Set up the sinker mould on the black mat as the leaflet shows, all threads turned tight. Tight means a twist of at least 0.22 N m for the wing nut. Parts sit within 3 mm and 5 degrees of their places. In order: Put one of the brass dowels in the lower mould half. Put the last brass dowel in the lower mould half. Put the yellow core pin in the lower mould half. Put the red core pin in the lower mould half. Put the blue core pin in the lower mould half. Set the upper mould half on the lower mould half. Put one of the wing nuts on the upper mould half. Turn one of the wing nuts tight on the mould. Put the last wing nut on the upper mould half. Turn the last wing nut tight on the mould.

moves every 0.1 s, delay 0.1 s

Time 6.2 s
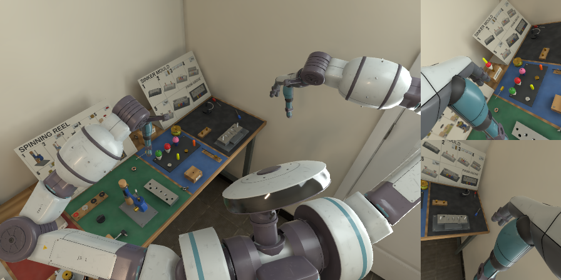C545 R574667471500600500473500596119t521486652i530630654m506630655e679616383 L440681432500600500526500403119t522514652i530370654m506370654e375678333

hold
R500498500 L500499500
R500495500e499494498 L500495500e501502504
R500490499e499487496 L500490499e502501507
R500485499e499482496 L500485499e502496506
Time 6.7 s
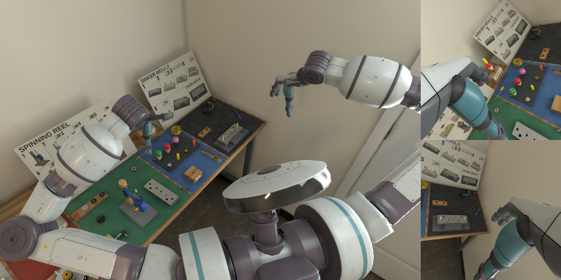C545 R574665471500600500473500596119t521486652i530630654m506630655e679615383 L440679432500600500526500403119t522514652i530370654m506370654e375679334

R500481499e498478496 L500481499e502491505
R500477499e498476495 L501478500e503488506
R500474500e498475495 L501475500e504487508
R500474500e498475495 L500474500e504486508
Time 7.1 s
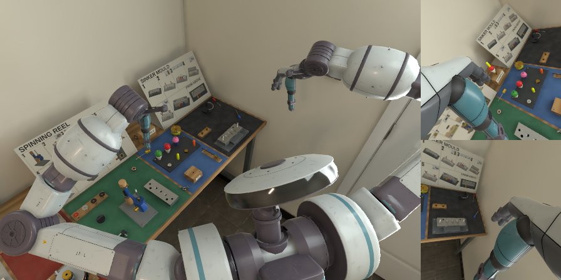C545 R574656471500600501473499596119t521486652i530630654m506630655e678606381 L441671431500600500526500403119t522514652i530370654m506370654e376675336

R500477500501500500500e498477496 L500476500e503485505
R500480500e499478496 L500479500e502485503
R501480500e499478497 L500479500e502485502
R501478500e498477497 L500478500501500500500e502484502
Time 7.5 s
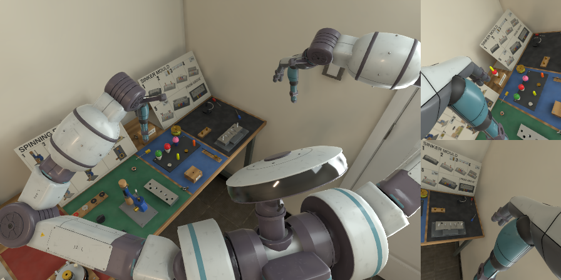C545 R574646471500600501473499596119t521486652i530630654m506630655e677596379 L440660431500600500526500403119t522514652i530370654m506370654e377669339

R500477500e498477497 L500478500e502483502
R500479500e498478497 L500480500e502483502
R500480500e498478497 L500480500e502483503
R500480500e499479498 L500480500e502483502
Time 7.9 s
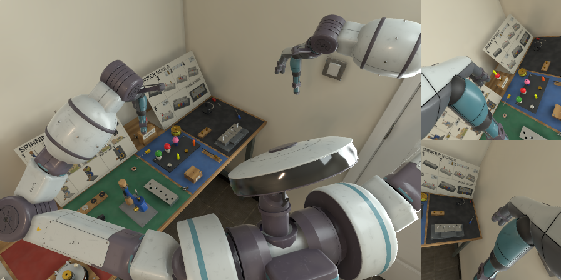C545 R574637471500600501473499596119t521486652i530630654m506630655e676587378 L440651431500600501526501403119t522514652i530370654m506370654e378662340

R500478500e499478497 L500478500e503482503
R500478500e499477497 L500478500e503482502
R500477499e498476497 L500478499e503481501
R500478499e498476496 L500479499e502480500
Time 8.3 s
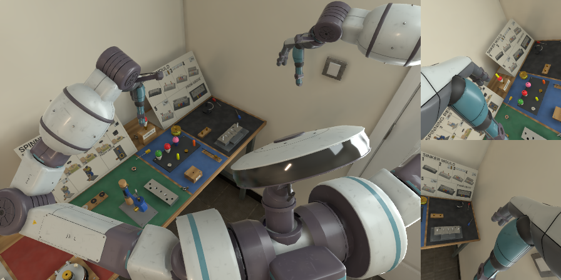C545 R574627471500600501473499596119t521486652i530630654m506630655e676577377 L440642431500600501526501403119t522514652i530370654m506370654e379655341

R500480499e499477496 L501480500e502481500
R500479500e499477496 L501479500e503481500
R500479500e499476496 L500479500e503481499
R500480500e498475496 L500479500e503481498
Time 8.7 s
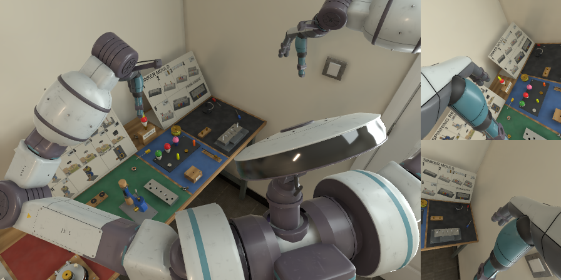C545 R574618470500600501473499596119t521486652i530630654m506630655e675567375 L441633431500600501526501403119t522514652i530370654m506370654e380647341

R500478500501500500500e498475495 L500478499e503480499
R500479500e499476495 L500480499501500501500e503481497
R501481499e499476496 L500481499e503482496
R501481499e498474495 L500480500500500500500e504481496
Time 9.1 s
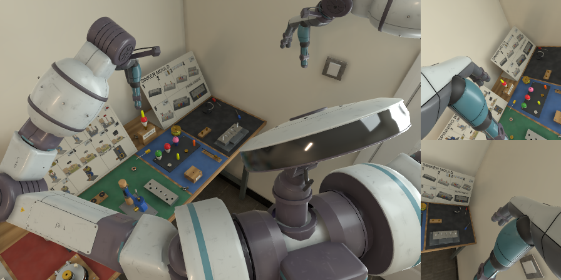C545 R574609470500600502473498596119t521486652i530630654m506630655e674557374 L441624431499600502526502403119t522514652i530370654m506370654e381638340

R500479500e496472495 L500479501e505480497
R499481501e495473496 L500482501e505481496
R499485501e495475497 L500486501e505484495
R500491502499500500500e496477498 L499491501499500500500e505486493
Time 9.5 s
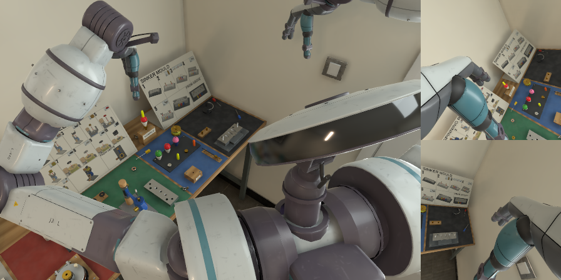C545 R574601470500600502473498596119t521486652i530630654m506630655e672545372 L441616431500600501526502403119t522514652i530370654m506370654e383630338

R500496502e496484500 Le505493496
R499501503 L500501502
R500505502499500500500 L500505502499500500500
hold
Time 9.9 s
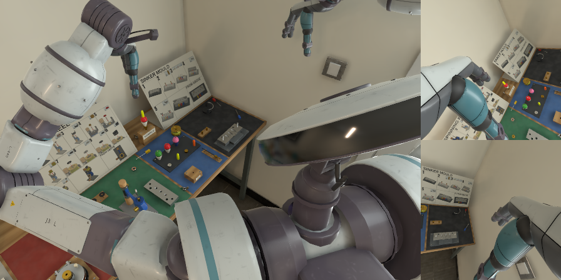C545 R574601471500600500473500596119t521486652i530630654m506630655e670538372 L440616431500600500526500403119t522514652i530370654m506370654e385627336

hold
hold
hold
Li499500500m500504500
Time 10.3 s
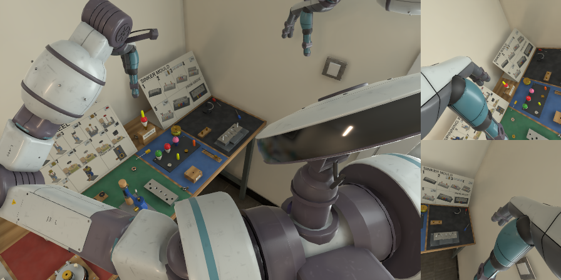C545 R574601471500600500473500596119t521486652i530630654m506630655e670539372 L440615432500600500526500403119t522514652i530370654m506370654e385627337

Li497500500m500529496
Li494500499m501562475
Li493500499m502563452
Lm502540448
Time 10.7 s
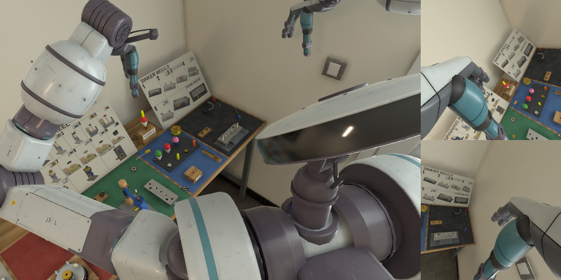C545 R574601471500600500473500596119t521486652i530630654m506630655e670539372 L440615432500600500526500403098t522514652i525371653m506418640e385627337

Lm502516468
Lm501504489
Lm500502493
Lm500501495
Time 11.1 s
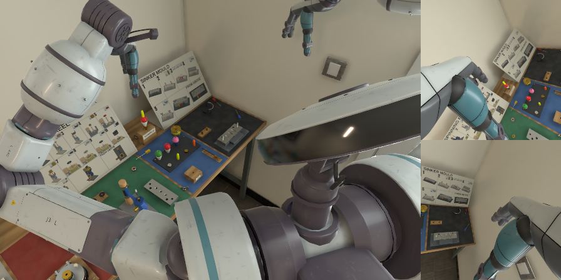C545 R574600471500600500473500596119t521486652i530630654m506630655e670539372 L440615431500600500526500403086t522514652i522371653m508445598e385627337

hold
hold
hold
hold
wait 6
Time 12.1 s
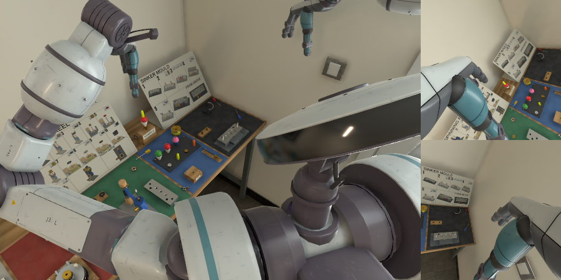C545 R574600471500600500473500596119t521486652i530630654m506630655e670539372 L440615431500600500526500403085t522514652i522371653m508446593e385627337

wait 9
L501501501i500503501
L503506504500499500500t500496501i500511502e500499499
L505514509501498500500t500493502i500514502e499496497
L508522514501496500500t500490501i500514501e500500501
L510530518501495500500t500490500i500511500
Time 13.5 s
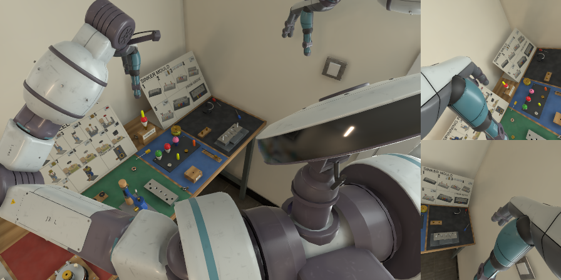C545 R574600471500600500473500596119t521486652i530630654m506630655e670538372 L441617433500600500527500404077t522510653i522381655m508446593e385626337

L513536523501495500500t500489500i500510500
L515541526501494500500t500490500i500510495
L516545527501493501500t500490500i501511489
L517545527502493501500t500490499i502510485
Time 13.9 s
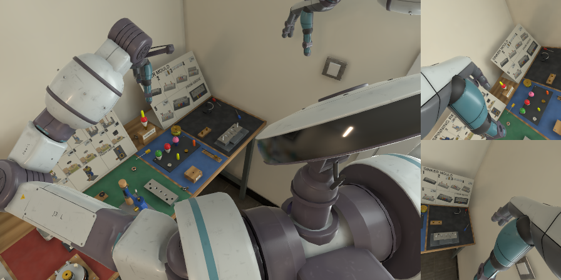C545 R574600471500600500473500596119t521486652i530630654m506630655e670539372 L447632442500600501535501406056t522497653i522395654m508446593e388632342

L517545527502493501500t500490493i502509485e513519518
L516545527502493501500t501489486i502509491e514518518
L516544527502493501500t502490482i501509496e515519519
L517546527501494501500t502491486
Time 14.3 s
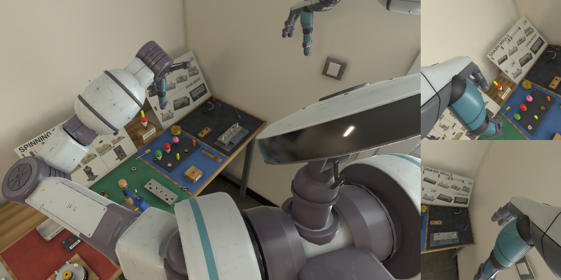C545 R574600471500600500473500596119t521486652i530630654m506630655e670538372 L453651454499600503544503410035t523483647i525409636m508446593e393640350

L517545528501494501500t501492493i501505500
L517544528502493501500t500491498i500505500
L516545527502493501500t500492499e520521520
L516545527502493501500t500494499i500503500e521520519
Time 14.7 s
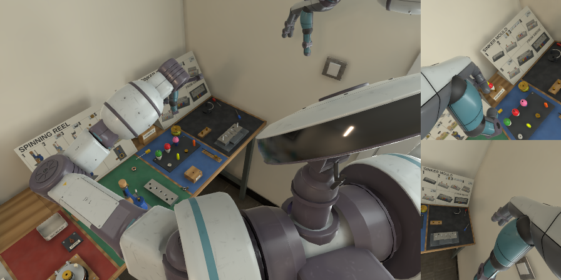C545 R574600471500600500473500596119t521486652i530630654m506630655e670538372 L460670466498600503553504415020t524472634i526417635m508446593e401650360

L516545527502493501500t500498500e523520520
L517544528502493501500t500499500e525520520
L517546528502493501500t500498500e527521519
L517544528502493501500t500500499i500502500m500500499e528520519
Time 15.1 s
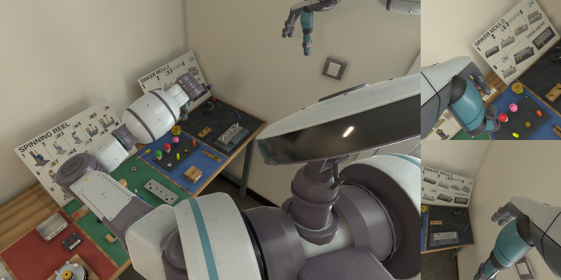C545 R574600471500600500473500596119t521486652i530630654m506630655e670539372 L467689478497600504561505421013t524466633i526420635m508446593e411658368

L516544527502493501500t501497499i501504499m500500497e530519518
L516545527502493501500t500501500i500499500m500499500e531519518
L516544528502493502500t500499501i500498500m500500501e536523517
L516545527502494502500e538525516
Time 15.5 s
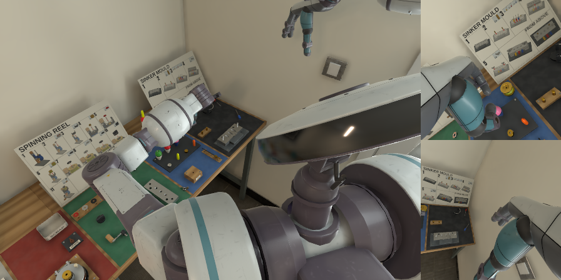C545 R574600471500600500473500596119t521486652i530630654m506630655e670538372 L474708490495600505569507428010t524464632i526422635m508446591e424666377

L516544527502494501500e538521516
L515541526502494501500e537515516
L514536522502494501500e534511514
L511529518502495501500
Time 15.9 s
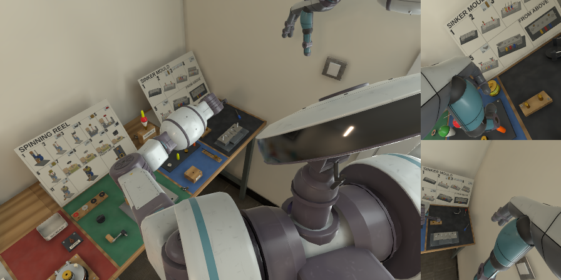C545 R574600471500600500473500596119t521486652i530630654m506630655e670539372 L481727501493600505575509435011t524464633i526420635m508446593e440675384

L507521513501497501500
L504514508501498501500
L502507505
hold
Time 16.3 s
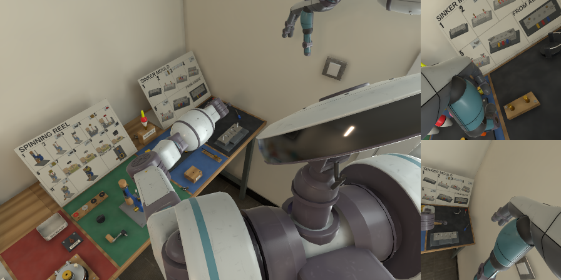C545 R574600471500600500473500596119t521486652i530630654m506630655e670539372 L484737507492600506579510439011t524464633i526420635m508446593e451677388

L500500500
hold
L501501500
L504504503
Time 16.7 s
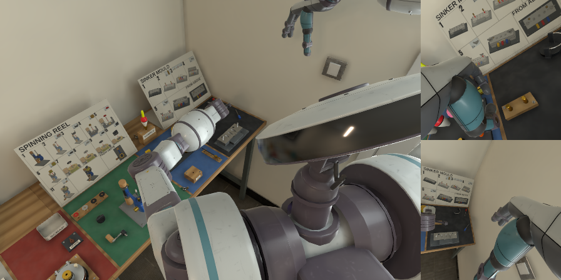C545 R574600471500600500473500596119t521486652i530630654m506630655e670539372 L484737507492599507579510439011t524464633i526420635m508446593e451678388

L508509505
L511513506
L511515506
L508515504
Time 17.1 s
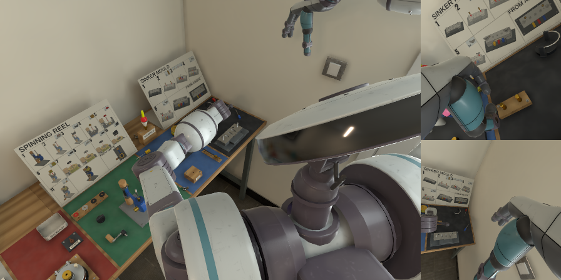C545 R574600471500600500473500596119t521486652i530630654m506630655e670539372 L487741509492599506579510439011t524464633i526420635m508446593e455679389

L503514501
L501513500
L500512500e503501500
L500507500e501500501
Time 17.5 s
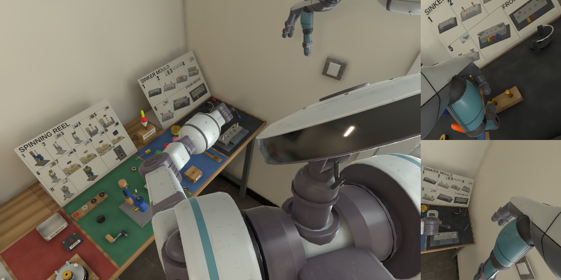C545 R574600471500600500473500596119t521486652i530630654m506630655e670539372 L489747510492599506579510439011t524464633i526420635m508446593e459681390

hold
hold
hold
hold
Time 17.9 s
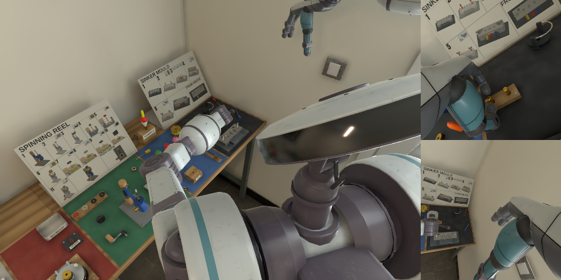C545 R574600471500600500473500596119t521486652i530630654m506630655e670539372 L489749510492599506579511439011t524464633i526420635m508446593e460681390

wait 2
L501500500t500498500i500501500
Lt500495500i500505501
hold
Li501505500
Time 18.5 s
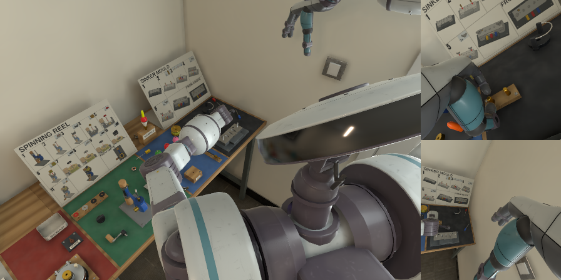C545 R574600471500600500473500596119t521486652i530630654m506630655e670539372 L490749510492599507579511439008t524462633i526421635m508446593e460681390

Lt500498500i501506500
Lt500498500i501506500
Lt500497500i501505500
Lt500496500i501506500
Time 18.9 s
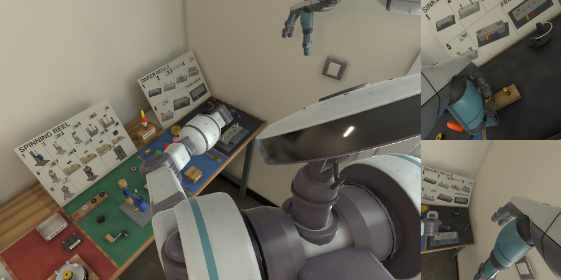C545 R574600471500600500473500596119t521486652i530630654m506630655e670539372 L490749510492599507579511439001t524459634i527428636m508446593e460681390

Lt500500499i500501499
Lt500499498i500502498m500500499
L500500500t500497498i500504497m500501496
hold
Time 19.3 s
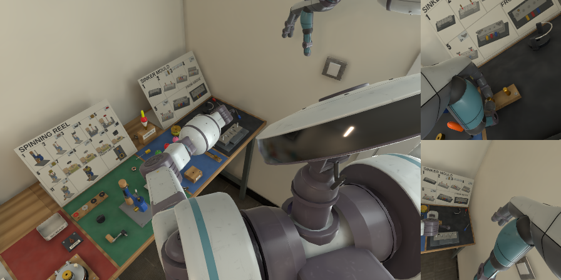C545 R574600471500600500473500596119t521486652i530630654m506630655e670539372 L490749510492599507579511439000t524458633i528431636m508446593e460681390

L500499500t501496499m500500496
L500498500m500500496
L500496500t501496499m500500496
L500493500m500500496
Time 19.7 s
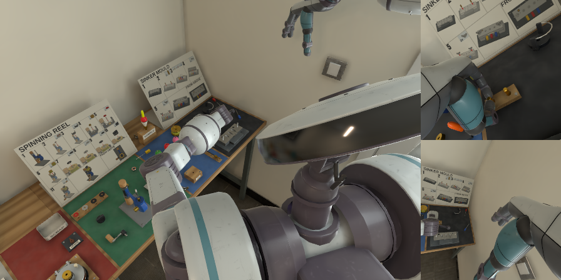C545 R574600471500600500473500596119t521486652i530630654m506630655e670539372 L490748510492599507579511439000t524457633i527431635m509446587e459681390

L500492500
L500490500m500500496
L500488500
L500486500t500496498m500500497
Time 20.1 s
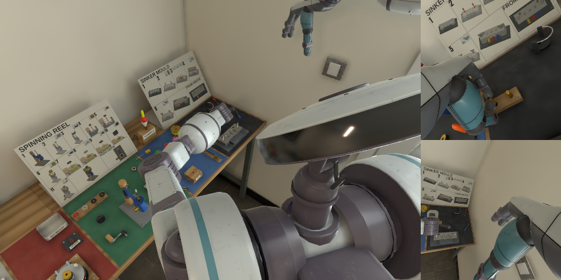C545 R574600471500600500473500596119t521486652i530630654m506630655e670539372 L490745510492599507579511439000t524457633i527431635m509446583e458680390

L500486500m500499498
L500491500
Lm500498498
hold
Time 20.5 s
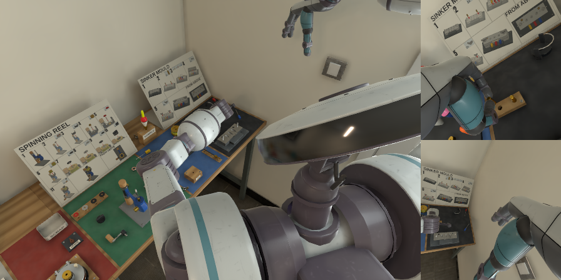C545 R574600471500600500473500596119t521486652i530630654m506630655e670539372 L490739510492599507579511439000t524457633i527431635m509445580e457678390

hold
L500492500500498500500
L501483499500497499500e499491504
L505474498500496499500e500488506
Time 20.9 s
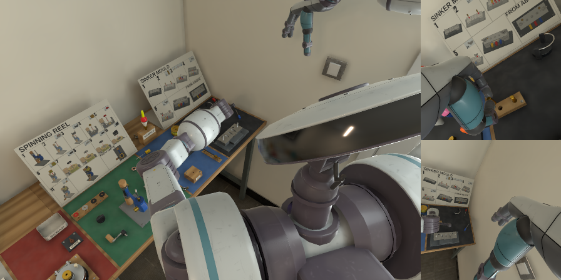C545 R574600471500600500473500596119t521486652i530630654m506630655e670539372 L490739510492599506579511440000t524457633i527431635m509444578e457678391

L511470495499495500500e504489508
L525474490499493500500e512495509
L537480486499492499500e520498509
L544492483499492499500e527503507
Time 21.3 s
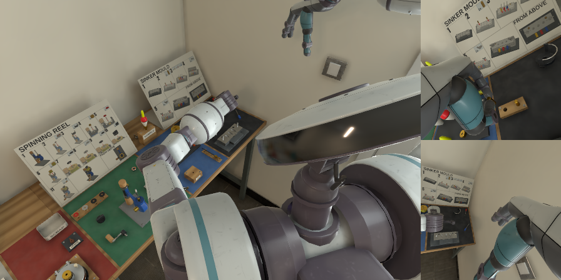C545 R574600471500600500473500596119t521486652i530630654m506630655e670539372 L494727508492600506584510446000t524457633i527431635m509444578e458674393

L542503483499492500500e529507505
L534515485499493500500e527511503
L523520491499494500500e523510501
L511520496499495500500e516507499
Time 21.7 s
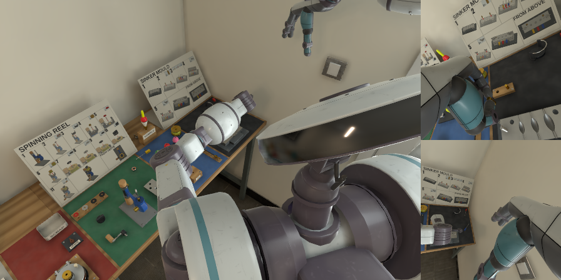C545 R574601471500600500473500596119t521486652i530630654m506630655e670539372 L511728501493600505589508456000t524457633i527431635m509444578e469677395

L504517498499497500500
L501509499
L501502500
hold
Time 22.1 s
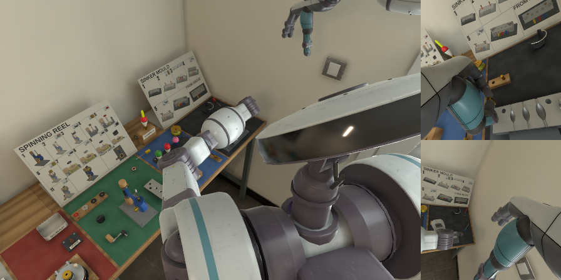C545 R574600471500600500473500596119t521486652i530630654m506630655e670539372 L514735500493600503591508460000t524457633i527431635m509444578e474679395

hold
hold
L500502500
L501505500
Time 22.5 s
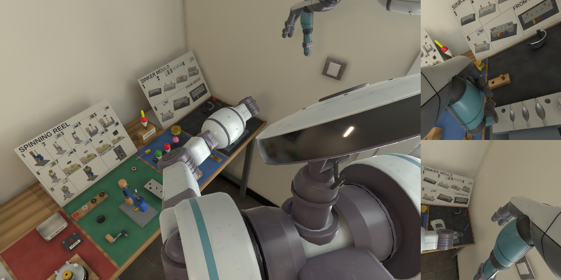C545 R574600471500600500473500596119t521486652i530630654m506630655e670539372 L514734500493600503591508460000t524457633i527431635m509444578e474679395

L502506500
L502505500
L502505500500501500500
L502506500
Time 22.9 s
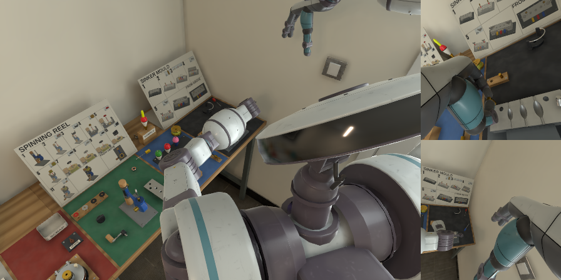C545 R574600471500600500473500596119t521486652i530630654m506630655e670539372 L515737500493600503591508460000t524457633i527431635m509444578e475680395

L502506500500501499500
L502506500
L501505500
L502505500500501500500
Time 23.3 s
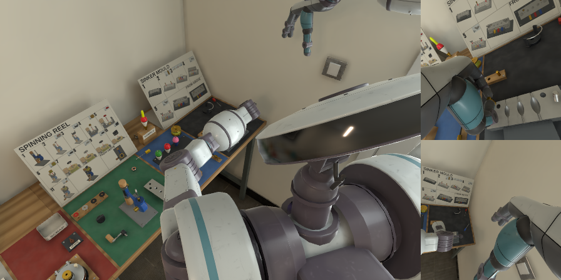C545 R574600471500600500473500596119t521486652i530630654m506630655e670539372 L516739500494600503591507459000t524457633i527431635m509444578e476681394

L502505500
L502506500
L501504501
L501503501
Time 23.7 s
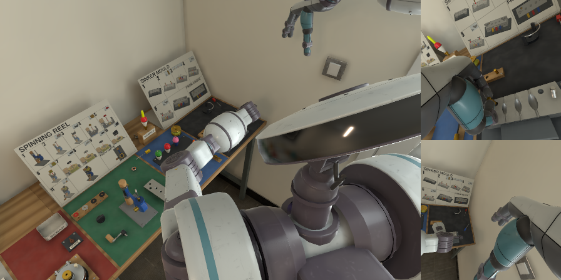C545 R574600471500600500473500596119t521486652i530630654m506630655e670539372 L517742500494600503591507458000t524457633i527431635m509444578e477682394

L500502500
L500503499
L500502500
L500503500
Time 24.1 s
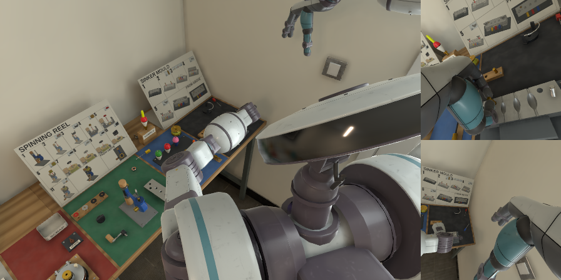C545 R574600471500600500473500596119t521486652i530630654m506630655e670539372 L517743500494600503591507458000t524457633i527431635m509444578e477682394

L500503500
L500505500
L501505500
L501505500
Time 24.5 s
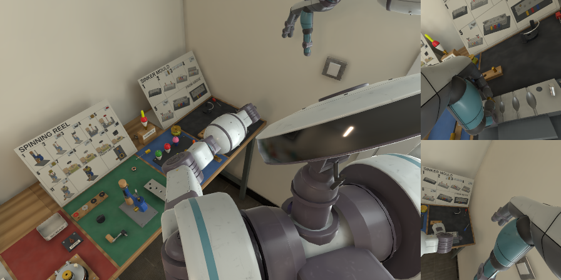C545 R574600471500600500473500596119t521486652i530630654m506630655e670539372 L517744500494600503591507458000t524457633i527431635m509444578e478683394

L500503500
hold
hold
Lt501497499
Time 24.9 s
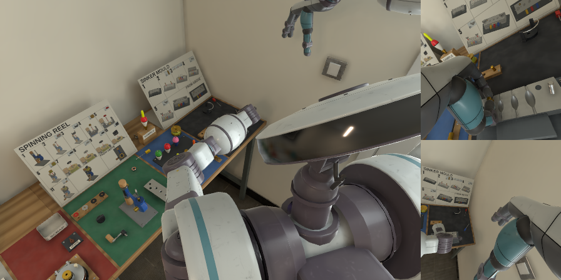C545 R574600471500600500473500596119t521486652i530630654m506630655e670539372 L517745500494600503591507458000t524457633i527431635m509444578e478683393

Lt500499500i500501500
Lt500501500i500499500
hold
Lt500501500
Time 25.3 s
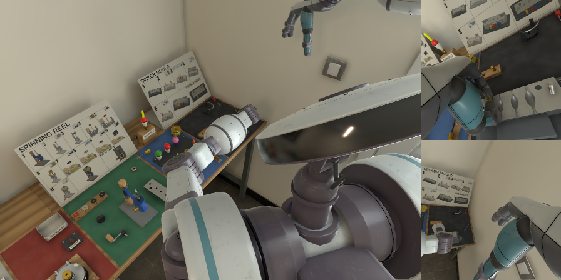C545 R574600471500600500473500596119t521486652i530630654m506630655e670539372 L517745500494600503591507458000t524458633i527430636m509444578e478683393

Lt500501500i500499500
Lt500503500i499497500
Lt500506500i499492499m500501504
Lt500504500i499494500m500502508
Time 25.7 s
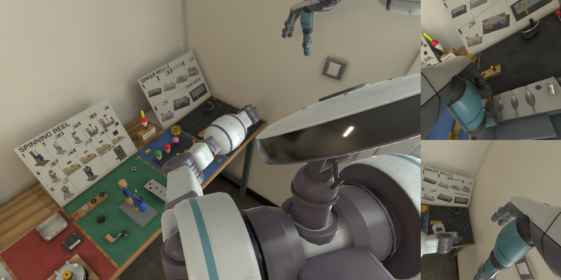C545 R574600471500600500473500596119t521486652i530630654m506630655e670539372 L517745500494600503591507458003t524460633i527428636m509444578e478683393

Lt500501500m500502509
L500499500t500498500m500501509
L500492500m500500506
L500484500m500499504e495492504
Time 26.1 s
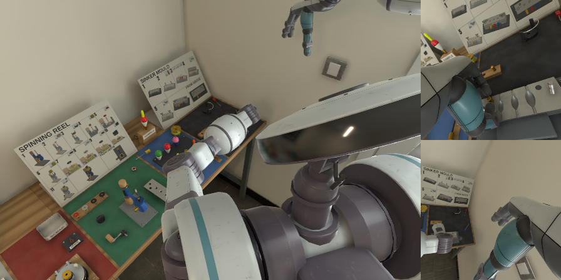C545 R574600471500600500473500596119t521486652i530630654m506630655e670539372 L517745500494600503591507458007t524462633i526423636m509446589e478683393

L500474500m500499502
L500469500
L500471500m500500501
L500478500
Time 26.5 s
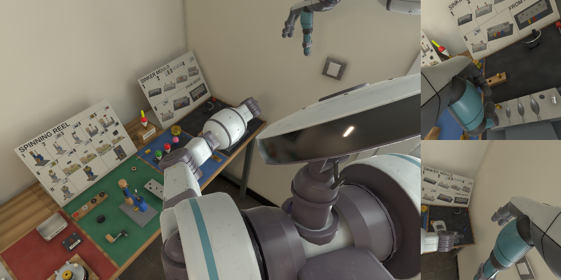C545 R574600471500600500473500596119t521486652i530630654m506630655e670539372 L517734500494600503591507458006t524461633i526423636m509446592e475680395

L500487500
hold
hold
hold
L496497503500503500500t500502500i500498500
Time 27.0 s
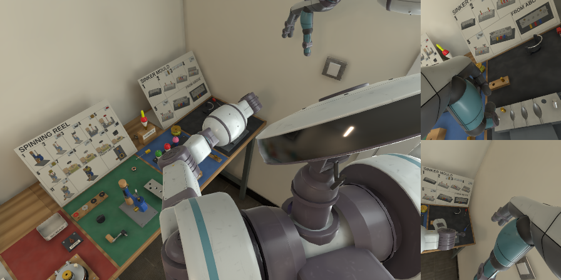C545 R574600471500600500473500596119t521486652i530630654m506630655e670539372 L517729500494600503591507458006t524461633i526423636m509446593e474678396

L491495506500506501500t500503500i499497500
L485493510500509501500i500497500
L482494512500511500500e479491499
L477495515500513500500e473490498
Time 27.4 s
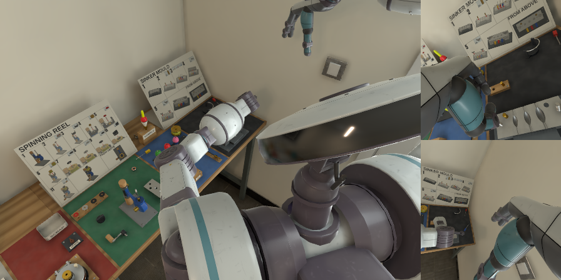C545 R574600471500600500473500596119t521486652i530630654m506630655e670539372 L513727502493600503587508451010t524463633i526420636m509446593e471677396

L474496518501516500500
L474501517501517500500
L476506516501517500500
L479513514501517500500
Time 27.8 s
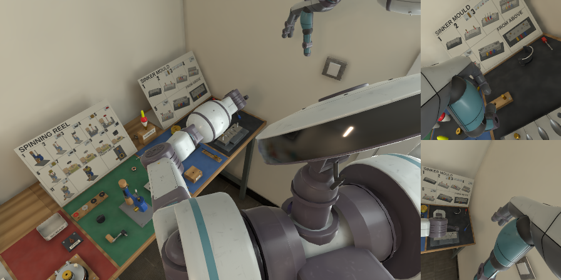C545 R574600471500600500473500596119t521486652i530630654m506630655e670539372 L503726509493600505574509433011t524464633i526420636m509446593e460673394

L481519512501517500500
L484522510501514500500
L487522508501511499500
L490518506501508499500e491503494
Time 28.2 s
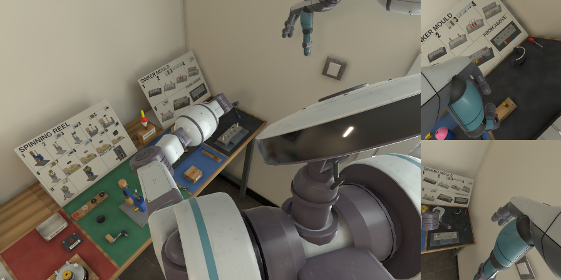C545 R574600471500600500473500596119t521486652i530630654m506630655e670539372 L495733515493600507557509418011t524464633i526420636m509446593e453674391

L494512504502506500500e493501496
L497505502
hold
L500501500500500499500
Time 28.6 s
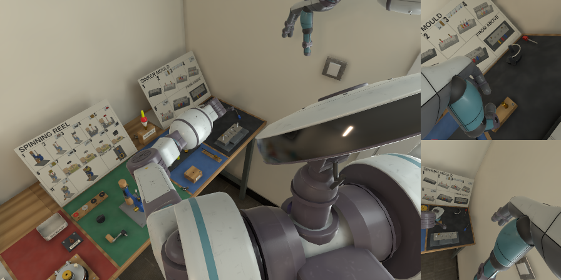C545 R574600471500600500473500596119t521486652i530630654m506630655e670539372 L492738517494599509549511414011t524464633i526420636m509446593e450675389

hold
hold
L504507502
L508513505500501500500
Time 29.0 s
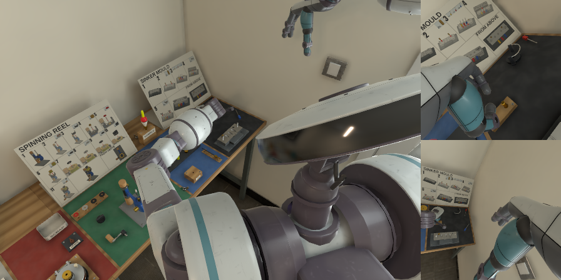C545 R574600471500600500473500596119t521486652i530630654m506630655e670539372 L492739517495599509549510414011t524464633i526420636m509446593e450675389

L509517505
L505517504
L502516501
L501514500
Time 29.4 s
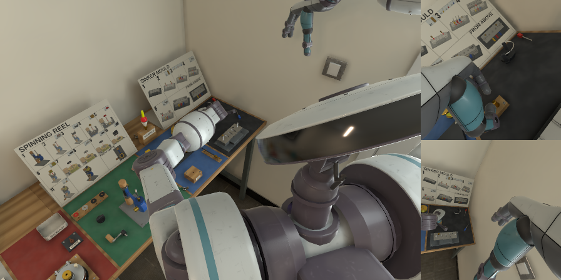C545 R574600471500600500473500596119t521486652i530630654m506630655e670539372 L495745519495600509549510413011t524464633i526420636m509446593e455677390

L500508500
hold
hold
Lt500498500i500502500
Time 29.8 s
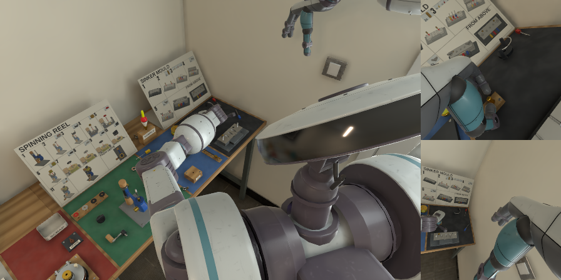C545 R574600471500600500473500596119t521486652i530630654m506630655e670539372 L495749519495599509549510413011t524464633i526420636m509446593e456679390

Lt500495500i500505500
Li500505500
Li500505500
L500500500t500498500i501505500
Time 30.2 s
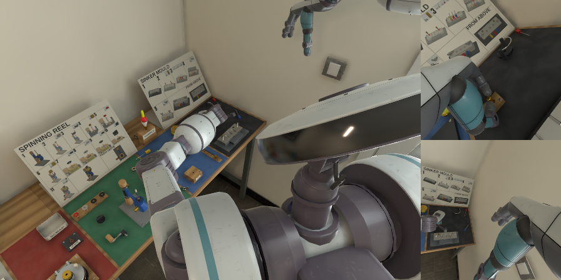C545 R574600471500600500473500596119t521486652i530630654m506630655e670539372 L495749519495599509549510413004t524460633i526424636m509446593e456679390

Lt500498500i501505500
Lt500497500i501506500
Lt500497500i500505500
Lt500501500i500501500
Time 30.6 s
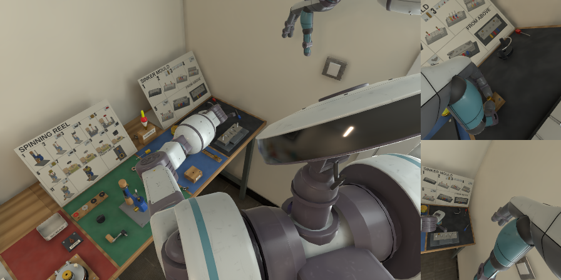C545 R574600471500600500473500596119t521486652i530630654m506630655e670539372 L495749519495599509549510413000t524457633i527430636m509446593e456679390

Lt500499499i500502498m500500499
Lt501496498i501503497m500501496
hold
Lt501495498i501504498m500500496
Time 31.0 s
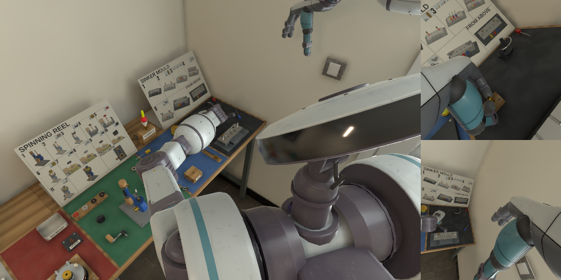C545 R574600471500600500473500596119t521486652i530630654m506630655e670539372 L495749519495599509549510413000t524457633i527431635m509446590e456679390

L500498500m500500496
L500496500i500504499m500500496
L500493500m500500496
L500492500
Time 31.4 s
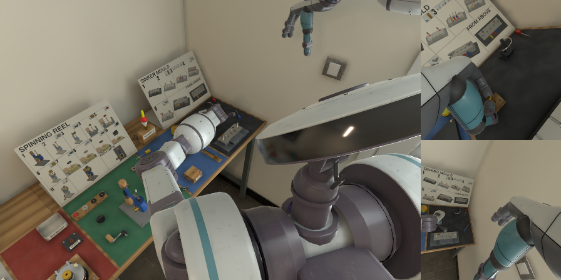C545 R574600471500600500473500596119t521486652i530630654m506630655e670539372 L495748519495599509549510413000t524457633i527431635m509446585e456679390

L500490500m500500496
L500488500e496493502
L500486500m500500497e496492503
L500486500m500499498e496493502
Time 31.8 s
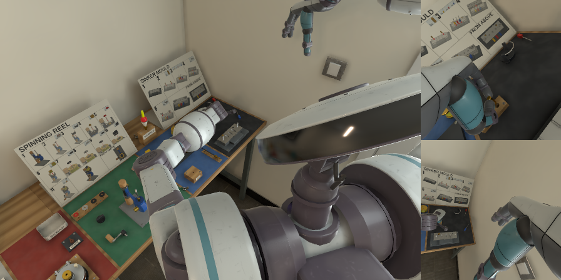C545 R574600471500600500473500596119t521486652i530630654m506630655e670539372 L495743519495599509549510413000t524457633i527431635m509446581e455677390

L500492500
hold
Lm500499499
hold
L501499500
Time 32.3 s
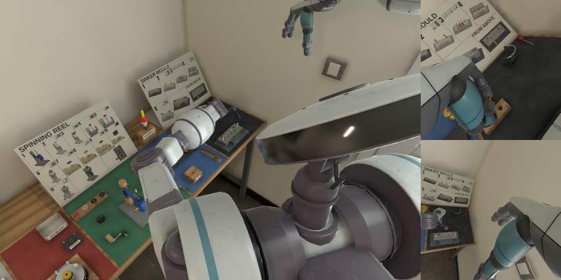C545 R574600471500600500473500596119t521486652i530630654m506630655e670539372 L495740519495599509549510413000t524457633i527431635m509445579e454675391

L505493500
L511486500
L518479500500499500500
L525476500
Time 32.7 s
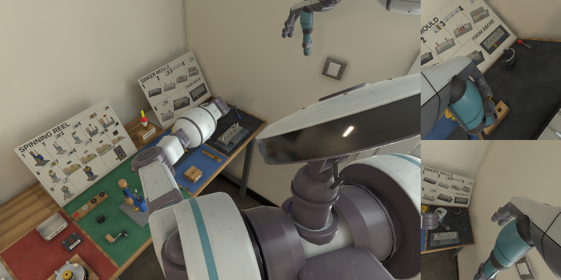C545 R574600471500600500473500596119t521486652i530630654m506630655e670539372 L498736519495599509549510413000t524457633i527431635m509444579e454674391

L536478500500499501500e519491512
L545483501500499501500e527492514
L549495501e534497513
L547508501500499500500e537502510
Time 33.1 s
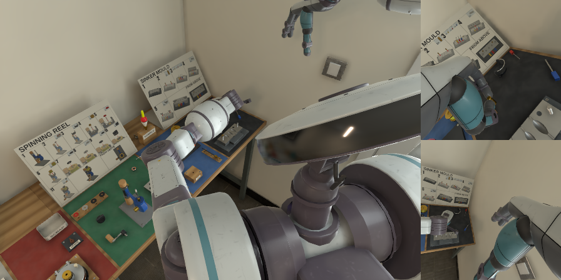C545 R574600471500600500473500596119t521486652i530630654m506630655e670539372 L514728519495599509550511414000t524457633i527431635m509444579e462671396

L539517500
L529519500
L519517500500499500500
L512512500
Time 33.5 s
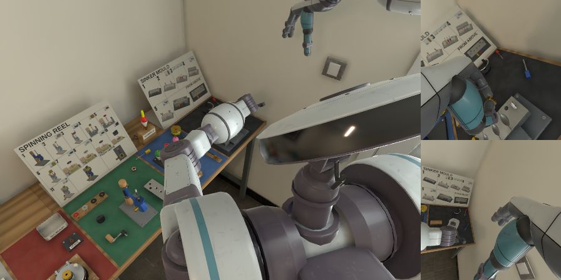C545 R574600471500600500473500596119t521486652i530630654m506630655e670539372 L529735519495599509551510414000t524457633i527431635m509444579e476673399

L506507500
hold
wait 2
L500501500
L500504500
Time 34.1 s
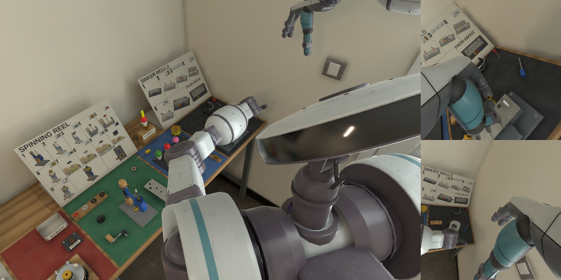C545 R574600471500600500473500596119t521486652i530630654m506630655e670539372 L532737519494599509551510415000t524457633i527431635m509444579e480674399

L500506501
L500506501e500497502
L500505501e499494503
L500505501e499494503
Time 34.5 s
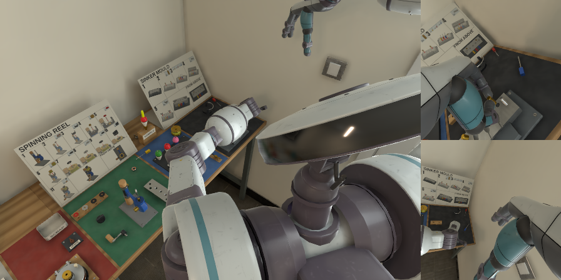C545 R574600471500600500473500596119t521486652i530630654m506630655e670539372 L532739520495599509551510415000t524457633i527431635m509444579e480674399

L500505500e500495502
L500504500e500497501
L499502501
L500503500
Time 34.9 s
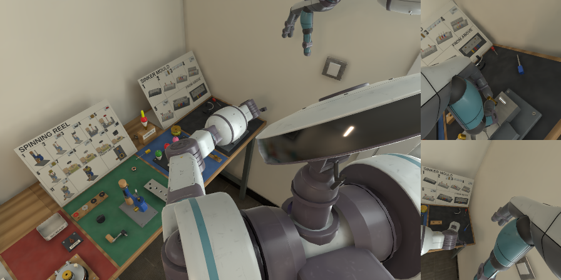C545 R574600471500600500473500596119t521486652i530630654m506630655e670539372 L532741520494599509551511415000t524457633i527431635m509444579e480672400

L500503500
L500502500
L500502500e498496502
L500503500e498493503
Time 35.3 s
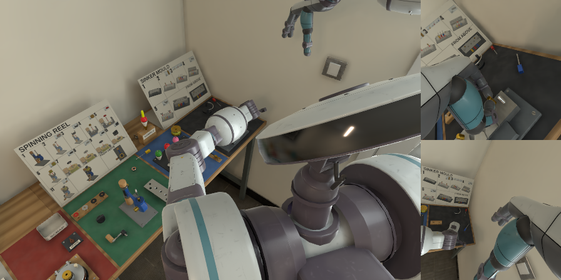C545 R574600471500600500473500596119t521486652i530630654m506630655e670539372 L532743520495599509551510415000t524457633i527431635m509444579e480673400

L500505500e499494503
L500505500e501497501
L500505500
hold
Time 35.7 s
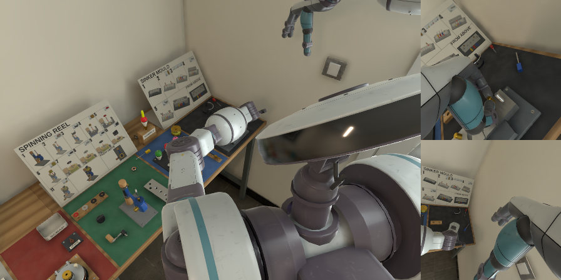C545 R574600471500600500473500596119t521486652i530630654m506630655e670539372 L532745520494599509551510415000t524457633i527431635m509444579e480671401

hold
L500501500
hold
hold
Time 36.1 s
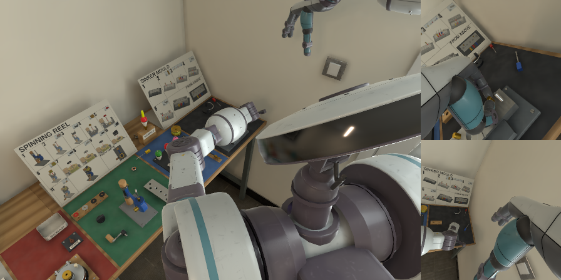C545 R574600471500600500473500596119t521486652i530630654m506630655e670539372 L532745520495599509551510415000t524457633i527431635m509444579e481671401

hold
Lt500498499i500502499
Lt500499500i500501500
Lt500501500i500499500
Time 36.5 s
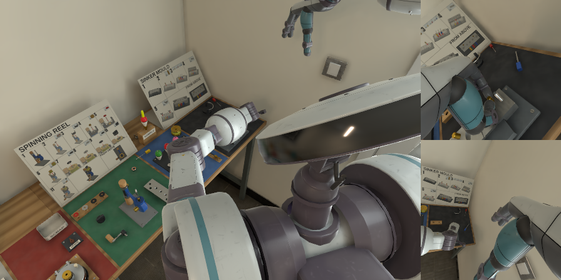C545 R574600471500600500473500596119t521486652i530630654m506630655e670539372 L532746520495599509551510415000t524457633i527431635m509444579e481671401

hold
Lt500501500i500499500
Lt500501500i500499500
Lt500505500i499495500
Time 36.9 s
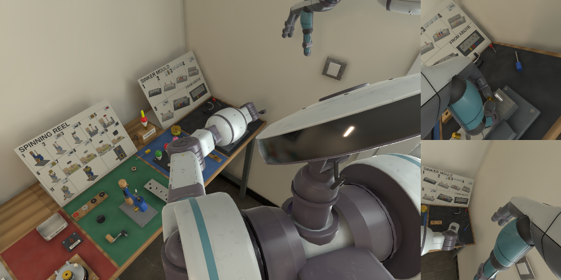C545 R574600471500600500473500596119t521486652i530630654m506630655e670539372 L532746520495599509551510415001t524458633i527430636m509444579e481671401

Lt500505500i499492499m500501506
Li499494499m500500507
Li500497500m500500507
L500496500m500500507
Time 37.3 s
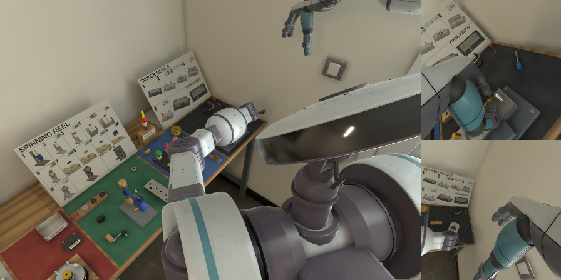C545 R574600471500600500473500596119t521486652i530630654m506630655e670539372 L532746520495599509551510415008t524462633i526423635m509445584e481671401

L500488500m500501506
L500479500t501499500m500501505
L500472500t501498500
L500470500t500498500e491486505
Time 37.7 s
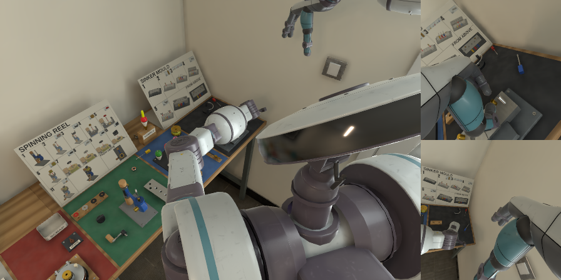C545 R574600471500600500473500596119t521486652i530630654m506630655e670539372 L532741520495599509551511415008t524463633i527422636m509446591e479669401

L500473500m500500501
L500481500500500501500
L501491500
hold
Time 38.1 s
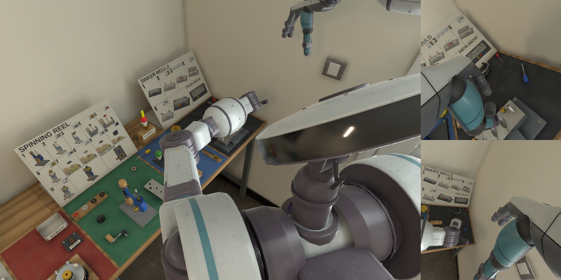C545 R574600471500600500473500596119t521486652i530630654m506630655e670539372 L531730520494599509551511415007t524461633i527422636m509446593e475665402

hold
hold
L494494498t500503500i499498500
L487490495500499499500
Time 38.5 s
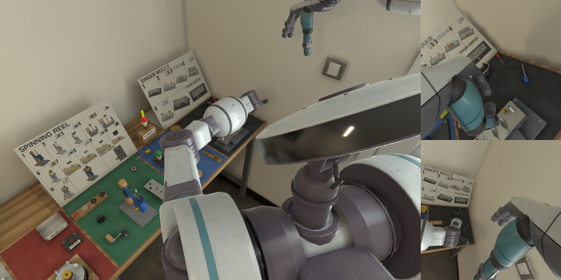C545 R574600471500600500473500596119t521486652i530630654m506630655e670539372 L532729520494599509551511415007t524461633i527422636m509446593e476664403

L475490491499498499500t500502500
L465495487499497499500e467499492
L455498484499496499500e459500488
L450499481499495499500e456501484
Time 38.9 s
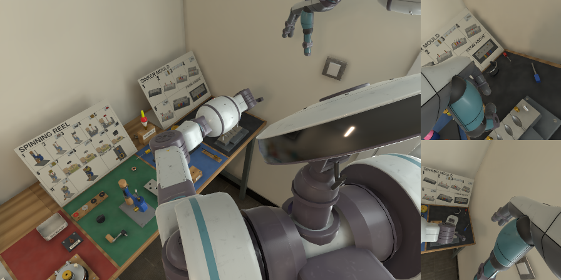C545 R574600471500600500472500596119t521486652i530630654m506630655e670539372 L522726516494599509553510416010t524464633i526420636m509446593e465664400

L447501479498495499500e455502482
L446501480498495499500e456501480
L446501480498495499500e458501479
L446500480498495499500e460500477
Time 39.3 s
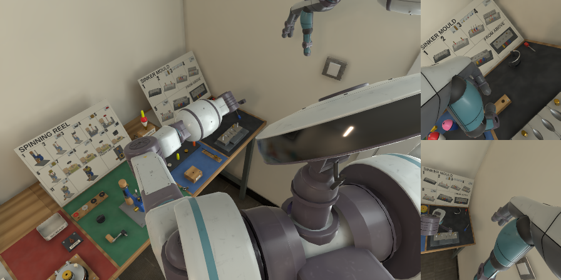C545 R574600471500600500472500596119t521486652i530630654m506630655e670539372 L501725508495600507559509420010t524464633i526420636m509446593e446665392

L446500480498495499500e462499476
L446500480498495499500e463498475
L447501479498495499500e465498475
L447501479498495499500e466497474
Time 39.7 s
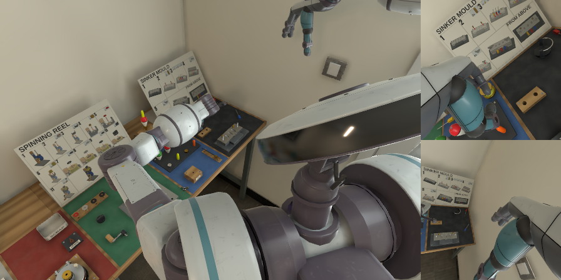C545 R574600471500600500472500596119t521486652i530630654m506630655e670539372 L478725499496600505565506424010t524464633i526420636m509446593e429664382

L446500480498495499500e468496473
L446500480498495499500e470495472
L446500480499495499500e471495472
L446500479499495499500e472495471
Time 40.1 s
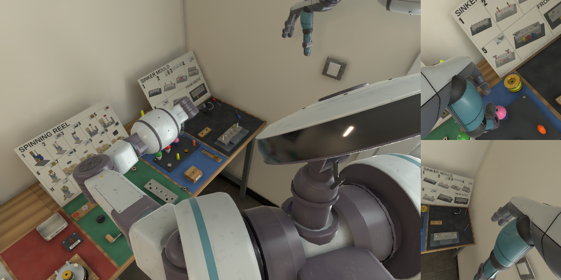C545 R574600471500600500472500596119t521486652i530630654m506630655e670539372 L455725490498600503571504429010t524464633i526420636m509446593e415663370

L447500479498495499500e474494471
L447501480499495499500e476493472
L450510481499495499500
L456520483499496499500
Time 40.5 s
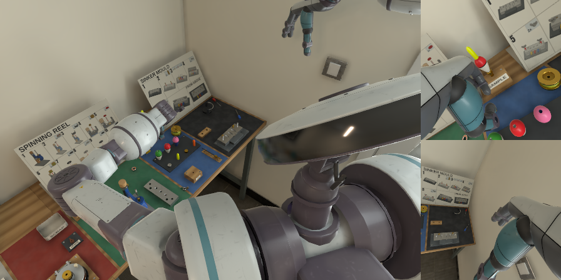C545 R574600471500600500472500596119t521486652i530630654m506630655e670539372 L432725481499600501576502434010t524464633i526420636m509446593e404660358

L471527489499498499500
L485531495
L496528498e503508499
L499519500
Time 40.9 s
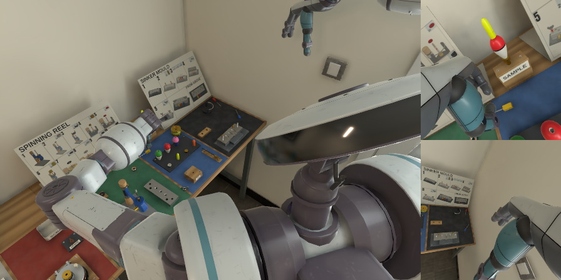C545 R574600471500600500472500596119t521486652i530630654m506630655e670539372 L419736476500600500578499437010t524464633i526420636m509446593e401664351

L501509501
L501505499
hold
hold
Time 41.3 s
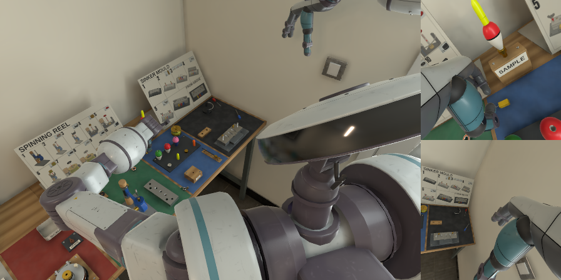C545 R574600471500600500473500596119t521486652i530630654m506630655e670539372 L419741476500600500578500437010t524464633i526420636m509446593e402665351

L502507503
L503515506
L504519506
L501517504
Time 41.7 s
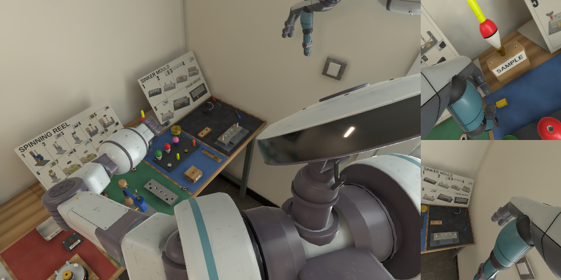C545 R574600471500600500473500596119t521486652i530630654m506630655e670539372 L420744477500600500578500437010t524464633i526420636m509446593e403667352

L501515501
L500514500
L500508500
hold
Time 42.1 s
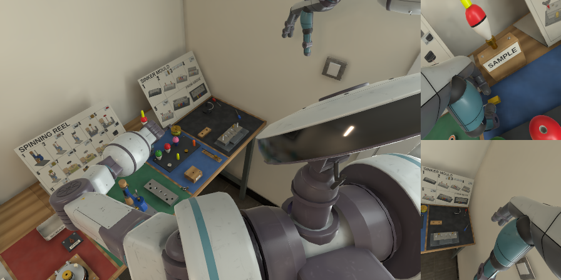C545 R574600471500600500473500596119t521486652i530630654m506630655e670539372 L420751478500600500578500437010t524464633i526420636m509446593e406670354

L500500500
Lt500497500i500502500
Lt500494500i501505500
Li501505500
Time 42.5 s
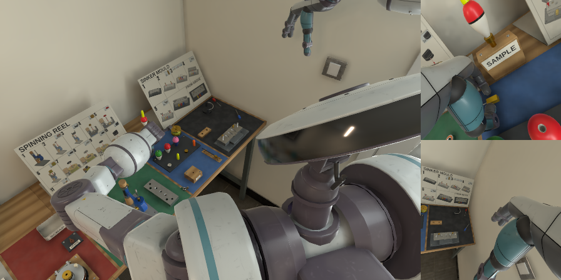C545 R574600471500600500473500596119t521486652i530630654m506630655e670539372 L420752478500600500578500437009t524463633i526421636m509446593e406670354

Li501505500
Lt500498500i500505500
Lt500498500i500505500
Lt500501500i500501500
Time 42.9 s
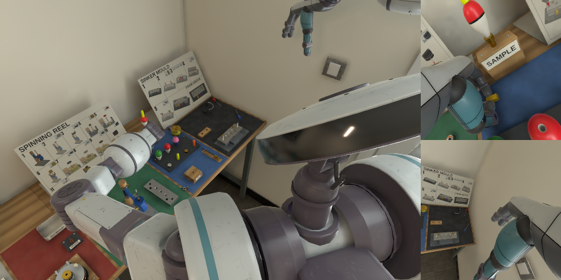C545 R574600471500600500473500596119t521486652i530630654m506630655e670539372 L420752478500600500578500437001t524458633i527427636m509446593e406670354

Lt500500499i500502498m500500499
L500500500t501498498i501503497m500500497
Lt501496498i501504498m500501496
L500499500t501495498i501504498m500500496
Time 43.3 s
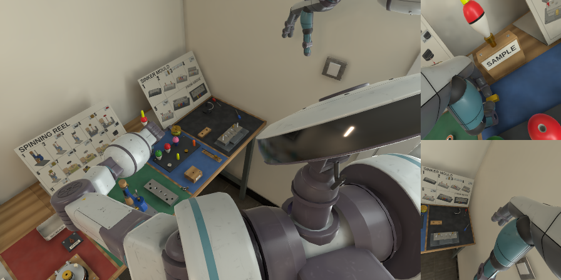C545 R574600471500600500473500596119t521486652i530630654m506630655e670539372 L420752478500600500578500437000t524458633i527429635m509446592e406670354

L500497500m500500496
L500494500t500496499m500500496e497495501
L500491500m500500496e497493501
L500489500m500500496
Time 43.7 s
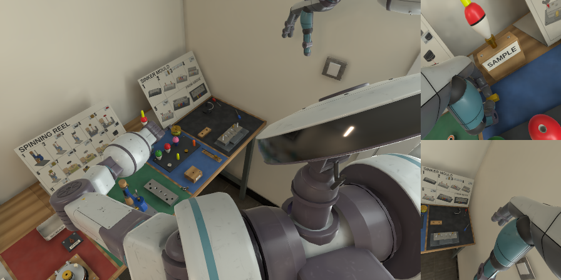C545 R574600471500600500473500596119t521486652i530630654m506630655e670539372 L420751478500600500578500437000t524457632i527429635m509446586e405669354

L500487500
L500488500m500500496
L500492500
hold
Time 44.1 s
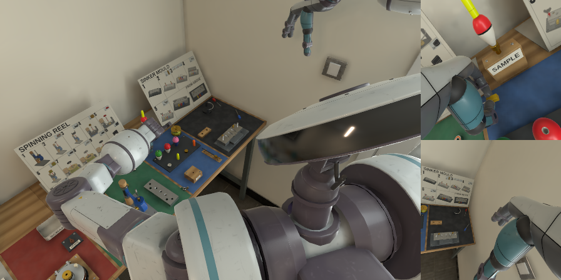C545 R574600471500600500473500596119t521486652i530630654m506630655e670539372 L420746478500600500578500437000t524457632i527429635m509446582e404667353

Lm500498498
hold
L500498500
L501491500500502500500
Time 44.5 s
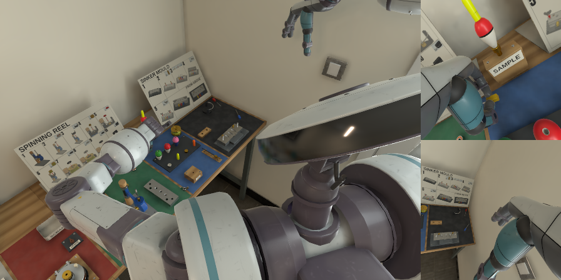C545 R574600471500600500473500596119t521486652i530630654m506630655e670539372 L420745478500600500578500437000t524457632i527429635m509444579e404667353

L501484501500505500500
L503476501500509500500
L508472501500513500500e488484493
L518470503501516499500e490484496
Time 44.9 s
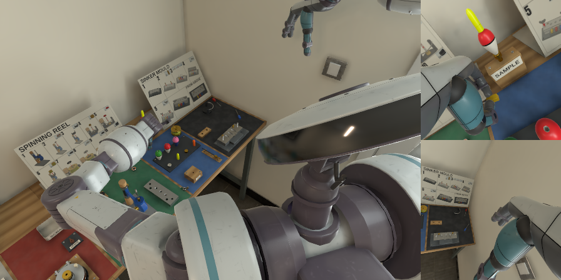C545 R574600471500600500473500596119t521486652i530630654m506630655e670539372 L421739478500600500573500432000t524457632i527429635m509444579e402664352

L528471505500518499500e494487499
L540475507500518498500e499491505
L548481509500518498500e504494511
L553489510500517499500e509498515
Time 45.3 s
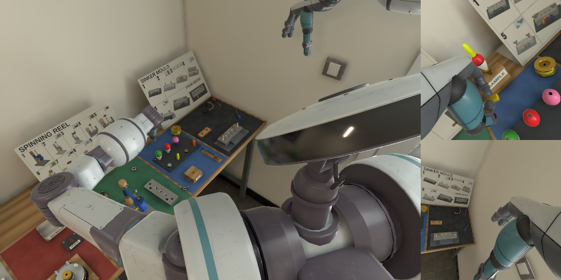C545 R574600471500600500473500596119t521486652i530630654m506630655e670539372 L432727480501600501554500416000t524457632i527429635m509444579e399658352

L554492511500515499500e512500518
L555497510500515499500e515503520
L555500510500515499500e516504520
L556500510500515499500e518504521
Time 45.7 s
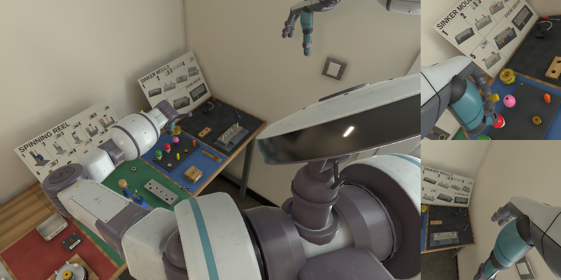C545 R574600471500600500473500596119t521486652i530630654m506630655e670539372 L455723484502600501533500405000t524457632i527429635m509444579e404658359

L555500510500515499500e519503521
L555500510500516499500e520503521
L555500510500516498500e521502522
L555500510500515498500e523502523
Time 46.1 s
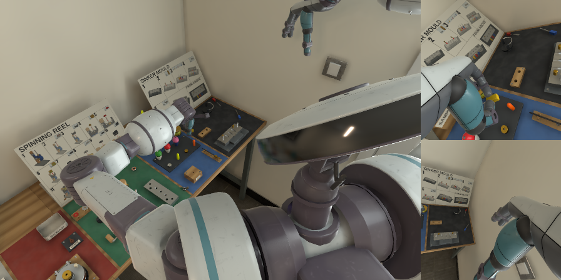C545 R574600471500600500473500596119t521486652i530630654m506630655e670538372 L479723488502600500510500401000t524457632i527429635m509444579e412660369

L555500510500515499500e525502523
L555501510500514499500e527503523
L555505509500514499500e529504523
L554509509500515499500e531504522
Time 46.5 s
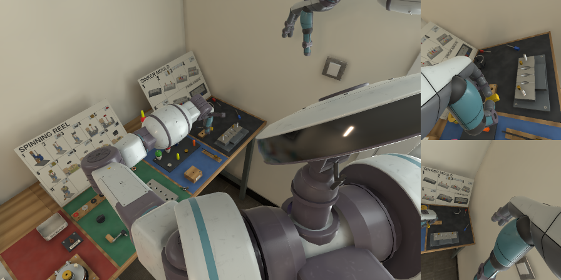C545 R574600471500600500473500596119t521486652i530630654m506630655e670538372 L502723493504600499488499401000t524457632i527429635m509444579e423660379

L552512510500517499500e532505521
L544518508500517499500e529507517
L534524506500517499500e525509512
L521525504500516498500e519509507
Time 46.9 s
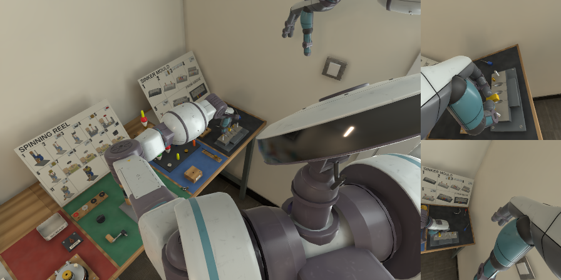C545 R574600471500600500473500596119t521486652i530630654m506630655e670539372 L524729496504600497465499406000t524457632i527429635m509444579e437663388

L511523502500513498500
L503521500500509499500
L500516500500506499500
L499507501
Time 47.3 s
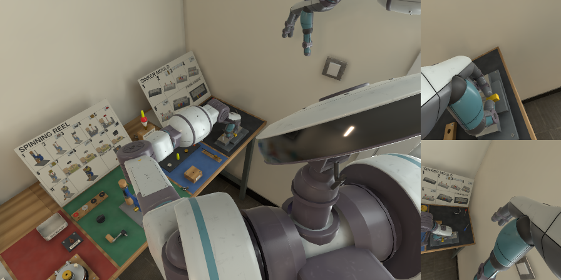C545 R574600471500600500473500596119t521486652i530630654m506630655e670539372 L530739498504600496448499415000t524457632i527429635m509444579e443666390

L500503500
hold
hold
L501503499500501500500
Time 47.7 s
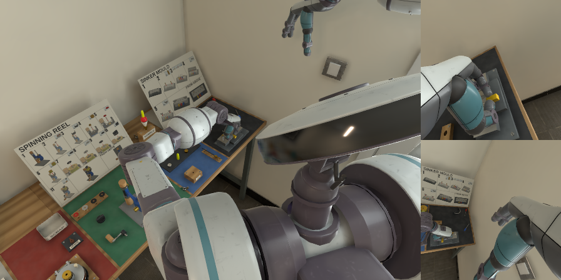C545 R574600471500600500473500596119t521486652i530630654m506630655e670539372 L530741498505600496445500416000t524457632i527429635m509444579e444667390

L501507499500502500500
L502510498499502499500
L502509499499502499500
L501507500
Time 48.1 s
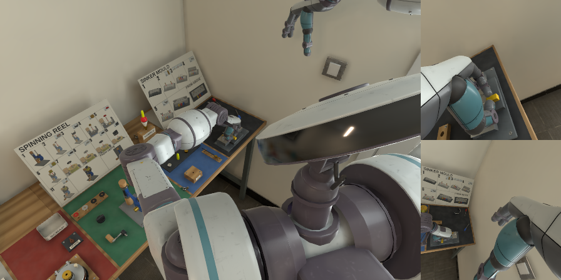C545 R574600471500600500473500596119t521486652i530630654m506630655e670539372 L531743497506600495444499417000t524457632i527429635m509444579e445669390

L500505501500501500500
L499503500500500500500
L499502499500498500500
L498502499500496500500
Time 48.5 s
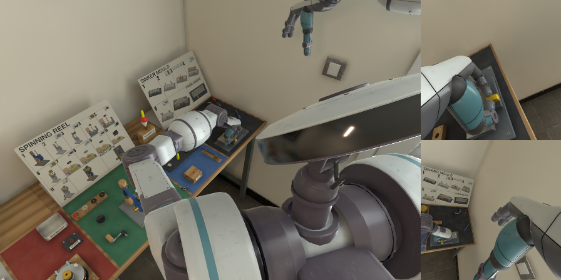C545 R574600471500600500473500596119t521486652i530630654m506630655e670539372 L531746497506600495443499418000t524457632i527429635m509444579e446670390

L498502499500496500500
L498501499500496500500
L499501499500497500500
L500501500500500500500
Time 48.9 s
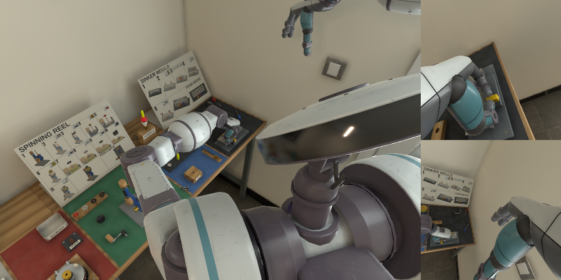C545 R574600471500600500473500596119t521486652i530630654m506630655e670539372 L530746497506600495447499415000t524457632i527429635m509444579e445670389

L501501501500503500500
L501501502500505500500e503496504
L501501502500505500500
L500500501500501500500
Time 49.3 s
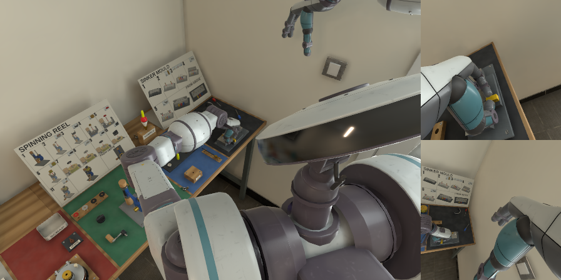C545 R574600471500600500473500596119t521486652i530630654m506630655e670539372 L530746497506600495445499417000t524457632i527429635m509444579e445670389

L499500500500497500500
hold
hold
hold
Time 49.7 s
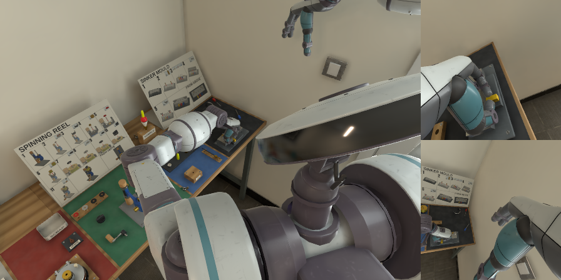C545 R574600471500600500473500596119t521486652i530630654m506630655e670539372 L530746497506600495445499416000t524457632i527429635m509444579e445670390

hold
L500499499499501499500
L501497499
L501496499498502498500
L502496500498502498500
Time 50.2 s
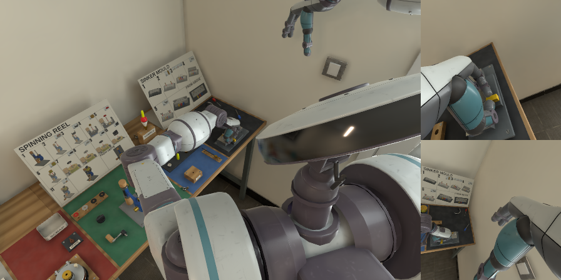C545 R574600471500600500473500596119t521486652i530630654m506630655e670539372 L530746497507600494445499417000t524457632i527429635m509444579e445670390

L501500500499502499500
L501503500
L499504500t501496499i500504499
L499502500500498500500
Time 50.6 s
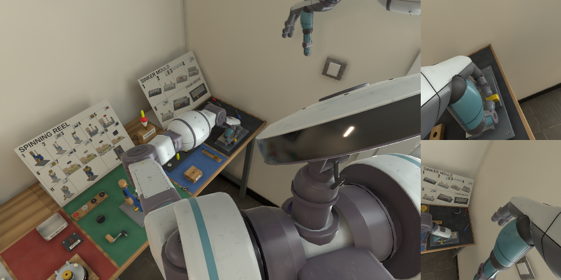C545 R574600471500600500473500596119t521486652i530630654m506630655e670539372 L531746497508599493442499418000t524457632i527429635m509444579e446670390

L499501500500496500500
L499501499500496500500
L498501499500496500500
L498502499500497500500
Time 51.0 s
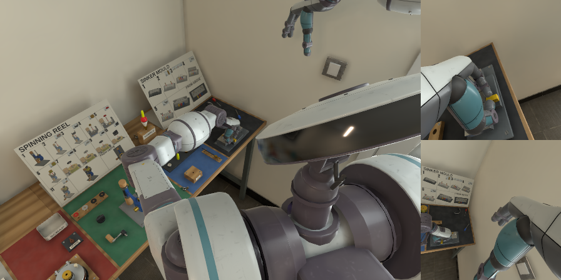C545 R574600471500600500473500596119t521486652i530630654m506630655e670539372 L531746497509599493446499416000t524457633i527429636m509444579e446670389

L500502500500500500500
L500502501500503500500
L501502502500505500500
L501502502500505500500
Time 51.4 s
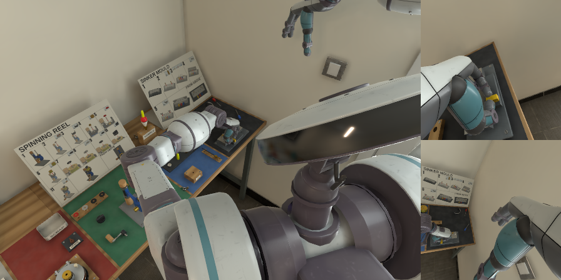C545 R574600471500600500473500596119t521486652i530630654m506630655e670539372 L530746497509599493446499416000t524457633i527429635m509444579e445670389

L500502501500501500500
L499502500500497500500
L499501499
hold
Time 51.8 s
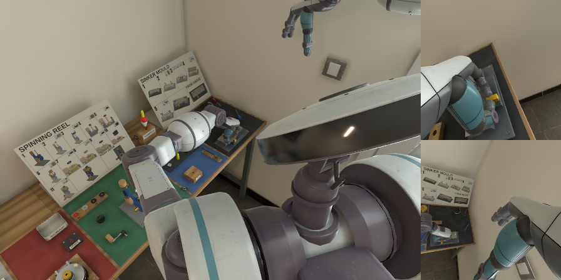C545 R574600471500600500473500596119t521486652i530630654m506630655e670539372 L530746497509599493445499417000t524457633i527429635m509444579e446671389

hold
Lt501497499
Lt500499500i500501500
Lt500501500i500499500
hold
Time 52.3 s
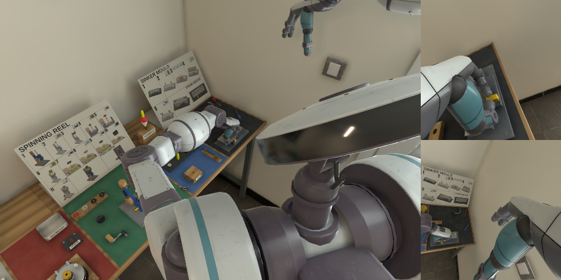C545 R574600471500600500473500596119t521486652i530630654m506630655e670539372 L530746497509599493445499416000t524457633i527428636m509444579e446670389

L499502500t500501500i500499500
Lt500501500i500499500
L499500500t500502500
L499495500i499498500e497494502
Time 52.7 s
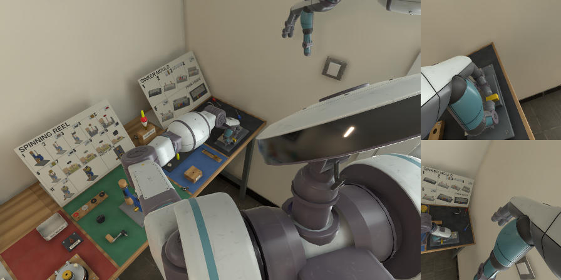C545 R574600471500600500473500596119t521486652i530630654m506630655e670539372 L530747497509599493445499416002t524458633i527427635m509444579e446671389

L500487500t500501500
L500478501t500499500i500499500m500500501
L501472500m500501506
L501470500m500502509
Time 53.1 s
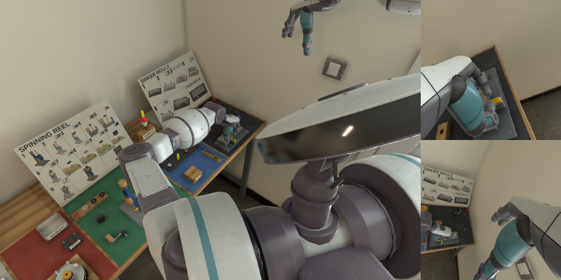C545 R574600471500600500472500596119t521486652i530630654m506630655e670539372 L530740497509599493446499416004t524459633i527425636m509444579e444668390

L501470500m500502509
L500475500m500500507e495485503
L500481500m500499505
L499489501
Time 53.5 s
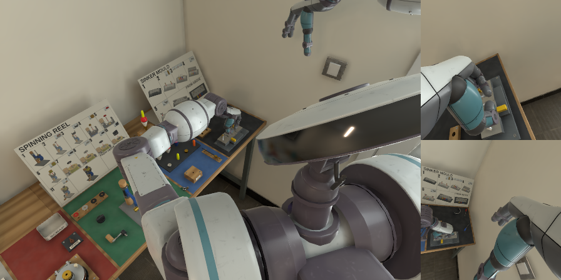C545 R574600471500600500473500596119t521486652i530630654m506630655e670539372 L530729497509599493445499416002t524458633i527425636m509446590e441662391

Lm500500502
hold
L501500500
L501499500
L500492499
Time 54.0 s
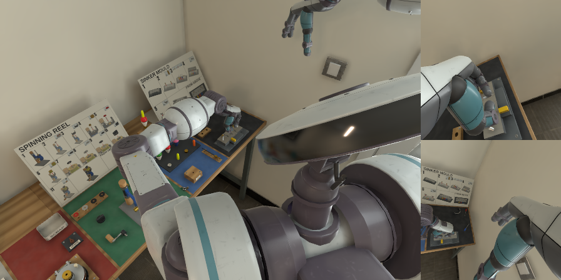C545 R574600471500600500473500596119t521486652i530630654m506630655e670538372 L530727497509599493445499416002t524458633i527425636m509446593e441660391

L500481500
L500470500
L500462500
L500454500e493476505
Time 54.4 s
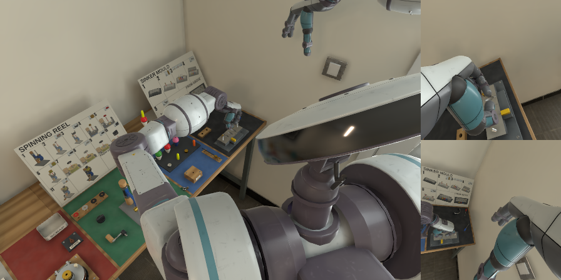C545 R574600471500600500473500596119t521486652i530630654m506630655e670538372 L530720497509599493445499416002t524458633i527425636m509446593e439657391

L500450500e494473506
L500453500e496476505
L500461501499499500500e498480504
L500472500
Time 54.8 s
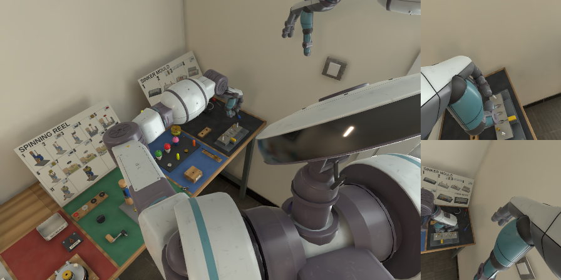C545 R574600471500600500473500596119t521486652i530630654m506630655e670539372 L530700497509599494445499416002t524458633i527425636m509446593e436647393

L500481500
L500490500
hold
hold
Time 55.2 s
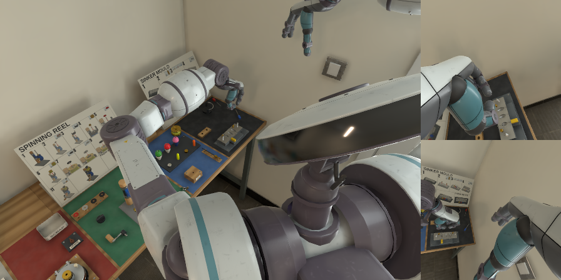C545 R574600471500600500473500596119t521486652i530630654m506630655e670539372 L530691497509599493446499416002t524458633i527425636m509446593e436643394

hold
B500500502
B500500507
B500499514
B499499523
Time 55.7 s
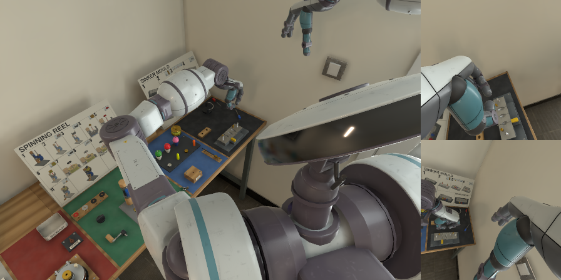C545 R573600471500600500472500596119t521486652i530630654m506630655e670539373 L529691497509599493447498415002t524458633i527425636m509446593e435643393

B499498531
B499498538
B499497545
B498497552
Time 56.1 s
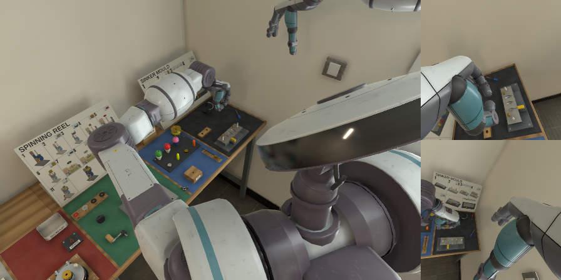C545 R559600473500600500464500593119t521486652i530630654m506630655e664539383 L513691494509599494454498411002t524458633i527425636m509446593e429643383

B498497558
L500500500 B498497563
B498496569
B498496573
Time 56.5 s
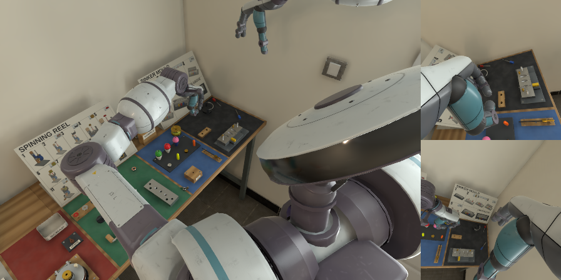C545 R531600471500600500449500586119t521486652i530630654m506630655e650539400 L482691485510599495470498405002t524458633i527425636m509446593e418643361

B498496577
B498496580
B498495583
B498495584
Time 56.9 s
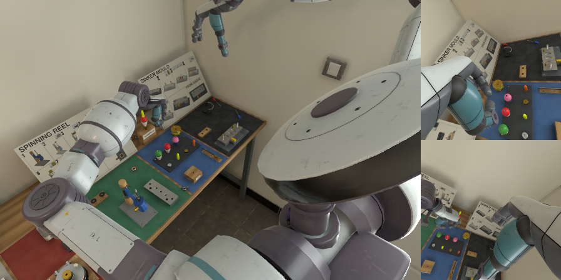C545 R495600463500600500431500572119t521486652i530630654m506630655e627539420 L444691465511599498492499400002t524458633i527425636m509446593e410643330

B498496585
B498496585
B498495585
B497495584
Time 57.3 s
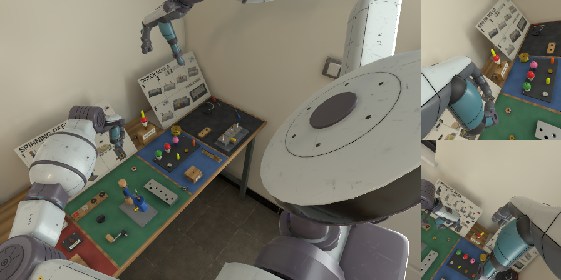C545 R458600444500600500415500553119t521486652i530630654m506630655e596539435 L409691433511599500517499401002t524458633i527425636m509446593e409643294

B497496582
B498496578
B498496575
B498496571
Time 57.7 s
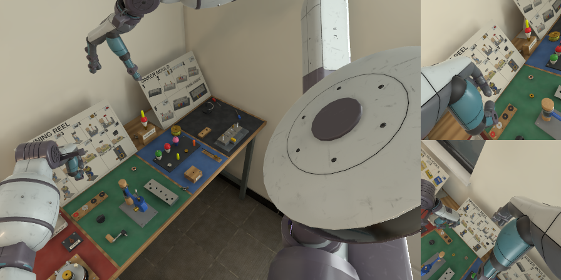C545 R429600417500600500405500530119t521486652i530630654m506630655e564539442 L383691395511599503540499408002t524458633i527425636m509446593e416643259

B498496566
B499497560
B499497555
B499497548
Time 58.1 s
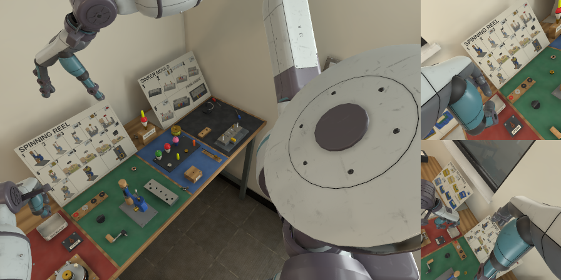C545 R410600390500600500401500511119t521486652i530630654m506630655e538538442 L369691360510599505557499418002t524458633i527425636m509446593e429643234

B498498541
B499499534
B499499527
B499499519
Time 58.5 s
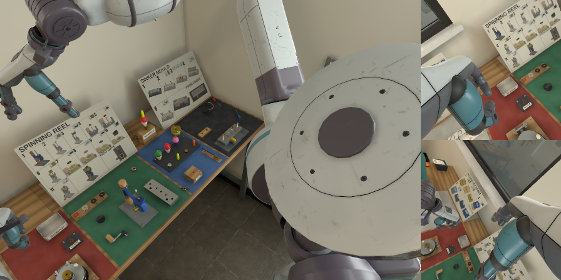C545 R400600372500600500400500498119t521486652i530630654m506630655e521539439 L364691336509599507567499426002t524458633i527425636m509446593e439643219

B500499511
hold
hold
hold
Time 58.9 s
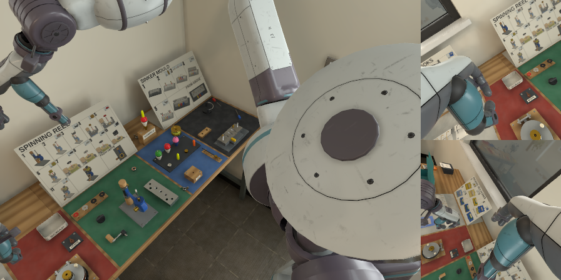C545 R398600366500600500400500494119t521486652i530630654m506630655e516539438 L363691329509599507570499429002t524458633i527425636m509446593e443643214

hold
hold
hold
hold
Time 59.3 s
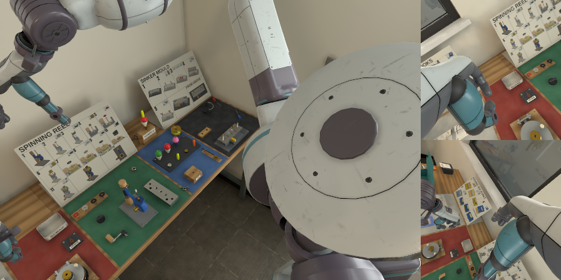C545 R398600366500600500400500495119t521486652i530630654m506630655e516539438 L363691329509599507570498429002t524458633i527425636m509446593e443643215

hold
hold
Ri499500500m500495500
Ri496500500m500471496
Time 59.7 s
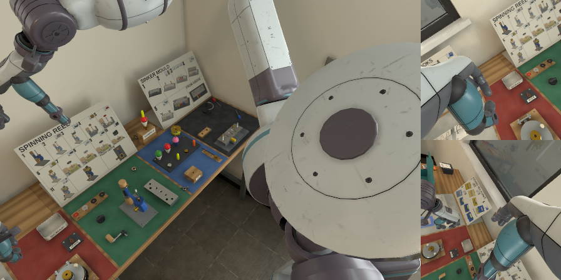C545 R398600366500600500400500495119t521486652i530630654m506630655e516539438 L363691329509599507570498429002t524458633i527425636m509446593e443643215

Ri494500499m501438475
Ri493500499m502437452
Rm502460448
Rm502485468
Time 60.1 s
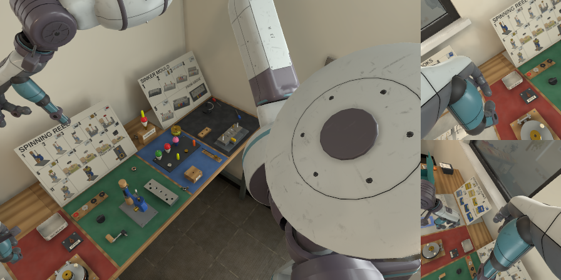C545 R398600366500600500400500495089t521486652i523629653m507563618e516539438 L363691329509599507570498429002t524458633i527425636m509446593e443643215

hold
Rm501498493
Rm500499495
hold
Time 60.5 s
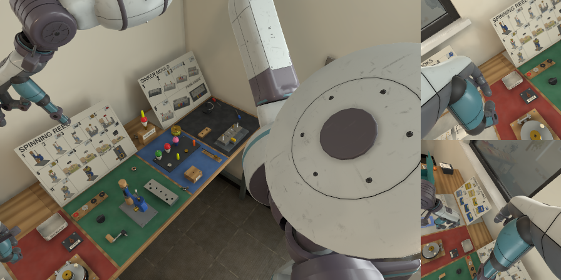C545 R398600366500600500400500495085t521486652i522630653m509555595e516539438 L363691329509599507570498429002t524458633i527425636m509446593e443643215

hold
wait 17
R504502508500502500500t500501500i500495502
R508505517500505500500t500504501i500489502
R514507526499508500500t500507502i500486502
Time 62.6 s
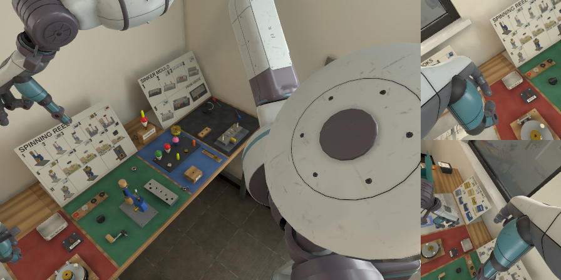C545 R399601368500600500400500497083t522487652i522627654m508554593e517539438 L363691329509599507570498429002t524458633i527425636m509446593e443643215

R518509533499509500500t500509501i500487500
R521511542499511500500t500511501i500490500
R523514547499514500500t500511500i500490500
R525514549499515500500t500510500i500490495
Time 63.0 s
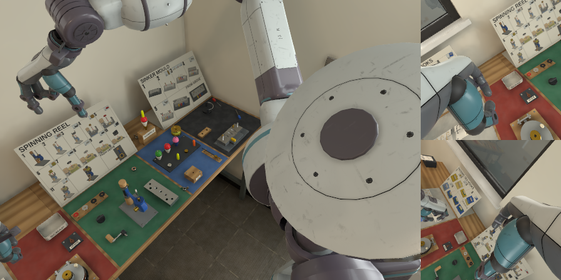C545 R407605383499600498401500512063t522499654i522610655m508554593e527544446 L363691329509599507570499429002t524458633i527425636m509446593e443643215

R525514549500514500500t500509500i501489489
R525514550500514499500t500509499i502490484
R525514550500515499500t500509494i503491485
R525514550500515500500t501509489i502491492e533526517
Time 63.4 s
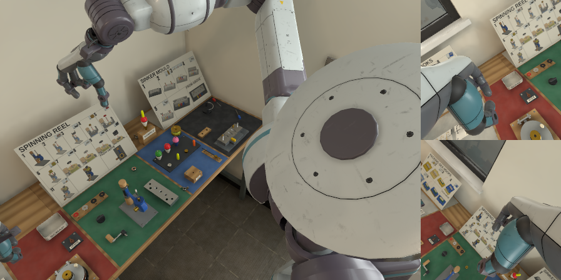C545 R417611404498600496405500532043t522511653i523595641m508554593e541555457 L363691329509599507570499429002t524458633i527425636m509446593e443643215

R526514549500515500500t502509484i502491497e533525514
R526514550500515500500t502509485i501494500e533521510
R525514550500514500500t501510490i501495500e534515505
R525514550500514499500t500510496i500495500
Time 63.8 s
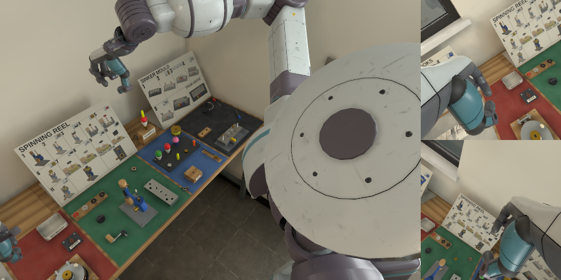C545 R427617426496600495415499552026t524523636i526585636m508554593e555567464 L363691329509599507570499429002t524458633i527425636m509446593e443643214

R526514550500515499500t500509499
R526513550501515500500
R526513551501515500500t500502500
R526513551500515500500t500501500
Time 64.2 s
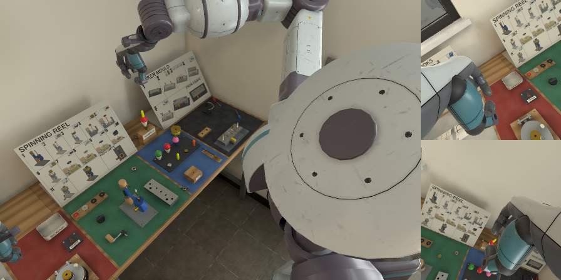C545 R438623446494600494427500569013t524533634i526580636m508554593e570570464 L363691329509599507570499429002t524458633i527425636m509446593e443643214

R526513551500515501500t500502500
R526514550500515501500t500501499i500498499m500500499
R526514550501515500500i500500499m500500499
R526513550501515500500t500501500m500500501
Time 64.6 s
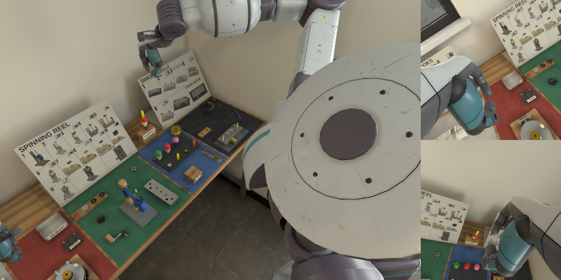C545 R448629468492599494444500583011t524535633i526580635m508554593e582568460 L363691329509599507570499429002t524458633i527425636m509446593e443643214

R525513550500515501500i500501500m500500501
R525513551500515501500
R526514550501515501500t500501500
R526514550501515501500
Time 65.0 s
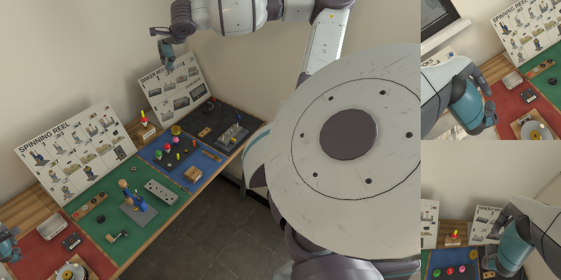C545 R459635489490599495463501593011t524536634i526580635m508554593e589567456 L363691329509599507570499429002t524458633i527425636m509446593e443643214

R525514549501515501500
R525514549500514501500
R525514549501514501500
R525513550501515501500
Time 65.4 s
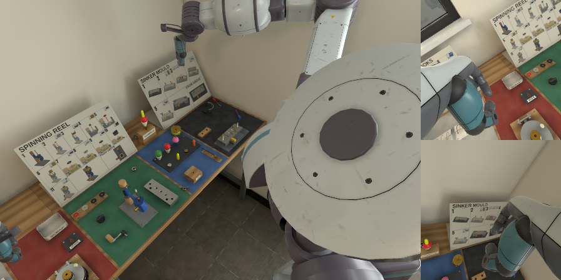C545 R469641510487599497483501599011t524536633i526580635m508554593e591567455 L363691329509599507570499429002t524458633i527425636m509446593e443643214

R525514549501515501500
R525514549501515501500
R524516549501515501500
R524519548501515501500
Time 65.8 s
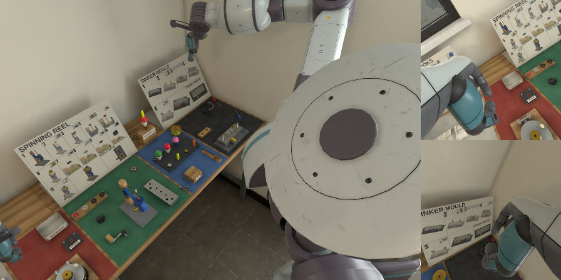C545 R480647531485599500505501600011t524536633i526580635m508554593e590568457 L363691329509599507570499429002t524458633i527425636m509446593e443643214

R523523546501515501500
R522528543502516501500
R521532541502517500500
R518538537502517500500
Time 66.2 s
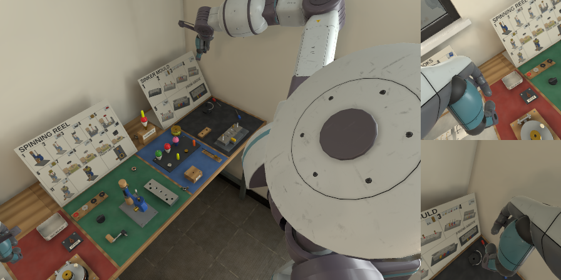C545 R490658551483598504528501596011t524536633i526580635m508554593e586573461 L363691329509599507570499429002t524458633i527425636m509446593e443643214

R516542533502517501500
R514546529502517501500
R512549525502516501500
R510553520502515501500
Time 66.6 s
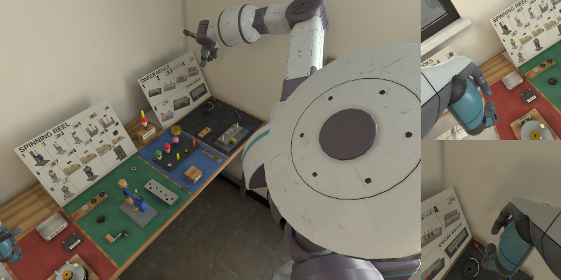C545 R496676565483598509550501586011t524536633i526580635m508554593e577581467 L363691329509599507570499429002t524458633i527425636m509446593e443643214

R508554516502515500500
R507555514501515500500
R506556514501515500500
R506556514502515500500
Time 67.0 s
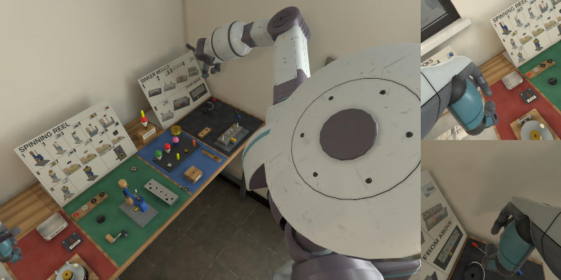C545 R500698572484598513568501574011t524536633i526580635m508554593e566592472 L363691329509599507570499429002t524458633i527425636m509446593e443643214

R506555513502515500500
R506554512502514501500
R505552512502513501500
R505546511502512500500
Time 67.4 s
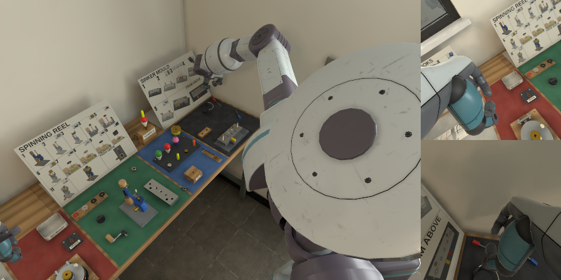C545 R503722578486597518582501558011t524536633i526580635m508554593e553608476 L363691329509599507570499429002t524458633i527425636m509446593e443643214

R504538509502510500500
R502528506501508500500
R502519503501505499500
R501510501501503499500
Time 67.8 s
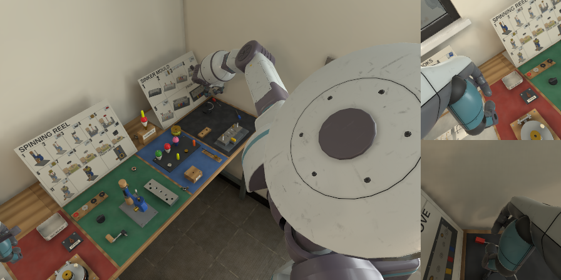C545 R505736582488597521589501546011t524536633i526580635m508554593e542622477 L363691329509599507570498429002t524458633i527425636m509446593e443643214

hold
hold
R500500500
R500501501
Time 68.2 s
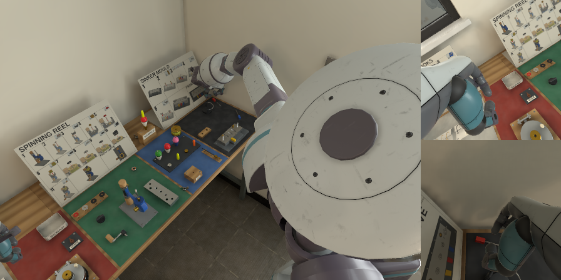C545 R505738582489597522590500545011t524536633i526580635m508554593e540625476 L363691329509599507570499429002t524458633i527425636m509446593e443643214

R502506505
R505512509
R507518513
R507521514500501500500
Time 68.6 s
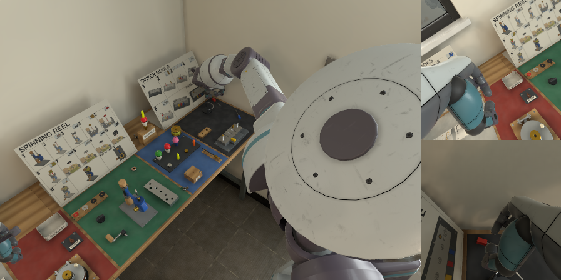C545 R506741585489597522589500545011t524536633i526580635m508554593e538628476 L363691329509599507570499429002t524458633i527425636m509446593e443643214

R505520510
R502517505
R501514502
R501512501
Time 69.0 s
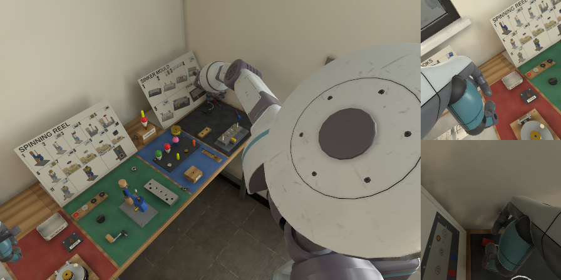C545 R508749589490597521590500544011t524536633i526580635m508554593e532639474 L363691329509599507570499429002t524458633i527425636m509446593e443643214

R501508500
Ri500500501
hold
Rt500501500i500499500
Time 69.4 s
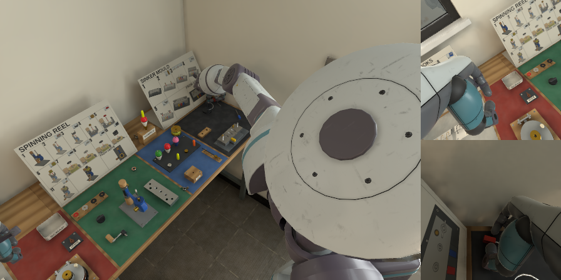C545 R508752589490597522590500544010t524536633i526580636m508554593e530643473 L363691329509599507570498429002t524458633i527425636m509446593e443643214

Rt500504500i500495500
hold
Ri501495500
Rt500503500i501495500
Ri501495500
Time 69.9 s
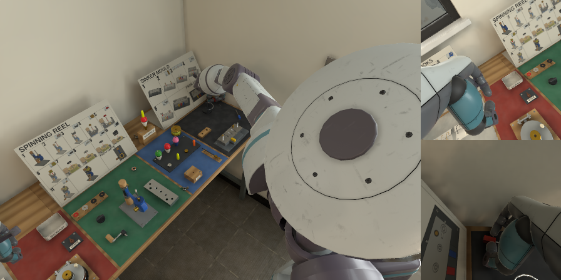C545 R508752589490597522590500544005t524540633i526576636m508554593e530643473 L363691329509599507570498429002t524458633i527425636m509446593e443643214

Rt500503500i500495500
Rt500504500i500495500
Rt500501499i500499499m500500499
Rt501502498i501497498m500500497
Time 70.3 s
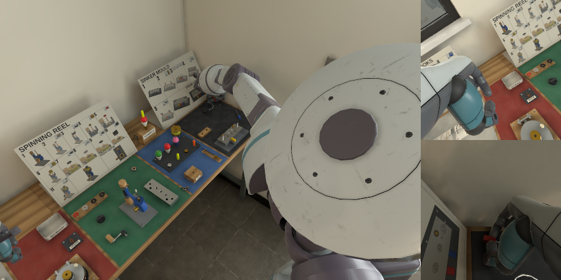C545 R508752589490597522590500544000t524542634i527571636m508554593e530643473 L363691329509599507570498429002t524458633i527425636m509446593e443643215

R500500500t501504497i501496497m500499496
R500497500m500500496
R500494501t500505498i501495498m500500496
R500491500m500500496
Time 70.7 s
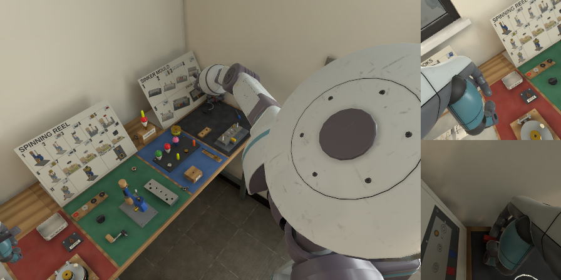C545 R508752589490597522590500544000t525542633i527570635m509554589e531642473 L363691329509599507570498429002t524458633i527425636m509446593e443643214

R500489499m500500496
R500487500m500500496
R500487500
R499492500m500500496
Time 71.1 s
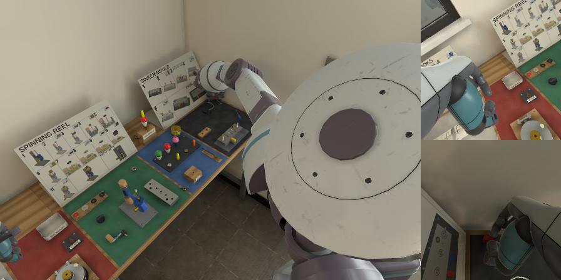C545 R508747589490597522590499544000t524542633i528570636m509554584e533638474 L363691329509599507570498429002t524458633i527425636m509446593e443643215

hold
hold
Rm500501498
R500499500
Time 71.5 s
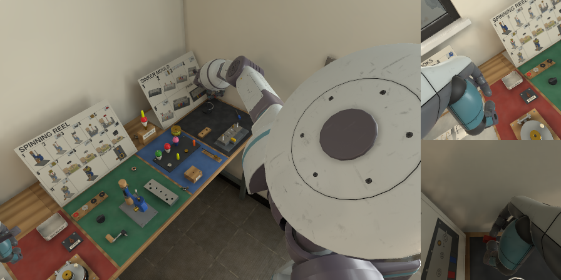C545 R508745589490597522590500544000t524542633i528570636m509554580e534636475 L363691329509599507570498429002t524458633i527425636m509446593e443643214

R500495499500497500500
R499491498499494500500
R499486497499490500500
R498483495499487499500
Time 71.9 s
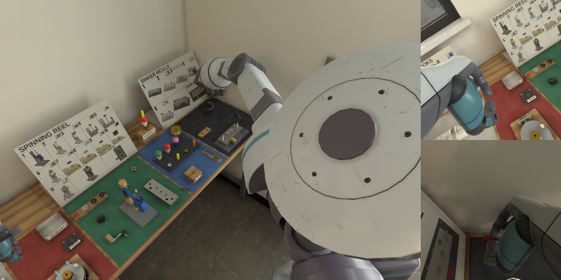C545 R508743588489597521588500548000t524542633i528570636m509555579e536633475 L363691329509599507570498429002t524458633i527425636m509446593e442643215

R498479494499484499500
R497477492498482499500
R498476491498481498500e525465500
R499477491498481498500e525469499
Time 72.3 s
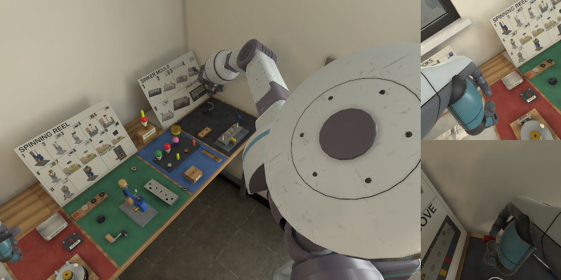C545 R507735586487598517575499566000t524542633i528570636m509555579e544619477 L363691329509599507570498429002t524458633i527425636m509446593e443643215

R500479490498481499500e524470498
R500480489498481499500e523470496
R501480489499480498500e522471495
R501481488499480498500
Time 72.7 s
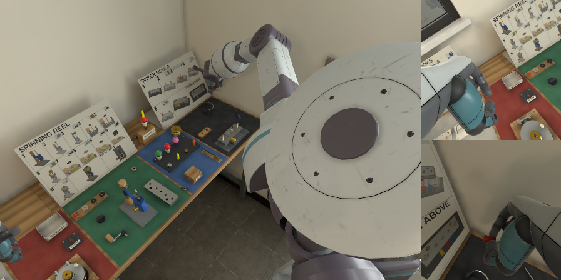C545 R506726581486598511554498584000t524542633i528570636m509555579e554606476 L363691329509599507570498429002t524458633i527425636m509446593e443643215

R502483487499481498500
R503484486499481499500
R504484485499481499500
R505484483499481499500
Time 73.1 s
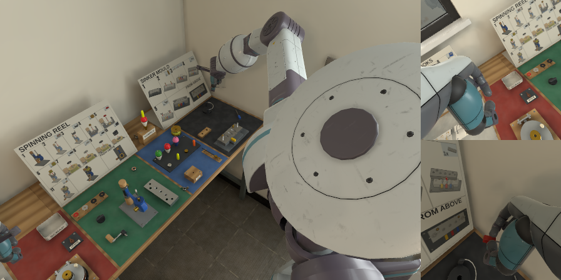C545 R507718575487599507527497596000t524542633i528570636m509555579e562595473 L363691329509599507570498429002t524458633i527425636m509446593e443643215

R505485481499481500500
R507486479498480501500
R509487477498480501500
R509488476498481501500
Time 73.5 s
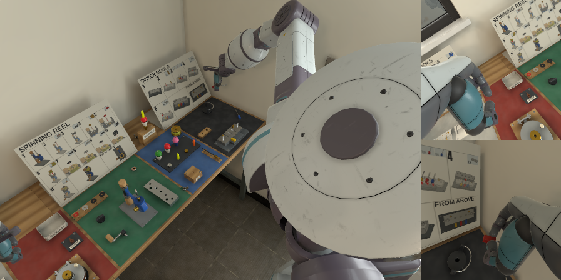C545 R509712567487599503499497600000t524542633i528570636m509555579e570585470 L363691329509599507570498429002t524458633i527425636m509446593e443643215

R509491477498483501500
R509493478498484501500
R509495479499485500500
R508497480499487500500
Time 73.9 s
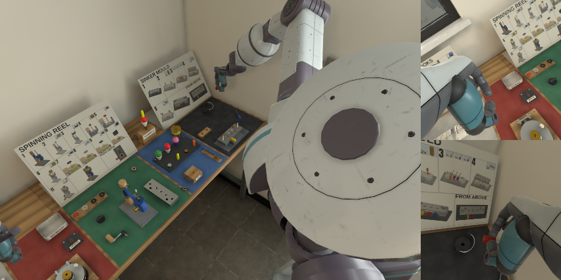C545 R513707557486599498473499596000t524542633i528570636m509555579e573575465 L363691329509599507570499429002t524458633i527425636m509446593e443643215

R508498480498488501500e468477495
R510499478498486500500e471480495
R512499474498483500500e485485494
R515499470498482500500e494488494
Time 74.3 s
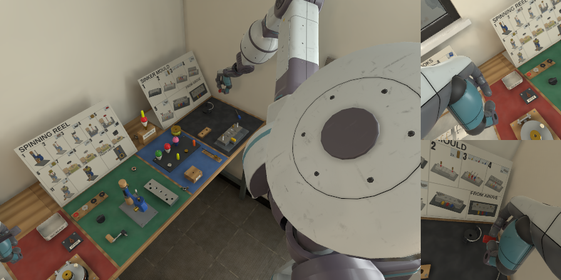C545 R516706549487599494455499589000t524542633i528570636m509555579e565566463 L363691329509599507570498429002t524458633i527425636m509446593e443643215

R517498469498481500500e497489494
R516498469498481500500e498490495
R515499470498481500500t501504499i500495497
R514500470498480499500
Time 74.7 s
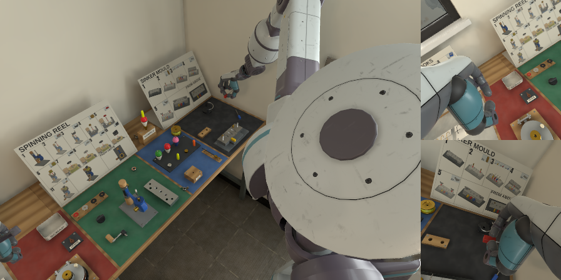C545 R523705535490599490432500573000t524542633i528570636m509555579e566561460 L363691329509599507570499429002t524458633i527425636m509446593e443643214

R513502471498480499500
R513503472498480499500
R512504474498481499500
R511506476498481499500
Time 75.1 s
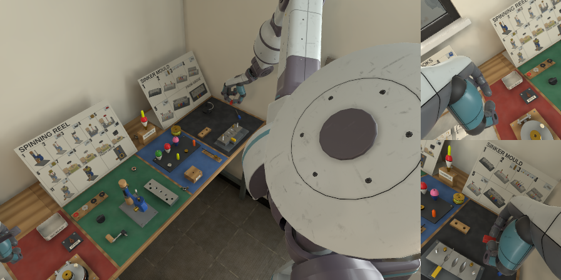C545 R529705523494599487414502551000t524542633i527570635m509555579e566559458 L363691329509599507570498429002t524458633i527425636m509446593e443643215

R510509478498480499500
R509511480498480499500
R507513482498481499500
R506514484498481499500
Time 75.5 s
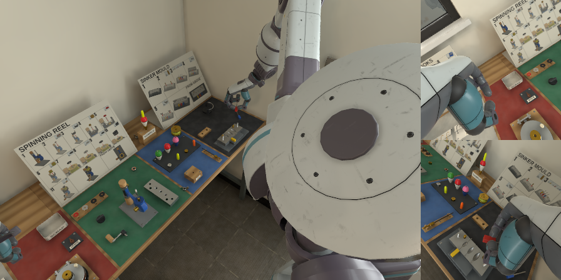C545 R533708513500599485403503524000t524542633i527570635m509555579e565560459 L363691329509599507570499429002t524458633i527425636m509446593e443643215

R506516487497480500500
R505517489496481501500
R503519490495481502500
R502520492495481502500
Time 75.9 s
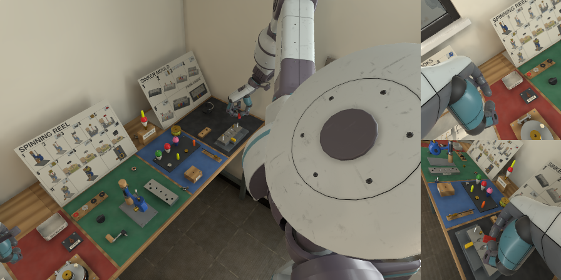C545 R536715506504598482400503496000t524542633i527570635m509555579e562567463 L363691329509599507570499429002t524458633i527425636m509446593e443643215

R501521494495481501500
R500523495494482500500
R499524496494482500500
R498526497495482500500
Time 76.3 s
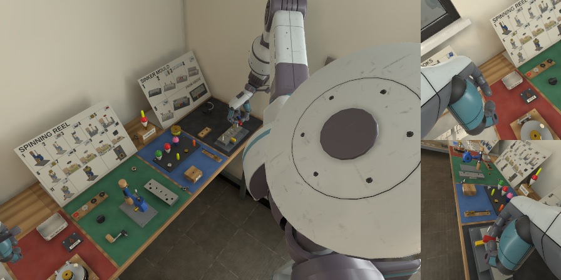C545 R536723503507597477405499469000t524542633i527570635m509555579e558579469 L363691329509599507570499429002t524458633i527425636m509446593e443643215

R497526499495482500500
R497526500495483499500
R497523501496485499500
R496519501497488499500
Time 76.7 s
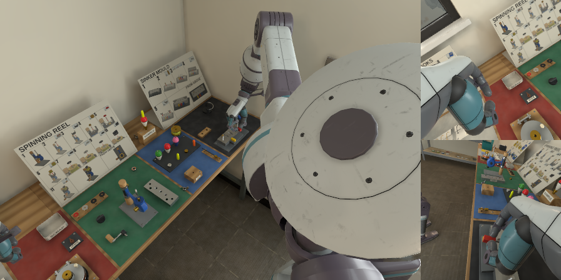C545 R536734502514595472417496445000t524542633i527570635m509555579e552594474 L363691329509599507570498429002t524458633i527425636m509446593e443643215

R497514501498492499500
R498509501499495499500
hold
hold
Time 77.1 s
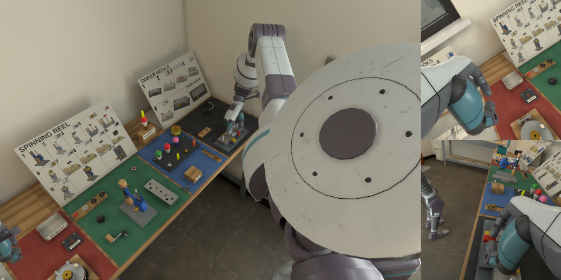C545 R535741503519594471425495435000t524542633i527570635m509555579e549603476 L363691329509599507570498429002t524458633i527425636m509446593e443643215

hold
R500504500501500501500
R500507500501500502500
R501509499501500502500
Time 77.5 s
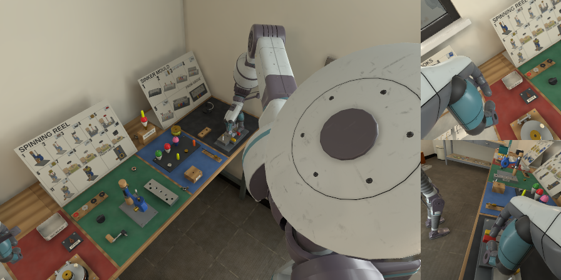C545 R535742503518594472425495434000t524542633i527570635m509555579e549604476 L363691329509599507570499429002t524458633i527425636m509446593e443643215

R501508500502500502500
R500507500501501501500
R500505500
R499503500500500500500
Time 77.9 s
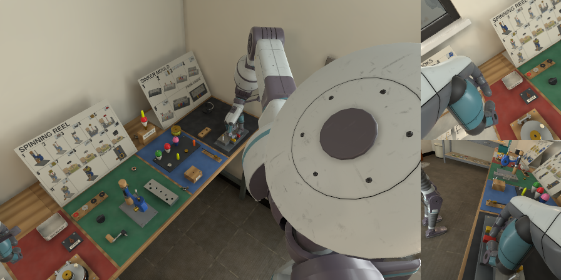C545 R535745503516595473424494435000t524542633i527570635m509555579e549606476 L363691329509599507570499429002t524458633i527425636m509446593e443643215

R499502500501498500500
R499503500501496500500
R498503499500496500500
R498504499500496500500
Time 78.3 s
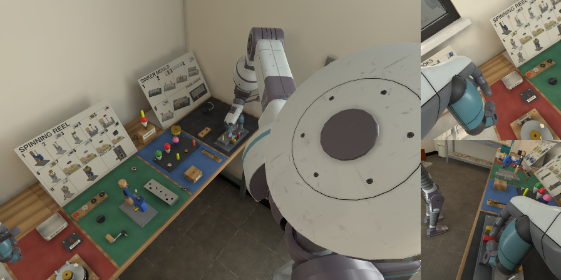C545 R535745503516595474427494432000t525542633i527570635m509555579e549606476 L363691329509599507570499429002t524458633i527425636m509446593e443643215

R499504499500497500500
R499504499500500500500
R500504500500503499500
R500504501500505499500
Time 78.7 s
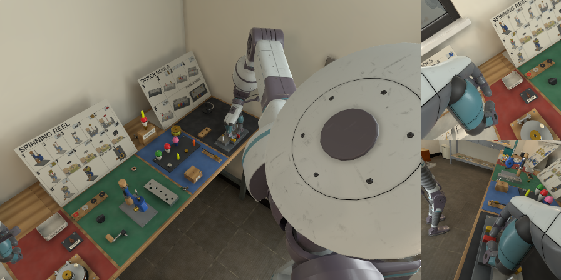C545 R534745503516595474428493431000t525542633i527569634m509555579e548607476 L363691329509599507570499429002t524458633i527425636m509446593e443643215

R500504502501504499500
R499504501501501500500
R499504500500498500500
R499504499500497499500
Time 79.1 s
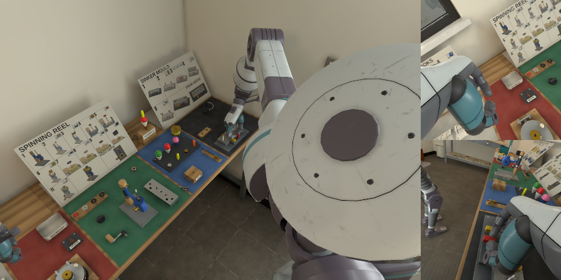C545 R534745503515595473426493433000t525542633i527569635m509555579e549607476 L363691329509599507570499429002t524458633i527425636m509446593e443643215

R499504499
R499504499
hold
hold
R500504499500501499500
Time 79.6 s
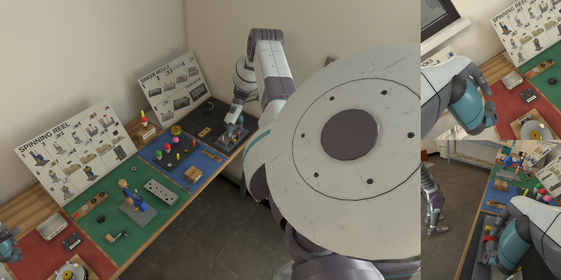C545 R534745503516595473427493432000t525542633i527569634m509555579e548607476 L363691329509599507570499429002t524458633i527425636m509446593e443643215

R501503499499502498500
R502502499499503497500
R502502500499503497500
R502503500
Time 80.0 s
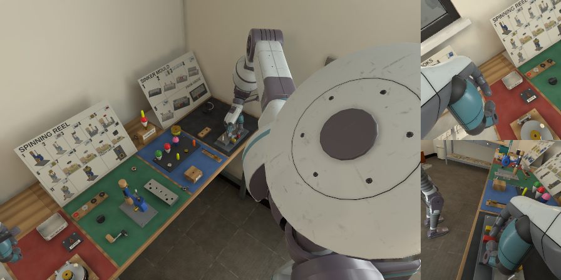C545 R535745503517594471425494434000t525542633i527570635m509555579e548608476 L363691329509599507570498429002t524458633i527425636m509446593e443643215

R501505500500501499500
R500506500501500499500
R500506499501498499500
R500506499500496499500
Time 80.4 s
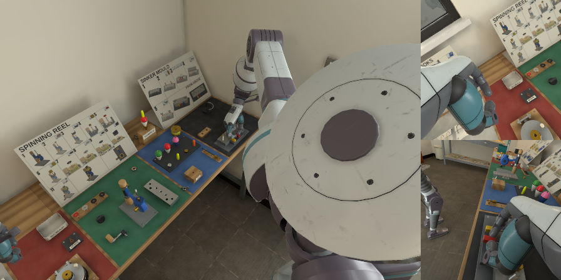C545 R535745503518594471424494435000t525542633i527569635m509555579e548608476 L363691329509599507570499429002t524458633i527425636m509446593e443643215

R499507499500496499500
R499507498500496499500
R499507498501497499500
R500508499501499498500
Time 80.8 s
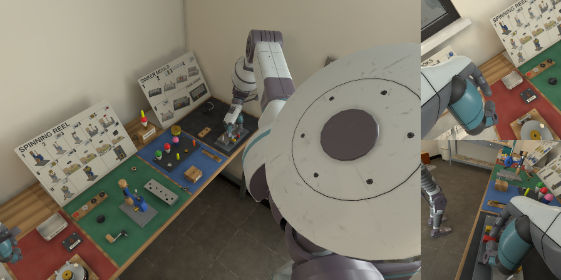C545 R534745503519594472428494431000t525541633i527569634m509555579e548609476 L363691329509599507570499429002t524458633i527425636m509446593e443643215

R501508500501503498500
R501508501500505499500
R501508501501504499500
R500508501501500499500
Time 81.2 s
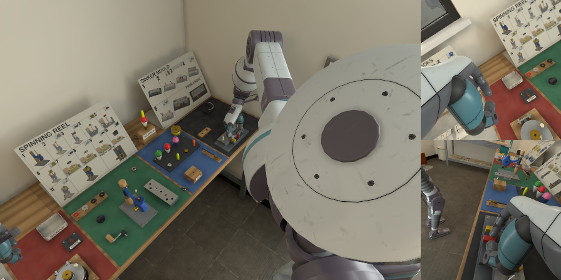C545 R534745503518594471425494434000t525541633i527569634m509555579e548609476 L363691329509599507570499429002t524458633i527425636m509446593e443643215

R499508501501497498500
R499508500
hold
hold
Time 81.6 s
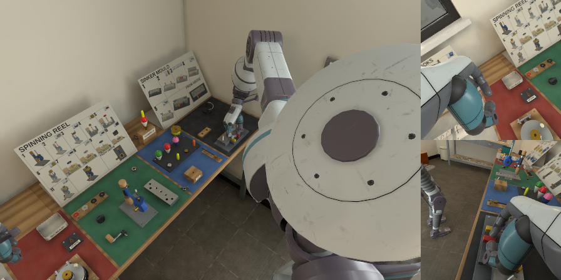C545 R534745503519594471427494432000t525541633i527569634m509555579e548609476 L363691329509599507570499429002t524458633i527425636m509446593e443643215

hold
R501507501500501498500
R502506501500502497500
R502505502500502496500
R503505502500502496500
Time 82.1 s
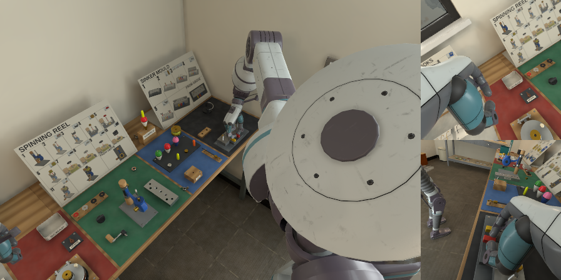C545 R535745503520593470426495434000t525542633i527570634m509555579e548609476 L363691329509599507570499429002t524458633i527425636m509446593e443643215

R502507502500502497500
R502509502
R501509501501500499500
R500510501501498499500
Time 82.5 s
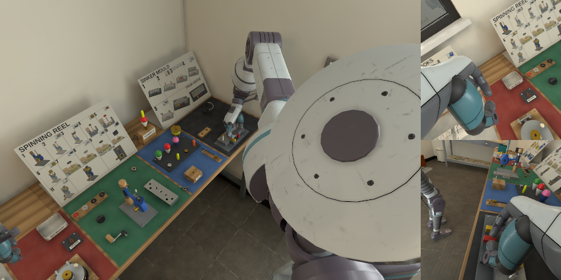C545 R535745503521593469424495435000t525542633i527570634m509555579e547610476 L363691329509599507570499429002t524458633i527425636m509446593e443643215

R500510500501497498500
R500510500501496498500
R500511499500496498500
R500511499500497498500
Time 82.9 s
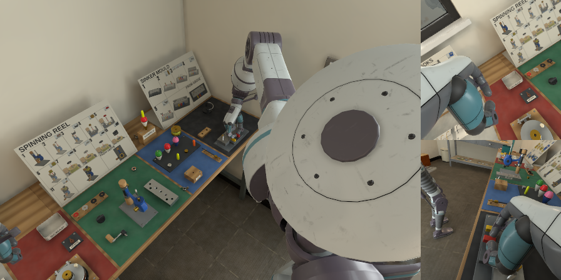C545 R535745503522593470427495432000t525542633i527570634m509555579e547610476 L363691329509599507570499429002t524458633i527425636m509446593e443643215

R500511500501500498500
R501511501501503498500
R502511501501504498500
R501512502501504498500
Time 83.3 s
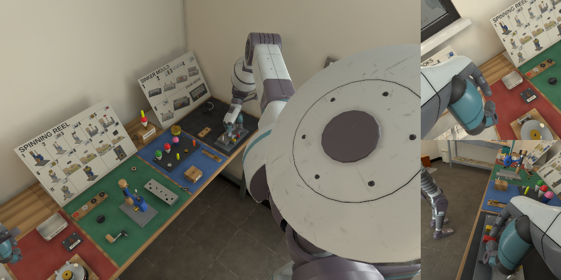C545 R535745503521593469426494433000t525542633i527570634m509555579e547611476 L363691329509599507570499429002t524458633i527425636m509446593e443643215

R500512502502501498500
R499512501502498498500
hold
R500512501501499497500
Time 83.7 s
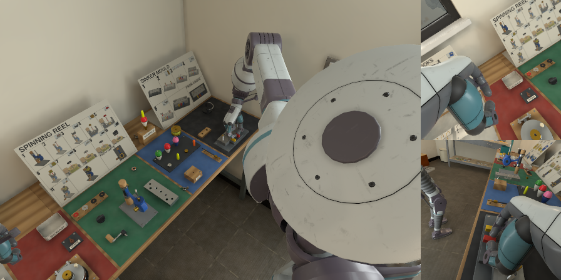C545 R535746503521593470426494433000t525542633i527569634m509555579e547611476 L363691328509599507570499429002t524458633i527425636m509446593e443643215

hold
hold
R499502502500500500500
hold
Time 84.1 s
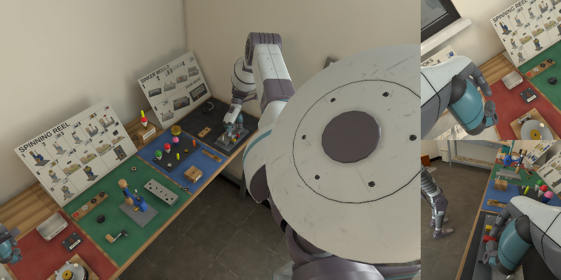C545 R535745504521593470427495432000t525542633i527570634m509555579e547611476 L363691328509599507570499429002t524458633i527425636m509446593e443643215

hold
hold
hold
R500500500500500500500
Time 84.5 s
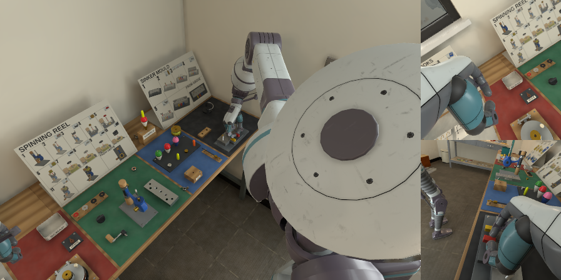C545 R534745504520593470427494432000t525542633i527570635m509555579e547611476 L363690329509599507570499429002t524458633i527425636m509446593e443643215

hold
R500501501
hold
hold
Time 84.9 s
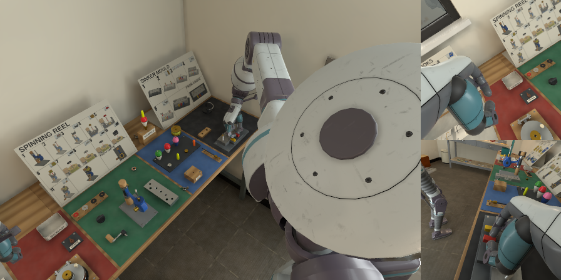C545 R534745504520593469427493432000t525542633i527570635m509555579e547610476 L363691329509599507570499429002t524458633i527425636m509446593e443643215

hold
Rt500503499i501497499
Rt500501500i500499500
Rt500499500i500501500
hold
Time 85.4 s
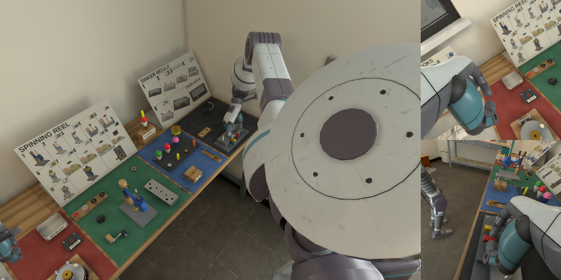C545 R534745504520593469427494432000t525542633i527570635m509555579e547610476 L363691329509599507570499429002t524458633i527425636m509446593e443643215

Rt500499500i500501500
Rt500499500i500501500
R500500499500500499500t500499500
R500498498501500497500t500499500
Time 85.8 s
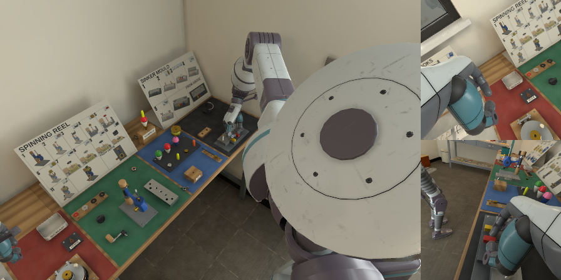C545 R534745504520593469427494432002t525540633i527571635m509555579e547610476 L363691329509599507570499429002t524458633i527425636m509446593e443643215

R501494498i499501500
R501487499
R500483500t500501500i500502500m500499504
R500489500t500502500i500502500m500499508
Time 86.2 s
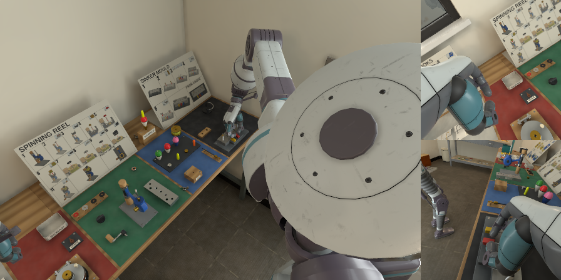C545 R535743503523593470427496432004t525540633i527572635m509555579e548607476 L363691329509599507570498429002t524458633i527425636m509446593e443643215

R500497500m500498509
R500501500m500500508
Rm500501506
R500500500501500500500t499498500i499503500m500501504
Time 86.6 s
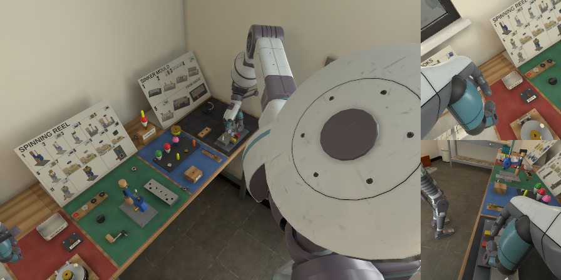C545 R535740503523593470427496432002t525541633i527574635m509553589e548604476 L363691329509599507570498429002t524458633i527425636m509446593e443643215

R500499500503501502500
R501498500505501504500
R501497499507501506500t500499500i500501500
R501497499509501508500
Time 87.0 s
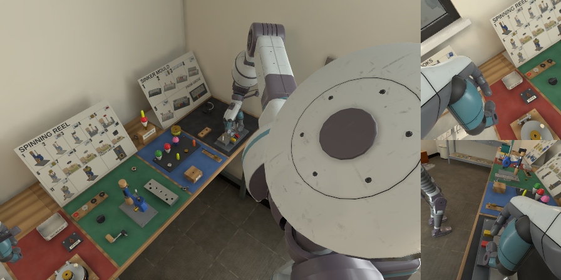C545 R535740504520594474426497432005t524540633i526577635m509554592e549602475 L363691329509599507570498429002t524458633i527425636m509446593e443643215

R501497499511502510500
R501497499512502511500
R502497498513502511500
R502498498512502511500
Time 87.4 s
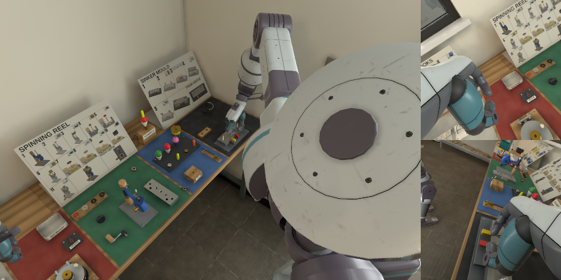C545 R534739504506599488425497434006t524539633i526577635m509554592e553593473 L363691329509599507570498429002t524458633i527425636m509446593e443643215

R502498499511502509500
R501498499509501507500
R501499499506501505500
R500500499504500504500
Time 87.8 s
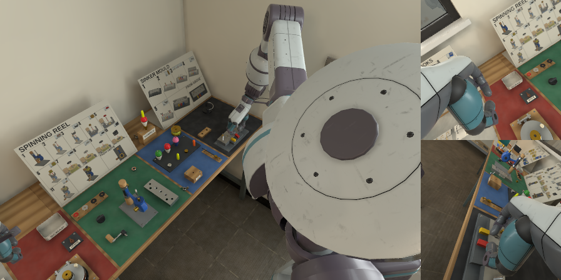C545 R534738504493600505424498435006t524539633i526577635m509554592e560586471 L363691329509599507570499429002t524458633i527425636m509446593e443643215

R500500500502500502500
hold
R500500500
hold
R500501500
R501505500
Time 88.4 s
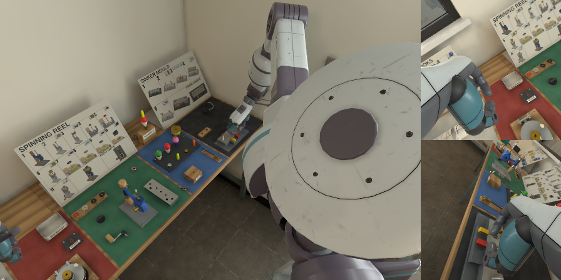C545 R534738504490599508424497436006t524539633i526577635m509554592e562585471 L363691329509599507570498429002t524458633i527425636m509446593e443643215

R501508499500501500500
R501510499
R501509499500501499500
R501507500
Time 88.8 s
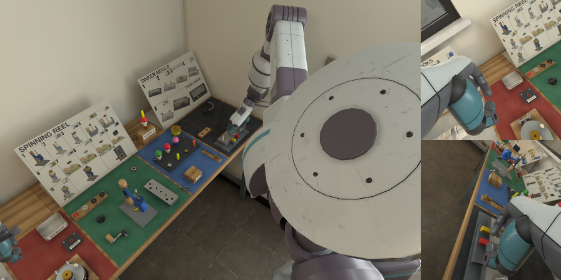C545 R534741504490599508423497436006t524539633i526577635m509554592e562587471 L363691329509599507570499429002t524458633i527425636m509446593e443643215

R500505500
R500505500
R500504500
R500502500
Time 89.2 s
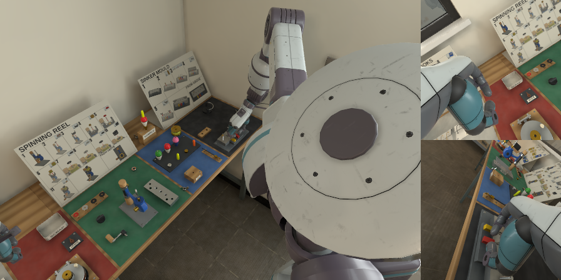C545 R535743504491599508423498437006t524539633i526577635m509554592e561590472 L363691329509599507570498429002t524458633i527425636m509446593e443643215

hold
Rt500503500i500498500
Rt500506500i500495500
Rt500505500
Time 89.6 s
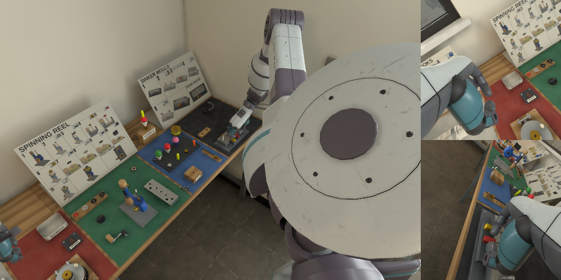C545 R535744504491599508423498437004t524541633i526576635m509554592e561590472 L363691329509599507570498429002t524458633i527425636m509446593e443643215

Rt500504500i501495500
Rt500503500i501495500
Rt500498500i501495500
Rt500500499i500499499
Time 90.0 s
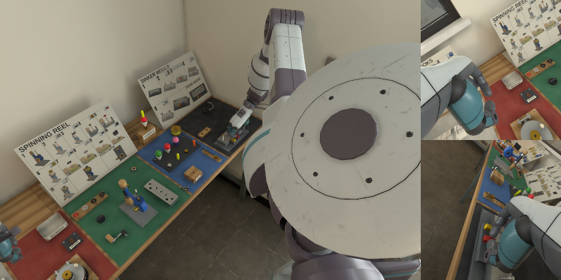C545 R535744504491599508423498437000t524545634i527572636m509554592e561590472 L363691329509599507570498429002t524458633i527425636m509446593e443643215

Rt500503498i500498498m500500497
R500500500t501505497i500498497m500499496
R500497500
R499494500498499499500t501505498i501495498m500500496
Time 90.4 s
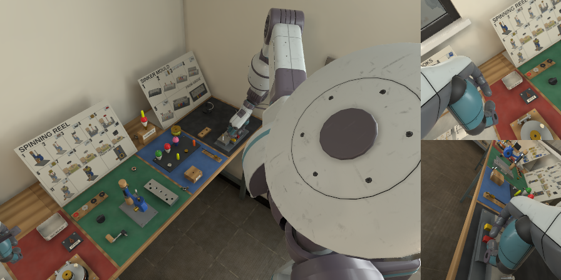C545 R535744504491599508423498437000t524544633i527571635m509554589e561590472 L363691329509599507570498429002t524458633i527425636m509446593e443643215

R498493500495496495500m500500496
R498494499492494491500m500500496
R497496499492494491500m500500496
R497497500494495492500
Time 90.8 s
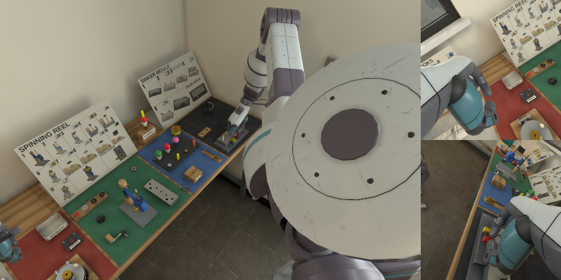C545 R534741503499600500426499432000t524544633i527571635m509554585e557589472 L363691329509599507570498429002t524458633i527425636m509446593e443643215

R498498499495496494500m500500496
R499499499495496495500
R500499499497498497500m500501497
hold
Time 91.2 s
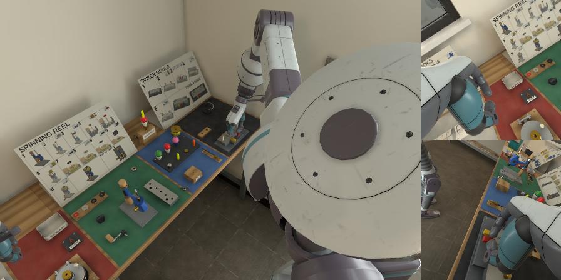C545 R534740502507599493431500428000t524544633i527571635m509554580e553591473 L363691329509599507570498429002t524458633i527425636m509446593e443643215

hold
hold
R501503500498500500500
R502506501496500501500
R502509501495501501500
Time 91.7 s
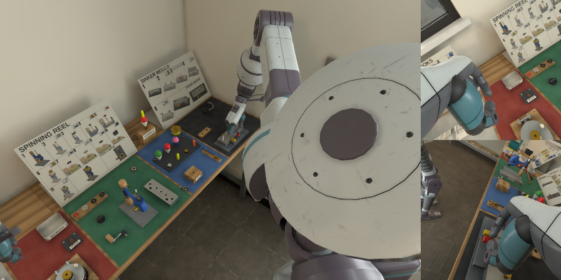C545 R534740502507599492431499428000t524544633i527571635m509555579e552592473 L363691329509599507570499429002t524458633i527425636m509446593e443643215

R501509501495501501500
R501507501497501501500
R500505501
R500503500
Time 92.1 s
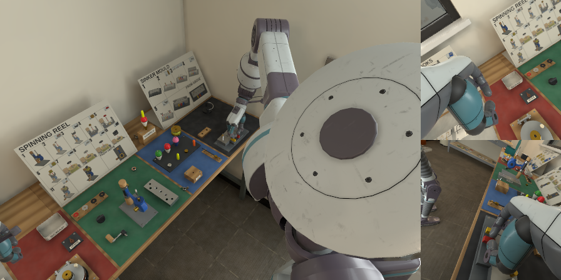C545 R535744502506599485430493429000t524544633i527571635m509555579e551599475 L363691329509599507570498429002t524458633i527425636m509446593e443643215

R499502499501498500500
R499501499501496500500
R499501500500496500500
R499501499499497500500
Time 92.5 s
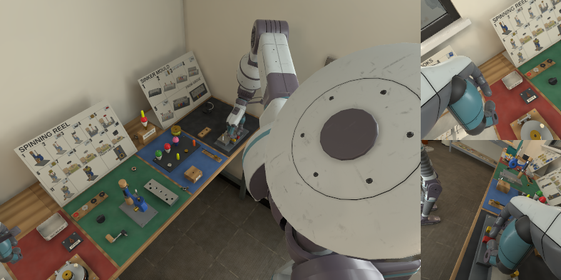C545 R534744502506599486432494427000t524544633i527571635m509555579e551599475 L363691329509599507570499429002t524458633i527425636m509446593e443643215

R499502499500497500500
R499502500500500500500
R500501501500503500500
R500502501500505500500
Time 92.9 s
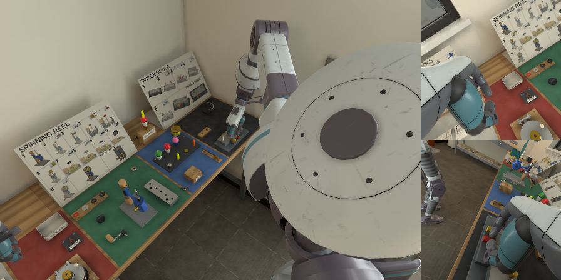C545 R534745502506599486434494425000t524544633i527571635m509555579e551600475 L363691329509599507570498429002t524458633i527425636m509446593e443643215

R500502502500504500500
R500502501500501500500
R499502500500497500500
hold
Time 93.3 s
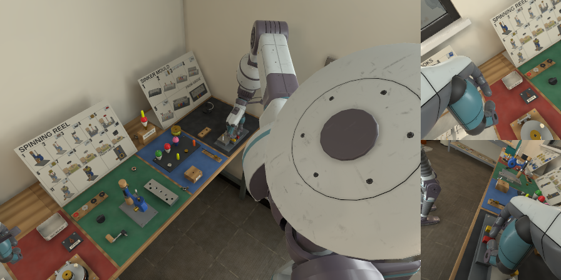C545 R534745503505599486431493428000t524544633i527571635m509555579e551600475 L363691329509599507570499429002t524458633i527425636m509446593e443643215

hold
hold
R500500500
hold
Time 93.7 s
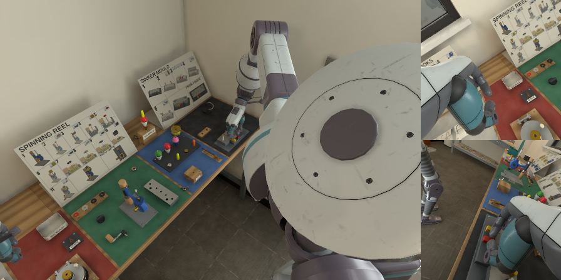C545 R534745503506599486432494427000t524544633i527571635m509555579e551600475 L363691329509599507570498429002t524458633i527425636m509446593e443643215

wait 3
R500500500
hold
hold
Rt501504499i500497499m500501500
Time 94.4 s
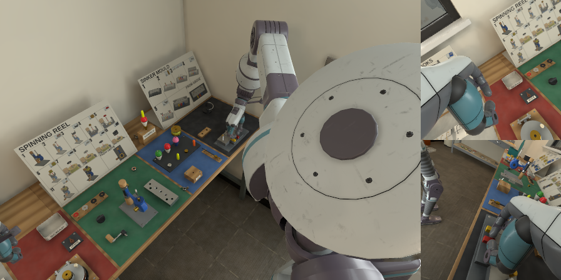C545 R534745503506599486432494427000t524544633i527571635m509555579e551600475 L363691329509599507570498429002t524458633i527425636m509446593e443643215

Rt500501500i500499500m500501500
Rt500499500i500501500m500499500
Rm500499500
Rt500498500i500502500
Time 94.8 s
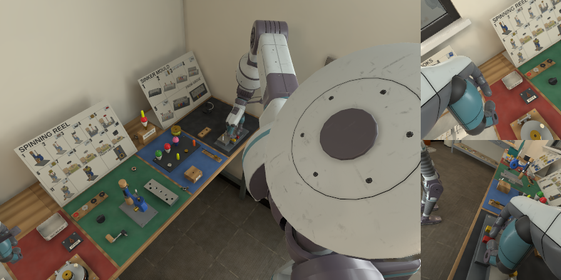C545 R534745503506599486432494427000t524544633i527571636m509555579e551600475 L363691329509599507570498429002t524458633i527425636m509446593e443643215

Rt500498500i500503500m500500501
hold
Ri499503500
R500499500
R500494500
R500488500i500501500m500500501
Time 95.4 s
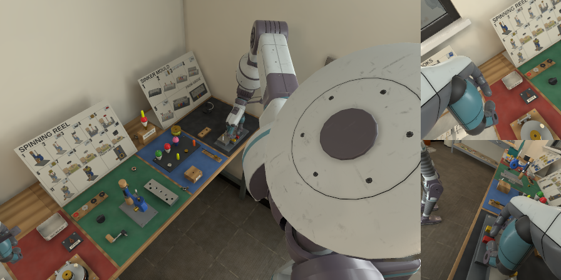C545 R534744503506599486432493427002t524542633i527575635m509555580e551600475 L363691329509599507570498429002t524458633i527425636m509446593e443643215

R500481500m500499506
R500477500m500500507
R499478499i500499500m500500508
R499482500m500500507
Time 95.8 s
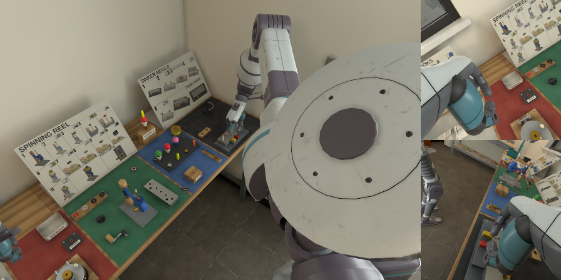C545 R534737503506599486432494427003t524541633i527576635m509554585e552593474 L363691329509599507570498429002t524458633i527425636m509446593e443643215

R500491500m500500505
hold
R500501500
Rm500500501
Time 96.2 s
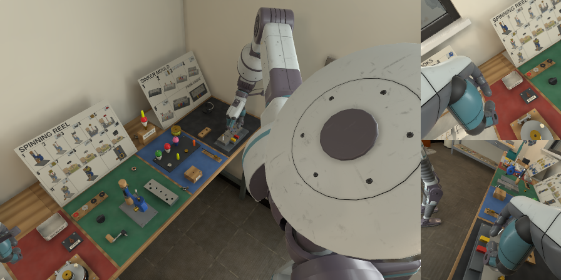C545 R534733503506599486432494427002t524541633i527575635m509554592e552589473 L363691329509599507570498429002t524458633i527425636m509446593e443643215

R500499500500499500500t500498500i500502500
R500495499500497500500t500495500i499506500
R500490500500493500500
R500484501500490500500
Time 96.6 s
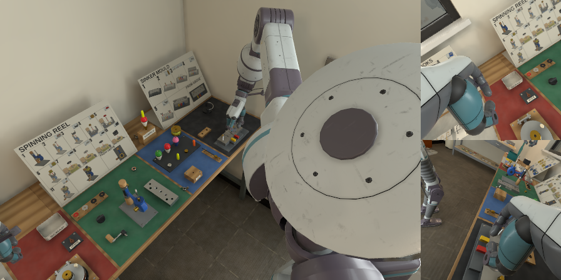C545 R534732503506599486434494425005t524540633i526577635m509554593e552589473 L363691329509599507570498429002t524458633i527425636m509446593e443643215

R500480501501487500500i500501500
R500476502501484500500
R500475503500482501500
R500475506500481501500
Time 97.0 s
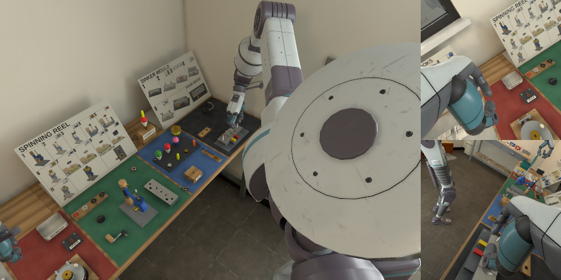C545 R534724503508599489449494414010t524536633i526581635m509554593e552583471 L363691329509599507570498429002t524458633i527425636m509446593e443643215

R501478507501480500500
R501480509501480500500
R502482511500481500500
R503484513500481500500
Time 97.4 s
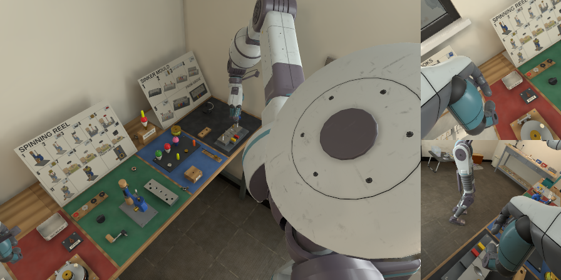C545 R534714506509599493476495403010t524536633i526581635m509554593e550578469 L363691329509599507570498429002t524458633i527425636m509446593e443643215

R502486514500481501500
R502488516500480501500
R504491517500480500500
R504493520501481500500
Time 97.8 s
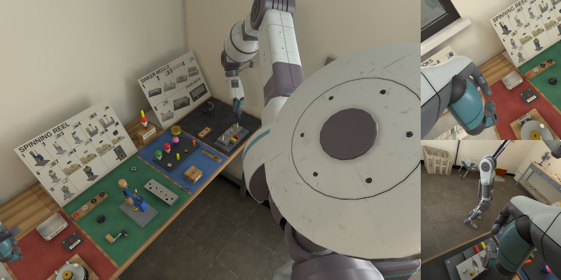C545 R536708512509600496505495400010t524536633i526581635m509554593e548577469 L363691329509599507570498429002t524458633i527425636m509446593e443643215

R504495521501481501500
R504497522500481501500
R505499523500480500500
R505501523501480501500
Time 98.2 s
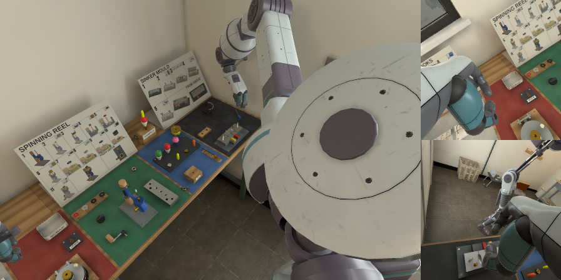C545 R537705521508600498533496406010t524536633i526581635m509554593e547579469 L363691329509599507570498429002t524458633i527425636m509446593e443643215

R505503521501481501500
R504505519500481501500
R504508518500480501500
R504510517501480501500
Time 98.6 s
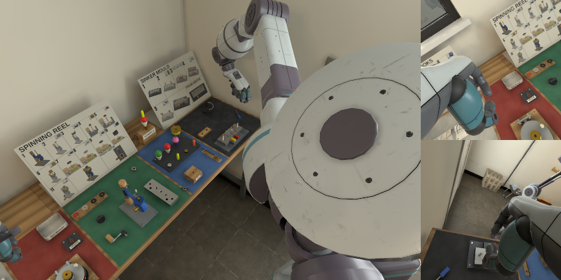C545 R539706530506600500558496419010t524536633i526581635m509554593e545583471 L363691329509599507570498429002t524458633i527425636m509446593e443643215

R503511515501481501500
R502513513500481501500
R503516512500480501500e501507502
R503518511500480501500
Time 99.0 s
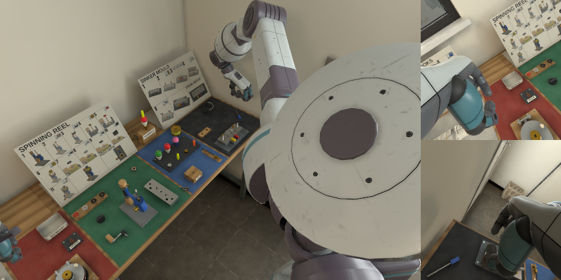C545 R541711537504600501579497439010t524536633i526581635m509554593e544585471 L363691329509599507570498429002t524458633i527425636m509446593e443643215

R502520510501481501500
R502522509501481501500
R502524507500480501500
R501526505500480501500
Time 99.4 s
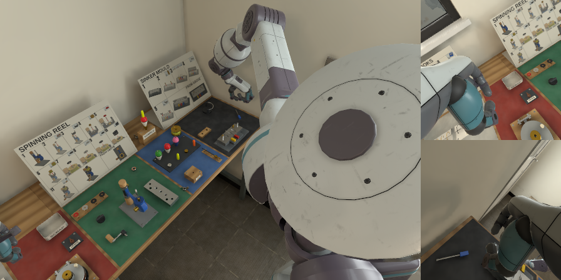C545 R542719542502600501593498464010t524536633i526581635m509554593e544589472 L363690329509599507570499429002t524458633i527425636m509446593e442643214

R501528504500481501500
R501529503500481501500
R501530502500482501500
R501527501500484501500
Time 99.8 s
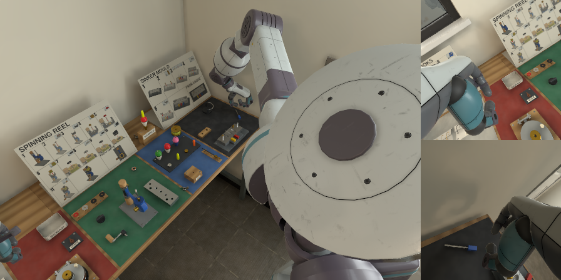C545 R542730544501600500600499492010t524536633i526581635m509554593e543593473 L363691329509599507570498429002t524458633i527425636m509446593e442643214

R500522500500487501500
R500515499500491500500
R500510499500494500500
hold
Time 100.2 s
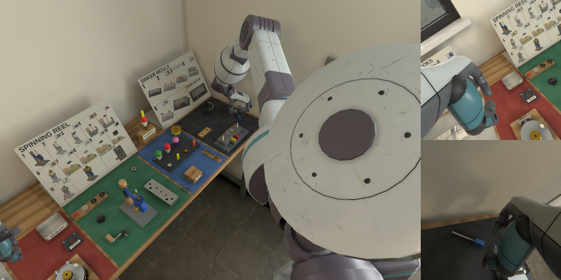C545 R542740544500600499599500511010t524536633i526581635m509554593e542597474 L363691329509599507570498429002t524458633i527425636m509446593e442643214

hold
R500500500
hold
R501501501
R501505505
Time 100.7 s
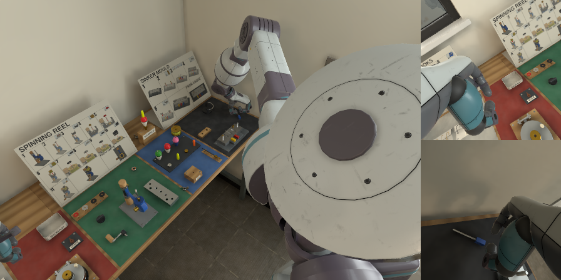C545 R542741544500600500599500514010t524536633i526581635m509554593e542597474 L363691329509599507570498429002t524458633i527425636m509446593e442643214

R502509508
R502512510
R502513509
R501513506501501500500
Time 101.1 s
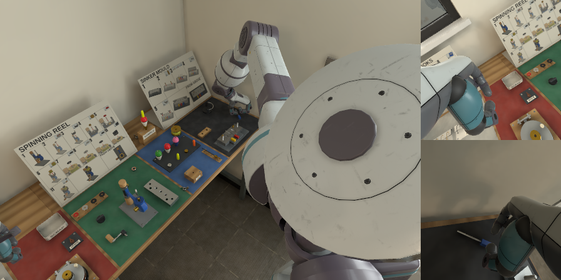C545 R543745548500600499599500514010t524536633i526581635m509554593e542602475 L363691329509599507570498429002t524458633i527425636m509446593e442643214

R501513502
R500512501
R500510500
hold
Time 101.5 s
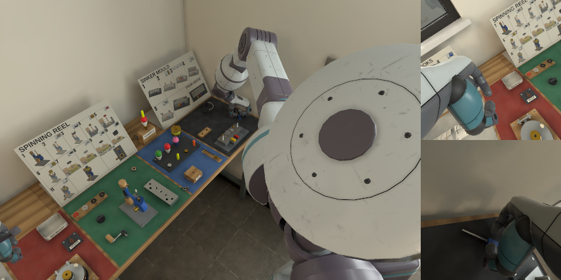C545 R543750549500600500599500513010t524536633i526581635m509554593e542608476 L363691329509599507570499429002t524458633i527425636m509446593e442643214

R500502500
hold
R500500500t500503500i500498500
Rt500505500i500495500
hold
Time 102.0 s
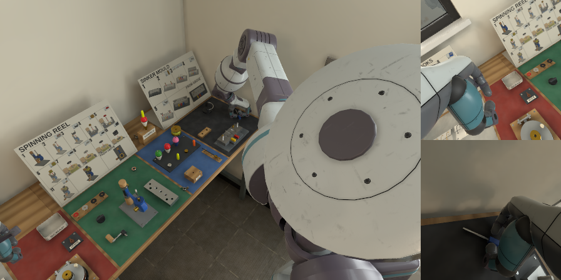C545 R543751549500600500599500513010t524537633i526580635m509554593e542609476 L363691329509599507570498429002t524458633i527425636m509446593e442643214

Rt500503500i500495500
Rt500502500i500495500
Rt500502500i500495500
Rt500503500i501495500
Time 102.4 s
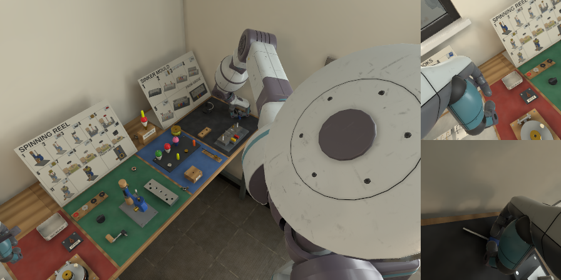C545 R543751549500600500599500513002t524541633i527574636m509554593e542609476 L363691329509599507570498429002t524458633i527425636m509446593e442643214

Rt500504500i501495500
Rt500500499i500499499
Rt501501498i501498498m500500498
Rt501504497i501496497m500499496
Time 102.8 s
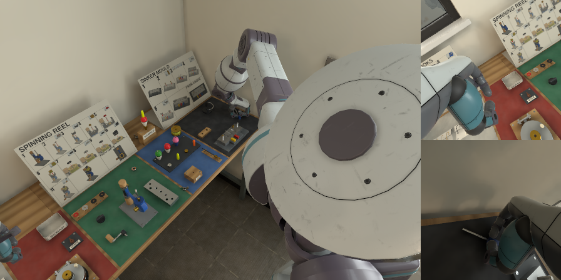C545 R543751549500600500599500513000t524543634i527571636m509554593e542609476 L363691329509599507570498429002t524458633i527425636m509446593e442643214

hold
R500499500i500495498m500500496
R500497500m500500496
R500494500m500500496
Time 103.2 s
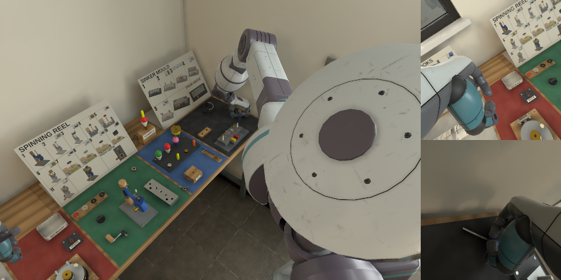C545 R543751549500600500599500513000t524543632i527570635m509553589e542609476 L363691329509599507570498429002t524458633i527425636m509446593e442643214

R500491500t501505499m500500496
R500489500
R500487500m500500496
R500487500
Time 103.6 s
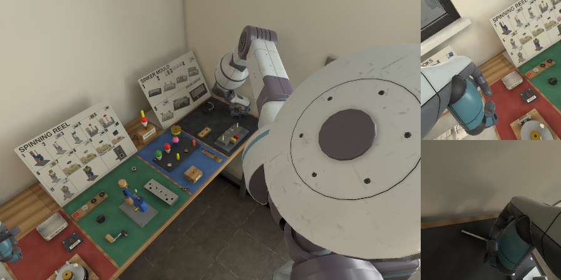C545 R543747549500600500599500513000t524543633i527570635m509554584e542606476 L363691329509599507570498429002t524458633i527425636m509446593e442643214

R500492500
Rm500501498
hold
hold
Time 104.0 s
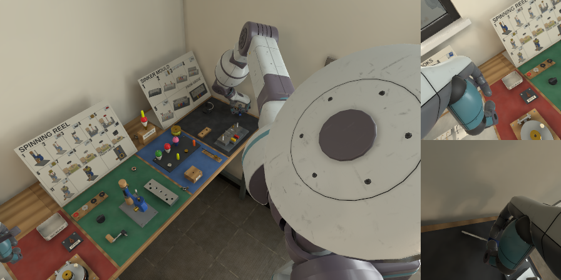C545 R543744549500600500599500513000t524543634i527570635m509554580e542603475 L363691329509599507570498429002t524458633i527425636m509446593e442643214

R500493496499497500500m500501499
R500486491499494501500
R499477486499492501500e504467494
R499474480499490501500e504462492
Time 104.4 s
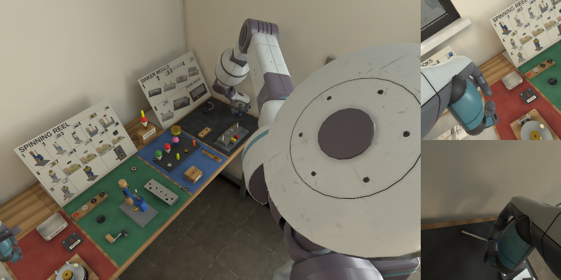C545 R543741547500600499599500517000t524543634i527570635m509555579e542598474 L363691329509599507570498429002t524458633i527425636m509446593e442643214

R498474473498487501500e503456488
R499479465497484500500
R497486460497483501500
R496494457497483501500
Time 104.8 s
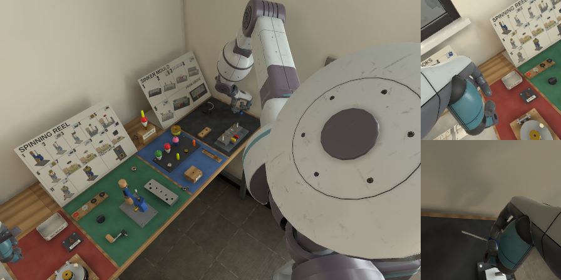C545 R543731536499600497594502535000t524543634i527570635m509555579e543581470 L363691329509599507570498429002t524458633i527425636m509446593e443643215

R496505457496483500500
R497513460496484500500
R498517468497487500500
R498518475498490501500
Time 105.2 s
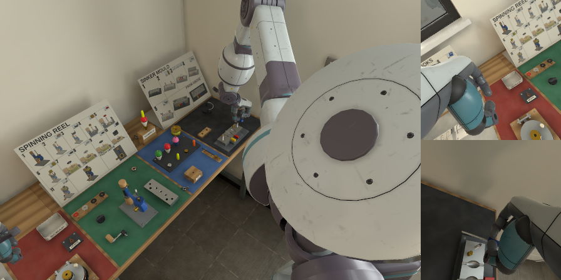C545 R541732518500600493582504558000t524543634i527570635m509555579e539572466 L363691329509599507570498429002t524458633i527425636m509446593e443643215

R498516482498492501500
R499512488499494500500
R499506494
hold
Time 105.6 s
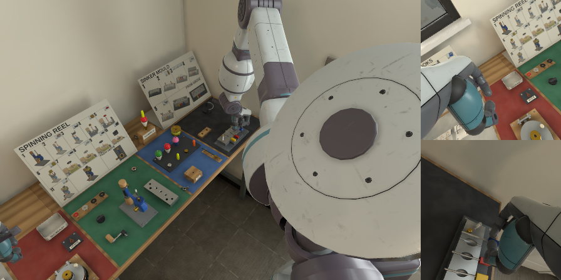C545 R540738509501600491574506567000t524543634i527570635m509555579e538574467 L363691329509599507570498429002t524458633i527425636m509446593e443643215

hold
hold
R501505500499501499500
R501509500498503498500
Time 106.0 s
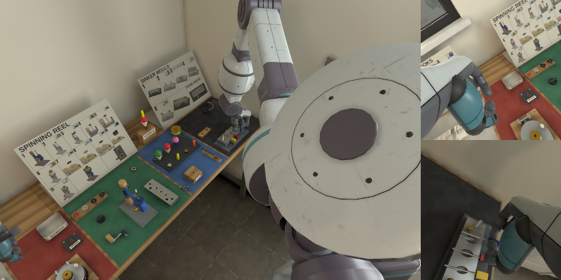C545 R540739509501600491573506568000t524543634i527570635m509555579e538575467 L363691329509599507570498429002t524458633i527425636m509446593e443643215

R501511500497503497500
R500509500498503497500
R500508499499503498500
R500506500
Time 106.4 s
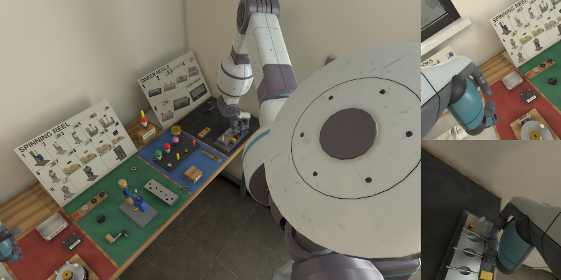C545 R541743508504599487577505564000t524543634i527570635m509555579e538579469 L363691329509599507570498429002t524458633i527425636m509446593e443643215

R500503500500499500500
R499502500500497500500
R499502499500497500500
R498502499500497500500
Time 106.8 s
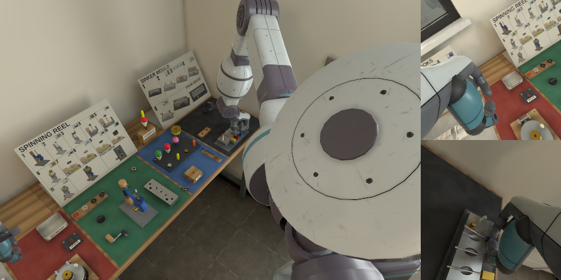C545 R541744508505599488576505565000t524543634i527570635m509555579e538581469 L363691329509599507570499429002t524458633i527425636m509446593e443643215

R498502499499496500500
R498503499499496500500
R499503500500500500500
R500503501500503500500
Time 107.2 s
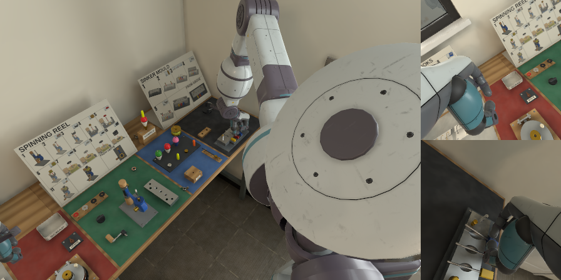C545 R540745508505599487573505569000t524543633i527570635m509555579e537581469 L363691329509599507570499429002t524458633i527425636m509446593e443643215

R501503502500505500500
R501503502500505500500
R500503501500501500500
R499503501500497500500t501504498i501497499
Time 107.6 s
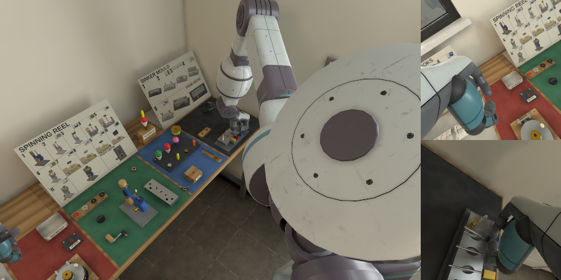C545 R540745508504599487577505564000t524543633i527570635m509555579e537581470 L363691329509599507570499429002t524458633i527425636m509446593e443643214

Rm500500502
hold
hold
R501501500500498500500t501505499i500496498
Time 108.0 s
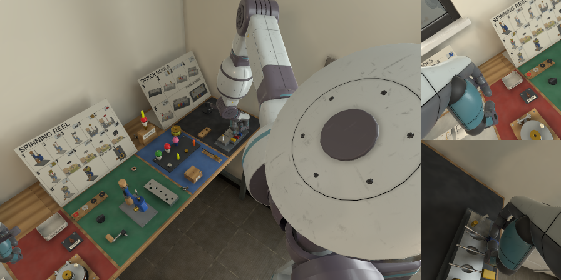C545 R540745508504599487575505566000t523543632i528570636m509555580e537581470 L363691329509599507570499429002t524458633i527425636m509446593e443643215

R502500499499497500500
R502500499498497498500m500500499
R501501500498498497500
R500502501498498496500
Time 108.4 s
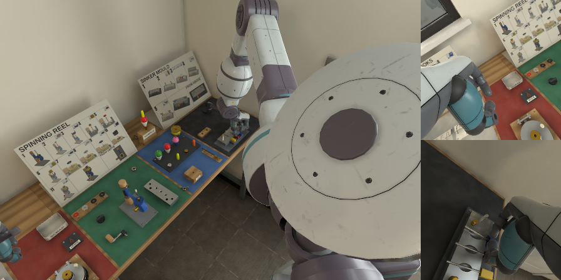C545 R540745508507599486572505569000t524543633i527570636m509555580e537581469 L363691329509599507570498429002t524458633i527425636m509446593e443643215

R500502501497498496500
R500503500497498497500
R500503500498497498500
R499503500499497498500
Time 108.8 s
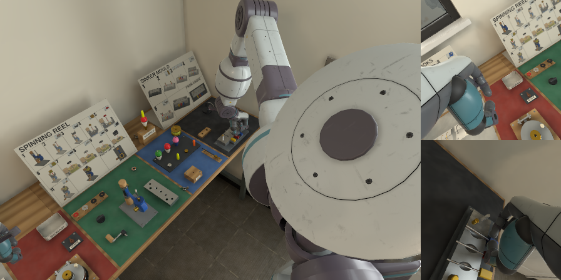C545 R540745508512598483570504571000t523543633i527570636m509555580e537582470 L363691329509599507570499429002t524458633i527425636m509446593e443643215

R499503500499497498500
R499503501499499499500
R500503501500502499500
R500503501500504500500
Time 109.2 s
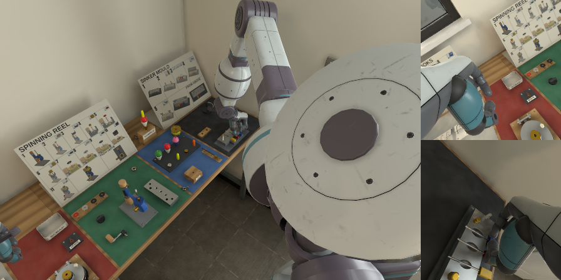C545 R540745508514597482569504573000t523543633i527570636m509555580e536583470 L363691329509599507570499429002t524458633i527425636m509446593e443643215

R500503502500504500500
R500503502500501500500
R500503501500499500500t503503499m500500499
Ri501497498m500500501
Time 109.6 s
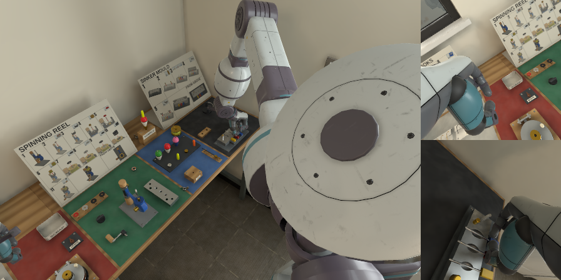C545 R540745508513597482571504571000t522543633i527570636m509555580e537583470 L363691329509599507570499429002t524458633i527425636m509446593e443643215

R500503501500499499500
Rm500500503
hold
hold
R500501502
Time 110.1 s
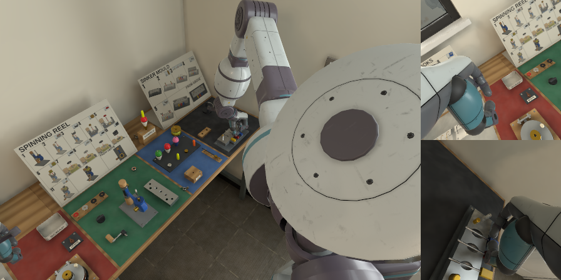C545 R540745508514597482570503571000t523543633i528570635m509555582e536583470 L363691329509599507570499429002t524458633i527425636m509446593e443643215

R500500502500500500500
Rm500499501
R500500501t502503499i500498499m500500501
Rt500501500i500499500m500501500
R500500501t499500500i500501500m500501499
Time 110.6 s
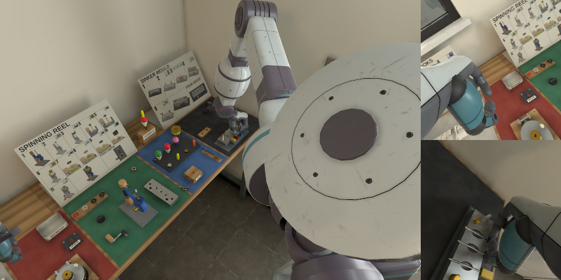C545 R540745508514597482570503571000t523543633i528570635m509555583e536583470 L363691329509599507570499429002t524458633i527425636m509446593e443643215

Rt499499500
Ri500502500
Rt501498500i500502500
Rt501498500i500502500
Rt501498500
R500499500t500498500
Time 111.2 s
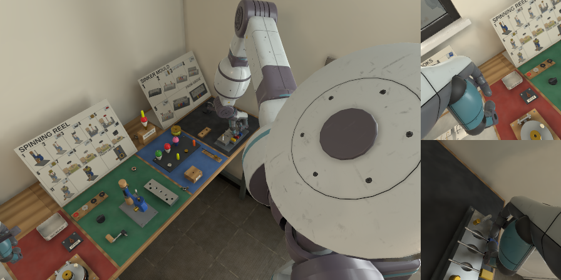C545 R540745509514597482570503571003t523541633i528572635m509556582e536583470 L363691329509599507570498429002t524458633i527425636m509446593e443643215

R500494500
R500488500i500501500m500499502e503490497
R500482500t500501500i499502500m500499506
R500479500t500502500m500500507
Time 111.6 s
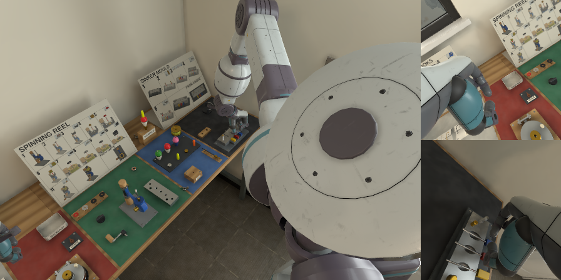C545 R540741509514597482570503571004t523539633i528573635m509555583e537581469 L363691329509599507570498429002t524458633i527425636m509446593e443643215

R500480500t501502500m500500507
R499484500m500500505
R499491500m500500502
Rm500500502
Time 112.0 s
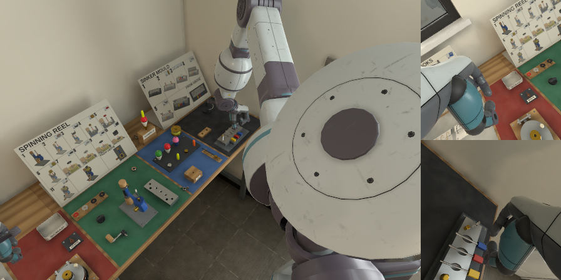C545 R540734509514597482570503571003t524541633i527575635m509555592e537573466 L363691329509599507570498429002t524458633i527425636m509446593e443643215

hold
hold
hold
Lt500504506i499494507m499500506
Lt500519517i498477518m499496525
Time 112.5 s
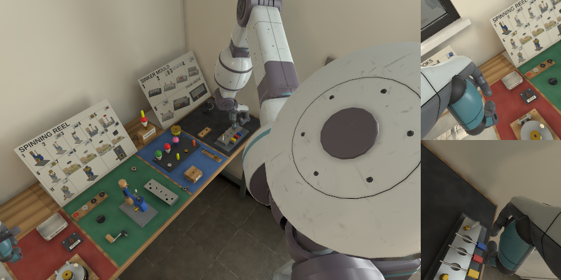C545 R540734509514597482570503571003t524541633i527575635m509555593e537573466 L363691329509599507570498429002t524458633i527425636m509446593e443643215

Lt502540520i500458518m497471550
Lt500546513i503456509m497442552
Lt499535503i505473501m498431534
Lt496518498i504488498
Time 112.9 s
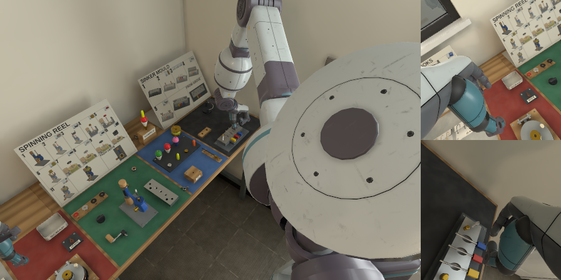C545 R540733508514597482570503571003t524541633i527575635m509555593e537573466 L363691329509599507570498429073t525495654i526383656m505420643e443643215

Lt497507498i502496499m501477501
hold
R500498500 Lt499498500i500501500m500501499
R500491500 L502500501500497500500t500494501i500505500m500506499
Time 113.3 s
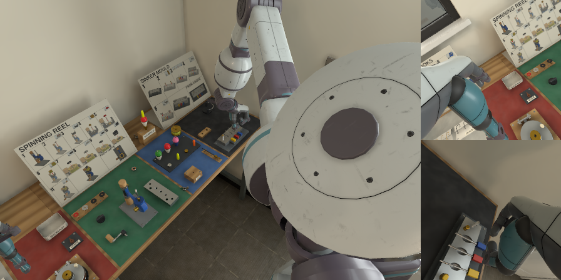C545 R540733508514597482570503571003t524541633i527575635m509555593e537573466 L363691329509599507570498429119t522513652i530372654m506371655e443643215

R500482500501499501500 L504500502500494500500t500491501i500509501m500510500
R497471496501498501500 L505500502500490501500t500490501i500509500m500511500
R493464491501498501500 L507501502499487501500t500489500i500510500m500511500
R484463481502497502500 L509501504499484501500t500489500i500510500m500511500
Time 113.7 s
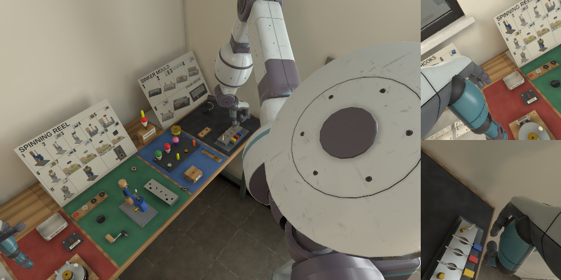C545 R540727508513598483569503572003t524541633i527575635m509555593e537566463 L364691330508599507576499435103t522504653i530381655m506381654e443643214

R476466472502496502500 L511500505499483501500t500489500i500510500m500511500
R468474465502497502500 L511501506499482501500t500489500i500510500m500510500
R464482461502497501500 L511501506499481501500t500497500i500501500m500501500e497498505
R463487459501497501500e497488490 L511501507499481501500t500501500i501500500m500501500e497498508
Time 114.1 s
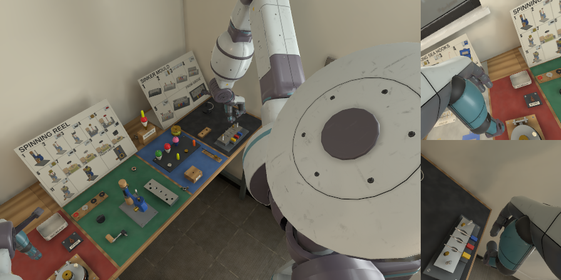C545 R530712497511599488565502576003t524541633i527575635m509555593e536552454 L368691332505600508590499456076t522490653i530394655m506395654e443642214

R463488459501497502500 L511500506499481501500t499500500i500502500m500502500e496499511
R462487459501497503500 L511500506499481501500t499500500i500500499m500501500e496499514
R463488458501497502500 L512501506498481500500t500495500i500502500m500501500
R463487459501497502500 L511501506498481500500t500499500i500501500m500501500
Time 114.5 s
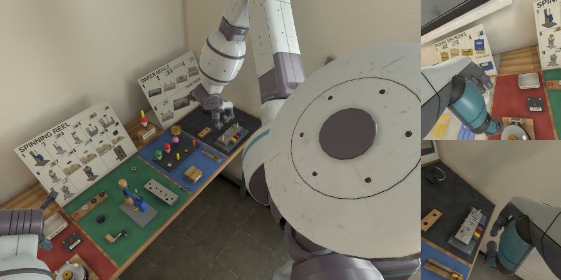C545 R514706480509599491562501579003t524541633i527575635m509555593e534547450 L373691334502600509598499483073t521490653i530396655m506396654e442642217

R462487459501497502500 L511501506498481500500m500501500
R462488459501497502500 L511502506498481500500t500497500i500504500m500502500
R463488459500497502500 L511501506498481500500t500499500i500501500m500501500
R463488459500497502500e485501497 L511501507498481500500t500498500i500501500e495500524
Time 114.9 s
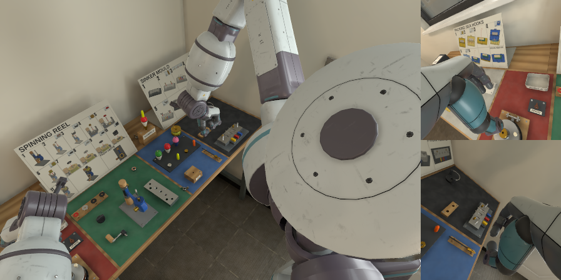C545 R499700462507600495558500582003t524541633i527575635m509555593e530545448 L378692336500600507599499511070t521488653i530397655m506397654e440644225

R463487459501497502500e482501496 L511501506498481500500e495500525
R462487459501498502500e480503497 L511501506498481499500e496502526
R462487458500497503500e478503497 L511501506499481499500e497501527
R463488459500497503500e476503495 L511500507498481499500e496489526
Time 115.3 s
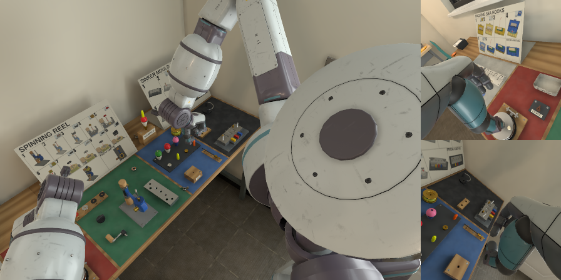C545 R483694445504600497554500584003t524541633i527575635m509555593e523546447 L382692339498600506592499538068t521486653i530398655m506398654e438645235

R465488461501497502500e480511502 L512501506498481499500e494478526
R469490466500498502500e486519510 L512502506498481499500e494473525
R474492473500498502500e488514506 L510500506498481499500e495472525
R481494481e487505499 L510498507499481499500e496471526
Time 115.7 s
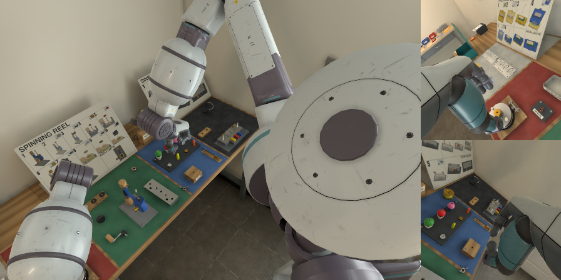C545 R469689428502600500550499586003t524541633i527575635m509555593e513550447 L387693341498600504578499563068t521486653i530398655m506398654e436638245

R487497486499499501500 L511501506499481499500e497474527
R492498492 L510499505499481499500e499474526
L511500505499481498500e500485525
L511499507499481498500e501496524
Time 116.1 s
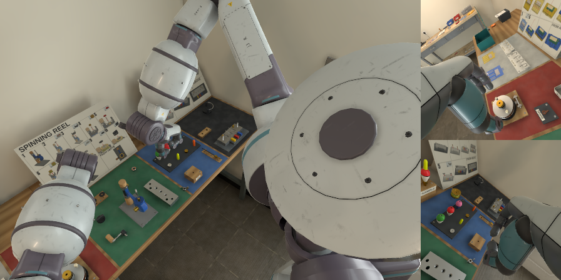C545 R463687422500600500549500587003t524541633i527575635m509555593e509551445 L391693343497600502557500582068t521486653i530398655m506398654e435627255

L511501507499481499500e502495523
L510500506499481499500e502486522
L510499505499482499500e502482521
L509501504499485498500e502487517
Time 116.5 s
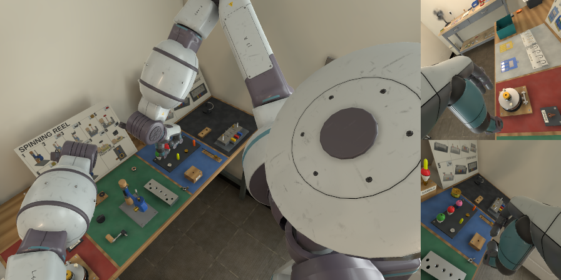C545 R463687422500600500549500587003t524541633i527575635m509555593e509551446 L396693346498600501531500595068t521486653i530398655m506398654e435623265

L506499504500488499500e502490514
L504500503500491499500e502493509
L504500502500493499500e501496507
R500500500
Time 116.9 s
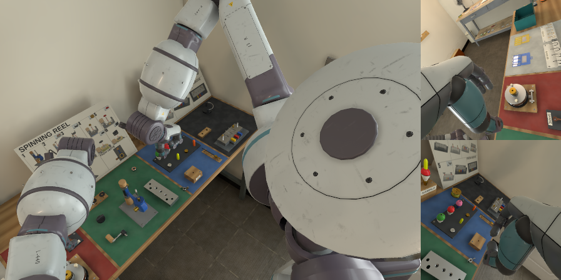C545 R463687422500600499549501587003t524541633i527575635m509555593e509551446 L399693348499600500513500599068t521486653i530398655m506398654e436619270

hold
L500500500
hold
B500500499
B499500493
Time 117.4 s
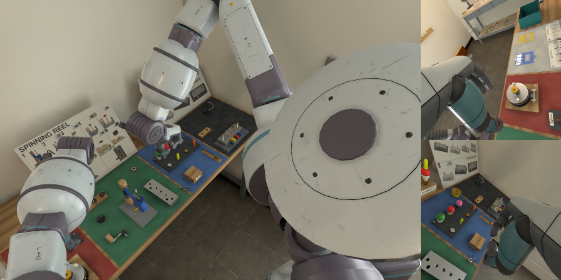C545 R463687422500600499549501587003t524541633i527575635m509555593e509551446 L400693348500600500509500600068t521486653i530398655m506398654e436618271

B498500480
B496500465
B495499451
B494499440
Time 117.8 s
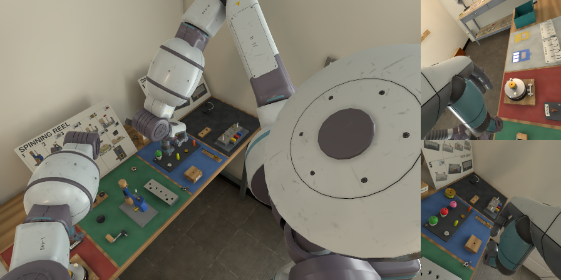C545 R469687427500600500554500584003t524541633i527575635m509555593e518551448 L402693356500600500515500599068t521486653i530398655m506398654e435618278

B493499432
B492500427
B492500425
B493500427
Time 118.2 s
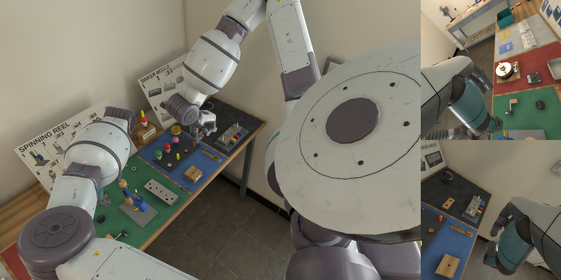C545 R498687443500600499569501572003t524541633i527575635m509555593e549551454 L419693386500600500534500594068t521486653i530398655m506398654e436618303

B493499432
B494499439
B495499449
B496500462
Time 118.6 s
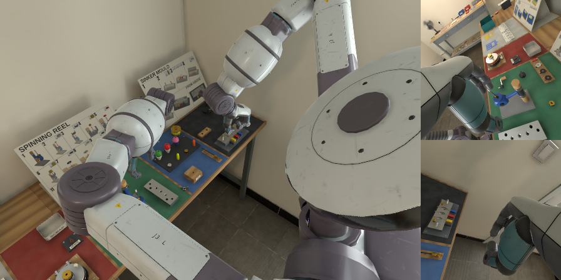C545 R531687453499600499582501557003t524541633i527575635m509555593e583551453 L442693413500600500552500585068t521486653i530398655m506398654e441618328

B497500477
B499500491
hold
hold
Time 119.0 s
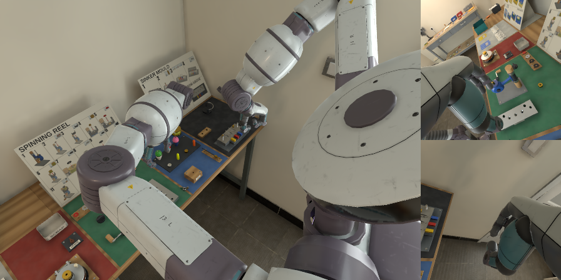C545 R544687454499600499586501550003t524541633i527575635m509555593e596551451 L452693422500600500559500581068t521486653i530398655m506398654e445618338

hold
hold
hold
hold
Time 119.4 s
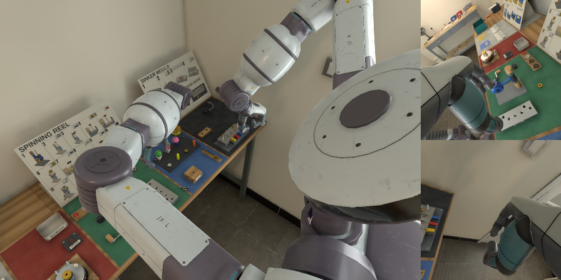C545 R543687455500600500586501550003t524541633i527575635m509555593e595551451 L451693422500600500558500581068t521486653i530398655m506398654e444618337

hold
L499501500
hold
hold
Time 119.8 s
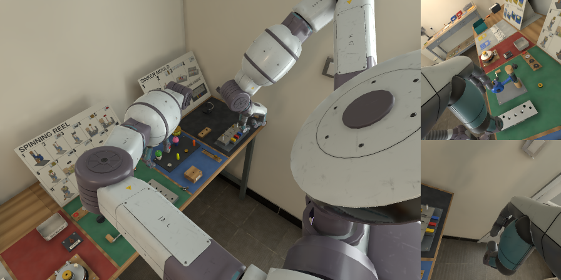C545 R543687454500600500586501550003t524541633i527575635m509555593e595551451 L451693422500600500559500581068t521486653i530398655m506398654e444618338

L501504500
L501511500
L500521500
L500529500
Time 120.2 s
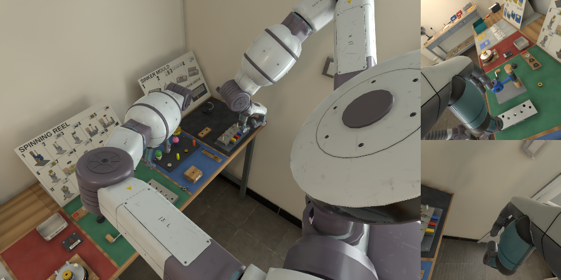C545 R544687454500600500586501550003t524541633i527575635m509555593e595551451 L451695422500600500559500581068t521486653i530398655m506398654e444620338

L501537500e502533500
L501542500e503540500
L501546500e505545499
L501545500e507539499
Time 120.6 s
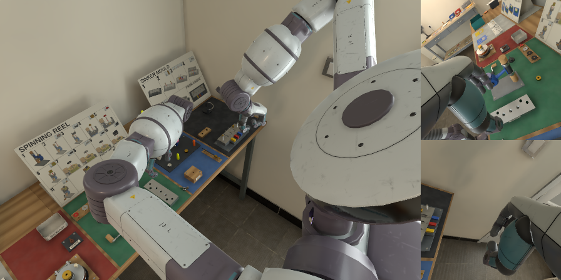C545 R543687455500600500586501550003t524541633i527575635m509555593e595551451 L452710422500600500558500581068t521486653i530398655m506398654e445632338

L501540499e507533499
L501534500e507531498
L501527500e506526498
L501519500
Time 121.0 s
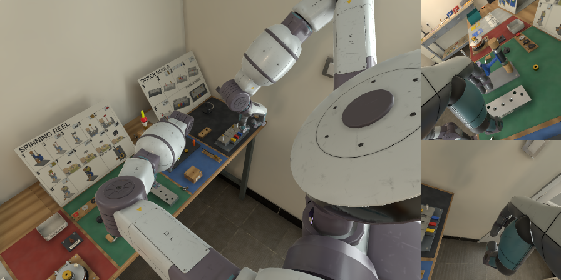C545 R543687454500600500586501550003t524541633i527575635m509555593e595551451 L452727422500600500558500581068t521486653i530398655m506398654e449647338

L500510500
hold
hold
L499501499
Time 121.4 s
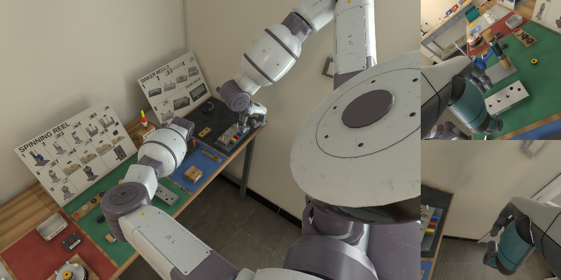C545 R543687454500600500586501550003t524541633i527575635m509555593e595551451 L452733422500600500558500581068t521486653i530398655m506398654e450652338

L495507498
L490513496500501500500e499512494
L486518494e499519491
L486520494500501500500e499517491
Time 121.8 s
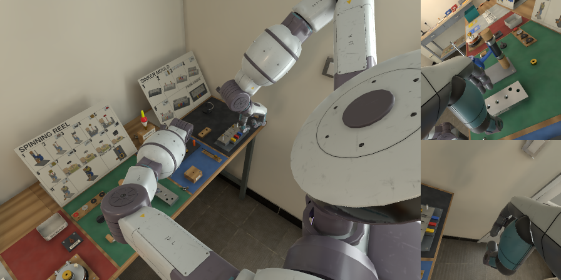C545 R543687454500600500586501550003t524541633i527575635m509555593e595551451 L450735421500600500559500581068t521486653i530398655m506398654e450654336

L489519495
L493517497500501501500
L498515499
L500513500e505512499
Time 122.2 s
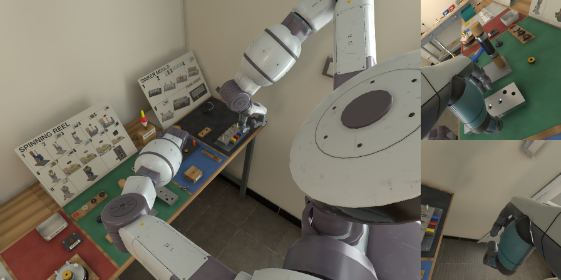C545 R543687454500600500586501550003t524541633i527575635m509555593e595551451 L445743419500600500560500580068t521486653i530398655m506398654e450659334

L500508500
hold
hold
Lt500499500i500502500m500502500
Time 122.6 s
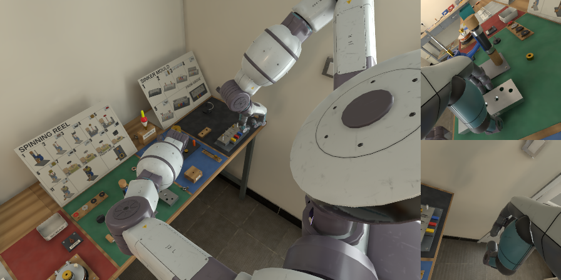C545 R543687455500600500586501550003t524541633i527575635m509555593e595551451 L445747419500600500560500580068t521486653i530398655m506398654e451663334

Lt500496500i500505500m500505500
Lt500492500i500508500m500508500
Lt500490500i500510500m500510500
Lt500499500i500501500m500502500
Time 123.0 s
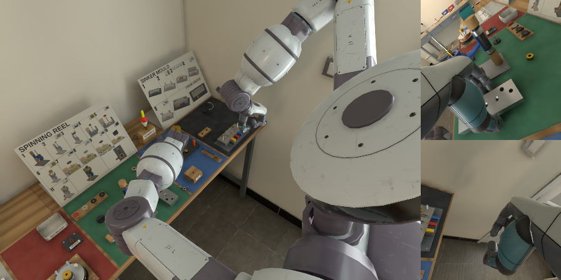C545 R543687454500600500586501550003t524541633i527575635m509555593e595551451 L445747419500600500560500580059t521482653i530403655m506402654e451663334

Lt500495499i500503499m500501499
Lt501487498i500508499m500503499
Lt502478496i500514498m500507499
Lt502479496i500514498m500507499
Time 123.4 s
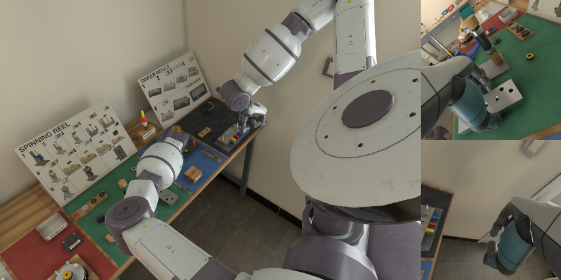C545 R543687455500600500586501550003t524541633i527575635m509555593e595551451 L445747419500600500560500580049t521477653i530407654m506407654e451663334

L500497500t502477495i500516497m500509498
L500494500
L500490500i499516497
L500488500
L500484500
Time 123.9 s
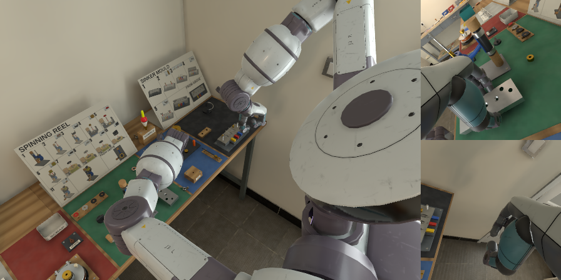C545 R543687455500600500586501550003t524541633i527575635m509555593e595551451 L445745419500600500560501580048t522476653i530408654m506408654e451662334

L500483500
L500488500
L501496500500500499500
L501500500
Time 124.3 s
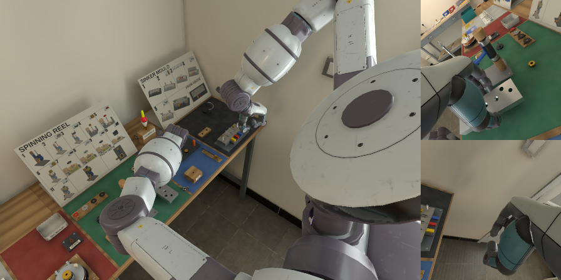C545 R543687454500600500586501550003t524541633i527575635m509555593e595551451 L445739419499600500560500580048t522476653i530408654m506408654e449660333

hold
L500498500
L500490500500502500500
L500480500500504500500
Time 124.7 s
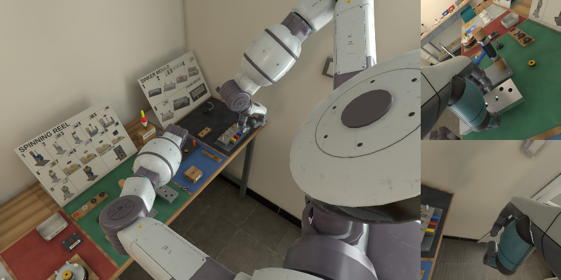C545 R543687455500600500586501550003t524541633i527575635m509555593e595551451 L445739419500600500560500580048t522476653i530408654m506408654e449660333

L500469500500506500500e490481497
L500461500499508500500e488475496
L500451500499509499500e485466496
L500446500499510499500t500477495e484459495
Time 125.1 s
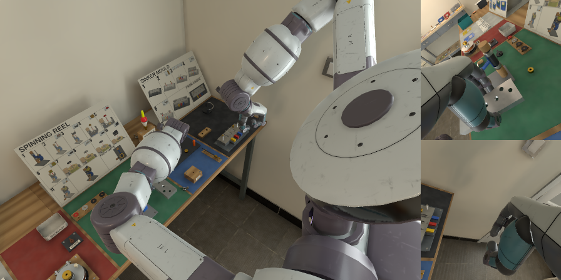C545 R543687455500600500586501550003t524541633i527575635m509555593e595551451 L445728419499600500567500574048t522476653i530408654m506408654e445653331

L497442500499511500500e485454494
L493442499499512499500e486455492
L487444498499513499500e485448488
L479447497499514499500e486437486
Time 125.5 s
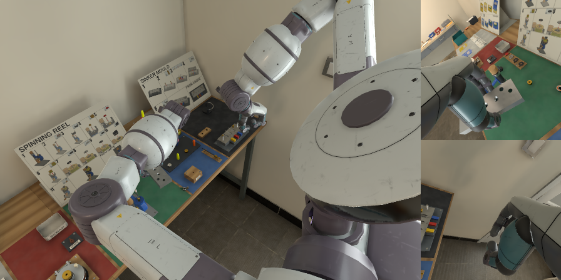C545 R543687455500600500586501550003t524541633i527575635m509555593e595551451 L444705419500600499578501562048t521476653i530408654m506408654e438635329

L467454495499516500500e486443479
L458463494500516499500e485460473
L450478492500515499500e484479470
L444490492500513500500e485489471
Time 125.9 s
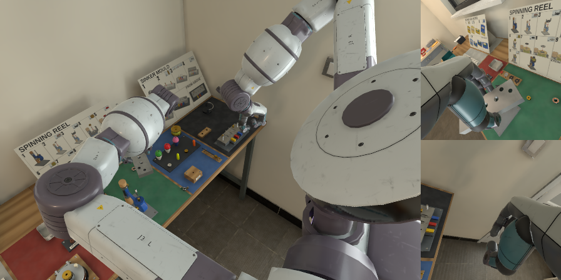C545 R544687455500600499586501550003t524541633i527575635m509555593e595551451 L431686417500600499590501543048t520476653i530408654m506408654e432613320

L443499492500512500500e487495473
L446504492500511500500e489500476
L456509494500511500500e491504480
L468513495500510501500e492506483
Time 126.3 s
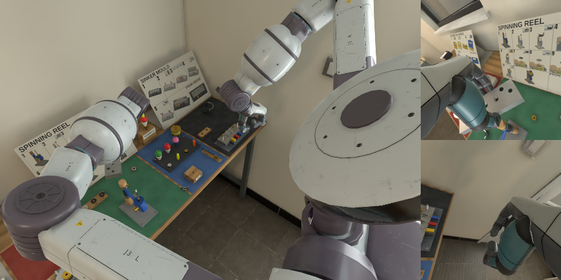C545 R543687454500600500586501550003t524541633i527575635m509555593e595551451 L408684414500600498597500526048t520476653i530408654m506408654e427610309

L481514497501508501500e494507488
L492512499501506501500e496506492
L498506500e499503496
L501503499500501500500t503477496e499502498
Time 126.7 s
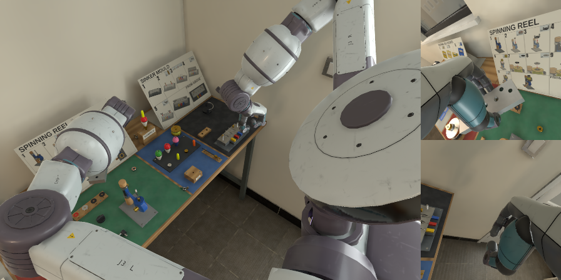C545 R543687455500600500586501550003t524541633i527575635m509555593e596551451 L399689413499600498599501513048t520476653i530408654m506408654e425612304

L500499500e500500499
hold
hold
hold
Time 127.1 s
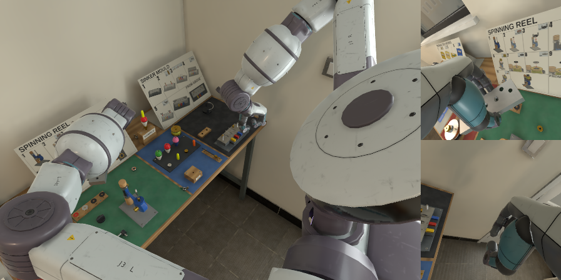C545 R543687455500600500586501550003t524541633i527575635m509555593e595551451 L399690413499600498599501512048t521477653i530408654m506408654e425613304

B500500494
B501499484
B502499472
B503499461
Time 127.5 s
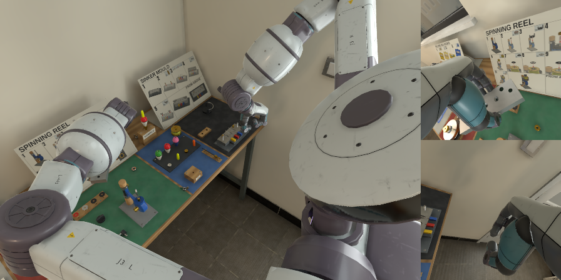C545 R546687455500600500587500549003t524541633i527575635m509555593e598551451 L400691416500600499599501510048t521477653i530408654m506408654e424613307

B504498451
B504498442
B504497435
B505497429
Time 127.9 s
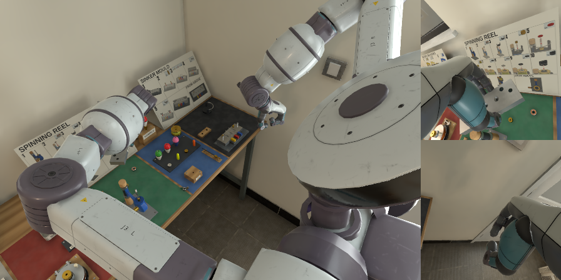C545 R566687458500600500593501536003t524541633i527575635m509555593e617551447 L417691439499600498600501497048t521477653i530408654m506408654e425613328

B506497424
B506497420
B505497419
B505497420
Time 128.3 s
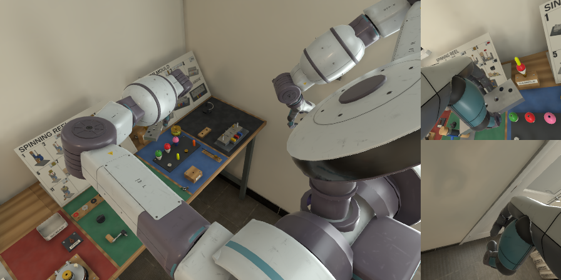C545 R599687457499600500599501515003t524541633i527575635m509555593e646551434 L449691472499600498597501475048t521477653i530408654m506408654e433613361

B505497423
B505497426
B505497431
B505498439
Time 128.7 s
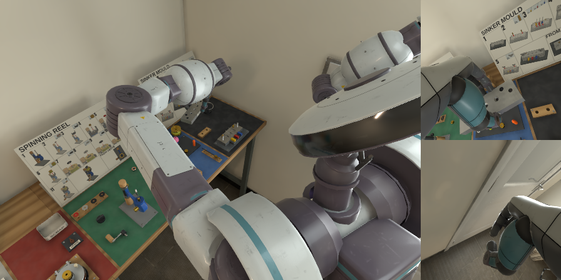C545 R632687447499600500600501492003t524541633i527575635m509555593e673551415 L490691496498600499588501453048t521477653i530408654m506408654e448613392

Lt501477495 B504498448
B503498457
B502499467
L500498499 B502500478
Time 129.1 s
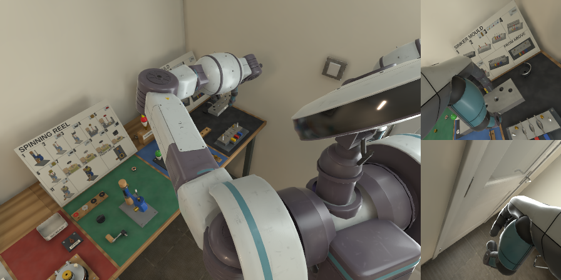C545 R653687437499600500597501476003t524541633i527575635m509555593e689551398 L521691508498600499580501440048t521477653i530408654m506408654e463613412

B501500490
hold
hold
hold
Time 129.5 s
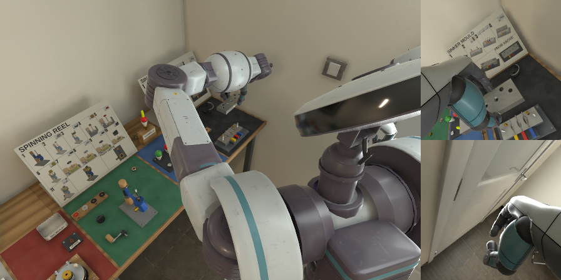C545 R658687434499600500596501472003t524541633i527575635m509555593e692551394 L529691510498600499577501437048t521477653i530408654m506408654e467613416

hold
hold
hold
hold
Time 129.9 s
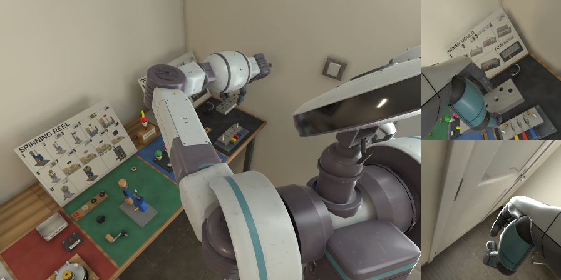C545 R658687434499600500596501472003t524541633i527575635m509555593e691551394 L528691510498600499577501437048t521477653i530408654m506408654e467613416

hold
L500506500
L501514500
L501523500
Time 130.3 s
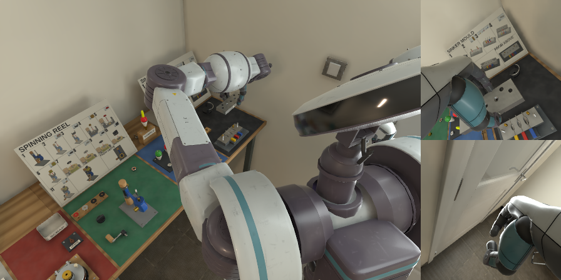C545 R658687434499600500596501472003t524541633i527575635m509555593e692551394 L528691510498600499577501437048t521477653i530408654m506408654e467614416

L501528501e504515502
L501537501e505519502
L502543500e507523502
L502544500500501500500e507524502
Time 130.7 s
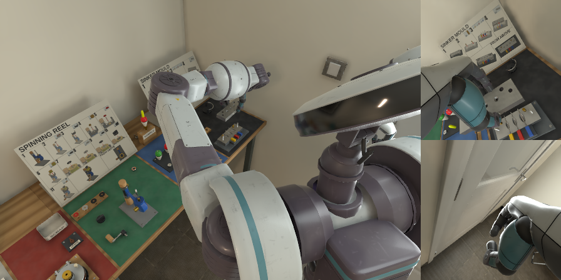C545 R658687434499600500596501472003t524541633i527575635m509555593e692551394 L529704510498600499577501436048t521477653i530408654m506408654e469621417

L502540501501501500500e507522502
L502535500e507521501
L501528500e506517500
L501520500e505511500
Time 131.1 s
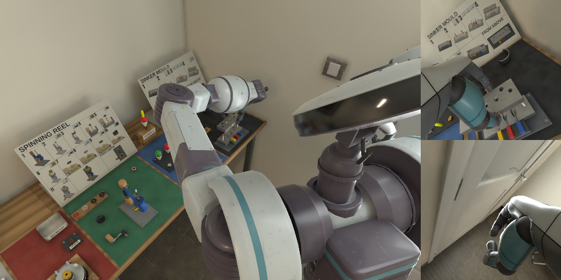C545 R658687434499600500596500472003t524541633i527575635m509555593e692551394 L530722511499600499577501436048t521477653i530408654m506408654e472631418

L501515500e504509501
L501507500e502505501
L500500500
hold
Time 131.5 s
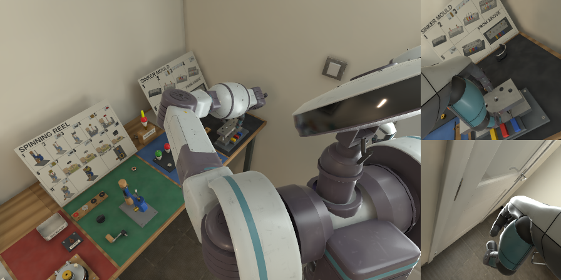C545 R658687434499600500596501472003t524541633i527575635m509555593e692551394 L530730511499600499577501436048t521477653i530408654m506408654e474635418

hold
hold
hold
L500500500
L501502499
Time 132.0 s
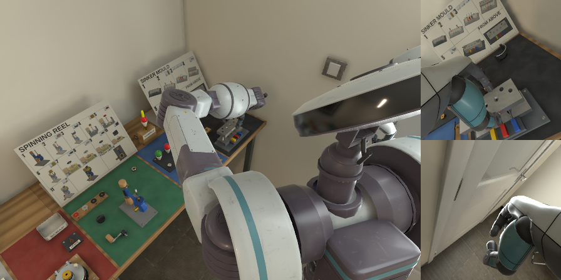C545 R658687434499600500596501472003t524541633i527575635m509555593e692551394 L530729511499600500577501436048t521477653i530408654m506408654e474635418

L502503498499500501500
L502503498
L502503499
L501503500
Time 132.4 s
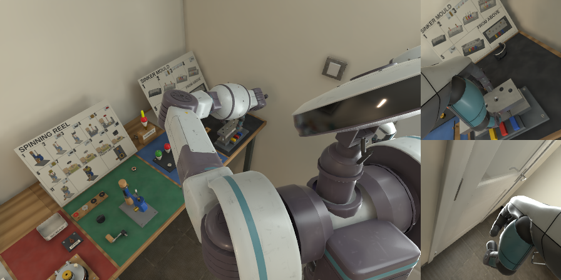C545 R658687434499600500596501472003t524541633i527575635m509555593e692551394 L531731510498600499577501436048t521477653i530408654m506408654e475636418

L500503500
L499503500
L500503499
L500503500
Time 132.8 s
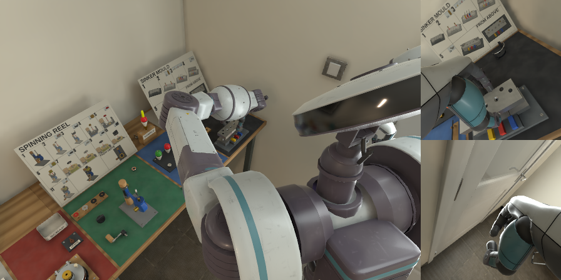C545 R658687434499600500596501472003t524541633i527575635m509555593e692551394 L531733510498600499577501436048t521477653i530408654m506408654e475637418

L500504500
L500505500
L500504500
L499504500
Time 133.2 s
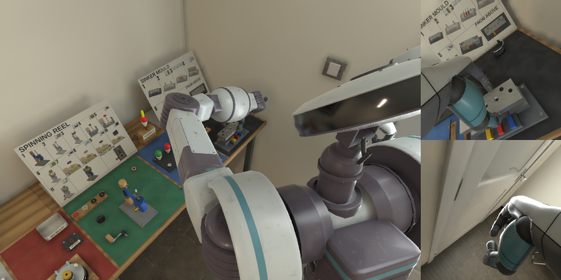C545 R658687434499600500596501472003t524541633i527575635m509555593e692551394 L531735510498600499577501436048t521477653i530408654m506408654e476639418

L499504500
L500504500
L500504500e502500500
L500504499e502499500
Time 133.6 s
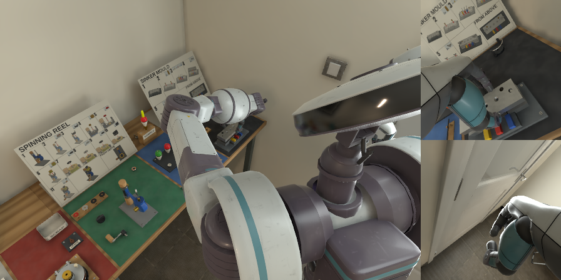C545 R658687434499600500596501472003t524541633i527575635m509555593e692551394 L531737510498600499577501436048t521477653i530408654m506408654e476640418

L501503499
L501503499
L501503499
L500501500
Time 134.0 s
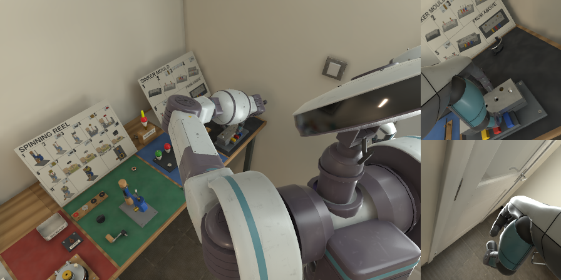C545 R658687434499600500596501472003t524541633i527575635m509555593e692551394 L531739510498600499577501436048t521477653i530408654m506408654e477641418

hold
hold
hold
L500499500500500500500
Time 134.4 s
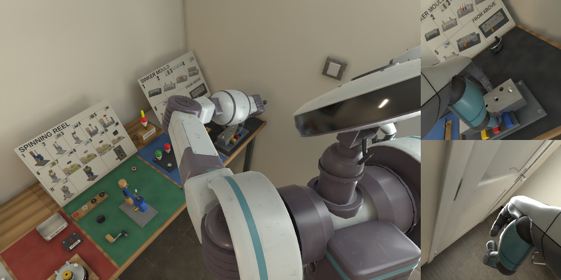C545 R658687434499600500596501472003t524541633i527575635m509555593e692551394 L531740510498600499577500436048t521477653i530408654m506408654e477641418

hold
hold
hold
L500499500500500500500
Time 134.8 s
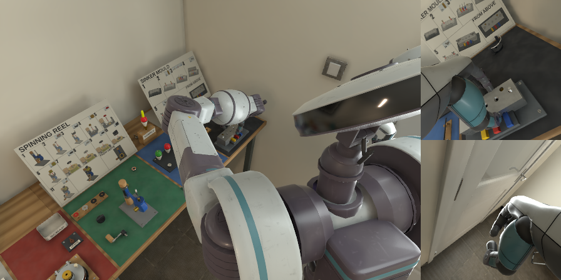C545 R658687434499600500596501472003t524541633i527575635m509555593e692551394 L531740510499600498577500436048t521477653i530408654m506408654e477641418

hold
hold
hold
L500500500t500481497i500512498m500507498
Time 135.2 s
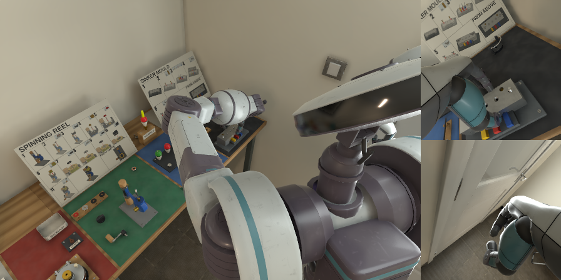C545 R658687434499600500596501472003t524541633i527575635m509555593e692551394 L531740510499600498577500436048t521477653i530408654m506408654e477641418

Lt500493499i500505499m500503499
Lt500501500i500499500m500499500
hold
Lt500501500i500499500m500499500
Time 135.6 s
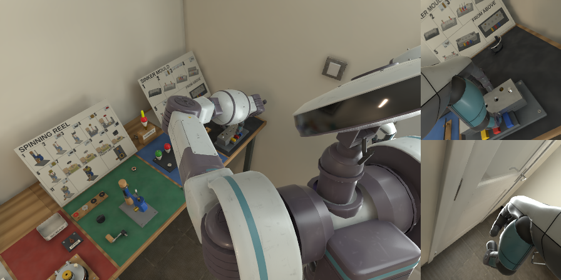C545 R658687434499600500596501472003t524541633i527575635m509555593e692551394 L531740510499600498577500436050t521478653i530407654m505407654e477641418

Lt500501500m500499500
Lt500503500i500498500m500498500
Lt500506500i500495500m500495500
Li500495500m500496500
Lt501504500i500498500m500498500
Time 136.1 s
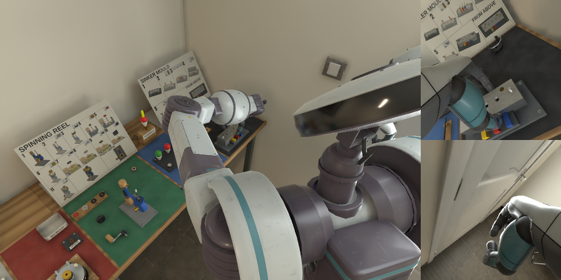C545 R658687434499600500596501472003t524541633i527575635m509555593e692551394 L531740510499600498577500436056t521481653i530404654m505404654e477641418

L500499500
L500493500
L500485500501500501500t500499500
L500478500
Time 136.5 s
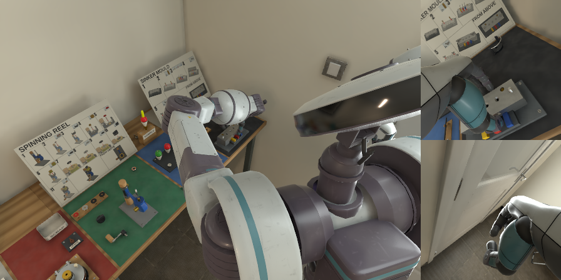C545 R658687434499600500596501472003t524541633i527575635m509555593e692551394 L531739510499600498577500436062t522484653i530402654m505401655e477641418

L500478499t500498500
L500484500
hold
hold
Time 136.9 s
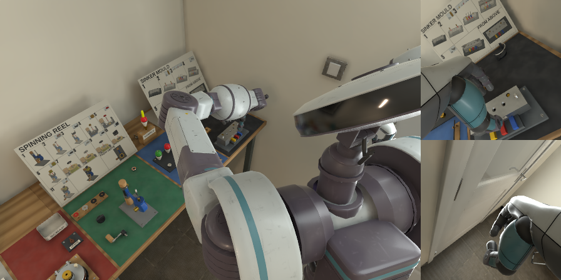C545 R658687434499600500596501472003t524541633i527575635m509555593e692551394 L531730510498600499577501436061t522483653i530402654m505401655e475636418

L500501500
hold
Lt500503501i500496501m500505498
Lt499511502i497486502m501523487
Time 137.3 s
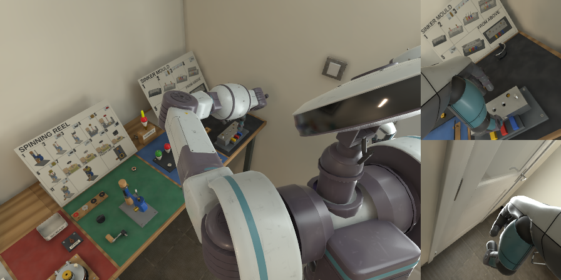C545 R658687434499600500596501472003t524541633i527575635m509555593e692551394 L531730510498600499577501436060t522482653i530402654m505401655e475636418

Lt500522500i494476500m502540464
Lt500526498i493477498m502536453
Lt501520497i495484496m502519456
Lt500511498m501504475
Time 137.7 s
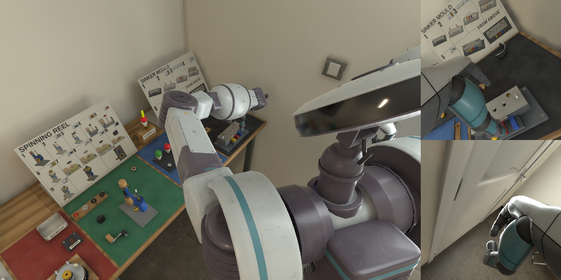C545 R658687434499600500596501472003t524541633i527575635m509555593e692551394 L531730510498600499577501436073t521503654i524378655m507441620e475636418

Lm501501489
Lm500501496
hold
Lm500500499
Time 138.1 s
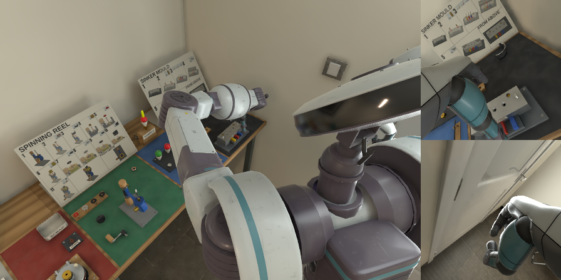C545 R658687434499600500596501472003t524541633i527575635m509555593e692551394 L531730510498600499577501436085t521514652i522371652m508446594e475636418

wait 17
L497494495500501500500t500492501i499511502e493492499
L493490489500502500500t500488501i499515502e484487496
L486489479500503499500t500487501i500516502e473487491
L480494469499503499500t500489500i500512500e464491486
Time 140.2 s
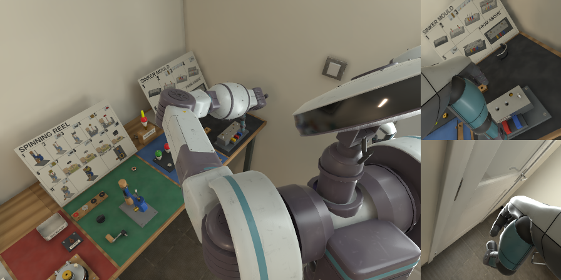C545 R658687434499600500596501472003t524541633i527575635m509555593e692551394 L530728508498600499576501435073t522507653i521380654m508446593e472634417

L474498460499504500500t500489500i500511500e457492482
L471501455499505500500t500489500i500510494e453492478
L469500453500505499500t500490497i501510488e452491474
L469499452500505499500t501490490i503510484e453491471
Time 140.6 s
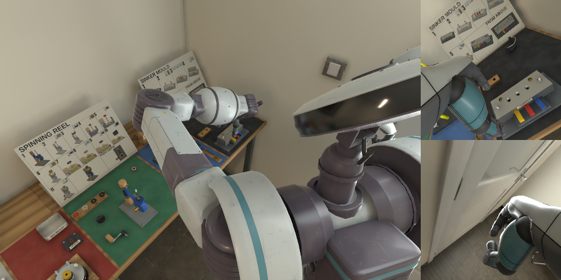C545 R658687434499600500596501472003t524541633i527575635m509555593e692551394 L520727492498600499572501431051t522493653i521397653m508446593e454630410

L469501451499505500500t502489483i503509486e456493470
L469501451498505500500t502491484i502509492e458494468
L469500452499505499500t501493489i501509497e459493465
L469501452499505499500t500493496i501505500e460494463
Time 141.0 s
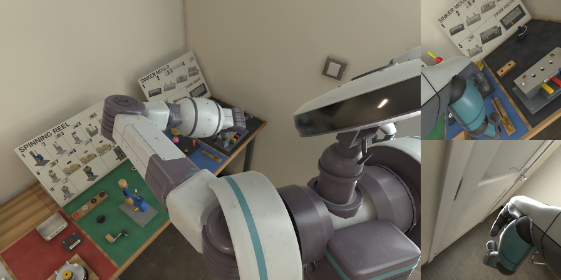C545 R658687434499600500596501472003t524541633i527575635m509555593e692551394 L507726472498600500567501425030t524478638i525410635m508446593e435627397

L469501451499505500500t500491498i501504500e462495461
L469501451499505500500t500501501i500501500m500500499e463495458
L469499452499505500500t501499499i501505498m500500497e464495454
L469501452499505499500t500499500i500501500m500500499e466496451
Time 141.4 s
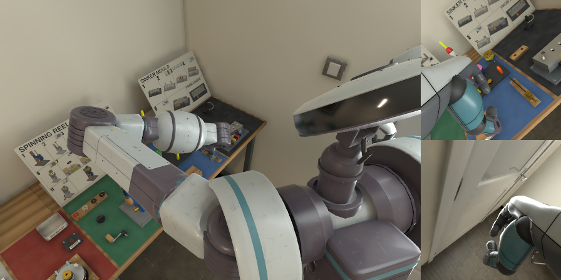C545 R658687434499600500596501472003t524541633i527575635m509555593e692551394 L494726451499600501561501420019t524470633i526416635m508446593e418624380

L469501452499505499500t500496500m500500501e467496448
L470503453499505500500t500497500e470499446
L472511456499505500500t500496499i500504499m500500499
L476520462499504499500t500499500i500499500m500500501e479518447
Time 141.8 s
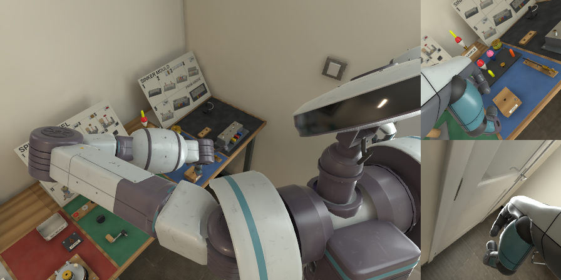C545 R658687434499600500596501472003t524541633i527575635m509555593e692551394 L481727430500600500554500416017t524469634i526417635m508446593e404623358

L484531474499503500500t500499500i500499500e488525466
L492534488500501500500m500500501e497521488
L498527498
L500520500
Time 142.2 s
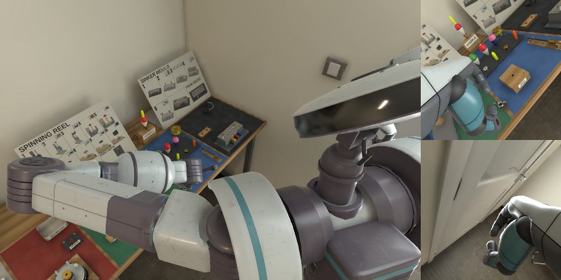C545 R658687433499600500596501472003t524541633i527575635m509555593e692551394 L474737419500600500551500414015t524467633i526417635m508446593e399631343

L500511500
hold
hold
hold
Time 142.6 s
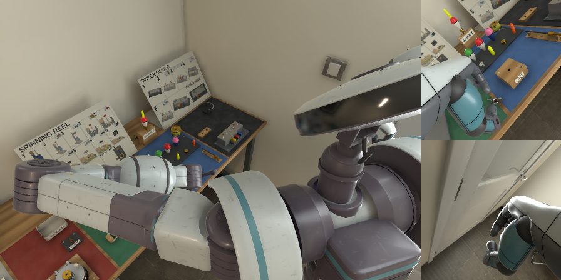C545 R658687434499600500596501472003t524541633i527575635m509555593e692551394 L474743419500600500551500414015t524467633i526417635m508446593e400634344

L498504503500502500500
L496509506500505500500
L496512506500506500500e499507496
L496513505500505500500e499512493
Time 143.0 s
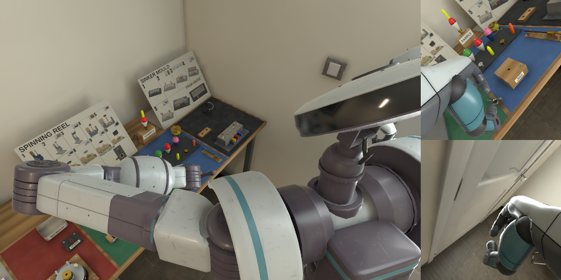C545 R658687434499600500596501472003t524541633i527575635m509555593e692551394 L473745420500600500548500412015t524467633i526417635m508446593e400634344

L498513502e500512495
L499510502
L500507500
hold
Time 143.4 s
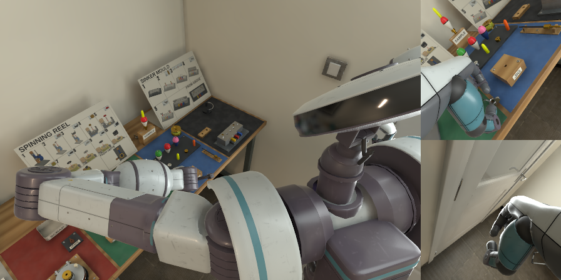C545 R658687434499600500596501472003t524541633i527575635m509555593e692551394 L472750421500600500544500410015t524467633i526417635m508446593e400638343

L500500500
hold
hold
L500501500
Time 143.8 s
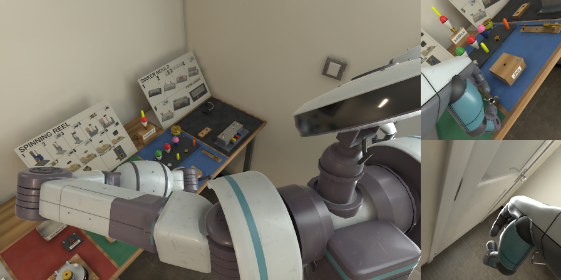C545 R658687434499600500596501472003t524541633i527575635m509555593e692551394 L472750422500600500544500410015t524467633i526417635m508446593e400639343

L500503501
L500504501
L500503500
L500503500
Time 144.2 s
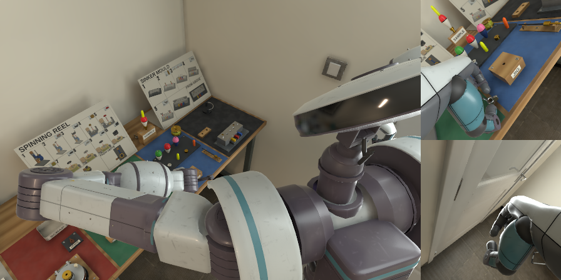C545 R658687434499600500596501472003t524541633i527575635m509555593e692551394 L472752422500600500544500410015t524467633i526417635m508446593e400639343

L500503500
L500503500
L500503500
L500500500
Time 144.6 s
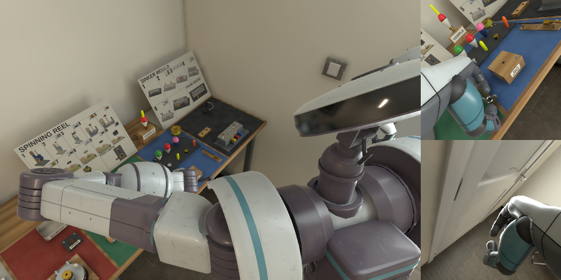C545 R658687434499600500596501472003t524541633i527575635m509555593e692551394 L472753422500600500544500410015t524467633i526417634m508446593e400640343

Li500499501
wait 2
Li499499501
hold
Lt500499500i500500501
Lt500495500i501504500
Li501505500
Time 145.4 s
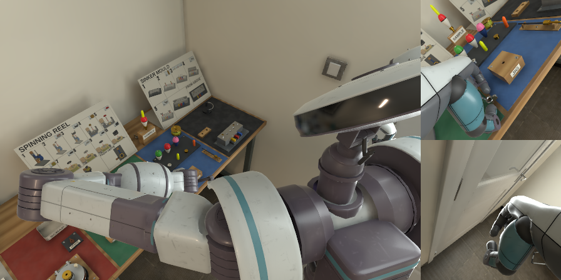C545 R658687434499600500596501472003t524541633i527575635m509555593e692551394 L472752422500600500544500410015t524467633i526417635m508446593e400640343

Li500505500
Li500504500
Li500504500
Lt500499500i501504500
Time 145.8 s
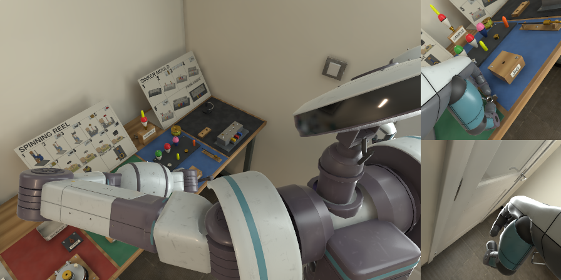C545 R658687434499600500596501472003t524541633i527575635m509555593e692551394 L472752422500600500544500410007t525462633i526422635m508446593e400640343

Lt500497500i501504500
Lt500496500i501504500
Lt500500499i499500500
Lt500499499i500501499m500500498
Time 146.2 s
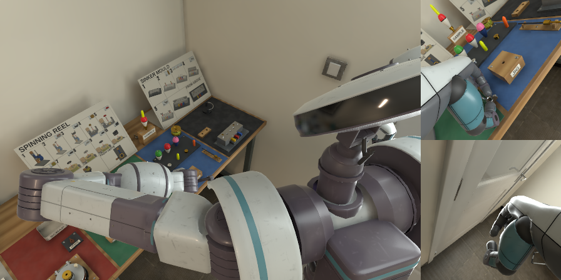C545 R658687434499600500596501472003t524541633i527575635m509555593e692551394 L472752422500600500544500410004t524460634i527426635m508446593e400640343

Lt500497498i500503498m500501496
hold
L500497500t500496499m500500496
L500494500i501503499m500500496
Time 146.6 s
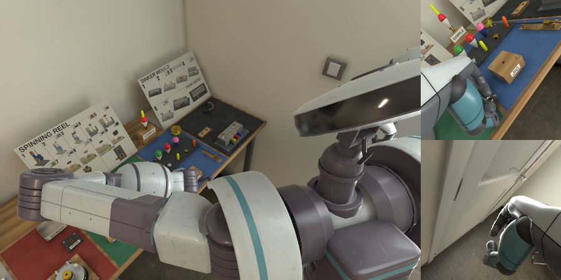C545 R658687434499600500596501472003t524541633i527575635m509555593e692551394 L472753422500600500544500410003t524460633i527427634m509446589e400640343

L500491500m500500496
L500489500i501504499m500500496
L500488500t501496499i500504499m500500496
L500488500
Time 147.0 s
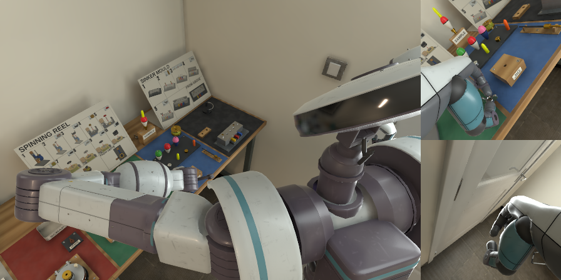C545 R658687434499600500596501472003t524541633i527575635m509555593e692551394 L472749422500600500544500410003t524460633i527427635m509446585e399639342

L500492500m500500496
L500496500
hold
Lm500498499
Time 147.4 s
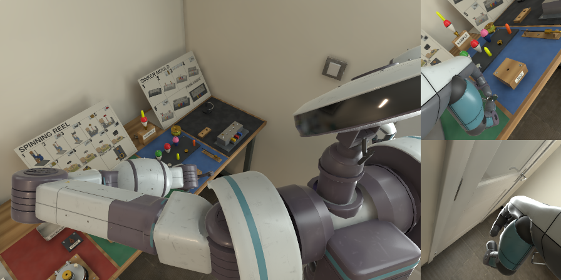C545 R658687434499600500596501472003t524541633i527575635m509555593e692551394 L472745422500600500544500410002t524460633i527427635m509446580e399637341

L500499500
L500492500
L501484501e498490499
L504475506e499486503
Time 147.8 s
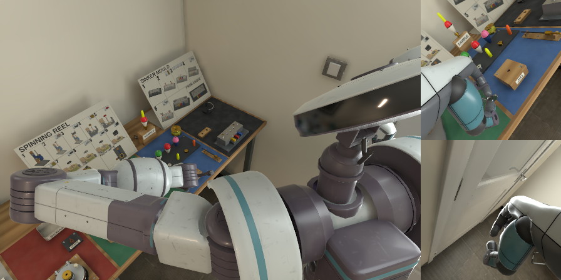C545 R658687434499600500596501472003t524541633i527575635m509555593e692551394 L472743422500600500544500410003t524460633i527427635m509444579e399637340

L509470513500498500500e502487511
L518475525500493500500e511493532
L526484537500489500500e521500553
L531493544499487500500e529506563
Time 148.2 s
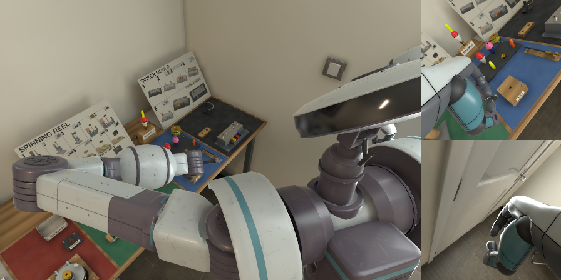C545 R658687433500600500596500472003t524541633i527575635m509555593e691551394 L477732429501600501550500413003t524460633i527427635m509444579e400632346

L532498547499486501500e534510563
L533499547500487501500e537510559
L533499545501487500500e539510555
L532499545501487500500e540510550
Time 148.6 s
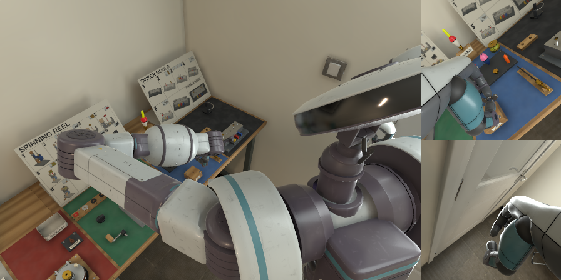C545 R658687434500600500596500472003t524541633i527575635m509555593e691551394 L491732449501600499566499425003t524460633i527427635m509444579e413635371

L532499545500487501500e543510547
L532499546500488501500e545510543
L533501546501488500500e546511540
L532500546501487500500e548510537
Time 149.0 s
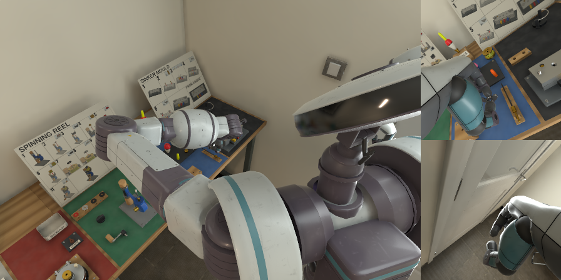C545 R658687434500600500596500472003t524541633i527575635m509555593e691551394 L504732468500600499579499438003t524460633i527427635m509444579e431639391

L532499545501487501500e550509535
L532499545501488501500e552509532
L532501544501488500500e554510529
L531499546501487500500e557508527
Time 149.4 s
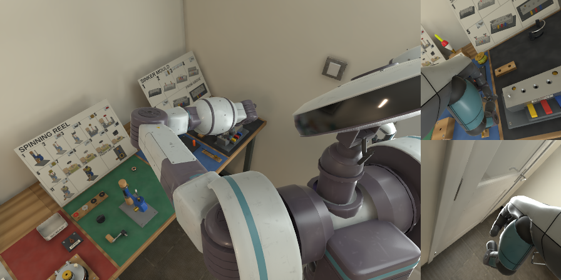C545 R658687434500600500596500472003t524541633i527575635m509555593e691551394 L518732488500600499589499455003t525460633i527427635m509444579e452644407

L531498546501487501500e561507525
L531500544501488501500e564507521
L530500542502489501500e566505517
L526501538502491500500e562507512
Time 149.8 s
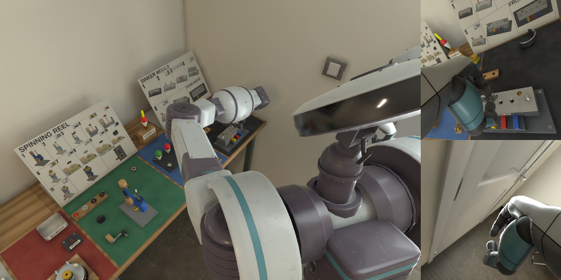C545 R658687434500600500596500472003t524541633i527575635m509555593e691551394 L531732507501600498596499472003t525460633i527427635m509444579e478647417

L521504531502492500500e557515506
L512508520502494501500e542515501
L506510511502497501500e526510500
L501507505
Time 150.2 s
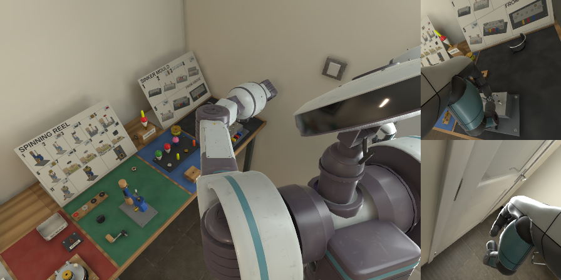C545 R658687434500600500596500472003t524541633i527575635m509555593e691551394 L539734518501600499599499483003t525460633i527427635m509444579e503652421

hold
hold
L499500500
hold
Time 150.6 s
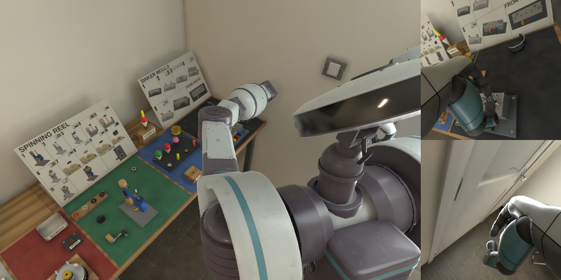C545 R658687434499600500596501472003t524541633i527575635m509555593e692551394 L539735519500600500599500483003t525460633i527427635m509444579e505653421

hold
L500501500500499500500
L500503501
L500505501
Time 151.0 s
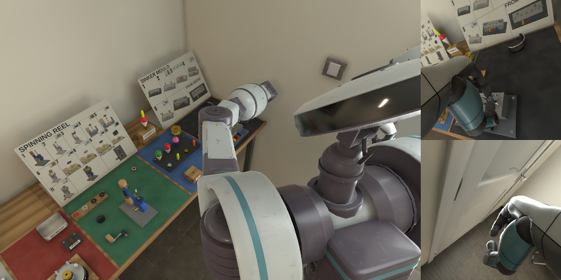C545 R658687434499600500596501472003t524541633i527575635m509555593e692551394 L539735519500600500599500484003t525460633i527427635m509444579e505653421

L499506501
L499506501
L500505501
L500504500
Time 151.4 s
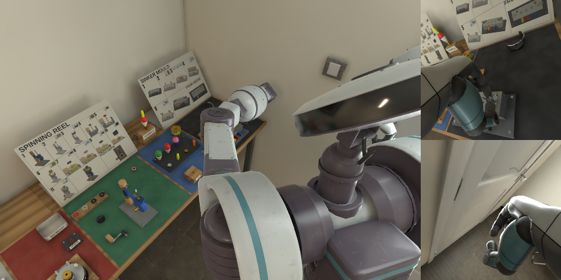C545 R658687434499600500596501472003t524541633i527575635m509555593e692551394 L539738519500600500599500484003t525460633i527427635m509444579e507654420

L500504500
L500504500
L501504500
L500505500
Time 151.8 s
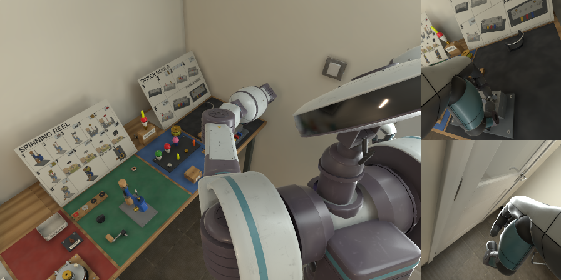C545 R658687434499600500596501472003t524541633i527575635m509555593e692551394 L538739519500600500599500484003t525459633i527427635m509444579e508655420

L500505500
L501504500
L500500500
hold
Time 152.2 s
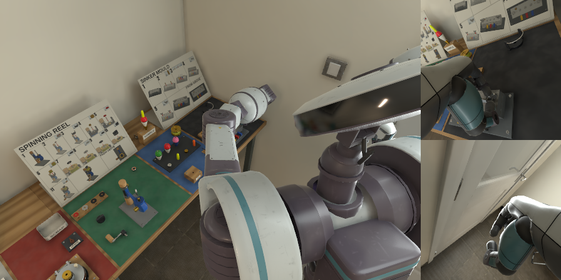C545 R658687434499600500596501472003t524541633i527575635m509555593e692551394 L538741520500600500599500484003t525459633i527427635m509444579e508656420

L501500500
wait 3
Lt500497499
Lt500499499i500502499
Lt500501500i500500499
Li500499500
Lt500501500
Lt500501500i500499500
Lt500502500i500498500
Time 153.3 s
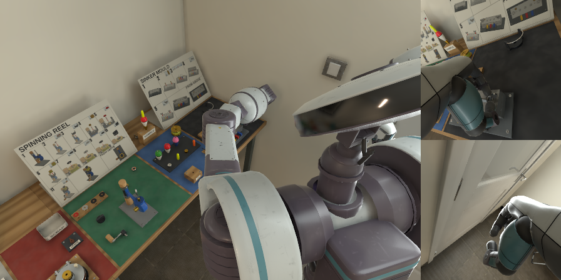C545 R658687434499600500596501472003t524541633i527575635m509555593e692551394 L539741520500600500599500484005t525461633i527425635m509444579e508656420

Lt500506500i499493500m500501502
Lt500509501i499489500m500501507
Lt499510501i498488500m500502509
Lt500511501i499489500m500501509
Lt500507499m500500507
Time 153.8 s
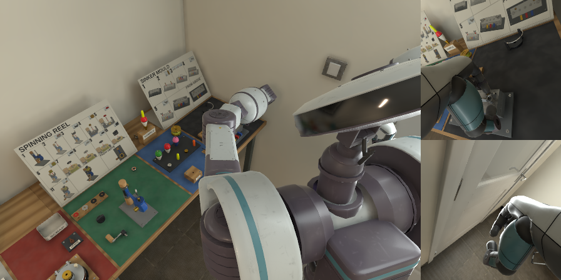C545 R658687434499600500596501472003t524541633i527575635m509555593e692551394 L539741520500600500599500484019t524469634i526414635m509446585e509656420

hold
hold
Lt499501501i499499501m500500501
L502495500t497504508i498496507
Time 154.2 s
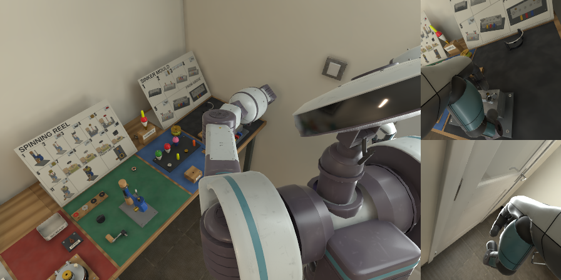C545 R658687434499600500596501472003t524541633i527575635m509555593e692551394 L539741520500600500599500484029t524476633i525408635m509446592e508656420

L504489500t495508513i497493512
L505484500t497510516i497491516
L506484500t500509513i499493512
L507489500t503506507
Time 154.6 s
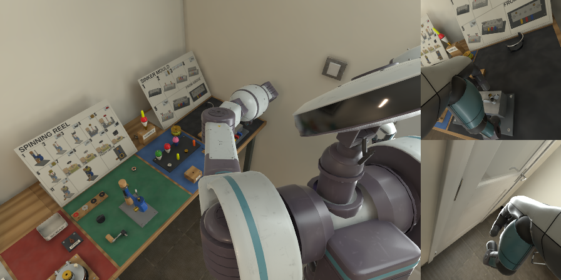C545 R658687434499600500596501472003t524541633i527575635m509555593e692551394 L540736520500600500599500484043t520486649i521397651m509446592e508654420

L508496501499500501500t502502503i500498502
L509501501t502500500
L510501501t501501500
L508500501t499501500
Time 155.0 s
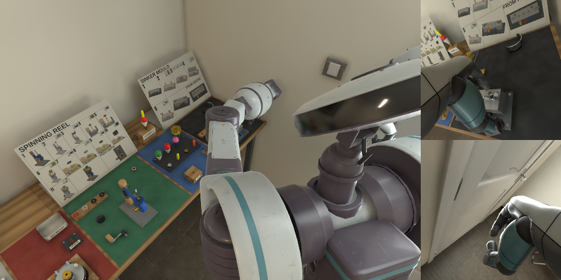C545 R658687434499600500596501472003t524541633i527575635m509555593e692551394 L544734520499600499599500484048t523489653i521394655m509446592e511653421

L508500500t498501500
L505501500
hold
hold
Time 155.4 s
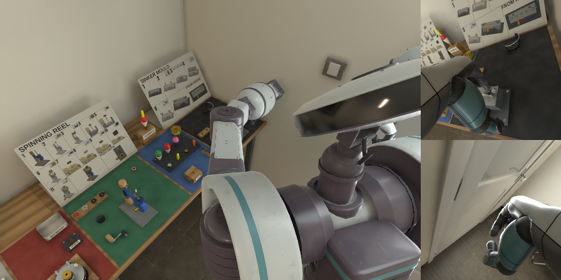C545 R658687434499600500596501472003t524541633i527575635m509555593e692551394 L546734520499600500599501484049t522490653i521394655m509446592e515653421

hold
L503499505
L507499510
L510499510
L512500506501500500500
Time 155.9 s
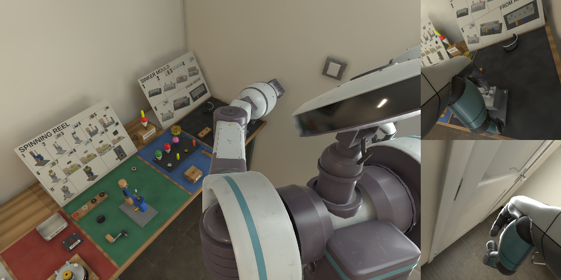C545 R658687434500600500596500472003t524541633i527575635m509555593e692551394 L548734522500600499599500484049t522490653i521394655m509446592e520653421

L512500502
L512500498
L512501495500500500500i501504500
L511501492i501505500
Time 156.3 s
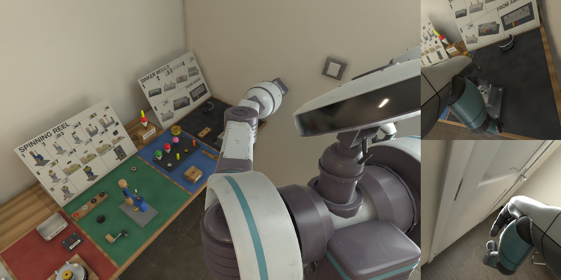C545 R658687434499600500596501472003t524541633i527575635m509555593e692551394 L552734524500600500599500484051t522490653i521391654m509446592e527652420

L509501489i501506500
L505501487
L500501486i499504500e478500502
L495500487
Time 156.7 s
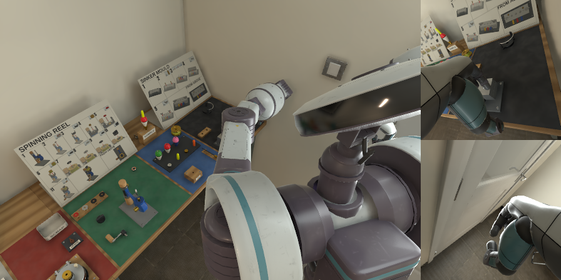C545 R658687434499600500596501472003t524541633i527575635m509555593e692551394 L556734520500600500599501484049t521490653i523395654m509446592e524654420

L492500489
L491500491i499499500
L488500494i499497500
L486500498
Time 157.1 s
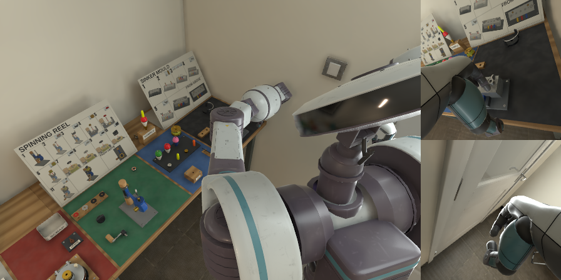C545 R658687434499600500596501472003t524541633i527575635m509555593e692551394 L553734515500600500599501484047t521490653i522399654m509446592e514654421

L484501504i499495500
L485501510i499495500
L489500514i499494500
L495500517i500494500
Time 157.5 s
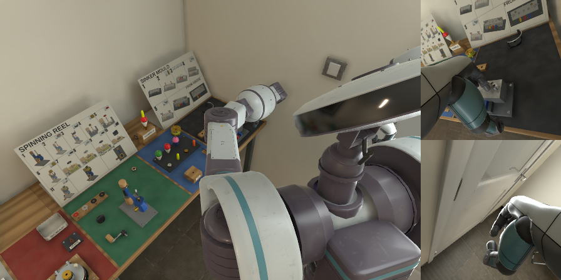C545 R658687434499600500596501472003t524541633i527575635m509555593e692551394 L548734516500600500599500484048t521490653i521398655m509446592e510654420

L503500518i500495500
L509500516i501497500
L515500510
L518500504i502502500
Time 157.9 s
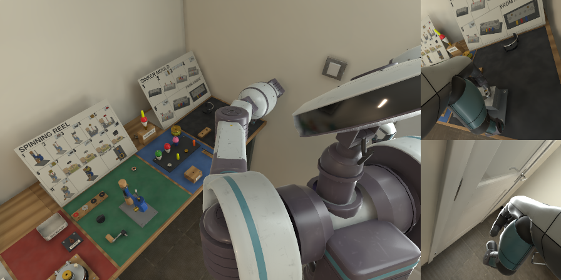C545 R658687434500600500596500472003t524541633i527575635m509555593e691551394 L548734522500600499599500485051t521490653i520390654m509446592e521653420

L518500497i502504501
L515500491i502506501
L510501486i501508501
L505502482i499509500e474501502
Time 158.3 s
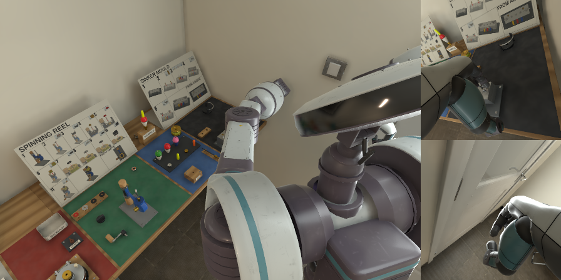C545 R658687434499600500596501472003t524541633i527575635m509555593e692551394 L554734522500600500599500484052t521490653i523388655m509446592e527653420

L498502481i498507500
L491500484i498505499
L486500490i498501499
L483500496i498498499
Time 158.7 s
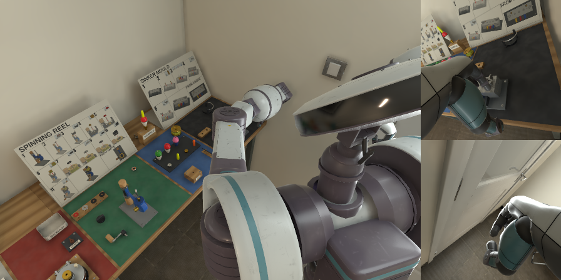C545 R658687434499600500596501472003t524541633i527575635m509555593e692551394 L554735515499600501599501483047t521490653i523399655m509446592e515654420

L483501503i498495500
L485501509i499494500
L490501514i499493500
L495500517i500493500
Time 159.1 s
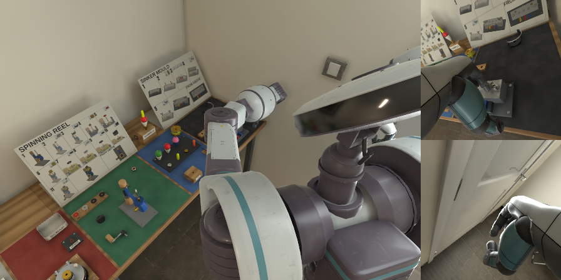C545 R658687434499600500596501472003t524541633i527575635m509555593e692551394 L548735516500600500599500484047t521490653i521400654m509446592e510654420

L503500517i500494500
L510500516i501496500
L515500510
L518500504i502501501
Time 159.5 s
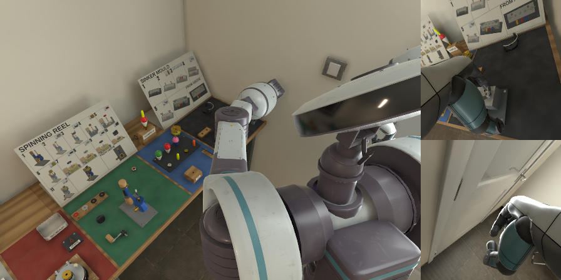C545 R658687434500600500596500472003t524541633i527575635m509555593e691551394 L548735522500600499599500485051t521490653i520391654m509446592e522653420

L517500497i502504501
L516501491i502506501
L510501486i501509501
L505502482i499510500e473502503
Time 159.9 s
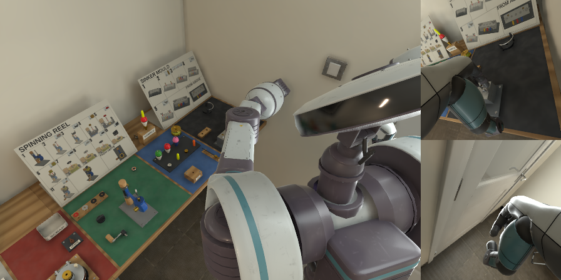C545 R658687434499600500596501472003t524541633i527575635m509555593e692551394 L554735522500600500599500484053t521490653i523387655m509446592e528653420

L497501481i498508500
L491500484i498505499
L485500490
L483501496i498498500
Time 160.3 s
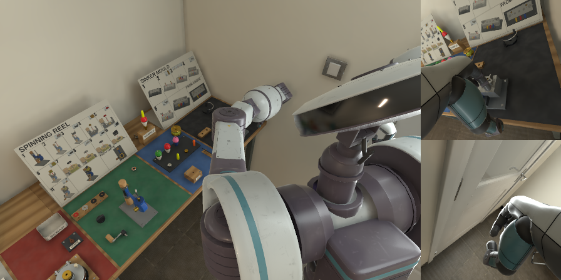C545 R658687434499600500596501472003t524541633i527575635m509555593e692551394 L554735515499600501599501483047t521490653i522399655m509446592e515654421

L483501504i498495500
L486501510i499494500
L490500514i499493500
L495500517i500492500
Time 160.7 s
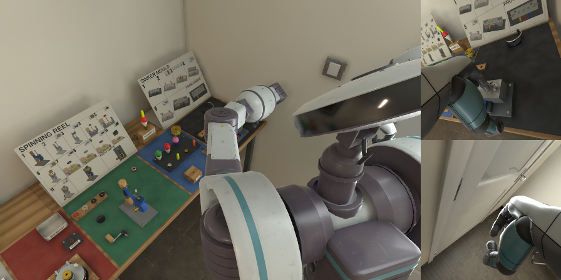C545 R658687434499600500596501472003t524541633i527575635m509555593e692551394 L548735516500600500599500484046t521490653i521400655m509446592e511654420

L503500518i500494500
L510501516i501496500
L515500510i502499500
L517500504i502502500
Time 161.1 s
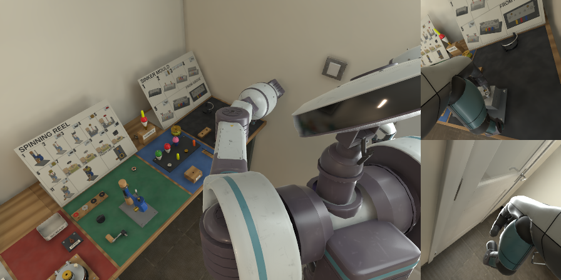C545 R658687434500600500596500472003t524541633i527575635m509555593e691551394 L548735522500600499599500485051t521490653i520390654m509446592e522653420

L517500496i502504500
L515500490i501506500
L510501486i501508501
L504501482i499508500e475501502
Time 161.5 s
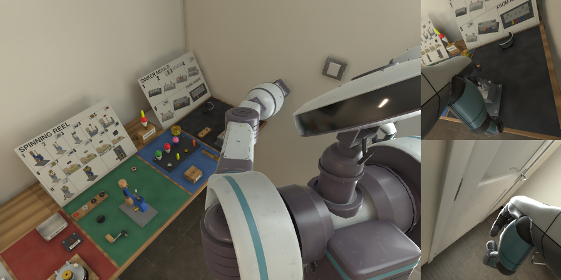C545 R658687434499600500596501472003t524541633i527575635m509555593e692551394 L554735522500600500599500484052t521490653i523388654m509446592e527653420

L497501482i498507500e469500502
L491499485
L486501490
L483500497i498498500
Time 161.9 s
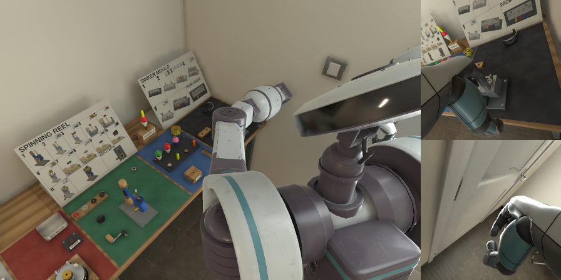C545 R658687434499600500596501472003t524541633i527575635m509555593e692551394 L554735515499600501599501483047t521490653i522399654m509446592e515654421

L482500504i499496500
L485500510i499494500
L490500515i499494500
L496500518i500493500
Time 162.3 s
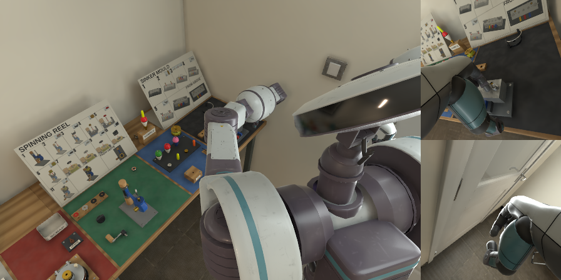C545 R658687434499600500596501472003t524541633i527575635m509555593e692551394 L548735516500600500599500484047t521490653i521400654m509446592e511654420

L504500517i500494500
L510500515i501496500
L515500509
L516499504i502502501
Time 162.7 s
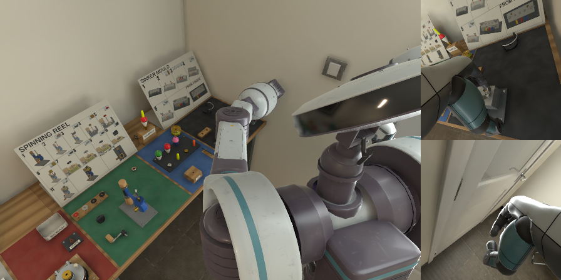C545 R658687434500600500596500472003t524541633i527575635m509555593e691551394 L548735522500600499599500485051t521490653i520390654m509446592e522653420

L512500501i502505501
Li502507501
Li501508501
Li501508500
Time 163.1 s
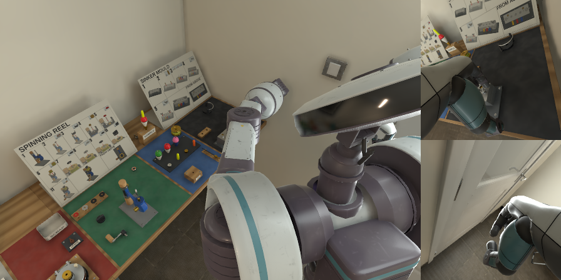C545 R658687434499600500596501472003t524541633i527575635m509555593e692551394 L552735524500600500599500484052t521490653i522389655m509446592e529653420

Li500508500
Li500508500
Li500507500
Li500508500
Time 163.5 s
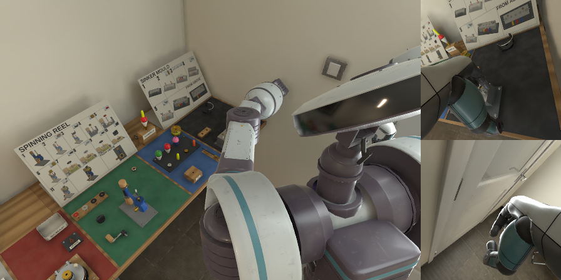C545 R658687434499600500596501472003t524541633i527575635m509555593e692551394 L552735524500600500599500484050t521490653i522392655m509446592e529653420

Li500504500
L501495499t500498499i500501500
L500489499500501500500t501494494i500499500
L498489499500504500500t502490486
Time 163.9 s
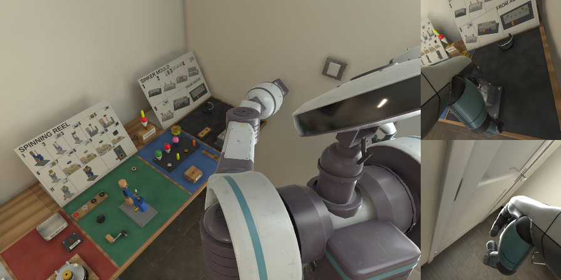C545 R658687434499600500596501472003t524541633i527575635m509555593e692551394 L552735524500600500599500484049t521490653i522393655m509446592e528653420

L496495499500509500500t502489481
L493500499500513500500t502492486e465497503
L492501499499516499500t501493493
L491502499499517499500t500494498
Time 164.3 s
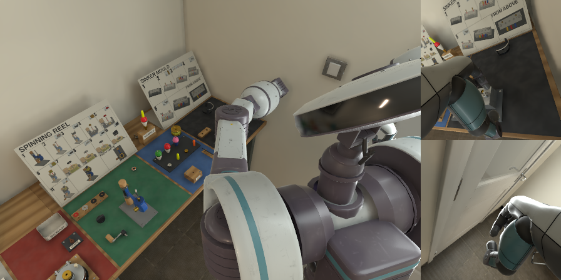C545 R658687434499600500596501472003t524541633i527575635m509555593e692551394 L551732523499600500596501472036t524476635i522393655m509446592e517651421

L491504498499517499500t500495500e461509497
L491503498500518499500t500495500e461509496
L491502498500518499500t500501500i500498500
L490501499500518500500t500502499i500501500m500500498
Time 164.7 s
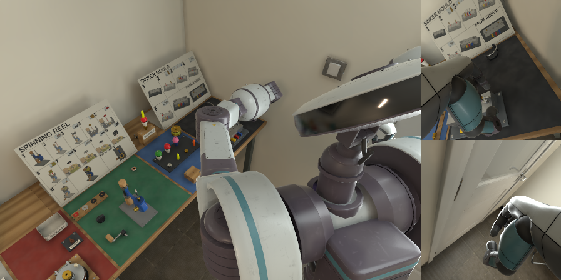C545 R658687434499600500596501472003t524541633i527575635m509555593e692551394 L547733523500600500586500449030t524470634i522393655m509446592e501653420

L490503498500518500500t500508501i500502500m500500501
L491504498500518499500t500503500i500506496m500500501
L491503499499518499500t500498500i501508490
L490502499499517499500t500492499i502510485
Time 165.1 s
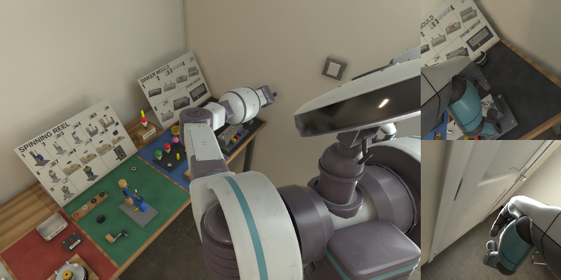C545 R658687434499600500596501472003t524541633i527575635m509555593e692551394 L543734522499600500569501428033t524475634i522395654m509446593e487653418

L491502499500517499500i503509485e473496494
L492502499500515499500t500496500i502509490e476495495
L493501499500512499500t499509504i501509496
L495501499500509499500t499511504i500502500
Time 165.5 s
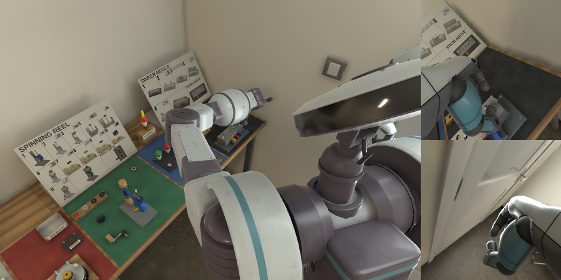C545 R658687434499600500596501472003t524541633i527575635m509555593e692551394 L540734521499600500549500413019t524467633i525409636m509446593e477651416

L496500500500506500500t500501498i500504499m500500499
L498500500500504500500t500501497i500502500m500499500
L499501500t501497498i501505500
Lt500496499
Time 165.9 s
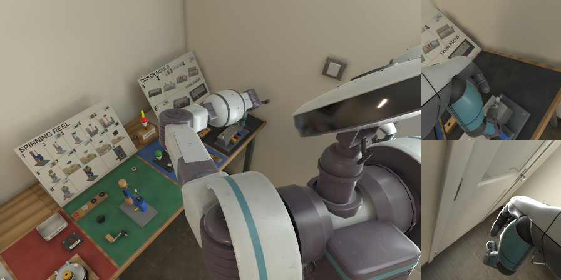C545 R658687434499600500596501472003t524541633i527575635m509555593e692551394 L538735521499600500540500408022t524473634i525414635m509446593e472651414

Lt500495500
Lt500495500
Lt500496500
L499503499t500501500i500501500m500501500
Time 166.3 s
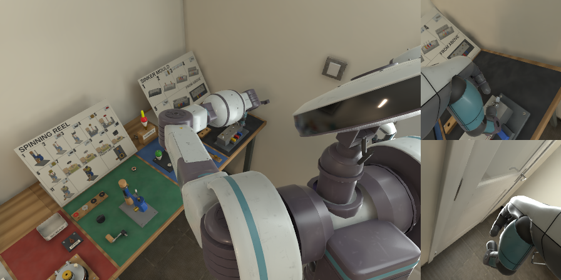C545 R658687434499600500596501472003t524541633i527575635m509555593e692551394 L538735521500600500540500408017t524469633i526418635m509445593e472651414

L498507499t500498499i500504499m500501498
L498510499t500499500i499500500m500501500
L499509500t500499500i500501500
L500509500t500499500i500498500m500500501
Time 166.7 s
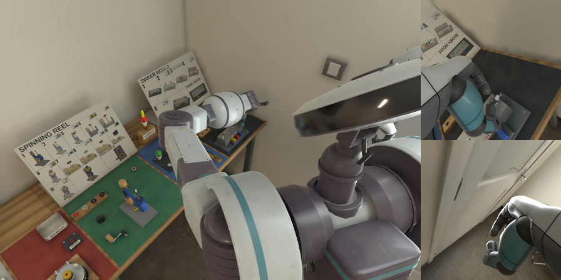C545 R658687434499600500596501472003t524541633i527575635m509555593e692551394 L538737521500600500540500408013t524467633i526420635m509446592e472653414

L501509499
L501507499
hold
hold
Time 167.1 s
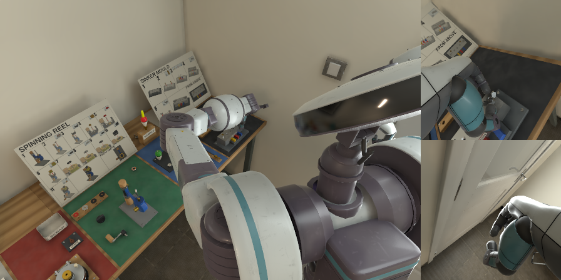C545 R658687434499600500596501472003t524541633i527575635m509555593e692551394 L538741520500600500540500408013t524466633i526418635m509446593e473655414

Lt500498500i500502500
Lt500495500i500505500
hold
Li501505500
Li501505500
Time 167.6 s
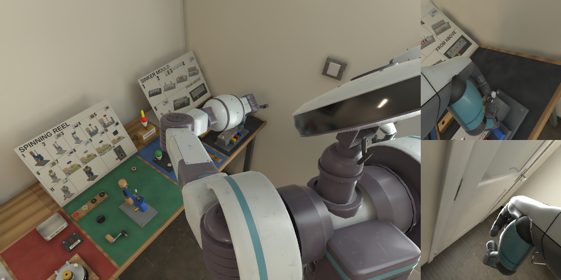C545 R658687434499600500596501472003t524541633i527575635m509555593e692551394 L538741521500600500540500408007t524462633i526422635m509446593e473655413

Li501505500
Lt500498500i500505500
Lt500497500i500499500
Lt500498499i500503498
Lt501492496i502509495m500500497
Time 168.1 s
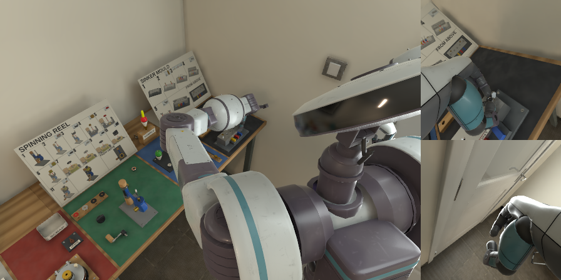C545 R658687434499600500596501472003t524541633i527575635m509555593e692551394 L538741521500600500540500408003t524460633i527426635m509446593e473655413

Lt502486493i503515492m500501496
Lt502486493i503515492m500501496
L500500500500502500500t502485493i503515492m500500496
L500500500500508500500m500500496
L500500501500515500500m500500496e489494497
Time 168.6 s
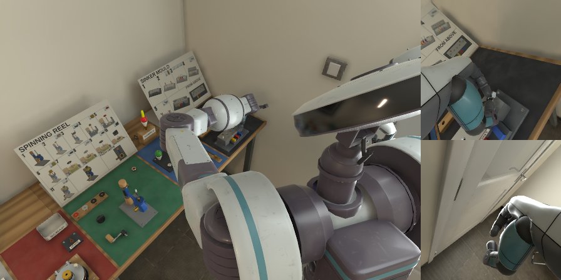C545 R658687434499600500596501472003t524541633i527575635m509555593e692551394 L538741521500600500539500408001t525459632i528428635m509447588e473655413

L501501501500519500500m500500496
L501501501500520499500
L501501501499519499500i500515492m500500496
L502501501499519500500
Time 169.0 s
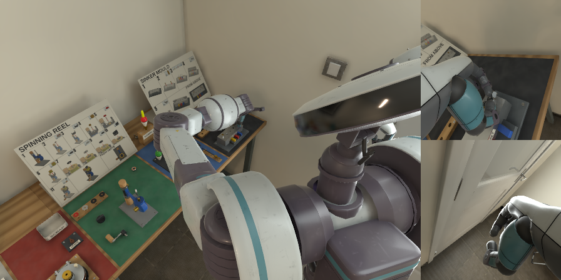C545 R658687434499600500596501472003t524541633i527575635m509555593e692551394 L537741521500600500515500401001t526458633i530428635m509447583e468653412

L502501501500519500500e491494498
L502502500500519499500m500498498
L502502500499519499500
L502502500499519500500
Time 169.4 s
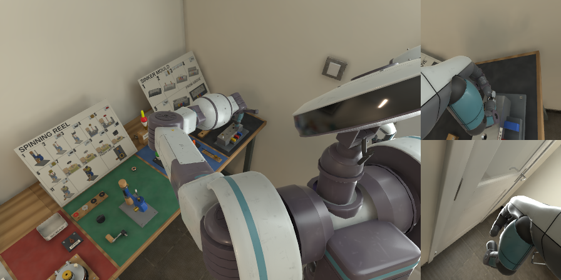C545 R658687434499600500596501472003t524541633i527575635m509555593e692551394 L538740521500600500488500401001t526458633i529428635m509446580e464651411

L502502500500519500500
L502502500500519500500e499497500
L502502499499520500500
L502502499499520500500
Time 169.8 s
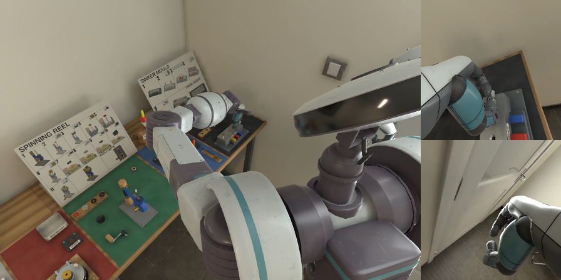C545 R658687434499600500596501472003t524541633i527575635m509555593e692551394 L538740522500600500461500408002t526458633i528428635m509445579e463650411

L502502499499519499500
L503502499500519499500
L503502498500520500500
L503502498499520500500
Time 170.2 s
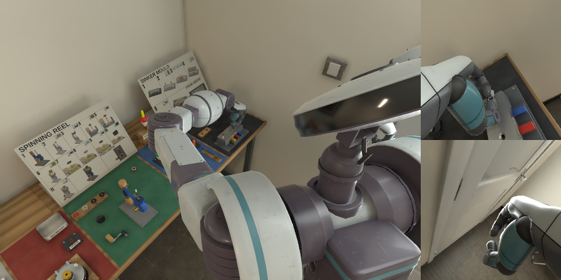C545 R658687434499600500596500472003t524541633i527575635m509555593e692551394 L538740522500600500438500422002t527459633i528428636m509445579e464653410

L503502498499520500500e515510503
L503502498499520500500
L503502497500520500500
L503502497500519500500
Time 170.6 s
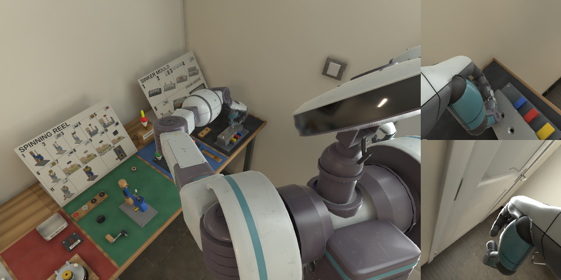C545 R658687434499600500596500472003t524541633i527575635m509555593e692551394 L538740522500600500419500442002t528459633i528428636m509445579e470657411

L503502497499515500500
L503502496499510500500
L503502496500508500500
L503502496500508501500t495485493i502516490
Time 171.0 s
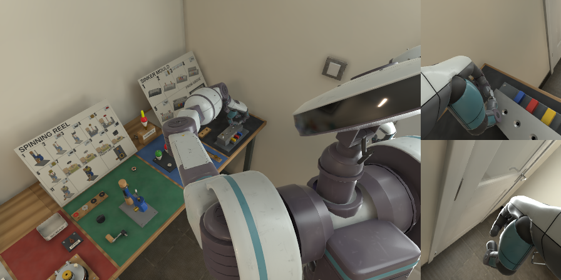C545 R658687434500600500596500472003t524541633i527575635m509555593e692551394 L538740523501600500409501459002t529459633i528427636m509445579e477659413

L503502496499508501500
L503502496499508500500
L503502496500508500500
L503502496500508500500
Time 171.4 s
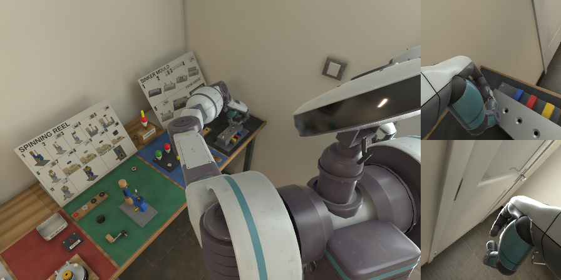C545 R658687434500600500596500472003t524541633i527575635m509555593e692551394 L539740523501600500405500467002t529458633i527427636m509445579e481659414

L503502496500509500500
L503502496500509501500t495484493i504518490
L503502496500508501500
L500500500500499500500
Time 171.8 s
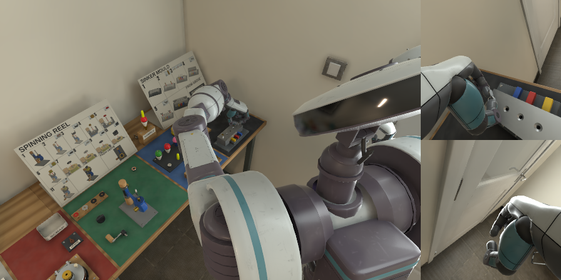C545 R658687434500600500596500472003t524541633i527575635m509555593e692551394 L539740523500600501403501476002t529458633i527427636m509445579e486659416

L500500500
L500500499
hold
hold
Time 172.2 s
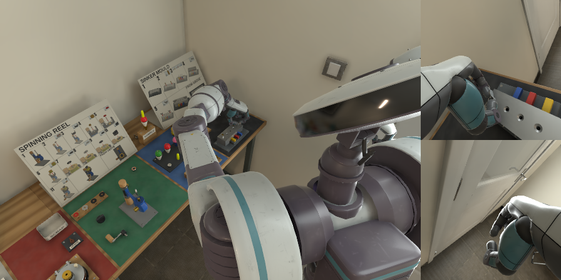C545 R658687433499600500596501472003t524541633i527575635m509555593e692551394 L539740523500600501403501474002t529458633i527428636m509445579e485659415

Lt497488494i503515491
Lt498495498i501506497
L500499499t500501500i500500501
Li500499500
Lt499501500
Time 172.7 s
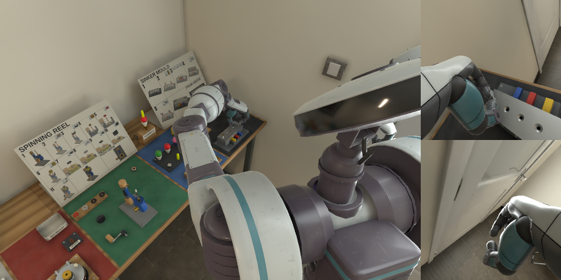C545 R658687434499600500596501472003t524541633i527575635m509555593e692551394 L539740523500600501403501475003t530459634i527427637m509445579e485659415

Lt499501500i500499499
Lt499503499i500498499
Lt497507500i499492499m500501503
Lt496511500i499489498m500500507
Lt495509500i499490498m500500507
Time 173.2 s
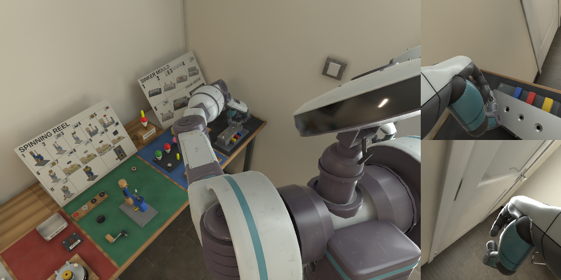C545 R658687434499600500596501472003t524541633i527575635m509555593e692551394 L539740523501600501403501475011t528465633i526421636m509445581e485659415

Lt497503500i500497500m500500508
Lt498498500i500501500m500500507
Lt499496500i500503501
Lt500497500m500500503
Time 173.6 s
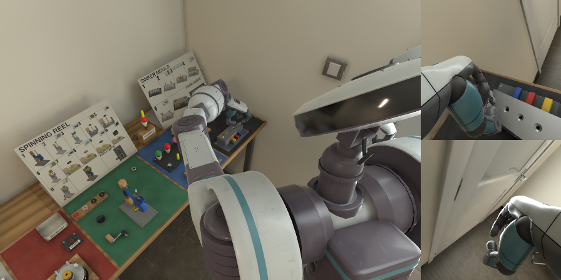C545 R658687434499600500596501472003t524541633i527575635m509555593e692551394 L539740523500600501403501476018t524469633i525415635m509445591e485659415

Li500501500
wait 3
L501500501
L501499500t500499499
L501498500
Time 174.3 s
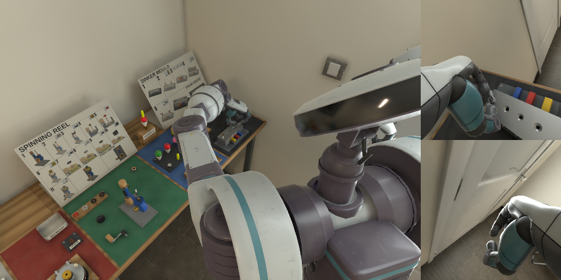C545 R658687434499600500596501472003t524541633i527575635m509555593e692551394 L539740523501600501403501476016t524467633i526417635m509445592e485659416

L500492500
L500484500t499498500
L499478500
L500479500t499499500
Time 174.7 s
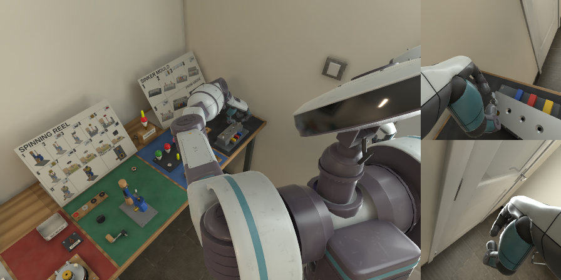C545 R658687434499600500596501472003t524541633i527575635m509555593e692551394 L539736523500600501403501476015t525467633i526417635m509445592e483658415

L500487500t500501500
hold
L500500500
hold
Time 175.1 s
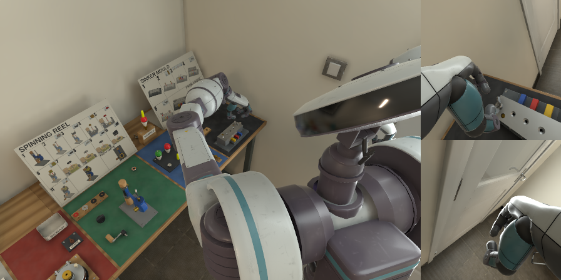C545 R658687434499600500596501472003t524541633i527575635m509555593e692551394 L539730523500600501403501476015t524466633i526417635m509445592e481655416

L500499500
L498492500500499500500
L496484500500497500500e486489499
L493473500501496500500
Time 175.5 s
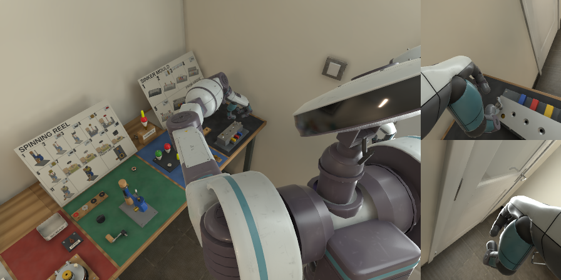C545 R658687434499600500596501472003t524541633i527575635m509555593e692551394 L539729523500600500403501475015t524467633i526417635m509445592e480655415

L490466499501494501500
L484458499501492501500
L479453499501491500500e466474492
L471454498500490501500e464472490
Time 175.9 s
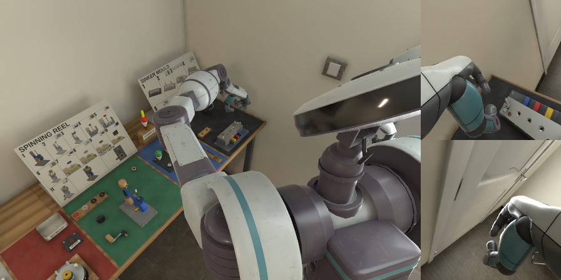C545 R658687434499600500596501472003t524541633i527575635m509555593e692551394 L534715523499600502406500467015t524467633i526417635m509445592e468647414

L465458498500489501500e465474488
L459466497500489501500e465480485
L453470498501489501500e466482483
L448479497501490501500e467486482
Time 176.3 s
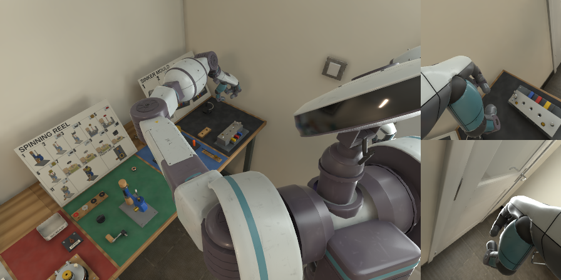C545 R658687434499600500596501472003t524541633i527575635m509555593e692551394 L520697522497600503412498452015t524467633i526417635m509445592e453636408

L446487497500490501500e470490481
L445493497500490501500e473494482
L445496498501491501500e475495482
L444500497501491501500e477497482
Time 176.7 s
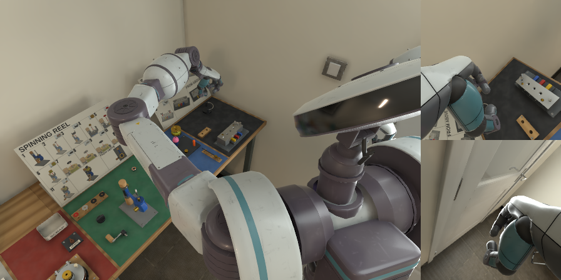C545 R658687434499600500596501472003t524541633i527575635m509555593e692551394 L497691520495600503420498440015t524467633i526417635m509445592e440632400

L444501497500491501500e479498483
L444500497500491502500e481497484
L444501497500491502500e483498485
L445499497500492502500e485497485
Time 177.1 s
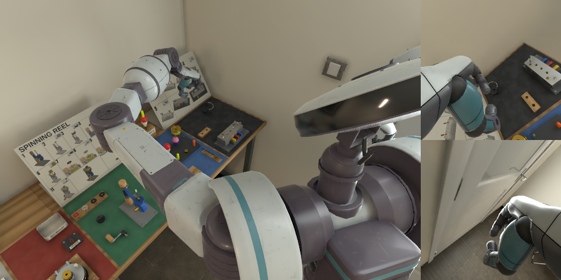C545 R658687434499600500596501472003t524541633i527575635m509555593e692551394 L473691519493600503429497430015t524467633i526417635m509445592e431631393

L445500497500492502500e487498487
L444501497500491502500e488498488
L444501497500491501500e489498489
L445502497501491502500e490499490
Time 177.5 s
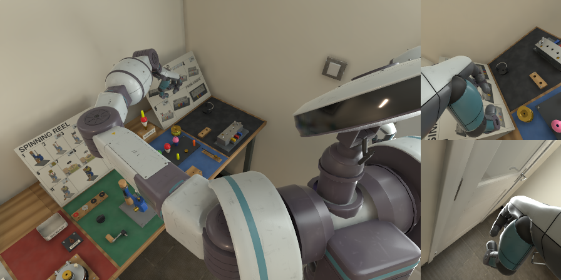C545 R658687434499600500596501472003t524541633i527575635m509555593e692551394 L450691517490600502439495421015t524467633i526417635m509445592e425630387

L446507497501490502500e492501492
L447513498500489502500e495504494
L449521498500489502500e498507497
L455531498500489503500e500511498
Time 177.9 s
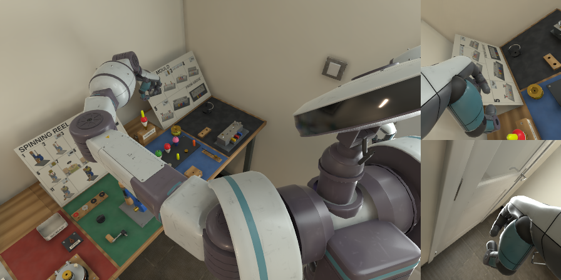C545 R658687434499600500596501472003t524541633i527575635m509555593e692551394 L426693516488599500451495413015t524467633i526417635m509445592e422630383

L459536499500489503500e502513500
L467544499500489502500e505518503
L474550499500489502500e507521504
L481549500500490503500
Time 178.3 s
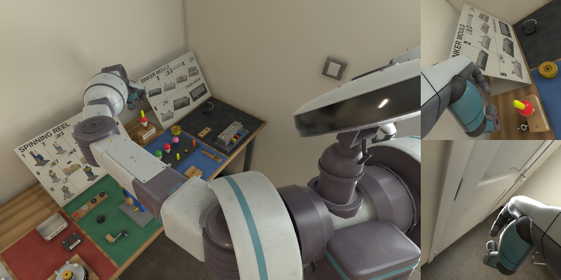C545 R658687434499600500596501472003t524541633i527575635m509555593e692551394 L408709515487599497466493406015t524467633i526417635m509445592e423637384

L487551500500491503500
L491547500500493502500
L494539501501494502500
L497529501501496502500
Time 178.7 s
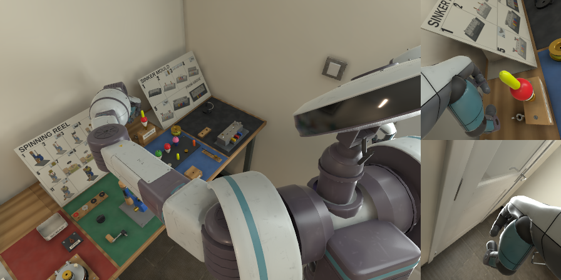C545 R658687434499600500596501472003t524541633i527575635m509555593e692551394 L401729514485599495479491403015t524467633i526417635m509445592e428646387

L498520500500497502500
L499510500
L500504500
hold
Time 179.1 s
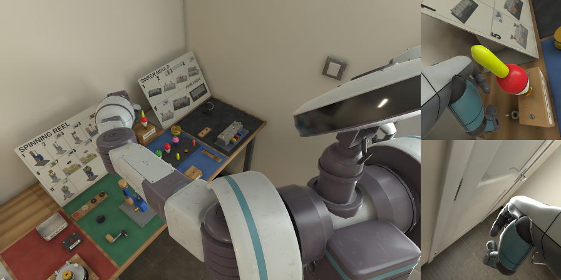C545 R658687434499600500596501472003t524541633i527575635m509555593e692551394 L400738515483598494484491402015t524467633i526417635m509445592e432651389

hold
L501505496
L502510492501500500500
L501514490501501500500e489503488
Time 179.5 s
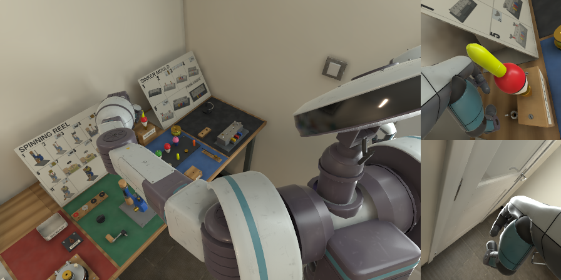C545 R658687434499600500596501472003t524541633i527575635m509555593e692551394 L400739514483598494484491402015t524467633i526417635m509445592e431651388

L501513490e491502490
L501511491501501500500
L502510492
L502507495
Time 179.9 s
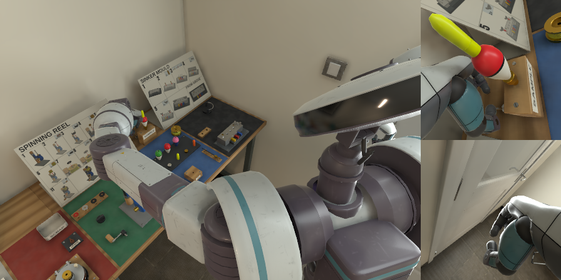C545 R658687434499600500596501472003t524541633i527575635m509555593e692551394 L400744510483598496483493402015t524467633i526417635m509445592e427652383

hold
hold
hold
hold
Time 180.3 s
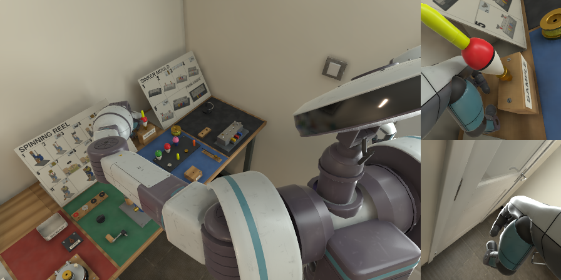C545 R658687434499600500596501472003t524541633i527575635m509555593e692551394 L401746509483598496483493402015t524467633i526417635m509445592e426653382

L500502499
L500503498
L501504497
L501503497
L501503497
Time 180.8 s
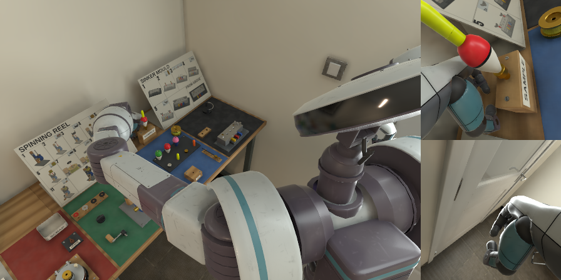C545 R658687434499600500596501472003t524541633i527575635m509555593e692551394 L401747508483598496483493402015t524467633i526417635m509445592e426654382

L501504497
L501504498
L501504498
L500503498
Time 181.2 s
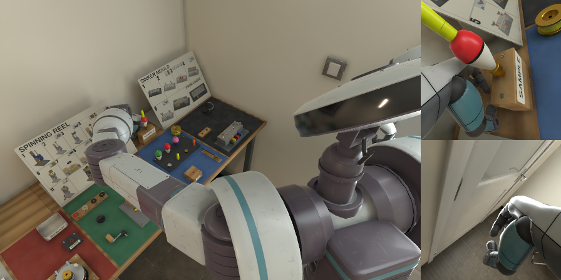C545 R658687434499600500596501472003t524541633i527575635m509555593e692551394 L402749507483598496483493402015t524467633i526417635m509445592e425654380

L500504498
L501504498
L501504498
L500503499
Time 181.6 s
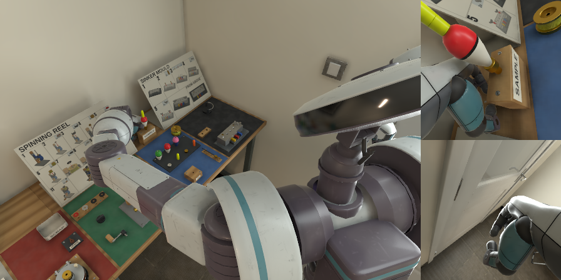C545 R658687434499600500596501472003t524541633i527575635m509555593e692551394 L402750506483598496483493402015t524467633i526417635m509445592e425655380

L500504499
L501504499
L500500500
hold
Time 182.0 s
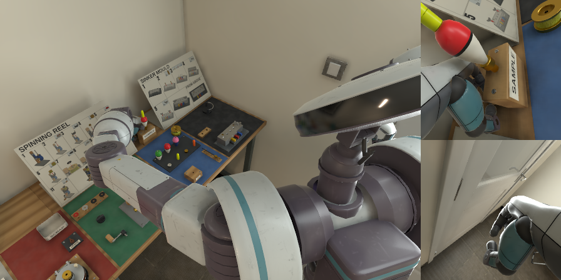C545 R658687434499600500596501472003t524541633i527575635m509555593e692551394 L402752505483598496483493402015t524467633i526417635m509445592e425656380

hold
hold
hold
hold
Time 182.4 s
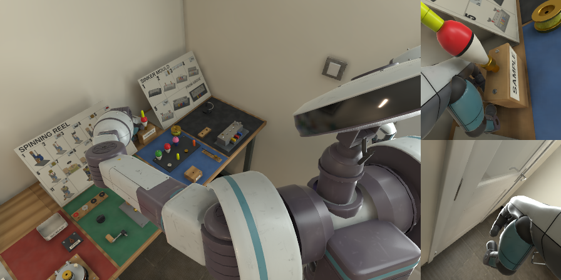C545 R658687434499600500596501472003t524541633i527575635m509555593e692551394 L402751506483598496483493402015t524467633i526417635m509445592e425656380

hold
L500501499
L501502499
L500503499
L500502500501499500500
L500503500
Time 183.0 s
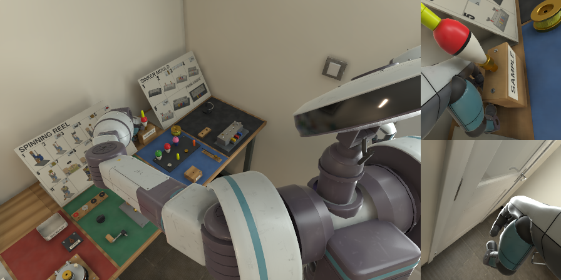C545 R658687434499600500596501472003t524541633i527575635m509555593e692551394 L402752505483598496483493402015t524467633i526417635m509445592e425656379

L500503499
L500503499
L500504499
L500500500
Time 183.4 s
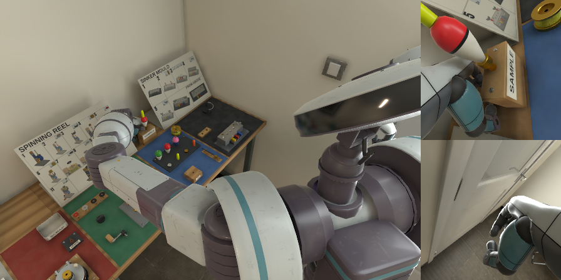C545 R658687434499600500596501472003t524541633i527575635m509555593e692551394 L402753505483598497484494402015t524467633i526417635m509445592e425656379

hold
hold
Lt501500501
Li500499501
hold
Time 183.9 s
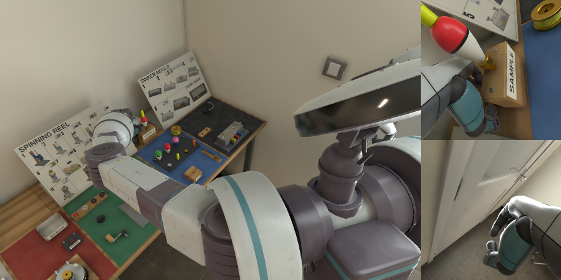C545 R658687434499600500596501472003t524541633i527575635m509555593e692551394 L402752505483598497483494402015t524467634i526417635m509445592e424656379

hold
L500500500500504501500
L500500501501508502500
L500500501502509502500t500500499
L500501500502509502500
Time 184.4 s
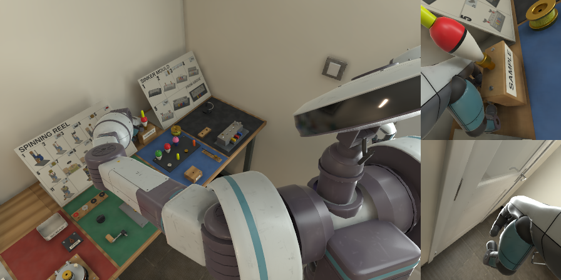C545 R658687434499600500596501472003t524541633i527575635m509555593e692551394 L402752506481598499476494403015t525467634i526417635m509445592e424657379

L500501500502507501500
L500502500
hold
hold
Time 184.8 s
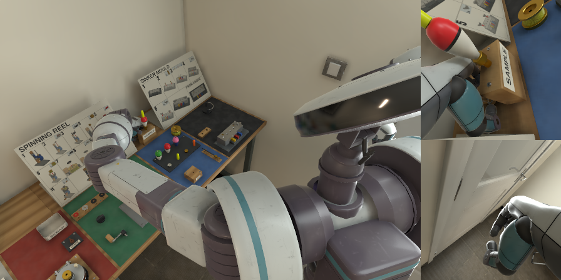C545 R658687434499600500596501472003t524541633i527575635m509555593e692551394 L402752506479598503469496405015t525467633i526416636m509445592e424658377

hold
Lt499498500i500503499
Lt500495500i501505500
hold
Lt500497500i500505500
Li500505500
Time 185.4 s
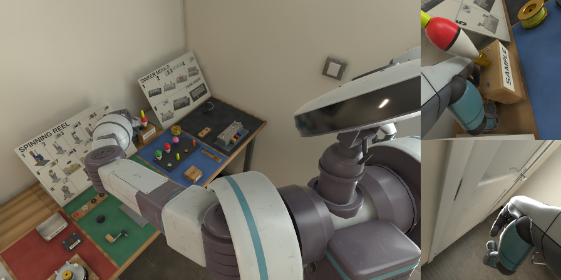C545 R658687434499600500596501472003t524541633i527575635m509555593e692551394 L402752506479598503469496405009t525463633i527421635m509445592e424658377

Li500505500
Lt500498500i501505500
Lt500497500i501505500
Lt500496500i501505500
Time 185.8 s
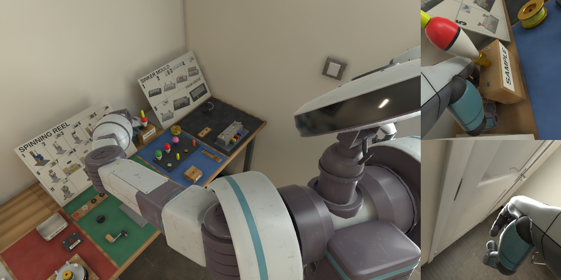C545 R658687434499600500596501472003t524541633i527575635m509555593e692551394 L402752506479598503469496405005t524461633i527427635m509445592e424658377

Lt500499499i500501499
Lt500497498i500502498m500500497
Li500503498m500501496
Lt501496499i501505499
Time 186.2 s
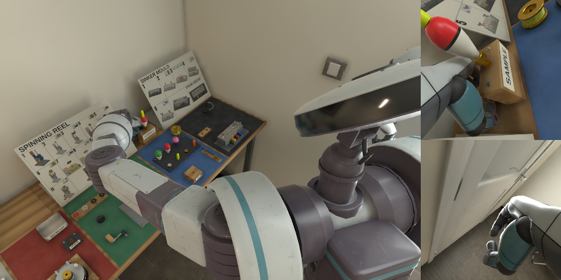C545 R658687434499600500596501472003t524541633i527575635m509555593e692551394 L402752506479598503469496405003t524460633i527428635m509445591e424658377

Li501504499m500500496
Lt501496499i501504498m500500496
Lm500500496
Lm500500496
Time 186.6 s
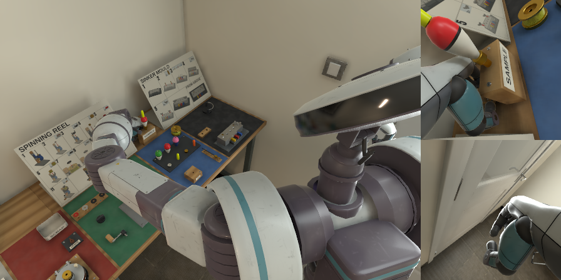C545 R658687434499600500596501472003t524541633i527575635m509555593e692551394 L402752506479598503469496405002t524460633i527429635m509446586e424658377

L500500500
L499497501m500500496
L498493502
L497490504m500499497
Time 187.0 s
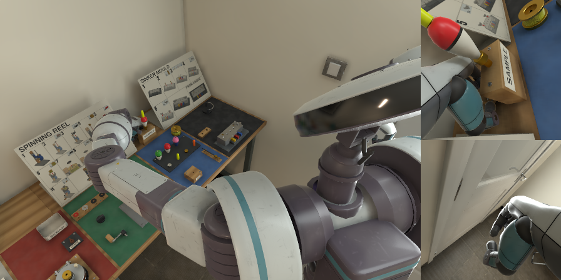C545 R658687434499600500596501472003t524541633i527575635m509555593e692551394 L402752506479598503469496405002t524460633i527429635m509446581e424658378

L498488505
L498486505
L497485505
L499483508
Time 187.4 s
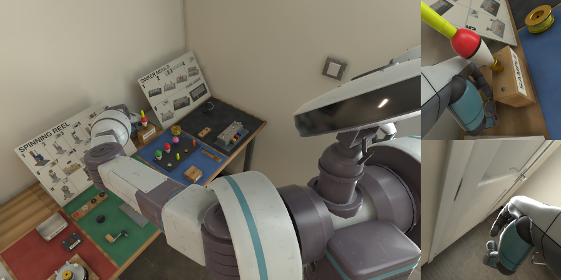C545 R658687434499600500596501472003t524541633i527575635m509555593e692551394 L401746508479598503469496405003t524460633i527429635m509445579e424656379

L501483511
L501482513
L501485511
L501491507
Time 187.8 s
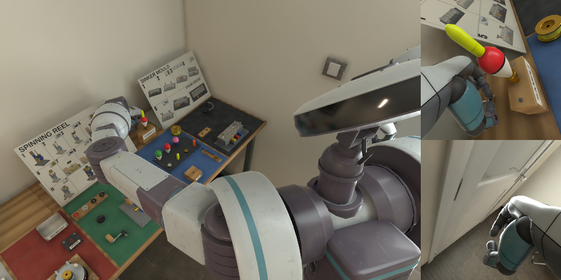C545 R658687434499600500596500472003t524541633i527575635m509555593e692551394 L401739513480598503469496405003t524460633i527429635m509445579e426654382

L500498501
hold
hold
hold
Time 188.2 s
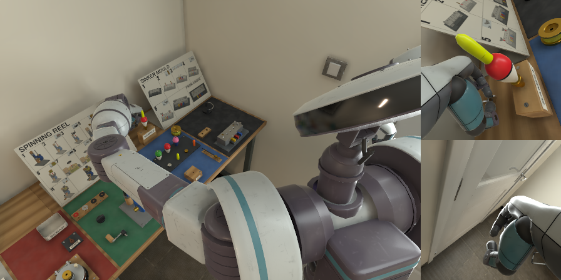C545 R658687434499600500596501472003t524541633i527575635m509555593e692551394 L401738513479598503469496405003t524460633i527429635m509445579e427653383

L501492500e497492500
L501482500e493486498
L500470501e490482495
L501465499499500500500
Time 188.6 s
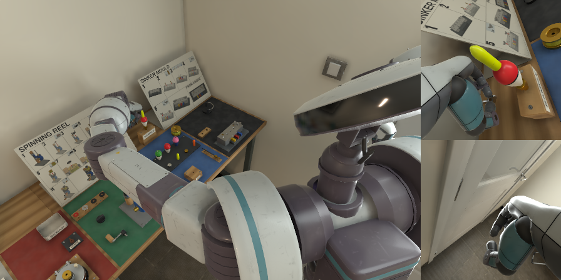C545 R658687434499600500596501472003t524541633i527575635m509555593e692551394 L401732514479598503469496405003t524460633i527429635m509445579e425649383

L504457499
L508449499
L517450498
L525453496e487472490
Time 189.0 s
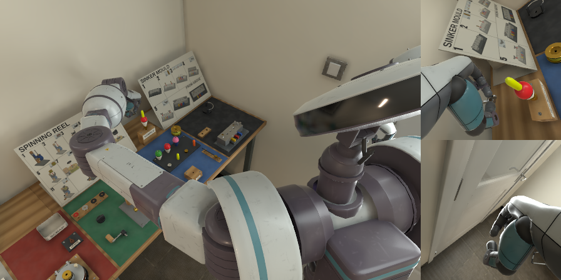C545 R658687434499600500596501472003t524541633i527575635m509555593e692551394 L403714513479598502469496405003t524460633i527429635m509445579e420641379

L534460495
L541466494
L548478493499501500500
L550484493e496487497
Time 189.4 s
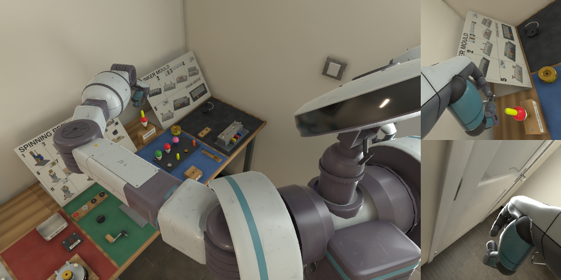C545 R658687434499600500596501472003t524541633i527575635m509555593e692551394 L419698511479598502469496405003t524460633i527429635m509445579e415630374

L553492493e499489500
L554496492e501493502
L554499492e503496505
L554500492499500500500e505497507
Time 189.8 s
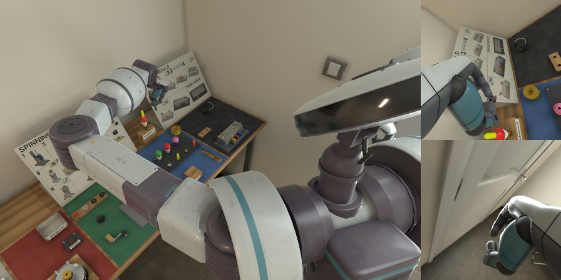C545 R658687434499600500596501472003t524541633i527575635m509555593e692551394 L441694507478598502468495405003t524460633i527429635m509445579e414626373

L555501492e507498510
L555499492e508498511
L554500492e509499512
L554500492e511499514
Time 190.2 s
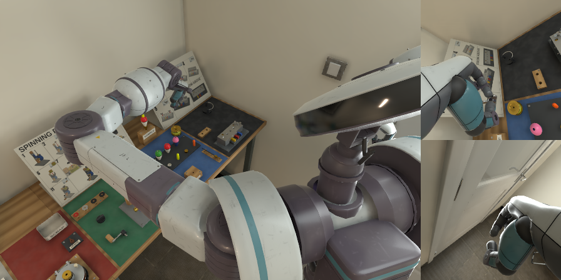C545 R658687434499600500596500472003t524541633i527575635m509555593e692551394 L465694504478598502468494405003t524460633i527429635m509445579e416625377

L554501492e513499516
L554502492e515500517
L554506492e516503519
L553510492e518505520
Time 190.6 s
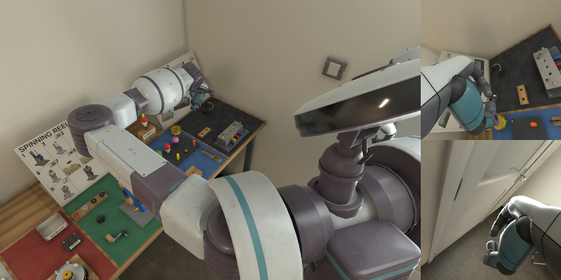C545 R658687434500600500596500472003t524541633i527575635m509555593e692551394 L488695500478598501468494405003t524460633i527429635m509445579e421625384

L550520492499501500500e519510520
L546525494e520513519
L538537494e520520516
L530543495e518524513
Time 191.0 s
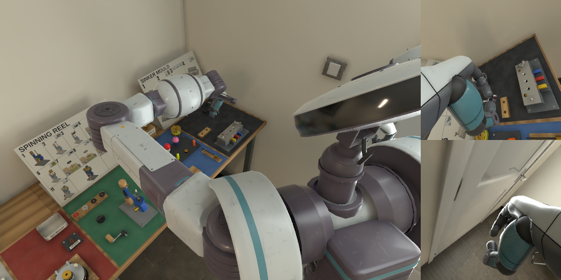C545 R658687434500600500596500472003t524541633i527575635m509555593e692551394 L508704497478598500468493406003t524460633i527429635m509445579e429628392

L521547497e515526509
L513550497e512527506
L506543499
L502535499
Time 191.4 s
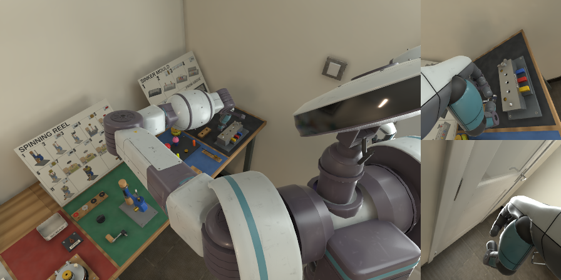C545 R658687434499600500596501472003t524541633i527575635m509555593e692551394 L516724496478598500468493406003t524460633i527429635m509445579e436639396

L501527499
L500519500
L500510500
hold
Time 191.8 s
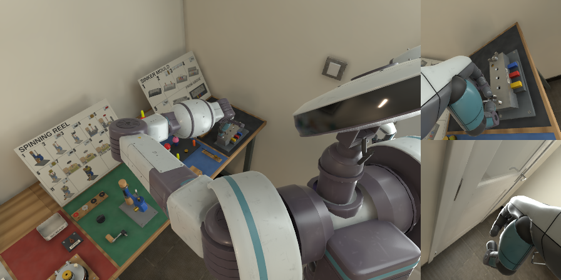C545 R658687434499600500596501472003t524541633i527575635m509555593e692551394 L517734496479598500468493406003t524460633i527429635m509445579e438646396

hold
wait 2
L500501500500500501500
L501503500
L501504500
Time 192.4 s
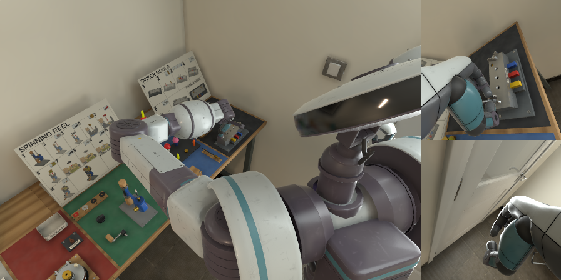C545 R658687434499600500596501472003t524541633i527575635m509555593e692551394 L517735496478598501468493406003t524460633i527429635m509445579e438647396

L501505499
L500504499
L500504500
L500503500
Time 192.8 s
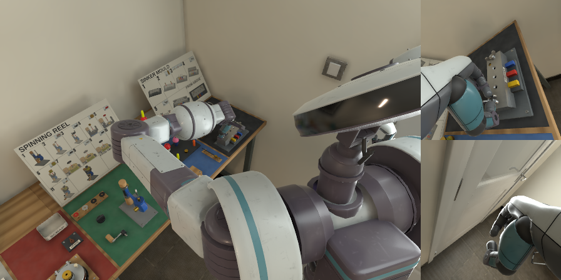C545 R658687434499600500596501472003t524541633i527575635m509555593e692551394 L517737496478597501468493406003t524460633i527429635m509445579e439648396

L500504500e501499501
L500504500
L500503501
L500504500
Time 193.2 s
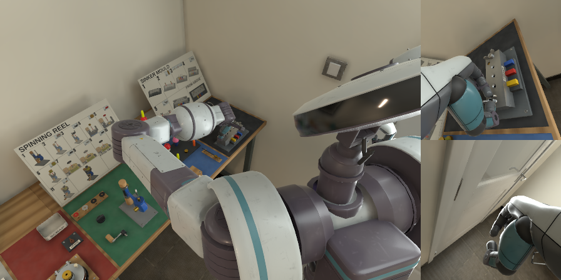C545 R658687434499600500596501472003t524541633i527575635m509555593e692551394 L517738496478597501468493406003t524460633i527429635m509445579e439648397

L500504500
hold
L500500500
hold
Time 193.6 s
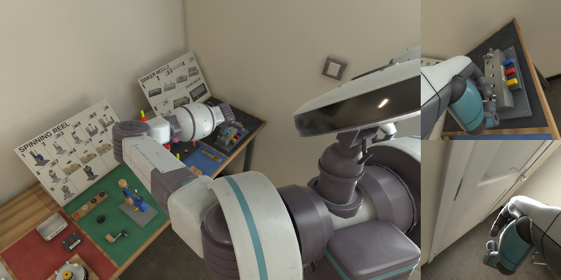C545 R658687434499600500596501472003t524541633i527575635m509555593e692551394 L517739496478597501468493406003t524460633i527428635m509445579e440649397

L500500500
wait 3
Lt501496498i500503499m500499499
Lt501498500i500501500
Lt500501500i501500500m500501500
Li500499500m500501501
Lt500501500
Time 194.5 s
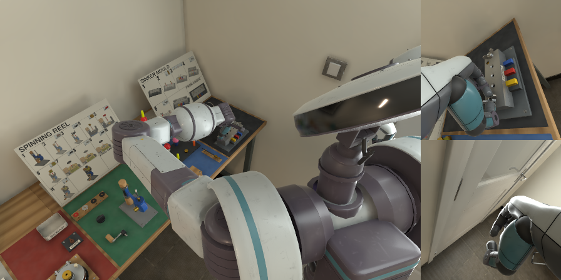C545 R658687434499600500596501472003t524541633i527575635m509555593e692551394 L517739496478597501468493406004t524461633i528427636m509445579e440649397

Lt500501500i499499500
Lt500502500i500498500
Lt500506500i499493499m500500502
Lt500510500i499489499m500501507
Lt500510501i498488500m500500507
Lt500510502i499488500m500500508
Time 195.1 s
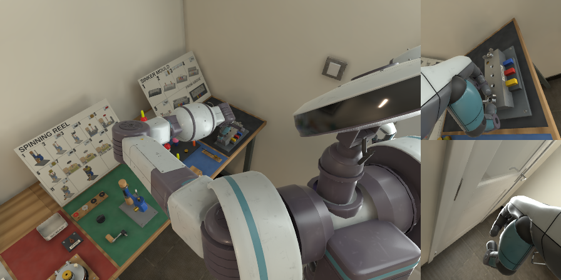C545 R658687434499600500596501472003t524541633i527575635m509555593e692551394 L517739496478597501468493406013t524467633i526420635m509445582e440649397

Li499492500m500500507
Lt500503499
Lm500500503
Lt500501500i499498501
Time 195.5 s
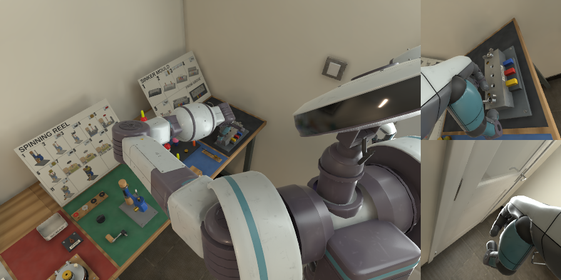C545 R658687434499600500596501472003t524541633i527575635m509555593e692551394 L517739496478597501468493406028t524476634i525409635m509446591e440649397

L500496498500500498500t497504507i498495507
L499490496500500495500t495507513i497492512
L498486494500500493500t497509516i497491516
L499486493500500492500t500509513i499495512
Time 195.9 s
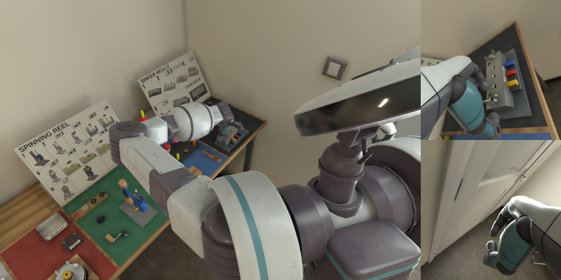C545 R658687434499600500596501472003t524541633i527575635m509555593e692551394 L517736495482598501468495406038t521482643i522401645m509446592e438648395

L498491493499500493500t503506507
L499496492499500494500i500498502
L499500492500500494500t501500501
L500502491500500494500t500501500
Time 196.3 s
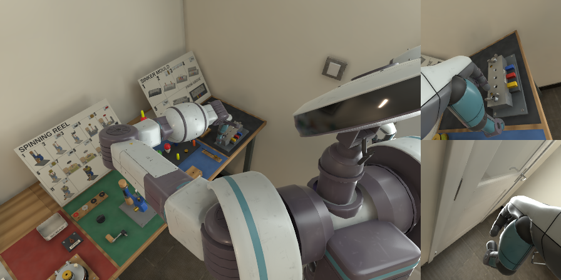C545 R658687434499600500596501472003t524541633i527575635m509555593e692551394 L517733492492600500467498406048t523489653i521396654m509446592e433648391

L499501491499500495500t498501500i500499500
L499501491499500495500t499501500
L500501494500500496500
hold
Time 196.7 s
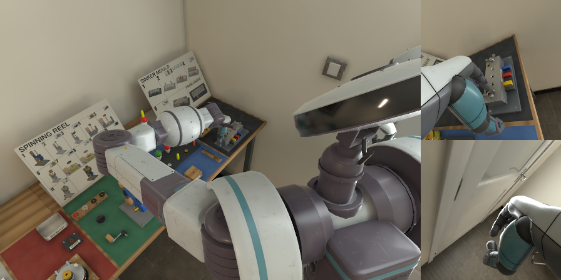C545 R658687434499600500596501472003t524541633i527575635m509555593e692551394 L517733488499600500467500406049t521490653i521395654m509446592e429650386

hold
hold
L503500496
L506500492e500498500
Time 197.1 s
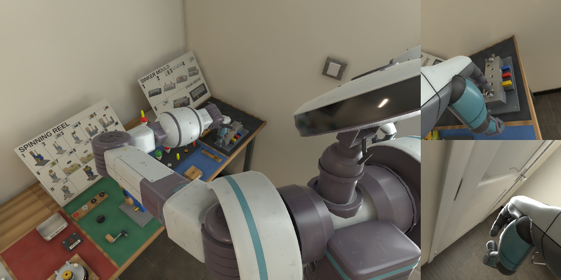C545 R658687434499600500596501472003t524541633i527575635m509555593e692551394 L517734488500600500467500406049t521490654i521395654m509446592e428650385

L506500489
L504499489
L500501488
L497501488
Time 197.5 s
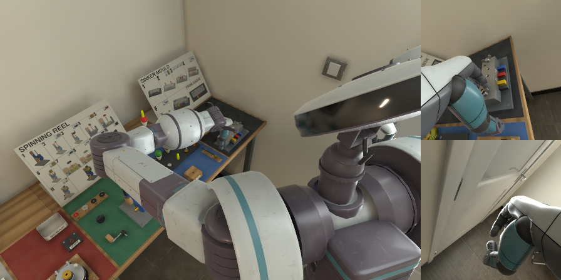C545 R658687434499600500596501472003t524541633i527575635m509555593e692551394 L519733483500600500467500406051t522490654i521392654m509446592e427650384

L493501489
L490501491i501504501
L487500495i501505501
L486500498i500506501
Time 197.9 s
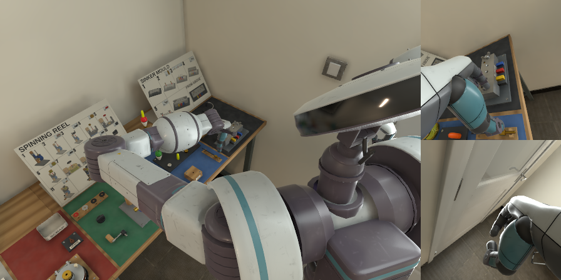C545 R658687434499600500596501472003t524541633i527575635m509555593e692551394 L517733479500600500467500406051t521490654i522391655m509446592e424651381

L485500503i499505500
L486501506
L489501510
L492500512i498499499e502495505
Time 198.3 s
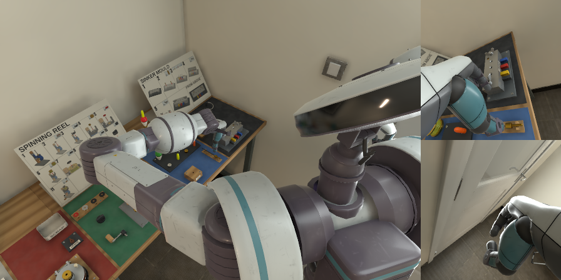C545 R658687434499600500596501472003t524541633i527575635m509555593e692551394 L511734480500600500467500406048t521490654i522398655m509446592e422650379

L496500514i498498499
L500500515i498496499
L507500514i499495500
L512500512i499494500
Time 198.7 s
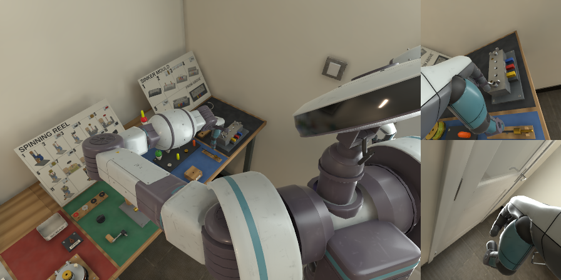C545 R658687434499600500596501472003t524541633i527575635m509555593e692551394 L510734486500600500467500406047t522490654i521399654m509446592e424648381

L516501507i500494500
L518501501i500494500
L517500494
L515499488i501497500e501500501
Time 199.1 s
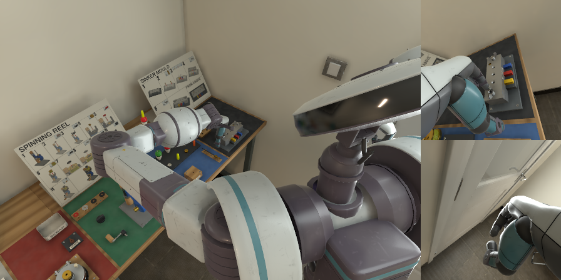C545 R658687434500600500596500472003t524541633i527575635m509555593e692551394 L516734488500600500467500405050t522490654i520393654m509446592e428650385

L509500484
L502500482i502502500
L495501484
L488500487i502506501
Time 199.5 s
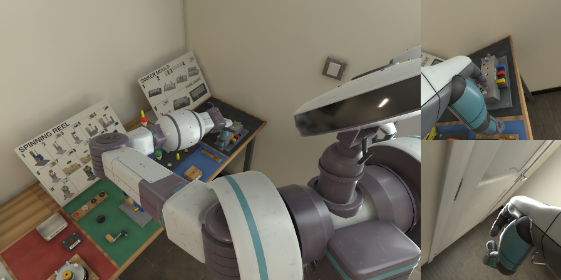C545 R658687434499600500596501472003t524541633i527575635m509555593e692551394 L519734482500600500467500406053t522490654i521388654m509446592e427651384

L484500493i501507501
L482501499i500509501
L481501507i498507500
L484501512i498505500
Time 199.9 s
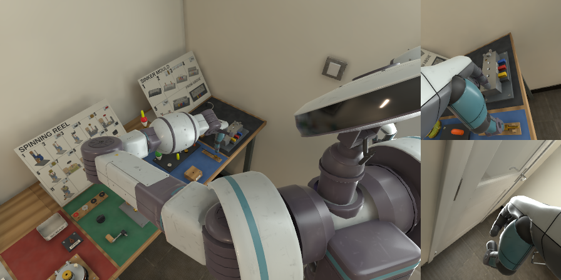C545 R658687434499600500596501472003t524541633i527575635m509555593e692551394 L513734479500600500466500406049t521490654i524395655m509446592e423650379

L491501517e504494507
L499500518i498498500
L506500516i498496499
L511501512i499494499
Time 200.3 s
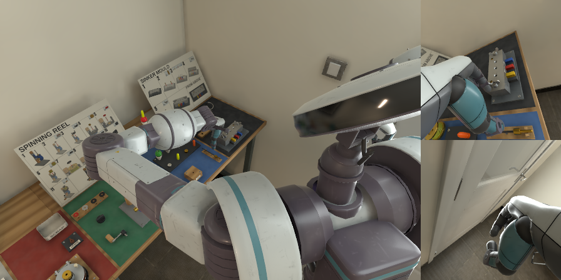C545 R658687434500600500596500472003t524541633i527575635m509555593e692551394 L510734486500600500467500406046t522490654i522401655m509446592e424648381

L516501506i499493499
L518501500i500493500
L517501494i500495500
L515500488i501497500
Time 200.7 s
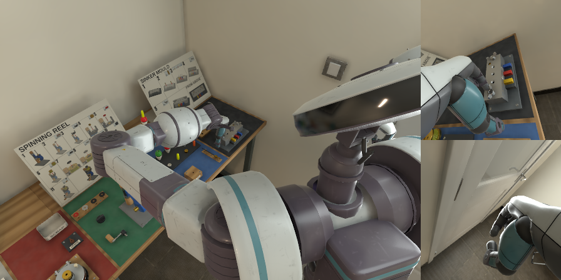C545 R658687434500600500596500472003t524541633i527575635m509555593e692551394 L516734488500600500467500405050t522490654i520393654m509446592e428650385

L508499484
L502500482i502502501
L495500484e490497491
L489501487i502506501
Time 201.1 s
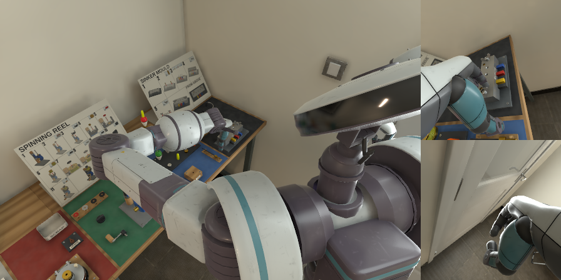C545 R658687434499600500596501472003t524541633i527575635m509555593e692551394 L519734482500600500467500406052t522490654i521388654m509446592e427651383

L483501494i501507501
L481501500i500508500
L481500507i498507500
L485501512
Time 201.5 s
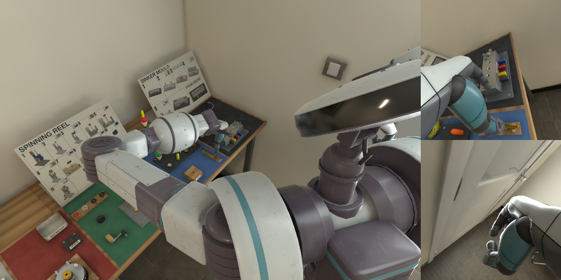C545 R658687434499600500596501472003t524541633i527575635m509555593e692551394 L513734479500600500466500406049t521490654i524395655m509446592e423650380

L491500517i497501500
L499500518i498498500
L507500516i498496500e511498513
L512501512i499494500
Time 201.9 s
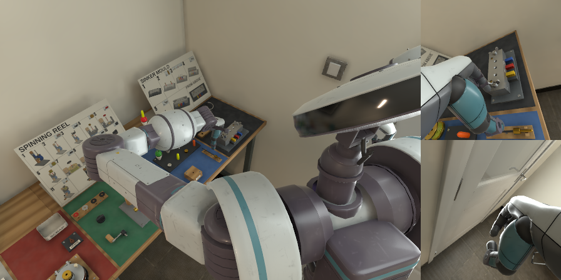C545 R658687434500600500596500472003t524541633i527575635m509555593e692551394 L510734486500600500467500406046t522490654i521400655m509446592e424649381

L516500507i499493499
L518501500i500494499
L517501493i500495499
L514501487
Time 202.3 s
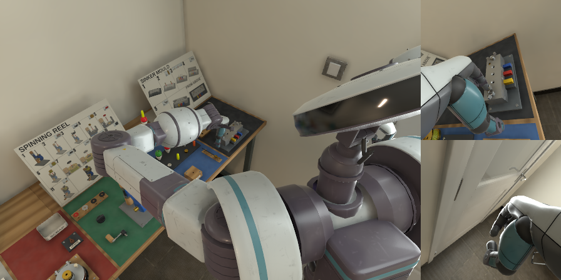C545 R658687434499600500596500472003t524541633i527575635m509555593e692551394 L516735488500600500467500405050t522490654i520394654m509446592e428650385

L508500484i501499500
L502500482
L494500484i502503501e490497490
L488501487i502506501
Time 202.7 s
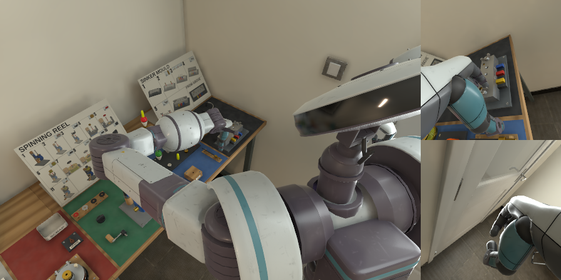C545 R658687434499600500596501472003t524541633i527575635m509555593e692551394 L519735482500600500467500406052t522490654i520388654m509446592e427651384

L483500494i502507501
L481501500i500509501
L481501507i498508500
L485501512
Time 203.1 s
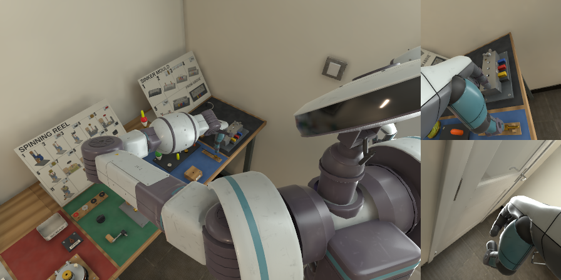C545 R658687434499600500596501472003t524541633i527575635m509555593e692551394 L513734480500600500466500406049t521490654i524395655m509446592e423650380

L491501517i497501500
L499500518i497498500
L507500516i498496500e511497513
L512500512i499494500
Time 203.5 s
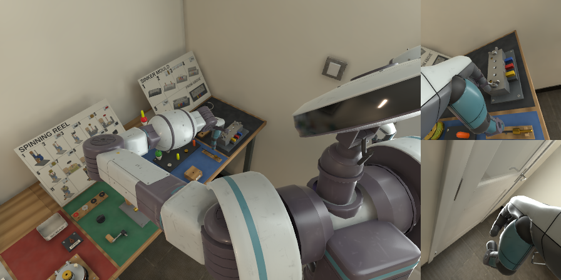C545 R658687434500600500596500472003t524541633i527575635m509555593e692551394 L510735486500600500467500406046t522490654i521401655m509446592e424649381

L516500506i500493500
L518501499i500493500
L517500493i500495499
L514500487i501497499
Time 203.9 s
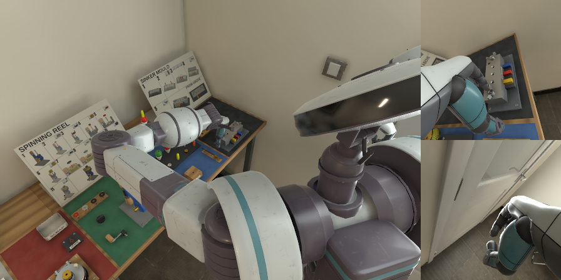C545 R658687434499600500596500472003t524541633i527575635m509555593e692551394 L517735488500600500467500405050t522490654i520393655m509446592e428649385

L507500484
L502500483
L500500488i502504501
hold
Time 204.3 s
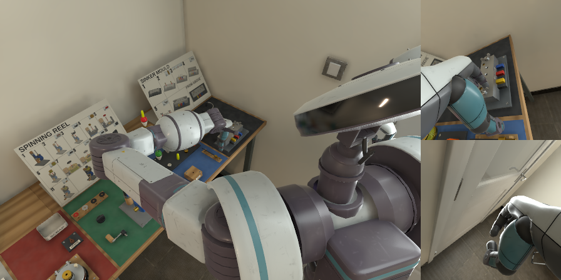C545 R658687434499600500596501472003t524541633i527575635m509555593e692551394 L519734482500600500467500406052t522490654i520389654m509446592e427651384

Li501507501
Li501507501
hold
Li500506500
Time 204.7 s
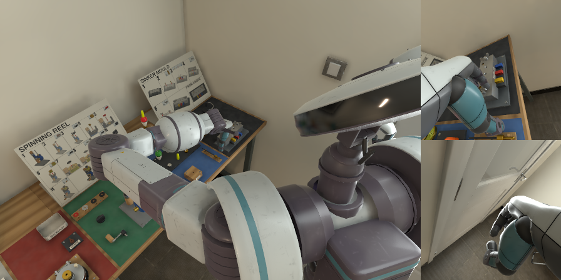C545 R658687434499600500596501472003t524541633i527575635m509555593e692551394 L519735481500600500467500406050t521490654i522392655m509446592e426651383

hold
Lt500501500i500502500
L499496501t500498499i500499500
L499490502500498500500t500495495e499492503
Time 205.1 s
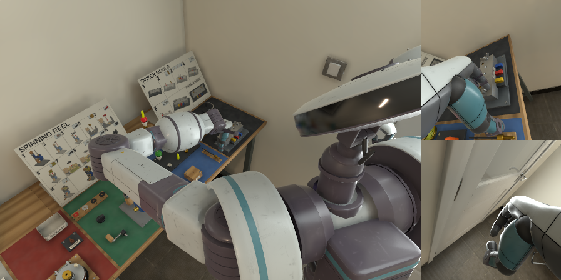C545 R658687434499600500596501472003t524541633i527575635m509555593e692551394 L519735481500600500467500406050t522490654i522394655m509446592e426651383

L500489502500494500500t501491488i499499500
L500493502500490500500t502489482
L500498502500486500500t502492485
L500499503500482500500t501493491
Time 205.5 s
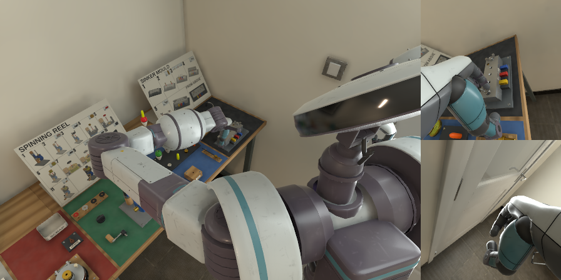C545 R658687434499600500596501472003t524541633i527575635m509555593e692551394 L519731482500600500477500403038t523478639i521393655m509446592e426650384

L501501503500481501500t500493497
L501501503501481501500t500495499
L501501504501481501500t500495500e512508509
L501501504500480500500t500495500e514506510
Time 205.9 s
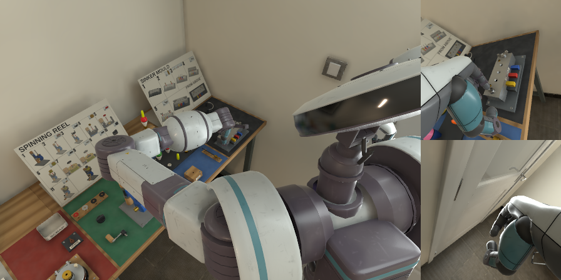C545 R658687434499600500596501472003t524541633i527575635m509555593e692551394 L519731483500600500505500400031t524471633i521393655m509446592e430655386

L501501504500480500500i500499500
L499501504500480501500t500498500
L500503504500481501500
L498503505500481501500
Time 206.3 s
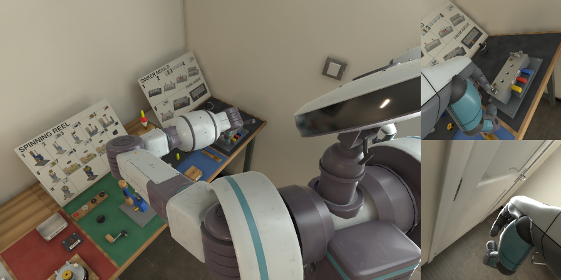C545 R658687433499600500596501472003t524541633i527575635m509555593e692551394 L519731485501600500533500406026t524467634i522394655m509446592e436658389

L500502504500481501500t500503501e519506513
L501501504500480501500t500510505i501503500e519505514
L502500504500480501500t499512504i500499500e520506513
L501501503500481501500t500506498i500502500e521508512
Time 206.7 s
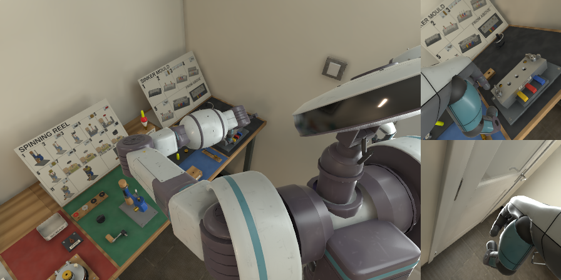C545 R658687434500600500596500472003t524541633i527575635m509555593e692551394 L518732487501600500559499419032t524472637i522394655m509446592e442661394

L500500505500481501500t501497496i500505495
L501502504500481501500t501492497i501509490
L501503503500481501500t500491499i502510485
L501501504500481501500i503509485e522506511
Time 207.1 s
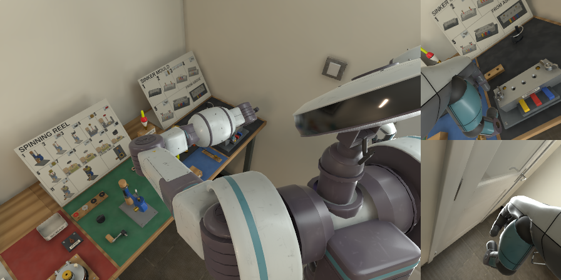C545 R658687434500600500596500472003t524541633i527575635m509555593e692551394 L518733488501600500579500439027t524471634i522402647m509446592e451665398

L500501504499480501500i502509491e522504511
L500501504500480501500t500499500i501509496e522505510
L501502504500481501500i501506499
L501502504500481501500i501506500
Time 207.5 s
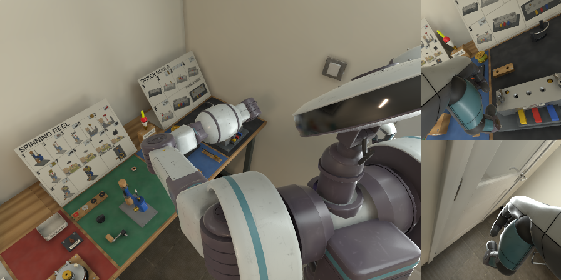C545 R658687434500600500596500472003t524541633i527575635m509555593e692551394 L518733490500600500593500464017t524467633i525413636m509446592e459668402

L500501504500481500500e520498511
L500501504500481500500t500503500i500501500e517487514
L500500504500481501500t500499499i500503499m500500498e517483515
L500501503500482501500t501500500i500501500m500500501e517485513
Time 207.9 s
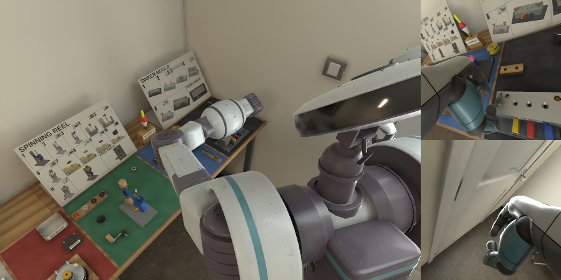C545 R658687434500600500596500472003t524541633i527575635m509555593e692551394 L518734492500600500600500492016t524468634i526417635m509446592e467667406

L500500504500484500500i500501500m500500501e515487511
L499500503500486500500t500499500i500499500e512487510
L500500502499490500500e510489508
L500500502499493500500e507491506
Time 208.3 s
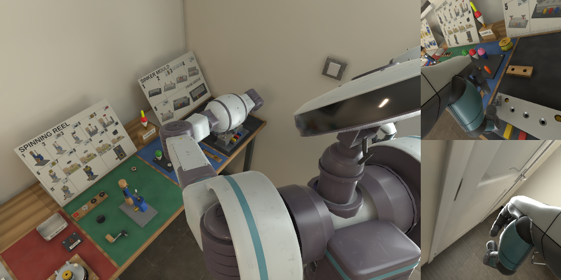C545 R658687434500600500596500472003t524541633i527575635m509555593e692551394 L518734493500600500599500515014t524466633i526418635m509446593e474662411

L499499502500496500500
L500500500500498500500
hold
hold
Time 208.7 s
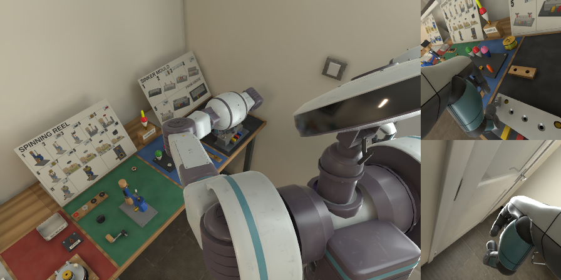C545 R658687434499600500596501472003t524541633i527575635m509555593e692551394 L518734493500600500598500520013t524466633i526418635m509446593e476660413

L500505501
L500511502
L500512501
L500509501
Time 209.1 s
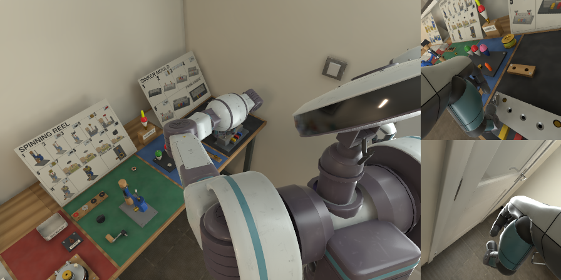C545 R658687434499600500596501472003t524541633i527575635m509555593e692551394 L518737494500600499598500520013t524466633i526418635m509446593e477661413

L500508501
L500509500
hold
hold
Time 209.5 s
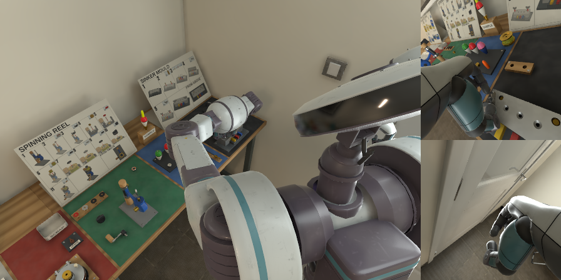C545 R658687434499600500596501472003t524541633i527575635m509555593e692551394 L518741494500600500598500520013t524466633i526418635m509446593e478663412

L500500500t500499500i500501500
Lt500496500i500505500
hold
Lt500496500i501505500
Li501505500
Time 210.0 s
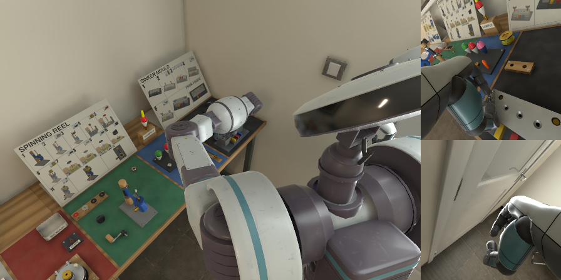C545 R658687434499600500596501472003t524541633i527575635m509555593e692551394 L518741494500600500598500520008t524463633i526422635m509446593e478663412

Li501505500
Lt500498500i500505500
Lt500500499i500502499
Lt501493496i501507496m500500497
Lt502487494i503512493m500501496
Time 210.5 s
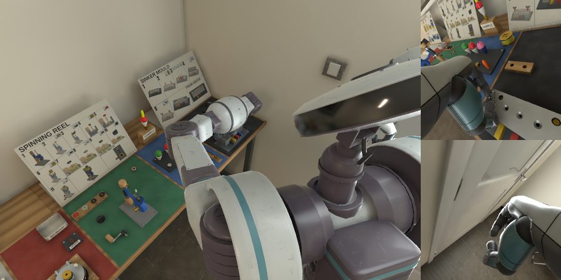C545 R658687434499600500596501472003t524541633i527575635m509555593e692551394 L518741494500600500598500520004t524461633i527427635m509446593e478663412

L500500500500501500500t502486493i503513492
L500500500500508500500t502485494i503515493m500500496
L499500501500515500500m500500496e487492498
L499500501500518500500m500500496
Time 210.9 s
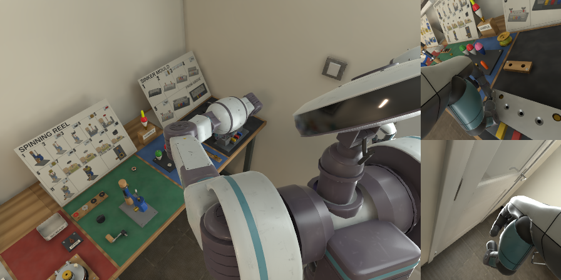C545 R658687434499600500596501472003t524541633i527575635m509555593e692551394 L518741494500600500599500513001t525459632i529428635m509446588e477663412

L499501502500519500500i500515491m500500496
L499501502500519500500
L499501502500519500500m500500496
L499501501500520500500e481490496
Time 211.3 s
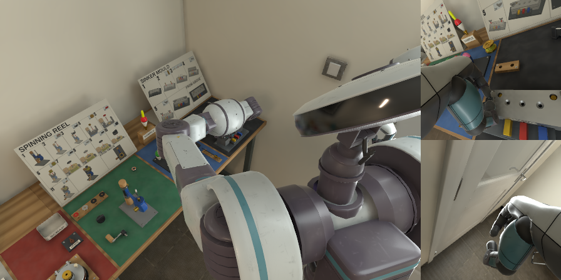C545 R658687434499600500596501472003t524541633i527575635m509555593e692551394 L518741494499600500599501486001t525458633i527428635m509446583e470659410

L499501502500520500500m500499497
L499501502500519499500
L499501502500519499500
L499501502500519500500m500499499
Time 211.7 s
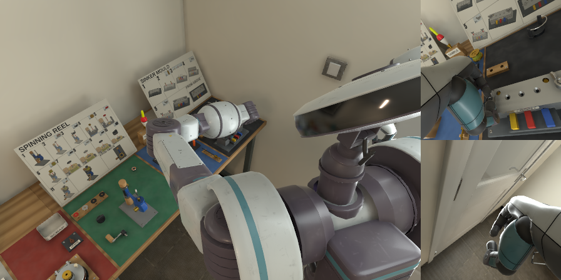C545 R658687433499600500596501472003t524541633i527575635m509555593e692551394 L518741494500600500591500459001t526459633i527428635m509445580e462656408

L499501503500519500500e484490495
L499501503500519500500
L499501503500520500500
L499502503499520500500
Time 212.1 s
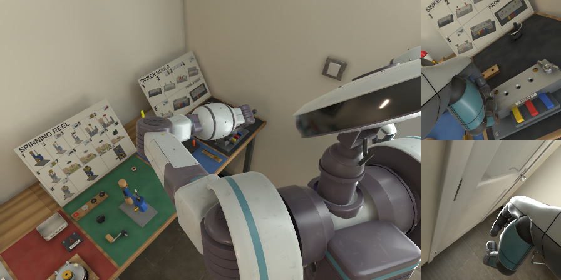C545 R658687433499600500596501472003t524541633i527575635m509555593e692551394 L517741494499600500576501435002t527459633i527428635m509444579e455652406

L499502503499519499500e484492493
L500502503500519499500
L500502503500520500500
L500502503500520500500t497485493i503515491
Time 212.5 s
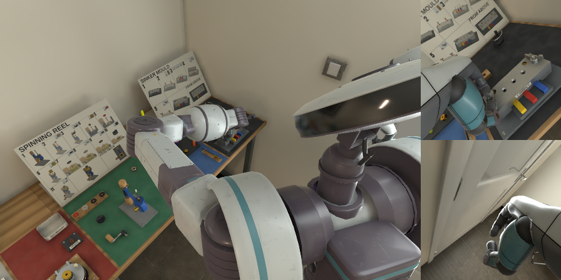C545 R658687433499600500596501472003t524541633i527575635m509555593e692551394 L517741494500600500556500417002t528459633i527428635m509444579e449649403

L500502503500520500500e487492493
L501502503500520500500
L501502503500519500500
L501502503500515499500
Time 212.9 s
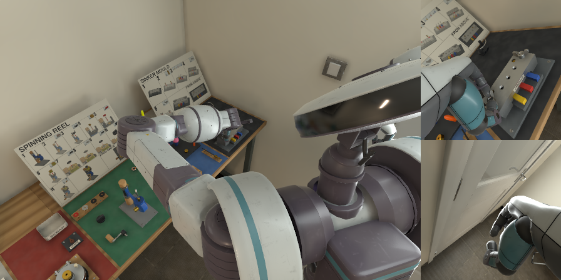C545 R658687433499600500596501472003t524541633i527575635m509555593e692551394 L517740495499600500531500405003t529459633i527428635m509444579e443646400

L501502503500510499500
L502502502500508500500e497495499
L502502502500508500500
L502502502500508500500
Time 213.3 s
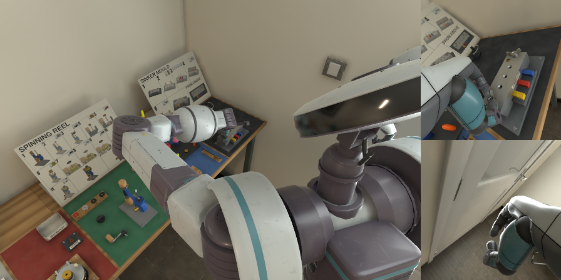C545 R658687433499600500596501472003t524541633i527575635m509555593e692551394 L517740495499600501518501402003t530460633i527428635m509444579e440645398

L502502502499508499500t494484492
L502502502499508499500
L502502502500508500500
L502502502500508500500
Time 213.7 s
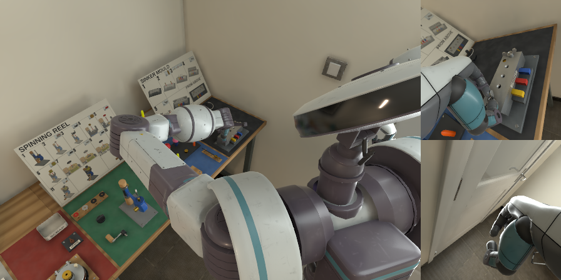C545 R658687433499600500596501472003t524541633i527575635m509555593e692551394 L517740495500600500509500400003t530460633i527428635m509444579e439643397

L502502502500508500500t493483492i504517490
L502502502499508500500
L500501501500498500500
hold
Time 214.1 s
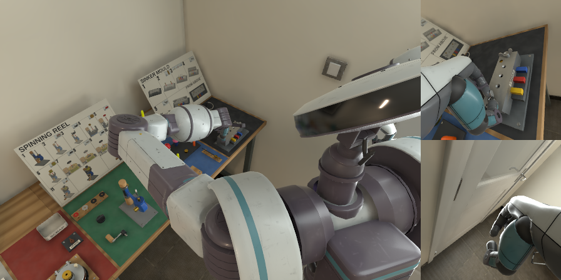C545 R658687433499600500596501472003t524541633i527575635m509555593e692551394 L517740495499600500501500400003t530460633i527428635m509444579e438643397

hold
hold
hold
L500500501t496490495i502511494
Lt499498499i500502499
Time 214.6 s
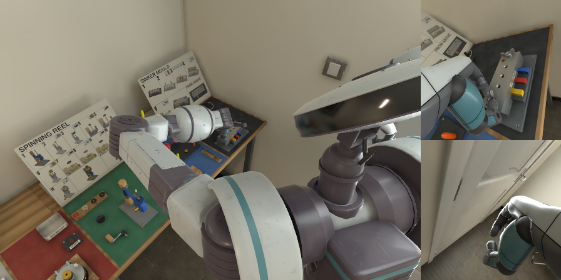C545 R658687434499600500596501472003t524541633i527575635m509555593e692551394 L517740495499600501506501400003t529459633i527428636m509444579e438644397

Lt500501500i500499500
L500499501
Lt499501500i500499500
L500497501t499501500i500499500
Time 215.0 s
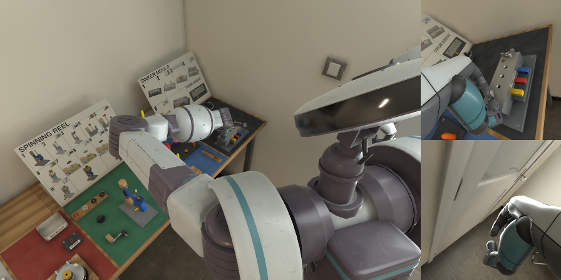C545 R658687434499600500596501472003t524541633i527575635m509555593e692551394 L517740495499600501505501400005t531461634i527427636m509444579e438643397

L500490501t499504499i500496499
L500483500t497508501i499490499m500501506e497487500
L500479500t494509500i498489499m500502509
L500480499t495504500i499494500m500502509
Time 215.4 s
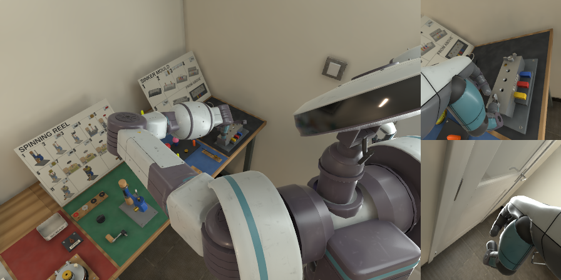C545 R658687434499600500596501472003t524541633i527575635m509555593e692551394 L517735496499600501505501400014t528467634i526420635m509445582e437641397

L500488499t497499499i500499500m500500507
Lm500499505
L500501500t500498500
Lt500499500m500500502
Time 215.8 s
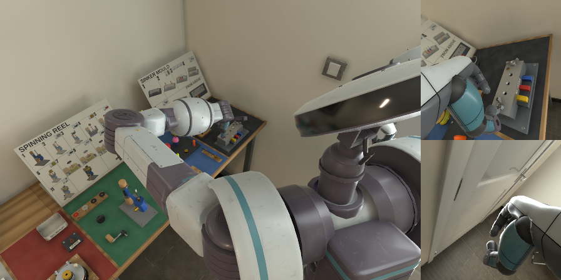C545 R658687434499600500596501472003t524541633i527575635m509555593e692551394 L517731495499600501505501400016t524468633i526416635m509446591e436638396

L500498500t500502500i500497500
L503493497t500506500i499494500
L507485494t500509501i499491501
L512476491t497511507i498490507e499485501
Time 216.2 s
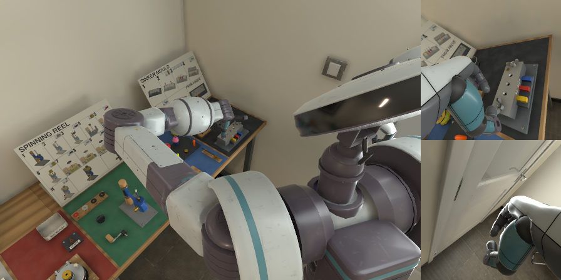C545 R658687434499600500596501472003t524541633i527575635m509555593e692551394 L518729495499600501505501400021t524471633i525412635m509446593e436637396

L515469489t496509510i497491510e499481502
L518462487i498495507e499479502
L519461485t500503503i499498503e499479502
L518462487t501501501e501479503
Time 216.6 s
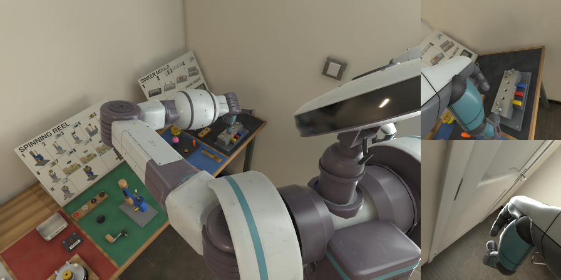C545 R658687434499600500596501472003t524541633i527575635m509555593e692551394 L524715490499600501505501400037t521482643i522402645m509446593e435630397

L515468488e502482503
L511477491e501487502
L507483495
L504493497
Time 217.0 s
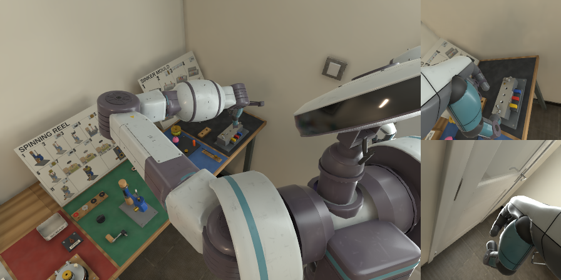C545 R658687434499600500596501472003t524541633i527575635m509555593e692551394 L530702485499600501505501400038t522482644i522401645m509446593e436623398

L501497500
hold
hold
hold
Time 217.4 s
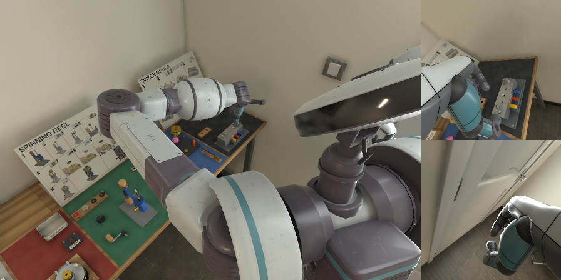C545 R658687434499600500596501472003t524541633i527575635m509555593e692551394 L531701485499600501505501400038t522482644i522401645m509446593e436622398

hold
hold
hold
hold
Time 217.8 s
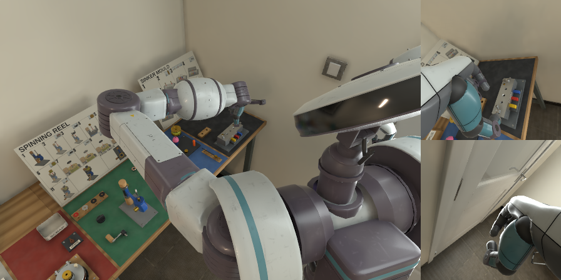C545 R658687434499600500596501472003t524541633i527575635m509555593e692551394 L531701485499600501505501400038t522482644i522401645m509446593e436622398

hold
hold
hold
hold
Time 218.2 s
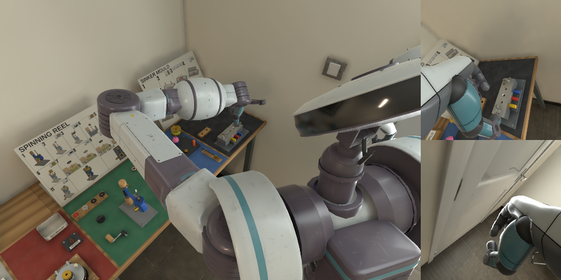C545 R658687434499600500596501472003t524541633i527575635m509555593e692551394 L531701485499600501505501400038t522482644i522401645m509446593e436622398

done
